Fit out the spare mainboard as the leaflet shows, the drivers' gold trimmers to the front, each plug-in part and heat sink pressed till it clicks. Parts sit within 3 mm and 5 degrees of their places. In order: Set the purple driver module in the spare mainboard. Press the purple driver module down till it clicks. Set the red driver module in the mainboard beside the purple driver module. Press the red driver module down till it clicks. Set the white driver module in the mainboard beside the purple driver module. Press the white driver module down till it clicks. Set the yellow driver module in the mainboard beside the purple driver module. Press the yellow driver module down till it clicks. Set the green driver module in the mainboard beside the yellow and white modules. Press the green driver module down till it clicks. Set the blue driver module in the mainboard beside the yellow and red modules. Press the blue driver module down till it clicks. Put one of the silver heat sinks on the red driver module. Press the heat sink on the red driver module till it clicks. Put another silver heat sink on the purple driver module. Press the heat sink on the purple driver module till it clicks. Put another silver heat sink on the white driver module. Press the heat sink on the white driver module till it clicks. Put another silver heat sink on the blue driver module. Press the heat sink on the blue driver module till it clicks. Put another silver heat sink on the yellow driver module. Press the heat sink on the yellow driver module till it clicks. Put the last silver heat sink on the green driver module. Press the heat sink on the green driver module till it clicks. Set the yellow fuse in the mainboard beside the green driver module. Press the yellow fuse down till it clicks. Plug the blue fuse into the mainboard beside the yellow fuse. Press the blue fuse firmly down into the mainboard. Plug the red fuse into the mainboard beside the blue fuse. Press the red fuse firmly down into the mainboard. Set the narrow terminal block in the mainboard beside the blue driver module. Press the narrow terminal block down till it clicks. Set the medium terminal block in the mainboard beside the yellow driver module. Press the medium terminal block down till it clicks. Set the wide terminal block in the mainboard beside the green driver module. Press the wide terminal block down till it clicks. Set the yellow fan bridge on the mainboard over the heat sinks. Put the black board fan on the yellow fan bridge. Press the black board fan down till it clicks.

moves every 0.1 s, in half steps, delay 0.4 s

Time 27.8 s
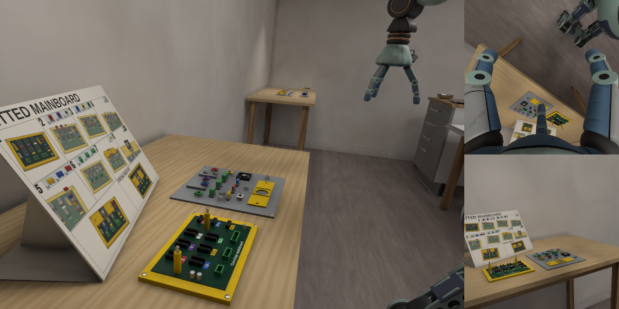C519 R621523478499600500497500400142t500418647i571541647m429541647e674431415

hold
B504501500
B513503500
B526505500
B539507500
B550510500
B557511500
B561512500
B560512500
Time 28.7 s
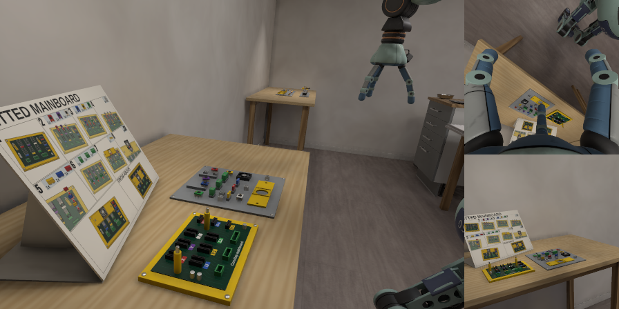C519 R614523476499600500497500400142t500418647i571541647m429541647e669431414

B558512500
B554511500
B545509500
B535507500
B523504500
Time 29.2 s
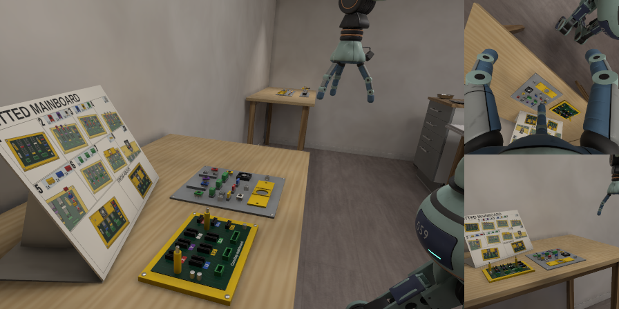C519 R581523471499600500497500400142t500418647i571541647m429541647e638431409

B510502500
hold
hold
hold
hold
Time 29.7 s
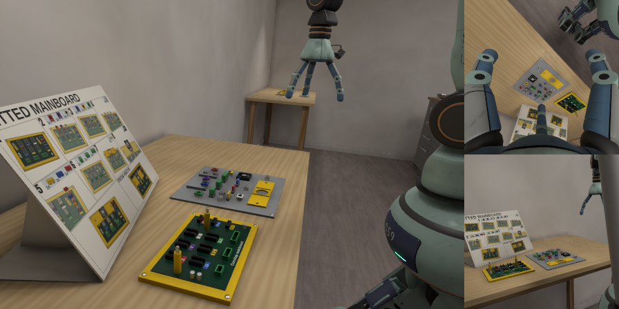C519 R561523467500600500497500400142t500418647i571541647m429541647e615431405

hold
hold
hold
R497500500500502500500t500511500i491495500m509495500
R493500498500504500500t500512500i490494500m510494500
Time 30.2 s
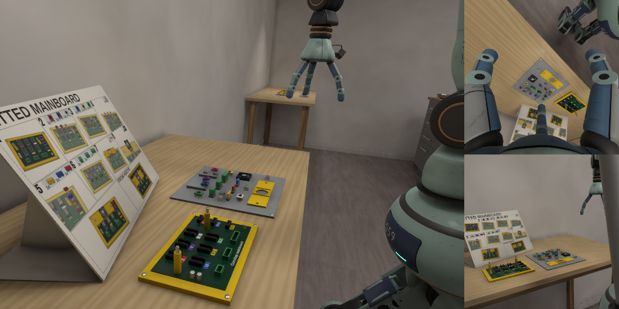C519 R562523467499600500497500400142t500418647i571541647m429541647e615431405

R482500495500510500500t500511500i491495500m509495500
R469502492500516500500t500507499i491495499m509495499
R455510489500522500500t500506500i491495500m509495500
R446520487500528500500t500505500i491495500m509495500
R441532485500532500500t500506500i490494500m510494500
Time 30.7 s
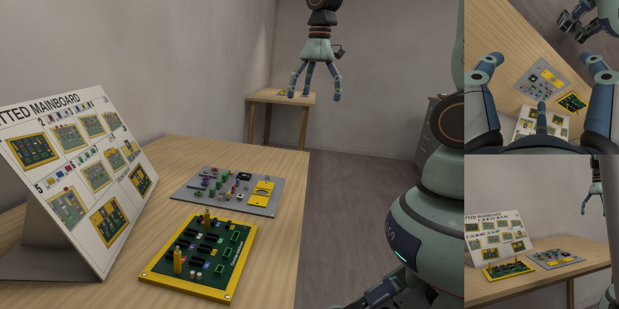C519 R561523467499600500495500400126t500429647i562536647m438536647e615431405

R441542485501532501500t500507500i490494500m510494500
R443550487501530501500t500508500i490494500m510494500
R441554485500532503500t500508500i490494500m510494500
R441554485500532503500t500508500i490494500m510494500
R441554485500530500500t500508500i489494500m511494500
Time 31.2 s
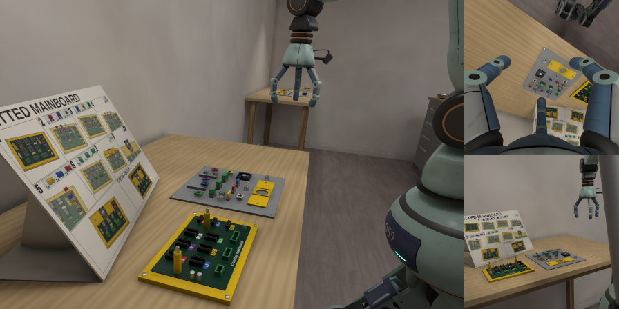C519 R547528464500600500470500405099t500438647i548528647m452528647e609433410

R441554485500530500500t500508500i489494500m511494500
R443552487500532503500t500511500i489494500m511494500
R441554485500532503500t500512500i489494500m511494500
R441556485501532501500t500512500i489494500m511494500
R441554485501530501500t500513500i495497500m505497500
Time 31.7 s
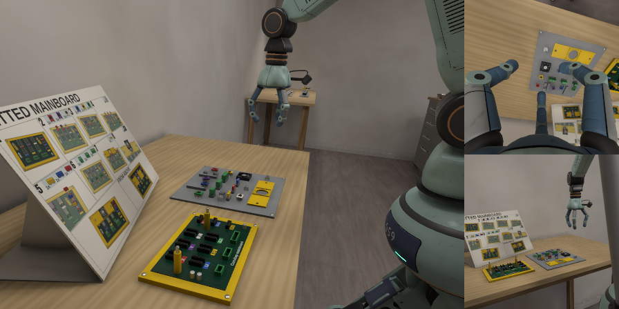C519 R531543459500600500444501417068t500451647i533519647m467519647e596438418

R441554485499532501500t500513500i495497500m505497500
R444554485499532501500t500513500
R441554485501532501500t500502499i494496498m506496498
R441552485501530501500t500504498i491495496m509495496
R441550485499530501500t500503500i500500499m500500499
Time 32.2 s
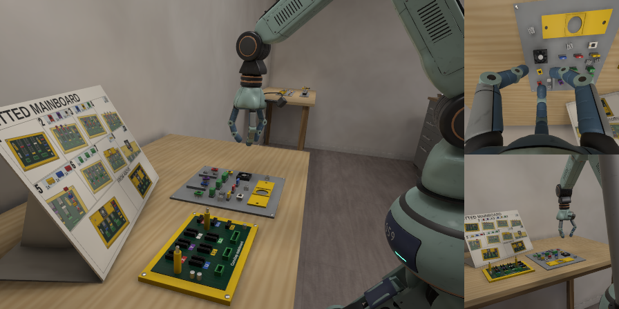C519 R515558455500600501422501438035t500470647i520512647m480512647e581446422

R443542487499530501500i503502501m497502501
R446536487501530501500
R453528486501526501500i502501501m498501501
R464518489500520503500
R478508496500512503500
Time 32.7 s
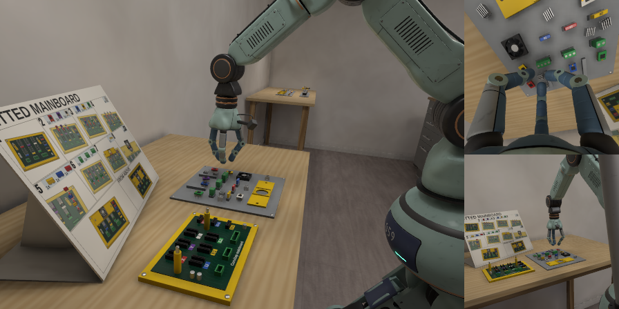C519 R499572451501600500407500464019t500479646i514508645m486508645e566458425

R489504499500506500500
hold
R499500499
hold
hold
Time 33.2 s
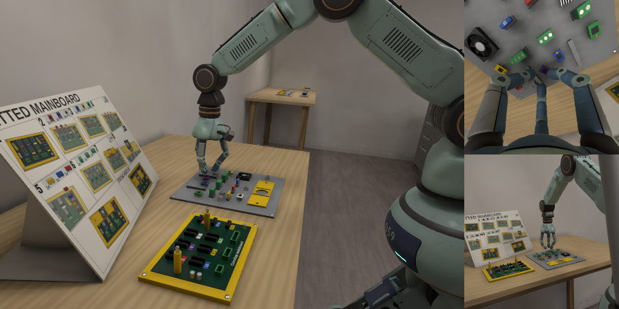C519 R489578449500600500402500482023t500480647i517510646m483510646e558467425

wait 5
R499502499
R499502496500500503500
R498502494
R499500496
hold
R499500499499502501500
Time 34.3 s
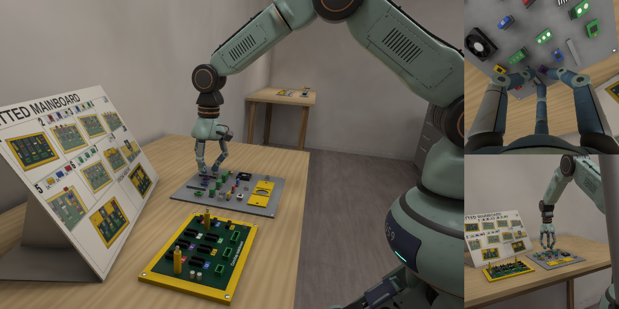C519 R489578448500600500402500482023t500480647i517510646m483510646e558468425

hold
R500500500500500500500
hold
hold
hold
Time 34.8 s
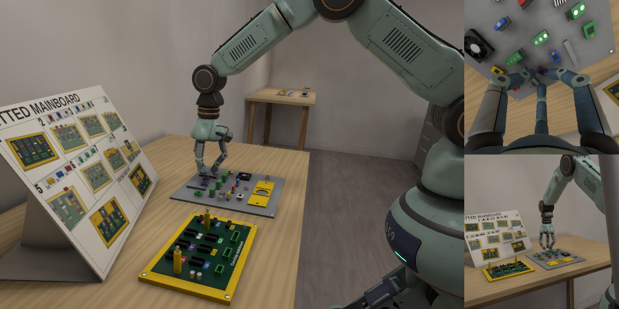C519 R488578447499600500401499483023t500480647i517510646m483510646e558468425

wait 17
R503504500500498500500
R504506499
R506510500
R507516502
R507520502
R504518499
R501516499
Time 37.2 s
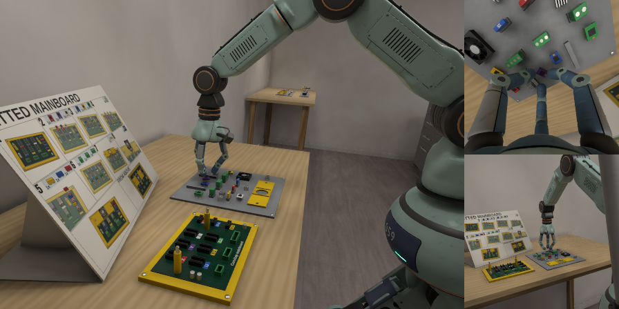C519 R489579447498600500402498482023t500480647i517510646m483510646e558468425

R500514500
R500508500
hold
R500500500
hold
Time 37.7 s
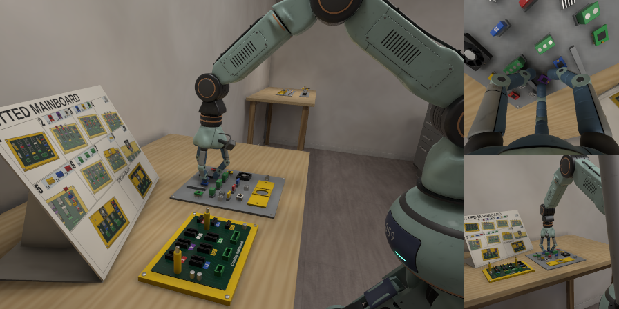C519 R490584447499600500402499482023t500480647i517510646m483510646e557469425

hold
Ri499499500m501499500
hold
hold
Ri498499500m502499500
hold
hold
Ri498499500m502499500
hold
hold
Ri498500500m502500500
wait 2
Rm502501500
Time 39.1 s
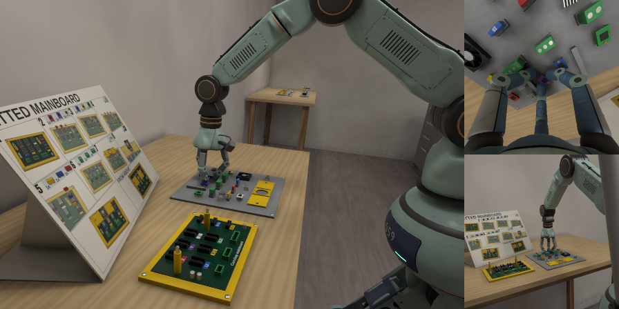C519 R490584447499600500402499482019t500480647i515508647m485508647e557470426

hold
R500502500
R500504500
R500504500
Ri498499500m501500500
R500502500
R500498500
R500488497500496497500i499500500
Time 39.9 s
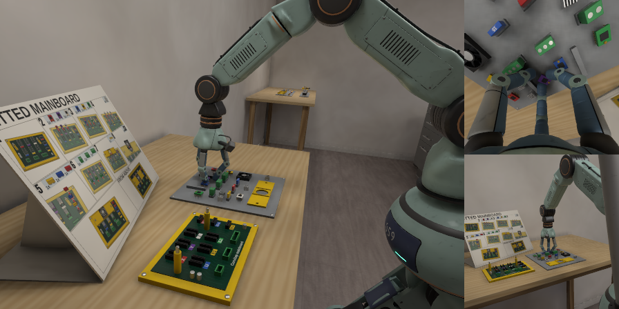C519 R490584447498600500402498482019t500480647i515508647m486509647e557470426

R501478492500492497500
R500468479502480496500
R496460466503466495500
R494454451503452492500
R495454440506444489500
R497464436506440489500
R497474436506440489500
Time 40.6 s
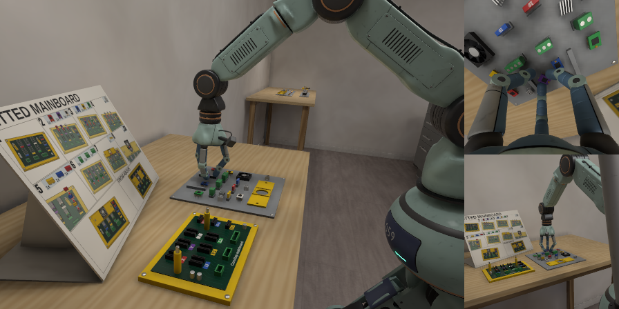C519 R490580445500600500403500475019t500480647i514508648m485509648e558468424

R496486435509438489500
R496496435510440491500
R496500435510440494500
R496500435512438495500
R497500433512438495500
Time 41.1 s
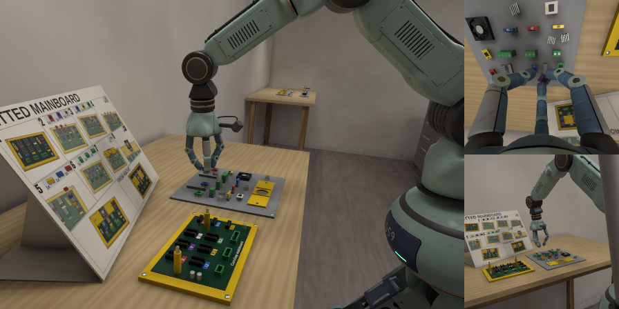C519 R489569430507599508429511430019t500480647i514508648m485509648e559463414

R498500435511438498500
R497502436511438498500
R498500435513438499500
R498502435513438502500
R498500435511440504500
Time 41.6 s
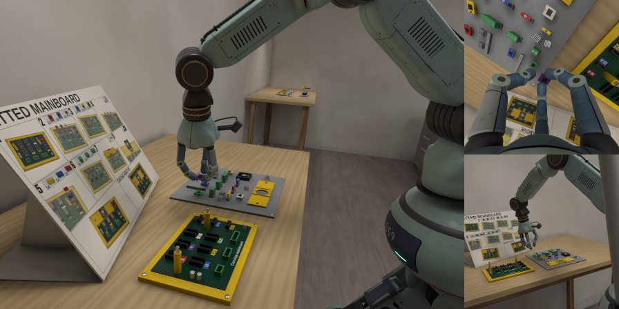C519 R488569412504597523480523405019t500480647i514508648m485509648e559462403

R500500436510440505500
R498502438510438505500
R498502438508440506500
R500504436507438507500
R501512438508438509500
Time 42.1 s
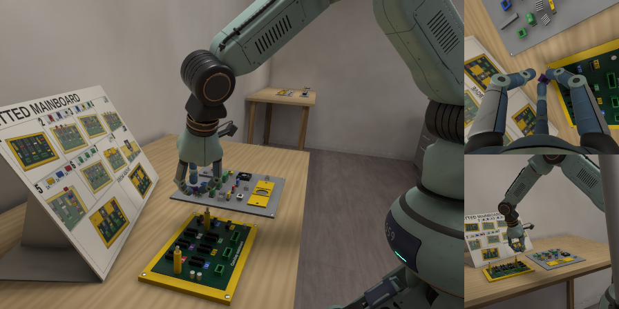C519 R487569395487594532535535413019t500480647i514508648m485509648e563459393

R499520439506440510500
R499528448504448507500
R500532460502460506500
R499528474501476504500
R499522487500488503500
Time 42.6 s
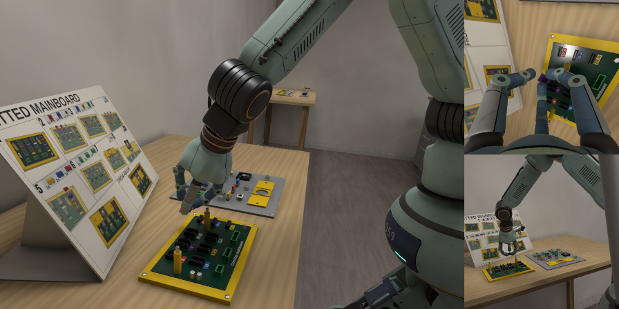C519 R486570377463589526574545450019t500480647i514508648m485509648e568456387

R500514497
hold
hold
hold
hold
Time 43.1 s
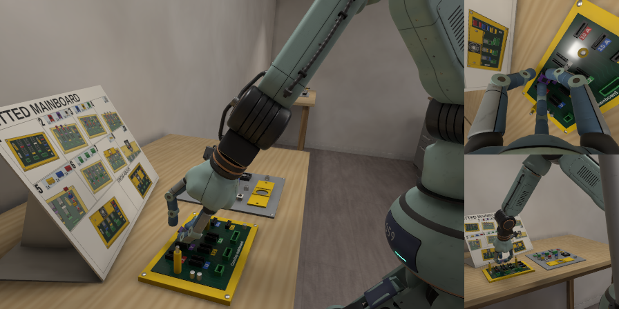C519 R486577367452587515583550477019t500480647i514508648m485509648e567458384

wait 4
R500502500
R501504499499502501500
R503508497497504503500
R504510499500504503500
R503508500
R501506499
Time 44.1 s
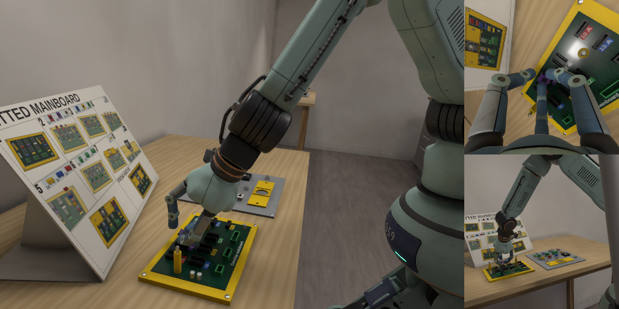C519 R486578367452586514583550476019t500480647i514508648m485509648e567458384

R500504500
hold
hold
hold
hold
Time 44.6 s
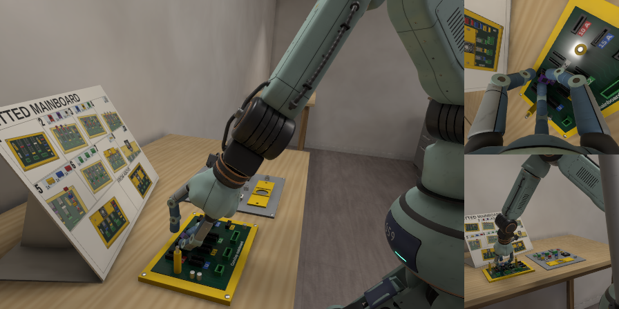C519 R487580367451586515582551475019t500480647i515508648m485509648e566459383

Ri499500500m501500500
Ri499500500m501500500
Rt500498500i502501500m498501500
Ri503502500m497502500
Rt500499500
Ri503502500m497502500
Rt500501500i502501499m499500499
Ri500501499
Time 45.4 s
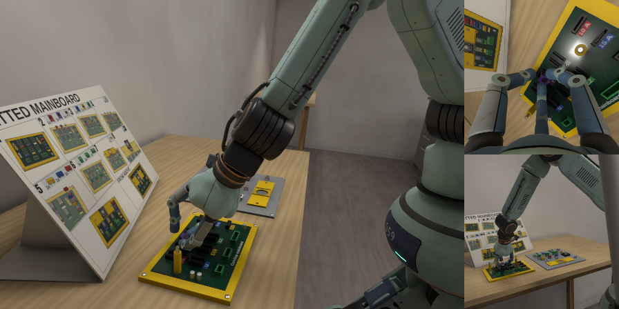C519 R487580367451586515582551475020t500480647i515508648m485509648e566459383

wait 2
R500496500
R500490500
R500484500i500499500
R500480500
R500484500
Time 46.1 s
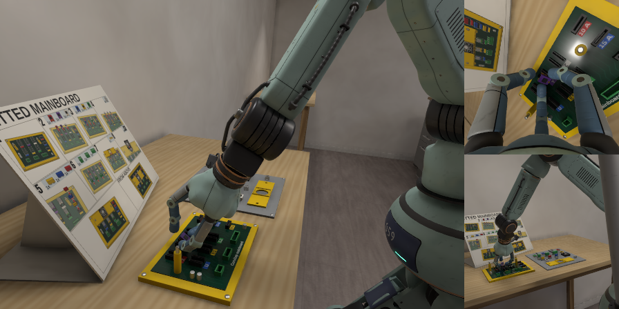C519 R486580367451586515582551475025t500480647i518511647m482510647e566459383

R500490500
hold
hold
hold
R500500500499502496500t500505500i495497500m505497500
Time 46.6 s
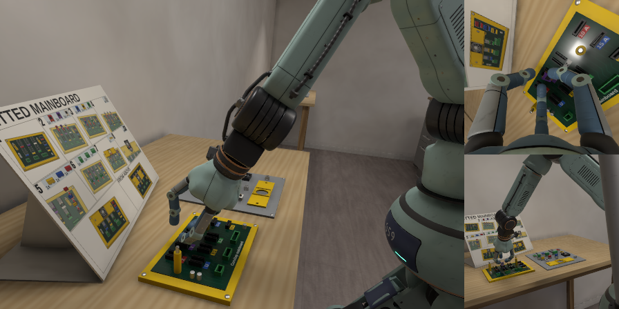C519 R487576367451586515582551475025t500480647i518510647m482510647e568457384

R500500503496502490500
R498500504491500478500t500505500i495497500m505497500
R497500503489500467500t500505500i494497500m505497500
R497500500488500462500t500505500i494497500m505497500
R499500499487498461500t500505500i494497500m505497500
R499500501488498462500t500505500i494497499m505497499
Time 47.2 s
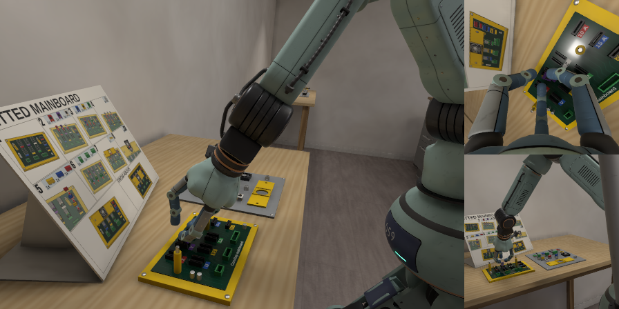C519 R487576367454588514583548473018t500483647i515508647m485509647e568457385

R497500500488500465500t500505500i495497499m506497499
R499502499490500474500t500505499
R500502500494500484500t500504498i494496497m506497497
R500504500498500491500t500505497i493496496m506496496
R500506500i493496496
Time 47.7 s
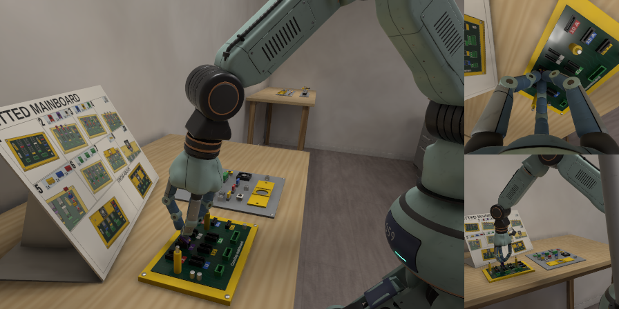C519 R487576368485599504594515471002t500491647i507504647m492505647e562462388

R500506500
R499506501m506497497
R496506501
R496506501
R497506500
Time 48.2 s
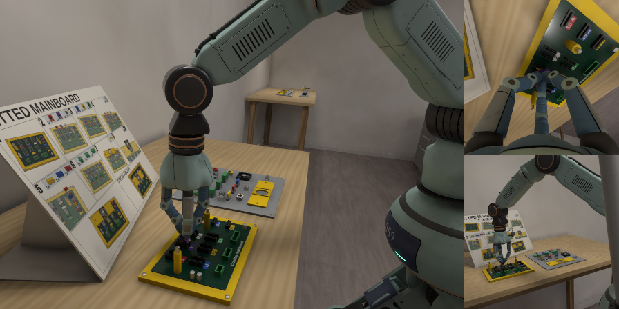C519 R487577367500600499596500470000t500492647i506503647m493504647e557467389

R497506500
R499508501
R499510501t500509496i488493493m511493494
R499514501t500511495i485491491m514492492
R499518501t500512494i484491490m515491491
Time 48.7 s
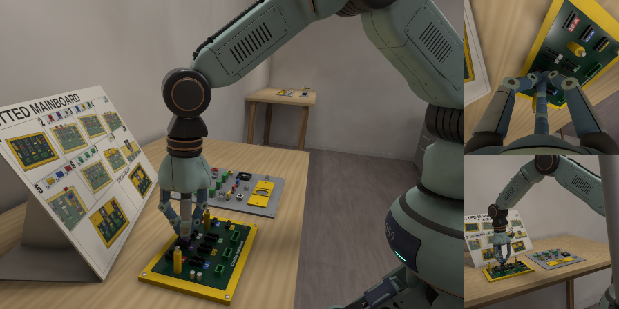C519 R486578367500600499596500470000t500492647i506503647m493504647e556468389

R499522501i483491489m516491490
R499526501t500513493i483490489m517490489
R500528500i483491489m517491489
R500534500t500514492i482490488m518491488
R500536500
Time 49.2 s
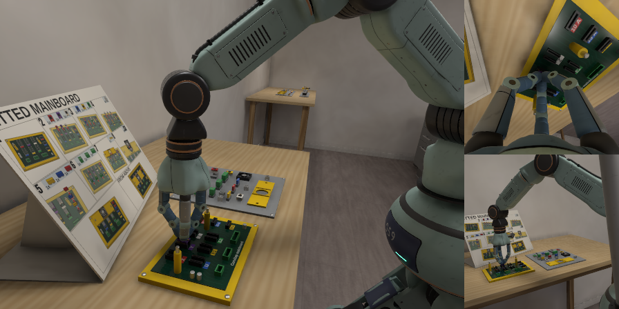C519 R486579367500600499596500470000t500493647i506503647m494504647e556469389

hold
Rm517491489
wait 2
R500524500
R500516500
R500508500
R500500500
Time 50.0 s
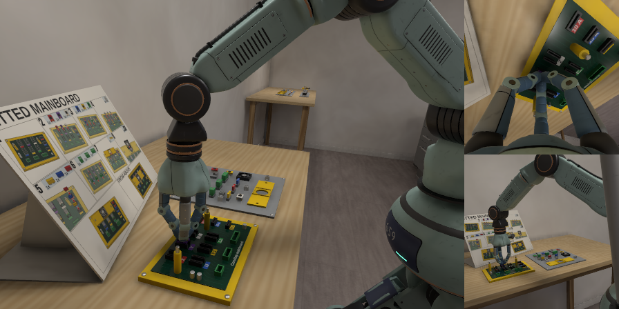C519 R486580368499600499596500470000t500493647i505502646m494502646e555470389

R500496500
R500494500
hold
hold
hold
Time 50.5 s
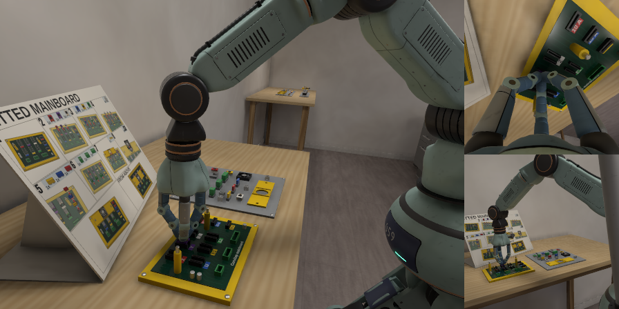C519 R486579368500600499596500470000t500493647i505503647m494503646e555470389

R500498500t500511493i485491489m515492490
R500496500t500500497i497499495m503499496
R500490503500502500500t500488499i510507499m490506499
R500482506500508500500t500484500i515510500m485509500
R502472514500520500500
R503468524500532500500
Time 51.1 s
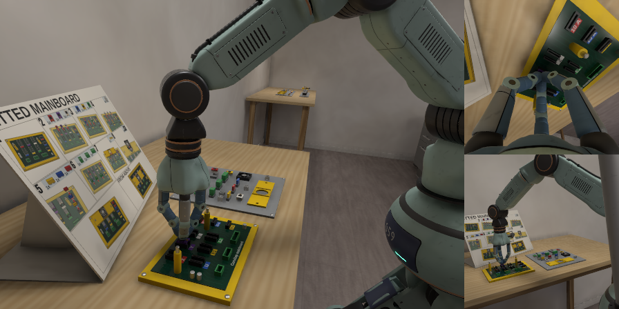C519 R486578368500600499596500470000t500493647i505503647m494503646e556469389

R504470534500544500500i503502501m497502501
R503476543501554499500
R503484546501560499500t500501500i500499500m501500500
R504494547500562500500m501500500
R504498544501560501500
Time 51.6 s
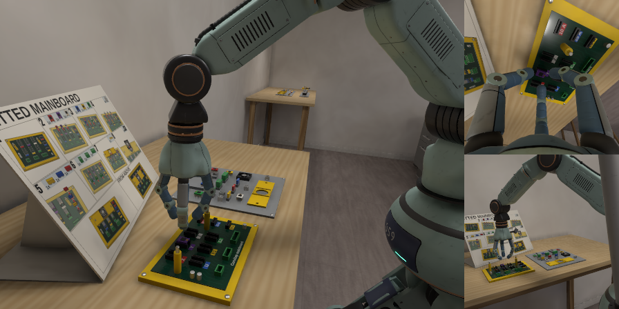C519 R486572372500600499588500453031t500476646i520512646m480511646e558466391

R503500546501562501500
R503502546500560500500
R504500547500560500500
R504500547500562500500
R503500546500562500500
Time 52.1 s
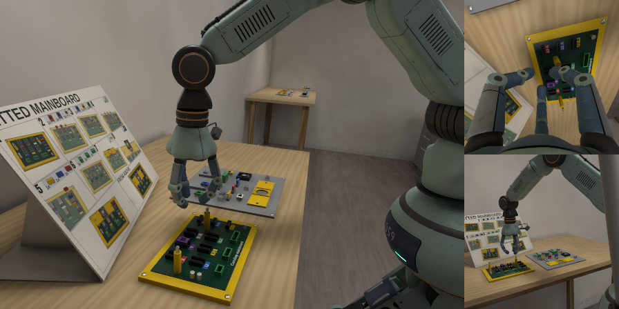C519 R487569384499600500549500413030t500477646i520512647m480512646e561462396

R503500546500560500500
R504500544500560500500
R503500546500562500500
R503500546500560500500
R506500546500560500500
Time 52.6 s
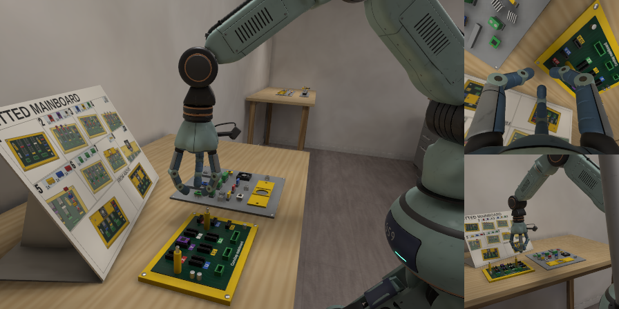C519 R488569397499600500493500400030t500477646i520511647m480512647e561460402

R506500546500560500500
R504500544500560500500
R503500546500562500500
R503500546500562500500
R503500546500560500500
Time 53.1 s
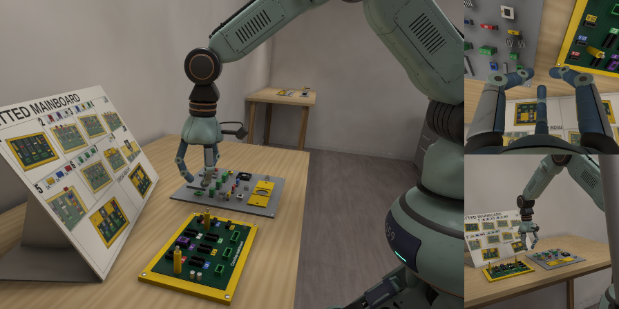C519 R489569409499600500439499421030t500477646i520511647m480512647e562459407

R504500547500562500500
R506502546500562500500
R504502544500560500500
R503500546500560500500
R504500547500562500500
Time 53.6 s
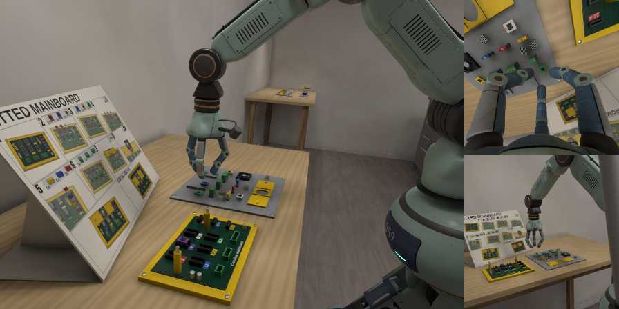C519 R490569422499600500405499468030t500477646i520511647m480512647e563459412

R504500544500560500500
R503500546500560500500
R503498548500562500500
R504500547500562500500
R506500546500560500500
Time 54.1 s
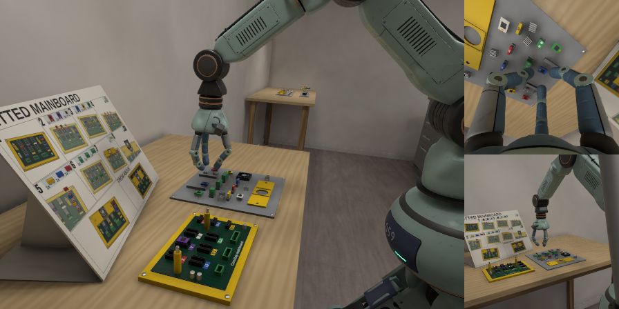C519 R491569435499600500403499526030t500477646i520511647m480512647e563460418

R504502544500560500500
R503504546500562500500
R503512546500562500500
R504522547500562500500
R506528546500560500500
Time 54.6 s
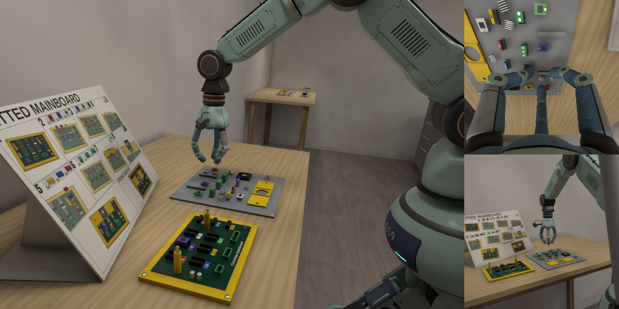C519 R492569448499600499434500575030t500477646i520511647m480512647e563461423

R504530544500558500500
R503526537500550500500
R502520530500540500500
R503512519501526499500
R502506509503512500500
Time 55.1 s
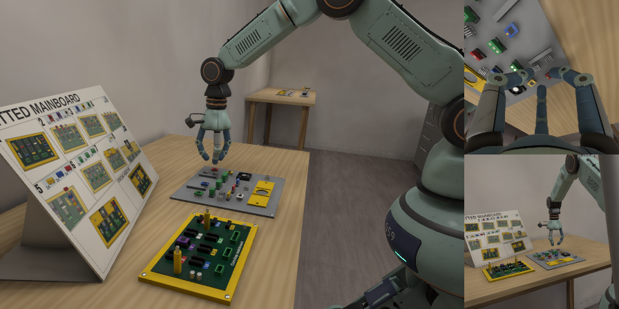C519 R493574460499600499486501599030t500477646i520511647m480512647e561466430

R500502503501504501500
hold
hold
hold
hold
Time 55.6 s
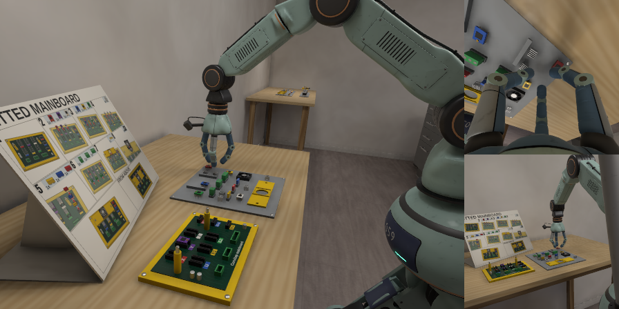C519 R493578466499600500513500599030t500477646i520511647m480512647e560469434

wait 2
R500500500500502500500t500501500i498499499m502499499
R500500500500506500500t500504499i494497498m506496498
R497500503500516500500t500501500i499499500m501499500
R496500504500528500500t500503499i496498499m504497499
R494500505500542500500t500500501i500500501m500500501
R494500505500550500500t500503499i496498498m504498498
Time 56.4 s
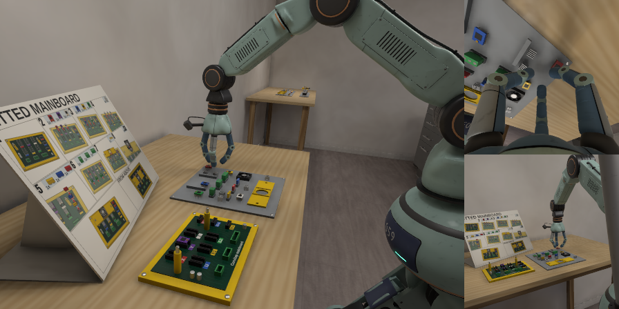C519 R493578466499600500514500599028t500478646i519511646m481511646e560469434

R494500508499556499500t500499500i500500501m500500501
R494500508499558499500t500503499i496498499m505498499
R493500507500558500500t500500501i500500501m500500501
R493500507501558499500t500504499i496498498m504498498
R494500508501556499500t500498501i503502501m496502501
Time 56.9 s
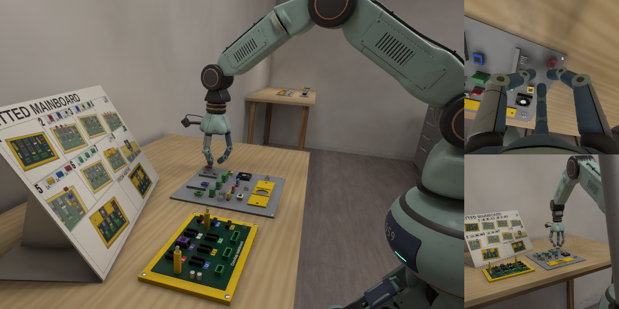C519 R492578467499600500547501588020t500481646i515509645m485508645e559470434

R494500508500556500500t500498501
R494500508501558501500
R493500507501558501500
R493500507500556500500
R494500508500554500500
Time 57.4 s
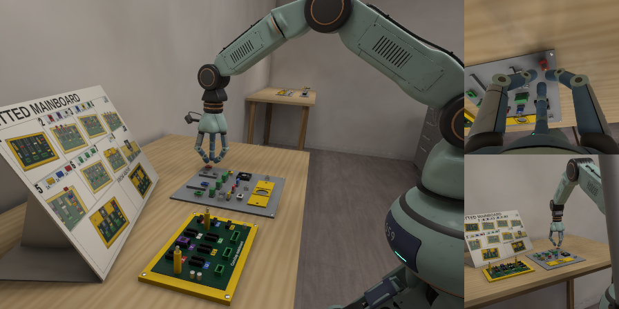C519 R490578469500600500586500551018t500482646i514508645m486508645e558473436

R495500507500546500500
R496500504500536500500
R497500503500522500500
R499500501500510500500
hold
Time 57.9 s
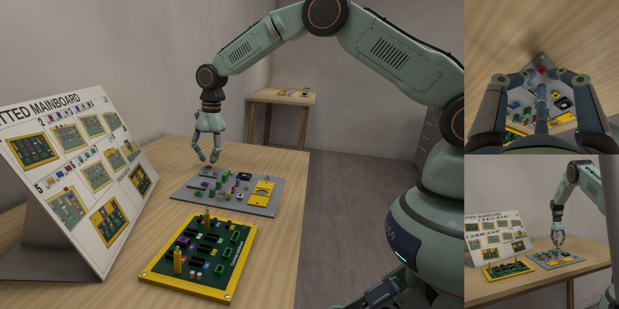C519 R488578471500600500600500500023t500480647i517510646m483510646e557475437

hold
hold
hold
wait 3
R500502500501500504500
R500504500502500511500
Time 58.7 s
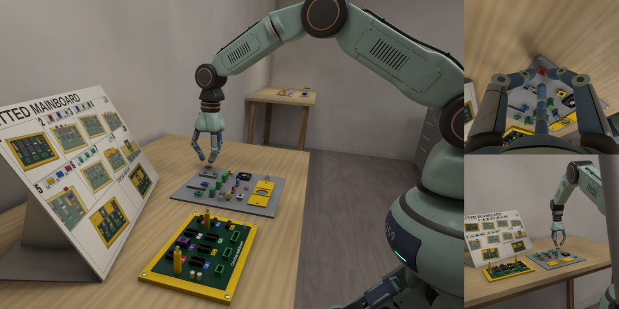C519 R488578472500600500599500486023t500480647i517510646m483510646e557475437

R500506500503500521500
R497508500503500527500
R499510499504500529500
R499510499504500529500
R500508500504500526500
R500510503504500520500
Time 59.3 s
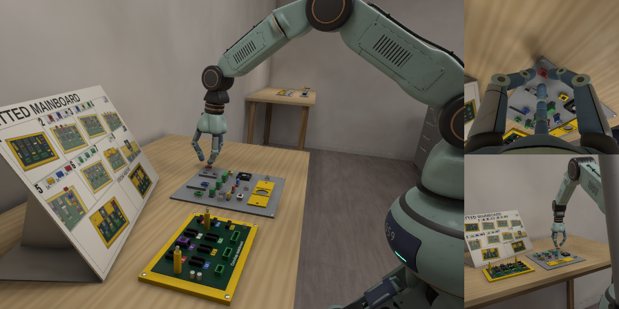C519 R487579472488599501598512486023t500480647i517510646m483510646e559472436

R500510503502500511500
R500510500
R499510499
R499506499
R500504500
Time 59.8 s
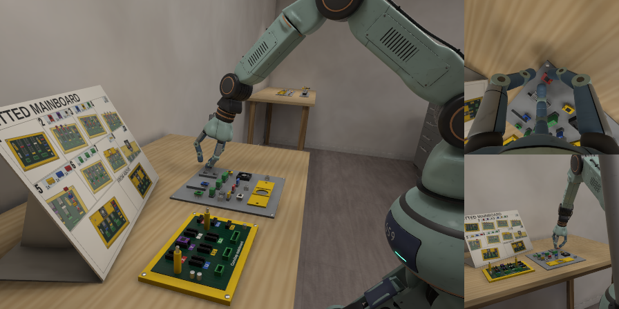C519 R486582472467594505593534487023t500480647i517510646m483510646e563466436

hold
hold
hold
Ri499499500m502499500
hold
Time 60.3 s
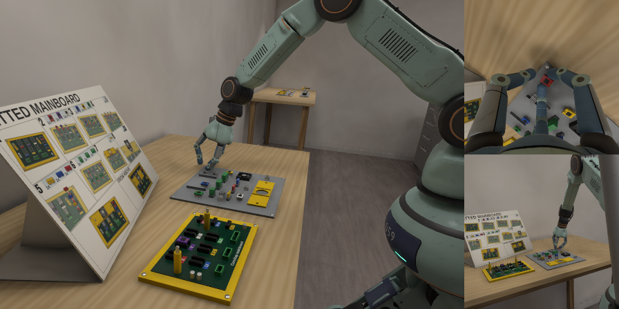C519 R486583472466594505593534487023t500480647i517510646m483510646e563467436

hold
Ri498499500
Rm502499500
hold
Ri498499500
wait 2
Ri498500500m502500500
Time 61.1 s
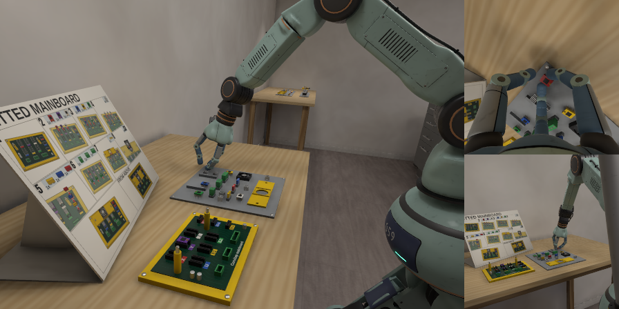C519 R486583472466594505593534487020t500480647i515509646m485509646e563467436

hold
R500502500
R500504500m502500500
R500504500
hold
R500502500m501500500
R500496500
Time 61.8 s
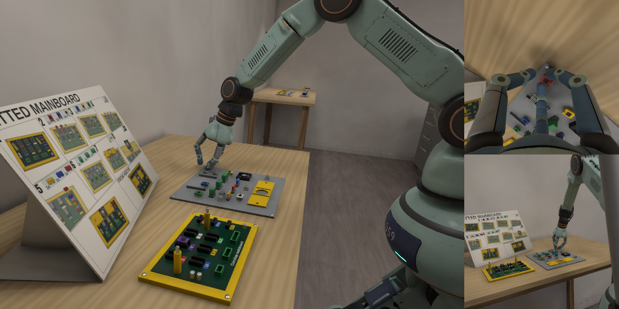C519 R486584472466594505593534487019t500480647i515508647m486508647e563467436

R500488497500498500500
R500480494500492500500
R499472487500478497500i498499500
R498470480500464497500
R496476471500452497500
R495484467500444494500
R494492463500438494500
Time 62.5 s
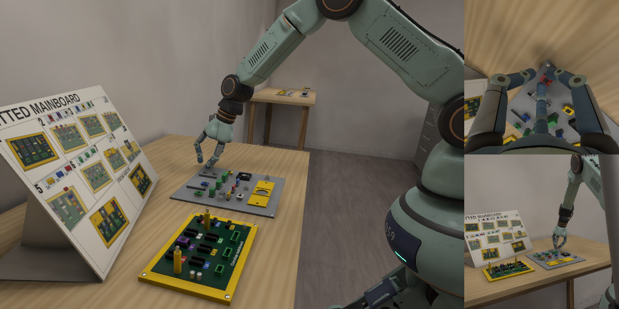C519 R486581471466594504593534489019t500480647i515508647m485508647e564465436

R495498461500436494500
R497500460502436496500
R495500461502436496500
R495500461502438496500
R495500461504436496500
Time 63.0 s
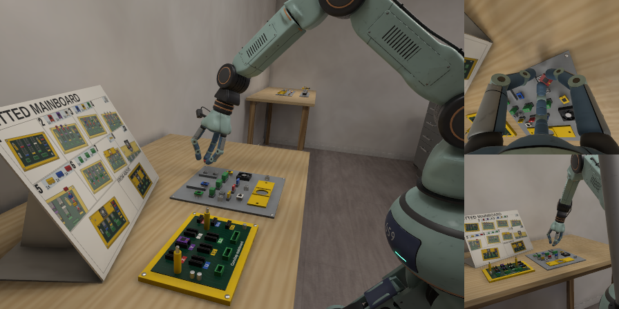C519 R486576463471595490589530533019t500480647i514508648m485508647e564464435

R497500460504436496500
R495500459503438497500
R494500460504438499500
R495502459504436499500
R497502460504438499500
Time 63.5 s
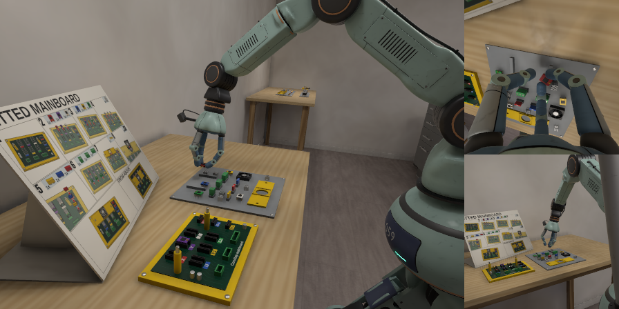C519 R485576452485597480555525580019t500480647i514508648m485508647e560468433

R497500460506438500500
R495498459506438500500
R495500459504438502500
R495500459504436502500
R498500459504438502500
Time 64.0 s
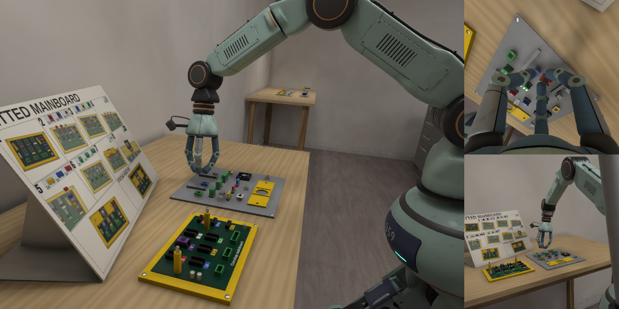C519 R484576441499598479501521598019t500480647i514508648m485508647e556472428

R498500459505438503500
R497500460504438504500
R495500459504436504500
R498500459504438504500
R498500459501436504500
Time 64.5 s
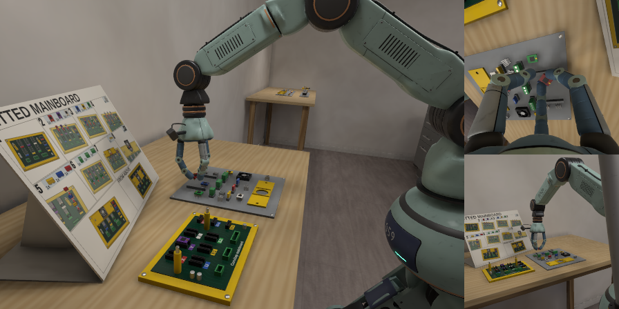C519 R484576429508599487444515581019t500480647i514508648m485508647e553473421

R497500463501442504500
R497500476503464503500
R501500492500490500500
hold
hold
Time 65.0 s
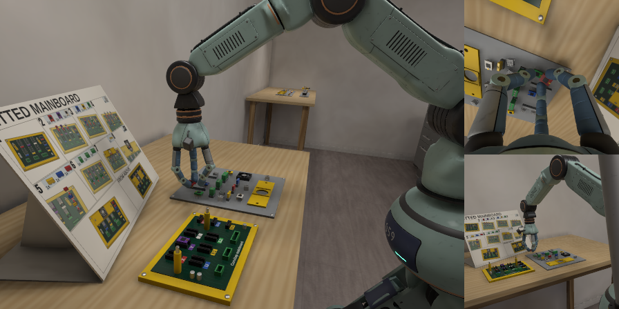C519 R483576419509600496407509536019t500480647i514508648m485508647e553471413

R498500483500474503500
R499500466501446504500
R498500459501436507500
R498500459500436506500
R498498459498436504500
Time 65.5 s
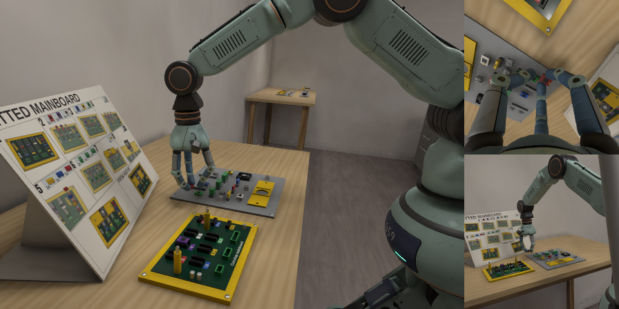C519 R483576415508600498403508521019t500480647i514508648m485508647e553471411

R498500459498436504500
R497500460497436505500
R497500460497438505500
R498500462497438503500
R500500460497436503500
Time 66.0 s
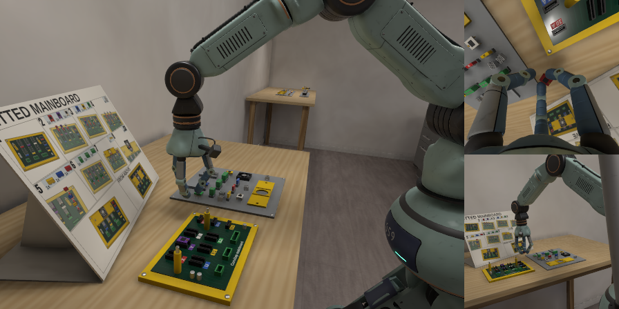C519 R482576405503600501406503465019t500480647i514508648m485508647e555468406

R498500462496438504500
R497500460494436502500
R497500460494436500500
R498500462494438500500
R497500460493436501500
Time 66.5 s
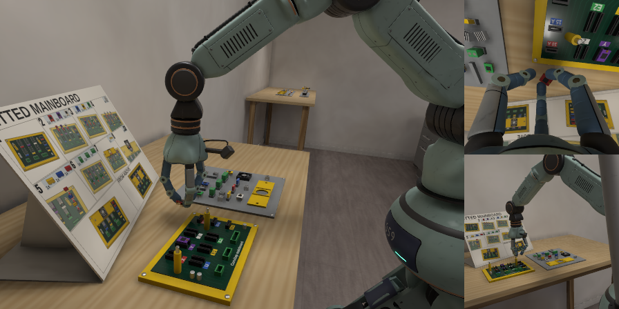C519 R482576394499600499442499418019t500480647i514508648m485508647e556467401

R497500460494438500500
R497500460494436500500
R495500461494438500500
R495500461495438497500
R497502460495436497500
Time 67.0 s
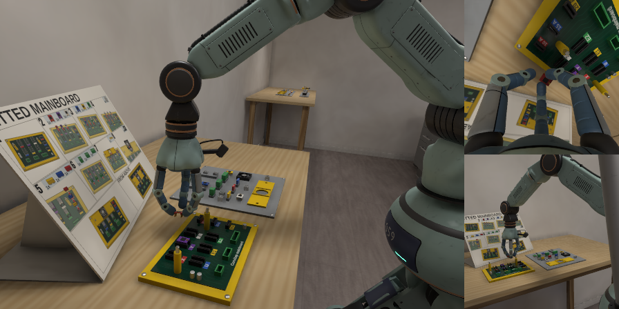C519 R481576383500600493499493400019t500480647i514508648m485508647e555469398

R497502460495436497500
R497502460496438496500
R495500461496436496500
R495502461496438496500
R496508466497448497500
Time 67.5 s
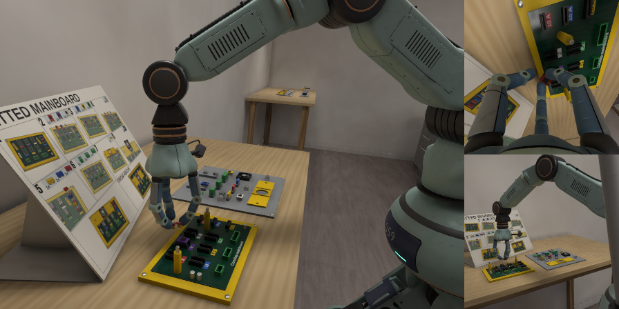C519 R480576372506599490556488418019t500480647i514508648m485508647e552474393

R497512473499460499500
R500512484499474499500
R499510493499488499500
R497506497500496500500
R500504500
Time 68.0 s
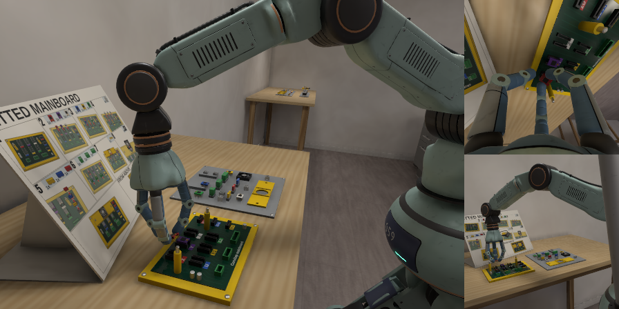C519 R480577362515599493591484461019t500480647i514508648m485508647e548483387

hold
hold
hold
hold
hold
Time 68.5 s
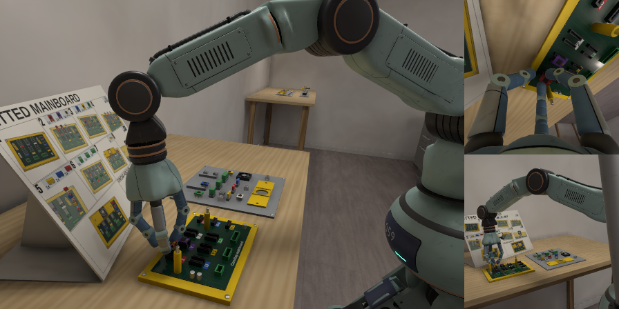C519 R479579359517599495595483473019t500480647i514508648m485508647e547486385

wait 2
R501502499
R502504496
R502506496501498501500
R502508496
R501508499501500501500
R500506500
hold
R500502500
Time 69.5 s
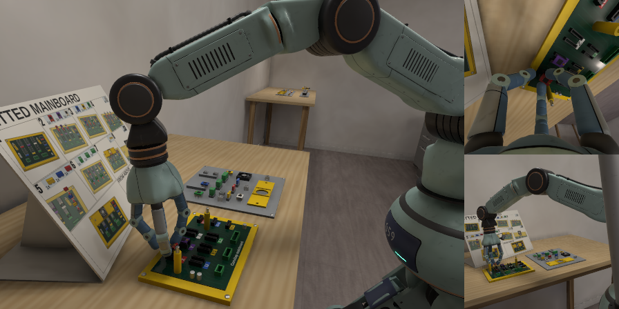C519 R480580359516599496595484474019t500480647i514508648m485508647e547486385

hold
hold
hold
Ri499500500m501500500
Ri499500500m501500500
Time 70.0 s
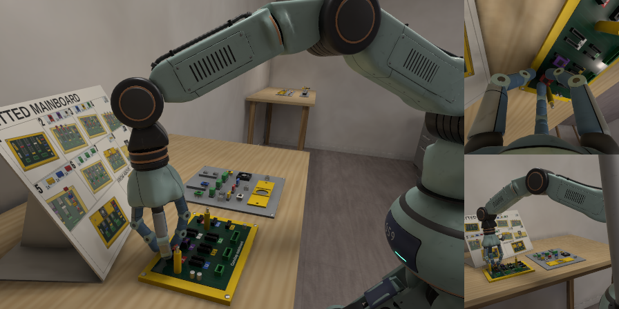C519 R480581359516599496595484473019t500480647i514508648m485508647e547486385

Rt500498500i502501500m498501500
Ri503502500m497502500
Rt500499500
Rt500501500i504502500m497502500
Ri502501499
Ri500501499m500500499
hold
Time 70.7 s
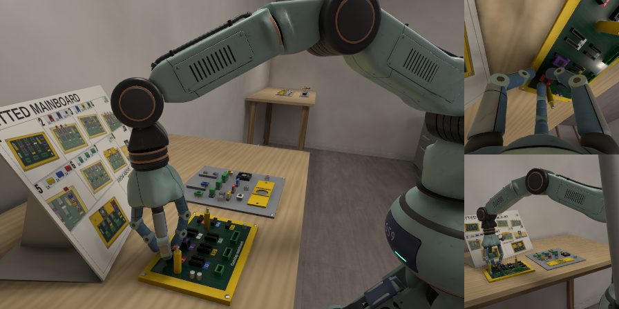C519 R480581359515599496595484473022t500479647i516508648m484509647e547486385

hold
R500496500
R500490500
R500484500
R500480500
R500482500
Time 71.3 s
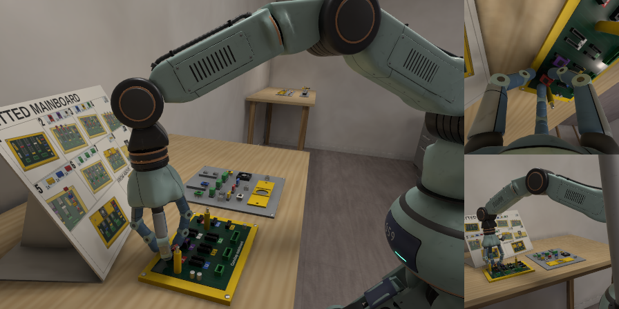C519 R480581359515599496595484473024t500480647i518510647m483510647e547486385

R500490500
R500496500
hold
hold
hold
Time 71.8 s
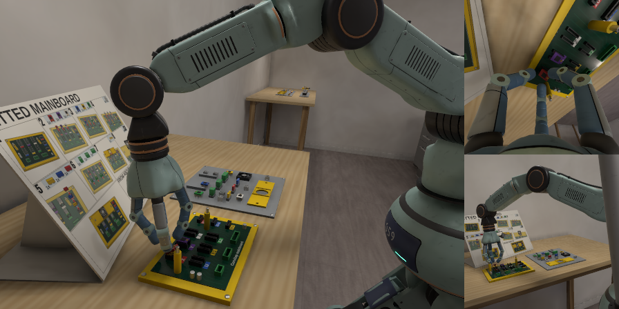C519 R480577359515599496595484473024t500480647i518510647m483510647e548484385

R500498500501502501500t500505500i495497500m504498500
R501496499503508503500
R504496499502516506500t500505500i495497500m504498500
R508498501502522509500t500505500i495497500m505498500
R507498502505524512500t500505500i495497500m505498500
R507500499505524512500t500505500i495497500m505497500
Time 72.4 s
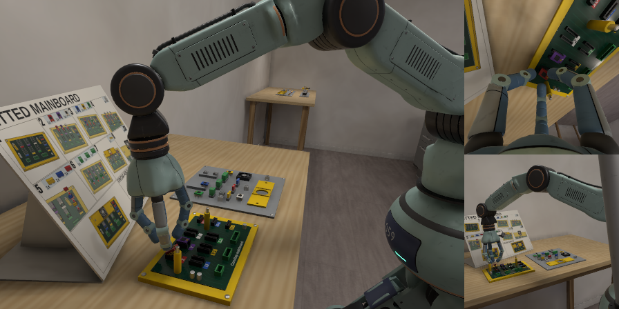C519 R480576359515599497595485472020t500482647i516509647m484509647e548483385

R506500498505526512500t500505500i494497499m505497500
R504500499504524510500t500505500i494497499m505497500
R504500499504518507500t500505500m505497500
R503500500501510504500t500503498i495497497m504497497
R503504500t500505497i493496496m506496496
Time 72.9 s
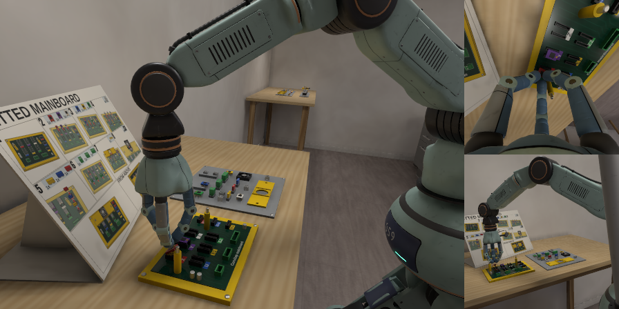C519 R481576359505600498588495452005t500490647i509505647m491506647e552476385

R500506500500502500500t500505497m506496496
R500508500
R503506500
R504506499t500505498
hold
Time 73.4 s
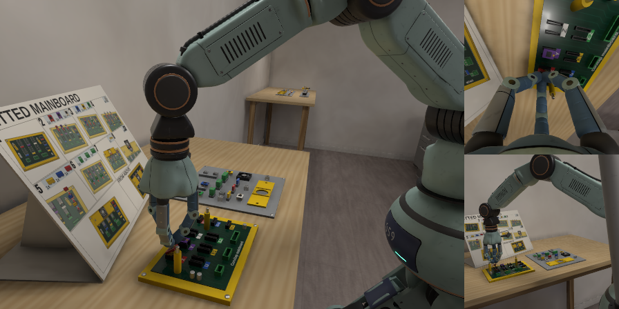C519 R482576359500600499581500442000t500493647i506504647m493504647e554473385

R503506500
R504508499
R503508497
R501510499m506496497
R500514500t500507497i491494496m509495496
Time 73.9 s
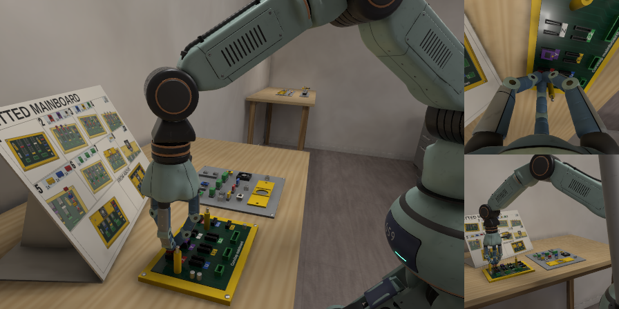C519 R483578358500600499581500442000t500493647i506504647m493504647e554473384

R500520500t500512494i485491491m514491491
R501524499t500515492i481489488m518489488
R501528499t500512493i484491490m515491490
R500532500t500509495i488493493m512493493
R500532500t500510494i487493492m513493492
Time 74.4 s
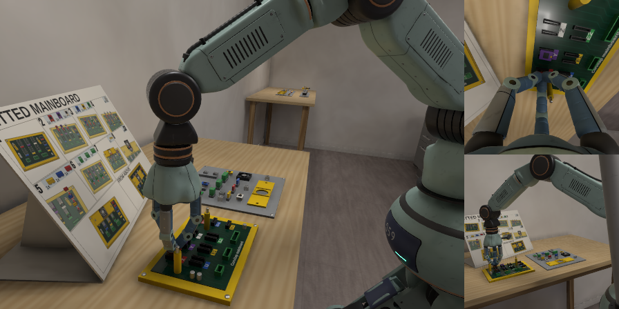C519 R483578358500600499581500442000t500493647i506504647m494504647e554473384

R500534500t500512494i486492492m514493492
Rt500513493i485492491m515492491
Rt500514493i484491490m516492490
Rt500514492i483491489m517491489
Rt500515492i482490489
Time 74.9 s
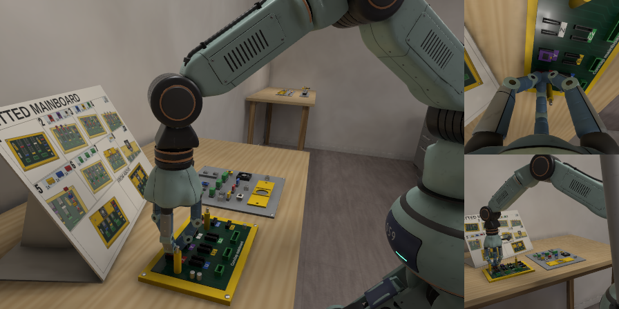C519 R483580358499600499581500442000t500493647i505503646m494503646e554474384

hold
R500532500
R500524500
R500514500
R499506501
R500500500
R500496500
R500494500
hold
R500498500
hold
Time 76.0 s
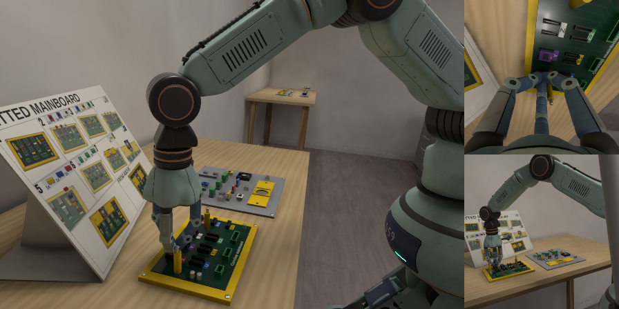C519 R483579358500600499581500442000t500494647i505503647m494503646e554473384

Rt500512494i485491490m515492491
Rt500507496i490494494m509494494
R500498500t500501497i496498496m504497496
R500496500t500490499i507504499m493503499
R501488501500502500500t500484500i514509500m486508500
R502480506500508500500t500485501i514509501
R507470517500522500500
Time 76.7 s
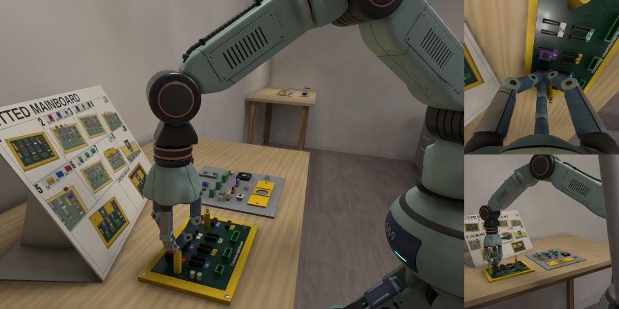C519 R483578358500600499581500442000t500493647i505503647m494503647e554473384

R512466529500536500500t500497500
R519470539500548500500i501501500
R524478545500558500500t500501500
R524486548500564500500i500499500m501500500
R522494550501564499500
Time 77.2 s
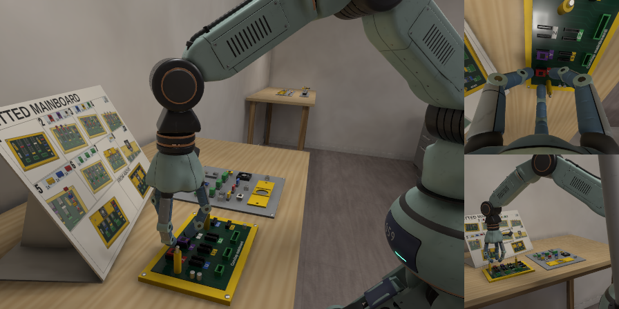C519 R485573361500600499574500432030t500476647i519512647m480511647e556470386

R522498550501562499500
R525500550501564499500
R524500548500564500500
R524500548500562500500
R524500551500564500500
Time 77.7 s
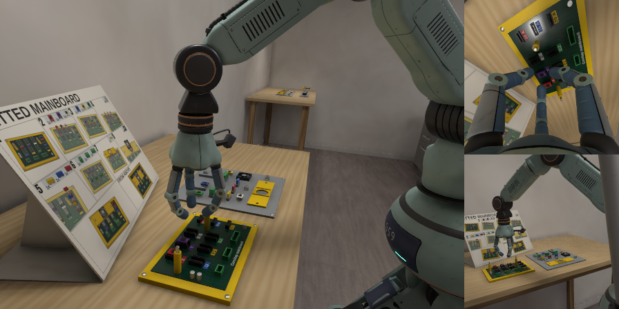C519 R491569374500600499526500403030t500477647i520512647m480511647e562461392

R522500550500562500500
R522500550500564500500
R524500548501564499500
R524500548501562499500
R525500550500564500500
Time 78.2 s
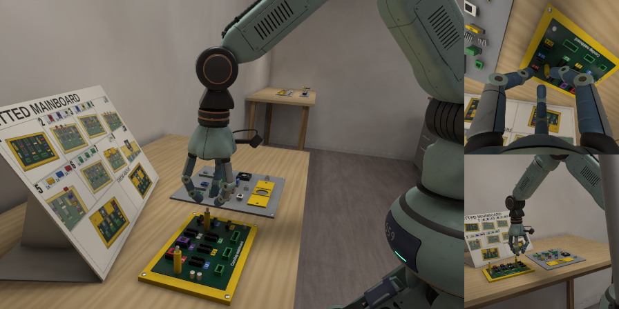C519 R497569387499600499467499406030t500477647i520512647m480511647e566456398

R524500551500564500500
R524504551500564500500
R522512550500564500500
R524518548500564500500
R523526547500562500500
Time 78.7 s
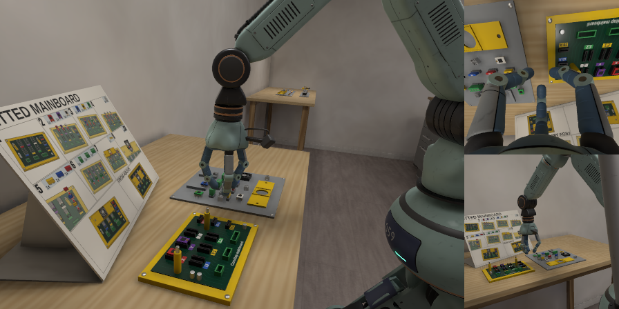C519 R504569401499600499419499442030t500477647i520512647m480511647e571452404

R524532548500562500500
R520528541501552499500
R515520532501542499500
R510512520500526500500
R505506512500512500500
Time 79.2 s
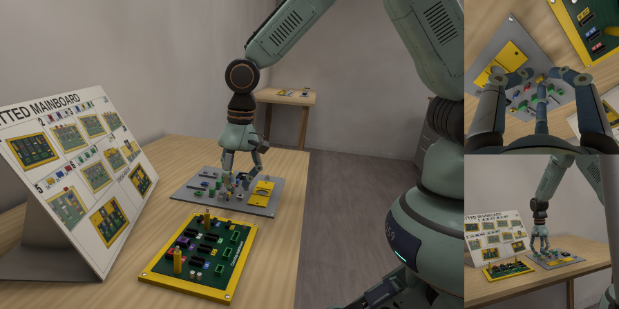C519 R510574414499600499400499498030t500477647i520512647m480511647e572450409

R501502504500504500500
hold
hold
hold
hold
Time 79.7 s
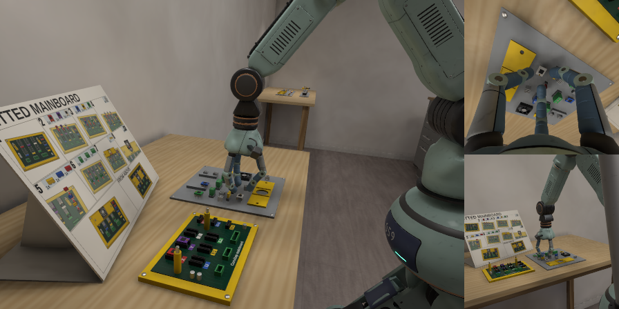C519 R513578421499600500403499526030t500477647i520512647m480511647e571451412

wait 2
R501502499498500494500
R504504499497500487500
R504508499496498480500
R504510499494498476500
R504514499493498474500
R506514498493498474500
R504514499495500483500
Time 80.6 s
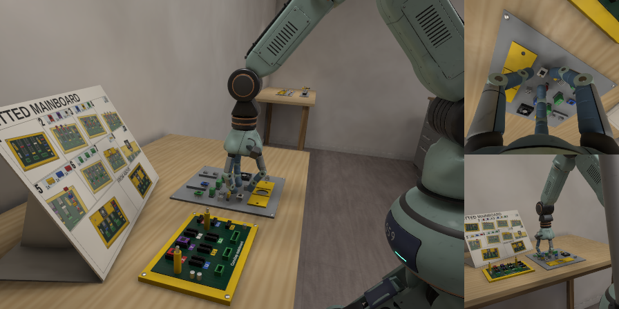C519 R513578421504600498404504526030t500477647i520512647m480511647e570453413

R501512499499500493500
R500510500
R500510500
hold
R500502500
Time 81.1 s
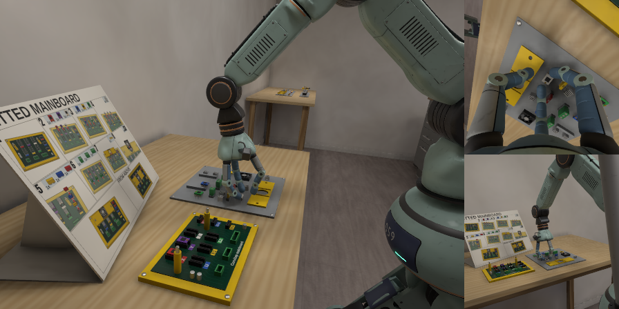C519 R515582420525597493406526524030t500477647i520512647m480511647e561461415

hold
hold
Ri498499500m502499500
hold
hold
Ri498499500m502499500
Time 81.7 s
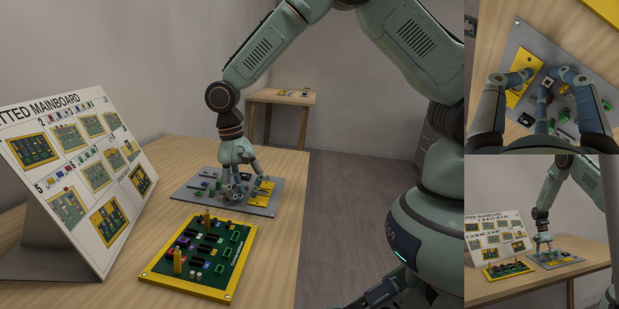C519 R515583420526596493407527524030t500477647i520512647m480511647e560462415

hold
Ri498499500
Ri498499500m502499500
hold
Ri498499500m502500500
Ri497499499m503500500
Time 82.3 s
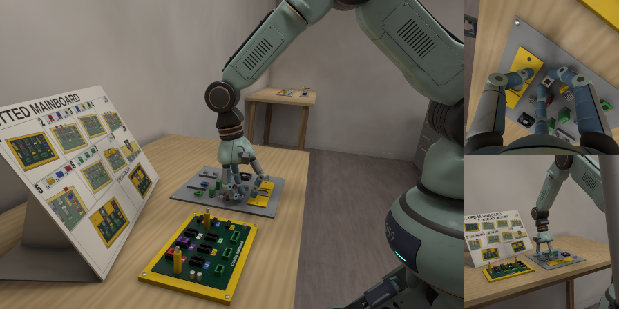C519 R515583420526596493407527524026t500477647i518510647m483510647e560462415

Ri496499499
hold
Ri496499499m504500499
Ri495500499
R500502500
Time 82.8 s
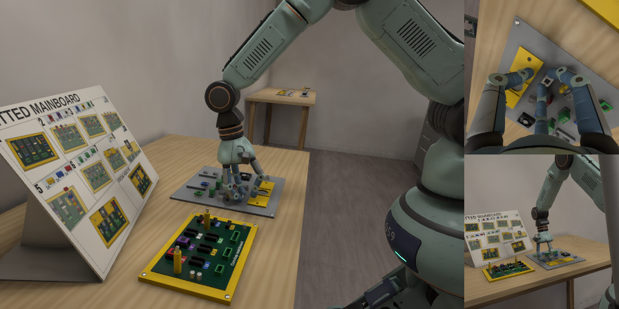C519 R515583420526596493407527524025t500477647i517509647m483509647e560462415

hold
R500504500
hold
R500504500
R500502500499500499500
R500496500
R500488497500502500500i497500499
R496480493503506500500m503500499
R490470482504518499500
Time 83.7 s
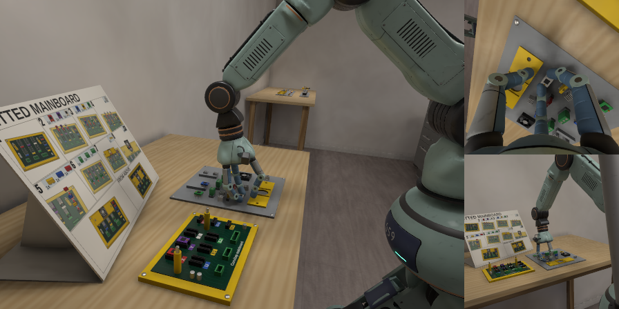C519 R515584420526596493407527524024t500477647i516509647m483509647e560462415

R480462472506530498500
R471456459507542496500
R465456448509552495500
R462464445510558494500
R462476445509558492500
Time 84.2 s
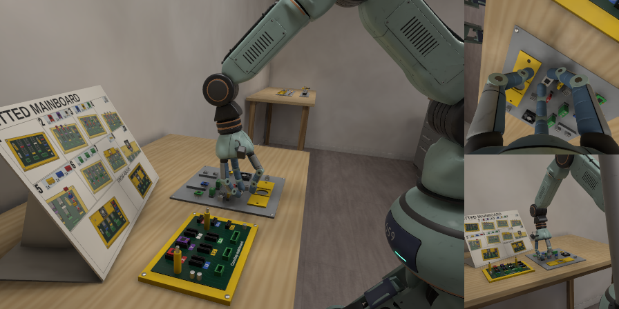C519 R514578417526596493410527533025t500477647i516509648m483510648e561461414

R462488445508556491500
R461496444508558491500
R462502442506560489500
R462502442504560489500
R462502445504558489500
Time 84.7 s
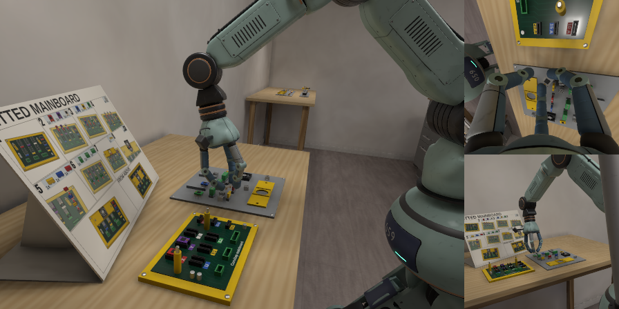C519 R504569403527595488439527574025t500477647i516509648m483510648e561461409

R462502445502558487500
R462502445499558487500
R465504448498554489500
R472514456498546491500
R478524466499536493500
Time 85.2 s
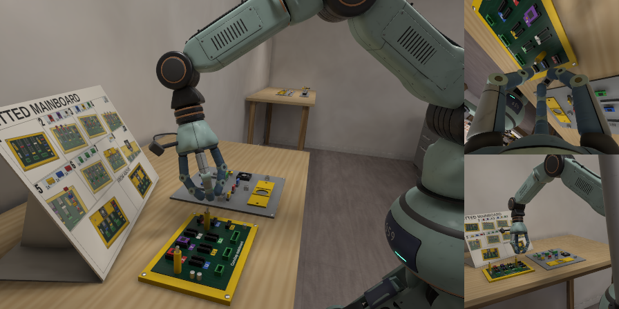C519 R494569387528593477490526596025t500477647i516509648m483510648e554469405

R486528481499522496500
R493530493499510499500
R499526499
R500520500
R500512500
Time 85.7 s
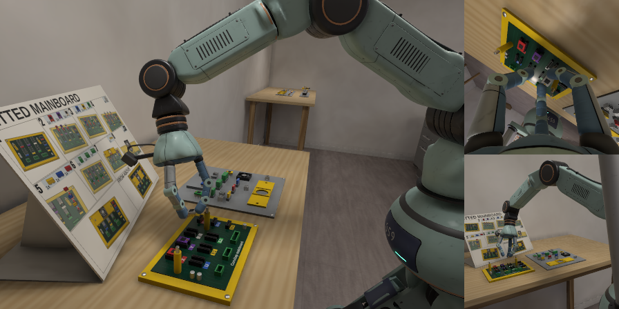C519 R486572375525590465533526591025t500477647i516509648m483510648e549477402

hold
hold
R500500500
hold
hold
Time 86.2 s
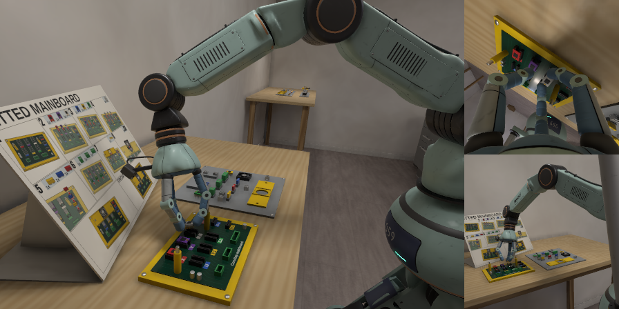C519 R486578374524590464535526590025t500477647i516509648m483510648e547481402

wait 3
R500502500499500499500
R499504501496502496500
R499508501493502493500
R500510503494502490500
R499508501495502491500
R500506500
R500504500
hold
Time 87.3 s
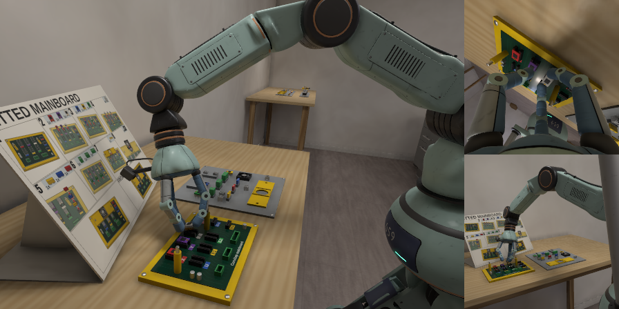C519 R486579375527588461537528589025t500477647i516509648m483510648e546483403

hold
hold
hold
Ri498500500m502500500
Ri500500501m501500500
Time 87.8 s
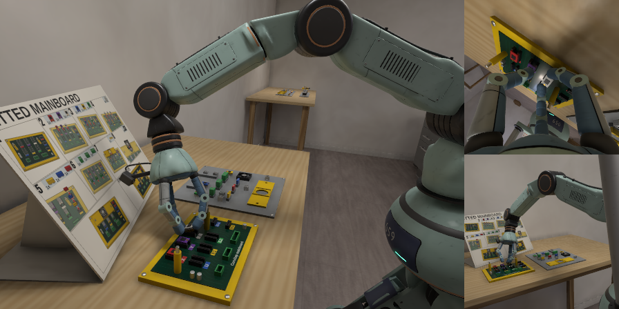C519 R486580375530586459538528588025t500477647i516509648m483509648e544487404

Rt500498500i502501500m498501500
Ri503502500m497502500
Rt500499500
Rt500501500i503502500m497502500
Ri502501499m498501499
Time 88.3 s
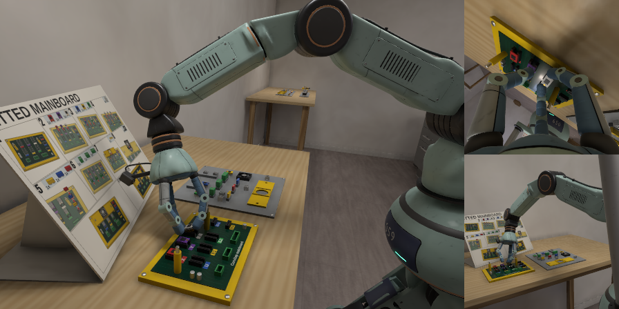C519 R485580375530586459538528588025t500477647i517509648m483509648e544487404

Rm500501499
R500496500i500500499
R500490500
R500484500
R500480500
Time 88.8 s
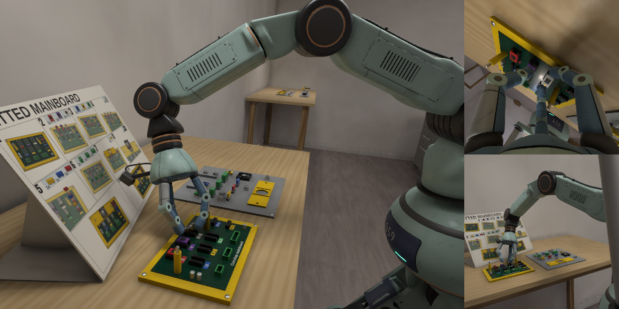C519 R486580375530586459538528588031t500476647i520512647m479512647e544487404

R500482500
R500490500m500499500
R500496500
hold
hold
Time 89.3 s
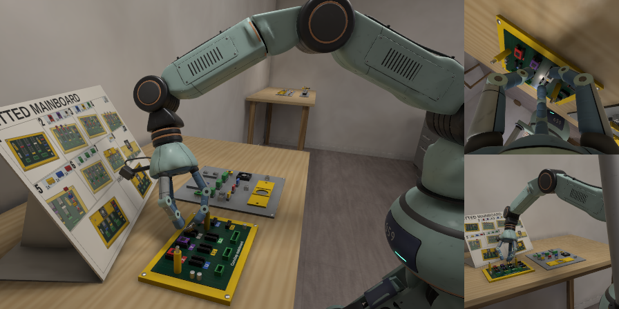C519 R485576375530586459538528588031t500476647i520511647m480512647e545485404

R500500500503502503500t500505500i495497500m505497500
R501500501507502505500
R504498502515504508500t500506500i495497500m506497500
R504498502523508514500t500505500i495497500m506497500
R504498502526510517500t500505500i495497500m506497500
R504500502526510517500t500505500i495497500m506497500
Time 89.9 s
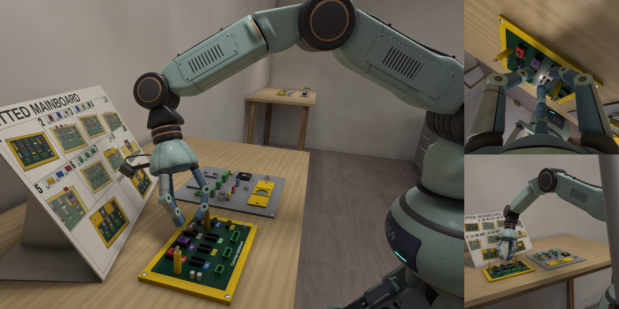C519 R485575375529587460539528588029t500478647i519511647m480511647e546483403

R504500502527510516500t500505500i495497500m506497500
R504500502527510516500t500505500i495497500m506497500
R503500500527510516500t500505499i495497499m506497499
R503500500526508514500t500505500i494497499
R501500501518506511500t500505500m503498499
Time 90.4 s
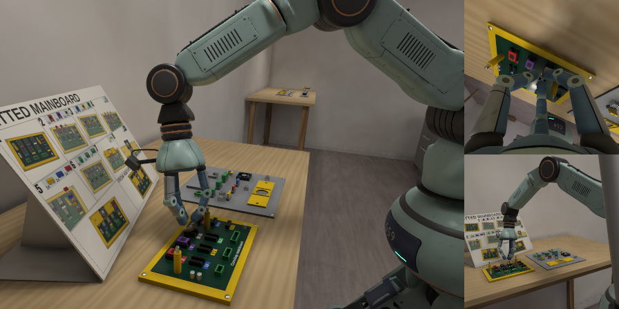C519 R486576376515596476542516589010t500486647i512507647m489506647e552473399

R500500500509504508500t500504498i494497497m507496496
R501504501505502503500t500505497i493496496
R500506500
R501506499
R501506499
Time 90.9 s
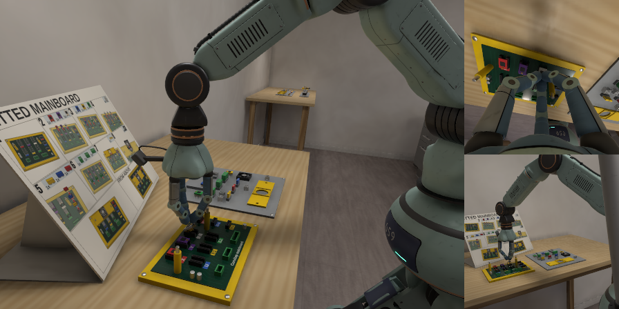C519 R486576377501600498549502587000t500492648i507504648m493504648e557466394

R503506500
R504506499
R504506499
R504506499m508495497
R503508500
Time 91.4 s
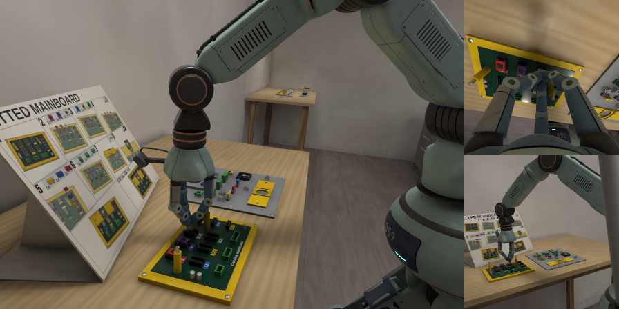C519 R487577377499600500550500587000t500492647i507504647m494504648e557466393

R501510499
R500514500m507496496
R500518500t500504498i494497497
R499522499
R499526499t500507497i491496495m509494495
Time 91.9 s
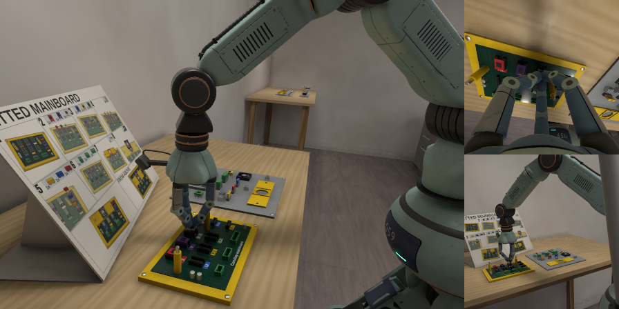C519 R488578377499600500550500587000t500492647i507503647m494503648e557466393

R499528499t500511494i485492491m515491490
R499532499t500514492i482490488m519489488
R499534499t500515492i481490488m520489487
hold
hold
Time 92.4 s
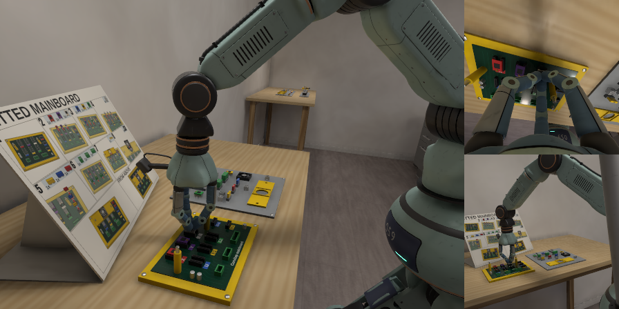C519 R488580377499600500550500587000t500492647i507503647m495503647e557467393

R499524499
R499514499
R499506499
R499498499
R499496499
R499494499
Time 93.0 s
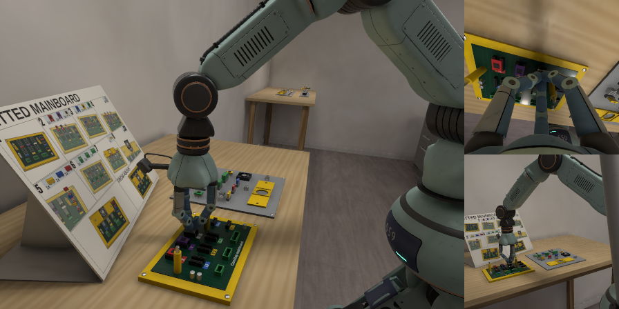C519 R488580377499600500550500587000t500493647i507502647m495503647e557467393

R500494500
Rt500513493i482490488m518489488
Rt500514492i481490487m518489487
Rt500511494i484492490m515491490
R500500500t500507496i490494493m510494493
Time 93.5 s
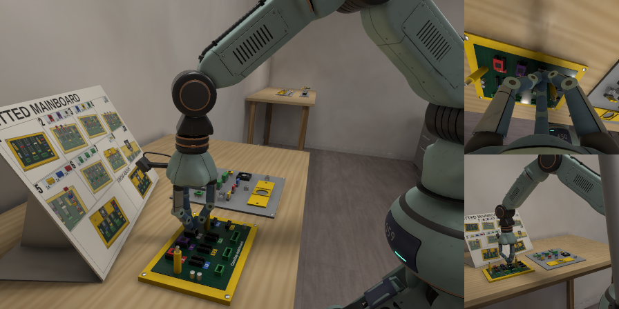C519 R488579376499600500550500587000t500493647i506503647m495503648e557466393

R500498500t500502497i495497495m505498495
R500494500t500493499i505503498m495503498
R500488500t500487500i511507500m488507500
R500480500i511507501m488507501
R501468504500502500500i508505501
R502460511500504500500t500498500m496502500
R507460532500512500500m499501500
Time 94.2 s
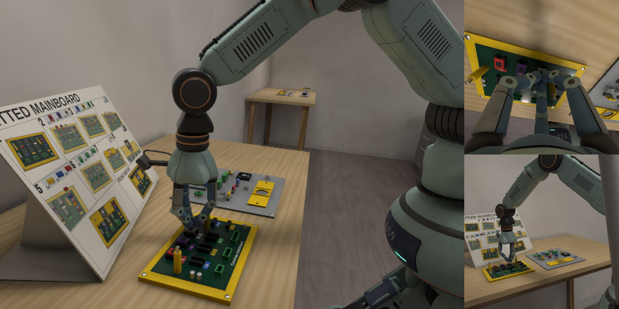C519 R488578377500600500550500587003t500489646i508504645m493504646e558466393

R511462555500520500500
R516472582500530500500
R521484596500536500500t500501500i499500500m501499500
R522494603499538499500
R521498605501538499500
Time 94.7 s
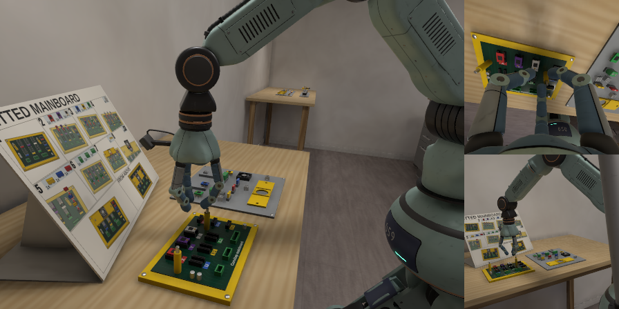C519 R489568381499600500555501583025t500480646i518510647m482510647e561461395

R521500605501540499500
R524502602500540500500
R522506603500538500500
R522510606501538499500
R522524603501538499500
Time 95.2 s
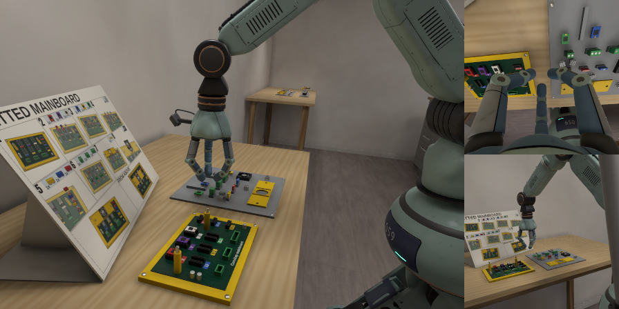C519 R494565408499600500580501560023t500481646i517510646m483510647e567455406

R521534602503538500500
R522540603503540500500
R522538601500538500500
R517532586500532500500
R513522569503524500500
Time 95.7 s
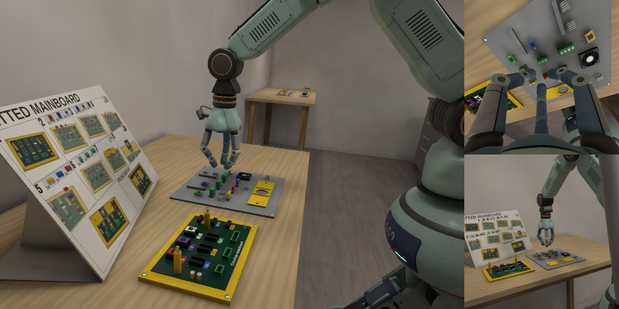C519 R500569437500600499596501527023t500481646i517510646m483510647e568455418

R509514543503516500500
R506506522
R502502506500502500500
R500500500
hold
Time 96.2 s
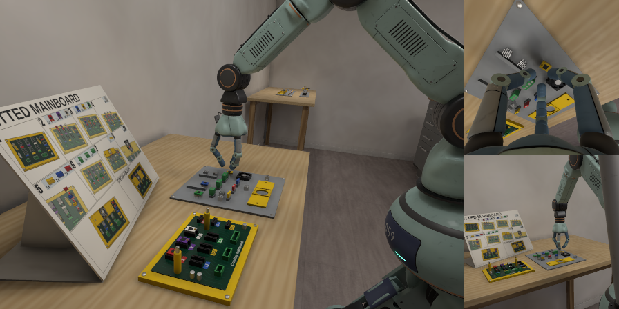C519 R505577460500600500600500497023t500481646i517510646m483510647e566460429

hold
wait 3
R500502500500500506500
R500502500501500513500
R500504500502500520500
R500506500501500523500
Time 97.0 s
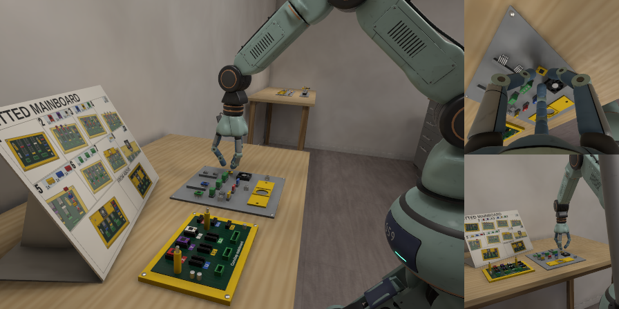C519 R505578462500600500600500495023t500481646i517510646m483510647e566461431

R501508499501500526500
R500508500501500526500
R500506500501500526500
R501508499501500526500
R501508501501500526500
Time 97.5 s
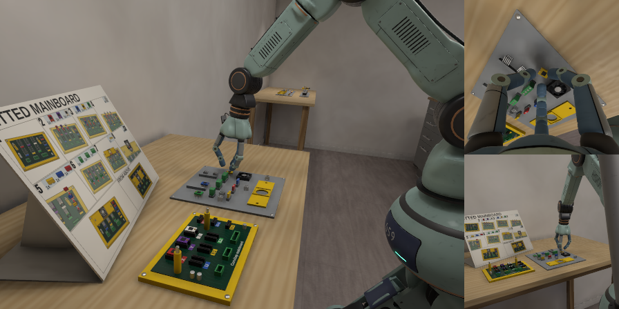C519 R505579462484599501599516495023t500481646i517510646m483510647e569458430

R501508501501500523500
R501508501502500514500
R499506501
R500508500
R500506500
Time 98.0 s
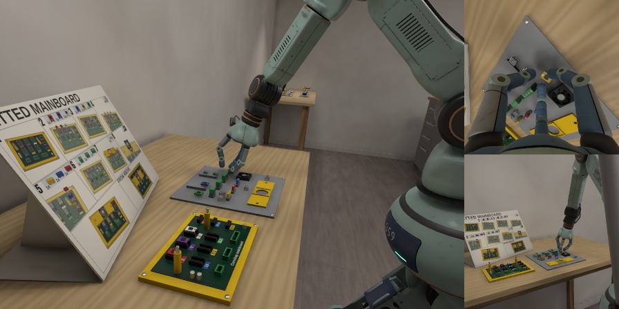C519 R504581462461592502592539495023t500481646i517510646m483510647e572455431

R500506500
R497504500
hold
R500502500
hold
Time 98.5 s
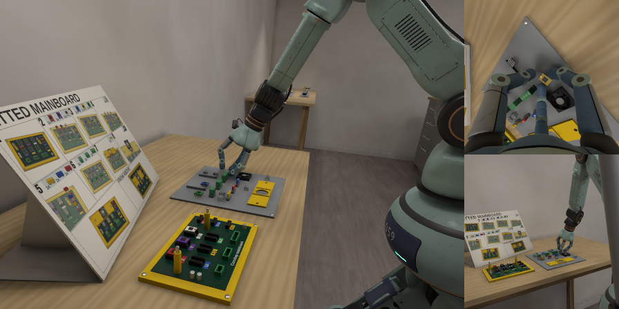C519 R504583462458590502590543496023t500481646i517510646m483510647e572455432

hold
Rm499501500
hold
Ri498499500m502500500
hold
Rm502501500
Ri498499500m503501500
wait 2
Rm502500500
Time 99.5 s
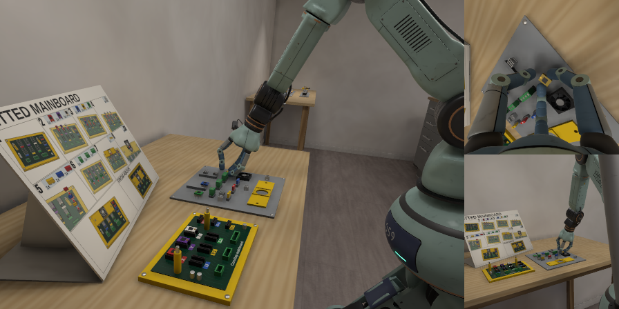C519 R504584462457590502590543496021t500481646i516509646m484509646e572456432

Ri498500500m502499500
hold
Rm501499500
Rm501498500
Ri498501500
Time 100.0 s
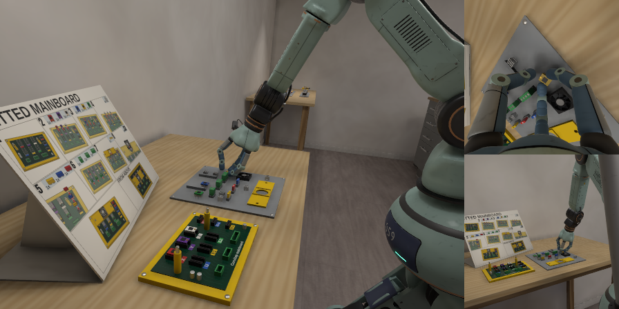C519 R504584462457590502590543496020t500481646i515508647m486509647e572456432

Ri497501500
Rm503500500
Ri498501500m504501499
Rm505501499
hold
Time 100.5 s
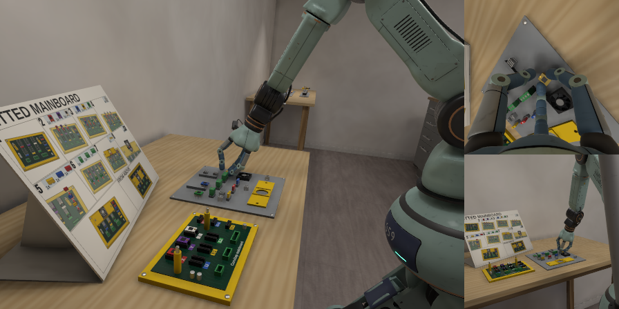C519 R504583462458590502590543496019t500481646i515508647m486507647e572456432

R500504500
R500506500m503500499
hold
R497502500i499501500
R497496500i499502500
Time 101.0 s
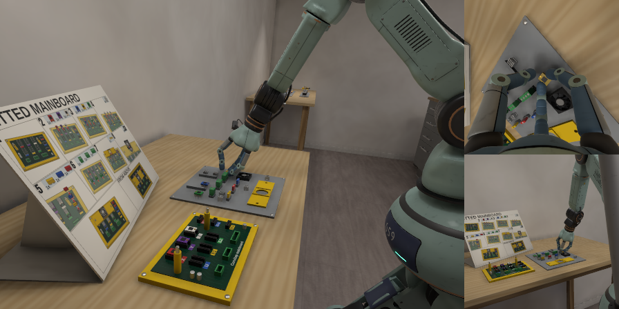C519 R504583462457590502590543496018t500481646i515508648m486507648e572456432

R499488501
R500480500500498500500
R499470490499492499500i497499499
R498462480499484499500
R496456466500470494500i498499499
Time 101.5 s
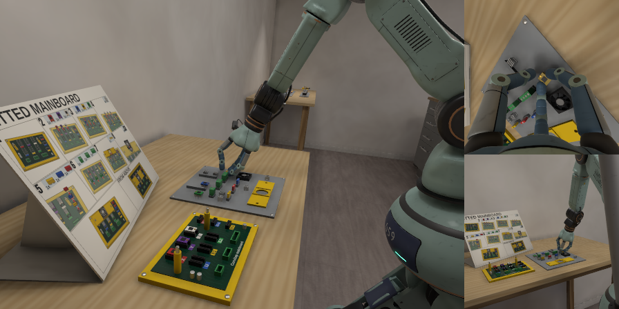C519 R504583462458591502590542496018t500481646i515508648m487507647e572456432

R497458452501456492500
R495466440502446490500i498500499
R494476433504442489500
R494486430504440489500
R494494430504438489500
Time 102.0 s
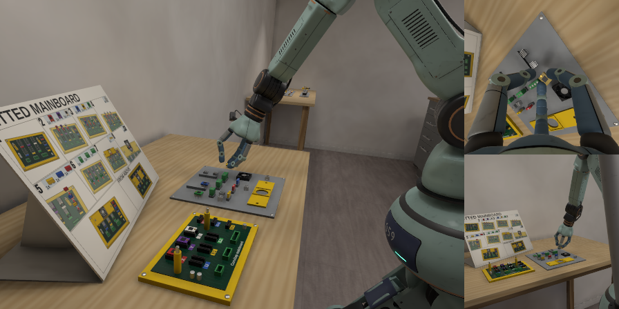C519 R504575457459591497591541507019t500481646i516509648m487507647e576451429

R493500432505440490500
R493500432506440492500
R493500429507440493500
R494500430507440493500
R493500432509440495500
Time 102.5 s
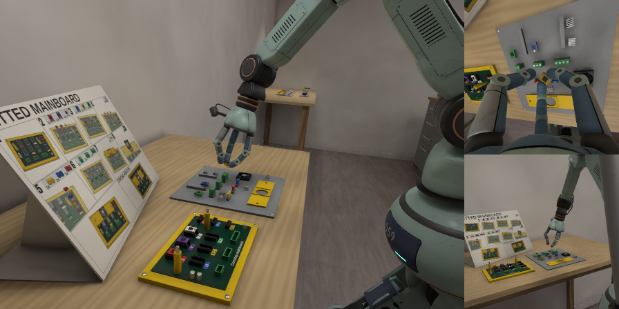C519 R503569439475595482577531556019t500481646i516509648m487507647e576450423

R493502429509440498500
R495500427509442498500
R494500430509442498500
R496500429510440499500
R494500430510442502500
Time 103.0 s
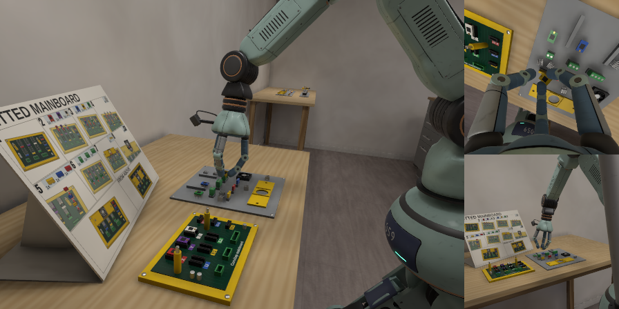C519 R502569420492598481535521591019t500481646i516509648m487507647e571452416

R496500429510440502500
R497500428508440503500
R496500429510440505500
R496500429508440506500
R496502429507442507500
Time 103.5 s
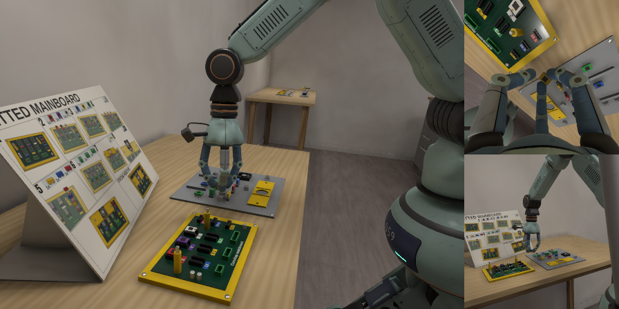C519 R501569401501599489481511598019t500481646i516509648m487508647e568453407

R496504429507440507500
R497514430507442507500
R498522435505446509500
R498528443502452509500
R498530456502464506500
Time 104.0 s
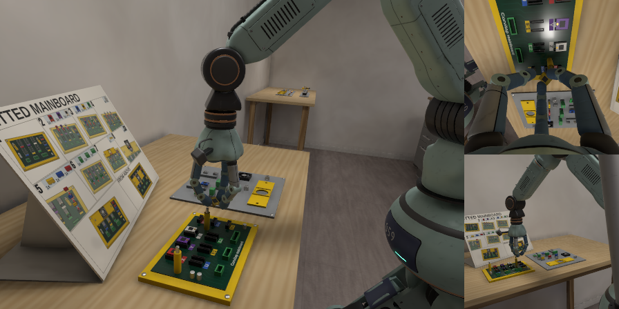C519 R500569381500600499430501572019t500481646i516509648m487508647e568454396

R500526476501478504500
R499520487500488503500
R500512497
R500506500
hold
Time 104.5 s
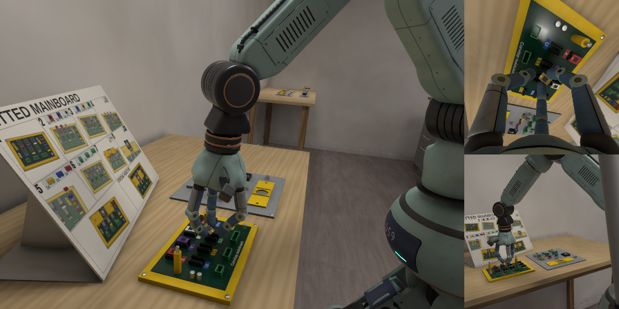C519 R499575365492600502406492532019t500481646i516509648m487508647e566457388

hold
hold
hold
hold
hold
hold
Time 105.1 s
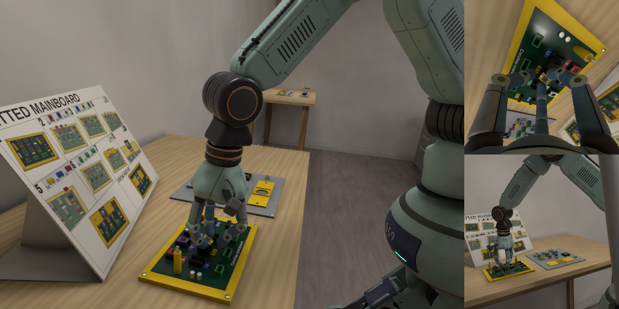C519 R499578363491600502404491527019t500481646i516509648m487508647e565459387

R499502501500498500500
R500504503499494499500
R500506503499492496500
R500508503499492496500
R500510503
R500508503
R500504500
hold
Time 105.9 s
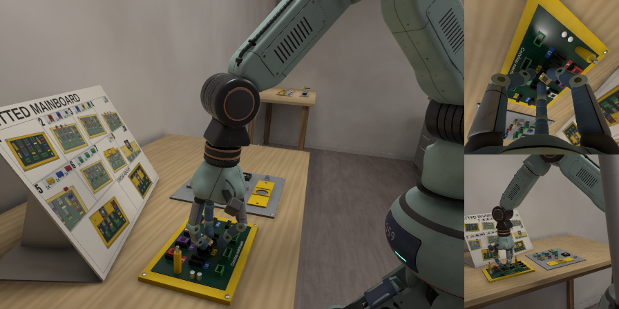C519 R499579364493600501403493523019t500481646i516509648m487508647e565459387

hold
Rm503500499
hold
Ri498500500
hold
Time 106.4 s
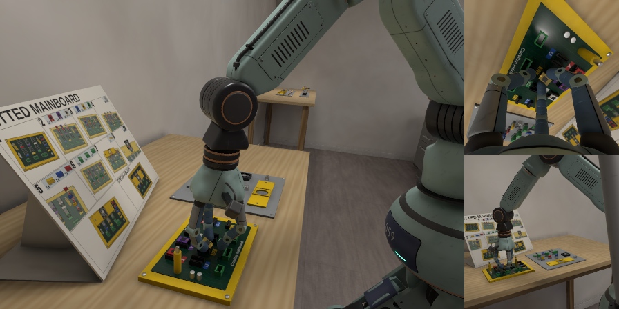C519 R499581364493600501403493522019t500481646i516509647m487507647e564460387

hold
Ri499500500m501500500
Ri500500499m499500500
Rt500498500i502501500m498501500
Rt500499500m498502500
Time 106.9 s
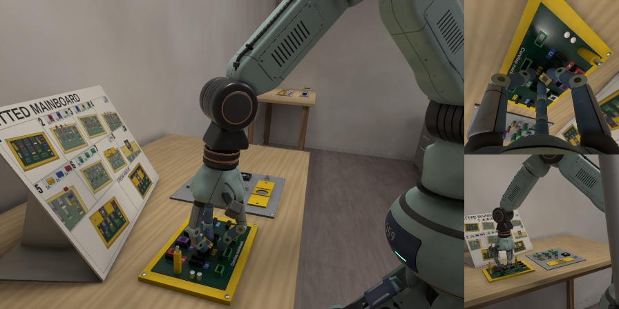C519 R499581364493600501403493522019t500481646i516509648m488508647e564460387

hold
Ri502501500m496503500
Ri501501499m497502499
Ri500500499
Ri499500499m499500500
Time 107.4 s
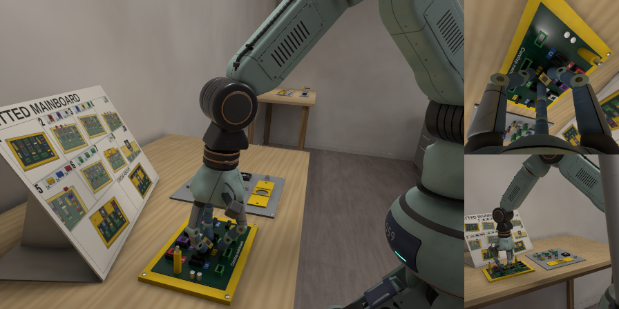C519 R499581364493600501403493522022t500479647i518510648m486509647e564460387

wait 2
R500496500
R500492500
R500484500
R500480500
R500484500
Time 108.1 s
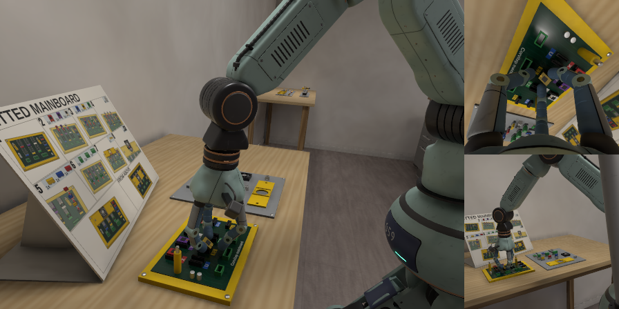C519 R499581364493600501403493522025t500479647i518510647m482510647e564460387

R500490500
hold
hold
hold
R500498500t500505500i496497500m505497500
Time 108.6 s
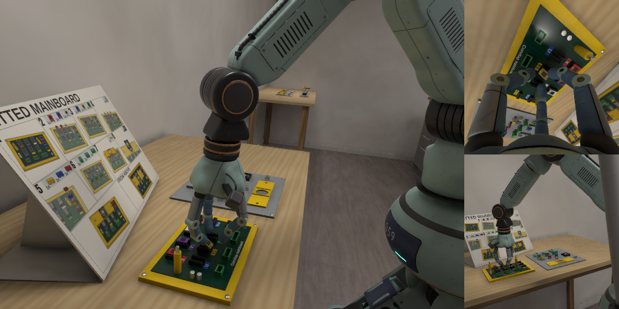C519 R499577364493600501403493522025t500479647i518510647m482510647e565458388

hold
R497498500500500497500t500505500i495497500m505497499
R496500498499500496500t500505500i495498500m506497499
R494500500498500494500t500505500i495498500m505497500
R496500501t500505500i495497500m504497500
R497500500500500494500t500505500i495497500m504497500
R496500498500500494500t500505500i495497500m505497500
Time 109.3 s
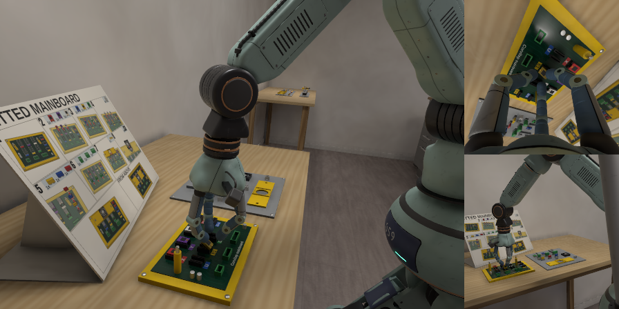C519 R499576364494600501403494522015t500484647i514508647m487508647e565458388

R497502500t500505500i495497500m505497500
R497502500499500499500t500502499i496498498m504498498
R499504501t500505497i493496496m507496496
R499506501t500506497i493496496
R500506500
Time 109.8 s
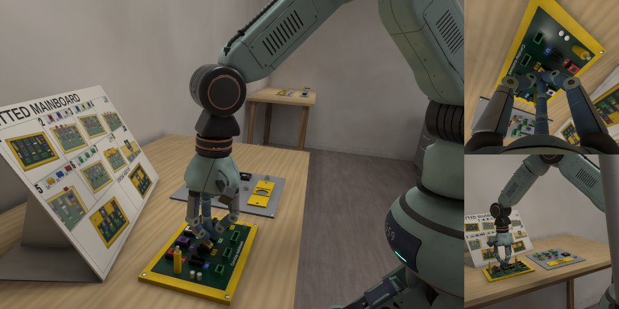C519 R498576364499600500402499522001t500492647i508504647m493504647e563460388

R500506500
R499506501t500505498
R496506501
R496506501
R497506500
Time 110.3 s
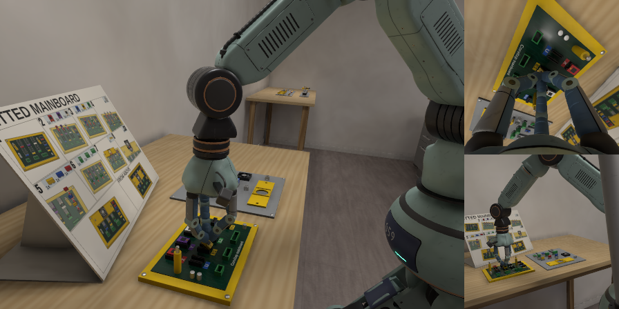C519 R498577364500600499402500522000t500493647i506504647m494504647e562461388

R497508500
R497510500
R499514499
R499520499t500509495i488493492m512493493
R499522499t500514492i482490488m517490489
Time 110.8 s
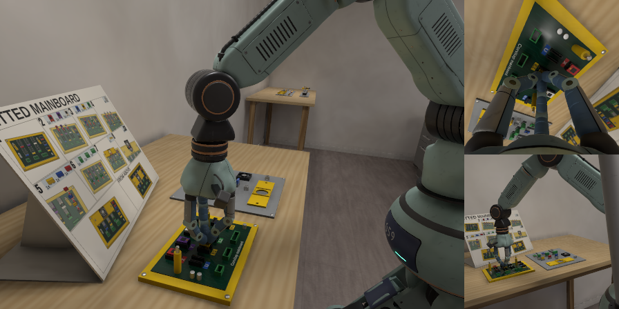C519 R497578364499600499402500522000t500493647i507504648m494504647e562462388

R500526500t500515492i481489487m518490488
R500528500
R501532499
R501534499
hold
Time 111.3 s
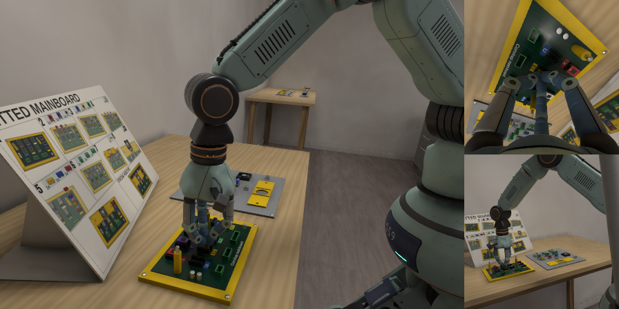C519 R496580364499600499402499522000t500493647i506503647m494503646e561463388

hold
R501524499
R501514499
R501506499
R501498499
R500496500
R500494500t500513493i482490488
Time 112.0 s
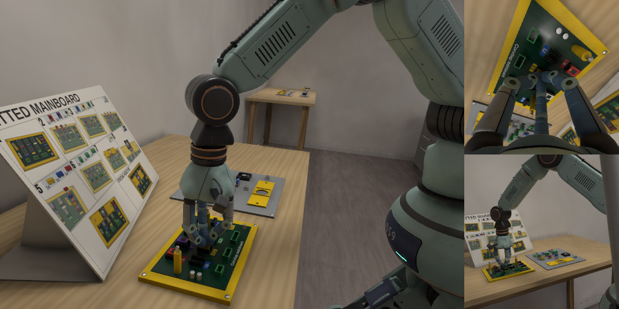C519 R496580364499600499402499522000t500494647i506503647m495503646e561464388

Rt500514492i482489488
hold
hold
R500498500t500511493i484491489m515491490
R500494500t500502497i495497495m505497495
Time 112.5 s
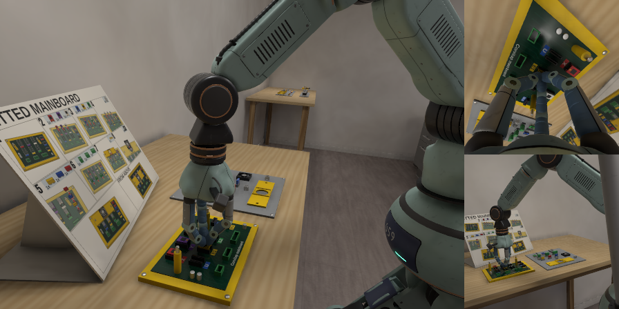C519 R496579364499600499402500522000t500494647i506503647m494503647e561463388

R500488503500496500500t500490499i507504498m493504499
R498480504500492500500t500487500i512507500m488507500
R498472513500482500500
R497464521501470499500i507504501
R495460531501458499500i502501500m498501500
R493462538500448500500
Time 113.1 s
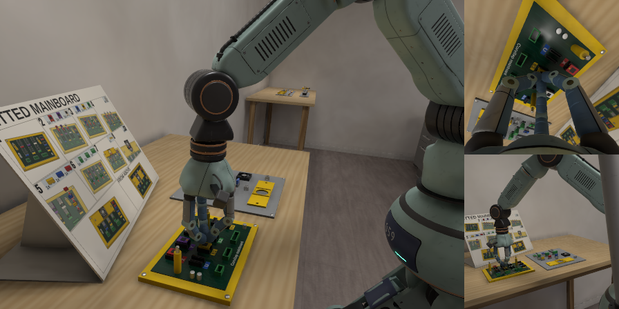C519 R496577364499600499402500520000t500491646i507504646m493504646e562462388

R493472543500440500500
R495482542500440500500
R495492542500440500500
R493498543501438501500
R492500542503440500500
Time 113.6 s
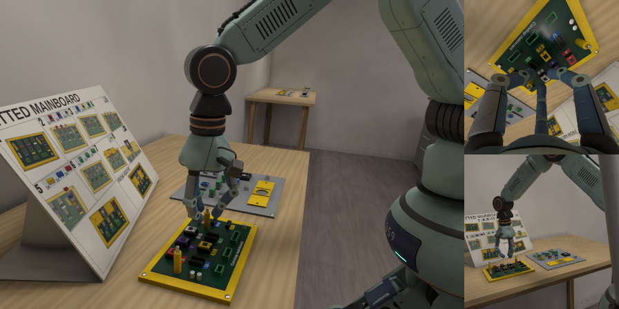C519 R495568371499600499401499488023t500480647i517510646m483510646e565458392

R492500542501440499500
R493500543500440500500
R493500543500440500500
R493500543500438500500
R492500542501440499500
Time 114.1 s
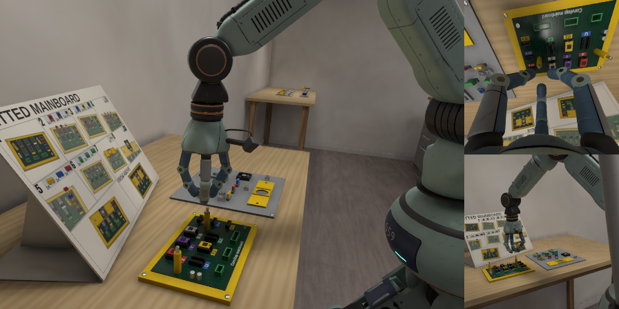C519 R493565383499600500423499436023t500480647i517510646m483510646e566456397

R492500542501440499500
R495500542500440500500
R493500543500440500500
R493502543501440501500
R493508543501440501500
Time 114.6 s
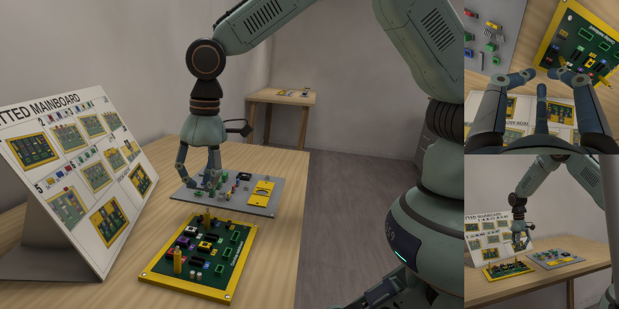C519 R491565395500600499471499404023t500480647i517510646m483510646e565457402

R495514542500438500500
R492526542501438499500
R492536542501440499500
R492538542500442500500
R492534539500442500500
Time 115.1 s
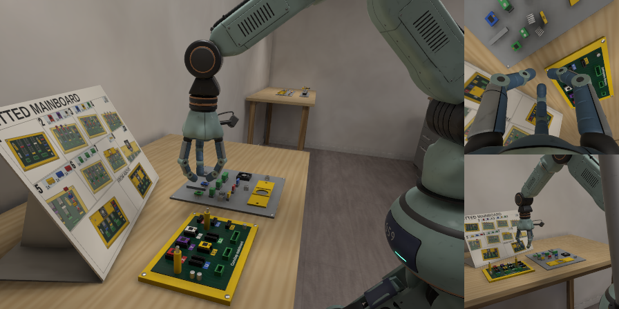C519 R489566407499600500527500404023t500480647i517510646m483510646e563458407

R495530534500450500500
R495522528501460501500
R497512518501476501500
R498504507500488500500
R500502503
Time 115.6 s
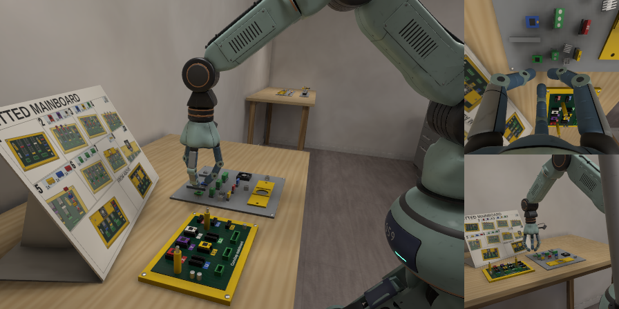C519 R487575418500600500575500433023t500480647i517510646m483510646e559464412

hold
hold
hold
hold
hold
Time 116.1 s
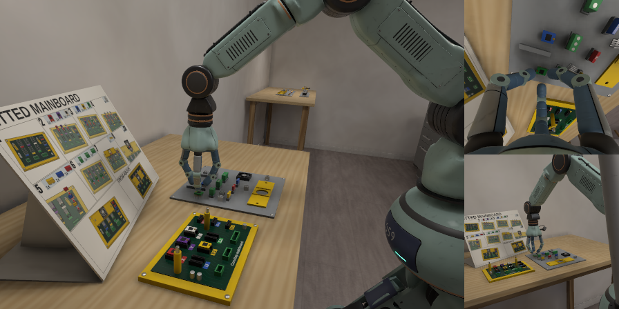C519 R486578422500600500587500451023t500480647i517510646m483510646e557466414

hold
R499500499502496506500
R499502499504494510500
R501504499506490516500
R500508500510486520500
R500508500510486523500
R500508500509486522500
R500508500509486522500
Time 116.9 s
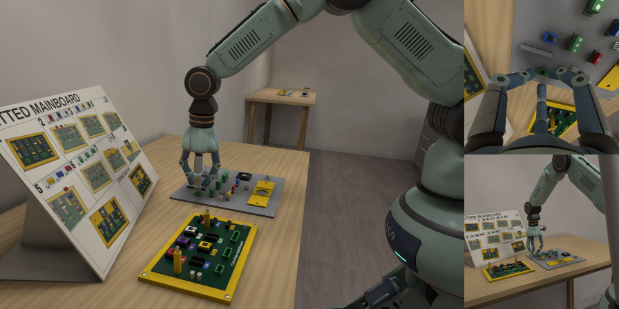C519 R486578422496600501588504452023t500480647i517510646m483510646e558465413

R500508500510486520500
R500510500508490515500
R500508500504494510500
R500508500
R500508500
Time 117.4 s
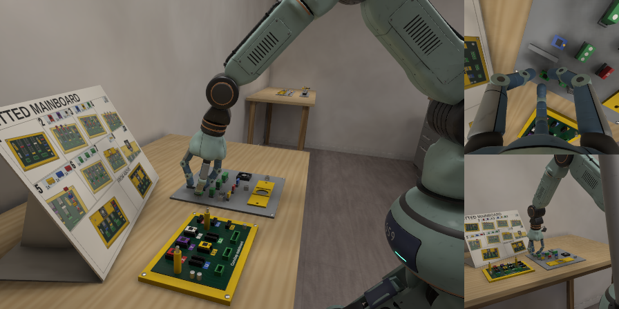C519 R485580423475597508590526465023t500480647i517510646m483510646e563459411

R500508500
R500506500
hold
R500502500
hold
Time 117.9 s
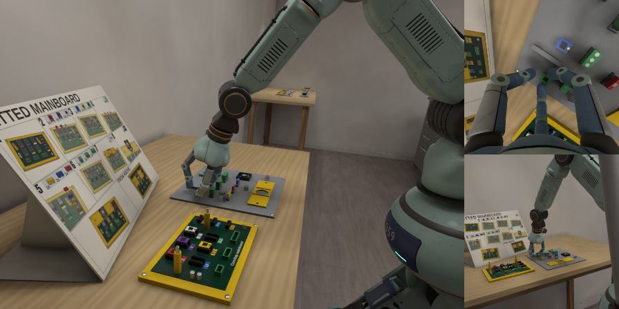C519 R485583423467594510589535471023t500480647i517510646m483510646e563459411

hold
hold
Ri498499500m502499500
hold
hold
Ri498499500m502499500
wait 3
Ri498500500m502500500
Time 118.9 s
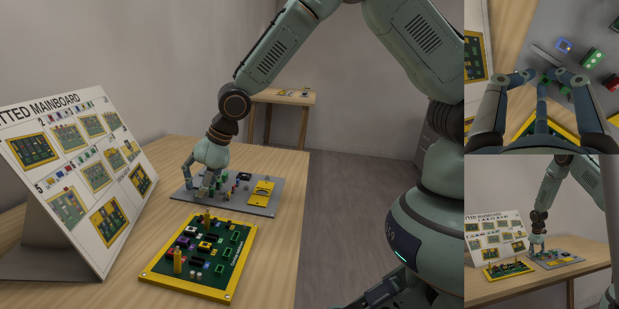C519 R485584423467594510589534471020t500480647i515509647m485508646e562459411

hold
hold
Ri498500500m502500500
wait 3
R500502500
R500504500
hold
R500504500i499500500m502499500
R500502500
R500498500
R499488499500502500500m501500500
R502480496500508500500
R504468489499520499500
R504458480499532496500
R506452473498544494500
R508448469496556493500
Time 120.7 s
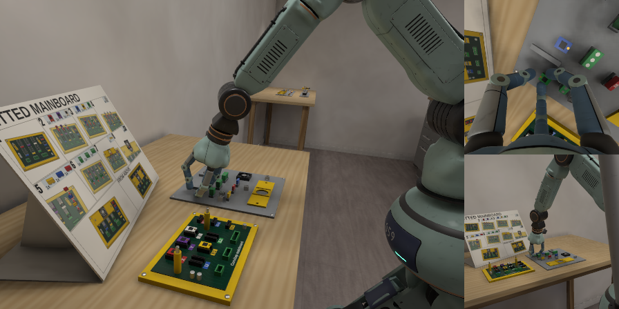C519 R485583423467594510589534471019t500480647i515508648m486508648e563459411

R511452467493560493500
R509462465495560494500
R509478465493562495500
R509490465493562495500
R509496465490562495500
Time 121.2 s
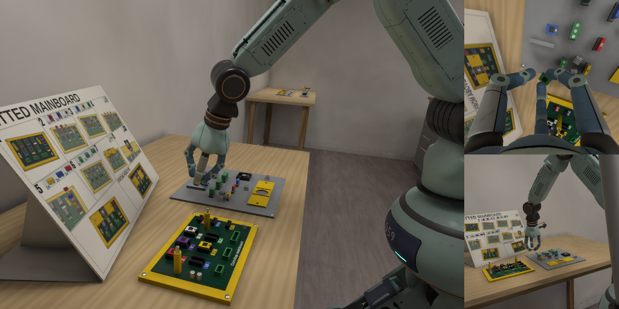C519 R487571417476595518575530442019t500480647i515508648m486508648e567454406

R508498466490562498500
R509500468490562498500
R509502468490560498500
R511500467492560499500
R511500467491562502500
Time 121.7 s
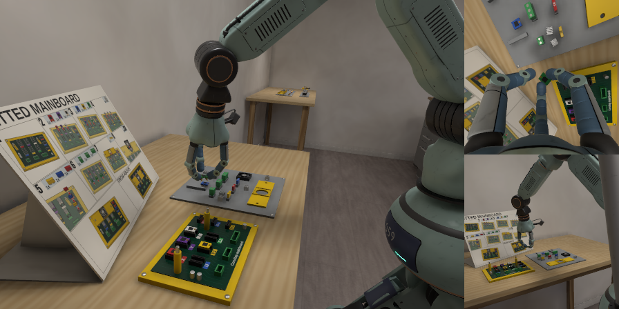C519 R490565408492598520532522408019t500480647i515508648m486508648e567455402

R511500467491562502500
R511500467491560502500
R511500467491560505500
R512500468491560505500
R512500468493562507500
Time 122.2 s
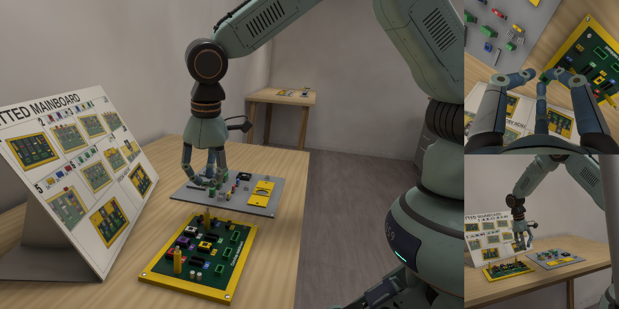C519 R493565398502599513475513404019t500480647i515508648m486508648e565457400

R511500467494562505500
R511500467494562505500
R511502467495560507500
R511506467497560508500
R511512467497560508500
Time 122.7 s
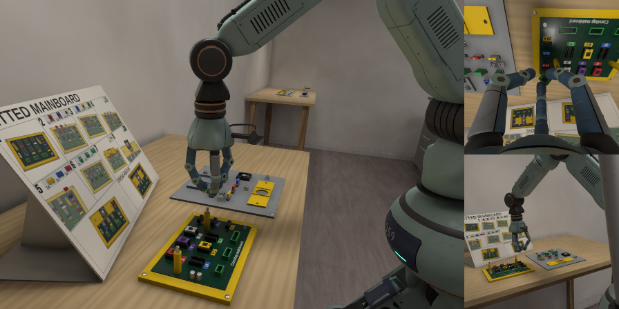C519 R496565389503600504426505433019t500480647i515508648m486508648e566456398

R513524467498560510500
R512534468499558508500
R509538471499550508500
R506538476500538506500
R505530488500524503500
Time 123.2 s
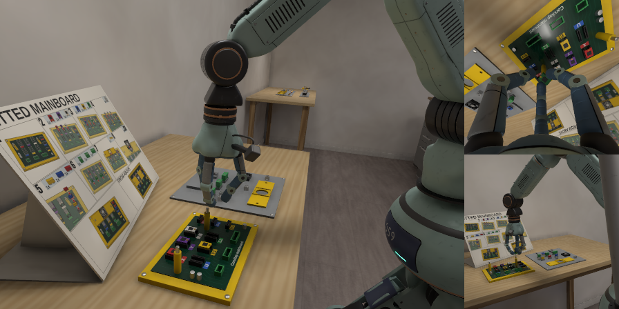C519 R499567380497600499401497485019t500480647i515508648m486508648e569453396

R502522496499512501500
R501514499
hold
R500500500
hold
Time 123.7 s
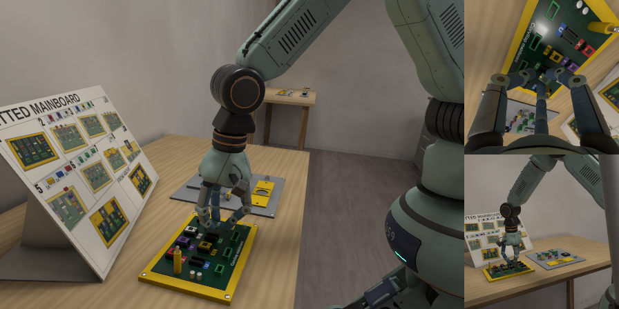C519 R501576373491600502404491525019t500480647i515508648m486508648e568455392

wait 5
R500502500503500500500
R500504500503498497500
R500506500
R499508501501498499500
R499508501501498499500
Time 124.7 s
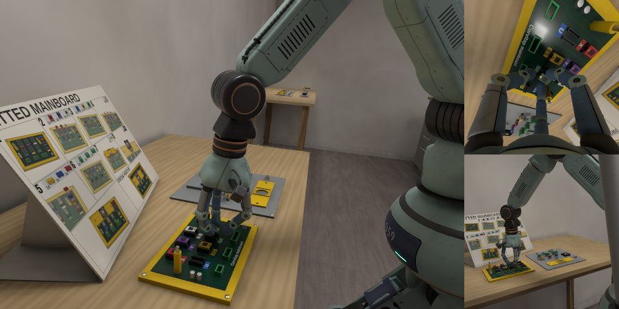C519 R502578373491600501404491527019t500480647i515508648m486508648e567456392

R500508500
hold
R500502500
hold
hold
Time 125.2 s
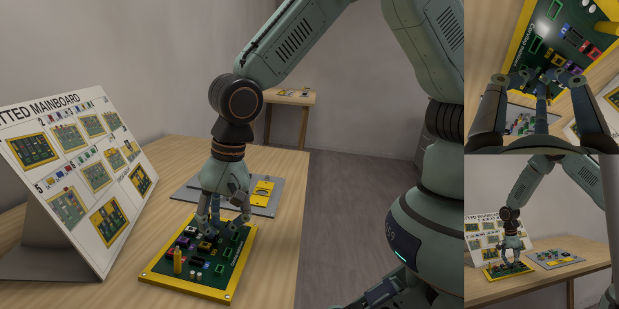C519 R501580373493600503404492525019t500480647i515508648m486508648e566457391

hold
Ri499500500m501500500
Ri499500500m501500500
Rt500498500i502501500m498501500
Rt500499500i503502500m497501500
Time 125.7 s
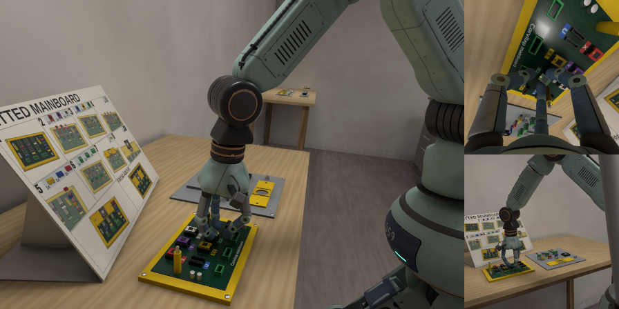C519 R501580373493600503404492525019t500480647i515508648m486507648e565458391

Rt500501500
Rt500501500i503502500m496503500
Ri501501499m498502499
Rm499501499
Rm501500499
hold
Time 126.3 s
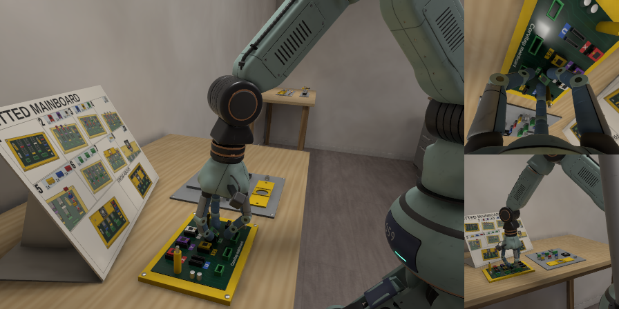C519 R501580373493600503404492525023t500479647i517510648m483508648e565458391

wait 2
R500496500
R500490500
R500484500
R500480500
R500484500
R500490500
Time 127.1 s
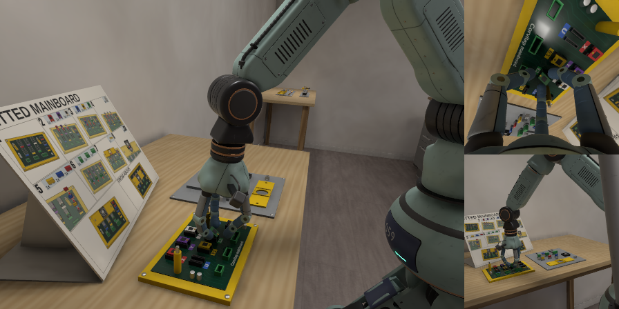C519 R501580373493600503404492525025t500480647i518510647m482510647e565458391

hold
hold
hold
R500500500500504500500t500505500i495497500m505498500
R500498500499512499500
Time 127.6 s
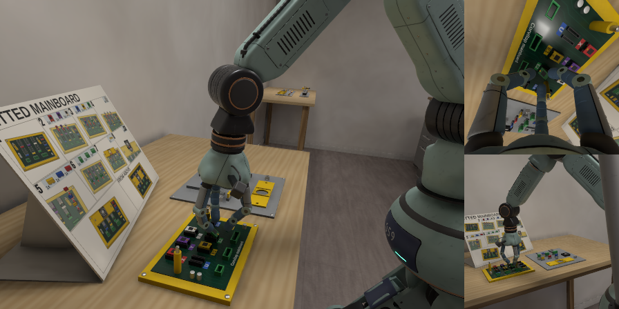C519 R501576373493600503404492525025t500480647i518510647m482510647e567456391

R497500500497522497500t500505500i495497500m505497500
R496500501497532497500t500505500i495497500m505497500
R494500500497538497500t500505500i495497500m505497500
R496500498496538496500t500505500i495497500m505497500
R497500500496538496500t500505500i494497500m505497500
R496500501496536496500t500505500i494497499m505497499
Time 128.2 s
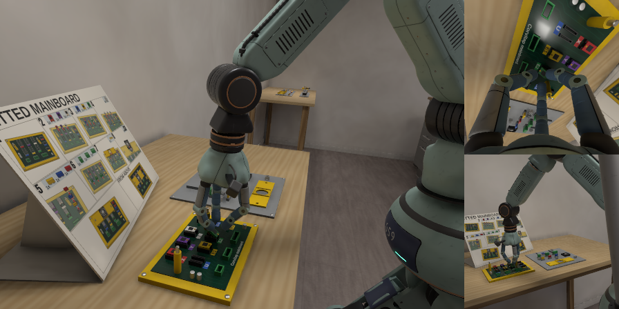C519 R501576373494600503406494534015t500485647i514508647m487508647e567456391

R497502500497526497500t500505500i495497499m505497499
R497502500499516499500t500503498i495497497m505497497
R499504501t500505497i493496496m507496496
R499506501
R500506500t500505498
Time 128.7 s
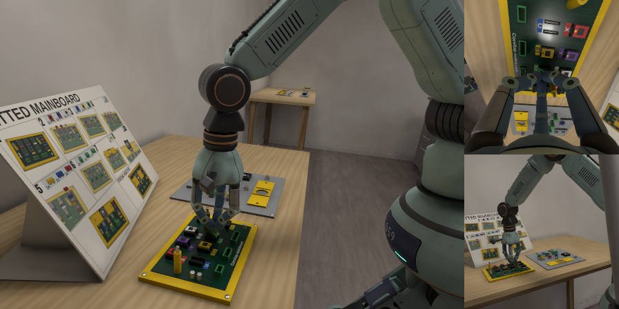C519 R500576373499600501424499565001t500492647i507504648m493504647e565458392

R497506500
hold
R497504500
R497506503
R497506503
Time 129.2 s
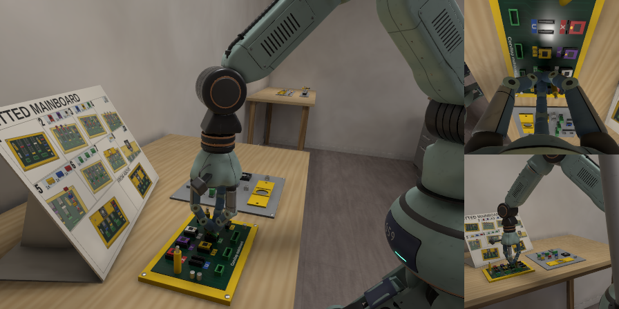C519 R500577373500600500429500570000t500493647i506504647m494504647e564459392

R497508500m506496497
R499510501
R499514501
R500518500
R499522499t500509495i488494493m512494494
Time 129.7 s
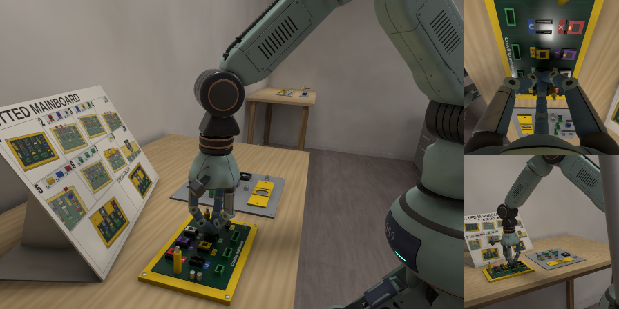C519 R499578373500600500429500570000t500493647i506504647m494504647e563460392

R499526499t500512493i484491490m515492491
R500532500t500513493i483491489m516491490
R500532500t500514493i482491489m517491490
Rt500515492i481491488m518491489
hold
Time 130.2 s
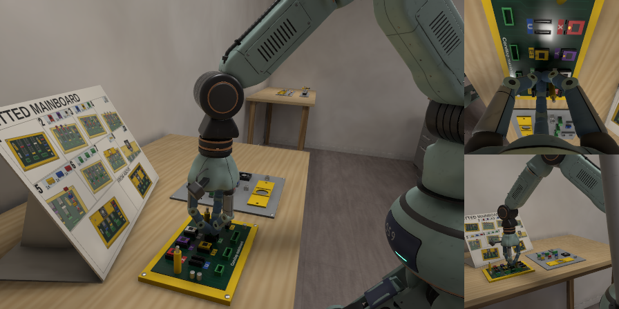C519 R499579373499600500429500570000t500492647i507503647m494503646e562461392

hold
R501522499
R501514499
R500504500
R500498500
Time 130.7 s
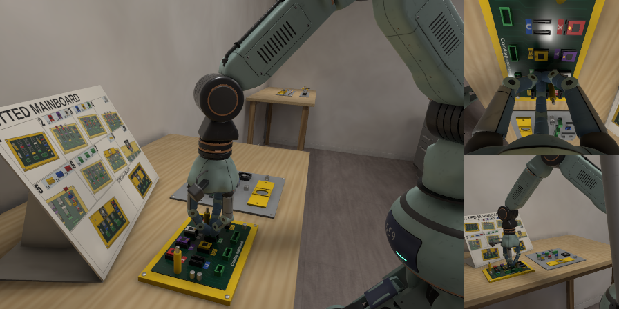C519 R498580373499600500429499570000t500493647i506502647m495502646e562461392

R500494500
R500492500
hold
hold
hold
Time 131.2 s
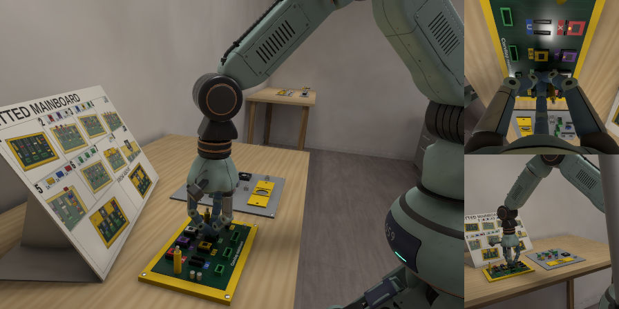C519 R498579373500600500429500570000t500493647i506503647m495503647e562461392

R500498500t500511493i484491489m515491489
R500496500t500502497i495497495m505497495
R500490500t500490499i508504498m492505499
R500482503t500487500i512507500m488508500
R499470511500498500500
R497464527500494500500
R493460552500488500500
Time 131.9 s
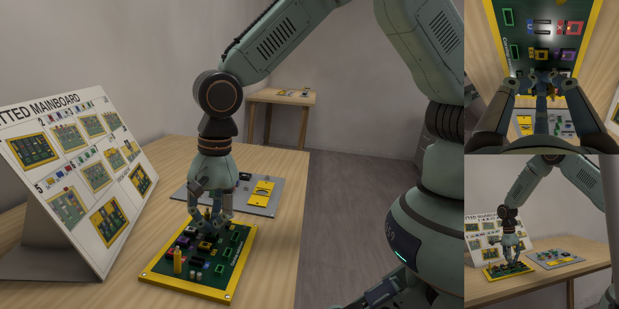C519 R498578373500600500429500570000t500493646i506503647m494503646e563460392

R490462573500484500500t500501500i500501500m500500501
R488470588500480500500t500501500m500499500
R485482598500476500500
R485498601501476499500
R484512600501476499500
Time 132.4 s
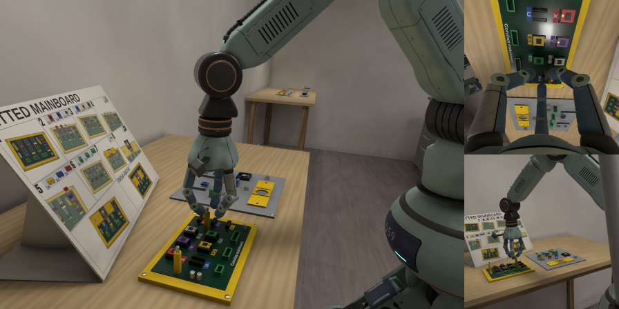C519 R498570379499600500425500566024t500480646i518510647m483510646e566456395

R484528600500476500500
R484536602501476501500
R485538601501478501500
R486536595501478501500
R489530582503480500500
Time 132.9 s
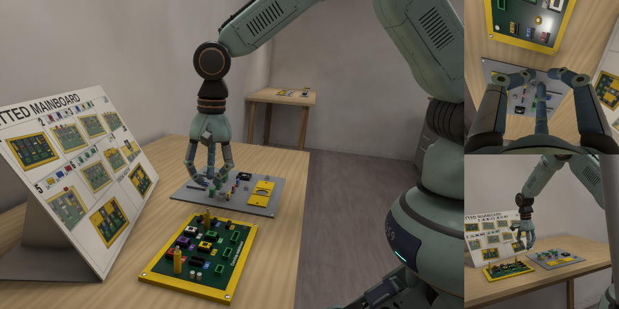C519 R494567406500600500413500549023t500481646i517510647m483509646e566456406

R490520565503484500500
R493510538500492500500
R497506518500496500500
hold
hold
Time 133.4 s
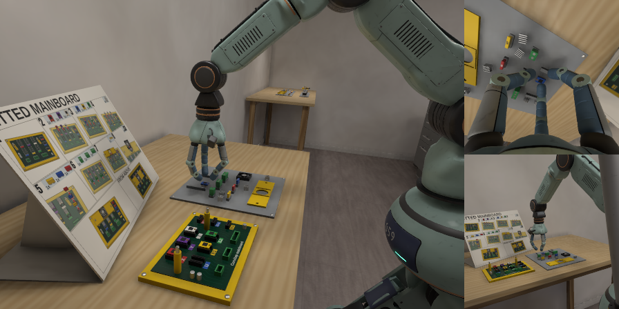C519 R489576432499600500404499529023t500481646i517510647m483509646e559464418

R500500500
hold
hold
hold
hold
R500502500499500496500
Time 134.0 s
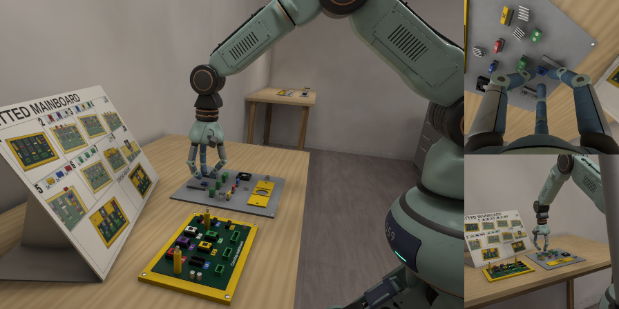C519 R488578438499600500403499525023t500481646i517510647m483509646e558466420

R500502500498500489500
R500504500494500481500
R500504500493500477500
R501508501494500476500
R501508501493500474500
R500508500493500474500
R500508500494500476500
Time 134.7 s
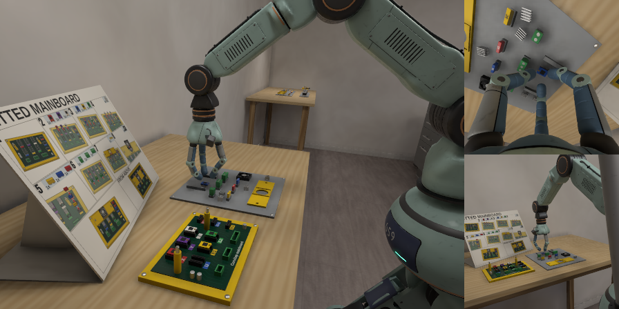C519 R489578437507600498403507525023t500481646i517510647m483509646e556470421

R500508500493500477500
R500508500493500480500
R500508500497500487500
R500506500
R500506500
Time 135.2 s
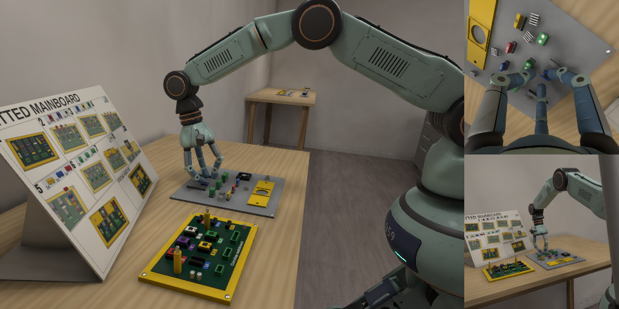C519 R490580437530595492408531524023t500481646i517510647m483509646e547484424

R500506500500500500500
R500506500
R500504500
hold
R500502500
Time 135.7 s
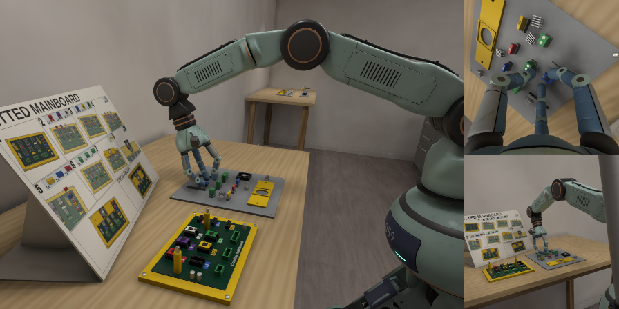C519 R490581437540591489412541523023t500481646i517510647m483509646e544494425

hold
R500500503
R502500506
R502500509
R501500507
R502500506
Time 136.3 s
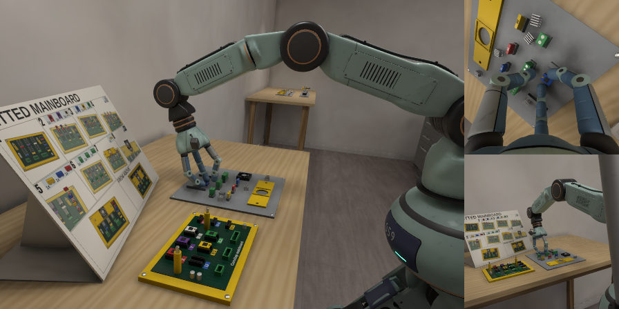C519 R490582437540591489412541523023t500481646i517510647m483509646e543494425

R501500504
hold
hold
R499500499
hold
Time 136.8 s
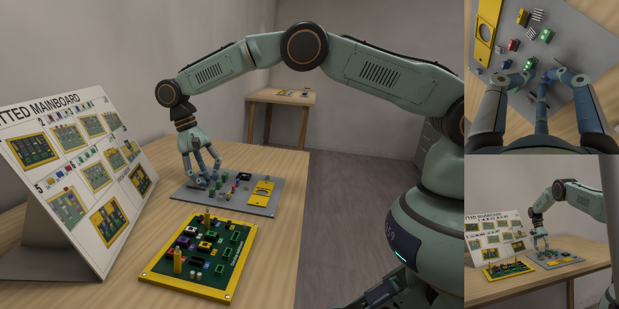C519 R490582439540591489412541523023t500481646i517510647m483509646e544494426

hold
hold
R499502499500502500500
R497504497500504500500
R497504497501504499500
R497504497500504497500
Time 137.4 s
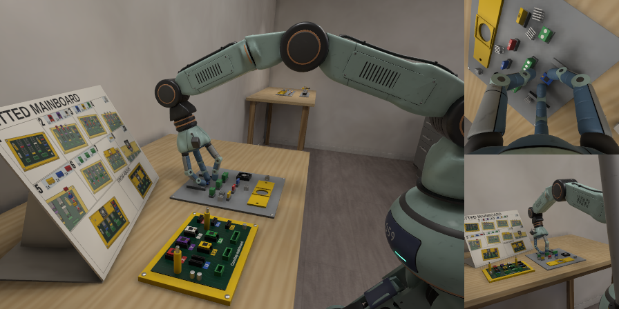C519 R490582439540591489412541523023t500481646i517510647m483509646e544494426

hold
hold
hold
Ri499499500m502500500
hold
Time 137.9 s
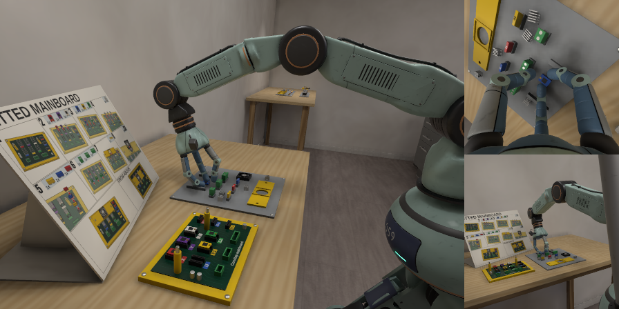C519 R490583438541591488413542525023t500481646i516510646m483509646e543496426

Rm502499500
Ri499499500
Ri498499500m501499500
Rm501499500
Rm502499500
hold
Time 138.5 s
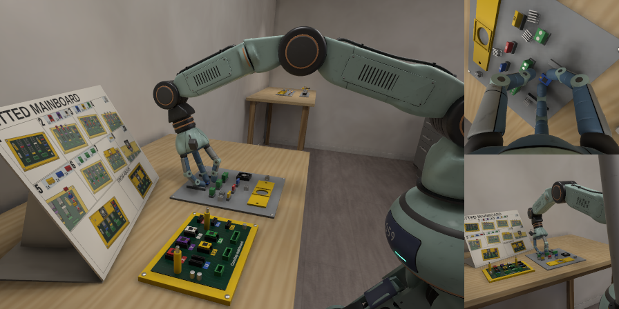C519 R490583438541591488413542525021t500481646i516509646m485509646e543496426

Ri498500500
Rm502500500
hold
Ri498500500
Rm502501500
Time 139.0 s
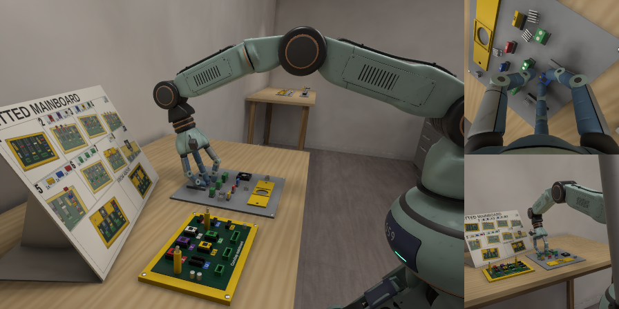C519 R490583438541591488413542525019t500481646i515508647m485508647e543496426

hold
R500502500
hold
R500504500
Ri497499499
R500504500m501501500
R500502500i498499500
R500498500i498500500
R500490500
R500482497
R502470487500500503500m502499499
R503460476502500506500
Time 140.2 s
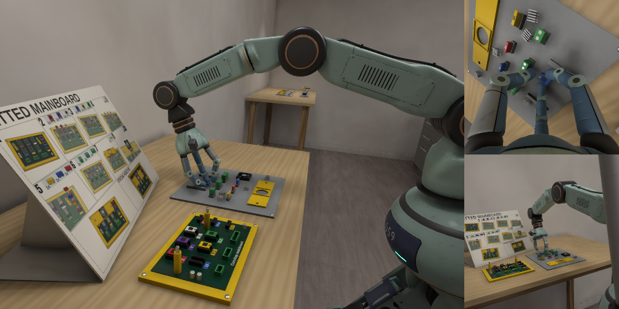C519 R489583439541591488413542525019t500481646i514507647m485508647e543497426

R506454452502500509500
R507450430502500511500m501500500
R510454414505500514500
R510460406505500517500
R509470399505500517500
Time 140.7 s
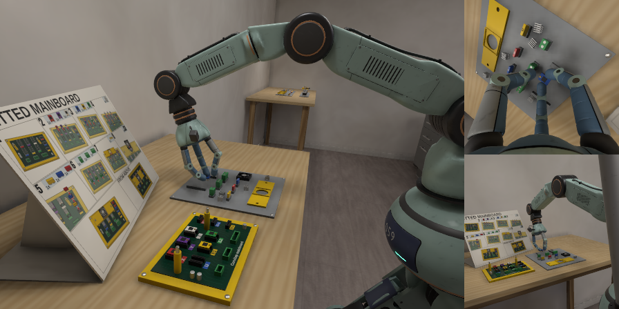C519 R490576435538592489412539526019t500481646i514508648m485509647e545490424

R510484400503500516500
R509494399503500516500
R509498399505500517500
R510500400505500517500
R509500399505498517500
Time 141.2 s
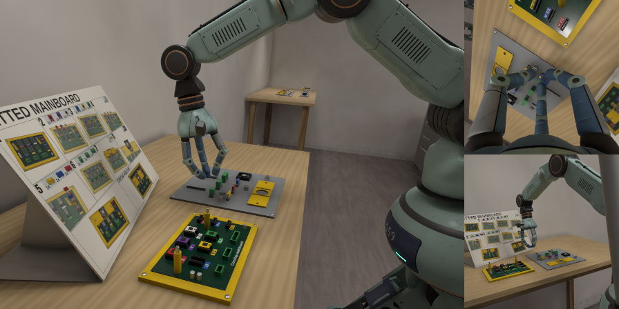C519 R492566410524597493407525527019t500481646i514508648m485509648e554469411

R508508400505500517500
R509516401505500517500
R510528400502500517500
R509534407503500516500
R506536422503498513500
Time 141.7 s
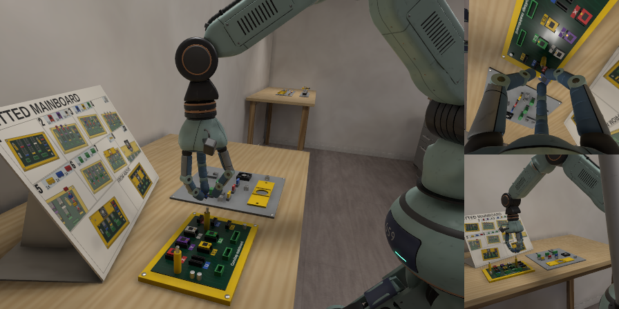C519 R494566382508600498404508527019t500481646i514508648m485509648e562460398

R506536441501498510500
R505530463501500507500
R502520485
R500512494499500501500
hold
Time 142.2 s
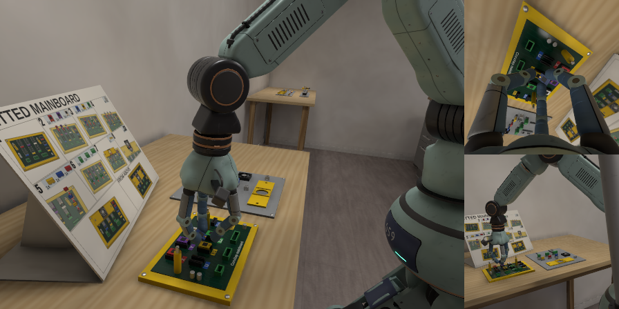C519 R497574358494600502404494527019t500481646i514508648m485509648e564460386

hold
R500500503
hold
hold
hold
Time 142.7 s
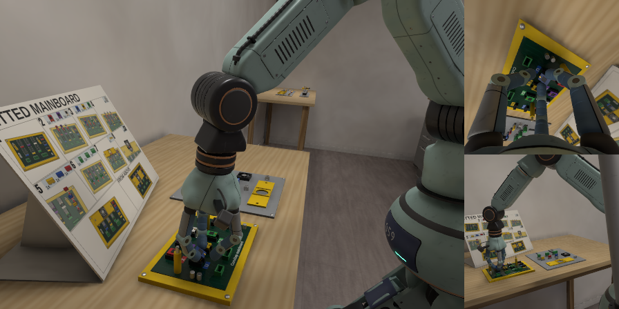C519 R497578354491600502404491527019t500481646i514508648m485509648e564462383

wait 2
R500502500500502500500
R500504500500504500500
R499506499500506500500
R499508499501506501500
R500508500501504501500
R501506499500502500500
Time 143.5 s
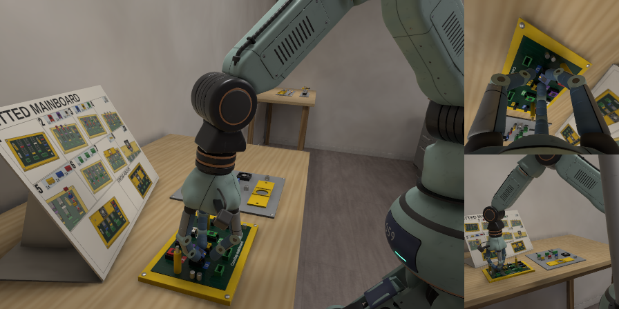C519 R497578354491600502404491528019t500481646i514508648m485509648e563462383

hold
R500502500
hold
hold
hold
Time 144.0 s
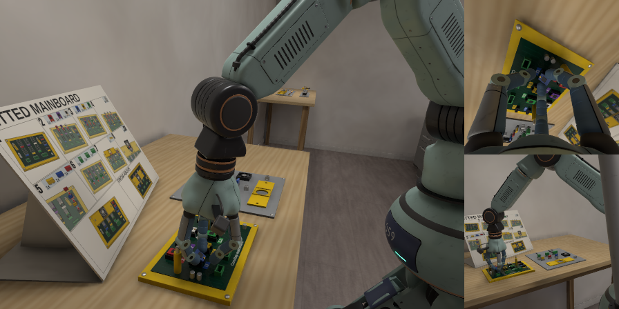C519 R497580354491600502406491532019t500481646i514508648m485509648e563463382

Ri499500500m501500500
Ri499500500m500499500
Rt500498500i502501500m498501500
Rt500499500i503502500m497502500
hold
Rt500501500i504503500m497502500
Ri502501499m499501499
Rm500500499
Ri500500499m501499499
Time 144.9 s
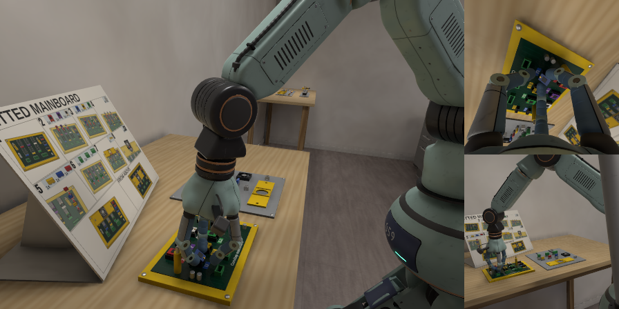C519 R497580354491600502406491532022t500479646i515508648m483509648e563463382

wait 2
R500496500t500499500
R500490500
R500484500
R500480500
R500482500
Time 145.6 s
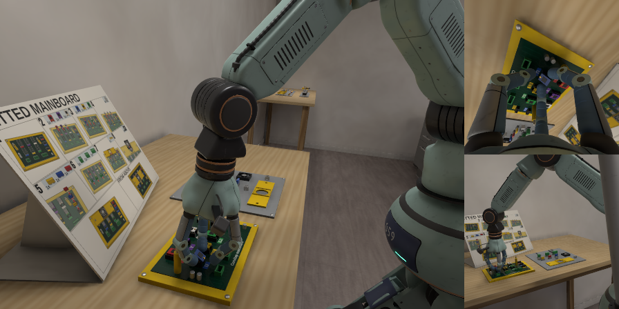C519 R497580354491600502406491532025t500480646i518510647m482510647e563463382

R500490500
R500496500
hold
hold
hold
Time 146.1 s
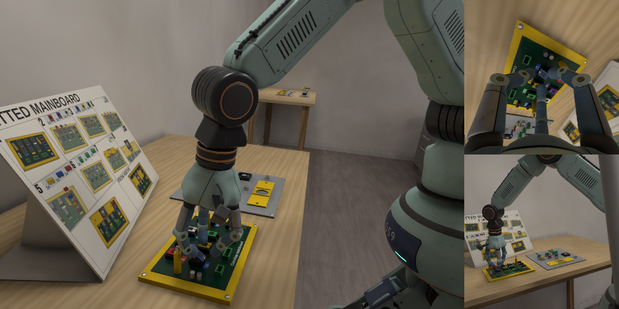C519 R497576354491600502406491532025t500479646i518510647m482510647e564461383

R500500500500496500500t500504500i496498500m505497500
R499500501500490497500
R497500503500478494500t500504500i496498500m505497500
R497502503500468494500t500505500i495497500m505497500
R496500501499462493500m505497500
R496500501499460493500t500505500i495497500m505497500
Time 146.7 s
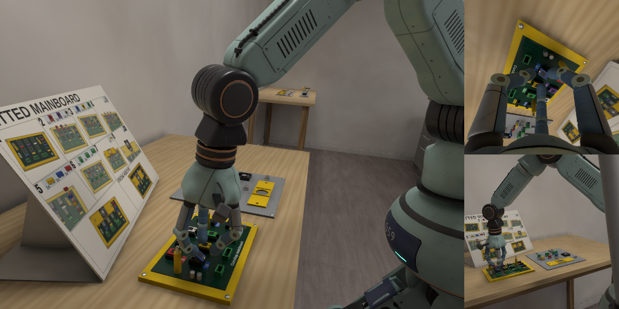C519 R497576354491600502405491530021t500481646i516509647m484509647e565461383

R496500501499460493500t500505500i495497499m506497499
R496500501500464494500t500505500i495497499m506497499
R497502503499474496500t500505500i495497500
R499502501499484499500t500505500
R500504500t500502499i498499499
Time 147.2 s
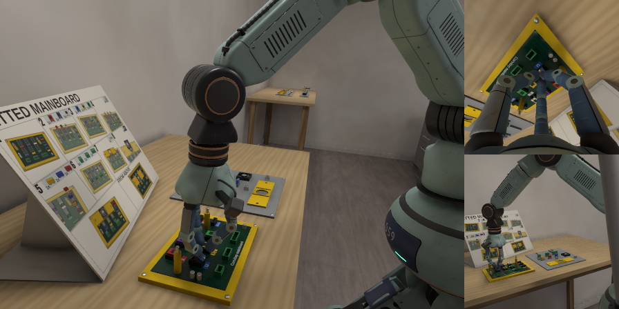C519 R496576355497600500400497498006t500488646i510506647m491505647e563463383

R500504500t500505497i494497496m507496496
R499506501m508495496
R497506500t500505498
R497506500
R497504500i494497497
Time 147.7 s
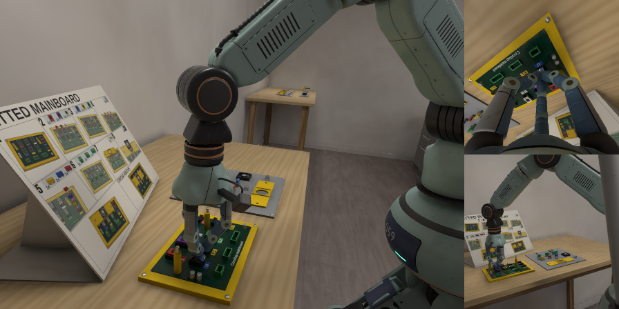C519 R496576355499600499402499480000t500492647i507504647m493504648e561464384

R497506503
R496506501
R497508500
R499510499m507497497
R500514500t500504498i495497497
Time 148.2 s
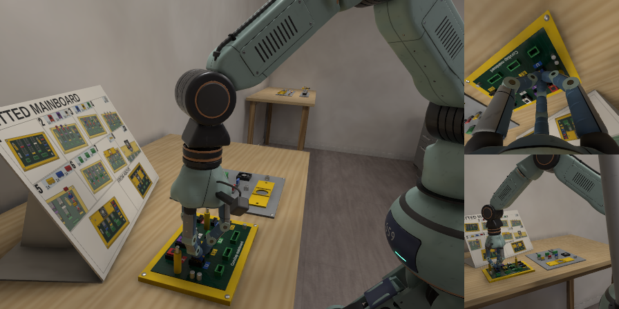C519 R495578355499600499402499481000t500492647i507504647m494503647e560465383

R500518500t500506497i492495496m509495495
R500522500t500512494i486492491m515491490
R499526499t500515492i482490488m519489487
R501526499500500497500
R501532499
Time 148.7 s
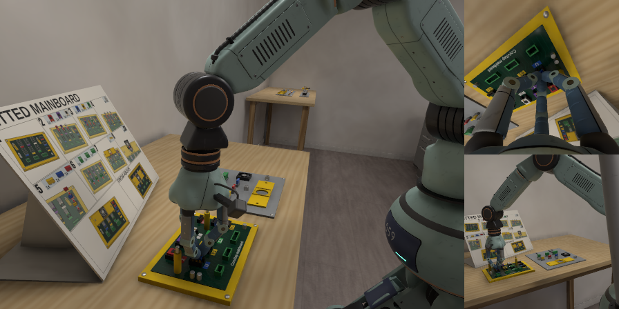C519 R494579355499600499402499481000t500492647i507504647m495503647e560466383

hold
R501532499
hold
hold
R501524499
R501514499
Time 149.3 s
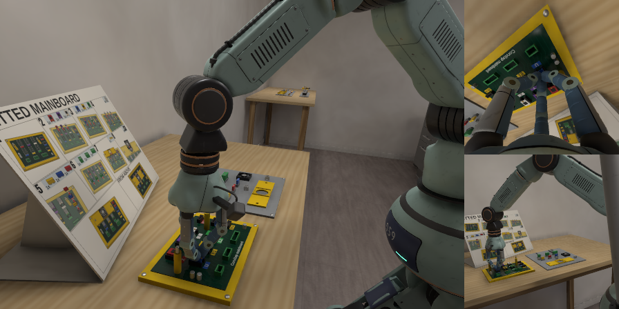C519 R494580355499600499402499481000t500493647i507503647m496503646e559467383

R501506499
R501498499
R501494499
R500494500t500512493i485492490m516491489
R500496500t500513493i484491490m517490489
Rt500514492i483491488m518489487
hold
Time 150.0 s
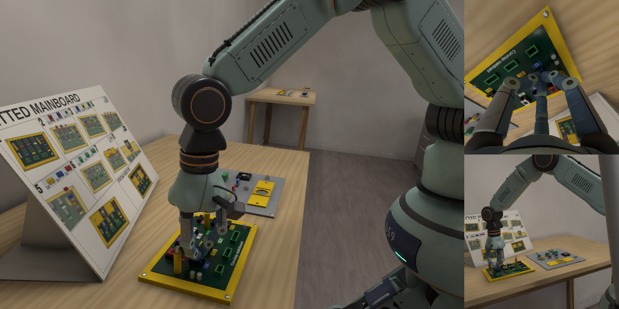C519 R494579355500600499402500481000t500493647i506503647m495503647e559467383

hold
R500498500t500511493i485492490m515491489
R500496500t500501497i495498495m505497495
R501490504t500491499i507504499m492505499
R505484512500502500500t500488500i511506500m488507500
R514480531500508500500m489507501
R521478551500514500500m493504501
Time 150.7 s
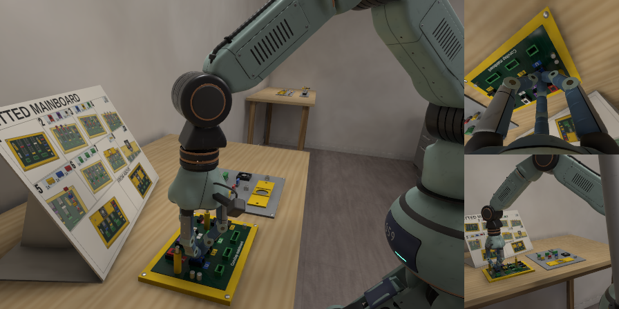C519 R494578355500600499402500481000t500493647i506503646m495503647e560466383

R530482573500518500500i502502501
R536488586500520500500
R538494594500524500500
R539498596501524499500t500501500i499500500m500499500
R541500597501524499500
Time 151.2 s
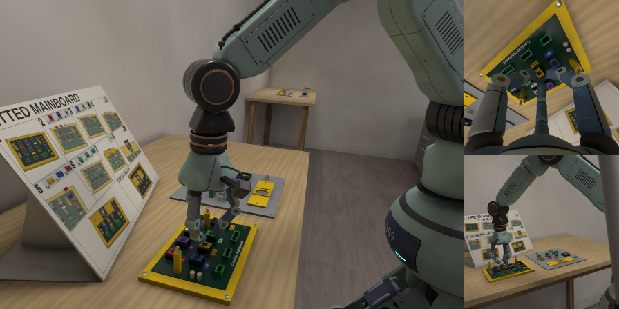C519 R497573364500600499401500488022t500481646i517509646m484510646e563461387

R539500596501524499500
R538500597501524499500
R538500597501524499500
R539500596501524499500
R539500596500524500500
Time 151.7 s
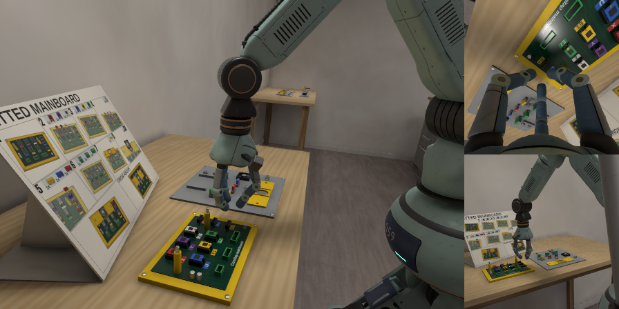C519 R508572390499600499401499510022t500481646i516509647m483509646e571452399

R539500596500524500500
R539500596503524500500
R541506597503524500500
R539510596501522499500
R537516596501522499500
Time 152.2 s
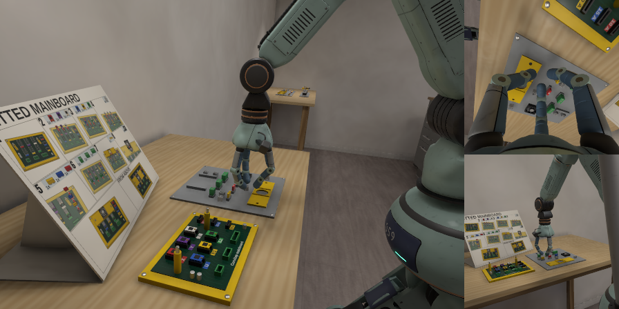C519 R519573417499600499405500533021t500482646i516509647m483509646e577447409

R537522593501524499500
R532522578501520499500
R526516565501516499500
R516510539501510501500
R509506519
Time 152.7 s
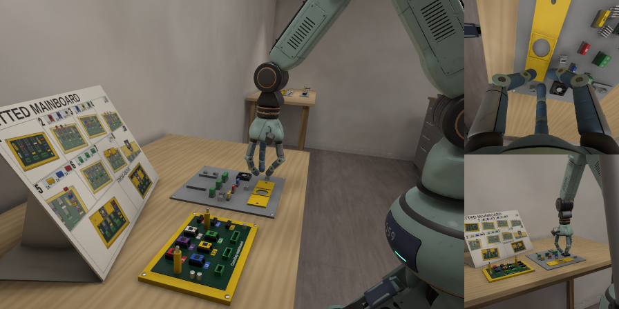C519 R529575444499600499415500553021t500482646i516509647m483509646e580446419

R502502506501502499500
hold
hold
hold
hold
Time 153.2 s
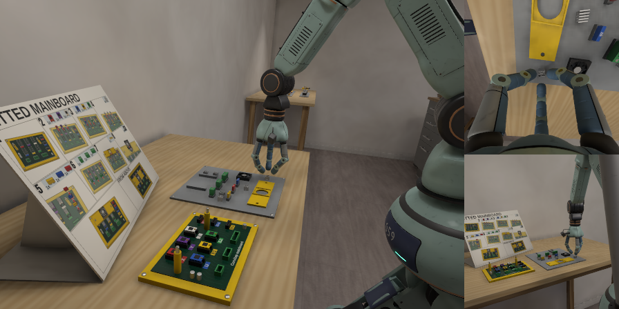C519 R534579456499600500421499561021t500482646i516509647m483509646e580448426

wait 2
R500502500500498500500
R500504500
R500510500500498500500
R500514500
R500516500499498501500
R499516501
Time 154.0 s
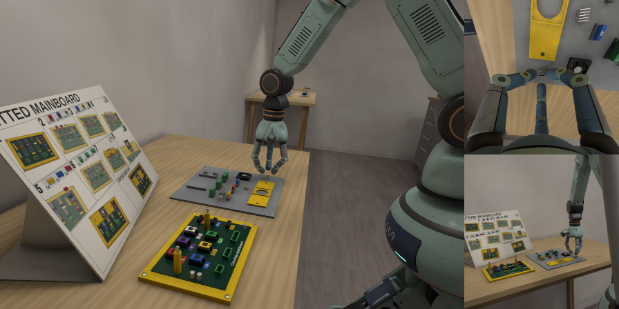C519 R534579456500600500421500561021t500482646i516509647m483509646e579448426

R499514501500498500500
R499512499
hold
R500504500
hold
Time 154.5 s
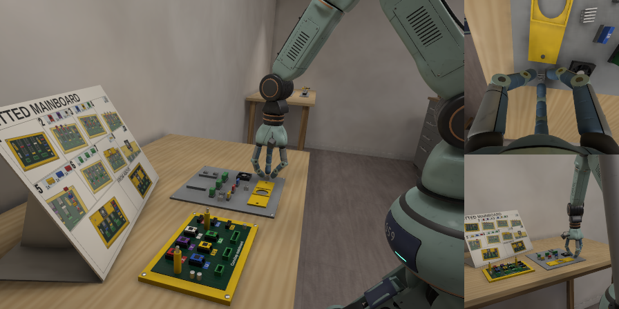C519 R534582456499600500420500560021t500482646i516509647m483509646e577450428

hold
hold
Rt500504500i496498500m504498500
hold
Rt500504500i496497500m504498500
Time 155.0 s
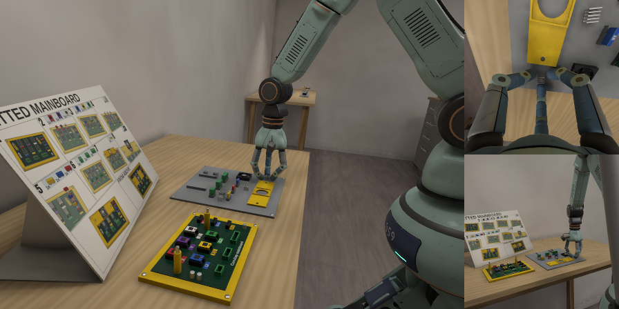C519 R534584456500600500420500560021t500482646i516509647m483509646e576451428

Rt500504500i495497500m505498500
Rt500501500i499499499m501500499
Rt500501499i497498498m503498498
hold
hold
Rt500502499i497499499m502499499
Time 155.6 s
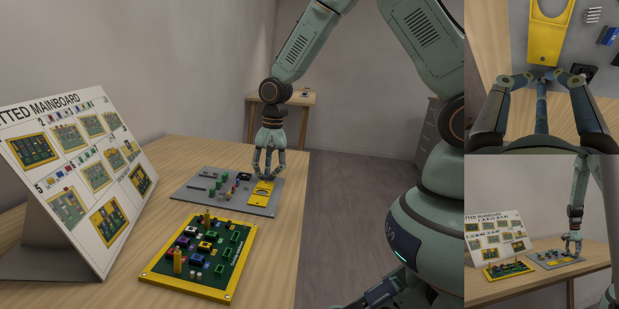C519 R534584456499600500420500560013t500486647i513507648m487507647e576451428

hold
hold
R500498500
R500492500
R500484500
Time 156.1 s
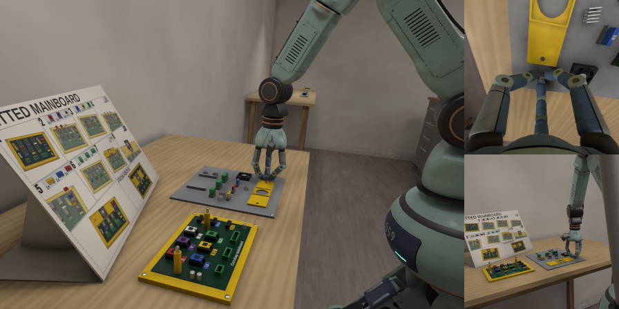C519 R534584456499600500420500560013t500485646i513507647m487507646e576451428

R499474496500496500500
R494464487500488500500
R486456472500476500500
R479452458500462500500
R471454443500450500500
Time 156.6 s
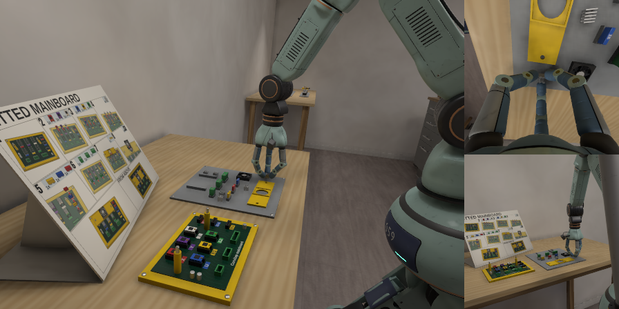C519 R534582456499600500420500559013t500485646i512507647m487507646e577450428

R466464434500444500500
R464476433500440500500
R465488430500438500500
R465494430500438500500
R463498431499440499500
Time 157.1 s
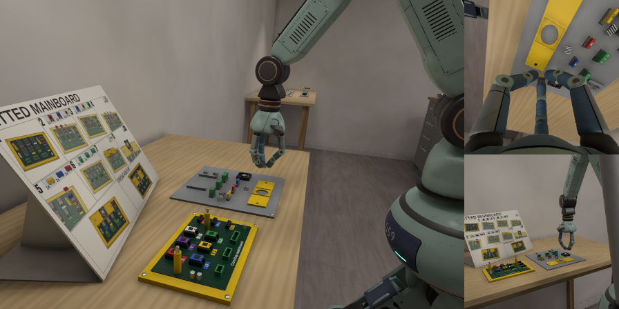C519 R528570445499600500405499530013t500485646i512507647m487507646e583445420

R463500431499440499500
R464502433499440501500
R464500433499440501500
R466500431500440500500
R463502431500440500500
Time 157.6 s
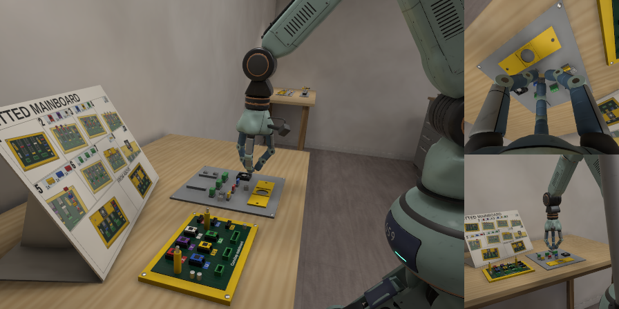C519 R518567426500600500404500472013t500485646i512507647m487507646e581445413

R463502431499440501500
R464500433499440501500
R464500433500438500500
R463500431500440500500
R465500430499438499500
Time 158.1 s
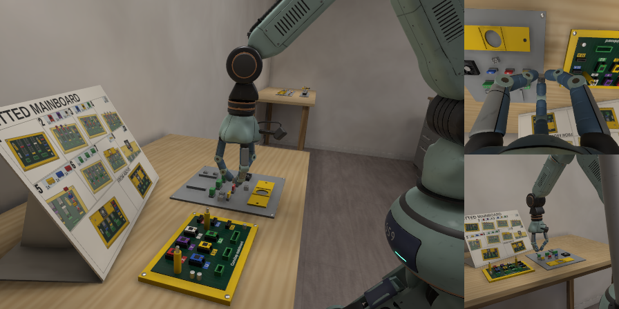C519 R509567407499600500435500424013t500485646i512507647m487507646e576448407

R463502431499438499500i498498498
R463502431499440501500
R463508431499440501500
R464518433500440500500
R464526433500440500500
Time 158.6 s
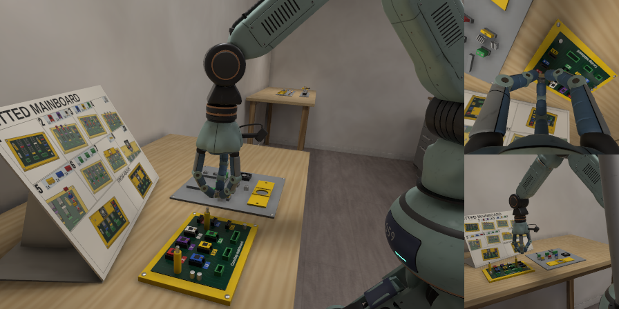C519 R499567388500600500488500401013t500485646i512507647m487507646e569453400

R464530433499440501500
R468528440499446501500
R473524449499454501500
R481516463499468501500
R490510480500482500500
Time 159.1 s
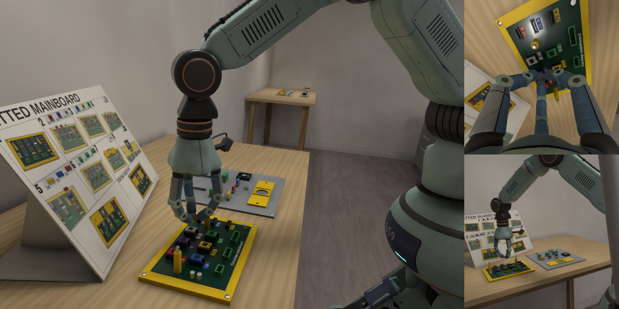C519 R489571369500600500544500410013t500485646i513507646m487507646e561462391

R496504493
R499500499499498501500
R500500500499500501500
R500500500
hold
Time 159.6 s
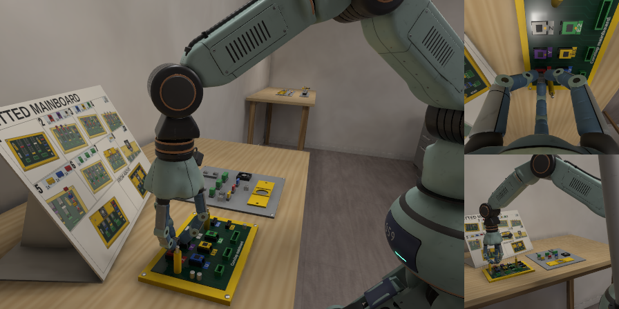C519 R484576358500600500570500428013t500485646i513507646m487507646e555471385

hold
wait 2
R500502500500496500500
R500504500500492500500
R499508501500490500500
R499510501500488500500
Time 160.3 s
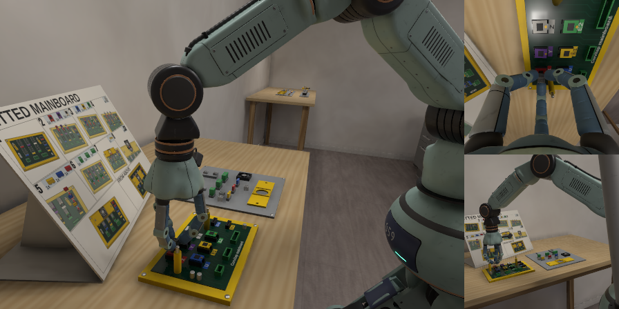C519 R484576358500600499570500428013t500485646i513507646m487507646e555471385

R499510501500492500500
R500508500500496500500
R500506500i498499500
hold
hold
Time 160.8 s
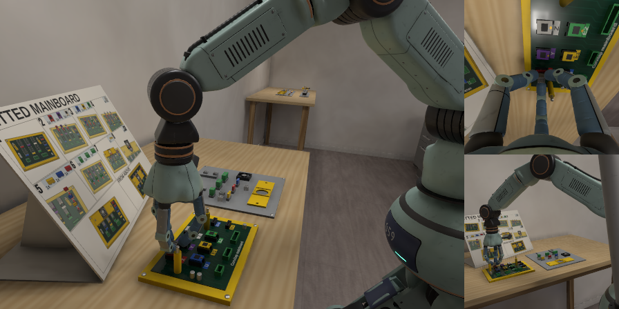C519 R484578358500600499576500434013t500485646i513507646m487507646e555472384

Ri498499499
Rt500501500i499500500m501500500
Rt500499500i501501500m499501500
Rt500497500i503501500m497501500
Rm498501500
Ri502501500
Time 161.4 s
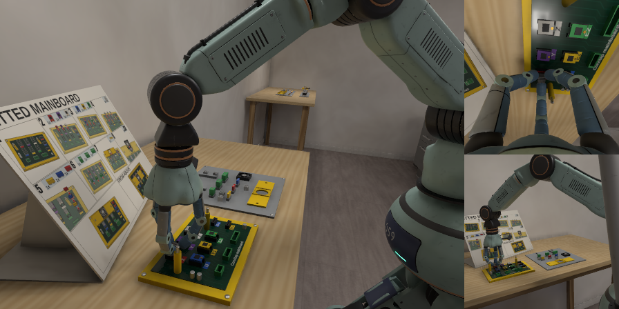C519 R484579358500600499576500435013t500485646i513507647m487507646e554473384

Rt500499500
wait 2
R500498500m499501500
R500494500
R500488500
R500484500
R500488500t500499500
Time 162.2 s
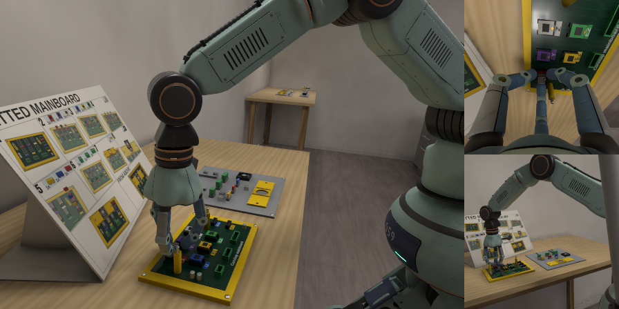C519 R484579358500600499576500435019t500482646i516509647m485508646e554473384

R500492500
hold
hold
hold
R500496500500506500500t500504500i495497500m504498500
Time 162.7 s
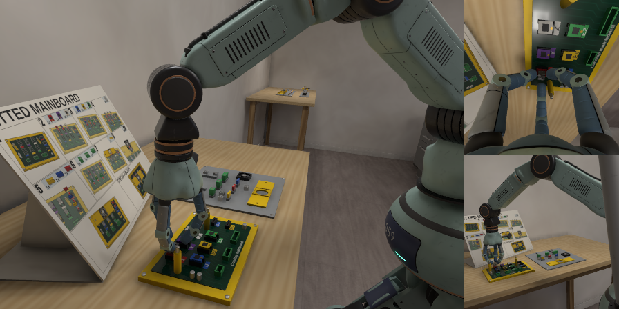C519 R484576358500600499576500435020t500482646i516509647m484509646e555472385

R500494500500514500500
R500494500500526500500t500504500i495497500m504498500
R499498499500538500500t500504500i495497499m504498500
R499500499500544500500t500504500i495497499m504498500
R500502497500546500500t500504500i495498500m504498500
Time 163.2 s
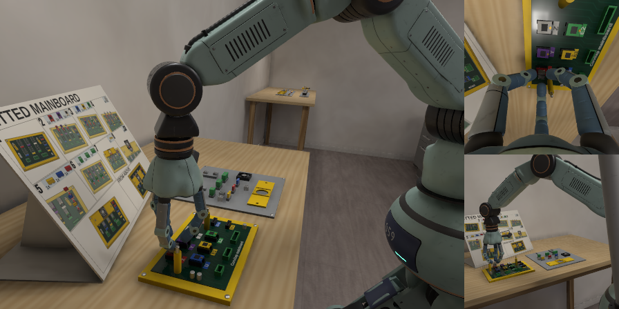C519 R484575358500600499574500433017t500483646i514508647m485508647e555471385

R500500497500546500500t500504500i496498500m505497500
R500500500500542500500t500504500i496498500m505497500
R500500500500530500500t500504501m505497500
R500502500500518500500t500505500
R500502500500508500500t500503498i495497497m505497497
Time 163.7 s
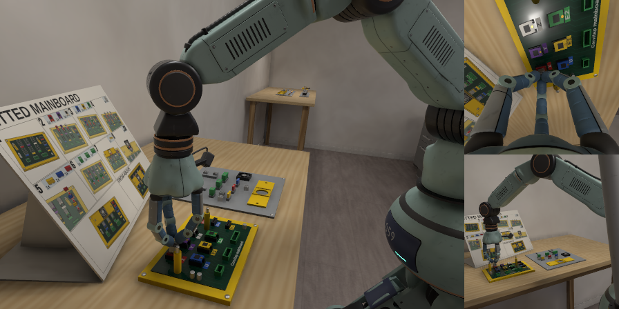C519 R483575358500600499544500410003t500489646i507504647m491505647e555471385

R500504500t500505497i493496496m508496496
R500506500
R500508500
R500512500t500505498m507496496
R500520500
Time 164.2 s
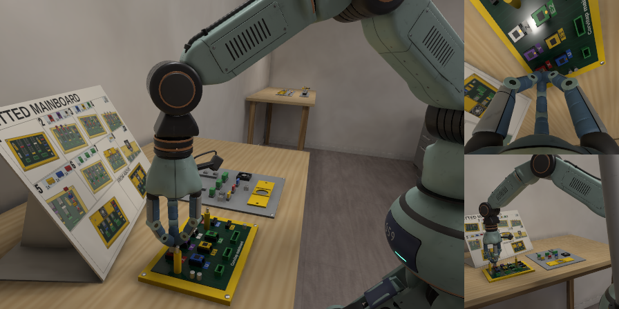C519 R483575358499600499525500403000t500492647i506504648m493504648e555471384

R500528500
R499534501t500507496i489495495m509495495
R499534501t500508496m510495495
Rt500509496i488494495m511495495
Ri487494494m512494494
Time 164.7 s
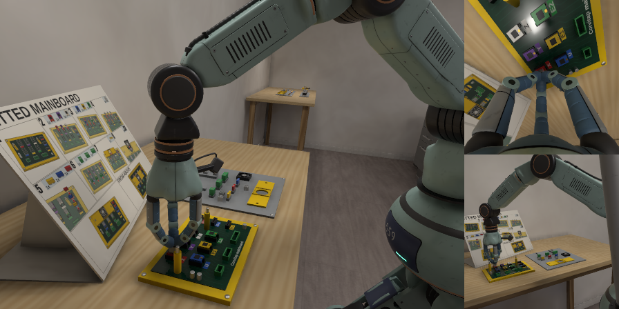C519 R483576358499600499525499403000t500492647i506503647m494503647e555472384

Rt500511495i485493493m513494493
Rt500512494i484493492m514493492
Ri483492491m515492491
Rt500513493i482491490m516492490
R500524503t500514492i482491489m517491489
R500514503t500515492i482491489m518491489
R500506503t500516491i481490488m519490488
R500498503
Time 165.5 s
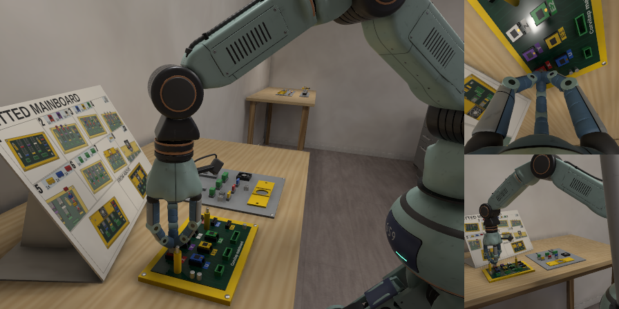C519 R483577358499600499525499403000t500491648i505502647m494502647e555472384

R501494501t500515492i481490488m518490488
R500494500t500514492i482491488
R500496500i481490487m519490487
hold
hold
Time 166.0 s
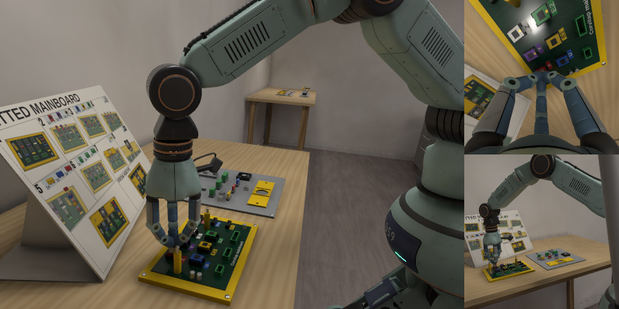C519 R483576358500600499525499403000t500493647i505502647m494503647e555472384

hold
R500498500t500512493i484492489m516491489
R500496500t500504496i494497494m506497494
R503488503500502500500t500493499i507504498m494504498
R505482512500504500500t500490500i511506500m490506500
R514474531500510500500i510506501
R524468551500514500500i506504501
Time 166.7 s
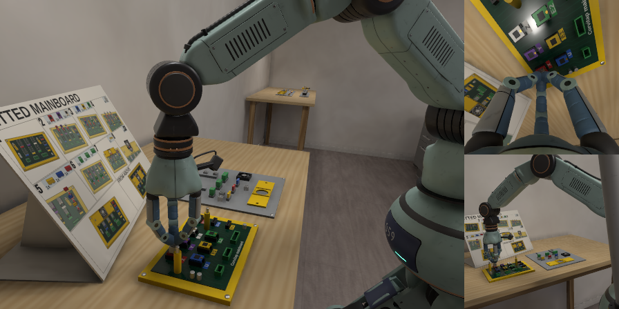C519 R483575358499600499525500403000t500492647i505502647m494503647e555471385

R534470571500520500500
R540478585501526499500
R542486593501528499500m500501500
R542494596500528500500
R544500598500530500500m501500500
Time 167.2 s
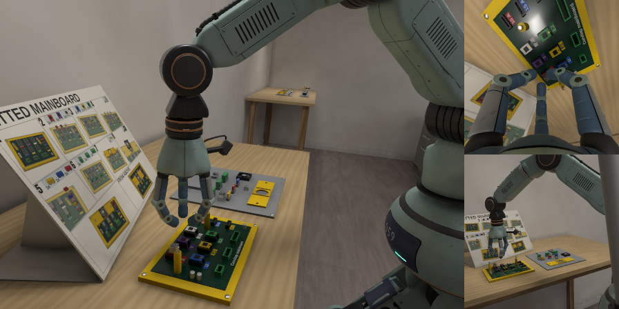C519 R487569366499600499516499401019t500482647i515508646m485508647e559465388

R544502595501528499500
R544504595501528499500
R544510595501528499500
R542524593500528500500
R542534596500528500500
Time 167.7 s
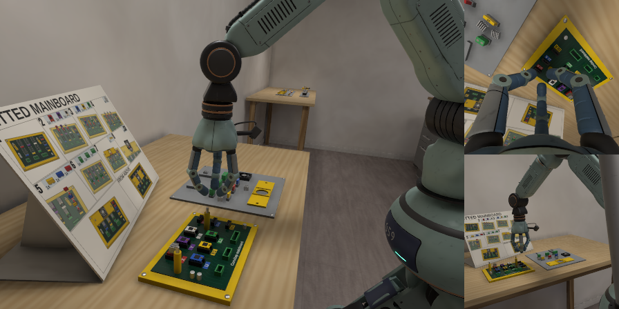C519 R499566392499600499489499401020t500482647i516509646m485509647e568454400

R542538596501528499500
R540536590501528499500
R536530577501524499500
R529522560501518499500
R518512538500512500500
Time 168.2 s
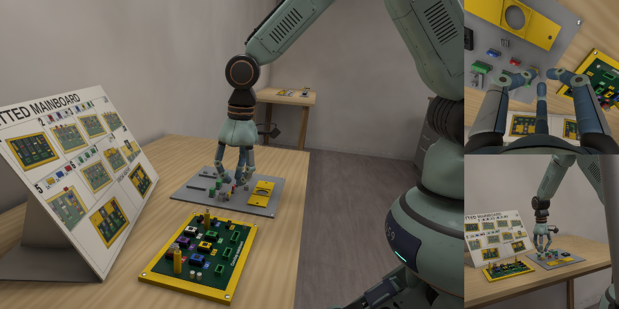C519 R510572419499600499463499407019t500482647i516509646m485509647e573450410

R509506519500506500500
hold
hold
hold
hold
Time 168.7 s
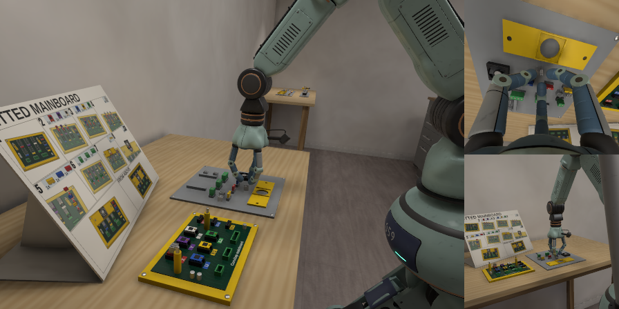C519 R518578435499600499447499415019t500482647i516509646m485509647e573451418

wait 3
R500502500
R500504500
R500510500
R499516501
R499518501
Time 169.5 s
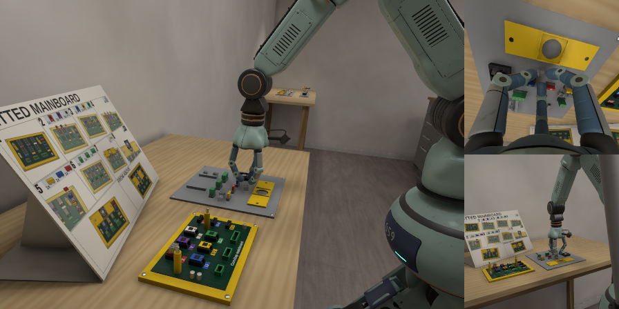C519 R518579436499600500447499415019t500482647i516509646m485509647e573451418

R500516500
R501514499
R500512500
hold
R500504500
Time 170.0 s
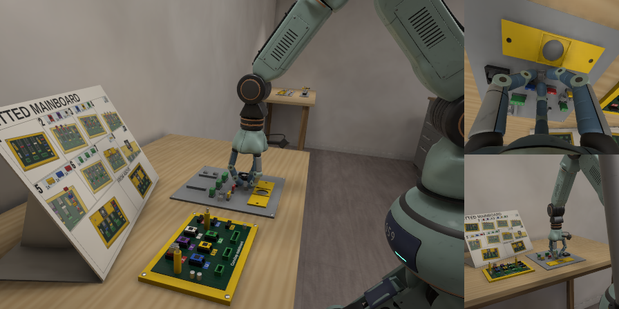C519 R518582436499600500447499415019t500482647i516509646m485509647e571452419

hold
hold
hold
Rt500505500i496498500m505497500
hold
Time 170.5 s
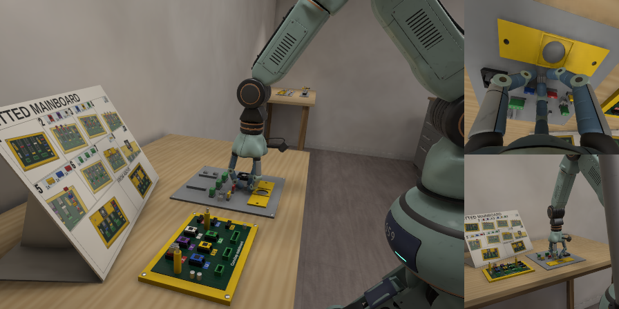C519 R518584436499600500447499415019t500482647i516509646m485509647e570454419

Rt500505500i496498500m505497500
Rt500502499i498499499m503498498
Rt500503498i497498498m504498497
hold
Rm503498498
Rt500502499
hold
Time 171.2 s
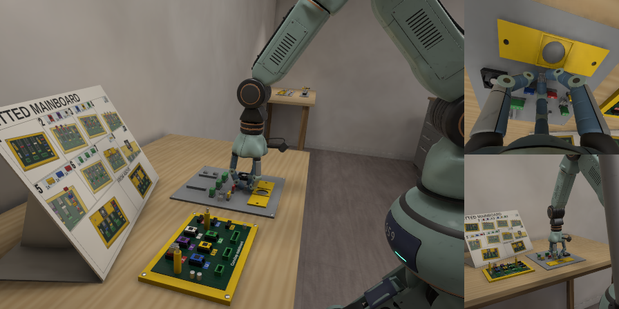C519 R518584436499600500447499415013t500486647i514508647m488507648e570454419

hold
R500498500
hold
R500492500
R500486500
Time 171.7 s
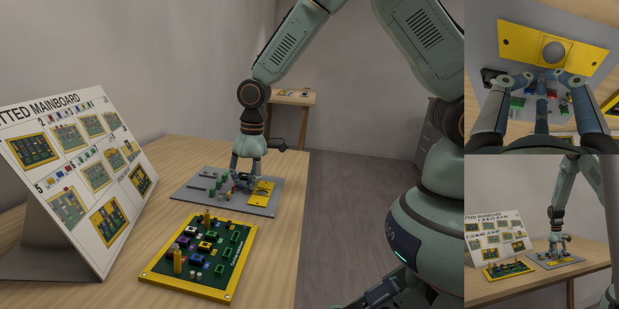C519 R518584436499600500447499415013t500486647i513507646m488507647e570454419

R498476494500502500500
R494466484
R485458465500504500500
R474452443500506500500
R465454424500508500500
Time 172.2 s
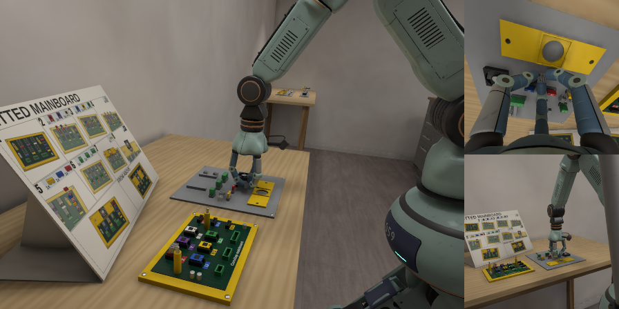C519 R518582436499600500447499415013t500486647i513507646m488507647e571453419

R457462412500508500500
R456474408500508500500
R456486405500510500500
R456494405499510499500
R455500407497510500500
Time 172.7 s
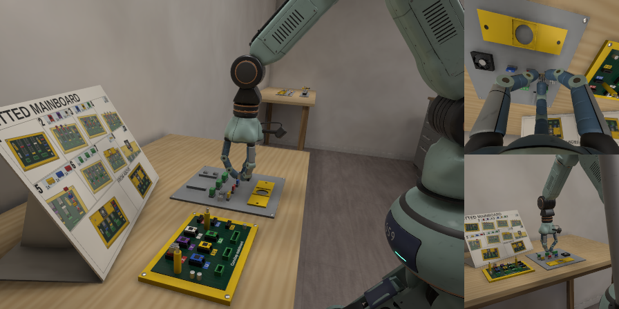C519 R512570421499600500443500418013t500486647i513507646m488507647e575449413

R455502407499510501500m503499499
R456504405499508501500
R458510407499508501500
R459520411499510501500
R461526420499508501500
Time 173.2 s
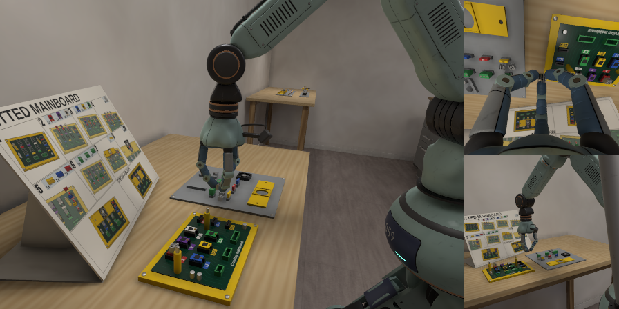C519 R499567396500600500435500424013t500486647i513507646m488507647e570452403

R469530434500506500500
R479530455500504500500
R490524477499502501500
R496514493
R499508499
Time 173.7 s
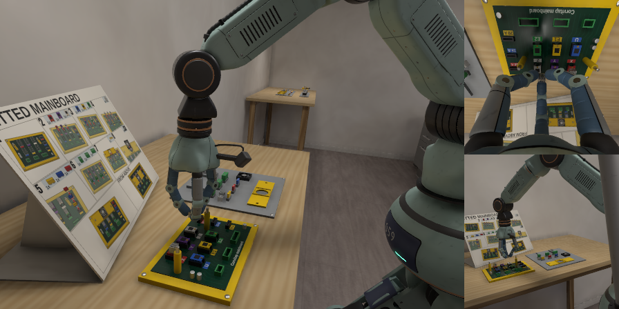C519 R489572372500600500430500429013t500486647i513507646m488507647e561462392

hold
hold
hold
hold
hold
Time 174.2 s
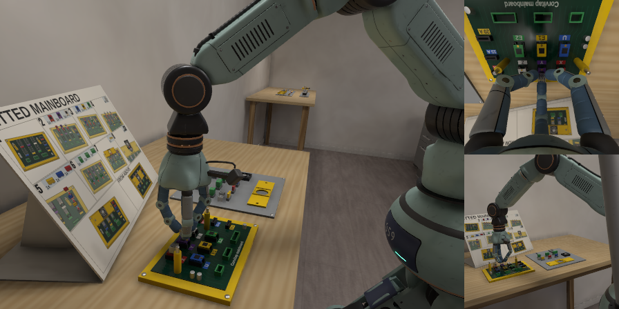C519 R486576367500600500429500430013t500486647i513507646m488507647e557468389

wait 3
R500502500500498500500
R500504500500494500500
R500508500500492500500
R499510501500490500500
R499510501
R500508500
hold
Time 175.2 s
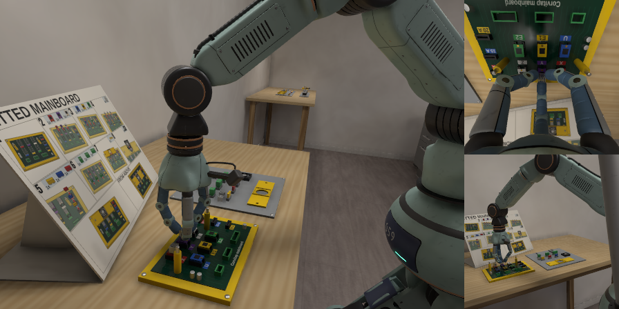C519 R486577367499600500431499428013t500486647i513507646m488507647e557468389

R500502500
hold
hold
Rm502499499
Rt500501500i499499500m501500500
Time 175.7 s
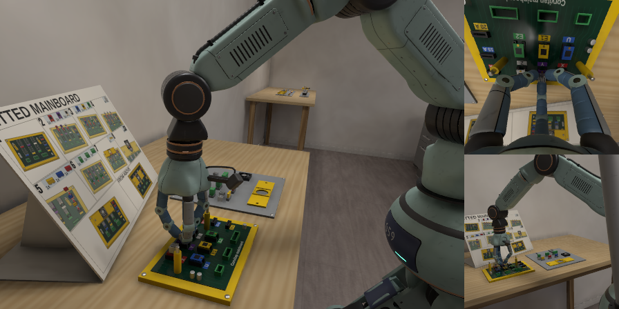C519 R486579367499600500433499426013t500486647i513507646m488507647e556469389

Rt500499500i501501500m499501500
Rt500497500i503502500m497502500
Rt500496500
Rt500497500
Rm498501500
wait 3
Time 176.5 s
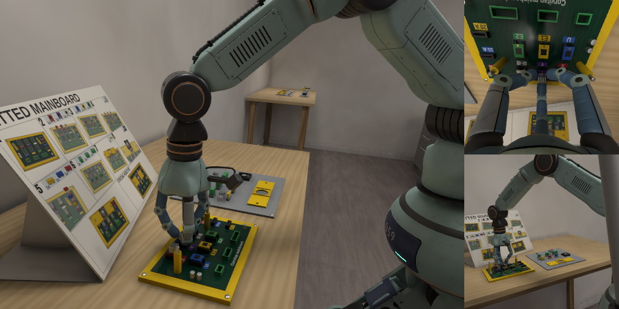C519 R486579367499600500433499426019t500482647i516509646m486509647e556469389

R500496500
R500494500
R500488500
R500486500
R500488500
R500492500
hold
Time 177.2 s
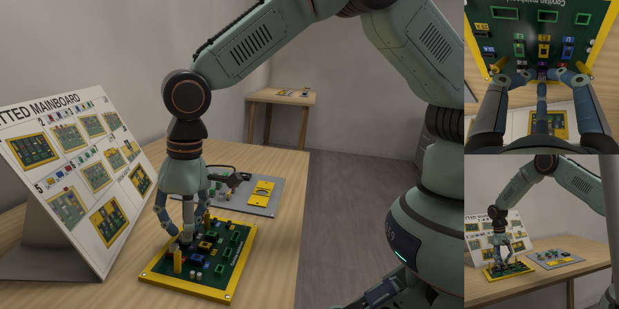C519 R486578367499600500433499426021t500482647i516509646m484509647e556469389

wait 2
R500498500t500505500i496498500m505497500
R500494500
R500494500500502500500t500505500i496498500m505497500
R501498499500504500500t500505500i496498500m505497499
R501500499500506500500t500505500i496498500m505497500
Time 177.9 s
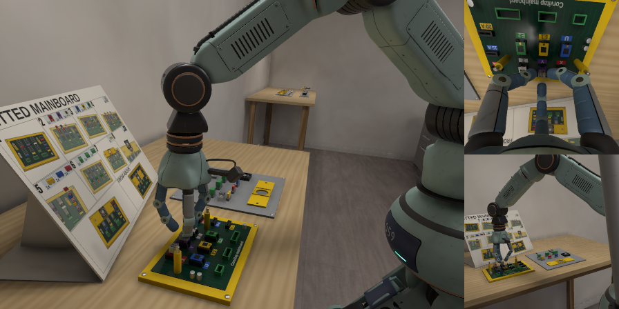C519 R486576367499600500433499426021t500482647i516509646m484509647e557467389

R500500500500506500500t500505500i496497500m505497500
R500500500500506500500t500505500i496497500m505497500
R500500500500506500500t500505500i495497500
Ri495497500
R500502500500502500500t500504498i496498498m505496497
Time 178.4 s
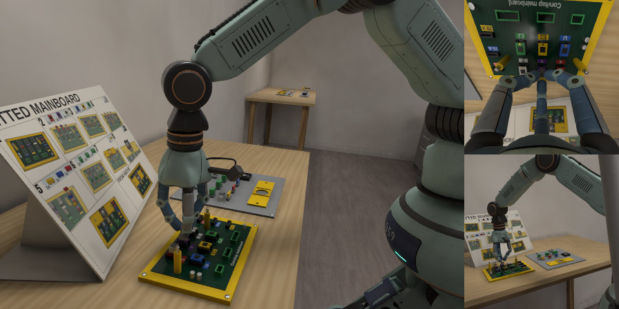C519 R486575367499600500431499428006t500490647i511506647m491505647e557467389

Rt500506497i494497496m507495496
R500504500
R500506500i494497497m507495496
R500508500
R500512500
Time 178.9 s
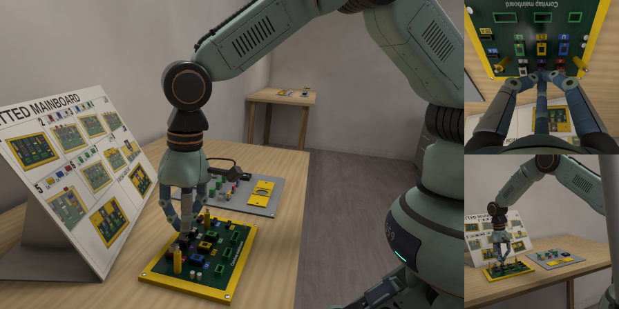C519 R486575367499600500428499430000t500493648i507504648m494504648e557467389

R500520500t500508496i492495495m509494494
R500530500t500512493i486492491m515491490
R500536500t500516491i482490488m519488487
R501534499500500497500t500515492
R501534499
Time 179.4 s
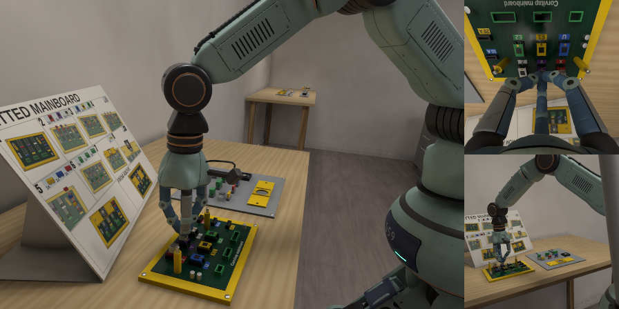C519 R486576367499600500428499431000t500493647i507504647m494504647e557468389

hold
hold
R501524499
R501514499
R501506499
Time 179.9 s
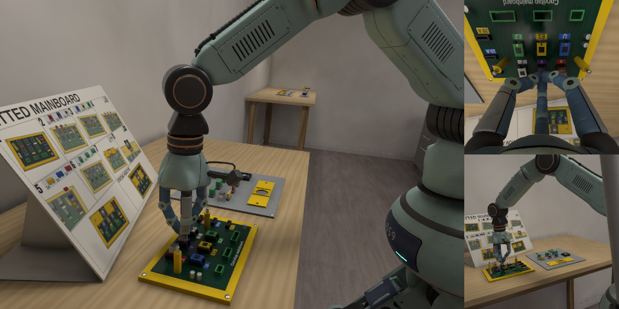C519 R486576367499600500428499431000t500494647i506504646m495504647e557468389

R501500499
R501496499
R501494499
hold
hold
hold
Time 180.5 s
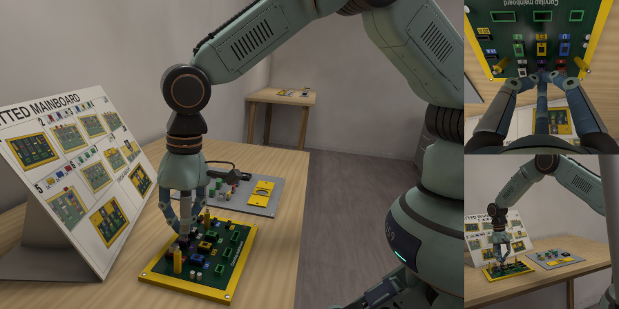C519 R486576367500600500428499431000t500495647i506504647m495504647e557468389

R500498500t500512493i485491490m516490489
R500494500t500502496i495497495m505496494
R501488504500504500500t500491499i505503499m493502498
R501484510500508500500t500487500i510506500m489506500
R503478524500522500500i509506501
R503478540500536500500t500495500i506504501m494504501
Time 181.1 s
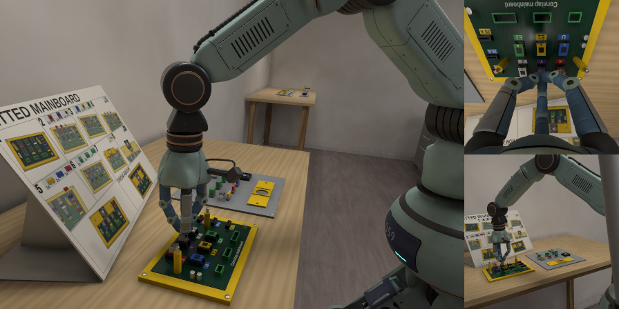C519 R486575367500600500428500431000t500494647i507504647m495504647e557467389

R505482557500550500500t500499500
R506490567500558500500m499500500
R507496571500564500500
R507500571500564500500
R507500571500564500500
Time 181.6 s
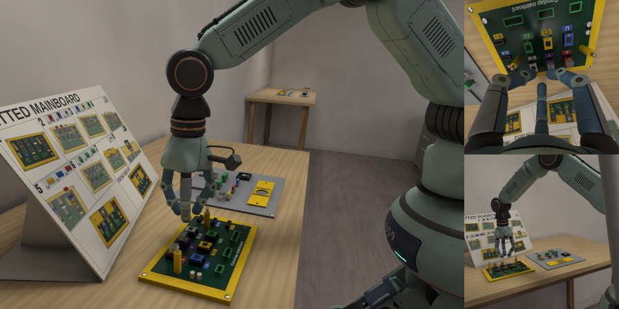C519 R487570374500600499415499447020t500482646i516509646m485509646e559464392

R507500571500564500500
R507500571500564500500
R508500570501564499500
R507500571501564499500
R507500571500564500500
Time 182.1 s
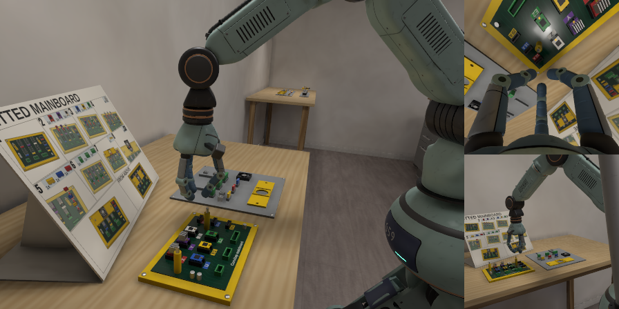C519 R489569393499600499400499504021t500482646i516510646m484509646e562460400

R507500571500564500500
R508500573501564499500
R508500570503562500500
R507500568501562501500
R507500571500564500500
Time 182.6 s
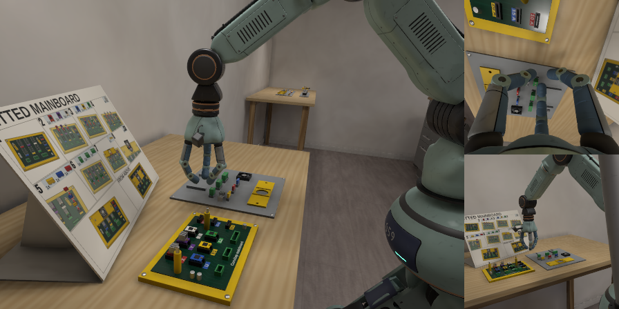C519 R490569413499600499421500561021t500482646i516510646m484509646e563459408

R508502573500564500500
R507508571500562500500
R506516570501564499500
R506526570501564499500
R506530567501560501500
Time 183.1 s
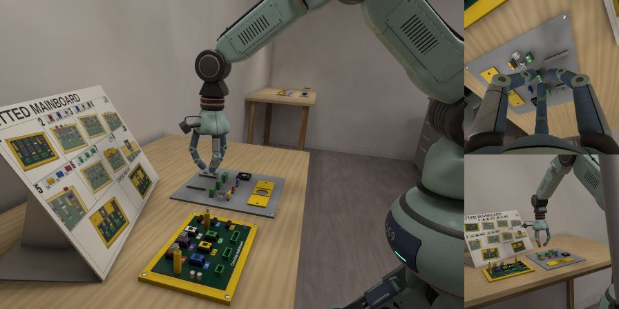C519 R492569432500600499470500595021t500482646i516510646m484509646e564459416

R508526560501554501500
R507520547500544500500
R502514530500528500500
R500506516501512501500
R501502504503504500500
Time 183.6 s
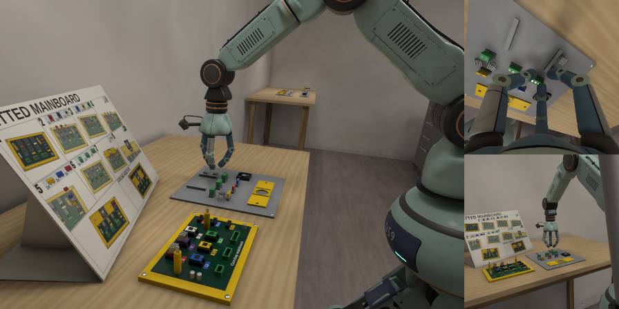C519 R494575451500600500528501596021t500482646i516510646m484509646e562463425

hold
hold
hold
hold
hold
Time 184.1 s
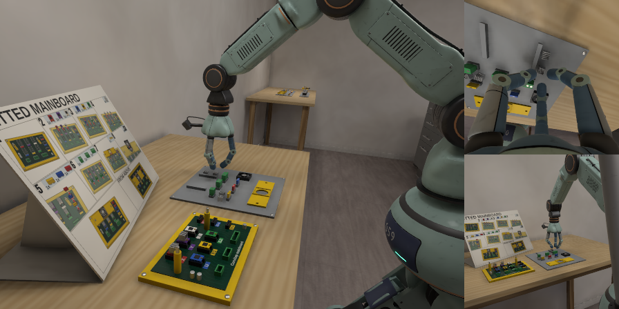C519 R495578457500600500545500589021t500482646i516510646m484509646e561466429

hold
R500502500494500502500
R500504500487500506500
R501506501481500509500
R501508501477500513500
R500510500474500513500
R499510501474500513500
R500510503472500514500
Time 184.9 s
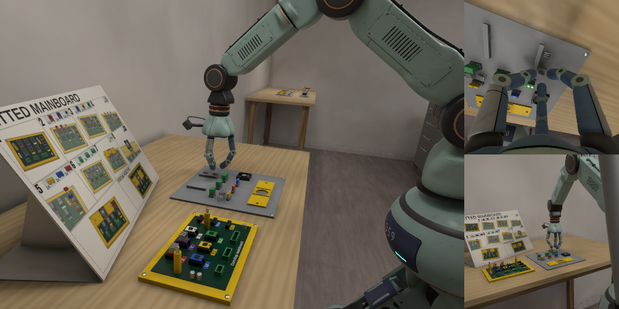C519 R495578457497600496545505589021t500482646i516510646m484509646e561466430

R501510501475500514500
R500510500482500510500
R500508500488500505500
R500508500494500502500
R499510501
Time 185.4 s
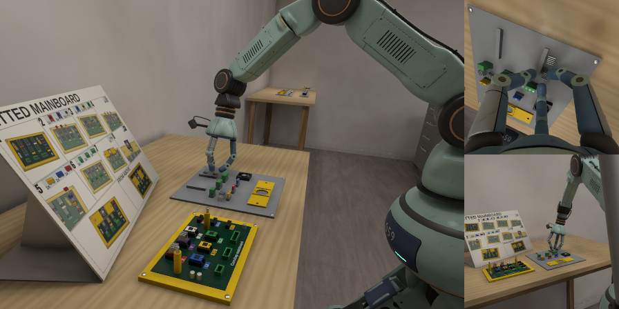C519 R494580456486595473543531585021t500482646i516510646m484509646e562468438

R500508500
R500506500
hold
R500502500
hold
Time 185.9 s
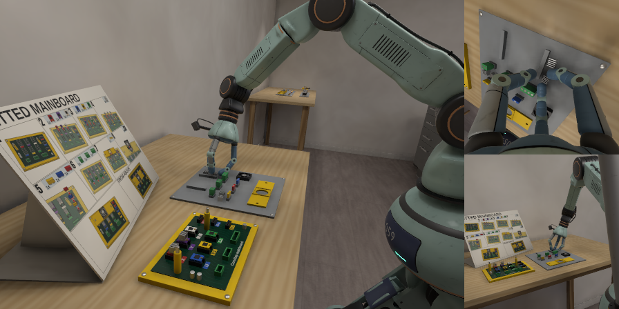C519 R494583456481591464541541582021t500482646i516510646m484509646e562471441

hold
Ri499499500m501499500
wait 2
Ri499499500m501500500
Ri499499500m501500500
hold
Ri499499500m501499500
hold
Ri499500500m501499500
hold
Ri499500500m502500500
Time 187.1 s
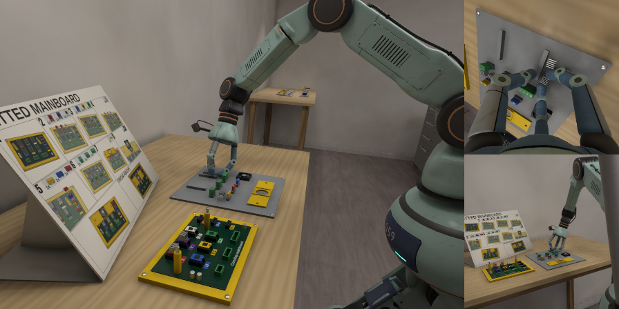C519 R494584456481591464541541582018t500482646i515508646m486508646e562471442

hold
hold
Ri498500500
Rm502501500
hold
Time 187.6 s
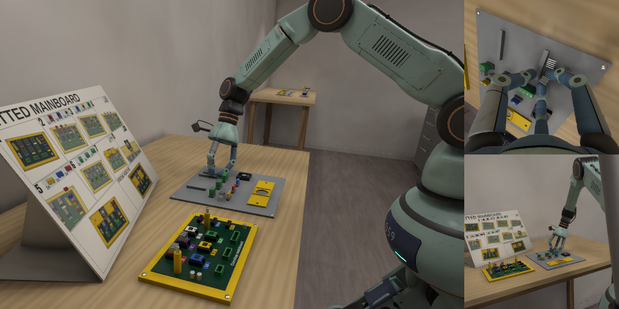C519 R494584456481591464541541582017t500482646i514508647m486507647e562471442

hold
hold
Ri498501500
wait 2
R500500500
R500496500
R500488500500498500500
R500478497
R498466483500490500500
R496458466500480500500
R494456442500464500500
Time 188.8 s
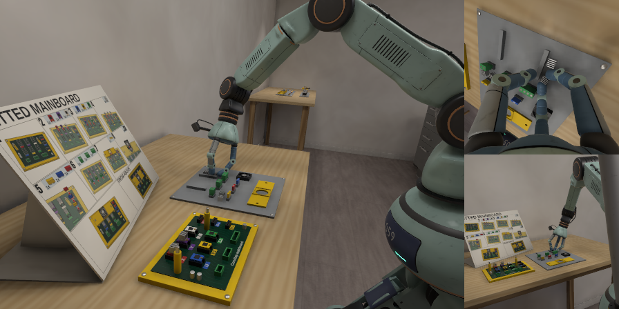C519 R494583456481591464541541582017t500482646i514509647m487508647e562471441

R491460417499450499500
R490472402499440499500
R489484397500436500500
R489492395500436500500
R489498397499436499500
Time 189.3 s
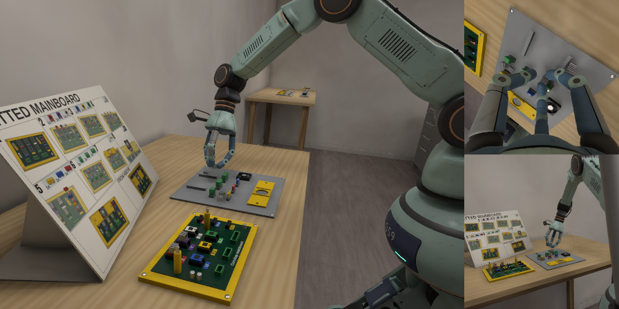C519 R494573446489591461523541588017t500482646i514509648m487508647e563467437

R489500395499436499500
R489502395499438499500
R491500396499438501500
R489502395499436501500
R489504395500438500500
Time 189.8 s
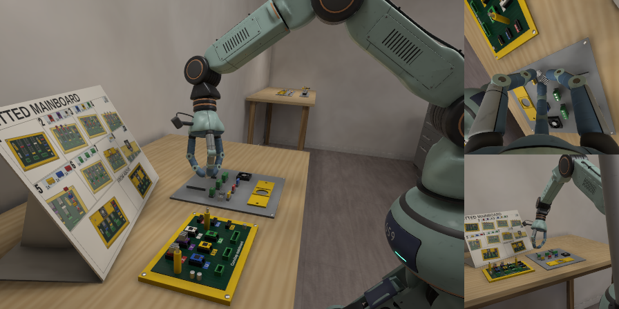C519 R492570418514591462468540586017t500482646i514509648m487508647e557469424

R491510396499440499500
R493516410499448499500
R494522430500458500500
R496522456499474501500
R497518479499486501500
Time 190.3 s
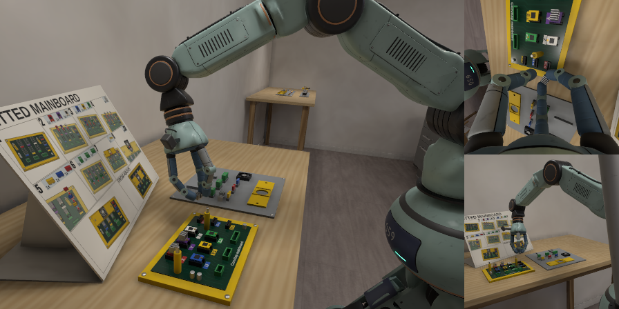C519 R490570389533592476425540553017t500482646i514509648m487508647e549477407

R499510493
R499506499
hold
hold
hold
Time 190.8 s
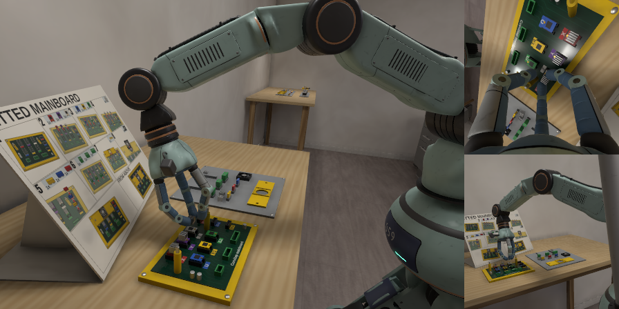C519 R489575376538591486413540530017t500482646i514509648m487508647e545486396

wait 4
R501502501
R501504501500498500500
R501508501501496501500
R503510500
R501510499
R500508500
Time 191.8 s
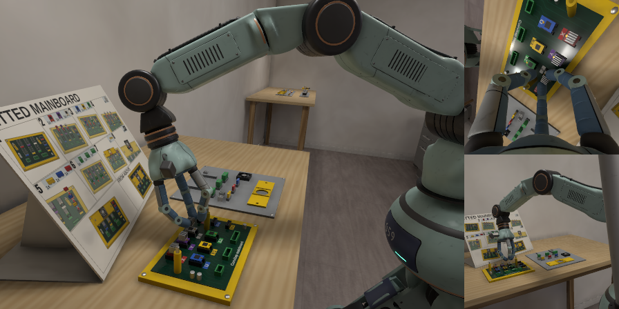C519 R489576376538591486414540530017t500482646i514509648m487508647e545486396

hold
R500502500
hold
hold
Ri499500500m501500500
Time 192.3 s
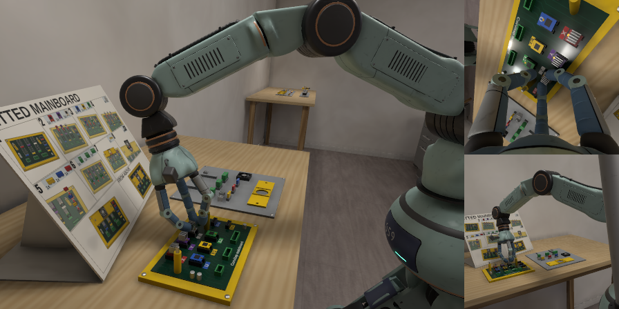C519 R489578376538592487413540529017t500482646i514509648m487508647e545487396

Ri500500501m501500500
Rt500498500i502501500m498501500
Rt500499500
hold
Rt500501500i503502500m497502500
Ri502501499
Ri501500499m498500499
hold
Rm500499500
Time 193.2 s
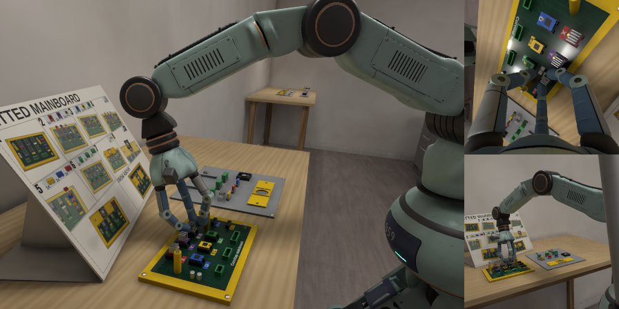C519 R489578376538592487413540529021t500481646i515510648m485509647e544487396

hold
R500498500
R500496500
R500492500
R500486500
R500486500
R500490500
R500494500
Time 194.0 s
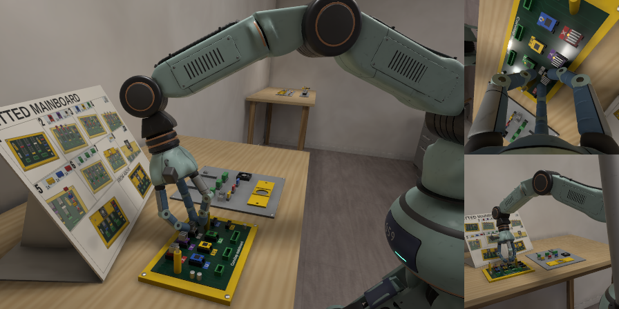C519 R489578376538592487413540529022t500481646i517510647m483509647e545487396

hold
hold
hold
R500498500501498504500t500505500i496497500m505497500
R500498500502498509500
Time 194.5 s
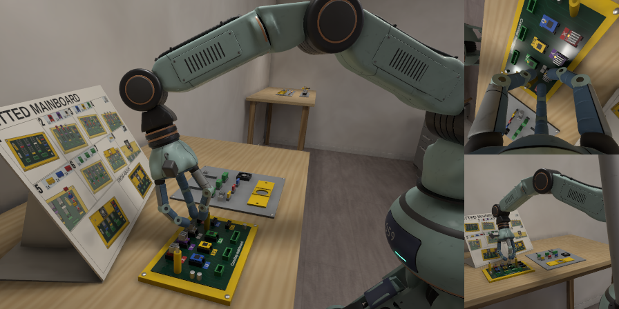C519 R489575376537592487413540529022t500481646i517510647m483509647e545485396

R500498500505498517500t500505500i496497500m506497499
R500498500508498525500t500505500i495497500m506497499
R501498499510498529500t500505500i495498500m505497500
R500498500510496529500t500505500i495497500m504498500
R500498500510496529500t500505500i495497500m504497500
R500500500508498527500t500505500i495497500m505497500
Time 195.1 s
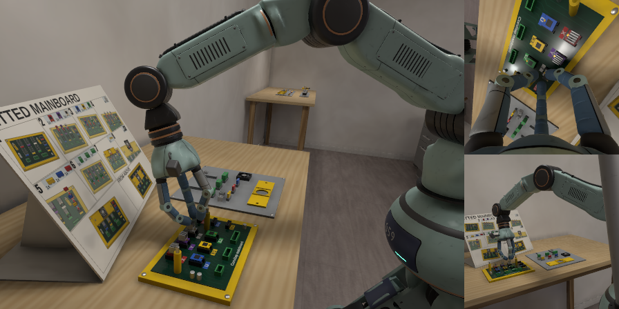C519 R489575376531594489410533528013t500486646i513507647m488507647e548481395

R500500500506498519500t500502499i497499498m503498498
R500500500503498513500t500505497i494496496m507496496
R500504500t500506497i493496496m507496496
hold
R500504500t500505498
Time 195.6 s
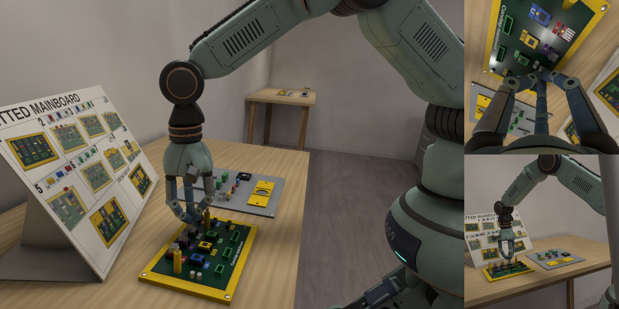C519 R488575376505600498404506528000t500492647i508504648m493504648e557467394

R499508499
R499514499
R500518500
R500528500i494497497
R501534499
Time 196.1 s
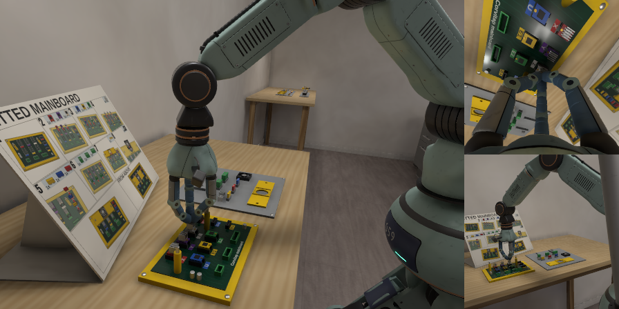C519 R488576376499600499404500527000t500493647i507504647m494504647e558465393

R503534500t500507497i492496496m509496496
Rt500513494i486493492m515493492
Rt500516492i482491489m519491489
hold
hold
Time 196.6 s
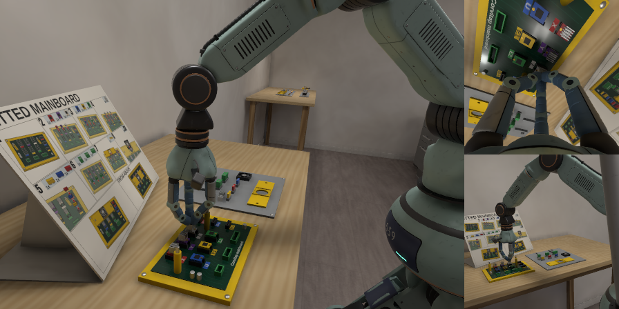C519 R487577377498600499404499527000t500492647i507502646m494502646e558465393

R501522499
R501514499
R501506499
R501498499
R501494499m518490488
R500494500
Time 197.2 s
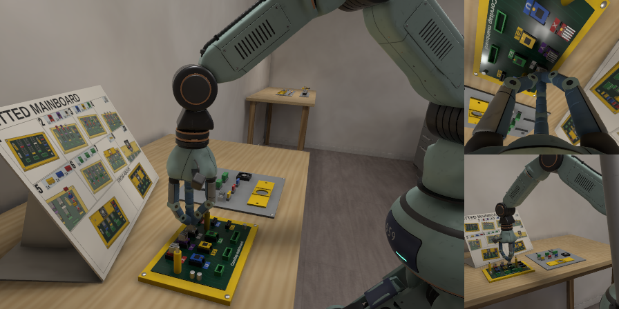C519 R488577377499600500404499527000t500493647i506503646m494503646e558465393

R500496500
hold
hold
R500498500t500514492
R500496500t500508494i489494492m511493492
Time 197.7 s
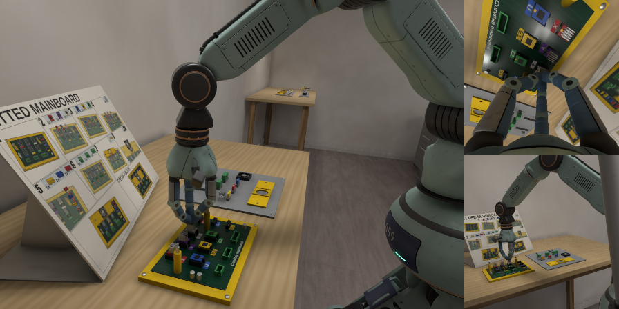C519 R488576376499600500404500527000t500494647i506503647m495503647e558465393

R500490503500498500500t500496498i501500497m499500497
R499482511500494500500t500488500i510505500m490506500
R501474531500484500500t500489500i510506500m490507500
R503470551500472500500i508505501
R498472574500458500500m496502501
R499476592500446500500
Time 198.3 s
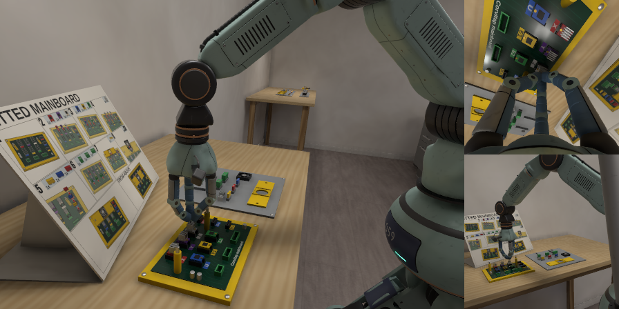C519 R488574377499600499404500526000t500492646i506503646m494503646e559464393

R501486601501442499500
R501496601501440499500
R499500602500440500500
R499500602500440500500
R501504601503440500500
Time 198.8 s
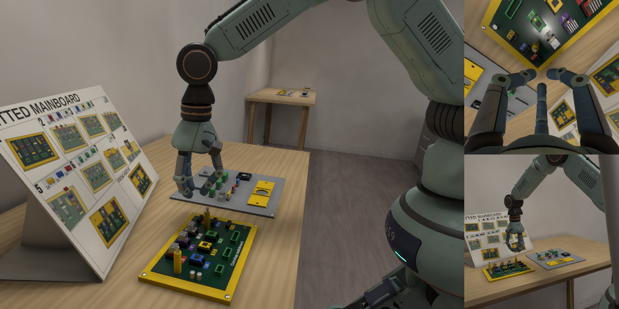C519 R488567393499600499400499495021t500481646i516509646m484509647e562460401

R499512602503440500500
R498522603500440500500
R499532602500440500500
R501536601501440501500
R498534595501442501500
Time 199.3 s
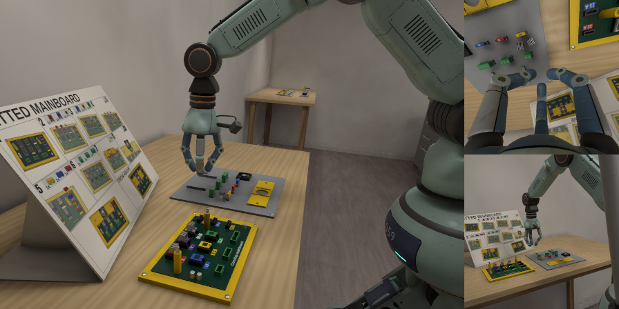C519 R488567421499600499418499442021t500481646i516509646m484509647e562460412

R498526582503452500500
R500520564503462500500
R500512540501476501500
R500506518500488500500
R500502506
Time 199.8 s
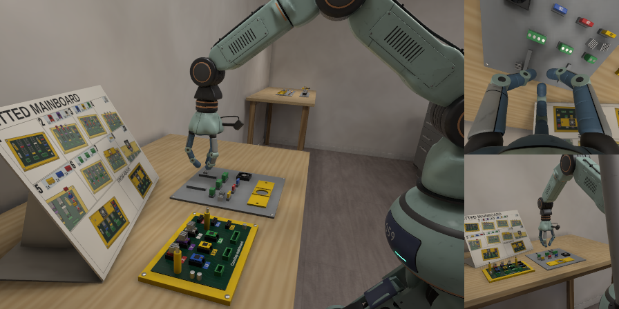C519 R487575449499600499462499407021t500481646i516509646m484509647e558468426

hold
hold
hold
hold
R500500500
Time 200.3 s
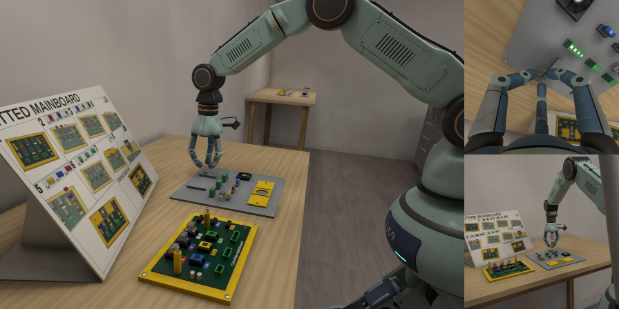C519 R487578459500600499482499402021t500481646i516509646m484509647e557472431

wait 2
R501502501507500499500
R500506503514500498500
R501512504519500497500
R502516506523500496500
R500518506523500496500
R498518504516500497500
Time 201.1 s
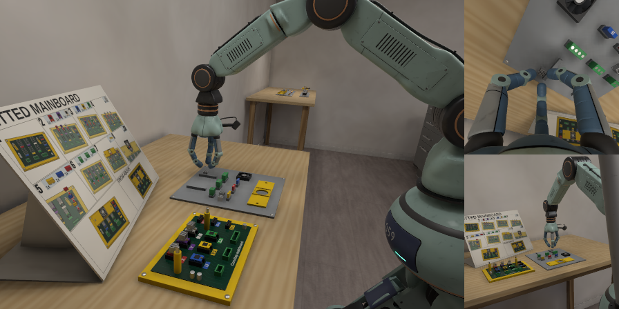C519 R487578459500600503481503402021t500481646i516509646m484509647e557471430

R500516503509500498500
R501512501
R500508500
R500504500
hold
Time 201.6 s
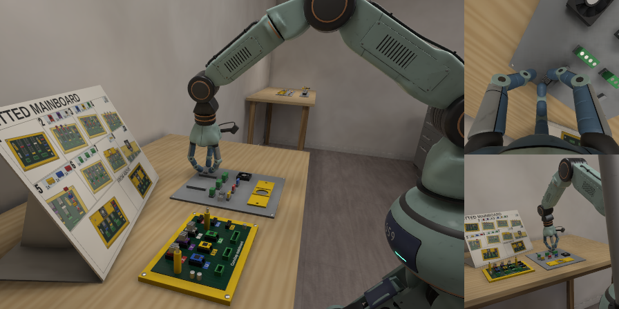C519 R487582461503598520482520404021t500481646i516509646m484509647e554473426

hold
Ri499500500m501499500
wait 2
Ri499499500m501500500
Ri499499500m501500500
Ri499499500
Ri499499500m501499500
Ri499499500m501499500
Rm501499500
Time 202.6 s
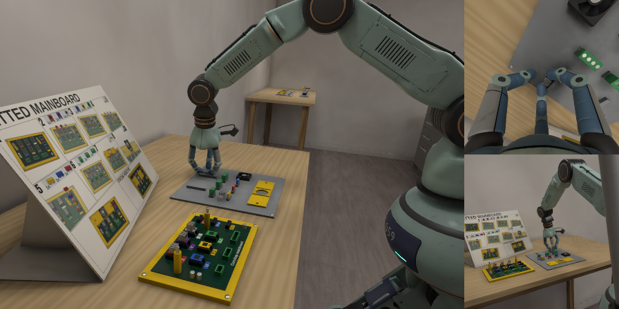C519 R487584461503598521482521404020t500481646i515509646m485508647e554474426

Ri499500500m502499500
hold
Ri498500500
Rm503499499
hold
Rm504500499
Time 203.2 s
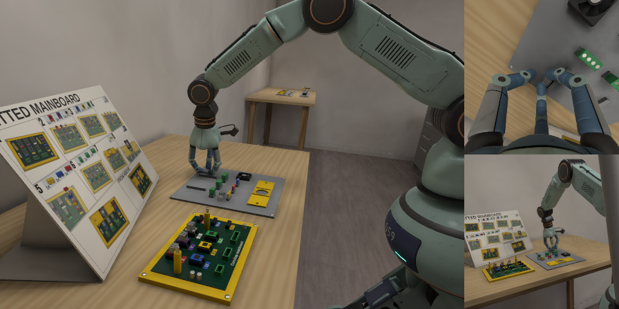C519 R487584461503598521482521404018t500481646i514508646m486507647e554474426

Ri498501500
hold
hold
Ri498500500
hold
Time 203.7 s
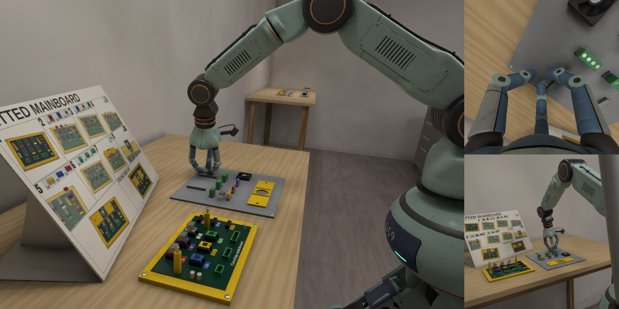C519 R487584461503598521482521404017t500481646i514508647m487507647e554474426

hold
R500500500
R500496500
R500488500
R500478497500498500500
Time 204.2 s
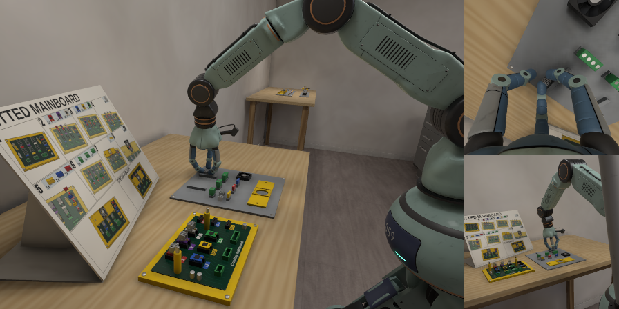C519 R487584461503598521482521404017t500481646i514508647m488507647e554474426

R501468483500494500500
R502460466500486500500
R502452442500476500500
R502450418500466500500
R506460404500462500500
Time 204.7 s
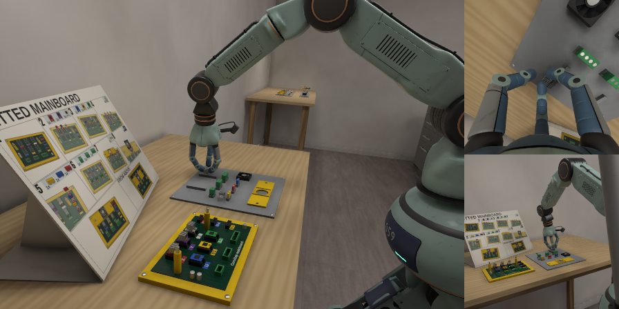C519 R487581461503598521482521404017t500481646i515509648m488507647e555472426

R506470396499458499500
R505484394499456499500
R504494395499458499500
R504498395499458499500
R504500393500456500500
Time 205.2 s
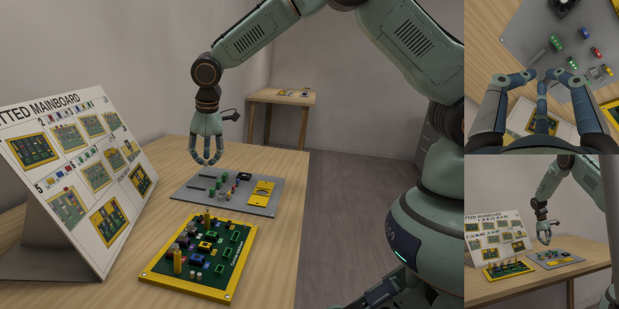C519 R488569443497598521506521402017t500481646i515509648m488507647e561461416

R505500394500456500500
R505502394497456500500
R505502394497458500500
R504502393500456500500
R504512393500456500500
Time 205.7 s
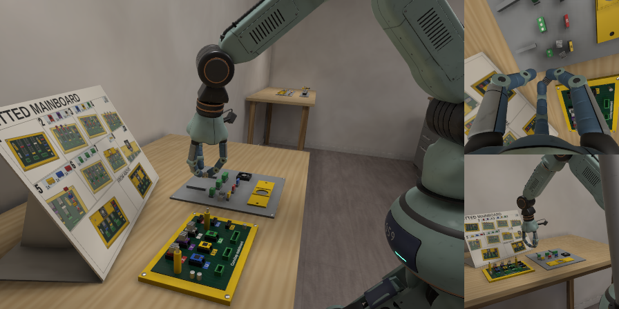C519 R489567414490598519545521413017t500481646i515509648m488507647e566455404

R504522395499458499500
R504528395497456500500
R503532398497458500500
R503528412497464500500
R503522431500472500500
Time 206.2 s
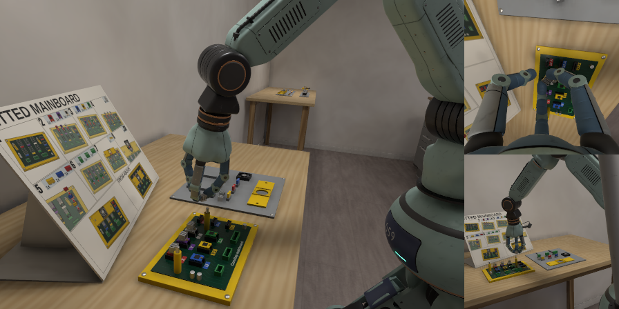C519 R491568384483598514576522439017t500481646i515509648m488507647e568455394

R503512458500482500500
R501506477499490501500
hold
hold
hold
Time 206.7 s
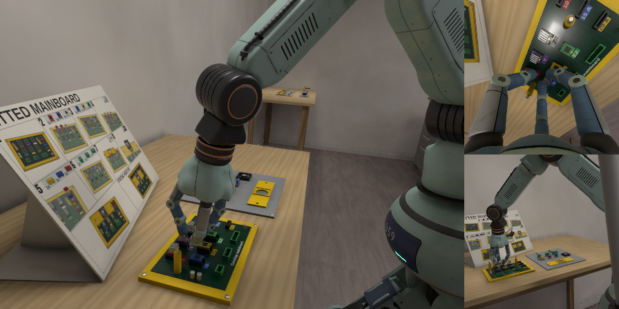C519 R492576359480598507593521469017t500481646i515509648m488507647e565460384

hold
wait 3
R499502499501498499500
R499504499501496499500
R499508496503492500500
R499510496503492500500
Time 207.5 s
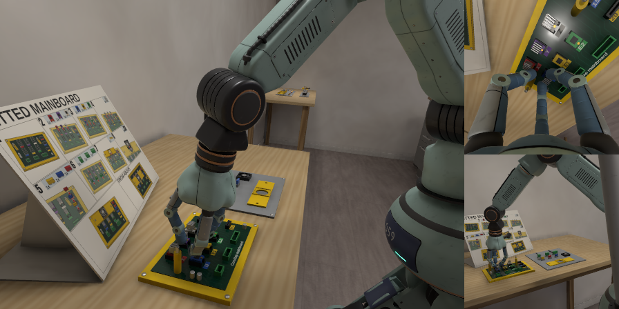C519 R492576356479598505594521473017t500481646i515509648m488507647e565460383

R500510497
R500508500500498500500
hold
hold
hold
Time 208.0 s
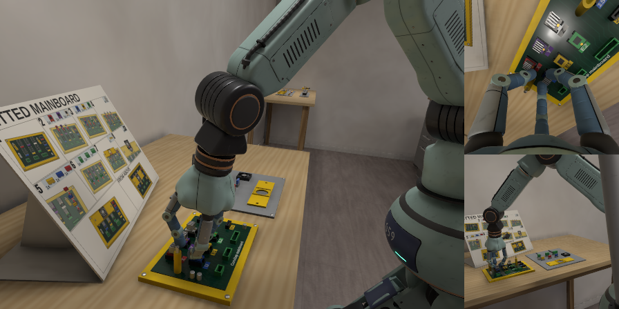C519 R491578355480598506595521478017t500481646i515509648m488507647e564462382

Ri499500500m501500500
Ri499500500m501500500
Rt500498500i502501500m498501500
Rt500499500
Rt500501500
Ri503502500m497502500
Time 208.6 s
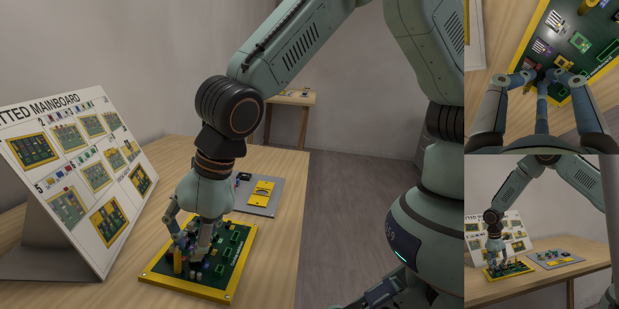C519 R491579355480598506595521479017t500481646i515509648m488507647e564462382

Rt500501500i501501499m497502500
Ri500500499
hold
hold
R500498500m500500499
R500494500t500499500
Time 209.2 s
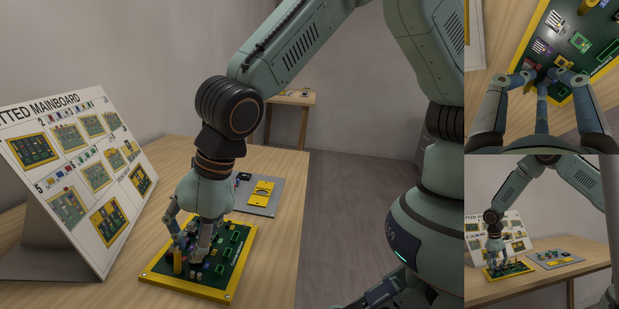C519 R491579355480598506595521479021t500482646i518510648m485509647e564462382

R500488500
R500484500
R501488499
R501494499
R500498500
hold
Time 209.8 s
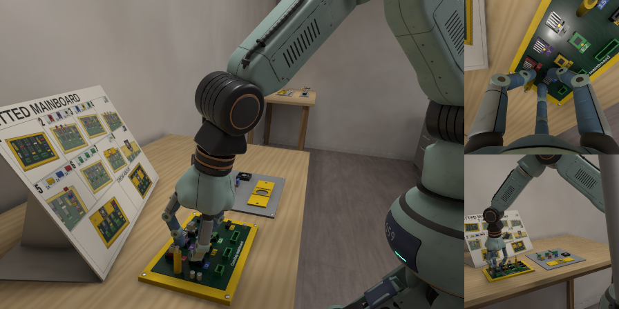C519 R491577355480598506595521479022t500481646i517510647m484510646e564461382

hold
hold
R500498500500500497500t500504500i495497499m503498500
R501496499499502496500
R503496500498502491500t500504500m503498500
R504498502497504487500t500504500i496498500m504497500
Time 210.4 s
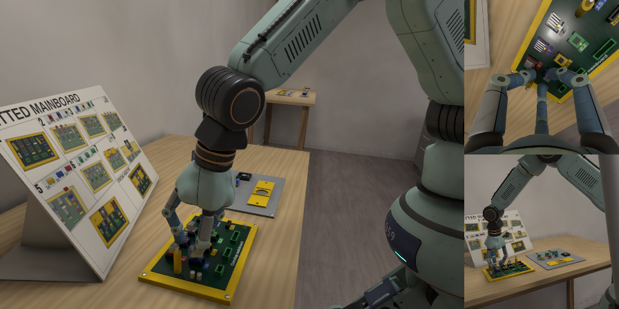C519 R492576355480598506595521479022t500481646i517510647m484510646e565460382

R504500502495504486500t500504500i497498500
R504500502494504484500t500504500i496498500m504498500
R506500500494504484500t500504500i496498500m504498500
R504500499494504487500t500504500i496498500m504498500
R503502500496504490500t500504500i496497500m504497500
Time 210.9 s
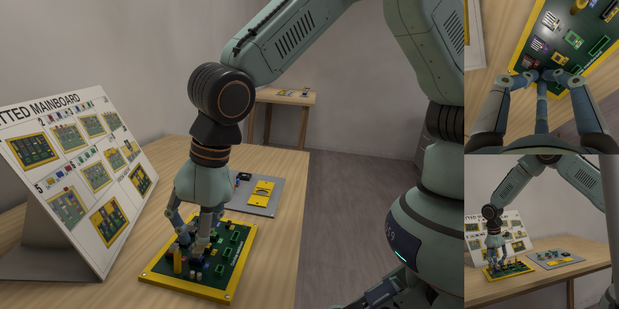C519 R493575355487599504596513476011t500486646i512507646m488507646e564461383

R503502500499502493500t500505500i496497500m504497500
R501502499t500501499i498499499m502499499
R500502500499500499500t500504498i494497497m506497497
R500506500t500505498i494496497m506496497
R500508500
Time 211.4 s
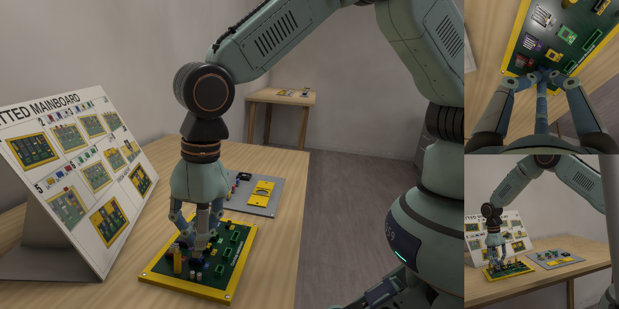C519 R494575355499600500596501473001t500492647i507504647m493504647e561464384

R500514500t500505498m506497497
R500520500i494497497
R500528500
R500534500
R499534501
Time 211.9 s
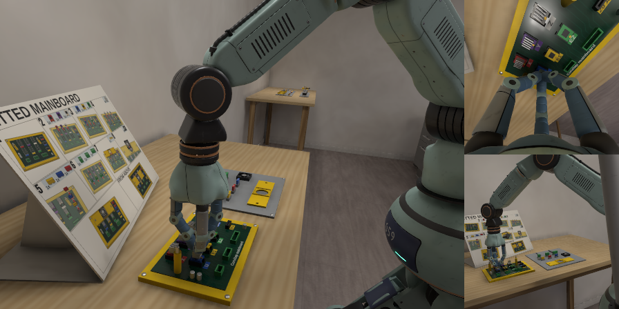C519 R494576355500600499596499473000t500493647i506504647m493504647e560465384

R499534501t500509495i489494494m511494494
Rt500514493i483491490m517491490
Rt500514492i482490489m518490489
hold
hold
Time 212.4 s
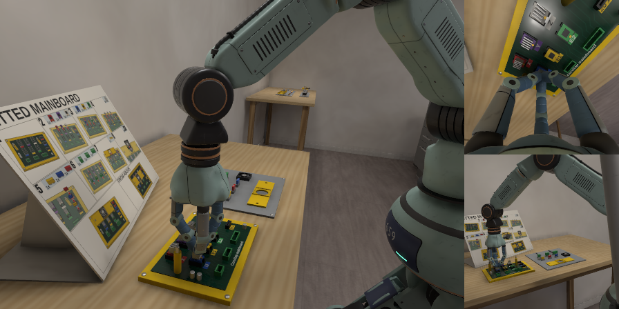C519 R494577355500600499596500473000t500493647i506503646m493503646e560466384

R500522500
R500514500
R500506500
R500498500m517491489
R500494500
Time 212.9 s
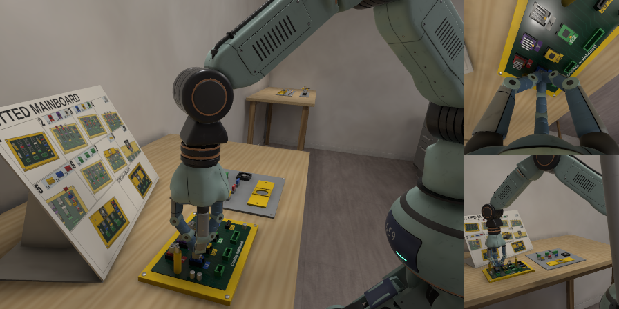C519 R494577355500600499596500473000t500493647i506503646m494503646e560466384

R500494500
R500496500
hold
hold
hold
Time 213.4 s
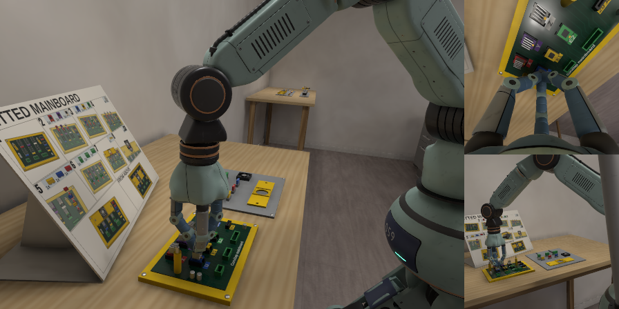C519 R494576355501600499596499473000t500493647i505503647m494503646e560465384

R500498500t500512493i485492490m515492490
R500494500t500502496i495497495m505498495
R500488503500504500500t500491499i507504499m493504499
R500480506500508500500t500488500i511507500m489506500
R501472513497522500500
R503468521494536500500t500495501
R504472529494548500500m498502501
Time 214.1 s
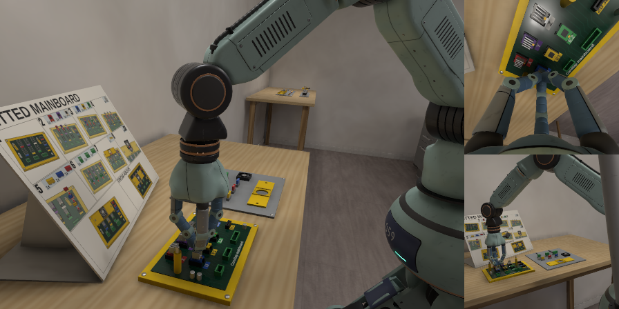C519 R494575355500600499596499473000t500493646i506503646m494503646e561465384

R505480536494558500500i500500501
R505488536493564501500
R505496539493564501500t500501500i500499500
R506500537493562504500
R506502537494562505500
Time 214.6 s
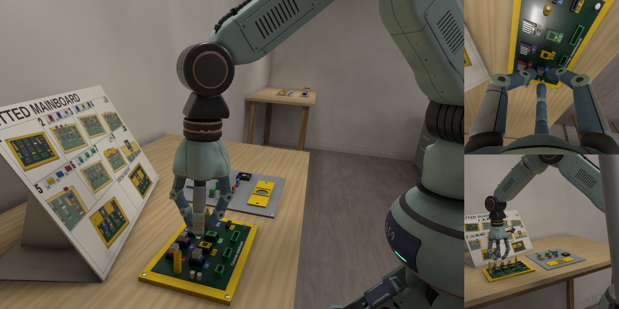C519 R495568360500600496586498449022t500481646i516510646m484509646e564460388

R505500536494564505500
R505500536494562505500
R505500536494562505500
R506500537497564505500
R506500537498564507500
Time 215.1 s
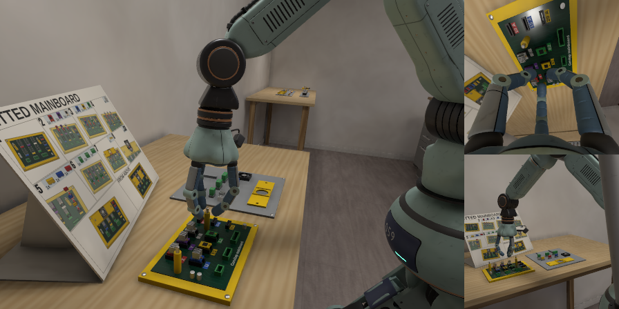C519 R496567370493599491542494409021t500482647i516509647m483510647e568454394

R505500536498562507500
R505500536498564507500
R504500534499564508500
R505500533502564509500
R505500533502562509500
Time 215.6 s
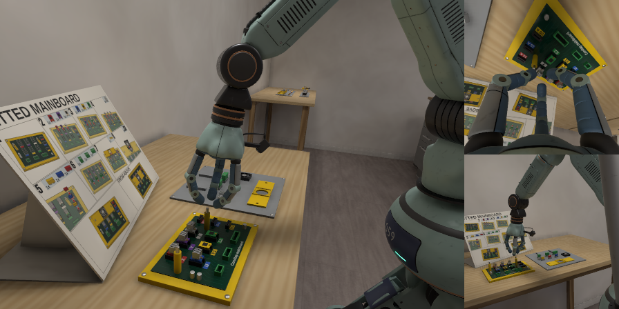C519 R497567380483598493484490402021t500482647i516509647m484510647e573450398

R504500534502564509500
R502500536504566507500
R504500534505566506500
R504500534505564506500
R502500536505564506500
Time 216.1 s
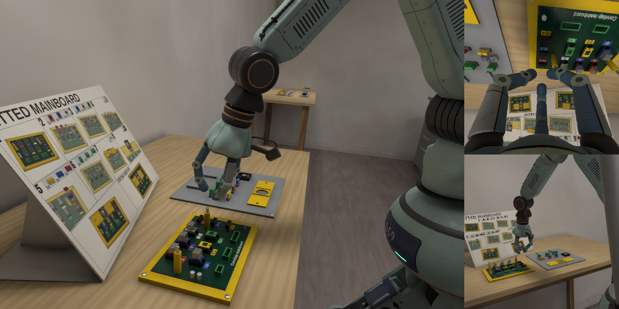C519 R498567390475597506432487428021t500482647i516509647m484510647e576447399

R501500534505564506500
R501502534507564505500
R502508536508564503500
R502518536510566502500
R502528536508564501500
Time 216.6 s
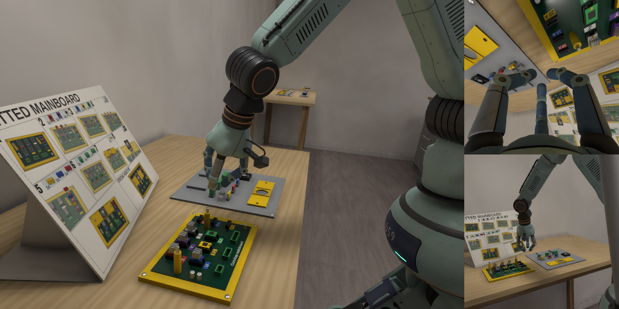C519 R499566400478595524404483479021t500482647i516509647m484510647e575449398

R499536535508562501500
R499538535508562501500
R501532531507554499500
R501522523506542500500
R502514517504526499500
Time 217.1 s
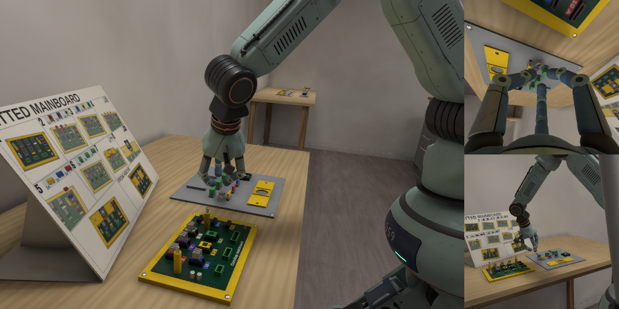C519 R500570410496592539409480536021t500482647i516509647m484510647e567455398

R501508507501512499500
R500502503
R500500500501502501500
R500500500
hold
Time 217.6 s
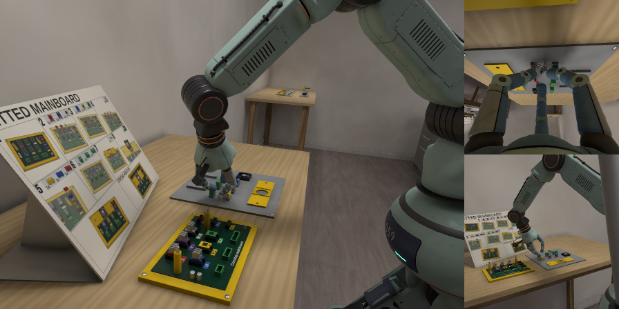C519 R501577418515589542433478571021t500482647i516509647m484510647e557466399

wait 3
R500502500
R500506500
R501510499
R501514499
R500516500499498501500
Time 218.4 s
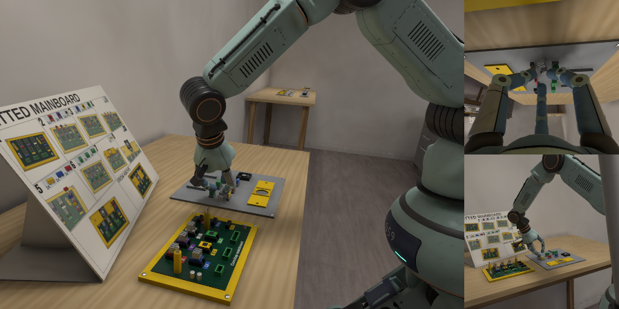C519 R500578418516589542435477572021t500482647i516509647m484510647e557466400

R500516500
R500514500
R500512500
R500508500
hold
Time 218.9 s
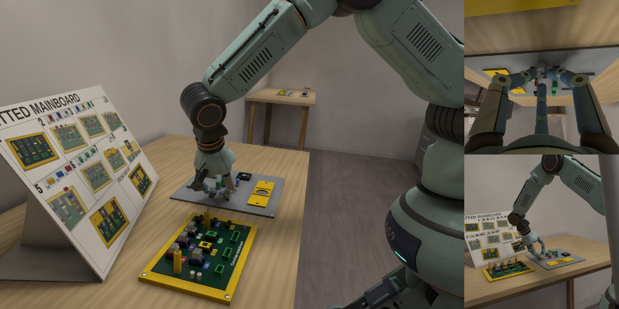C519 R501581418515589542435477572021t500482647i516509647m484510647e556467399

hold
hold
Rt500501500i499500500
hold
Rt500502500
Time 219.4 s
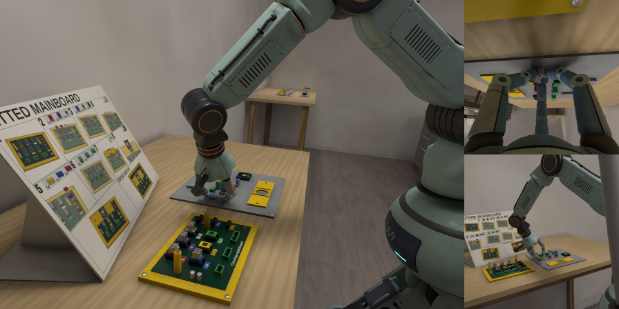C519 R501583418515590542434477572021t500482647i516509647m484510647e555469399

Ri499499500
Ri499499500
Rt500502500
Ri499499500
hold
Rt500502500
hold
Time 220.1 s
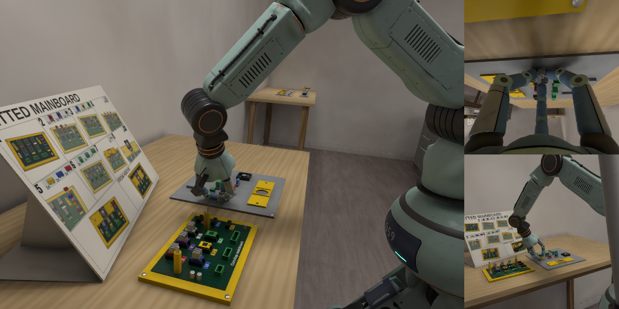C519 R501583418515590542434477572019t500484647i515509647m484510647e555469399

Rt500502500i499500500
Rt500503499
hold
Ri499498500
Rt500503499i500498500
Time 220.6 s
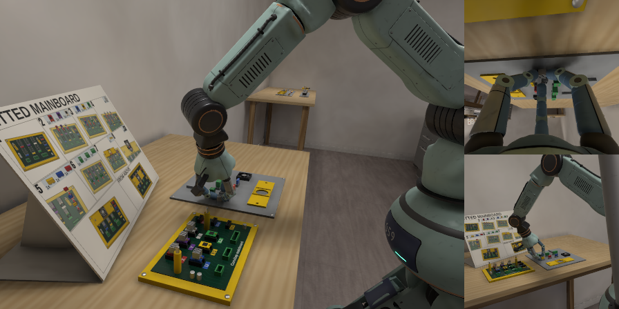C519 R501583418515590542434477572018t500485647i515509647m484510647e555469399

Ri500497500
hold
hold
Rt500502499i499498500
Rt500501499i498498499
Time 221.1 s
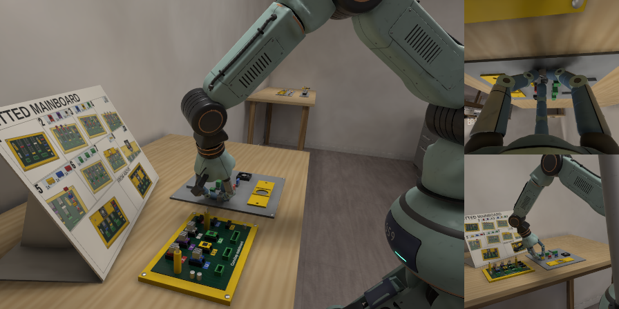C519 R501583418515590542435477572018t500486647i515509648m484510647e555469399

R501496501i498497499
R501490501t500500499
R500480497t500501499i497498499
R499470487500502500500t500502499
R497460473
R495454449500502500500t500502500i497498499
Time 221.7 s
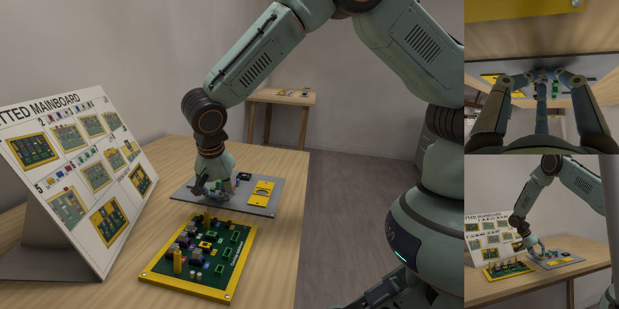C519 R501583418515590542435477572018t500486647i515508648m484510647e555468399

R493452426500504497500
R493458410500506497500
R492470403500506500500i498497499
R491482396500504500500
R492496398500504500500
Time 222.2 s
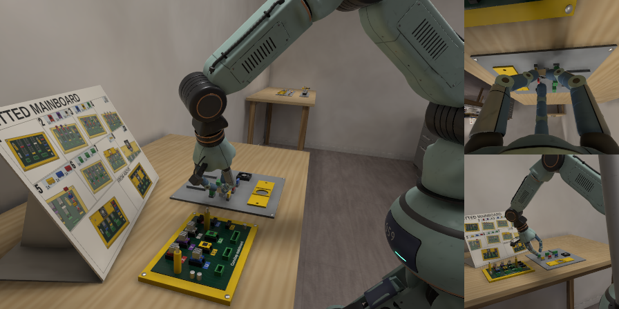C519 R500574412515590542435477573017t500486647i514508648m484510647e558464397

R492512398500506500500
R492522406500506500500
R492530419499504499500
R495532437
R497526463499502501500
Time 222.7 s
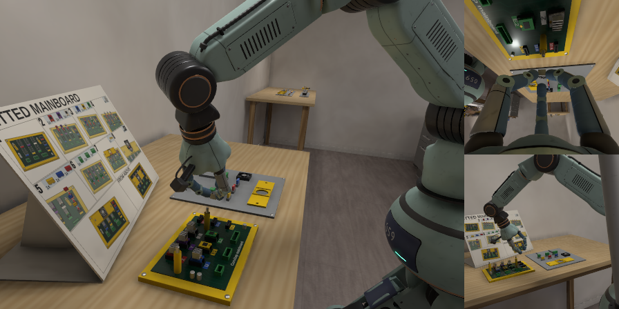C519 R498567385518589541439477576017t500485647i513508648m484510647e558468385

R498520483
R499512496
hold
hold
hold
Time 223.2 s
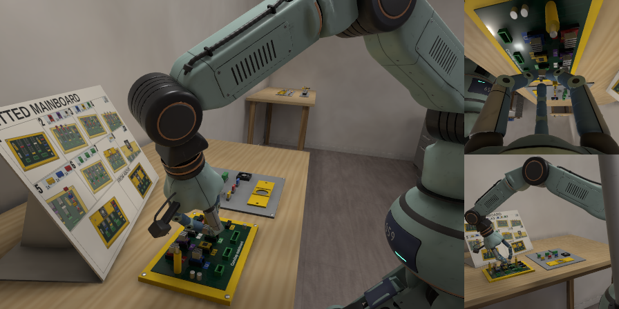C519 R497574365519589540441478578017t500485647i513508648m484510647e554479375

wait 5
R501502499500496500500
R501506499500494500500
R500510497499490501500
R500512497499490501500
R500510497500492500500
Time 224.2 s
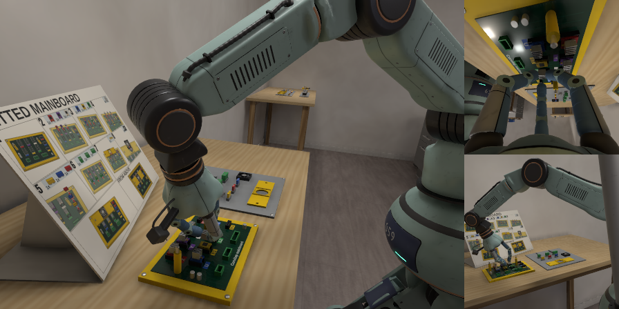C519 R497575365519590540441478578017t500485647i513508648m484510647e553479374

R500508500500496500500
R500504500
R500502500
hold
R500502500
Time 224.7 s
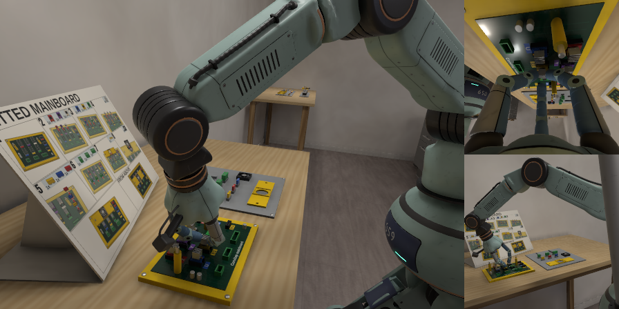C519 R497578364516590541436478573017t500486647i513508648m484510647e554479374

hold
hold
Rt500501500i500499500
Rt500499500i500499500
Rt500498500i502501500m498501500
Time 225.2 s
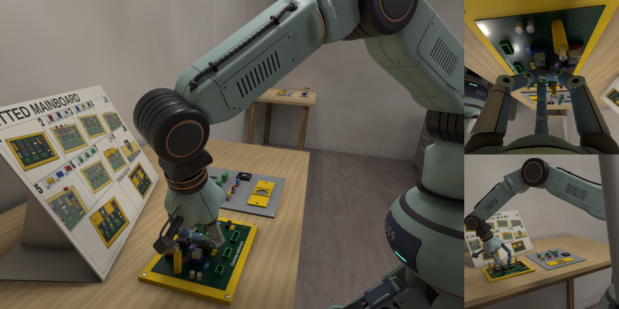C519 R497578364515590541435478573016t500486647i513508648m484510647e554479374

Rt500496500i504502500m497502500
Rm499500500
Rt500497500i503502500m501499500
Ri502500499
Ri500499499
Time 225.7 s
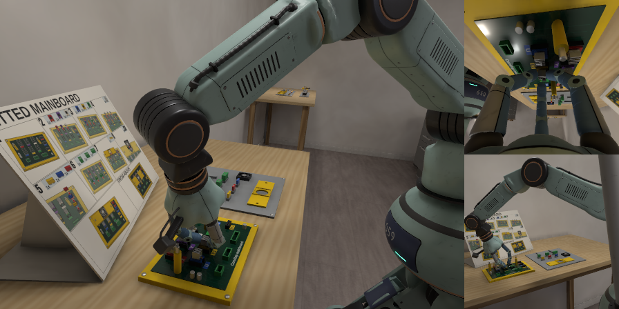C519 R497579364515590541435478573019t500484647i514509648m483510647e554479374

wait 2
R500498500
R500494500
R500488500
R500484500
R500488500
R500492500
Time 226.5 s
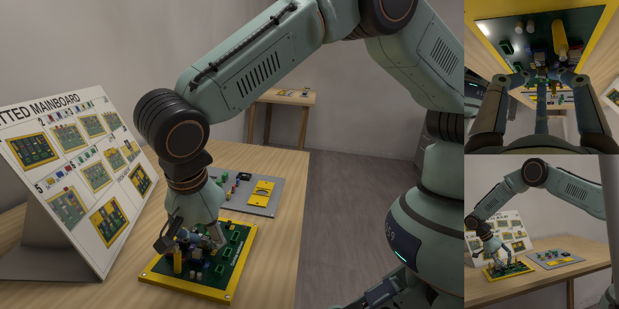C519 R497578364515590541435478573023t500481647i517510647m483510647e554479374

hold
hold
hold
R500500500497504503500t500506499i496497500m504498500
R501498501491510505500
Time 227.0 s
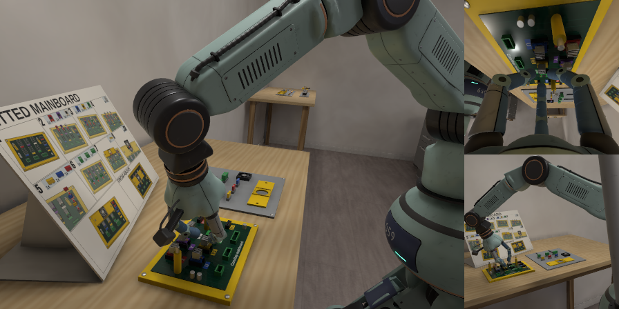C519 R497575364515590541435478573023t500481647i517510647m483510647e555478374

R500498503482518510500t500506500i495497500m505498500
R500498503476526516500t500505500i495497500m505497500
R501498504472530517500t500505500i495497500m504497500
R501498504469532519500t500505500i495497500m505497500
R501498504472532520500t500505500i495497500m505497500
R501498504473530518500t500505500i495497500m505497500
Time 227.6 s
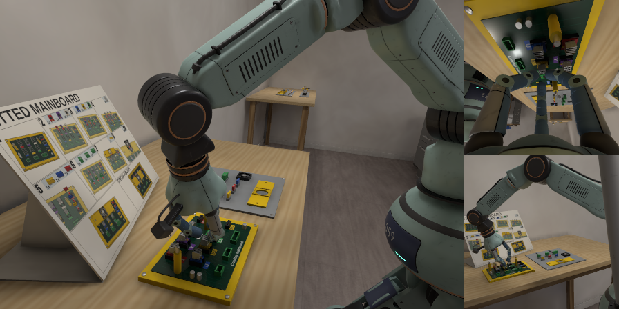C519 R497575364514593533442480579013t500486646i513507647m487508647e556474377

R503500503479520513500t500502500i497498499m502499499
R501502501488512508500t500505497i493496496m506496496
R500502500494506502500t500506497i493496496m507496496
R500504500
R500506500
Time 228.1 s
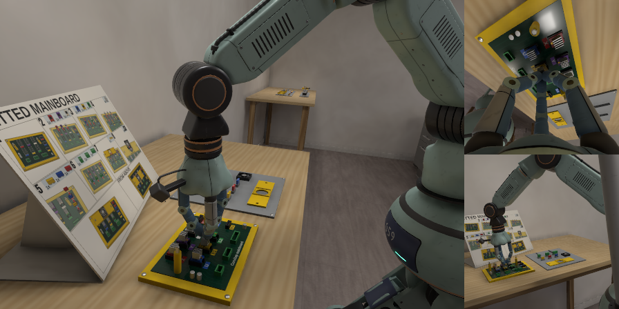C519 R497575364503600505470496595000t500493647i507504648m492504648e561463386

R500508500
R500514500
R500520500
R500528500t500510495i488493493m512493493
R500536500t500514492i483489488m517490488
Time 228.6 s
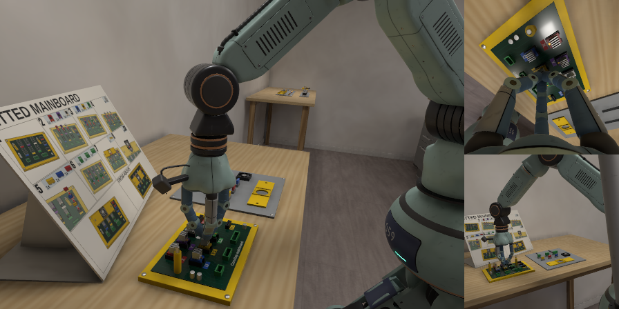C519 R497576364500600499475501597000t500493647i506504648m493504647e562462388

R500536500t500515492i482489488m518490488
hold
R503534500
hold
hold
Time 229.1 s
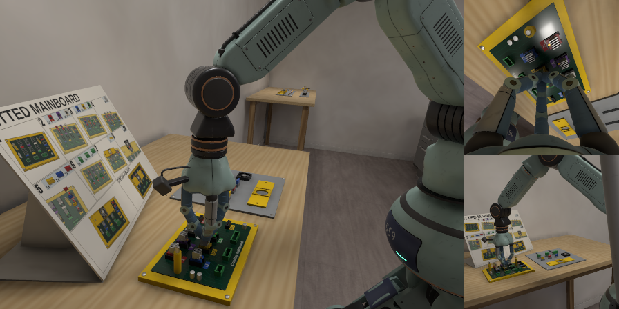C519 R496577364499600499475501597000t500494647i505504647m494504646e562462388

R503524500
R503514500
R503506500
R503500500
R501496501
R500494500
hold
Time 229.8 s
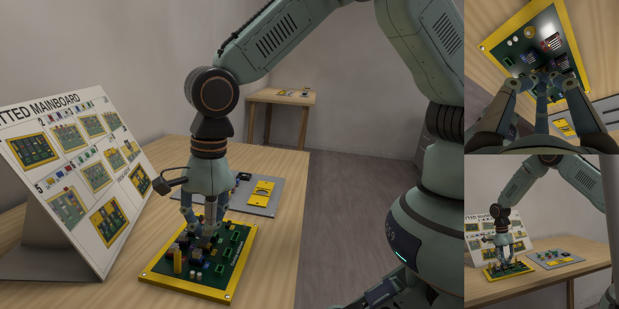C519 R496577364500600499475501597000t500495647i505504647m494504646e562462388

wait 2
R500498500t500511493i485490489m515491490
R501496501t500502496i495496494m505496495
R500490503500498500500t500491499i506503498m494503499
R501482507500494500500t500487500i511506500m490506500
R502474520500482500500
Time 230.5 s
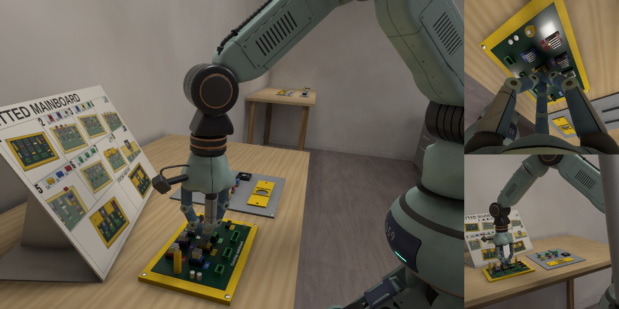C519 R497576364500600500475501597000t500495647i505504647m494504647e562462388

R502470533501470499500t500495501
R503472546503458497500i502501501
R502476560504448499500
R504486565504442499500
R504494568506440498500
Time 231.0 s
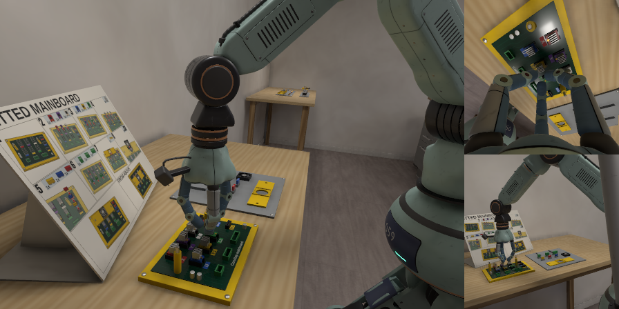C519 R497572367500600500469500595017t500483646i514508646m486508646e564459390

R503498567506440498500
R504500565504438499500
R504500565504438499500
R504500568506440500500
R503500567504440502500
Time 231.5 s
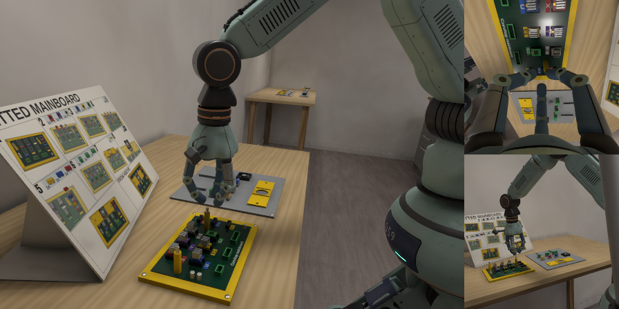C519 R498566382500600503428498570021t500482647i516509647m484509646e567455396

R504502565504440502500
R504506565505440503500
R506512567505440503500
R506524567504440502500
R503532561504444502500
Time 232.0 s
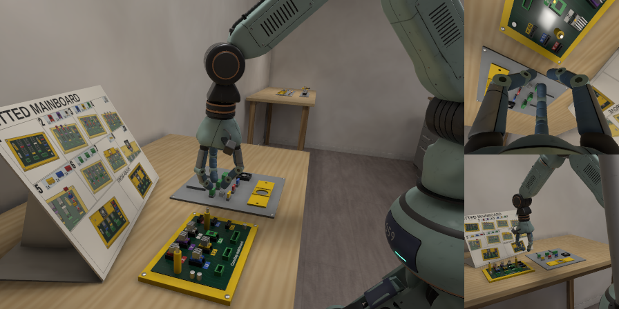C519 R498567401497600507402496520021t500482647i516509647m484510646e570452402

R504536553503452503500
R502534541503462503500
R503528524501478501500
R501520510501490501500
R500512503
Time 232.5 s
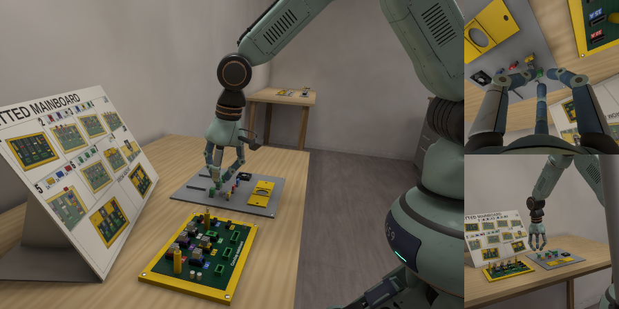C519 R499571419490599507407493465021t500482647i516509647m484510646e570452409

R500506500
R500502500
hold
hold
hold
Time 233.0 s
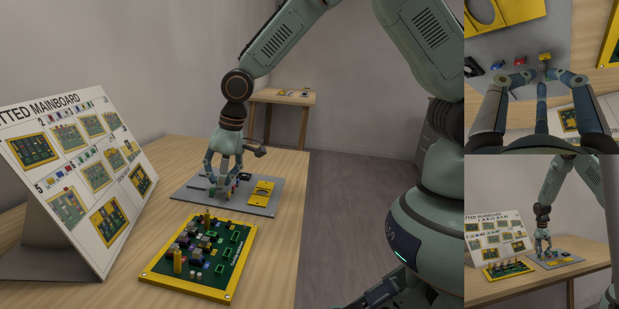C519 R500578425487599506416492447021t500482647i516509647m484510646e568454412

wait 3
R500502500
R500506500
R500510500
R500514500
R500516500
R500516500
R500514500
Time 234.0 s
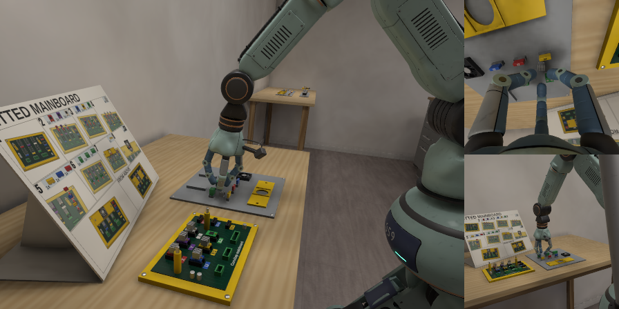C519 R500579425487599506415492447021t500482647i516509647m484510646e567455412

R500512500
R500508500
hold
hold
hold
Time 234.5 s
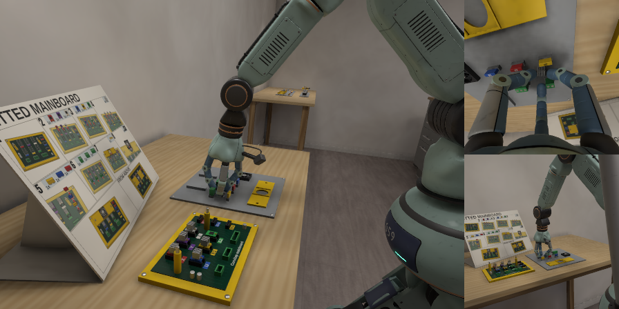C519 R500583425487599506415492447021t500482647i516509647m484510646e565457413

Rt500501500i499499500
hold
Rt500501500
Rt500501500i499499500
Rt500502500i499499500
hold
Ri499499500
Rt500502500i498499500
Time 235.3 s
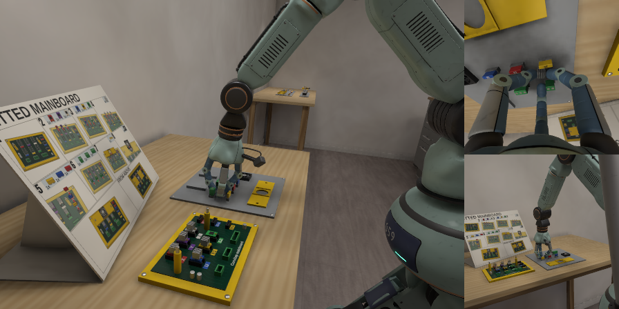C519 R500584425487599506415492447019t500483647i515509647m484510646e565457413

hold
hold
Rt500502499i498499499
Rt500502500i498498499
hold
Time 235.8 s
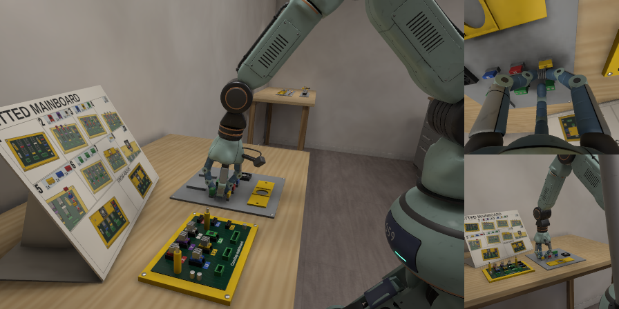C519 R499584425487599506415492447018t500485647i514508647m484510646e565457413

Rt500502500i498497499
hold
hold
hold
R500500500
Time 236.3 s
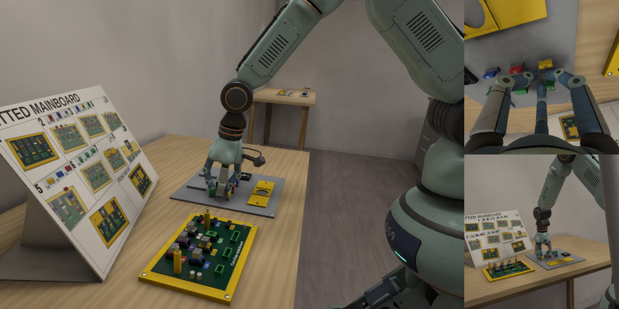C519 R500584425487599506415492447016t500486647i513508647m484510646e565457413

R500496500
R500488500
R500480500
R502468496
R501458489
R498450467499496499500
R496446445499492499500
R495450422500490500500
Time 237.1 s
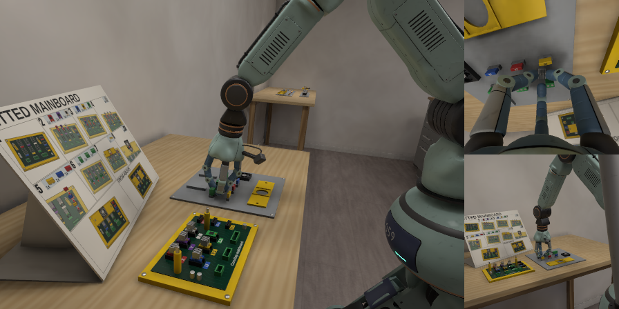C519 R500581425487599506415492447016t500486648i513508647m484510646e566456413

R493458405500488500500
R494474396500486500500
R494494393500486500500
R494516396499488499500
R493532399499488499500
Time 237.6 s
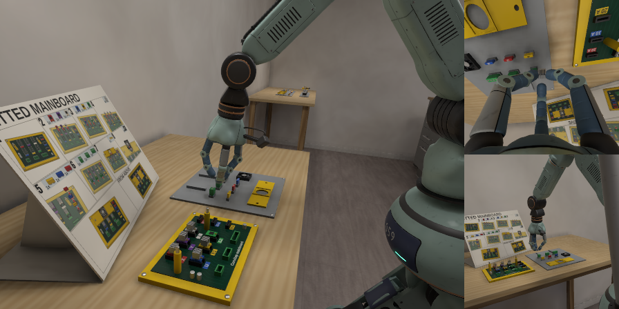C519 R499568413487599505418492443016t500486648i513508647m484510646e573450407

R494540415499488501500
R496540432499490501500
R497532457
R498522480
R500512494
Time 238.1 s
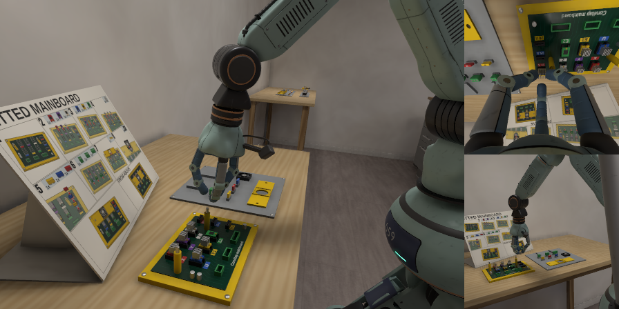C519 R498568385487599504425493434016t500486648i513508647m484510646e571452397

R501506499
hold
R500500500500498500500
hold
hold
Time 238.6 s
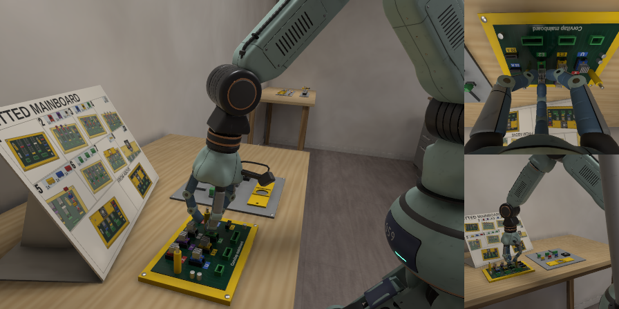C519 R497576374487599503428493431016t500486648i513508647m484510646e567456392

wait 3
R500502500
R500506500501502499500
R501508501504502499500
R501510501504502499500
R500510500
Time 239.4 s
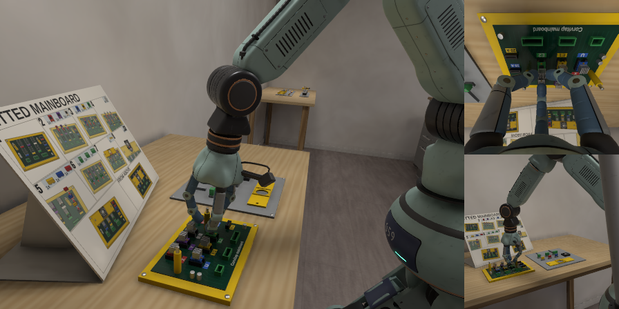C519 R497576374486599503429492430016t500486648i513508647m484510646e567456392

R500508500
R500506500
hold
R500502500
hold
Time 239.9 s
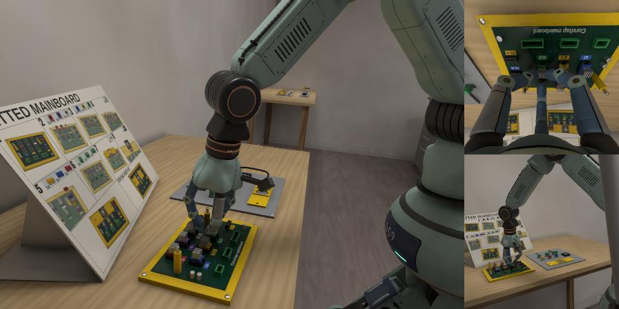C519 R497578374487599506428495431016t500486648i513508647m484510646e566457391

hold
Rt500500499i499499500
Rt500499500i500500501
Rt500498500i502501500m498501500
Rt500496500i504502499m496502500
Rm499501500
Rt500496500m502499500
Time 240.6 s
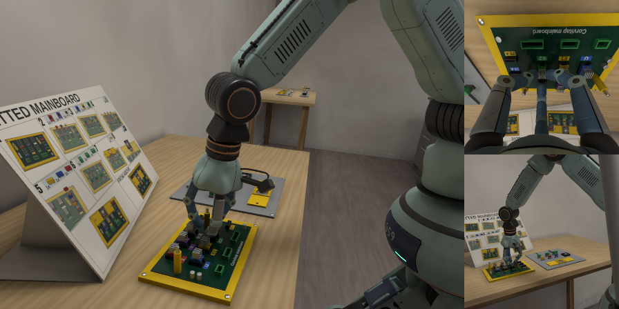C519 R497579374487599505428495431017t500485647i513508647m484510646e565458391

Rt500498500i501500500
Rm502499500
Rt500501499
hold
hold
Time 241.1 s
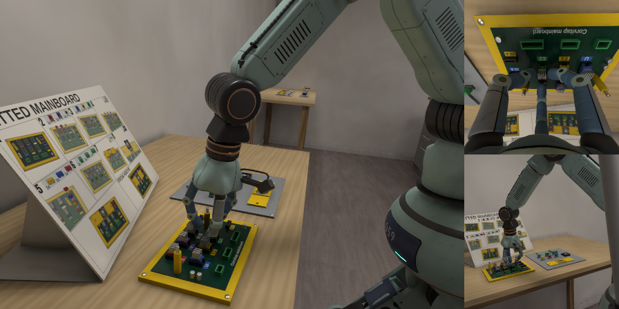C519 R497579374487599506428495431023t500480647i517510647m483510646e565458391

R500496500
R500494500
R500488500
R500486500
R500488500
R500492500
hold
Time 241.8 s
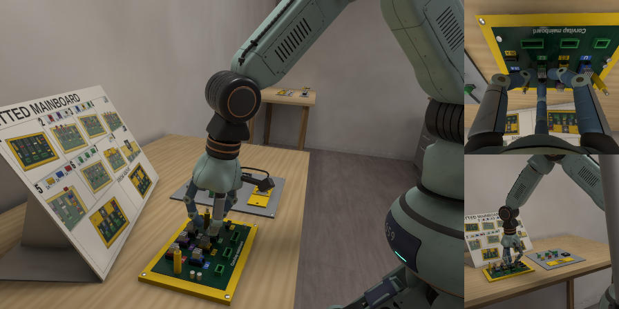C519 R497578374487599505428495431022t500481646i517510647m484510646e566457391

hold
hold
R500498500499500499500t500504500i495497500m504498500
R500496500
R503496500498500494500t500504500m504497500
R504498499496500490500t500504500i495497499m504497500
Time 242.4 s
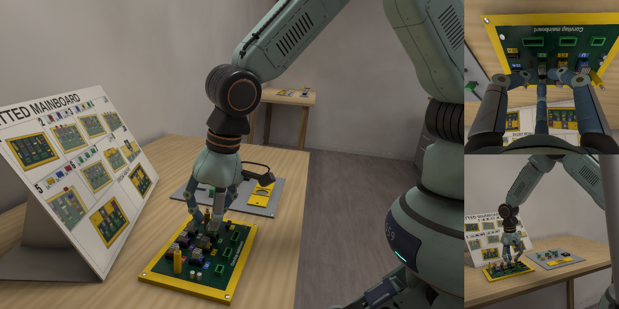C519 R497576374487599506428495431022t500481646i517510647m484510646e567456391

R503500500495500491500t500504500i495497499m504497500
R501500499495498491500t500504500i496497500m504498500
R503500497495498491500t500504500i496497500m504498500
R504502499495500491500t500504500i496498500m504498500
R503502500498500494500t500504500i496497500m505497500
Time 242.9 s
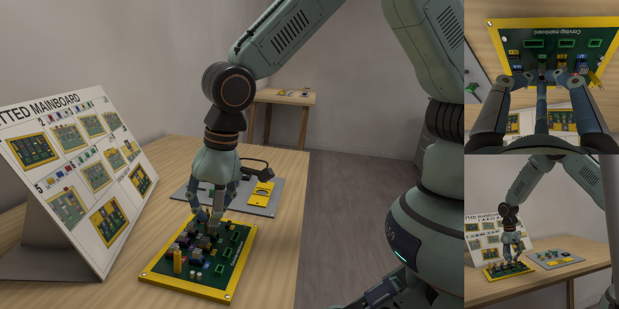C519 R498575374493600503428497431010t500487646i511507647m489506647e566457392

R501502499499500496500t500505500
R501502499t500503499i496498498m504498498
R500502500t500505497i493496496m507496496
R500504500t500505497i492496496
R500508500
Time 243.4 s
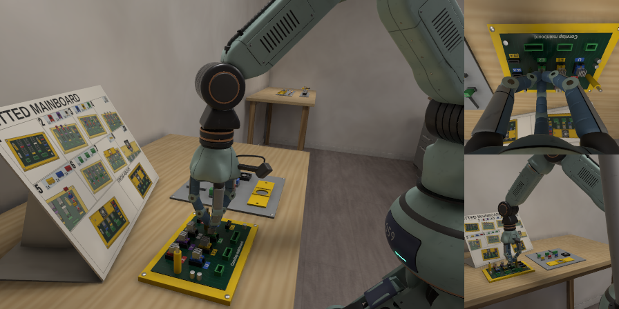C519 R499575374499600499428499430000t500492647i507504648m493504648e564458393

R500514500t500505498
R501520501
R501528501
R501536501t500510495i488494493m512494493
Rt500514492i482490488m518490488
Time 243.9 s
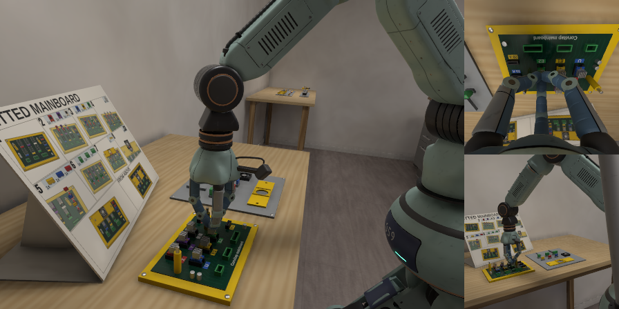C519 R499576373500600499428499430000t500492647i506503647m494503647e564459392

Rt500515492i481490488m519490488
R501534501
hold
hold
R501524501
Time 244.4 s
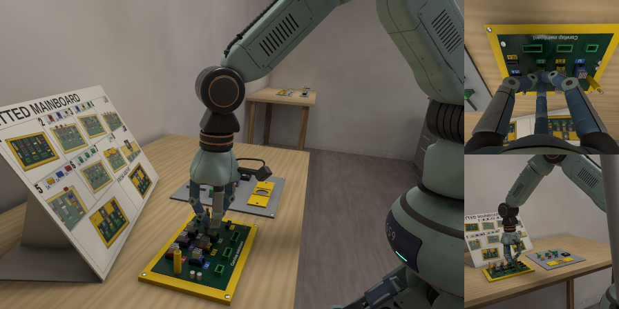C519 R499577373499600499428498430000t500493646i506503646m494503646e563459392

R501514501
R501506501
R501500501
R501496501
R500494500
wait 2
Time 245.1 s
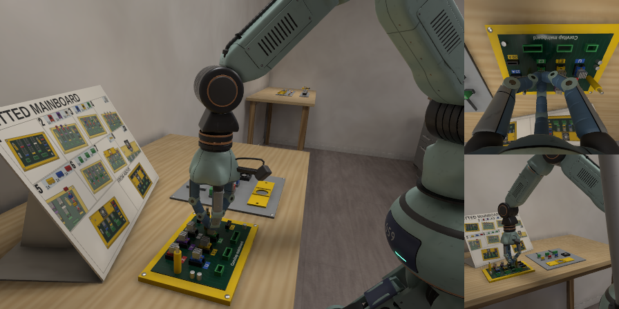C519 R499576373500600499428499430000t500494647i506503647m494503647e564459392

hold
R500498500t500513493i483490489m517490489
R501496501t500507497i490494495m510494495
R501488504500502500500t500503498i495496497m505497497
R502480511500508500500
R504472531500520500500
R507468553500534500500
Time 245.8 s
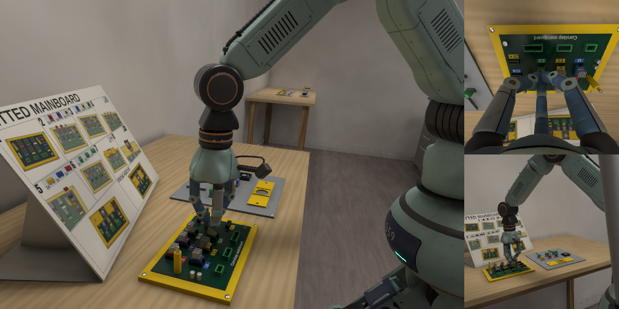C519 R499575373500600499428499430000t500493647i506503647m494503647e564459392

R508474573500546500500
R510484587500556500500
R511504594500562500500
R511522597501562499500m505497497
R510532596501562499500i494497497
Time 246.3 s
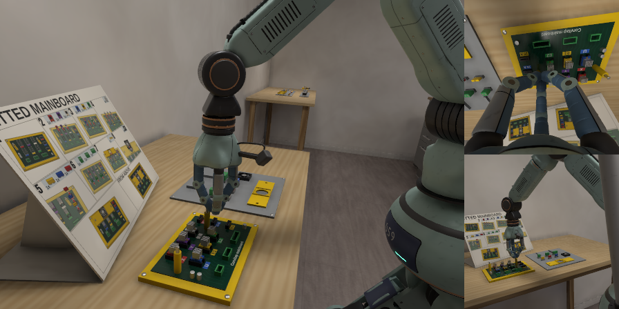C519 R500570380500600499419499442000t500492647i506503648m494503647e568455396

R511534591500560500500
R511528579501550501500
R509522564503540500500t500504498
R505514539501526499500
R502506520500514500500
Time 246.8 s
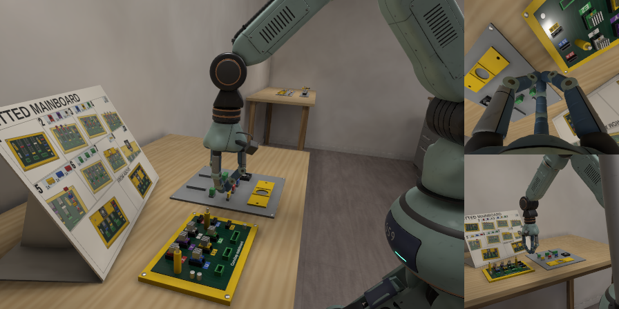C519 R502572405500600499400500495000t500492647i506503648m493503647e569453406

R501502507
hold
Ri495497497
hold
hold
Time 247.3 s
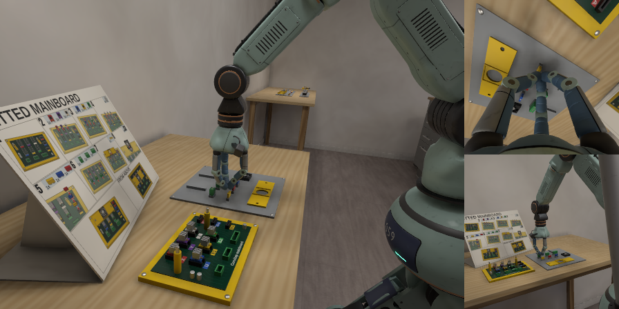C519 R504577420500600499404500527000t500492647i506503648m493503647e567455412

Rt500496499i503502500m498501499
hold
Rt500496499i501501499m499501499
Rt500496499
Rt500495500
Rt500494501
Ri499500500m501500500
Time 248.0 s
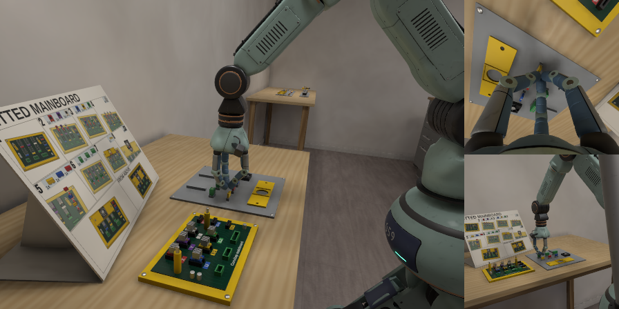C519 R504577420499600499404500527003t500489646i508504647m492504647e567455412

hold
hold
R500502500
R500506500
R500510500500502500500
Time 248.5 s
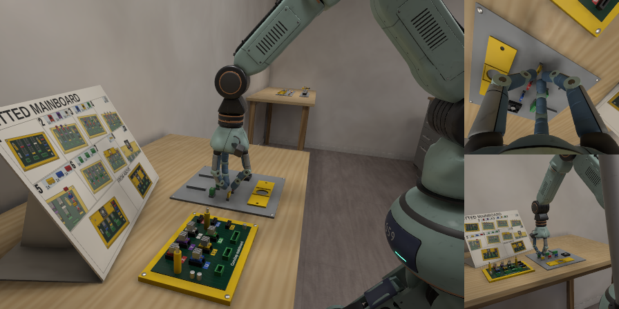C519 R504577420499600499404500527008t500482646i508504647m492504646e567455412

R500514500
R500516500
R499516499
R499514499
R500512500
hold
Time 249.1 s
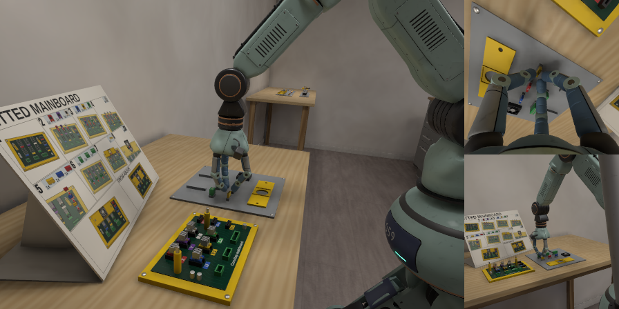C519 R504579420499600499404500528008t500481647i507504647m492504646e566456412

R500504500
hold
hold
hold
Rt500505500i496498500m504498500
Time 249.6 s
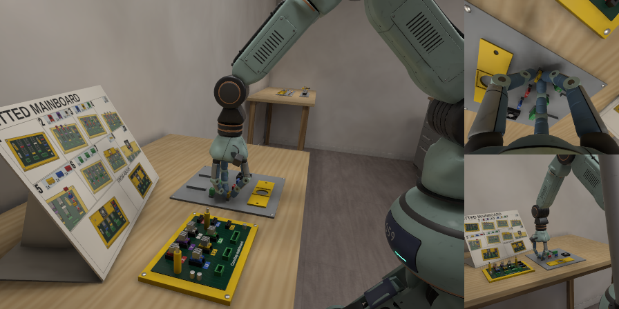C519 R504582420499600499404500528008t500481647i507504647m492504646e564458413

hold
R500498500t500505500
R500494500t500506497i491495494m508496495
R500488500t500518490i476487481m523487482
R502482496t500528481i465480465m534481466
R501476483t500530478i463479460m537480461
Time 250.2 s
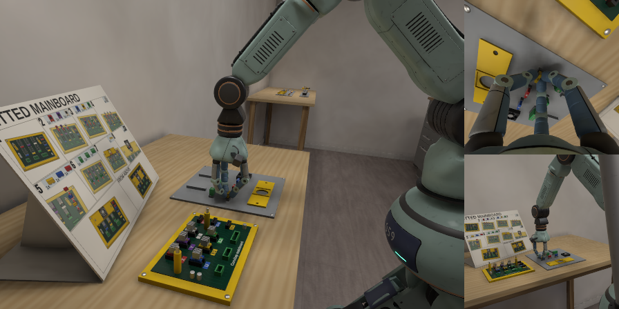C519 R504582420499600499404500528004t500484647i507503648m493503648e564458413

R501472467m536480462
R502478442501500501500t500529480i464480462
R502486418503500503500
R502498402
R502510400500498503500
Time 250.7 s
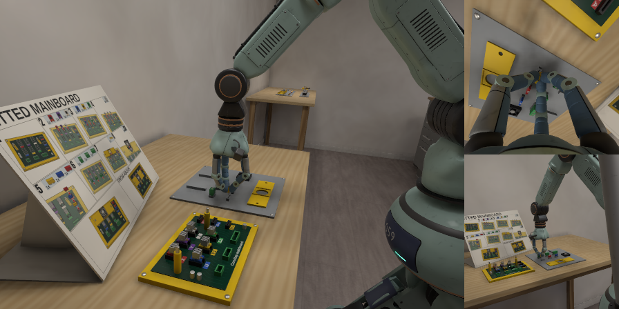C519 R504578418499600499404499528000t500488645i505502646m495502646e566456412

R503512409
R503510431500500503500
R501506456
R500504476
R499502493499500501500
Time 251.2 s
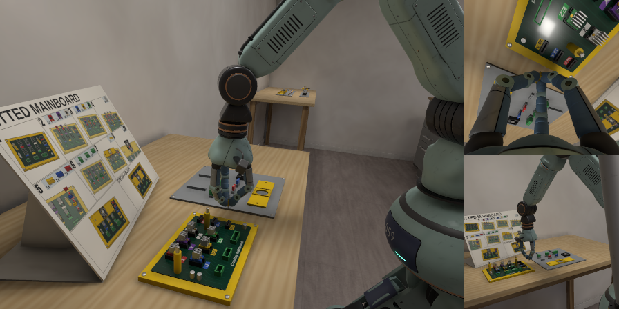C519 R505577394497600501404497527000t500488645i505502646m495502646e569453402

hold
hold
hold
hold
hold
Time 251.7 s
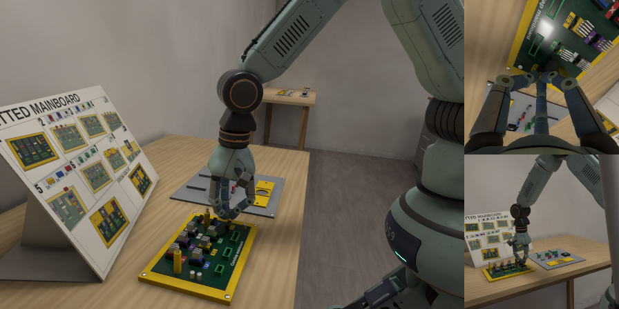C519 R505578386496600501404496528000t500488645i505502646m495502646e568454397

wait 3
R500504500
R500506500
hold
R500502500
R500504500
R500506500
R499504499
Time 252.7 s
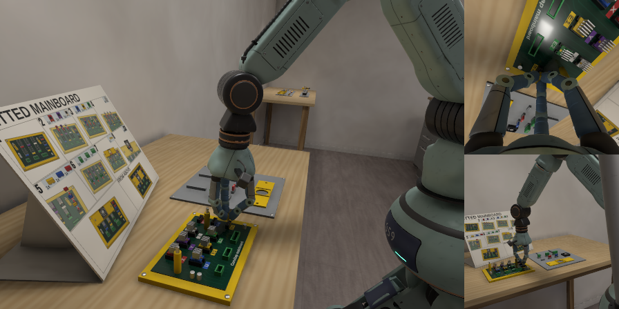C519 R505579386495600501404495528000t500488645i505502646m495502646e568454397

R500502497
R500502497
R499502499
R500502503
R501502504
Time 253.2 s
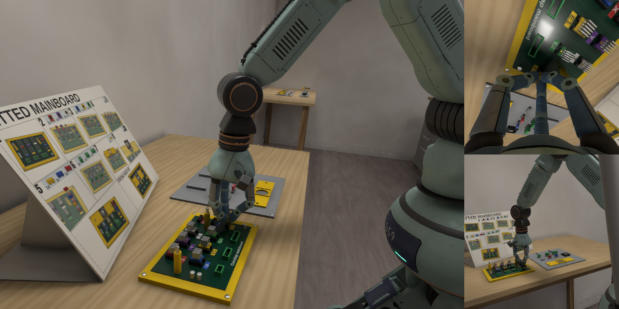C519 R505579386495600501404496528000t500488645i505502646m495502646e567455397

R501504504
hold
R500504500
R499508499
R499512499
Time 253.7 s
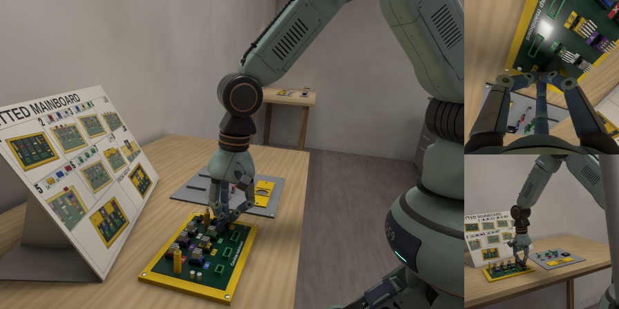C519 R505580386495600501404495527000t500488645i505502646m495502646e567455397

R500516500
R500522500
R500524500
hold
Rm536480463
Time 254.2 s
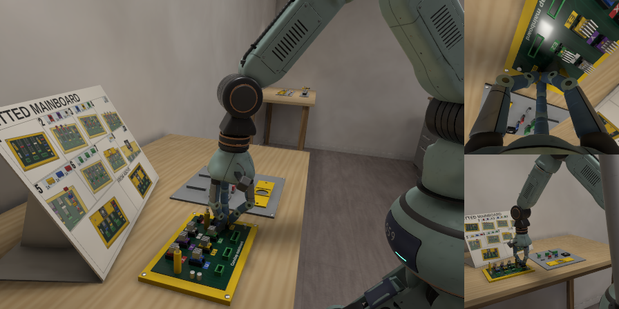C519 R505580386495600500404495528000t500488645i505502646m495502646e567455397

hold
hold
R500514500
R500506500
R500504500
R500502500
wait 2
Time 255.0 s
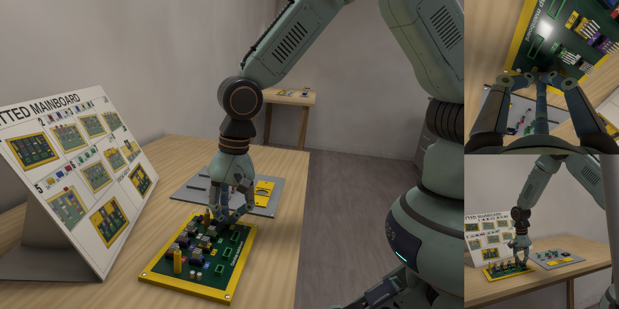C519 R505581386495600500404495528000t500488645i504502646m495502646e566456397

Rt500493500i496498497m503499498
Rt500490500i502502501m498502501
R500502500t500489499m498502501
Rt500494499
Rt500501501
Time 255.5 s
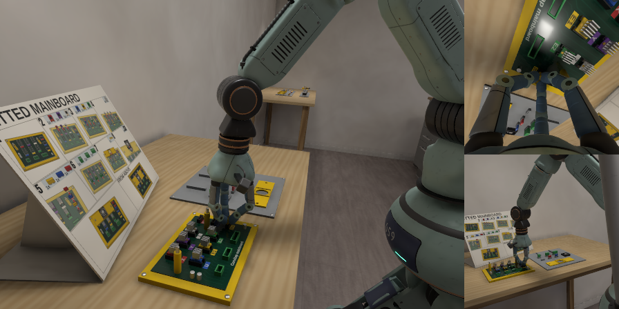C519 R505581386496600501404496528000t500488645i504502646m495502646e566456397

Rt500504502
hold
Rt500502501
hold
hold
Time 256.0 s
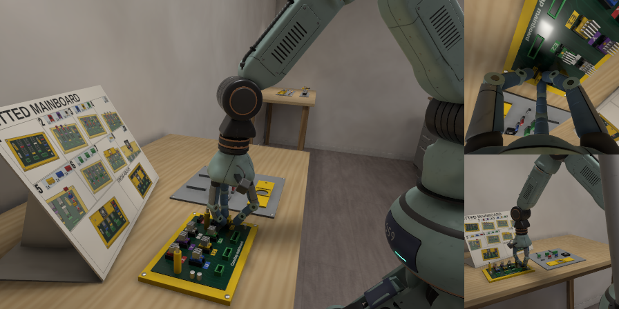C519 R505581386496600501404496528010t500477644i507504647m493504647e566456397

hold
R500496500
R500490500
R500482500
R500478500
R500482500
R500490500
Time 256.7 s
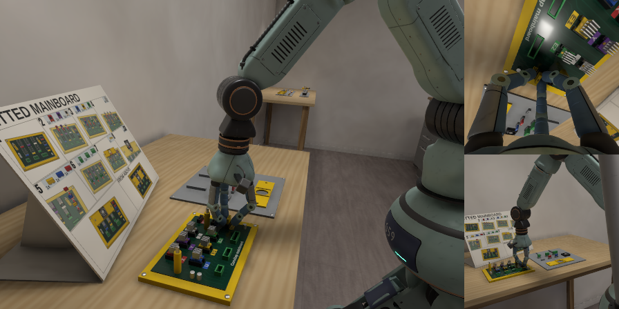C519 R505581386495600501404496528008t500481646i507504647m492504647e567455397

hold
hold
hold
R500496500t500505501i496498500m504498500
R503492500
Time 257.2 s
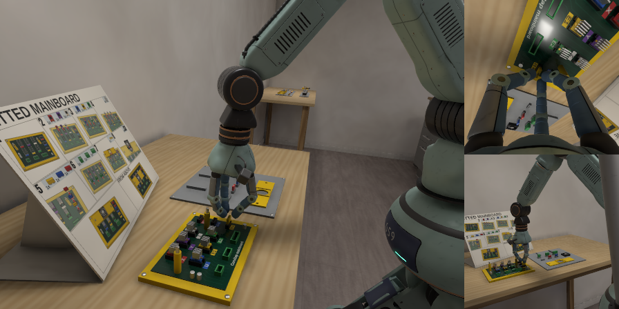C519 R505576386495600501404495528008t500481646i507504647m492504647e569453398

R503494500500500497500t500505500
R504498499t500506500
R504500499500500497500t500506499
R504500499499500496500t500506499
R504500499t500506499i497499498
R504502499497500497500
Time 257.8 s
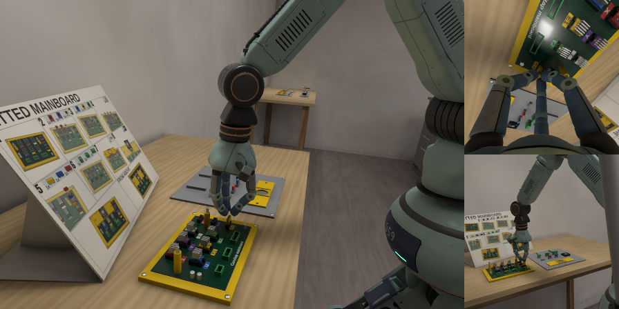C519 R506575386496600501404496528003t500486647i506503648m493503648e569453398

R504502499t500503498i493496496m507496496
R503502500t500503498m508496496
R501506499
R500512500t500504498i493496496
R500518500
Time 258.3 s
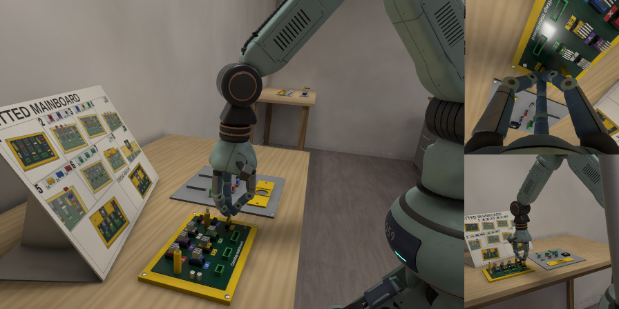C519 R507575385499600499404499527000t500492647i507504648m493504648e569453398

R500522500
R500530500m506497496
R500534500i494498497
R503534500i494498497m506498497
Ri495499498m505499498
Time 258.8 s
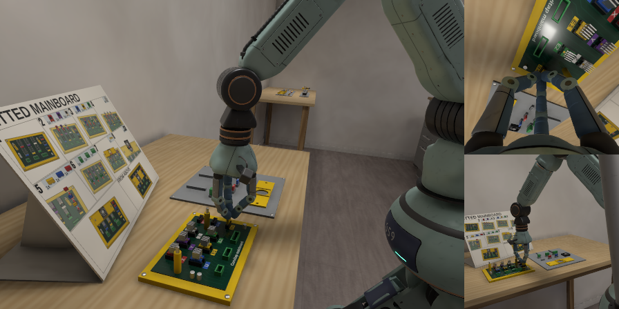C519 R507577385499600499404499528000t500491647i506502648m494502647e568454398

Rt500505498
Ri496499499
R503530500502500496500m504499499
Rt500504498
hold
Ri497499499m503499499
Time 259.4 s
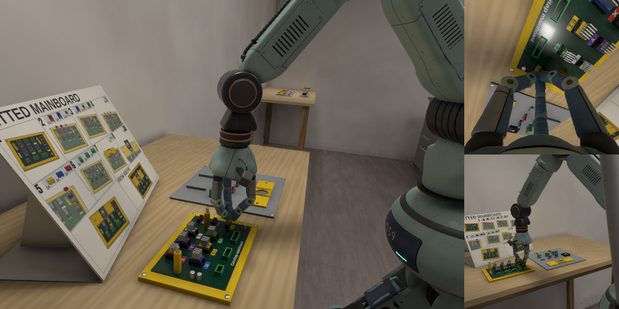C519 R507578385498600499404498528000t500490647i506501645m494501645e568455398

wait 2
R506528500i498499500
Rm502499500
R506520500
R506510500
R504502502t500504498
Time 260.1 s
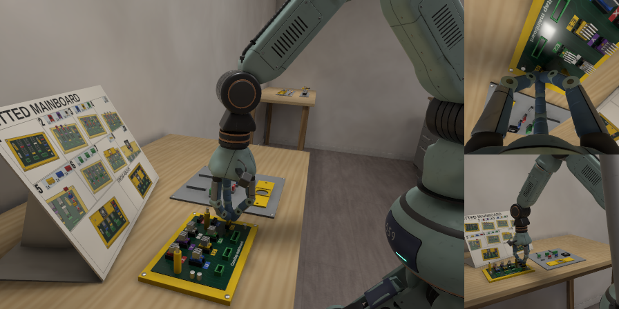C519 R506578385499600500404499528000t500490647i506500644m494500644e567455397

R503496500i499498500m501498500
R501492499i498498499m502498499
R500492500
hold
R500498500i497498498
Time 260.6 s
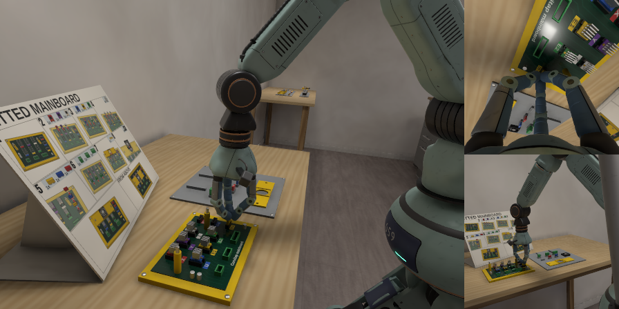C519 R507578385500600500404500528000t500490647i507502646m493502645e568454397

hold
R500500500i497497498
hold
R500500500t500504498
R500498500
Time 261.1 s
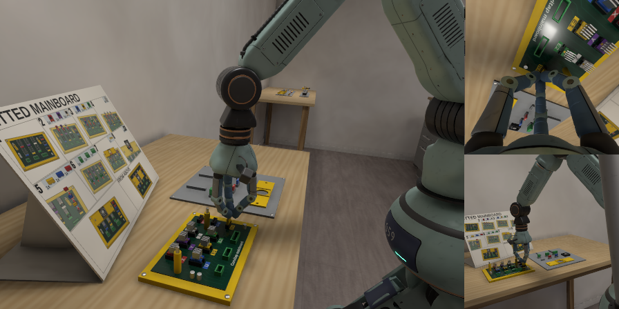C519 R507577385500600500404500528000t500490647i507502646m493501646e568454398

R500496503
R501492507500502500500
R503490521500512500500
R505488541500522500500
R507490566500534500500m503497499
R509494583500544500500
R510500593500550500500
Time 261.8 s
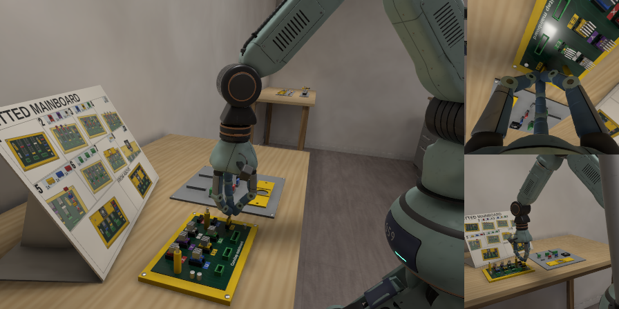C519 R507575386500600500404500529000t500490647i507501646m493501646e569453398

R511500597500552500500
R511500600500554500500
R511504600501554499500
R511508597501552499500
R510512593503550500500
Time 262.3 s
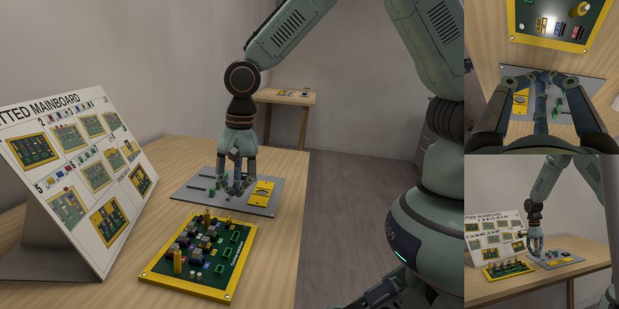C519 R509574407500600499422500563000t500490647i507501646m493501646e572451406

R509512580503542500500
R507510563501534501500
R505506541501522501500
R502504520500510500500
R501502507501504499500
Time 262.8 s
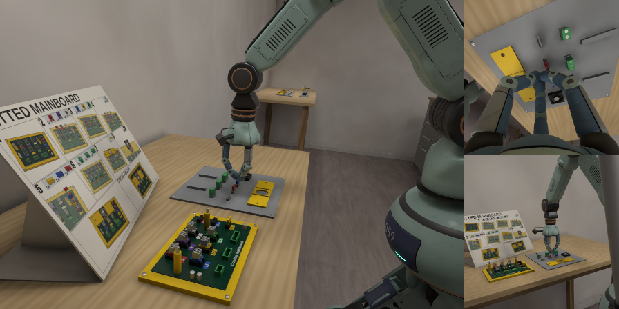C519 R512576433500600499461500592000t500490647i507501646m493501646e572452416

Ri497497498
hold
hold
Rt500501500i505502500m496503501
Ri504503500
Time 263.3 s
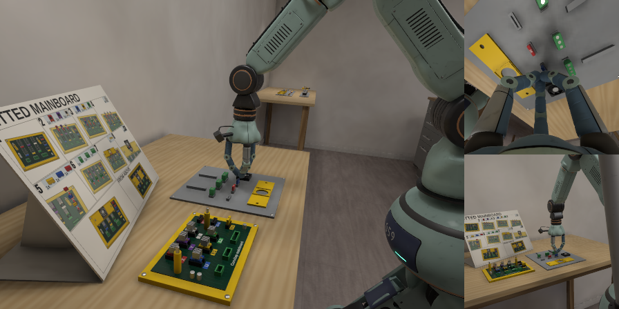C519 R513577441500600500475500597000t500490647i507501646m494501646e571453421

Rt500502499m497502500
Ri503503500m500501500
Ri503503500
Ri503503500
Ri504503501m501500500
Ri504503501m501500500
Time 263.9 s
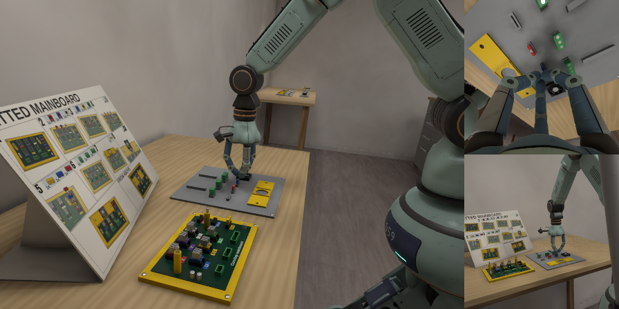C519 R513577441500600500475500597004t500491647i510503645m490503647e571453421

Ri503503501
Rm501500500
Rm502500500
hold
hold
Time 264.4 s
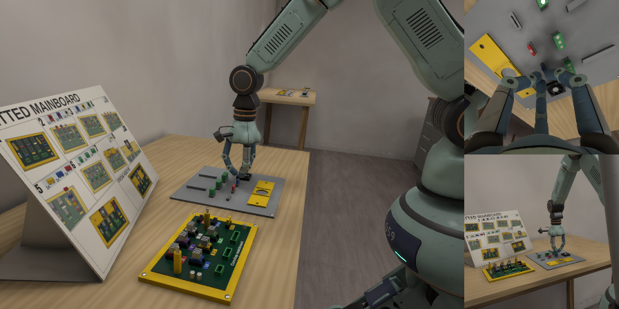C519 R513577441500600500475500597007t500491646i515507646m491504647e571453421

R500502500
R499506501
R499510501499502501500
R500514500
R500516500500502500500
R500516500
R500514500
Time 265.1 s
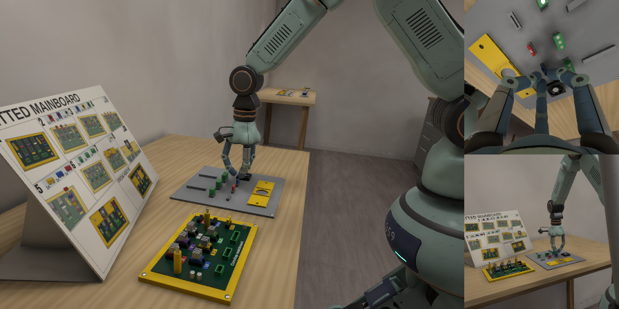C519 R513577441500600500475500597008t500491646i517509646m493504647e571453421

R500512500
R500508500
hold
hold
hold
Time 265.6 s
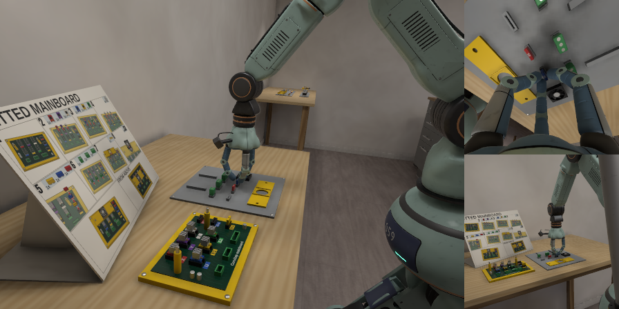C519 R513581441499600500476500597008t500491646i517509646m493504647e569455422

hold
Rt500504500i496498500m504498499
hold
Rt500504500i496498500m504498500
R500496500
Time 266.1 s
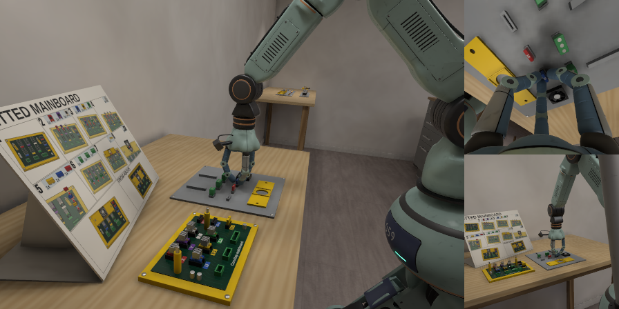C519 R513582441499600500476500597008t500491646i517509646m493504647e568456422

R500488500t500513492i485492491m516490488
R500482497t500522484i473484480m528483475
R497476487t500528478i467481471m534479465
R493472471
R486476445500502497500
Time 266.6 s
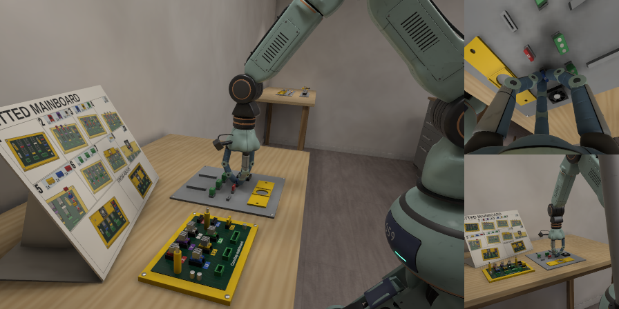C519 R513582441499600500476500597004t500493648i514508647m494504648e568455422

R481484424500504497500t500526480
R476492409
R476498401500502497500
R475500396500504497500
R474502398500504497500
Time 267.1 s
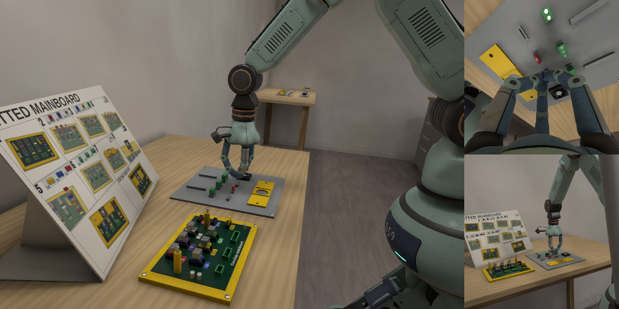C519 R511576435500600500477500597000t500496645i511507645m496504646e571453418

R473508401
R476512404499502499500t500527479i467481471m534479464
R480512417499504499500
R484510434t500529478i466480469m535478462
R490506458
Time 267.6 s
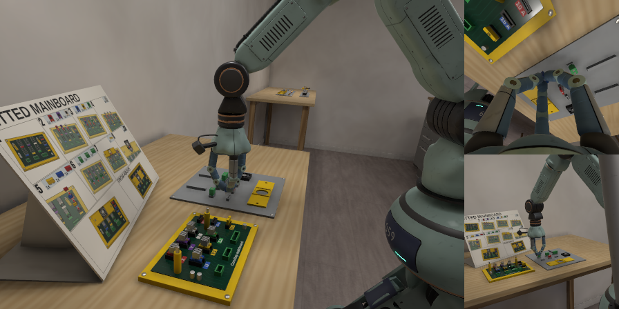C519 R505575408503600501480500598000t500496645i511507645m496504646e568454407

R494504481499500499500
R498502494
hold
R500500500499500501500
hold
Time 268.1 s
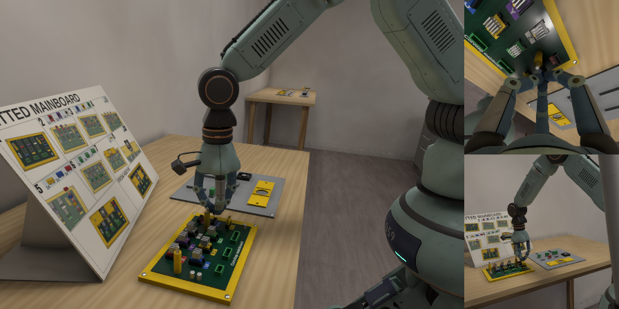C519 R500578388504600501482500598000t500496645i511506645m496504646e563459398

hold
hold
hold
hold
R501502499
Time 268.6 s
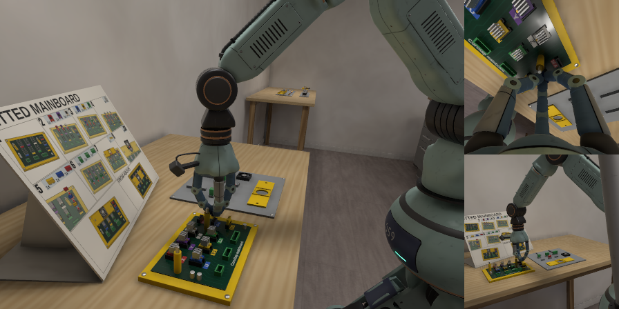C519 R500578387504600500482501598000t500496645i511506645m496504646e563459398

R501504499
R501504501
R501504501
R500504500
R499504499
R499504499
R499504499
R499504499
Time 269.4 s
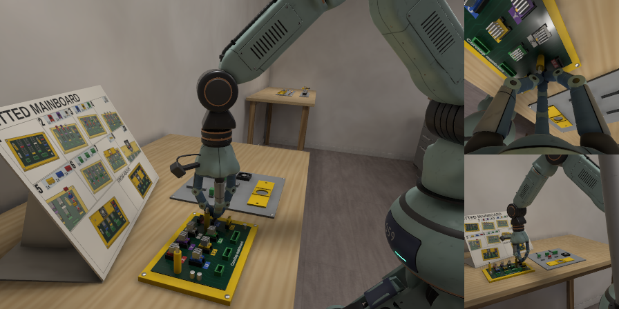C519 R500579387504600500482501598000t500496645i511506645m496504646e562459398

hold
Rt500529477m535478461
R501502501
R501502504
R501504504
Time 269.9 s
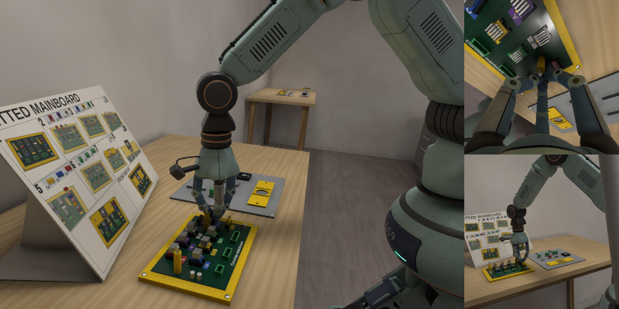C519 R500579387504600500482501598000t500496645i511506645m496504646e562460398

hold
R500504500501500499500
R499508499
R500512500
R500516500
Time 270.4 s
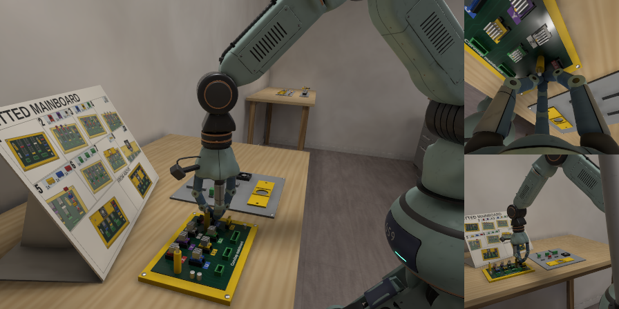C519 R500580387504600500482501598000t500496645i511506645m496504646e562460398

R500522500m535478462
R500524500
hold
hold
hold
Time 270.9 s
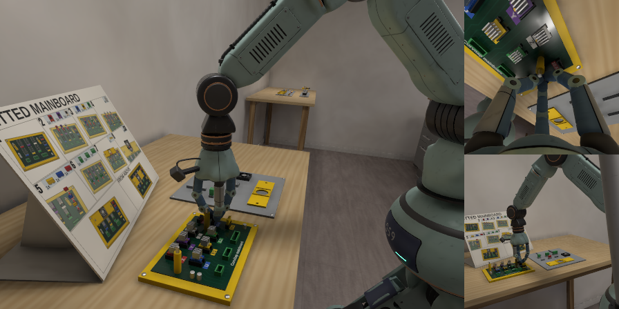C519 R500580387504600500482500598000t500496645i511506645m496504646e561461398

R500514500
R500508500
R500504500
R500502500
hold
hold
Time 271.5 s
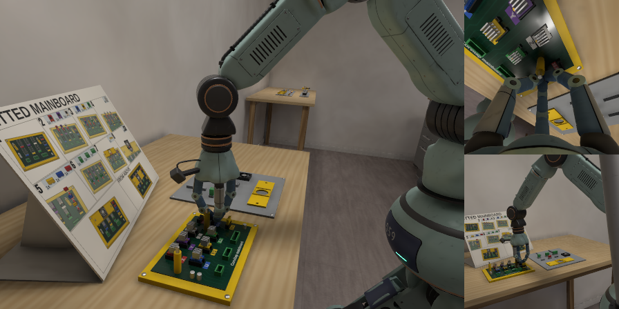C519 R500581387504600501482500598000t500496645i511506645m496504646e561461398

Rt500496501i496498495m502497498
Ri508505499m497500501
Rt500497501i509505498
Ri509505498m499500500
Ri505503501
Ri499500503
Ri497498503
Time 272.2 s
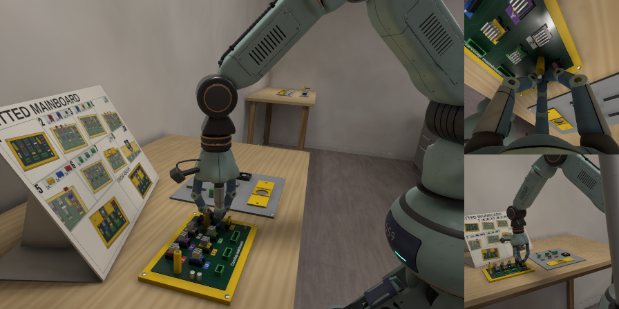C519 R500581387504600500482500598004t500493646i513507644m494504647e561461398

Rt500501500i496498502
hold
hold
hold
R500496500
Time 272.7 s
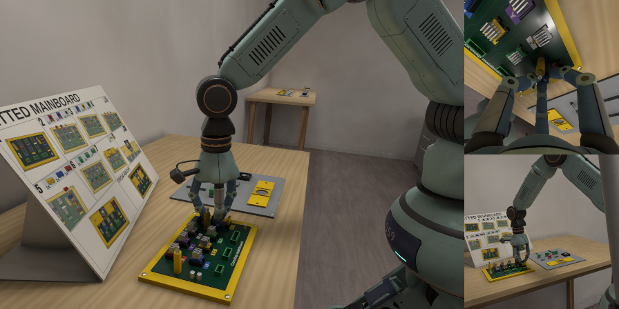C519 R500581387505600500482500598010t500492647i520511645m493505647e561461398

R500490500
R500482500
R500478500
R500482500
R500490500
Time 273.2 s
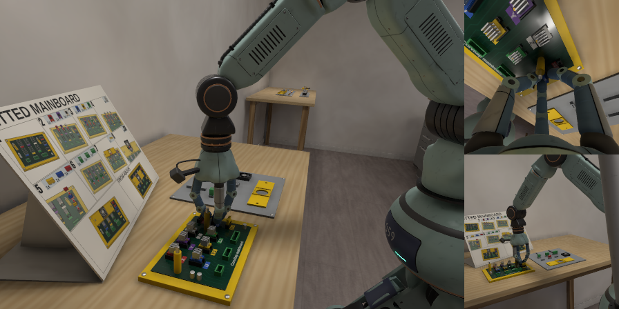C519 R500581387505600500482500598008t500492647i517510646m493505647e561461398

Ri499500501
hold
hold
hold
R499496501t500504500i495497500m504497500
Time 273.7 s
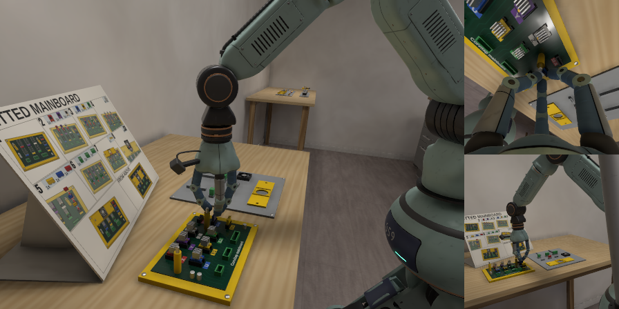C519 R500576387504600500482501598008t500492647i517510646m493505647e563459398

R499492501499498501500
R499494501500498503500i495497499
R496498501500496503500i495497500
R494500502500496503500i495497500
R494500502498496504500i496497500
R496500501498494504500i495497500
R496500501500494503500t500503498i498499499m503497497
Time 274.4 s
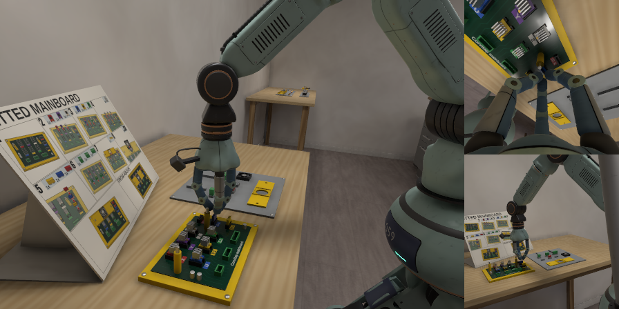C519 R500575387503600500481501598003t500494648i512507647m494505649e564458398

R496502501t500505497i496497497m506495496
R499504501500498503500
R499506501t500506497i495497497m507495496
R500510500
R500518500t500505497
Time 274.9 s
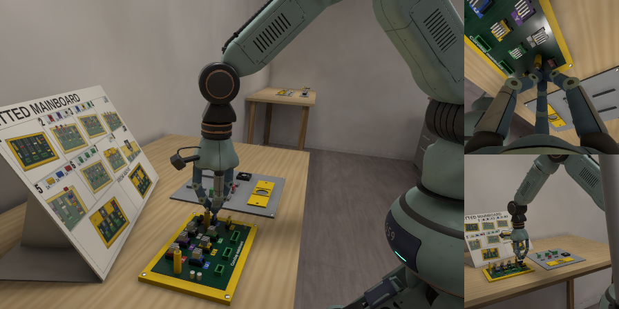C519 R498575388500600499476501597000t500493648i508505648m494505649e564458399

R500524500
R500528500t500507496i493496496m508494495
R500532500t500512494i487493492m514491491
R499534499t500515492i483490489m518488488
hold
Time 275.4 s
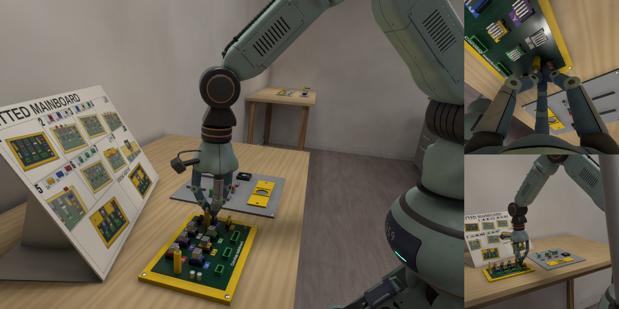C519 R498577388499600499475500597000t500494647i508504647m495504648e563458399

hold
R500522500m517488489
R500514500
R499504501
R500498500
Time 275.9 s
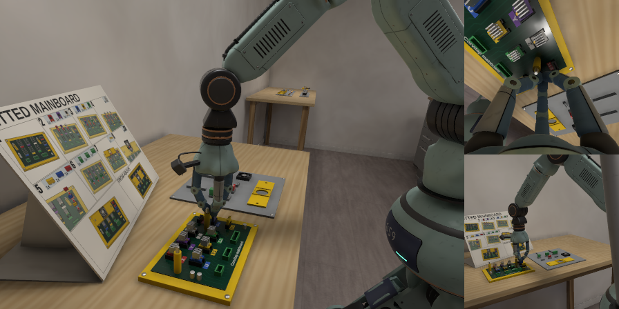C519 R498578388499600499475501597000t500495646i507504646m496505646e563459398

R500496500
R500494500i484491489
hold
R500498500
hold
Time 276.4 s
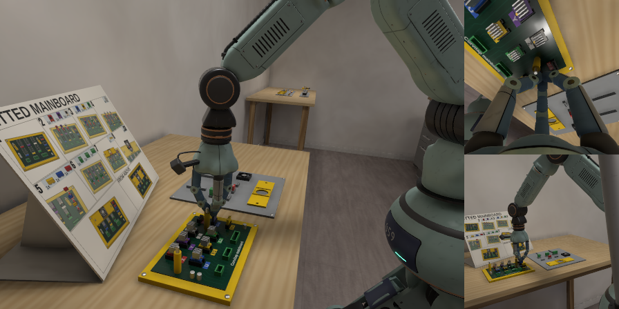C519 R498577388499600499475500597000t500495647i507504646m496504647e563459399

hold
R500498500t500513493i485492491m516489489
Rt500510495i489494493m512491492
R500494500t500504498i496498498m505496497
R501490501t500504498
R504488510500494500500i496498498
R504490520500486500500m505496497
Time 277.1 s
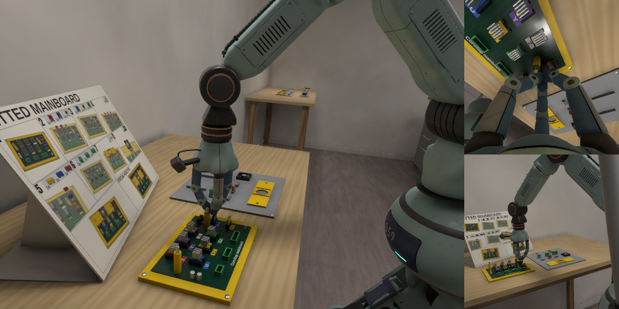C519 R498577388499600499475500597000t500495647i507504646m496504647e564458399

R508492539500472500500t500504498
R512496559501460499500
R515498572501450499500m505497497
R518500580500444500500
R518502583500442500500
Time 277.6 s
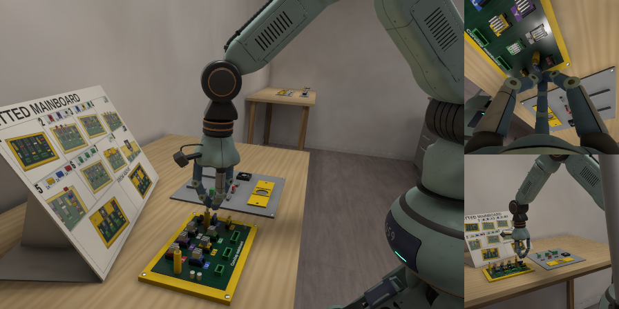C519 R499574390499600499470500595000t500494647i508504647m495505647e565456400

R517504586501440499500
R518508583501440499500t500503498
R518512580500442500500
R516512566500452500500
R511510552501464499500t500503498
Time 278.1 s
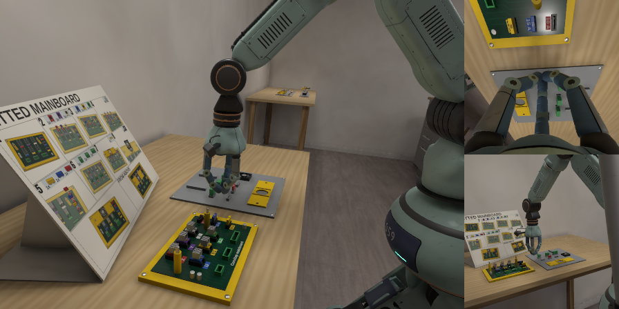C519 R503574409499600499431500572000t500494647i508504647m495505647e568454408

R507506532503476500500
R503504516501488501500
hold
hold
hold
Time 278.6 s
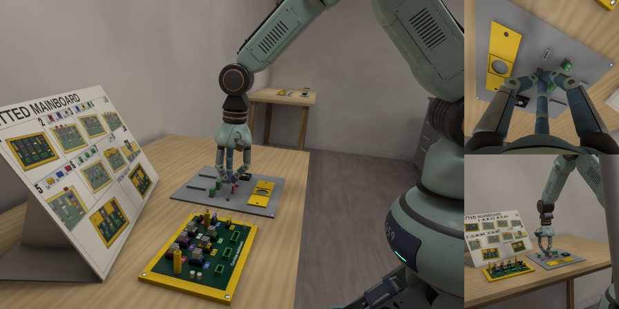C519 R507576429500600499405500532000t500493647i508504647m495505647e568454416

Rt500495499i499500500m496502500
Rm497501500
hold
Rt500495500
Rt500495500m501499499
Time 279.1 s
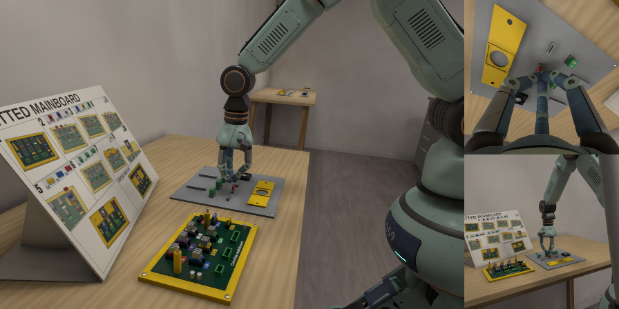C519 R507577431499600500404499527000t500493647i508504647m495505647e569454417

Rt500494501
Rt500495501
Rm501499500
Rt500499500
hold
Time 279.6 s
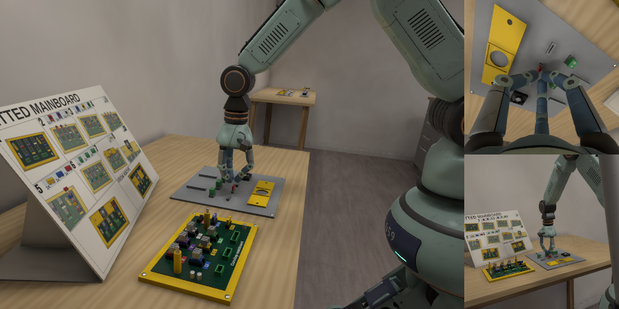C519 R507577431499600500404499527006t500485646i507504647m492505647e569454417

hold
R499502501
R499504501
R500510500
R500514500499500499500
R500516500
R500516500
R500514500
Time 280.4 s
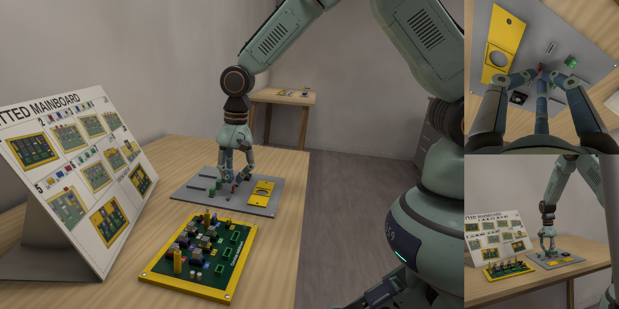C519 R507577431499600500404499527008t500481646i508504647m493505647e568455417

R500512500
R500508500
R500504500
hold
hold
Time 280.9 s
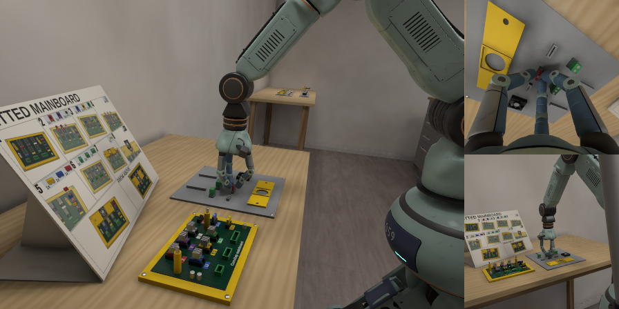C519 R507581431500600499404500527008t500481646i508504647m493505647e566457417

Rt500505500i496498499m504497499
hold
R500498500t500505500
R500496500t500505497i491496495m509495495
R500490500t500517490i477487482m523487482
R499482499t500528481i466481466m535480465
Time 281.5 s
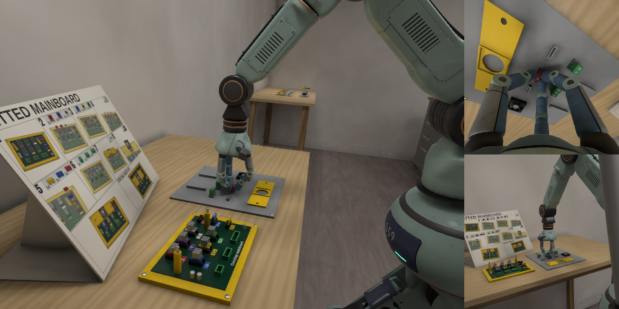C519 R507582431500600499404500527005t500483647i507503647m493504647e565457417

R494474487t500529479i463480461m537480460
R488472471501500501500t500529480i464480462m536480462
R479476449i464480463
R470484427501500501500t500528481
R463492413500500503500
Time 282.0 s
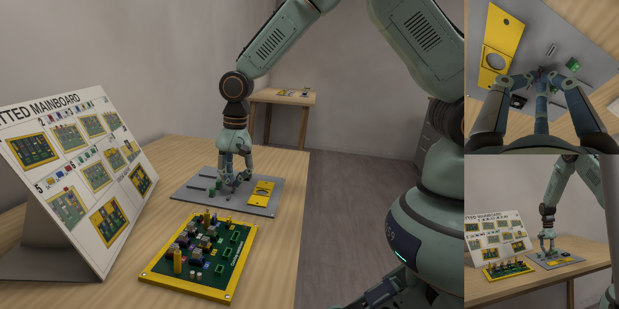C519 R507579431500600499404500527000t500487645i505502646m495502646e567456417

R460500407500500503500
R459508403500500503500
R460512407500500503500
R466512423500500503500
R473510436500500503500
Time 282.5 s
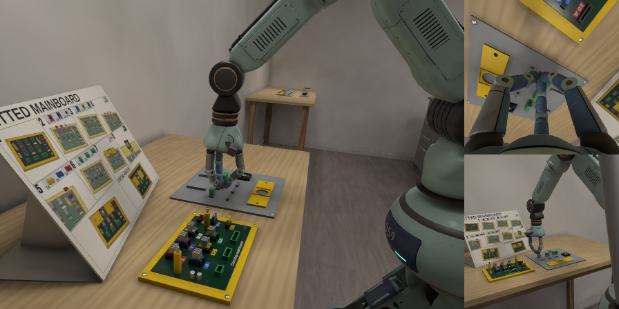C519 R499575413498600500404498527000t500487645i505502646m495502646e567455410

R484506461
R491504481
R498502494499500501500
hold
hold
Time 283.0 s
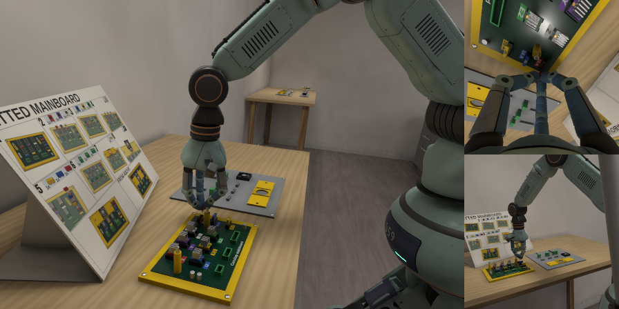C519 R490577391496600501404496527000t500487645i505502646m495502646e561461400

hold
hold
hold
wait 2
R500502500
R500504500
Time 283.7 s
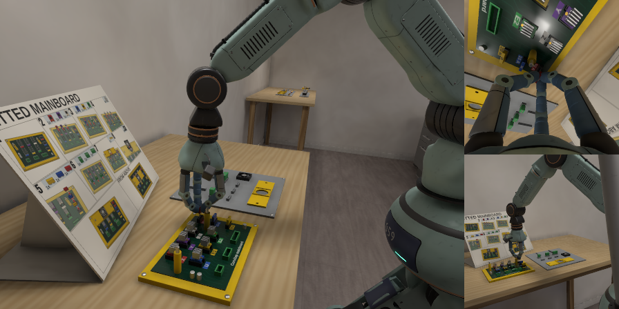C519 R490578390496600501404496527000t500487645i505502646m495502646e560462399

R500506500
hold
R500504500
R500504500
R500504500
R500504497
R499504496
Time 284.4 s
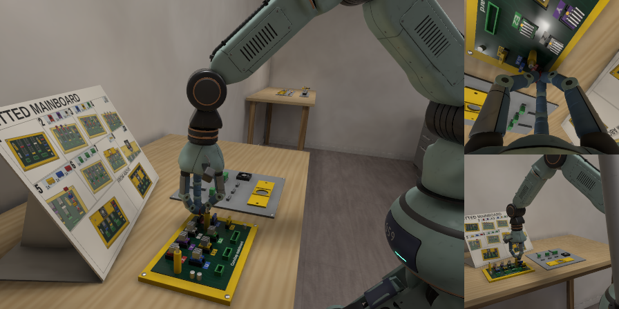C519 R490579390496600501404496527000t500487645i505502646m495502646e560462399

hold
hold
R501502501
R501502504
R501502504
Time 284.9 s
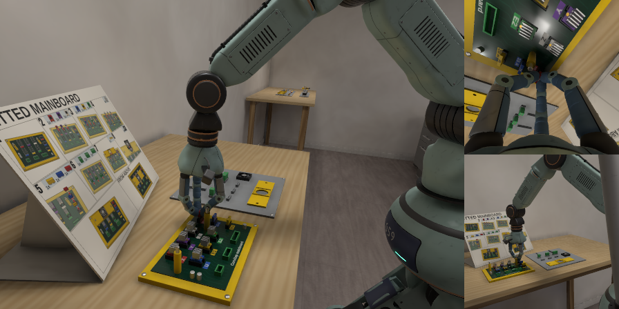C519 R490580390496600501404496527000t500487645i505502646m495502646e559463399

hold
R500504500
R500506500
R500512500
R500516500
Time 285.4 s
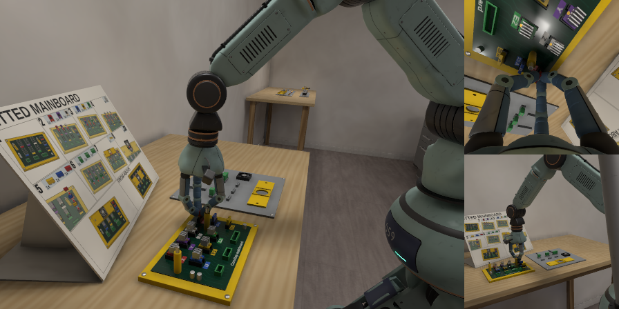C519 R490580390496600500404496527000t500487645i505502646m495502646e559463399

R500520500
R500522500
hold
R501520499
hold
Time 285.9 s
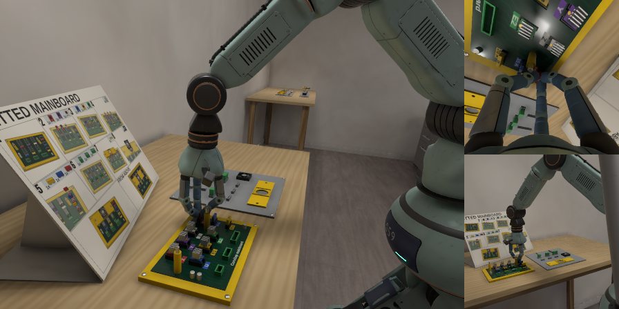C519 R490581390495600500404495527000t500487645i505502646m495502646e559463399

hold
R500514500
R500508500
R500504500
R500502500
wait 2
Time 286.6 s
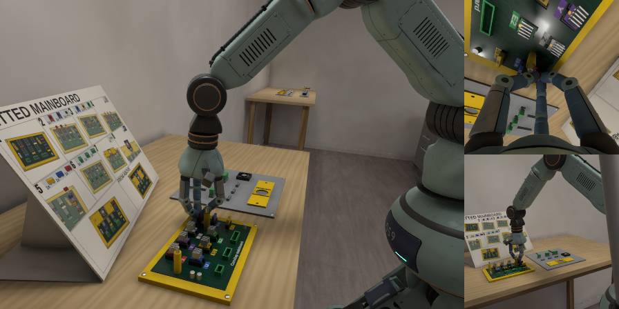C519 R490581390495600501404495527000t500487645i505502645m496502646e559464399

Rt500493500i497499499m503499498
Rt500490500i502502501m498502501
Rt500489499m498502501
Rt500494499
Rt500501501
Rt500506503
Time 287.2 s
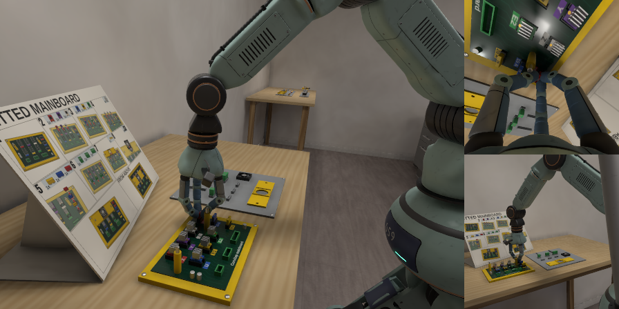C519 R490581390495600500404496527002t500484645i506502646m494502646e559463399

hold
Rt500503501
Rt500500499
Rt500499500
hold
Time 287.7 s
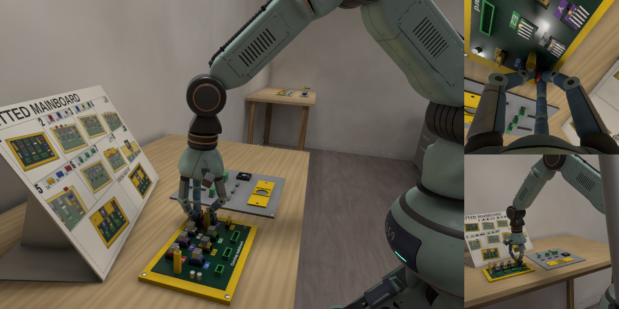C519 R490581390496600501404496527008t500480646i507504647m493504647e559464399

hold
R500496500
R500490500
R501482499
R501478499
R500482500
R500490500
hold
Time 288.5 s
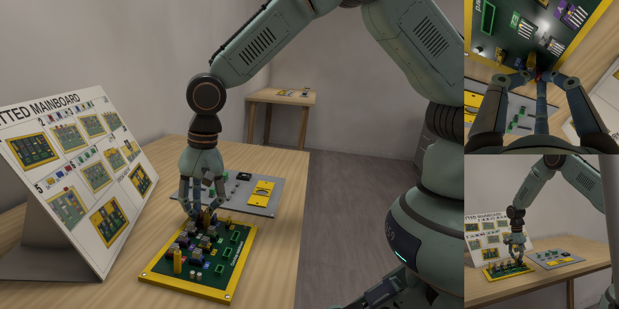C519 R490580390496600501404496527008t500481647i507504647m493504647e559463399

hold
hold
R500496500t500505500i496498500m504498500
R500492500
R503494500500500497500t500506500
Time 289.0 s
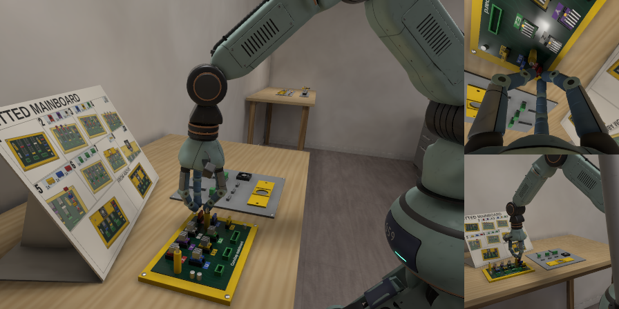C519 R490576390496600501404496527008t500481647i507504647m493504647e561461399

R504498499t500505500
R504500499500500497500t500505500
R504500499497500497500t500505500
R504500499497500497500t500506500
R504500499500500497500m504499498
R504500499500500497500t500505498i492496496m508496496
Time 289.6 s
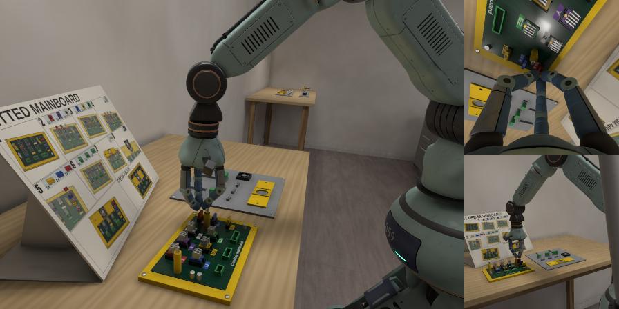C519 R490575390497600501404497527002t500488647i507503648m493503648e561461399

R501502499i493496496m506496496
R500508500i494496496
R500512500i493496496m507496496
R500518500
R500524500t500504497
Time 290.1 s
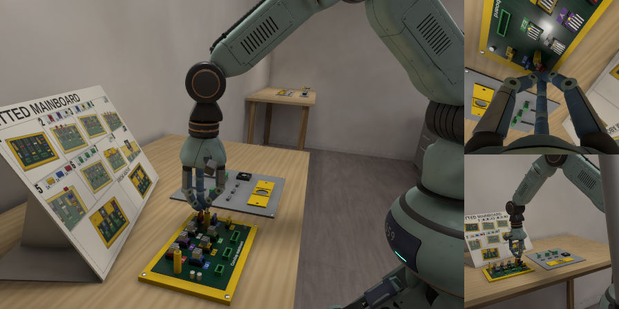C519 R492575389499600500404500527000t500492648i507504648m494504648e561461399

R500528500
R503534500
R503534500i494498497m506498497
Ri495498498m505498498
hold
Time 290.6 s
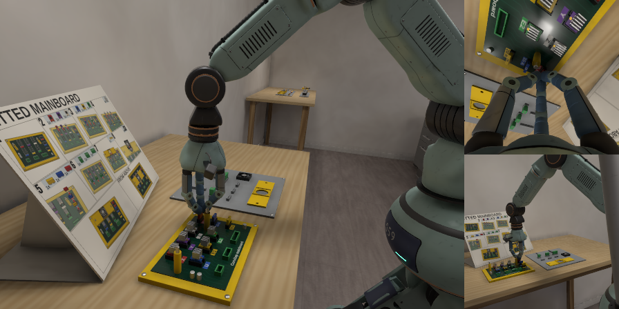C519 R491577389499600500404499527000t500491647i506502647m494502647e560462399

hold
Ri496499498m504499498
hold
Rt500505498
Rm503499499
R504522499i497498500
R504512499
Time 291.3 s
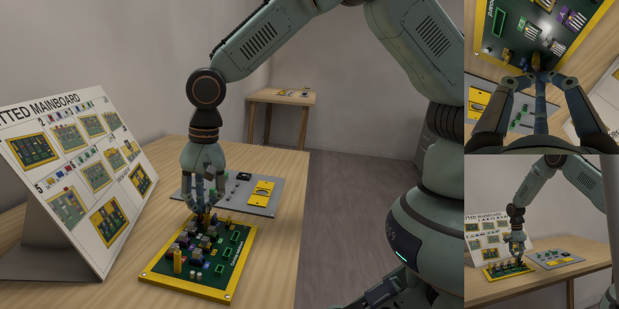C519 R491578389498600500404498527000t500490647i506501645m494501645e560462399

R503504500
R503498500t500504498i498498499m503498499
R503494500
R500492500
hold
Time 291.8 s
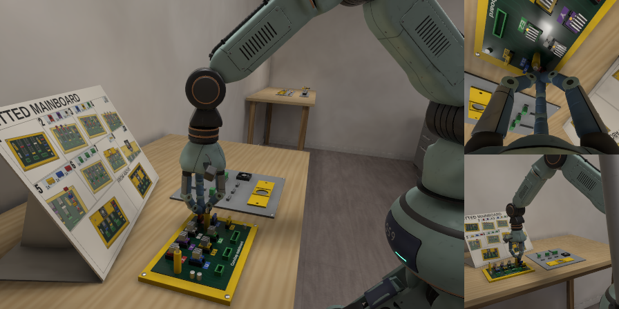C519 R491578389499600500404499527000t500491647i506502645m494502645e560462399

hold
hold
Rt500503498m502498498
R501498501t500498499i503501500m497501500
R501494504t500492499i510505500m490505500
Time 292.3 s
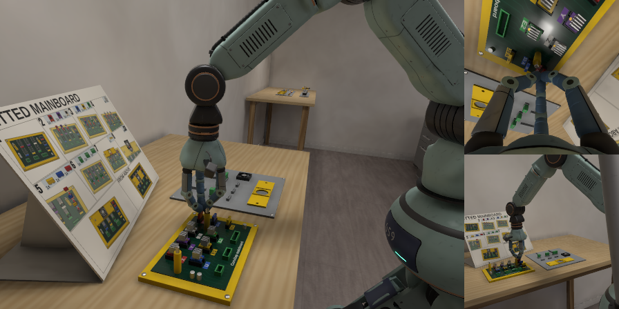C519 R492577389500600500404500527000t500491647i507502646m493502646e560462399

R501490507t500490500i513507501m487507501
R503488524m490506501
R504488544i505503501
R504492565m499501500
R506500583i499501500
R507506593m501500500
R509510591
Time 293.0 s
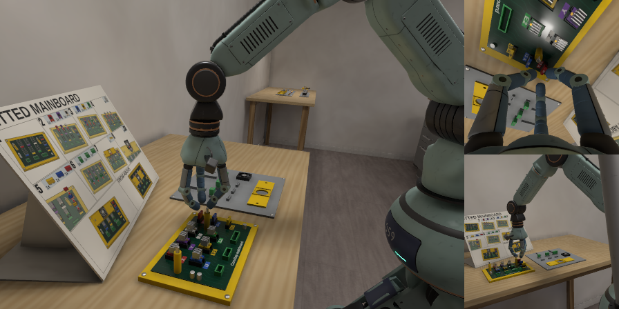C519 R492575392500600500404500527022t500481646i518508647m482508646e561460400

R508512576t500501500i499500500m501500500
R505510557
R502506536m501500500
R502502517i499500500m502501500
hold
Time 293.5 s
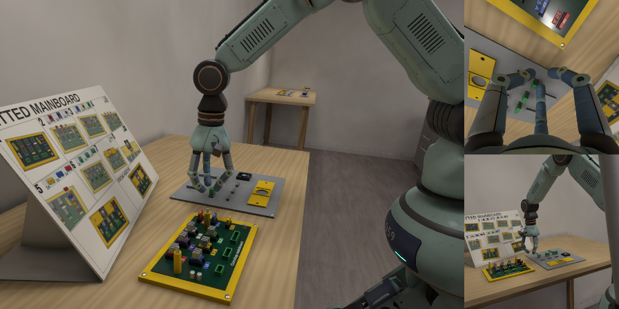C519 R494575414500600499404500527025t500480647i518510647m482509647e562459410

Rm501500500
hold
hold
hold
hold
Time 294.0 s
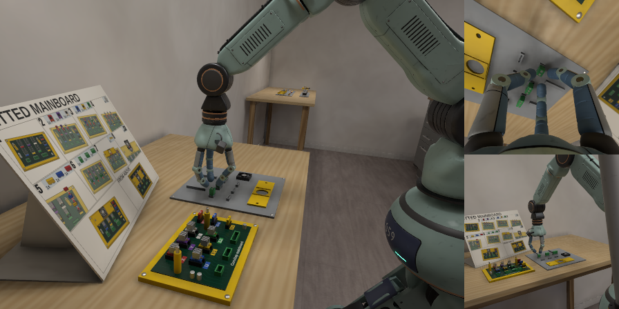C519 R494576423500600500404500527022t500481647i517510647m484510646e562460414

hold
R499504501
R499506501
R500510500
R500514500
R500516500500498500500
R500516500
R500514500
R500512500
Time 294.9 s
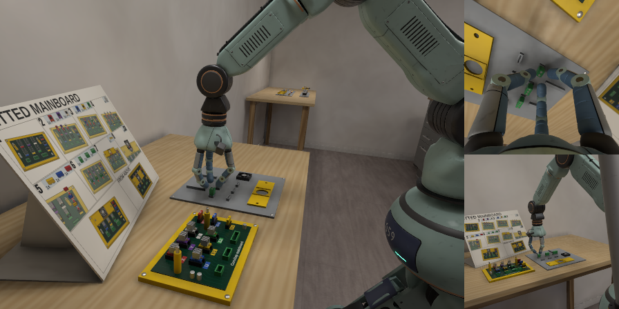C519 R494578423500600500404500527022t500481647i517510647m484509646e561461414

R500508500
hold
hold
R500500500
hold
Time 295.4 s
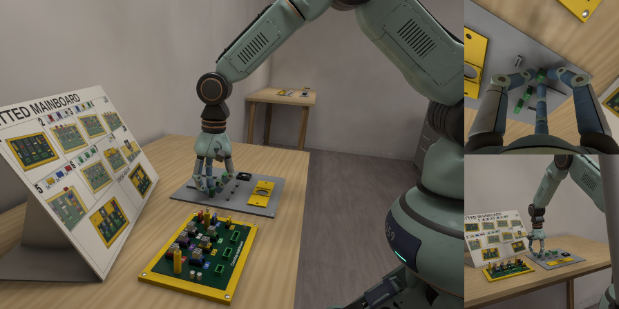C519 R494582423500600500404500526022t500481647i517510647m484509646e560463414

hold
Rt500505500i495497500m504498500
hold
Rt500505500i495497500m504498500
Rt500505500i494497500m504497500
Rt500502499i496498498m503498499
Rm503498498
hold
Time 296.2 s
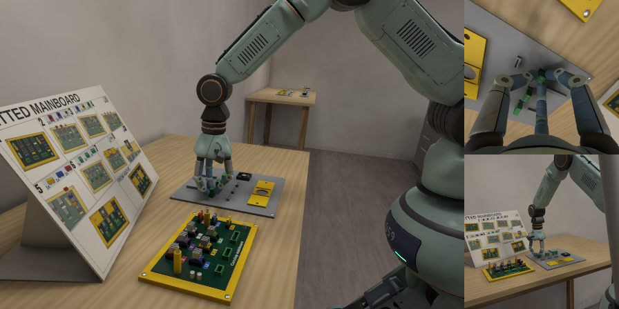C519 R494582423500600500404500526015t500485647i514508647m486508647e560463414

hold
hold
hold
hold
R500498500
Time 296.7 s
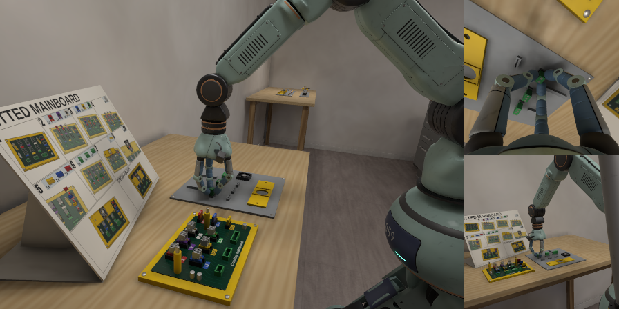C519 R494582423500600500404500526014t500485647i513507647m486507647e560463414

R500492497
R502484493
R503474479
R505466458
R508458434
R511456413
R512462402
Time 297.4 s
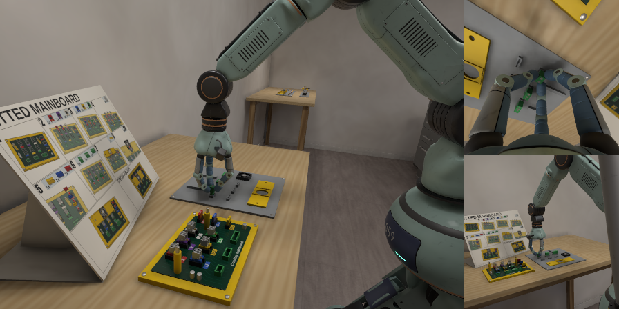C519 R494579422500600500404500526014t500485647i513507647m486507647e560462413

R511472397
R511486397
R512496396
R512506396
R513518397i498498499
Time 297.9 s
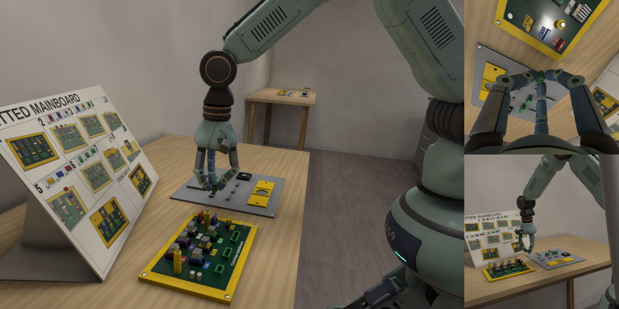C519 R497569400499600500404499526014t500485647i512507647m486507647e567455405

R512526396
R511530397
R511530410
R510524424
R506516444
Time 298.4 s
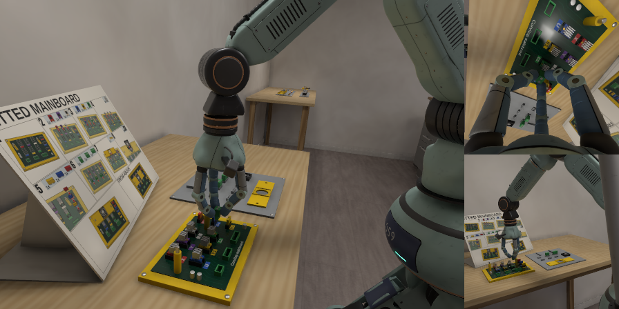C519 R501570371500600500404500526014t500485647i513507647m486507647e568455393

R502508469
R501504489499502501500
hold
hold
hold
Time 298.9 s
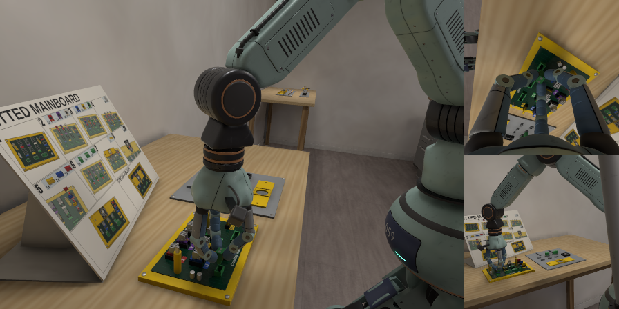C519 R503576351500600500404500526014t500485647i513507647m487507647e565461382

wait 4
R500502500
R500504500
R500510500499498501500
R500514500
R500512500
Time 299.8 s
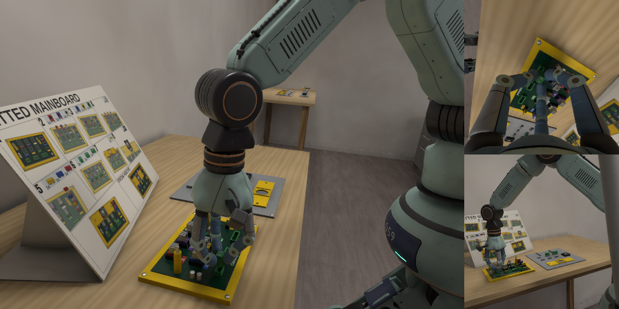C519 R503577350499600499404500527014t500485647i513507647m487507647e565461382

R500508500
R500506500
hold
hold
hold
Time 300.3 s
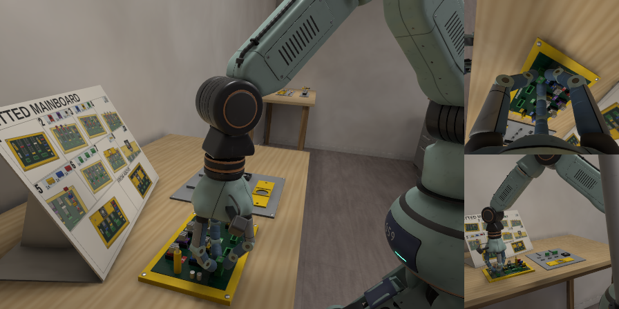C519 R503579350499600499404499526014t500485647i513507647m487507647e564462381

hold
Rt500501499i499499499m501500499
Rt500499500i499500500m501500500
Rt500498500i502501500m498501500
Rt500497500i503502500m497502500
hold
Ri502502500m499501500
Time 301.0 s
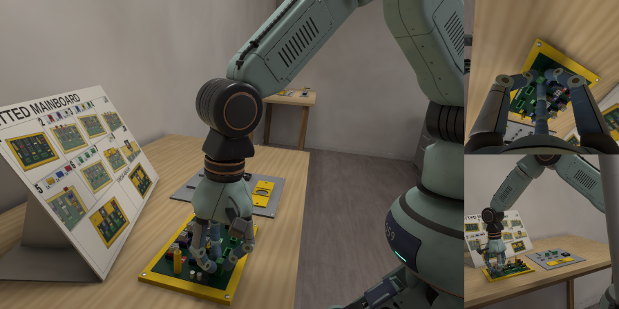C519 R503580350499600499404499526014t500485647i513507647m486508646e564462381

Ri501501500
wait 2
R500496500
R500492500
R500488500
R500486500
R501488499
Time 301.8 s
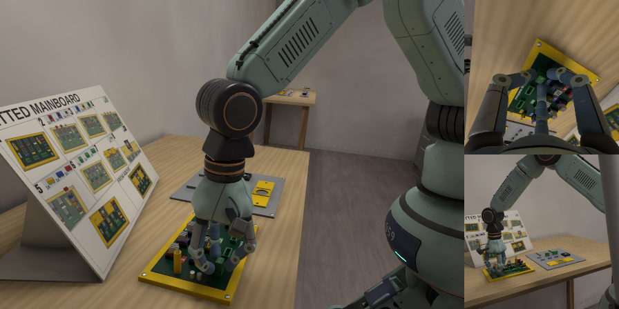C519 R503580350499600499404499526021t500482647i516509647m484509646e564462381

R501494499
R500498500
hold
hold
hold
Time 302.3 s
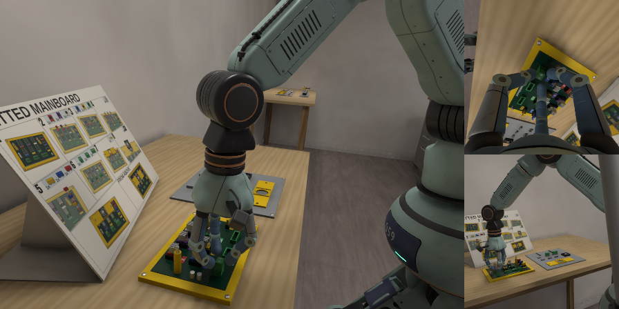C519 R503577350499600499404499526021t500482647i516509647m484509646e565461382

R500494500t500505500i495497499m504498500
R500490500
R500492500t500505500i495497500m504498500
Rt500505500i496498500m504497500
R500500500501500499500t500505500i496498500m504497500
Rt500505500i495498500m504497500
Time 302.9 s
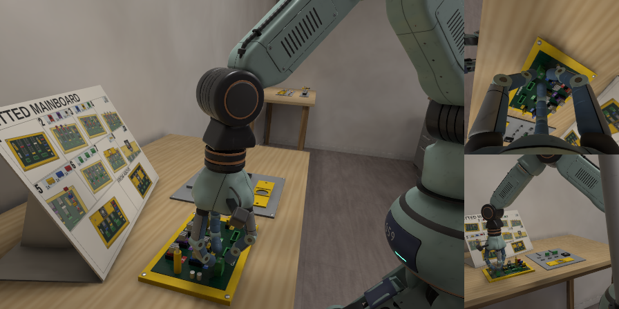C519 R503576350499600499404499526017t500484647i514508647m486509647e565460382

Rt500505500i496498500m505497500
R501500499t500505500i495497500m505498500
Rt500502499i497498499m503498499
R500502500t500505498i494496497m506497497
R500506500t500506497i493496496m506496496
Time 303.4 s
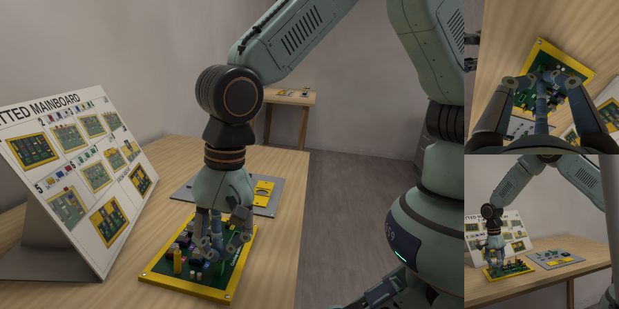C519 R504575350499600499404500526002t500492647i508505647m491505647e565460382

R500510500
R500514500
R500520500i494496497
R501528501
R501534501500500497500
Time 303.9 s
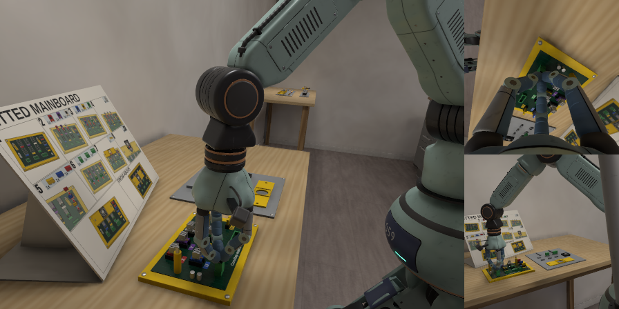C519 R504576350499600499404500526000t500493647i506504647m493504647e565460382

R503534500t500510495i490494494m511495494
Rt500515492i484491490m517491490
Ri483490489m518491489
Rt500515492
hold
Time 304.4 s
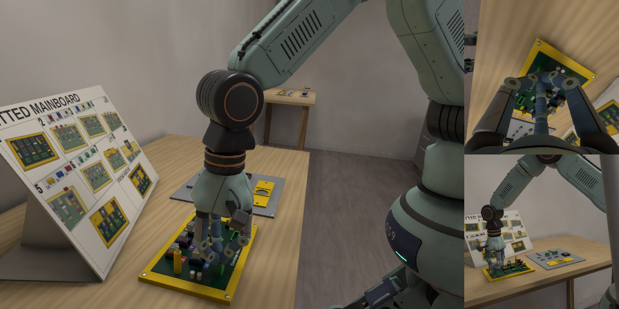C519 R503577350499600499404499526000t500493647i506503646m493503646e564461382

hold
R501524501
R501514501
R503506500
R503498500
R501496501
R501494501
Rm517490489
R500498500
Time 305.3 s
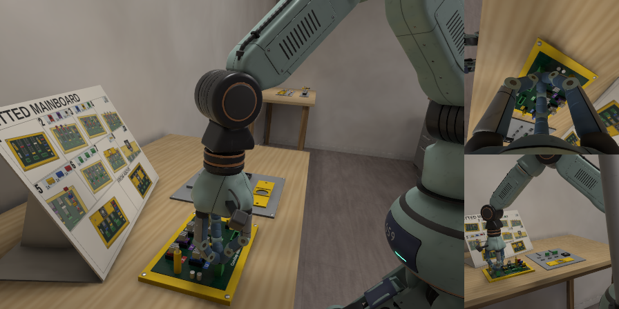C519 R504577350500600499404500526000t500494647i505504646m494503646e565461382

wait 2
R500498500
R500496500t500507495i490493493m510494493
R500488503500502500500t500494498i503501498m497502498
R501480513500504500500t500486499i512507500m489507500
R499472535500512500500t500486500i512508501m488508501
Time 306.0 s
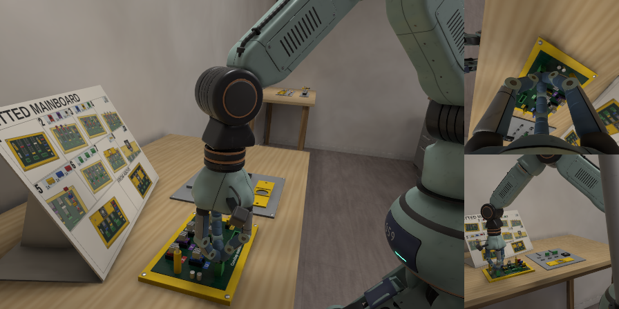C519 R504576350500600499404500526000t500494647i505504647m494504646e565461382

R497470556500520500500
R496472581500528500500t500497501i505503501
R495478597500534500500i501500500m499500500
R495486606501536499500
R495496603501536499500
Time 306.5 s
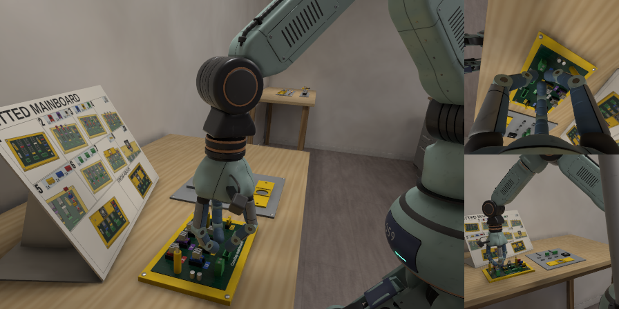C519 R504572353500600499405500530017t500482646i514508646m486508646e567458384

R495500603501538499500
R495500606501538501500
R496502607501536501500
R496504605501536499500
R494514604501538499500
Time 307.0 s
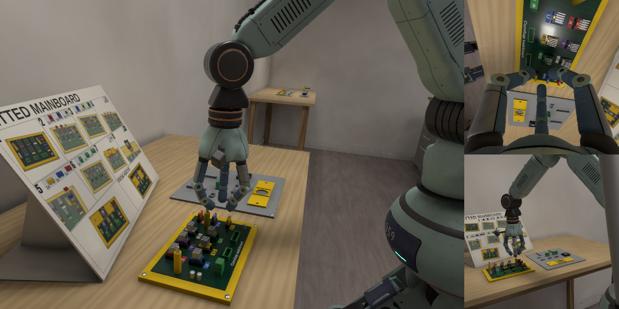C519 R502567379500600499419501558025t500479647i518511647m482510647e570453396

R492524606500538500500
R495530603501536501500
R497532599503534500500
R496526586501530499500
R496520568500524500500
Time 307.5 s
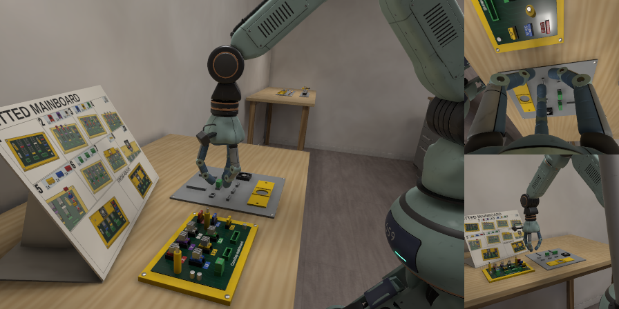C519 R501568408500600499444501583025t500479647i518511647m482510647e569453407

R497512542501514501500
R499506520503506500500
R501502507
hold
hold
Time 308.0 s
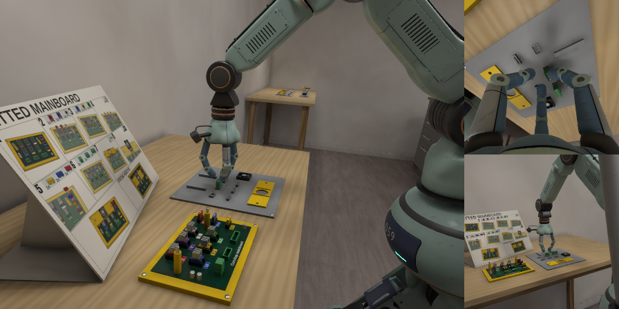C519 R499576433500600499472501596025t500479647i518511647m482510647e565458418

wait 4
R500502500
R500506500499502501500
R499510499
R499514499
R500516497
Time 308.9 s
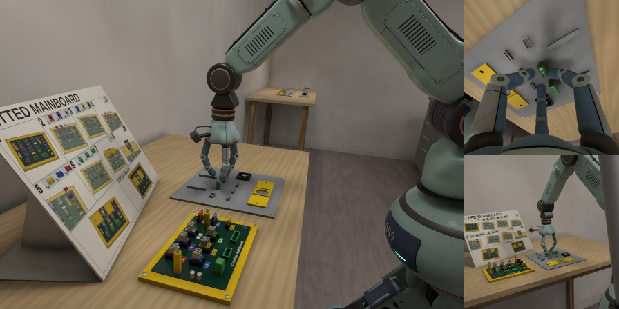C519 R499576436500600500474500597025t500479647i518511647m482510647e564459419

R501516499
R500514500
R500510500
R500506500
R500504500
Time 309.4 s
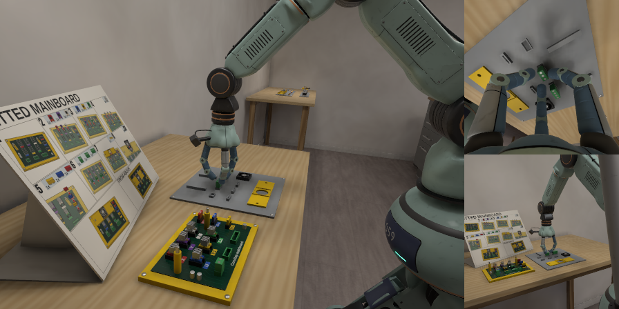C519 R499579436499600499475501597025t500479647i518511647m482510647e563460419

hold
hold
hold
Rt500505500i495497500m504498500
hold
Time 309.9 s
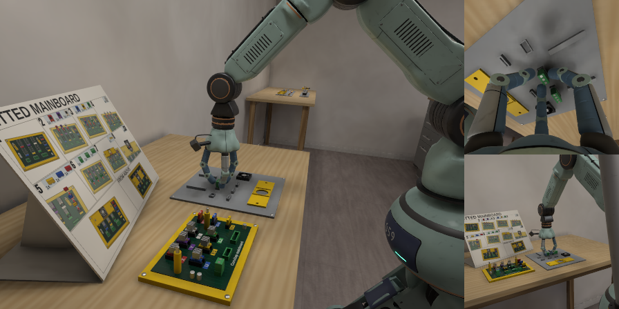C519 R499582436499600499475501597025t500479647i518511647m482510647e562461420

Rt500506500i495497500m504498500
Rt500506500i495497500m505497500
Rt500502499i496498498m503498499
Rt500502498i496497497m503498498
Rm503499498
hold
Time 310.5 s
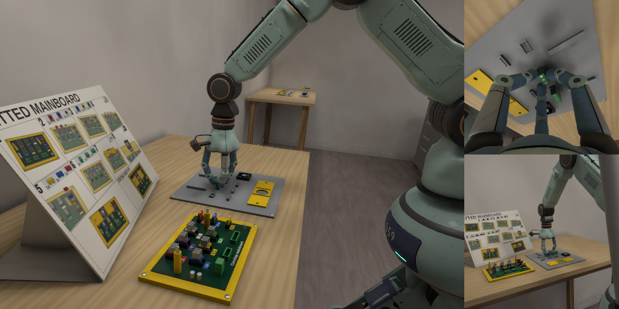C519 R499582436499600499475501597017t500484647i514509647m485509647e562461420

hold
hold
hold
R500498500
R500492500
R500484500
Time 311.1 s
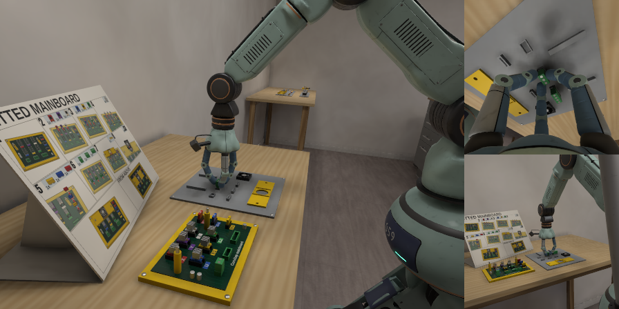C519 R499582436499600499475501597016t500484647i514508647m486508647e562461420

R500476494
R501468483
R504464462
R508466440
R509472420
R509482407
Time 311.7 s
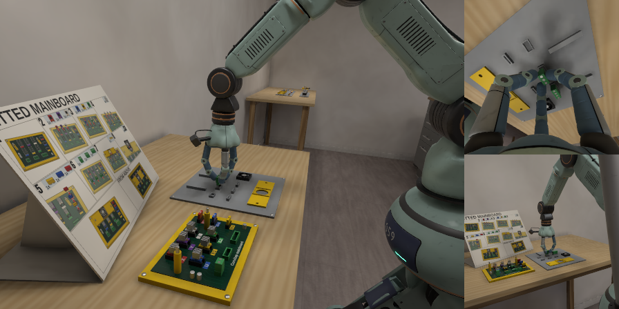C519 R499578435499600499475500597016t500484647i514508647m486508647e563460419

R510490400
R511496397
R511500397
R511500397
R510504400
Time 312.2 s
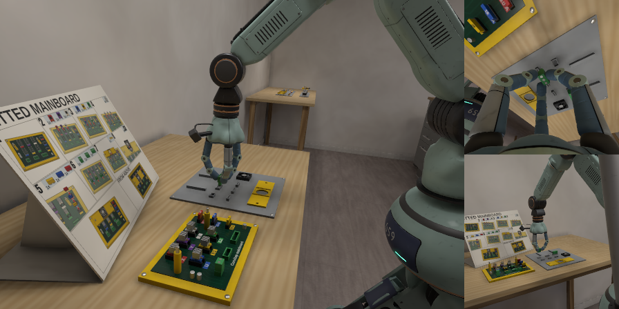C519 R501571415499600500475500597016t500484647i514508647m486508647e569454411

R510510400
R509516399
R510520400
R510520411
R507518427
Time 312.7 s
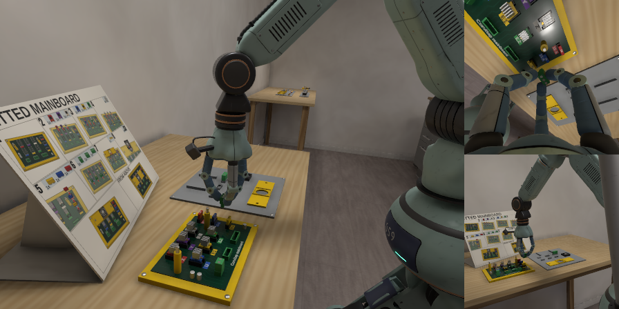C519 R505571387499600500475500597016t500484647i514508647m486508647e570452400

R504512451
R502506472
R501502489
hold
hold
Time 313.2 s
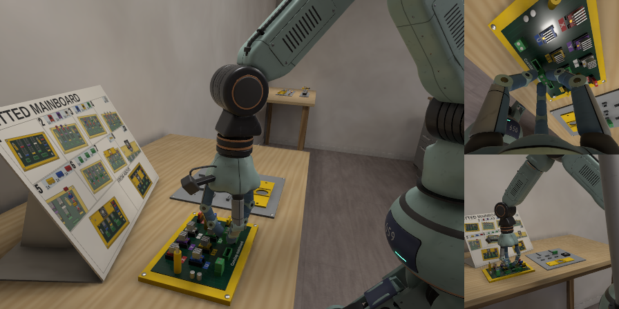C519 R507576363500600500475500597016t500484647i514508647m486508647e568456389

hold
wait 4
R500502500500502500500
R500504500
R499508499
R500510497500502497500
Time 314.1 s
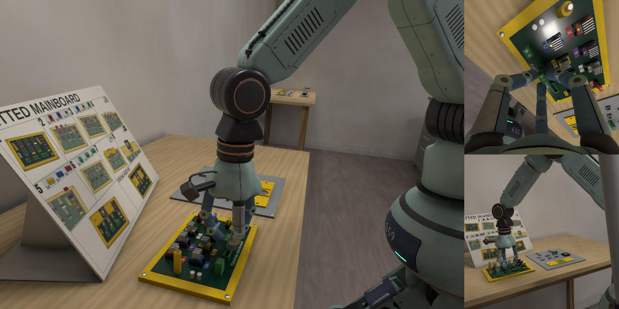C519 R507576361499600499475501597016t500484647i514508647m486508647e568456387

R501510499
R500510500
R500510500
R500508500
hold
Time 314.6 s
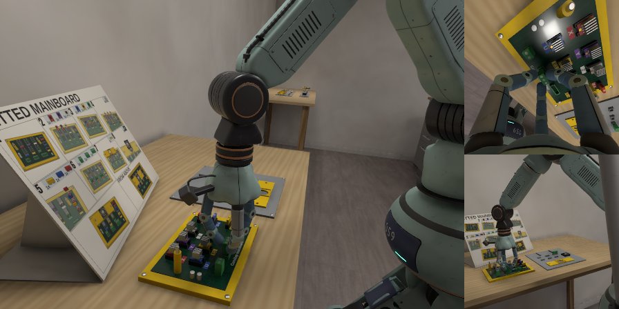C519 R507578360501600499477501597016t500484647i514508647m486508647e567458387

hold
hold
hold
hold
Rt500501499i499499499m501500499
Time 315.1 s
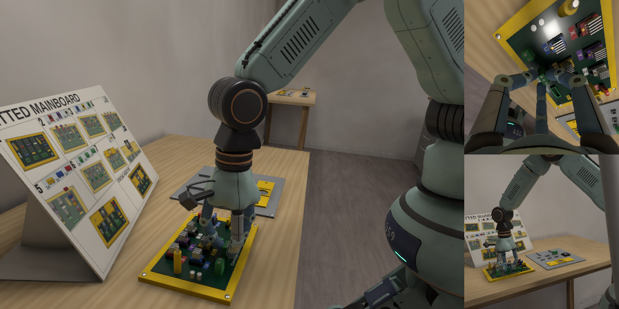C519 R507580360501600499477501597016t500484646i514508647m486508647e566459386

Rt500499500i499500500m501500500
Rt500498500i502501500m498501500
Rt500497500i503502500m497502500
hold
Ri502501500
Rt500499500
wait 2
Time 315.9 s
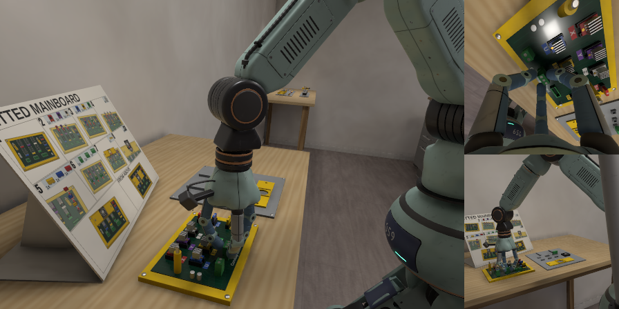C519 R507580360501600499477501597020t500482646i515509647m484509647e566459386

R500498500
R500494500
R500488500
R500484500
R500488500
R500494500
R500498500
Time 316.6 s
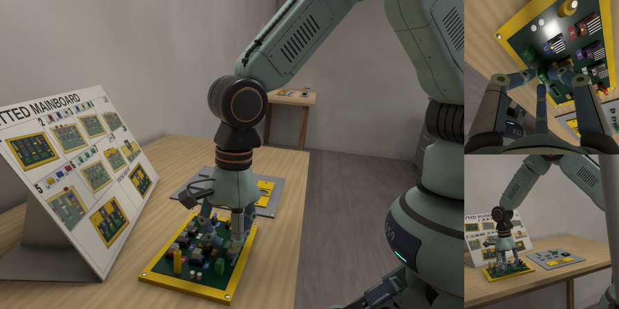C519 R507579360501600499477501597024t500480646i517510647m482510647e566458386

hold
hold
R500494500t500504500i496497500m504498500
R500490500
R500492500t500504500i495497500m504498500
R499498501t500504500i495497500m505498500
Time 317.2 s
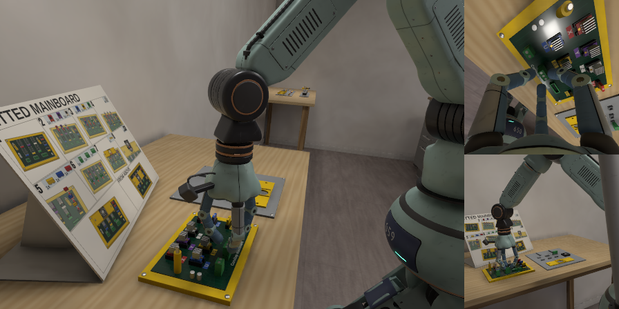C519 R507577360501600499477501597024t500480646i517510647m482510647e567457387

Rt500504500i495497500m505498500
R499500501t500504500i495497500m505497500
R499500501501500501500t500504500i495497499m505497499
R499500501t500504500i495497499m505497499
Rt500505500i496497500m504497500
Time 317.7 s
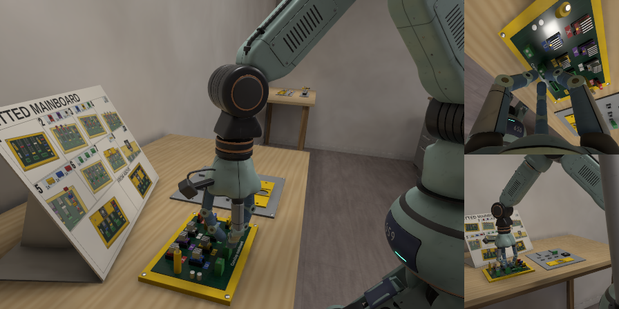C519 R507575361501600499477501597012t500486646i512507647m488507647e568456387

R499502501t500505500m504498500
R499506501t500502499i498499499m501499499
R500510500t500505498i493496496m506496497
R501516499i492496496
R500520500t500505498
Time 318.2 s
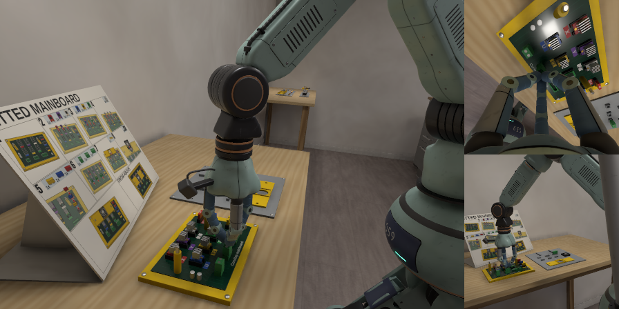C519 R507575361500600500477500597000t500491647i507504648m493504647e568456387

R500528500t500509496i487493493m511494494
R500532500t500513493i482489487m517490489
R500534500t500514492i481489486m518489488
R500534500
Rt500513493i481488487m517490489
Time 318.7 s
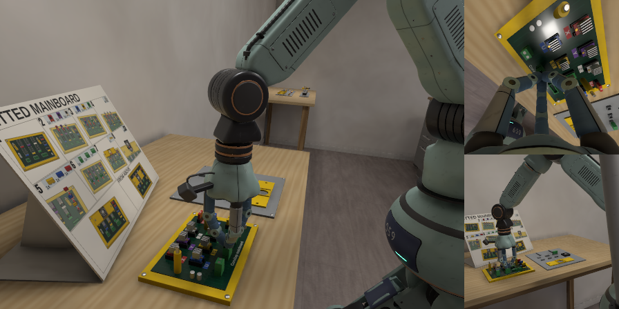C519 R507577361500600499477500597000t500493647i506504648m494504647e567457387

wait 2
R500524500
R500514500
R500506500
R500498500
R500494500
R500494500t500511494i483490489m515491491
R501496501t500512494m515491490
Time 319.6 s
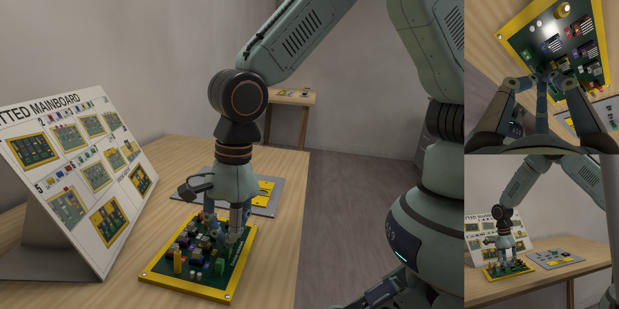C519 R507577361500600499477501597000t500494646i506504647m495504646e567457387

R500498500t500513493i482489488m517490489
Ri481489487m517490488
hold
hold
R500498500t500507495i489494491m510494492
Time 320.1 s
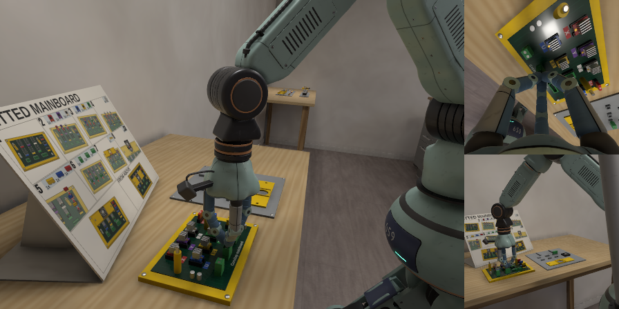C519 R507576361500600500477500597000t500493647i506503647m494503647e567457387

R501496501t500494499i503501497m497502498
R501490504t500486500i513507499m487507500
R501484513t500486500i513507500m487507501
R499478535t500491501
R498476561
R496484583
R495490600i500501500m500501500
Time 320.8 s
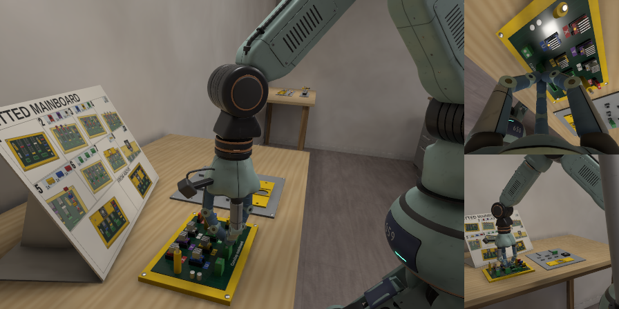C519 R507575361500600500477500597005t500488646i509504645m491505645e568456387

R496496607500500500500m501500500
R496498607i499500500
R498500606
R496500607
R496500607
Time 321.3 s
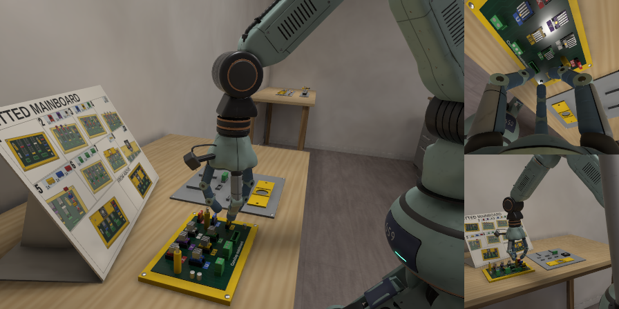C519 R506570379500600499477501597027t500478647i519510646m481510647e571452396

R495502606
R496506607501498501500
R496512607
R495518606
R495522603
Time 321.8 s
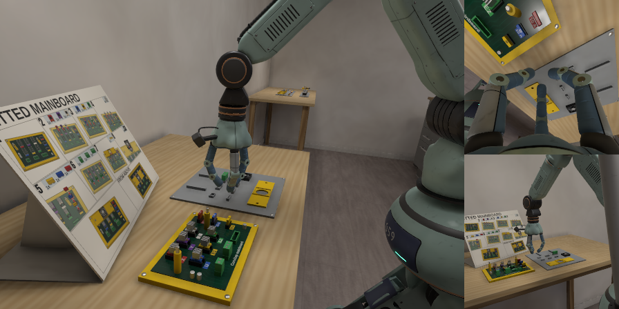C519 R505570409500600499477501597026t500479647i518510646m482510647e571451407

R497522588
R497518569
R499512544
R500506521
R498500507
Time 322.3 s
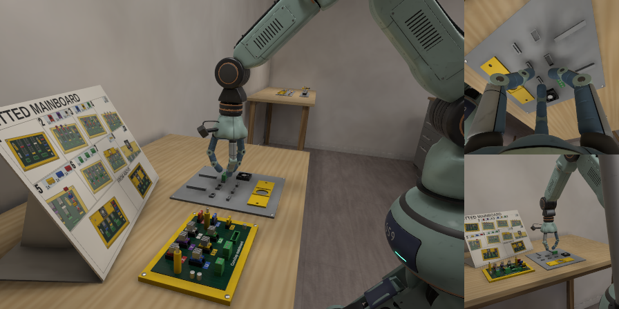C519 R503574438499600499476501597026t500479647i518510646m482510647e568456420

hold
hold
hold
hold
hold
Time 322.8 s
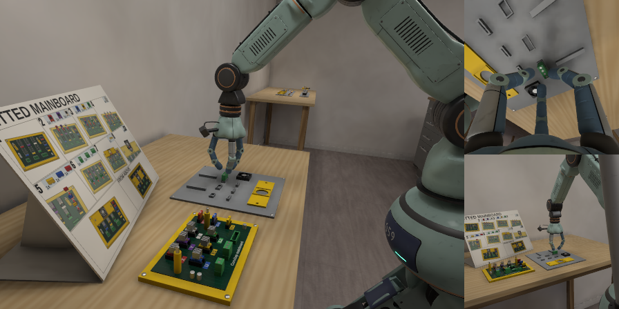C519 R503576449499600499476500597026t500479647i518510646m482510647e566459425

hold
R500504500
R500506500
R500510500501498499500
R500514500
R500516500
R500516500
R500514500
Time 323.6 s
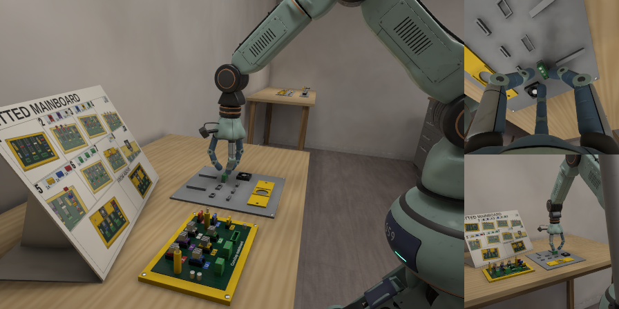C519 R503577449499600500476500597026t500479647i518510646m482510647e566459425

R500512500
R501508499
R500504500
hold
R500500500
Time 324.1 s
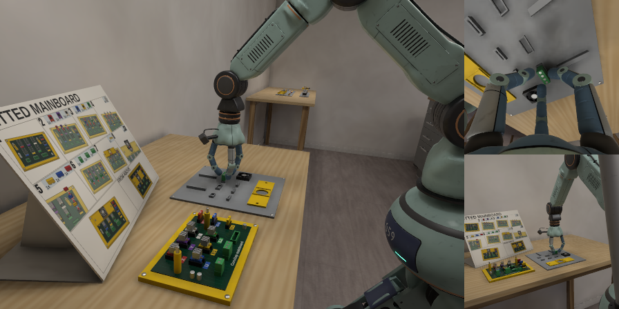C519 R503581449500600500475500597026t500479647i518510646m482510647e564461425

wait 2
Rt500506500i496498500m504498500
hold
Rt500506500i496498500m504498500
Rt500506500i496498500m505497500
Rt500501500i501500500
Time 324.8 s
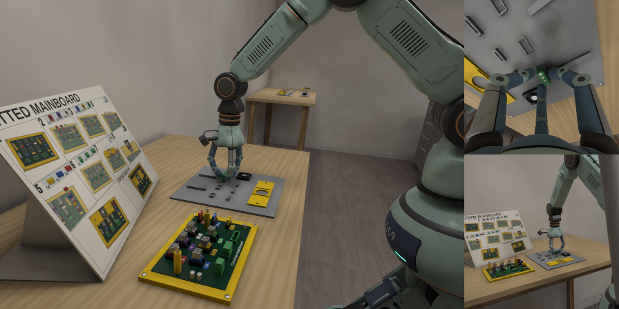C519 R503582449500600500475500597026t500479647i518510646m482510647e563461425

Rm505497499
Rt500499499i500500499m506497499
Rm503499499
Rt500504498i495498498m503499498
Rt500504499
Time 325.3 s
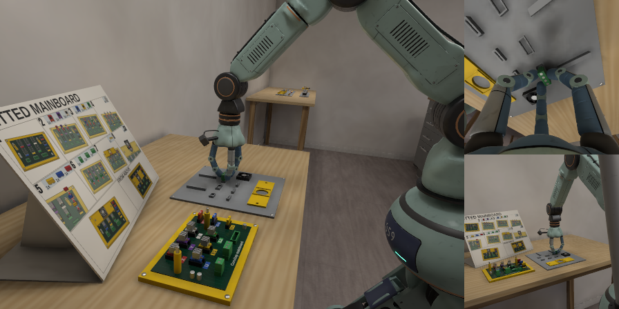C519 R503582449499600500475500597016t500485647i516509647m487507647e563461425

hold
hold
hold
hold
hold
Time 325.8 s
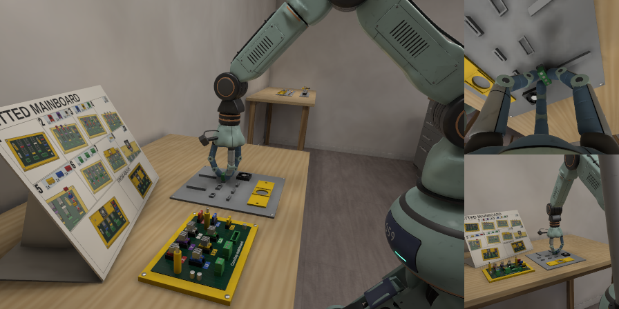C519 R503582449500600500475500597013t500487646i516509647m489506646e563461425

hold
R500496500
R500488500
R500480497
R501472489
R503464473
R506458449
R507456430
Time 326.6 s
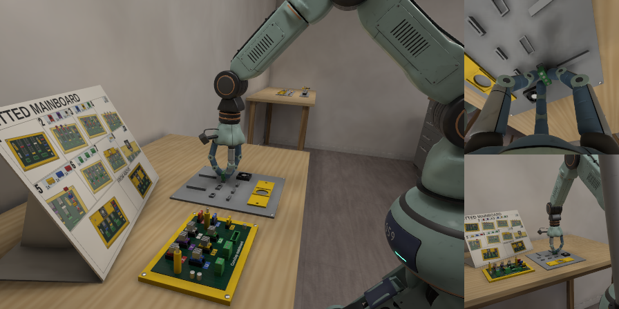C519 R503580449500600500475500597013t500487646i516510647m489505646e564461425

R508464413
R512476402499500499500
R512488399
R511496397
R509500399
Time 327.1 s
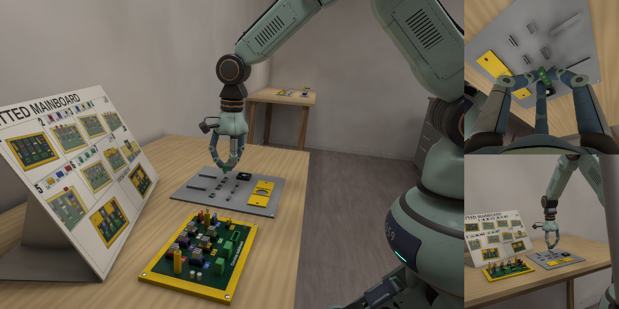C519 R504570436499600501475499597013t500487646i516510647m489505646e569454419

R511504397
R511514397
R511524397
R510530400
R510530403
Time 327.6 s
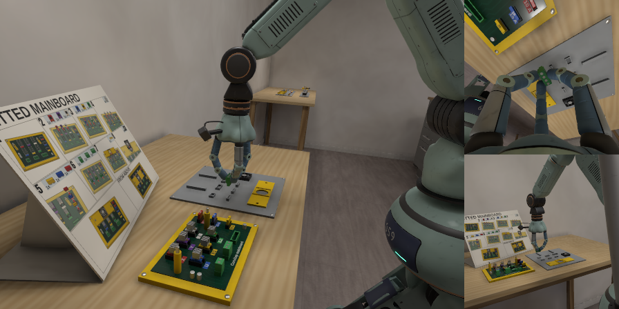C519 R508568409500600500475500597013t500487646i516510647m489505646e574449408

R509524420
R507518438
R504512459
R501506480t500502499i497497498m503501499
hold
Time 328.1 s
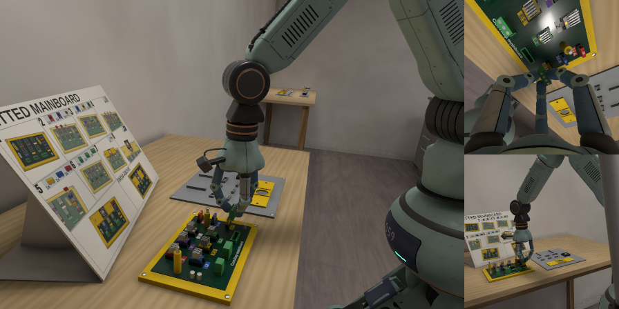C519 R511574381500600500475500597013t500487646i516510647m489505646e571451397

hold
Ri496498499m502499499
hold
hold
hold
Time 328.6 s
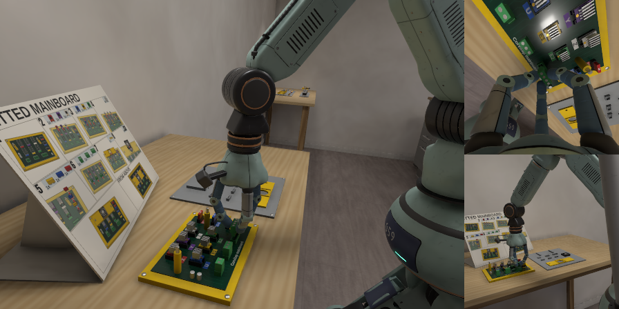C519 R511577374500600500475500597013t500487646i517509646m490506646e570453393

hold
hold
R501502499501502504500
R503508497502502506500
R503510497502500506500
R501510499504500504500
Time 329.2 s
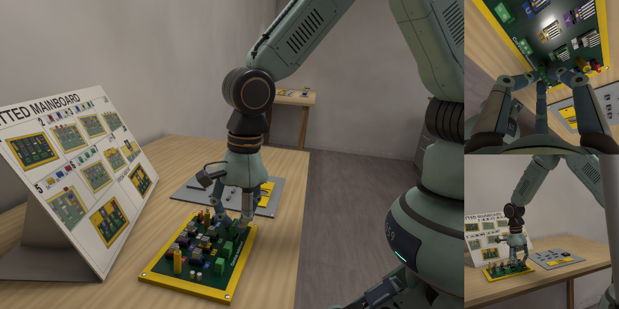C519 R511577374500600500475500597013t500487646i516509647m489506646e570453393

R503510500503502503500
R501508501
R500506500
R500504500
hold
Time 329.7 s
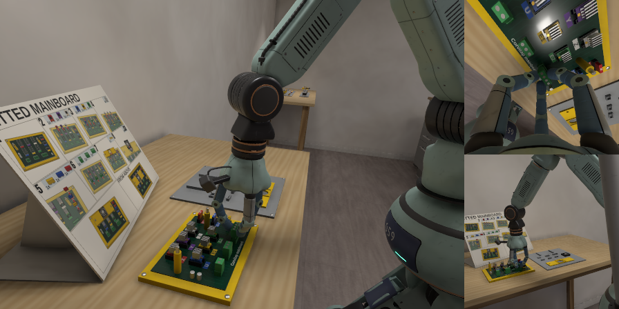C519 R512579373496600502476497597013t500488646i516509647m489506646e570453392

hold
hold
hold
Rt500501500m501500500
Rt500497500i498499499m498502500
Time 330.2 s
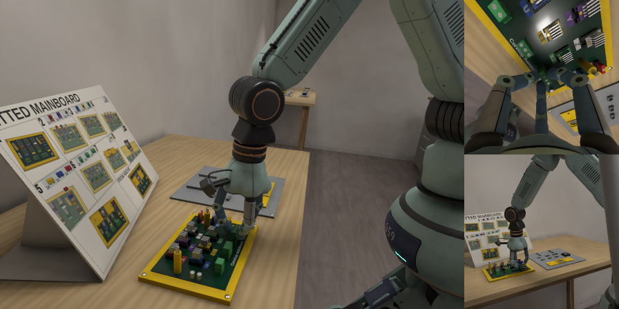C519 R512580374495600502477497597013t500488646i516509647m490506646e570453392

Rt500493500i501500499m494504500
Rt500493500i501501499m493504500
Rt500494501i501501500m494504501
Rt500498500
Rt500499500m499501500
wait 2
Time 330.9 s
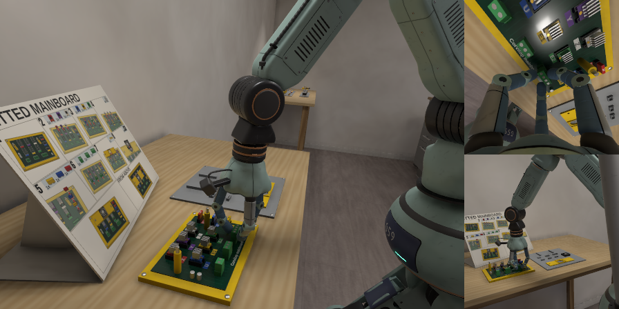C519 R512580374495600502477497597021t500482646i517510646m485508646e570453392

R500498500
R500494500
R500488500
R500484500
R500488500
R499492499
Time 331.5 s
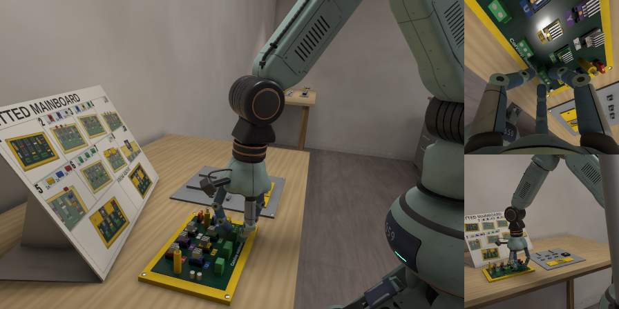C519 R512580374495600502477497597025t500479646i518510647m482510646e570453392

hold
R500500500
hold
hold
hold
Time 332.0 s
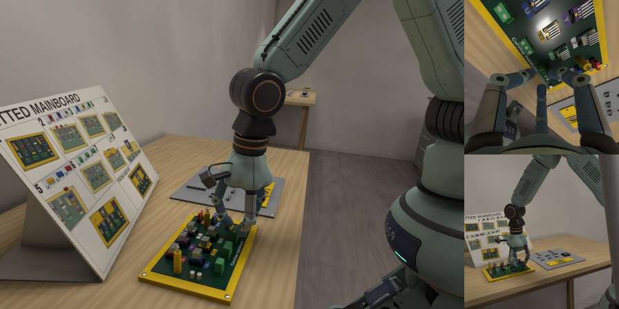C519 R512577373495600502477497597025t500479646i518510647m482510646e572452392

R500494500t500505500i496497500m504498500
R499490501
R499492501499500499500i495497500
R496498501497500497500t500505500i495497500m504498500
R496500501497500497500i495497500m504498500
R496500501499500496500t500505500i495497500m504498500
R496500501499500496500t500505500i495497499m504497500
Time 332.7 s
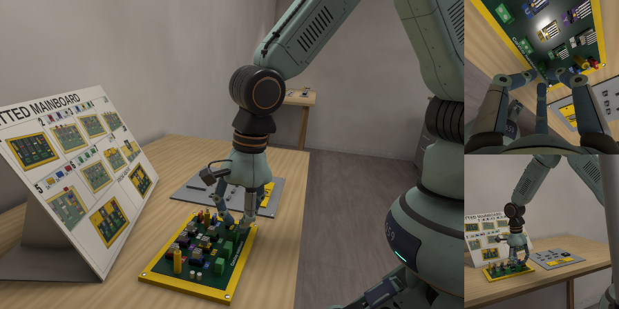C519 R512575374495600502477497597018t500484646i515508647m485509646e572451392

R496500501497500497500t500505500i495497499m504497500
R497500503t500505500i495497500m504497500
R499502501t500505500m504498500
R500506500m505497500
R500510500t500505497i494496496m506497497
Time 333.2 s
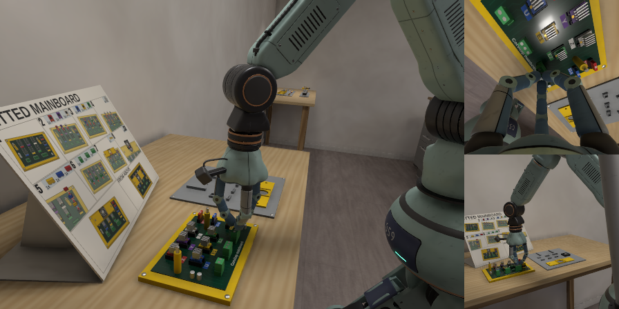C519 R511575374499600500477500597004t500490647i508504647m490506647e571452393

R500516500t500506497i492495496m507496496
R500520500
R500528500t500509496i488493493m510494494
R500534500t500510496i487492492m511493494
R500534500500500497500t500510495i486491491m512492493
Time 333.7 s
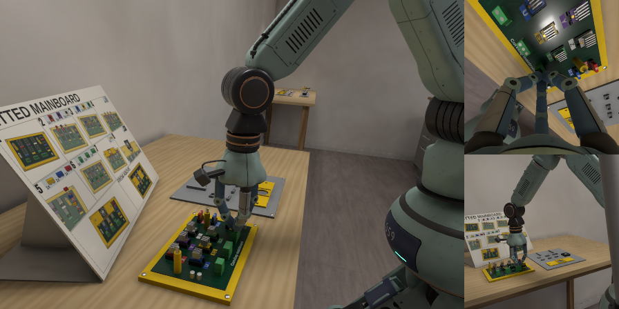C519 R510577374499600500477500597000t500493647i506504648m493504647e570453393

Rt500511495i485490491m513492493
Rt500511494i484489489m514491491
Rt500512494i483489489m515491491
Rt500513493i482488488m516490490
Rt500514493i481488487m517490489
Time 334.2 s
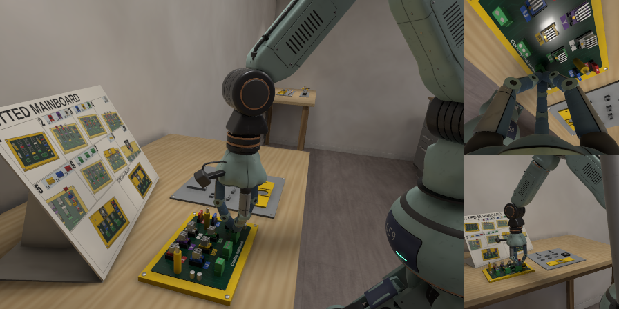C519 R510577374499600499476501597000t500494647i506505648m494504646e569454393

hold
R501524501
R501514501
R501506501
R501500501t500514492i480487486
R501496501m517489488
R501494501
R501494499i481488487m517489489
Rt500514492
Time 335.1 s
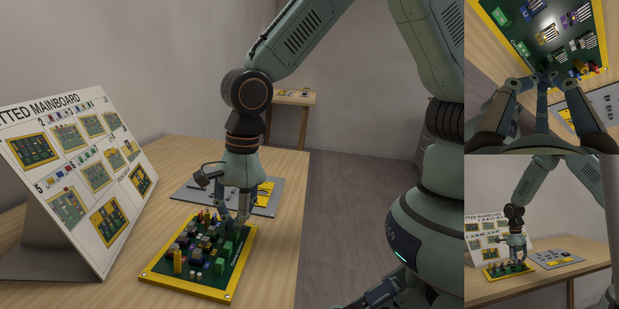C519 R510577374500600499476501597000t500495647i506505648m495504646e569454393

R500500500m517489488
hold
Rm517489488
R500498500t500506495i489493491m509494492
R500496500t500491499i505502497m495503498
R501488504500498500500t500481500i515509499m485509500
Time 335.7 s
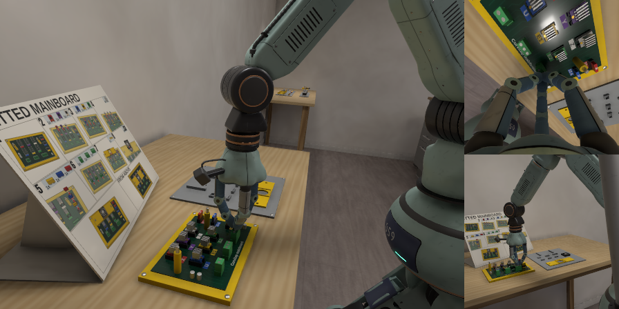C519 R511576374500600499477501597000t500495647i506504648m494504647e570453393

R503480513t500481500i516509500m484510501
R509468532501492499500t500488501m488507502
R516460548503488497500
R519454558504486499500
R518454554504486499500m499500500
R513460539503490497500
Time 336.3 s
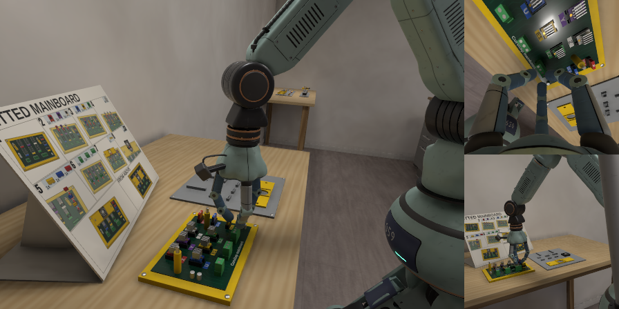C519 R511573375500600499476501597024t500479646i516510646m484510646e572451394

R506470522t500501500
R501484507501498499500
hold
R500500500
hold
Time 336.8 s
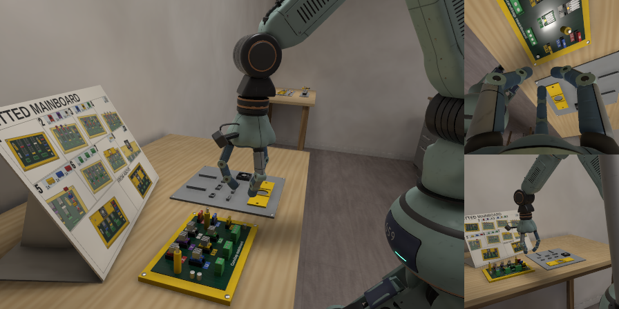C519 R515562388501600502465498594035t500474647i522513646m478513647e581444400

Rt500499500
Rt500492503i507504503m493504503
Rt500473505i522513505m477513505
Rt500459503i538522503m462522503
Rt500455497i540523497m460523497
Rt500471495i529516494m471516494
Rt500483495i515508495m485508495
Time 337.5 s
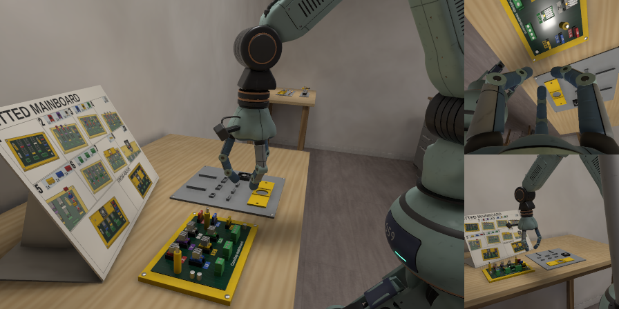C519 R515560390501600503464498593038t500473648i523514647m477514647e582444400

hold
Rt500497499
hold
hold
R500500503t500506500i494497500m505497500
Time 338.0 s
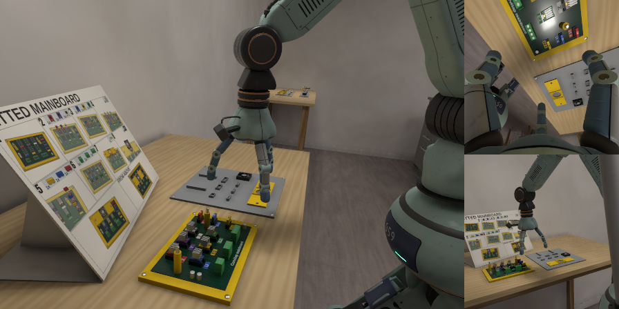C519 R515560389501600503464498593142t500421647i569540647m431540647e582444400

R502500506500498500500t500513500i489494500m511494500
R507500517501496499500t500512500i489494500
R510500529501492499500t500510500i490494500m510495500
R513500542501488499500t500506500i490494500m510495500
R517502552503488497500t500505500i490494500m510494500
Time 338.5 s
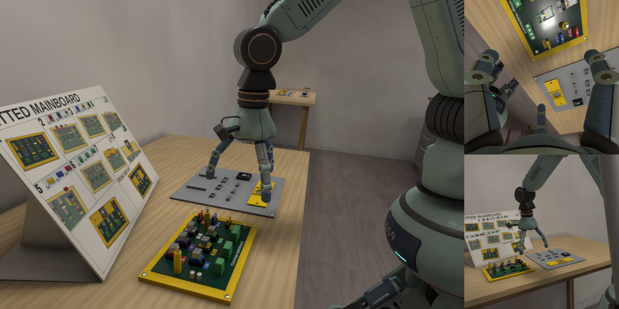C519 R515560390501600503464498593140t500422647i567539647m432539647e582444400

R518502556503486497500t500505500i490494500m510494500
R518504556503486497500t500506500i490494500m510494500
R516512555504486499500t500508500i490494500m510494500
R516526555504486499500t500509500i490494497m510494498
R518540556503486497500t500509500i491495495m510494495
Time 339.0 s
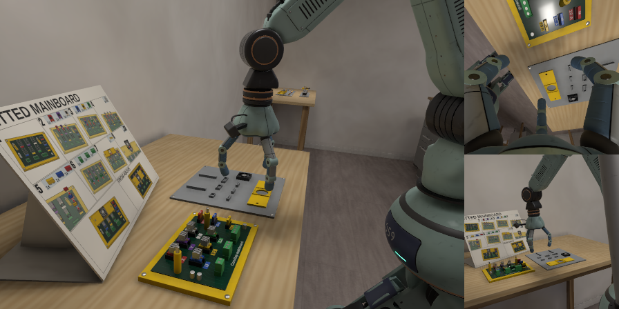C519 R519560400502600505455497589105t500436647i551529647m449530647e584442403

R518548556503486497500t500509500i495497496m504497498
R518552556504486499500t500508500i498499498m503498497
R518554556504486499500t500505498i499499499m501499499
R516546555504486499500t500503500i494497498m507496497
R517538552504486499500t500504498i500500499m500500499
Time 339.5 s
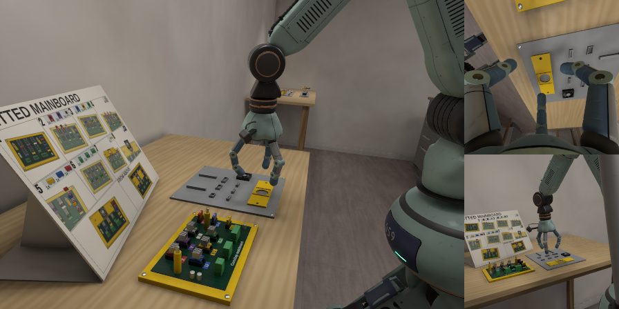C519 R523567416503600507444496582073t500449647i535520643m464521644e583443407

R516528545504488499500t500504500i498499500m501499500
R512518535504490499500t500507499i496498499m504498499
R507512520t500501500i499500500m500500499
R504506510t500503499i497498499m504498498
Rt500505499i495497498m506497498
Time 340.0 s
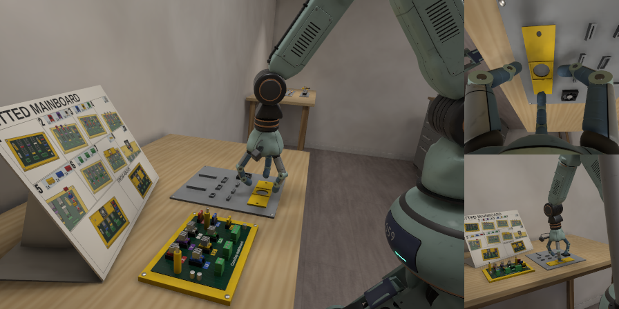C519 R528579431503599511433494574062t500457645i532518641m468518641e577447413

Rt500507498i493496498m507496498
Rt500498497i506503502m494503502
R500500500500498500500i508505502m492505502
hold
hold
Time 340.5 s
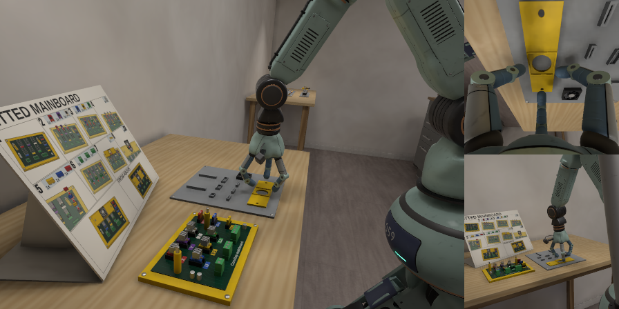C519 R529581435503599513431493572050t500464644i527516640m473516640e576448415

hold
R499502499
R499506499
R500512500
R499516501
R500514500
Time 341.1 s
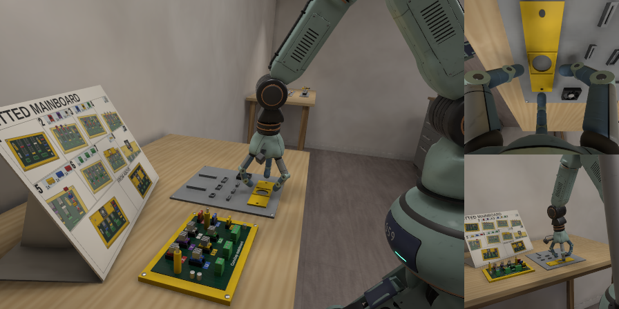C519 R529581435503599513430493571062t500460642i534520641m466520641e576448415

R500512500
R500508500
R500504500
hold
hold
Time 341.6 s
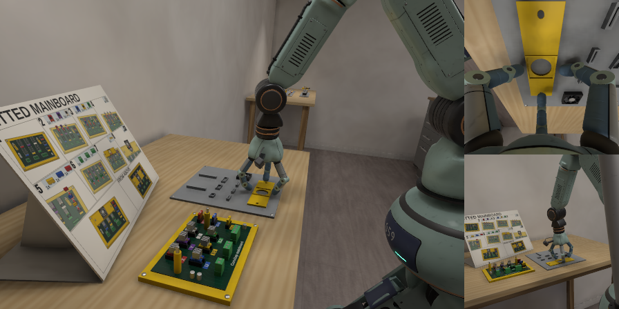C519 R529584435503599513430493571063t500460642i534520641m466520641e574450415

R500506500t500504496i496497494m504497494
R500508500t500505494
R499508501i496497494m504498494
R499508501t500502497i498499497m502499497
R500506500t500501499
R500506500t500500504i497498500m502499500
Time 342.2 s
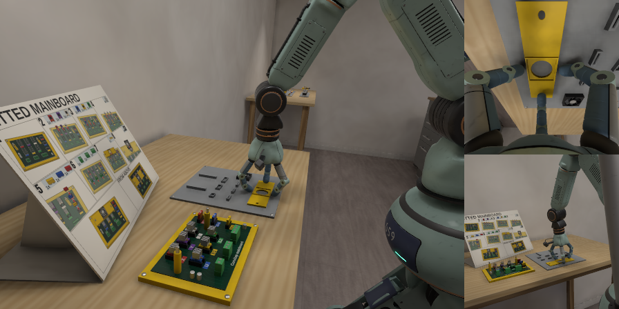C519 R529585435503599513430493571060t500461640i533519640m467519640e573451416

Rt500502504i494496499m505497499
Rt500504503i492495498m507496498
hold
R499508501t500506498i493493495m506497496
Rt500505496i496493496m502499498
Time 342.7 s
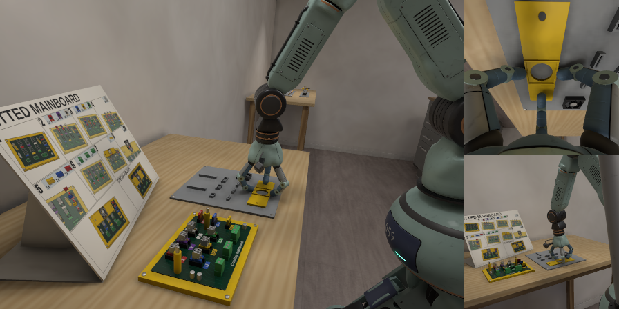C519 R529587435503599513430493571051t500465635i529517634m472516634e572451416

Rt500504497i497493497m499500499
Rt500503498i499494498m497502501
R499502501i499495498m497502501
R500500500t500503499m497502501
R500490500t500503500
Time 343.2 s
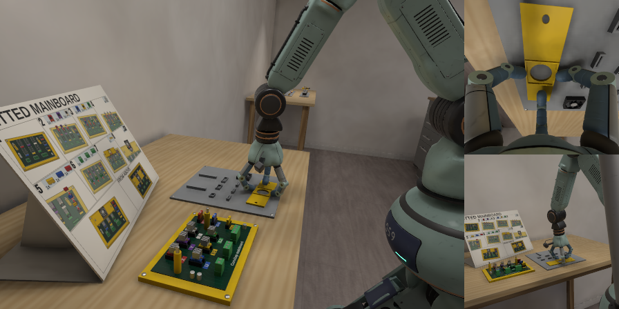C519 R529587435504599512430494571044t500465636i526518634m480512630e572452416

R499480499t500502500i498496499
R494466490i498497499
R487456477
R476450457
R465446443m499500501
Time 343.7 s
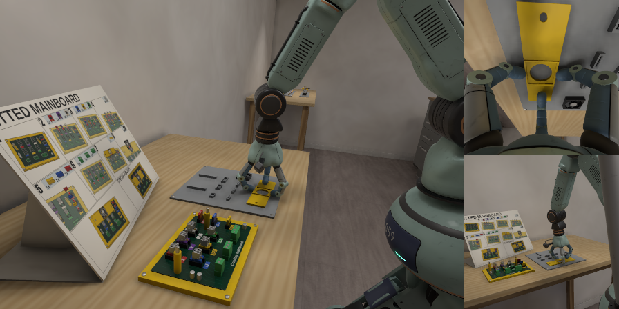C519 R529586435503599513430493571048t500464635i528517633m476514631e572451416

R460452434500498500500
R458460428
R456476426
R455488425
R456496426
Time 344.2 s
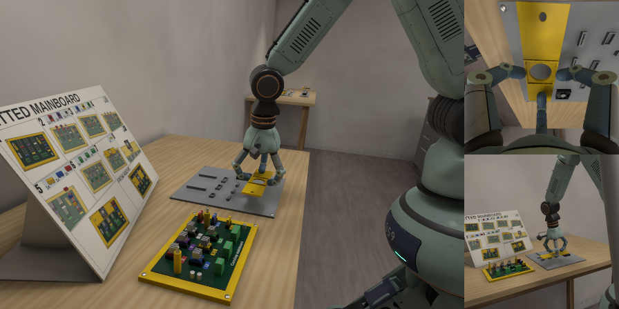C519 R524574426503599513430493571048t500464636i528517634m475514632e578446411

R458500425
R458502425500498500500
R456500426
R455500425
R456504426
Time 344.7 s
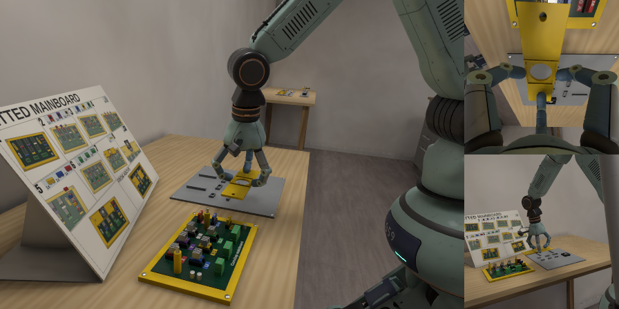C519 R512568406503599513429493570049t500464636i528517634m475514632e575448403

R456508426499498501500
R458512428
R464512438
R473510452
R482506471
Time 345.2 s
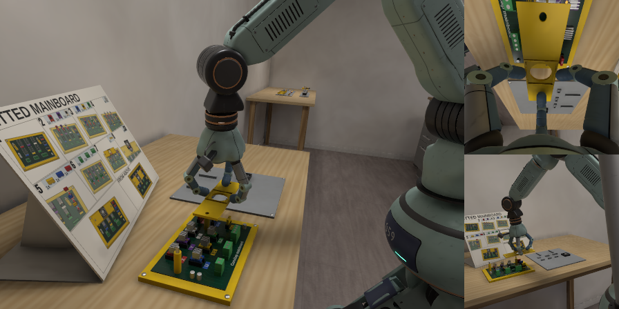C519 R501568386503599514429493570049t500464636i528517634m475514632e567456394

R490504485
R496502496
hold
hold
hold
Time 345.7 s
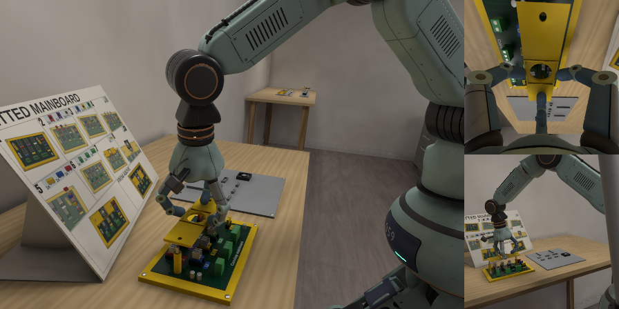C519 R492571370503599513428493569049t500465636i528517634m475514632e560464387

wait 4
R500502500
R500506500499500499500
R500508500497498497500
R500510500
R500510500497500500500
R500510500497500500500
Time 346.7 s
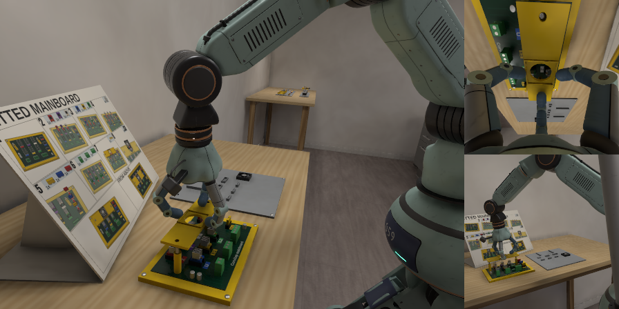C519 R492571370503599513428493569049t500465636i528517634m475514632e560465387

R500510500
R500510500
R500508500
R500506500
R500504500
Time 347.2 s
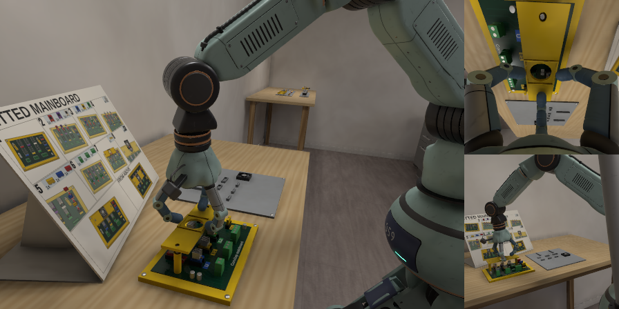C519 R492574370504599511428495569049t500465636i528517634m475514632e559466387

R500502500
hold
R500502500
hold
hold
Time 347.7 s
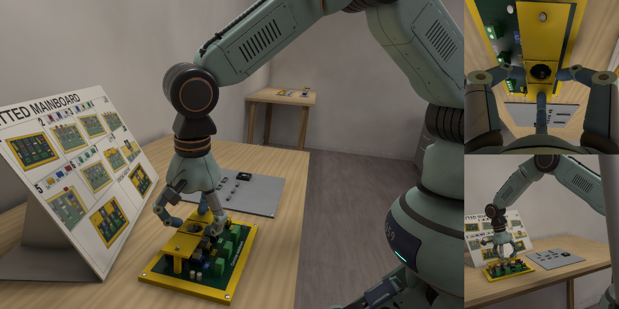C519 R492576370504599511427496569048t500465636i528517633m475514632e558467387

Rt500501500i499499500
Rt500500501i500499500
Rt500497503i502501503m498501500
Rt500495505i504502505m496502502
Rt500491509i508504511m490506511
Rt500495505i507503508
Rt500499502i503501504m492505509
Rt500501500m492505506
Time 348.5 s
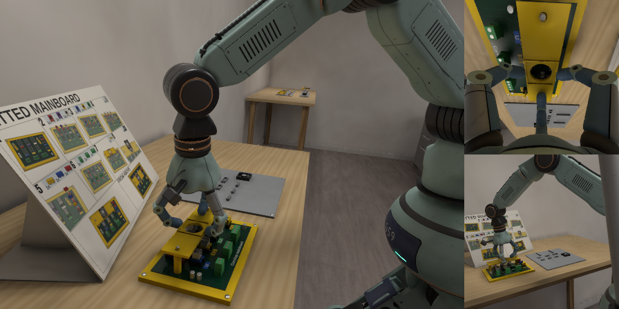C519 R492576370504599511427496569051t500463638i529518635m474515633e558467387

R501510501499500499500t500502499m491505505
Rm491505505
Rm491505505
Rm491505505
R499512501m491505505
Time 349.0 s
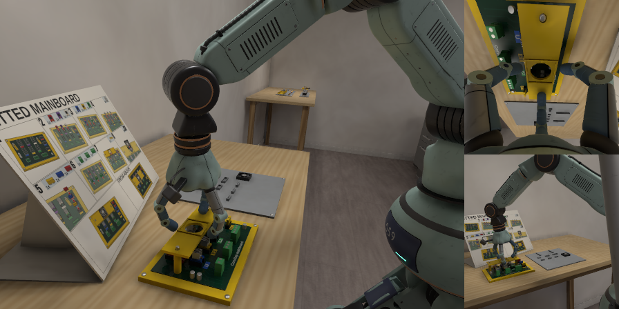C519 R492575370504599512427495569064t500458644i536521644m469518641e558467387

R499510501m492504504
R501508501
R501504501
Rm496502502
R500504503m496502501
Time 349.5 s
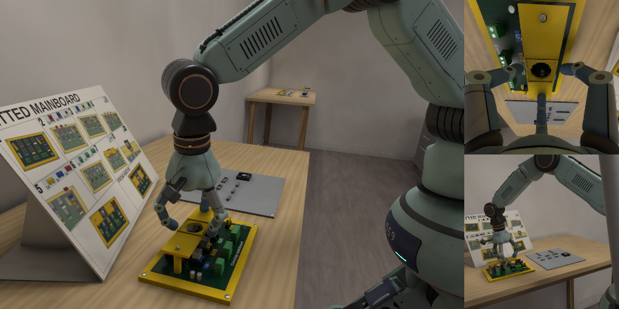C519 R492574370504599512427495569067t500459643i536521643m463521644e558467386

Rm497502501
Rm497501500
hold
Rm498501500
R501502501m498501500
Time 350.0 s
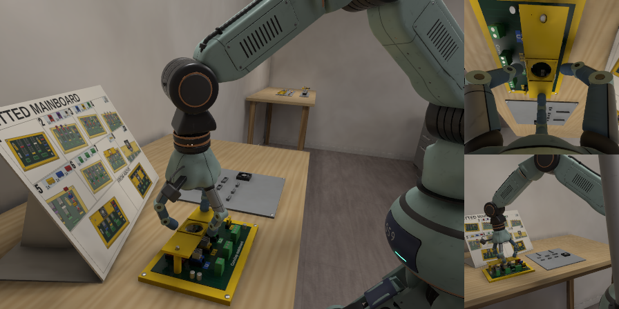C519 R492574369504599512427495568068t500459643i536521643m462522645e558466387

R501496501
R500490503m499500499
R499484501
R500484500m502498499
R500488500m502499499
R500492500
hold
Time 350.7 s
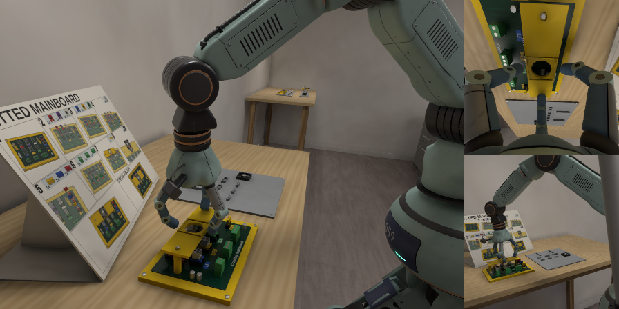C519 R492573370504599511427496569068t500459643i536521643m462522644e559466387

hold
hold
hold
R501498504500496500500t500505495i496497494m505497494
R503496513500490500500t500505494
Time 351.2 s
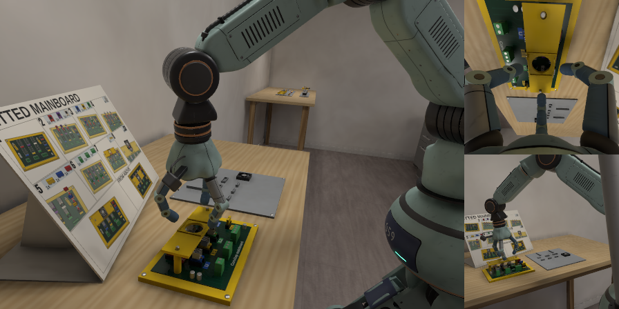C519 R492570370504599511427496569067t500459643i536521643m464521643e560464388

R511492533497478500500t500505494i496498494m505497494
R518490556496464498500t500503499i499499500m502499500
R522488576495452497500i496497500m504497500
R527490591496444496500t500499500i499499498m501500499
R528492595496440496500t500500501i499499499m501499499
R531496598496436496500t500502500i496498497m504498497
R529500600496434496500t500501498i501501499m499501499
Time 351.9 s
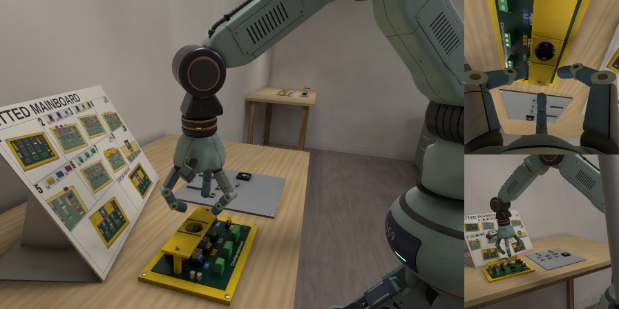C519 R494569377503599510417497556054t500465637i531518637m470518637e563460391

R527500597498436494500t500501498i499500499m501500499
R527500597499436493500t500499498i503502500m497502500
R528502595499436493500m498501500
R528510595501438492500
R528518595501438492500
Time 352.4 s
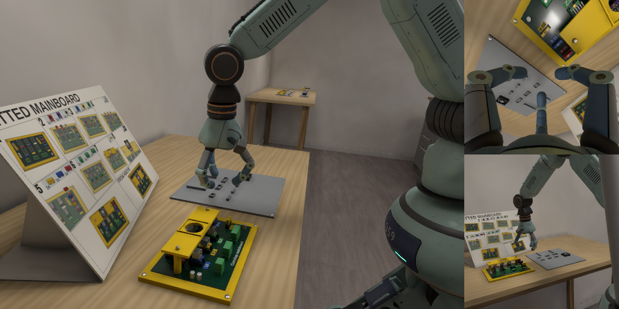C519 R501567403501600506400501501048t500467637i527516635m473516635e569453403

R530532597502436493500
R528542598502434493500
R527546597503434495500
R527542594503438495500
R526534581506446495500
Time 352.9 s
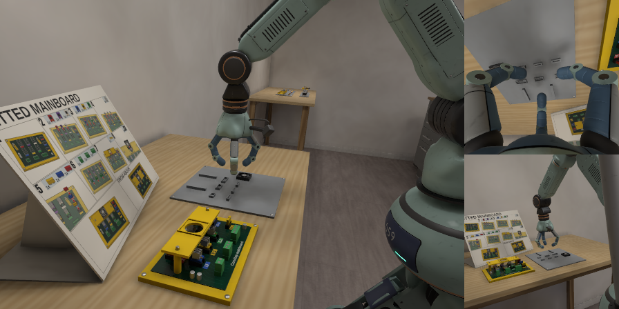C519 R509569429504600507417507445053t500466635i530517635m470517635e572451414

R520524565504456496500
R512514540503472497500
R504506520501488499500
R502502506503496500500
hold
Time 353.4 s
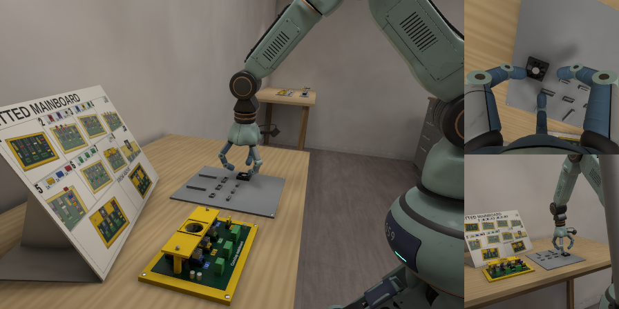C519 R516580455504599511461512409053t500466635i530517635m470517635e569456424

R499500499500500500500
hold
hold
hold
hold
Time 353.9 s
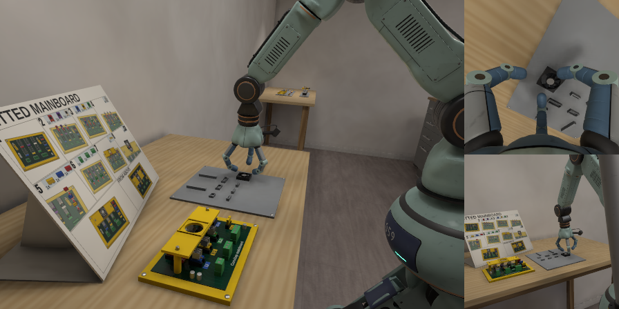C519 R518582461503599513474514405053t500466635i530517635m470517635e569457427

R500502500
R500506500
R500514500
R500518500
R500516500
R500514500
R500510500
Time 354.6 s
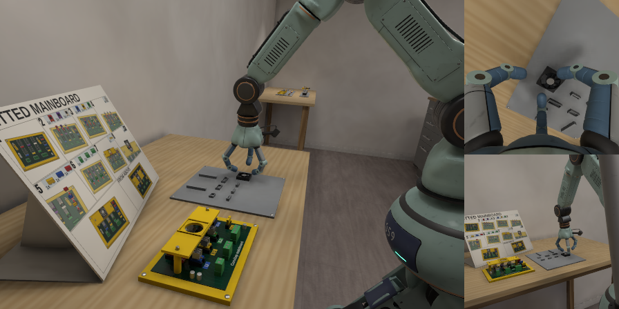C519 R518583461503599513473514405053t500466635i530517635m470517635e568457427

hold
hold
R500502500t500505497i495497497m504497497
R500504500t500506497
R500506500m504498498
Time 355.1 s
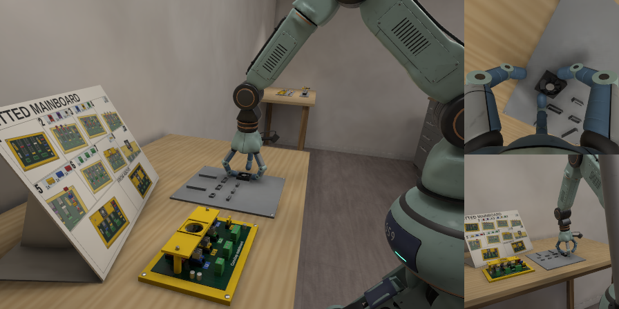C519 R518587461503599513474514405053t500466635i530517635m470517635e566459428

R500506500t500499501i499500500m501500500
Rt500500501i497499499m504499499
R501504501t500502499i494497498m506497498
hold
R500504500t500501499i498500500m502500500
hold
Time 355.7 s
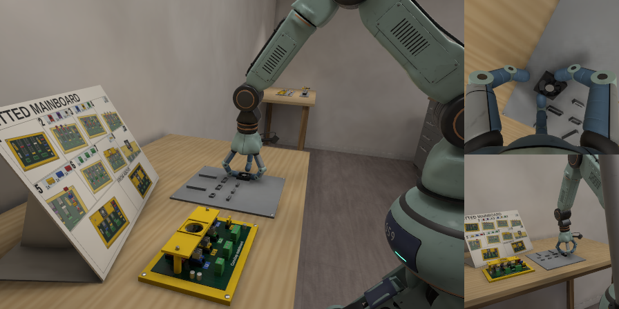C519 R518588461503599513474514405044t500471633i527515633m473515633e566460428

hold
R500500500m502502501
R500494500i497502501m503502501
R500486500
R500476497
R497466484i496500499m504500499
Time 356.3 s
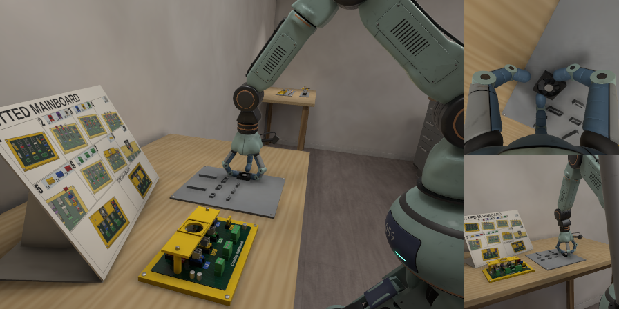C519 R518588461503599513473513405042t500472632i526513632m474513632e566460428

R489458467
R482454441m504499499
R477454419i495499498m504499498
R475464405m505498498
R471476398
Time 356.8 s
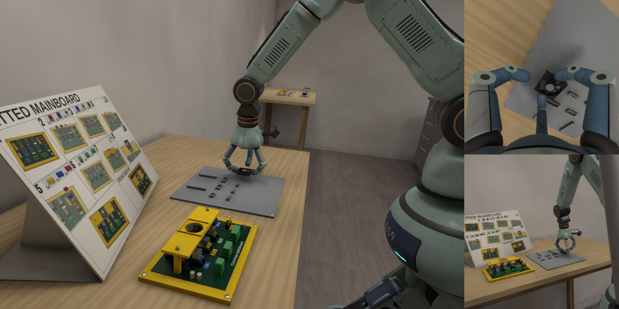C519 R517582459503599513474514405043t500472632i526516634m474516634e568457426

R468486395i495498498
R470496396i494498498m505499498
R471500395i494498497
R471500395m506499497
R470500396
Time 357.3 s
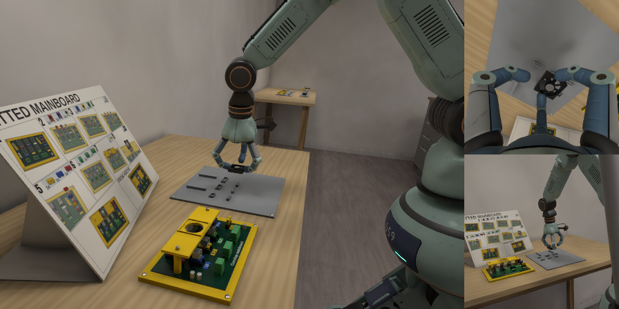C519 R510572435503599514473514405043t500472632i526515633m474515633e571452415

R470502396i494499497m506499497
R471502398i493499497
R471500395m507499497
R470500396
R469502399
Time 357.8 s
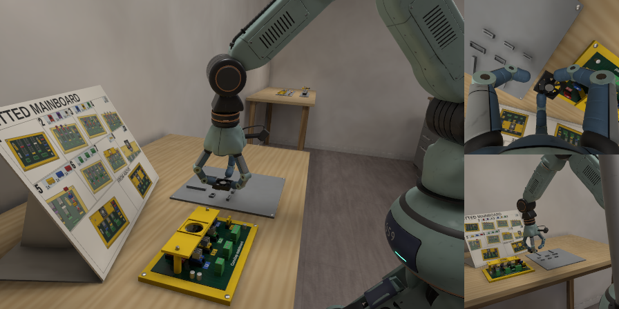C519 R502572406504599514473514405042t500472632i526514633m474515633e567454404

R475502415
R480500429i492499497m508499497
R488500457
R494500481
R498498494
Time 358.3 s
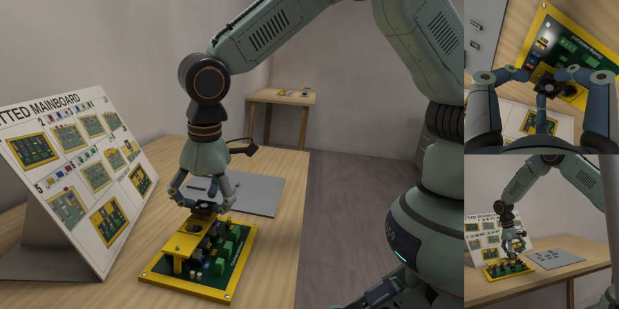C519 R495572378504599513474514405042t500472632i526514633m474514633e562461392

R499500499i491499497m509499497
hold
hold
hold
Rm510499497
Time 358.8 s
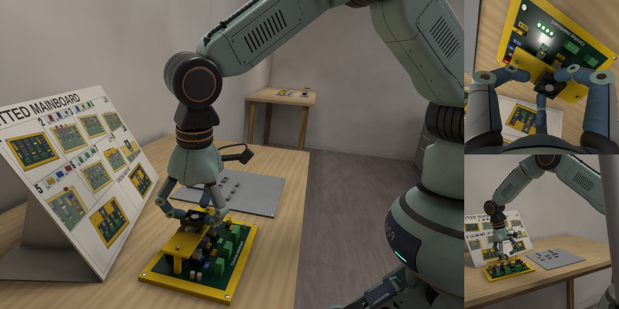C519 R492572369504599513474513404042t500472632i526514633m474514633e560465387

Ri490500497
hold
Rm510498496
Ri490499496
Rm511498496
R500502500500502500500i489498496
R500504500
R500508500
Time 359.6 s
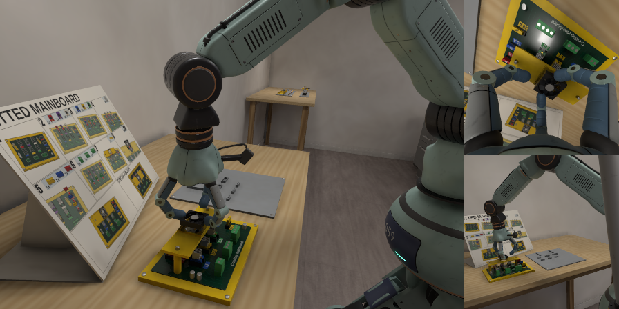C519 R492572370504599513474513404042t500472632i526515633m474514633e560465387

R500512500499500501500i489498495m512498495
R500512500
R499508501
Ri488498495
R500502500
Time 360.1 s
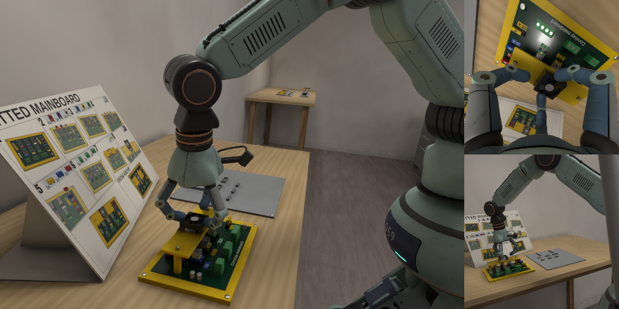C519 R492573370504599513473513405042t500472632i526515633m474514633e559465387

hold
Rm513499495
Ri488498494m513499494
Ri487498494
Rt500495501i492500498m509502498
Rt500492507i496504507m504505507
Rt500490509i498505508m502506508
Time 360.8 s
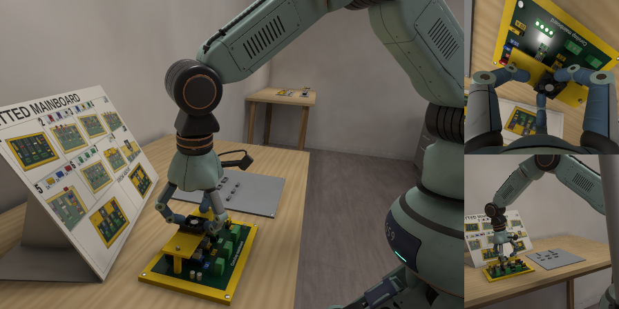C519 R492575370503599512473512405042t500472632i526515633m474514633e559466387

Rt500493507i500506509m500507509
Rt500496504i502506507m498507507
Rt500499501i504507506m496508506
Rt500497501i506508505m494509505
Rt500500499i507509504m493509504
Ri509509504m491509504
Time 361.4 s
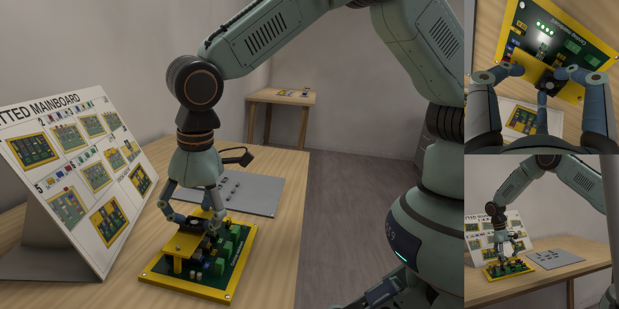C519 R492573370502599512473512405050t500461641i526516639m475516639e559465387

Ri510509504m490509504
Ri512510504m488510503
Ri513510503m487510503
R499510499503500500500i505501499m494502499
Ri498495498m501495498
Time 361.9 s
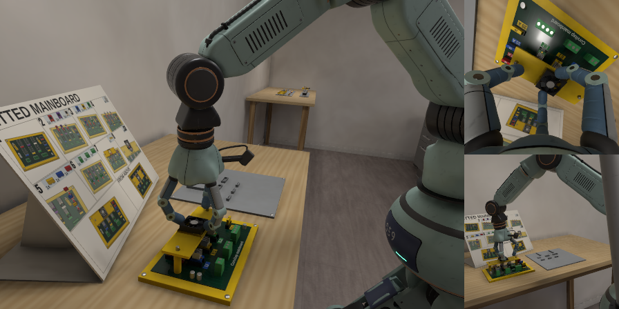C519 R492572370502599511473511404053t500461641i527517641m474518641e560465387

Rt500500501i496494498m503494498
Ri497496498
R499496499
R500492500
R500484500
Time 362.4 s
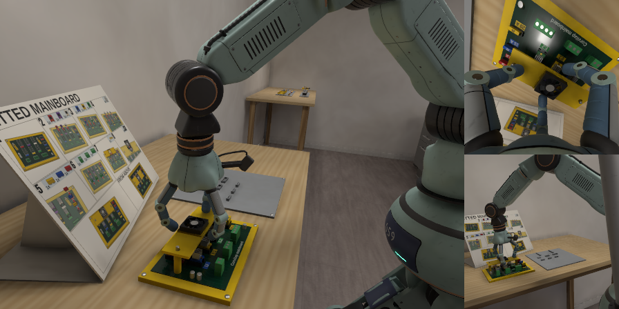C519 R492575370503599512473512405068t500460641i536522643m463523643e559466387

R500476500
R500472500
R500476500
R500484500
R500492500
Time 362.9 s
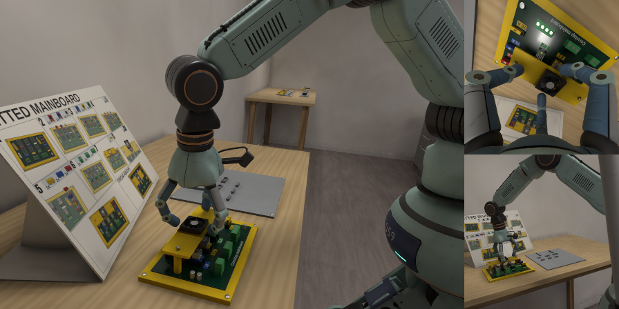C519 R492572370503599512473513405063t500460642i534520641m465520642e560465387

hold
hold
hold
Rt500502504i497498502m503498502
Rt500503503
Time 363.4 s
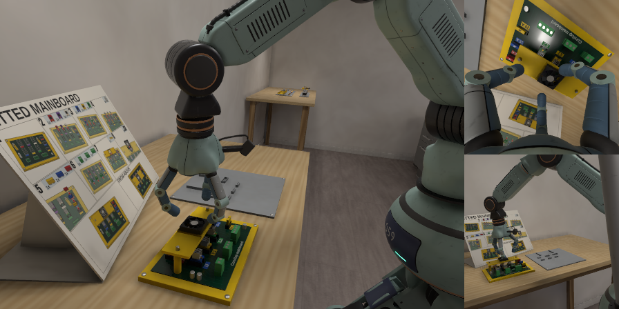C519 R492568370503599512473513405063t500460642i534520641m465520642e561463387

Rt500503503i497498502m503498502
Rt500503503i497498502m503498502
Rt500504502i497498501m503498501
Rt500504502i497498501m503498501
Rt500505501i496498501m503498501
Rt500505501m503498501
Rt500505501i496498501m503498501
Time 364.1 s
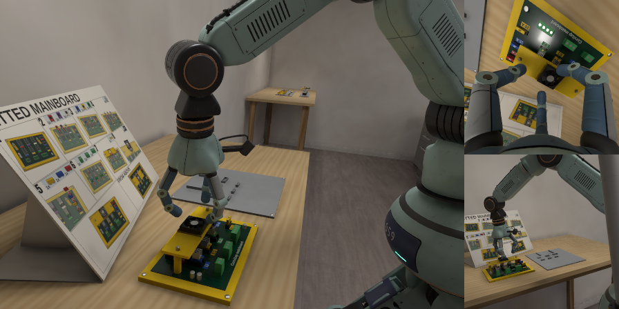C519 R492568370503599512473513405056t500464647i531517644m469518645e561463387

Rt500505501i496498501m504498501
Rt500505501
Rt500506501i496498501m504498501
Rt500507500m504498501
R500498500t500508499i496498501
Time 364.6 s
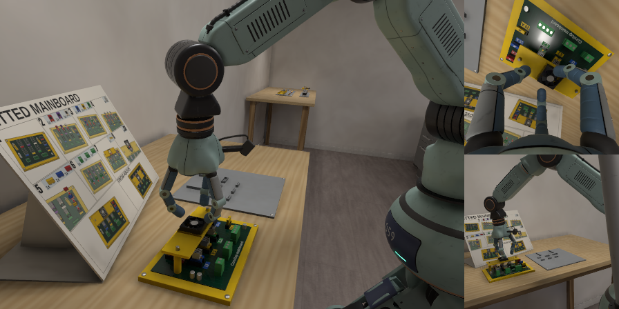C519 R492568370503599512473513405043t500472649i526515645m473515646e561463387

R499498499t500509498i496498501m504498501
R500498497497500500500t500509498m504498501
R499500496496500501500t500509498i496498501
R499500496494500502500t500507498i496498501m504498501
R499500496494500502500i497498500m504497500
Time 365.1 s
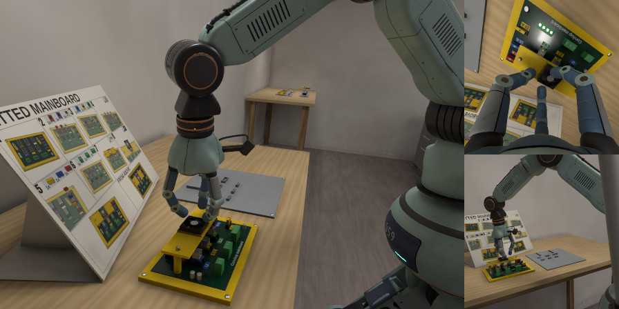C519 R492567370503599512473513405029t500482649i521512647m478513648e562463387

R499500496494500500500t500502499i496497500m505497499
R499500496494500500500i495497499m506496498
R499500496494500502500i495497499m506497498
R499500496494500502500i494497499m506497499
R499500496496500501500i494497499m505497499
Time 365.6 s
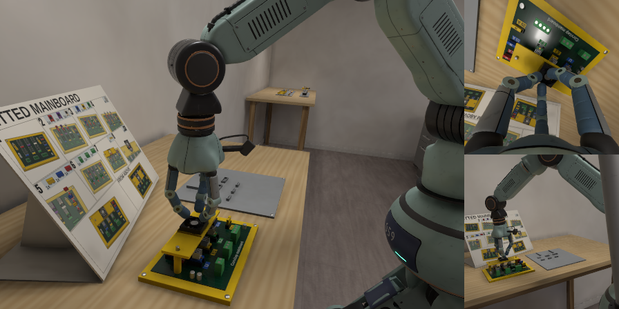C519 R492567368501600508473508404014t500493646i516509648m483510649e562462388

R498500494496500501500i494497498m505497498
R499500493494500500500m504497498
R500500494494500500500
R500502497496500501500
hold
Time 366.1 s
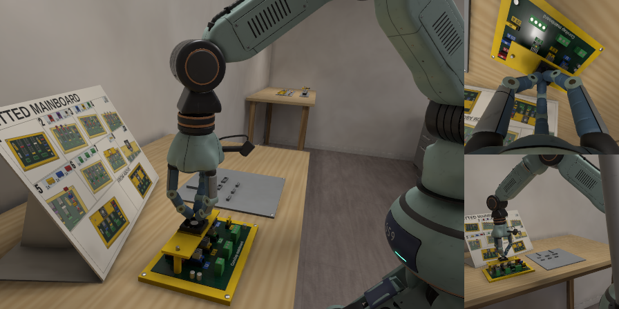C519 R491567367500600503472503404002t500493646i509505647m491505647e562461389

R500504500
R500508500
R500510500
R500510500
R500514500
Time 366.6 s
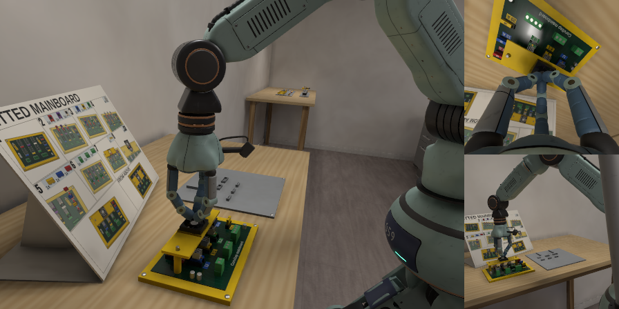C519 R491567366500600500472500404001t500493646i507505647m492504646e563461389

R500518500
R500526500i498499499m504498498
R500534500t500502499
R500534500t500503499m503499499
Rt500502500
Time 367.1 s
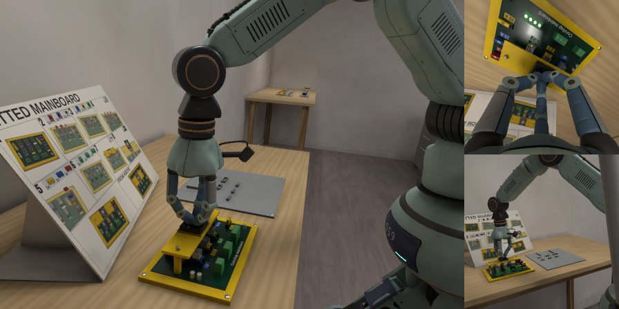C519 R491569366500600499472499404000t500493646i507504646m492504646e562462389

hold
Ri499499500
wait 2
R500522500
R500512500
R500504500
R500498500
R500494500
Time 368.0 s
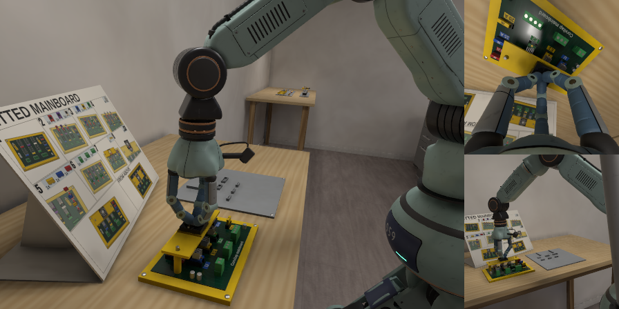C519 R491570366499600500472499404000t500493645i508505646m493504646e561462389

R499492499
hold
hold
hold
R501498501
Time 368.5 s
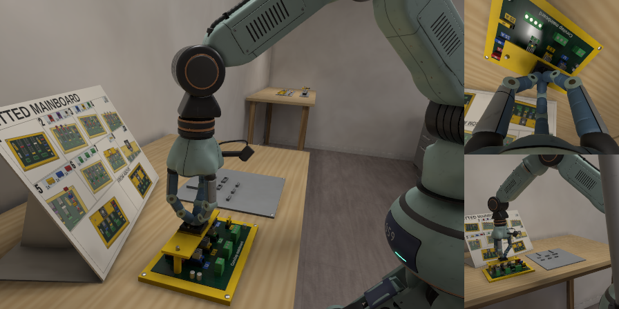C519 R491569366500600500472500404000t500493646i508505646m493505646e562462389

R501496501
R503488500
R506480500
R513468502
R517462504
R511476504
R504492502
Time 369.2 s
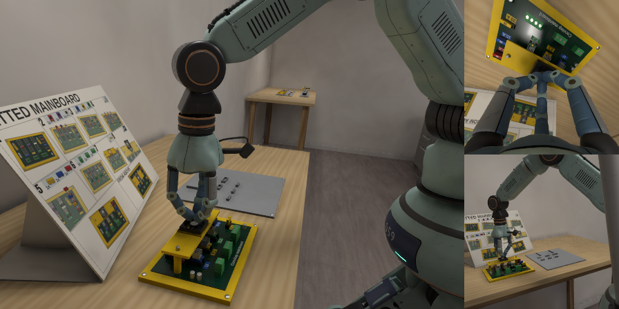C519 R491567366500600500472500404000t500493646i508505646m493505646e563461389

R500500500
hold
R503496500t500497498i506503495m495503495
R514476504t500479496i526515496m473515496
R528454507t500456501i536521501m463521501
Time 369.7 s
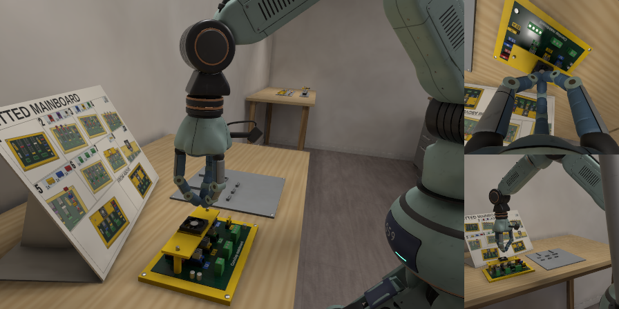C519 R494561367500600500472500404000t500493646i508505646m493505646e567457391

R536444511t500449503i541524504m458524504
R535442509t500452502i538522503m462522503
R529444506t500468500i531517500m470517500
R524442506m481511499
R515438505t500489499
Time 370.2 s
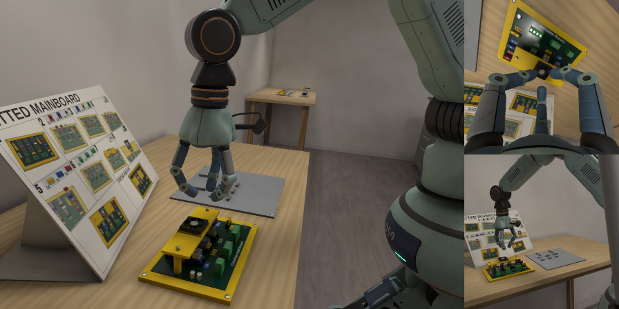C519 R497556367500600500472500404044t500473645i527516644m473516644e571453392

R508434503
R503458500t500497500
R500488500
Rt500501500
hold
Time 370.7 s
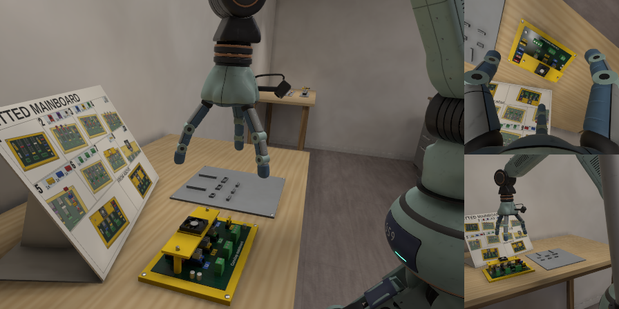C519 R505539369500600499472499404142t500421647i571540647m429541647e581444395

hold
hold
hold
hold
hold
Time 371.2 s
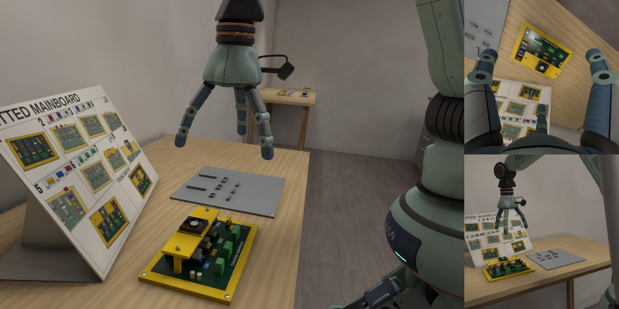C519 R505534370500600500472500404142t500418647i571541647m429541647e583443395

hold
hold
hold
hold
hold
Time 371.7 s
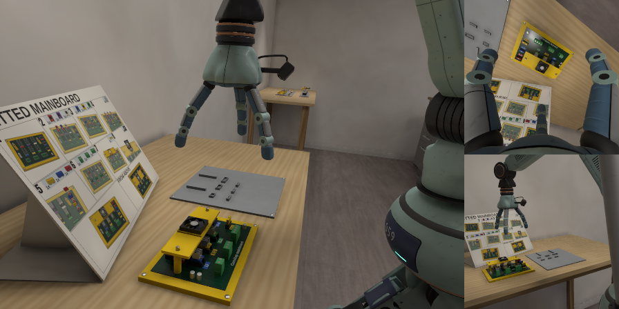C519 R505534370500600500472500404142t500418647i571541647m429541647e583443395

done
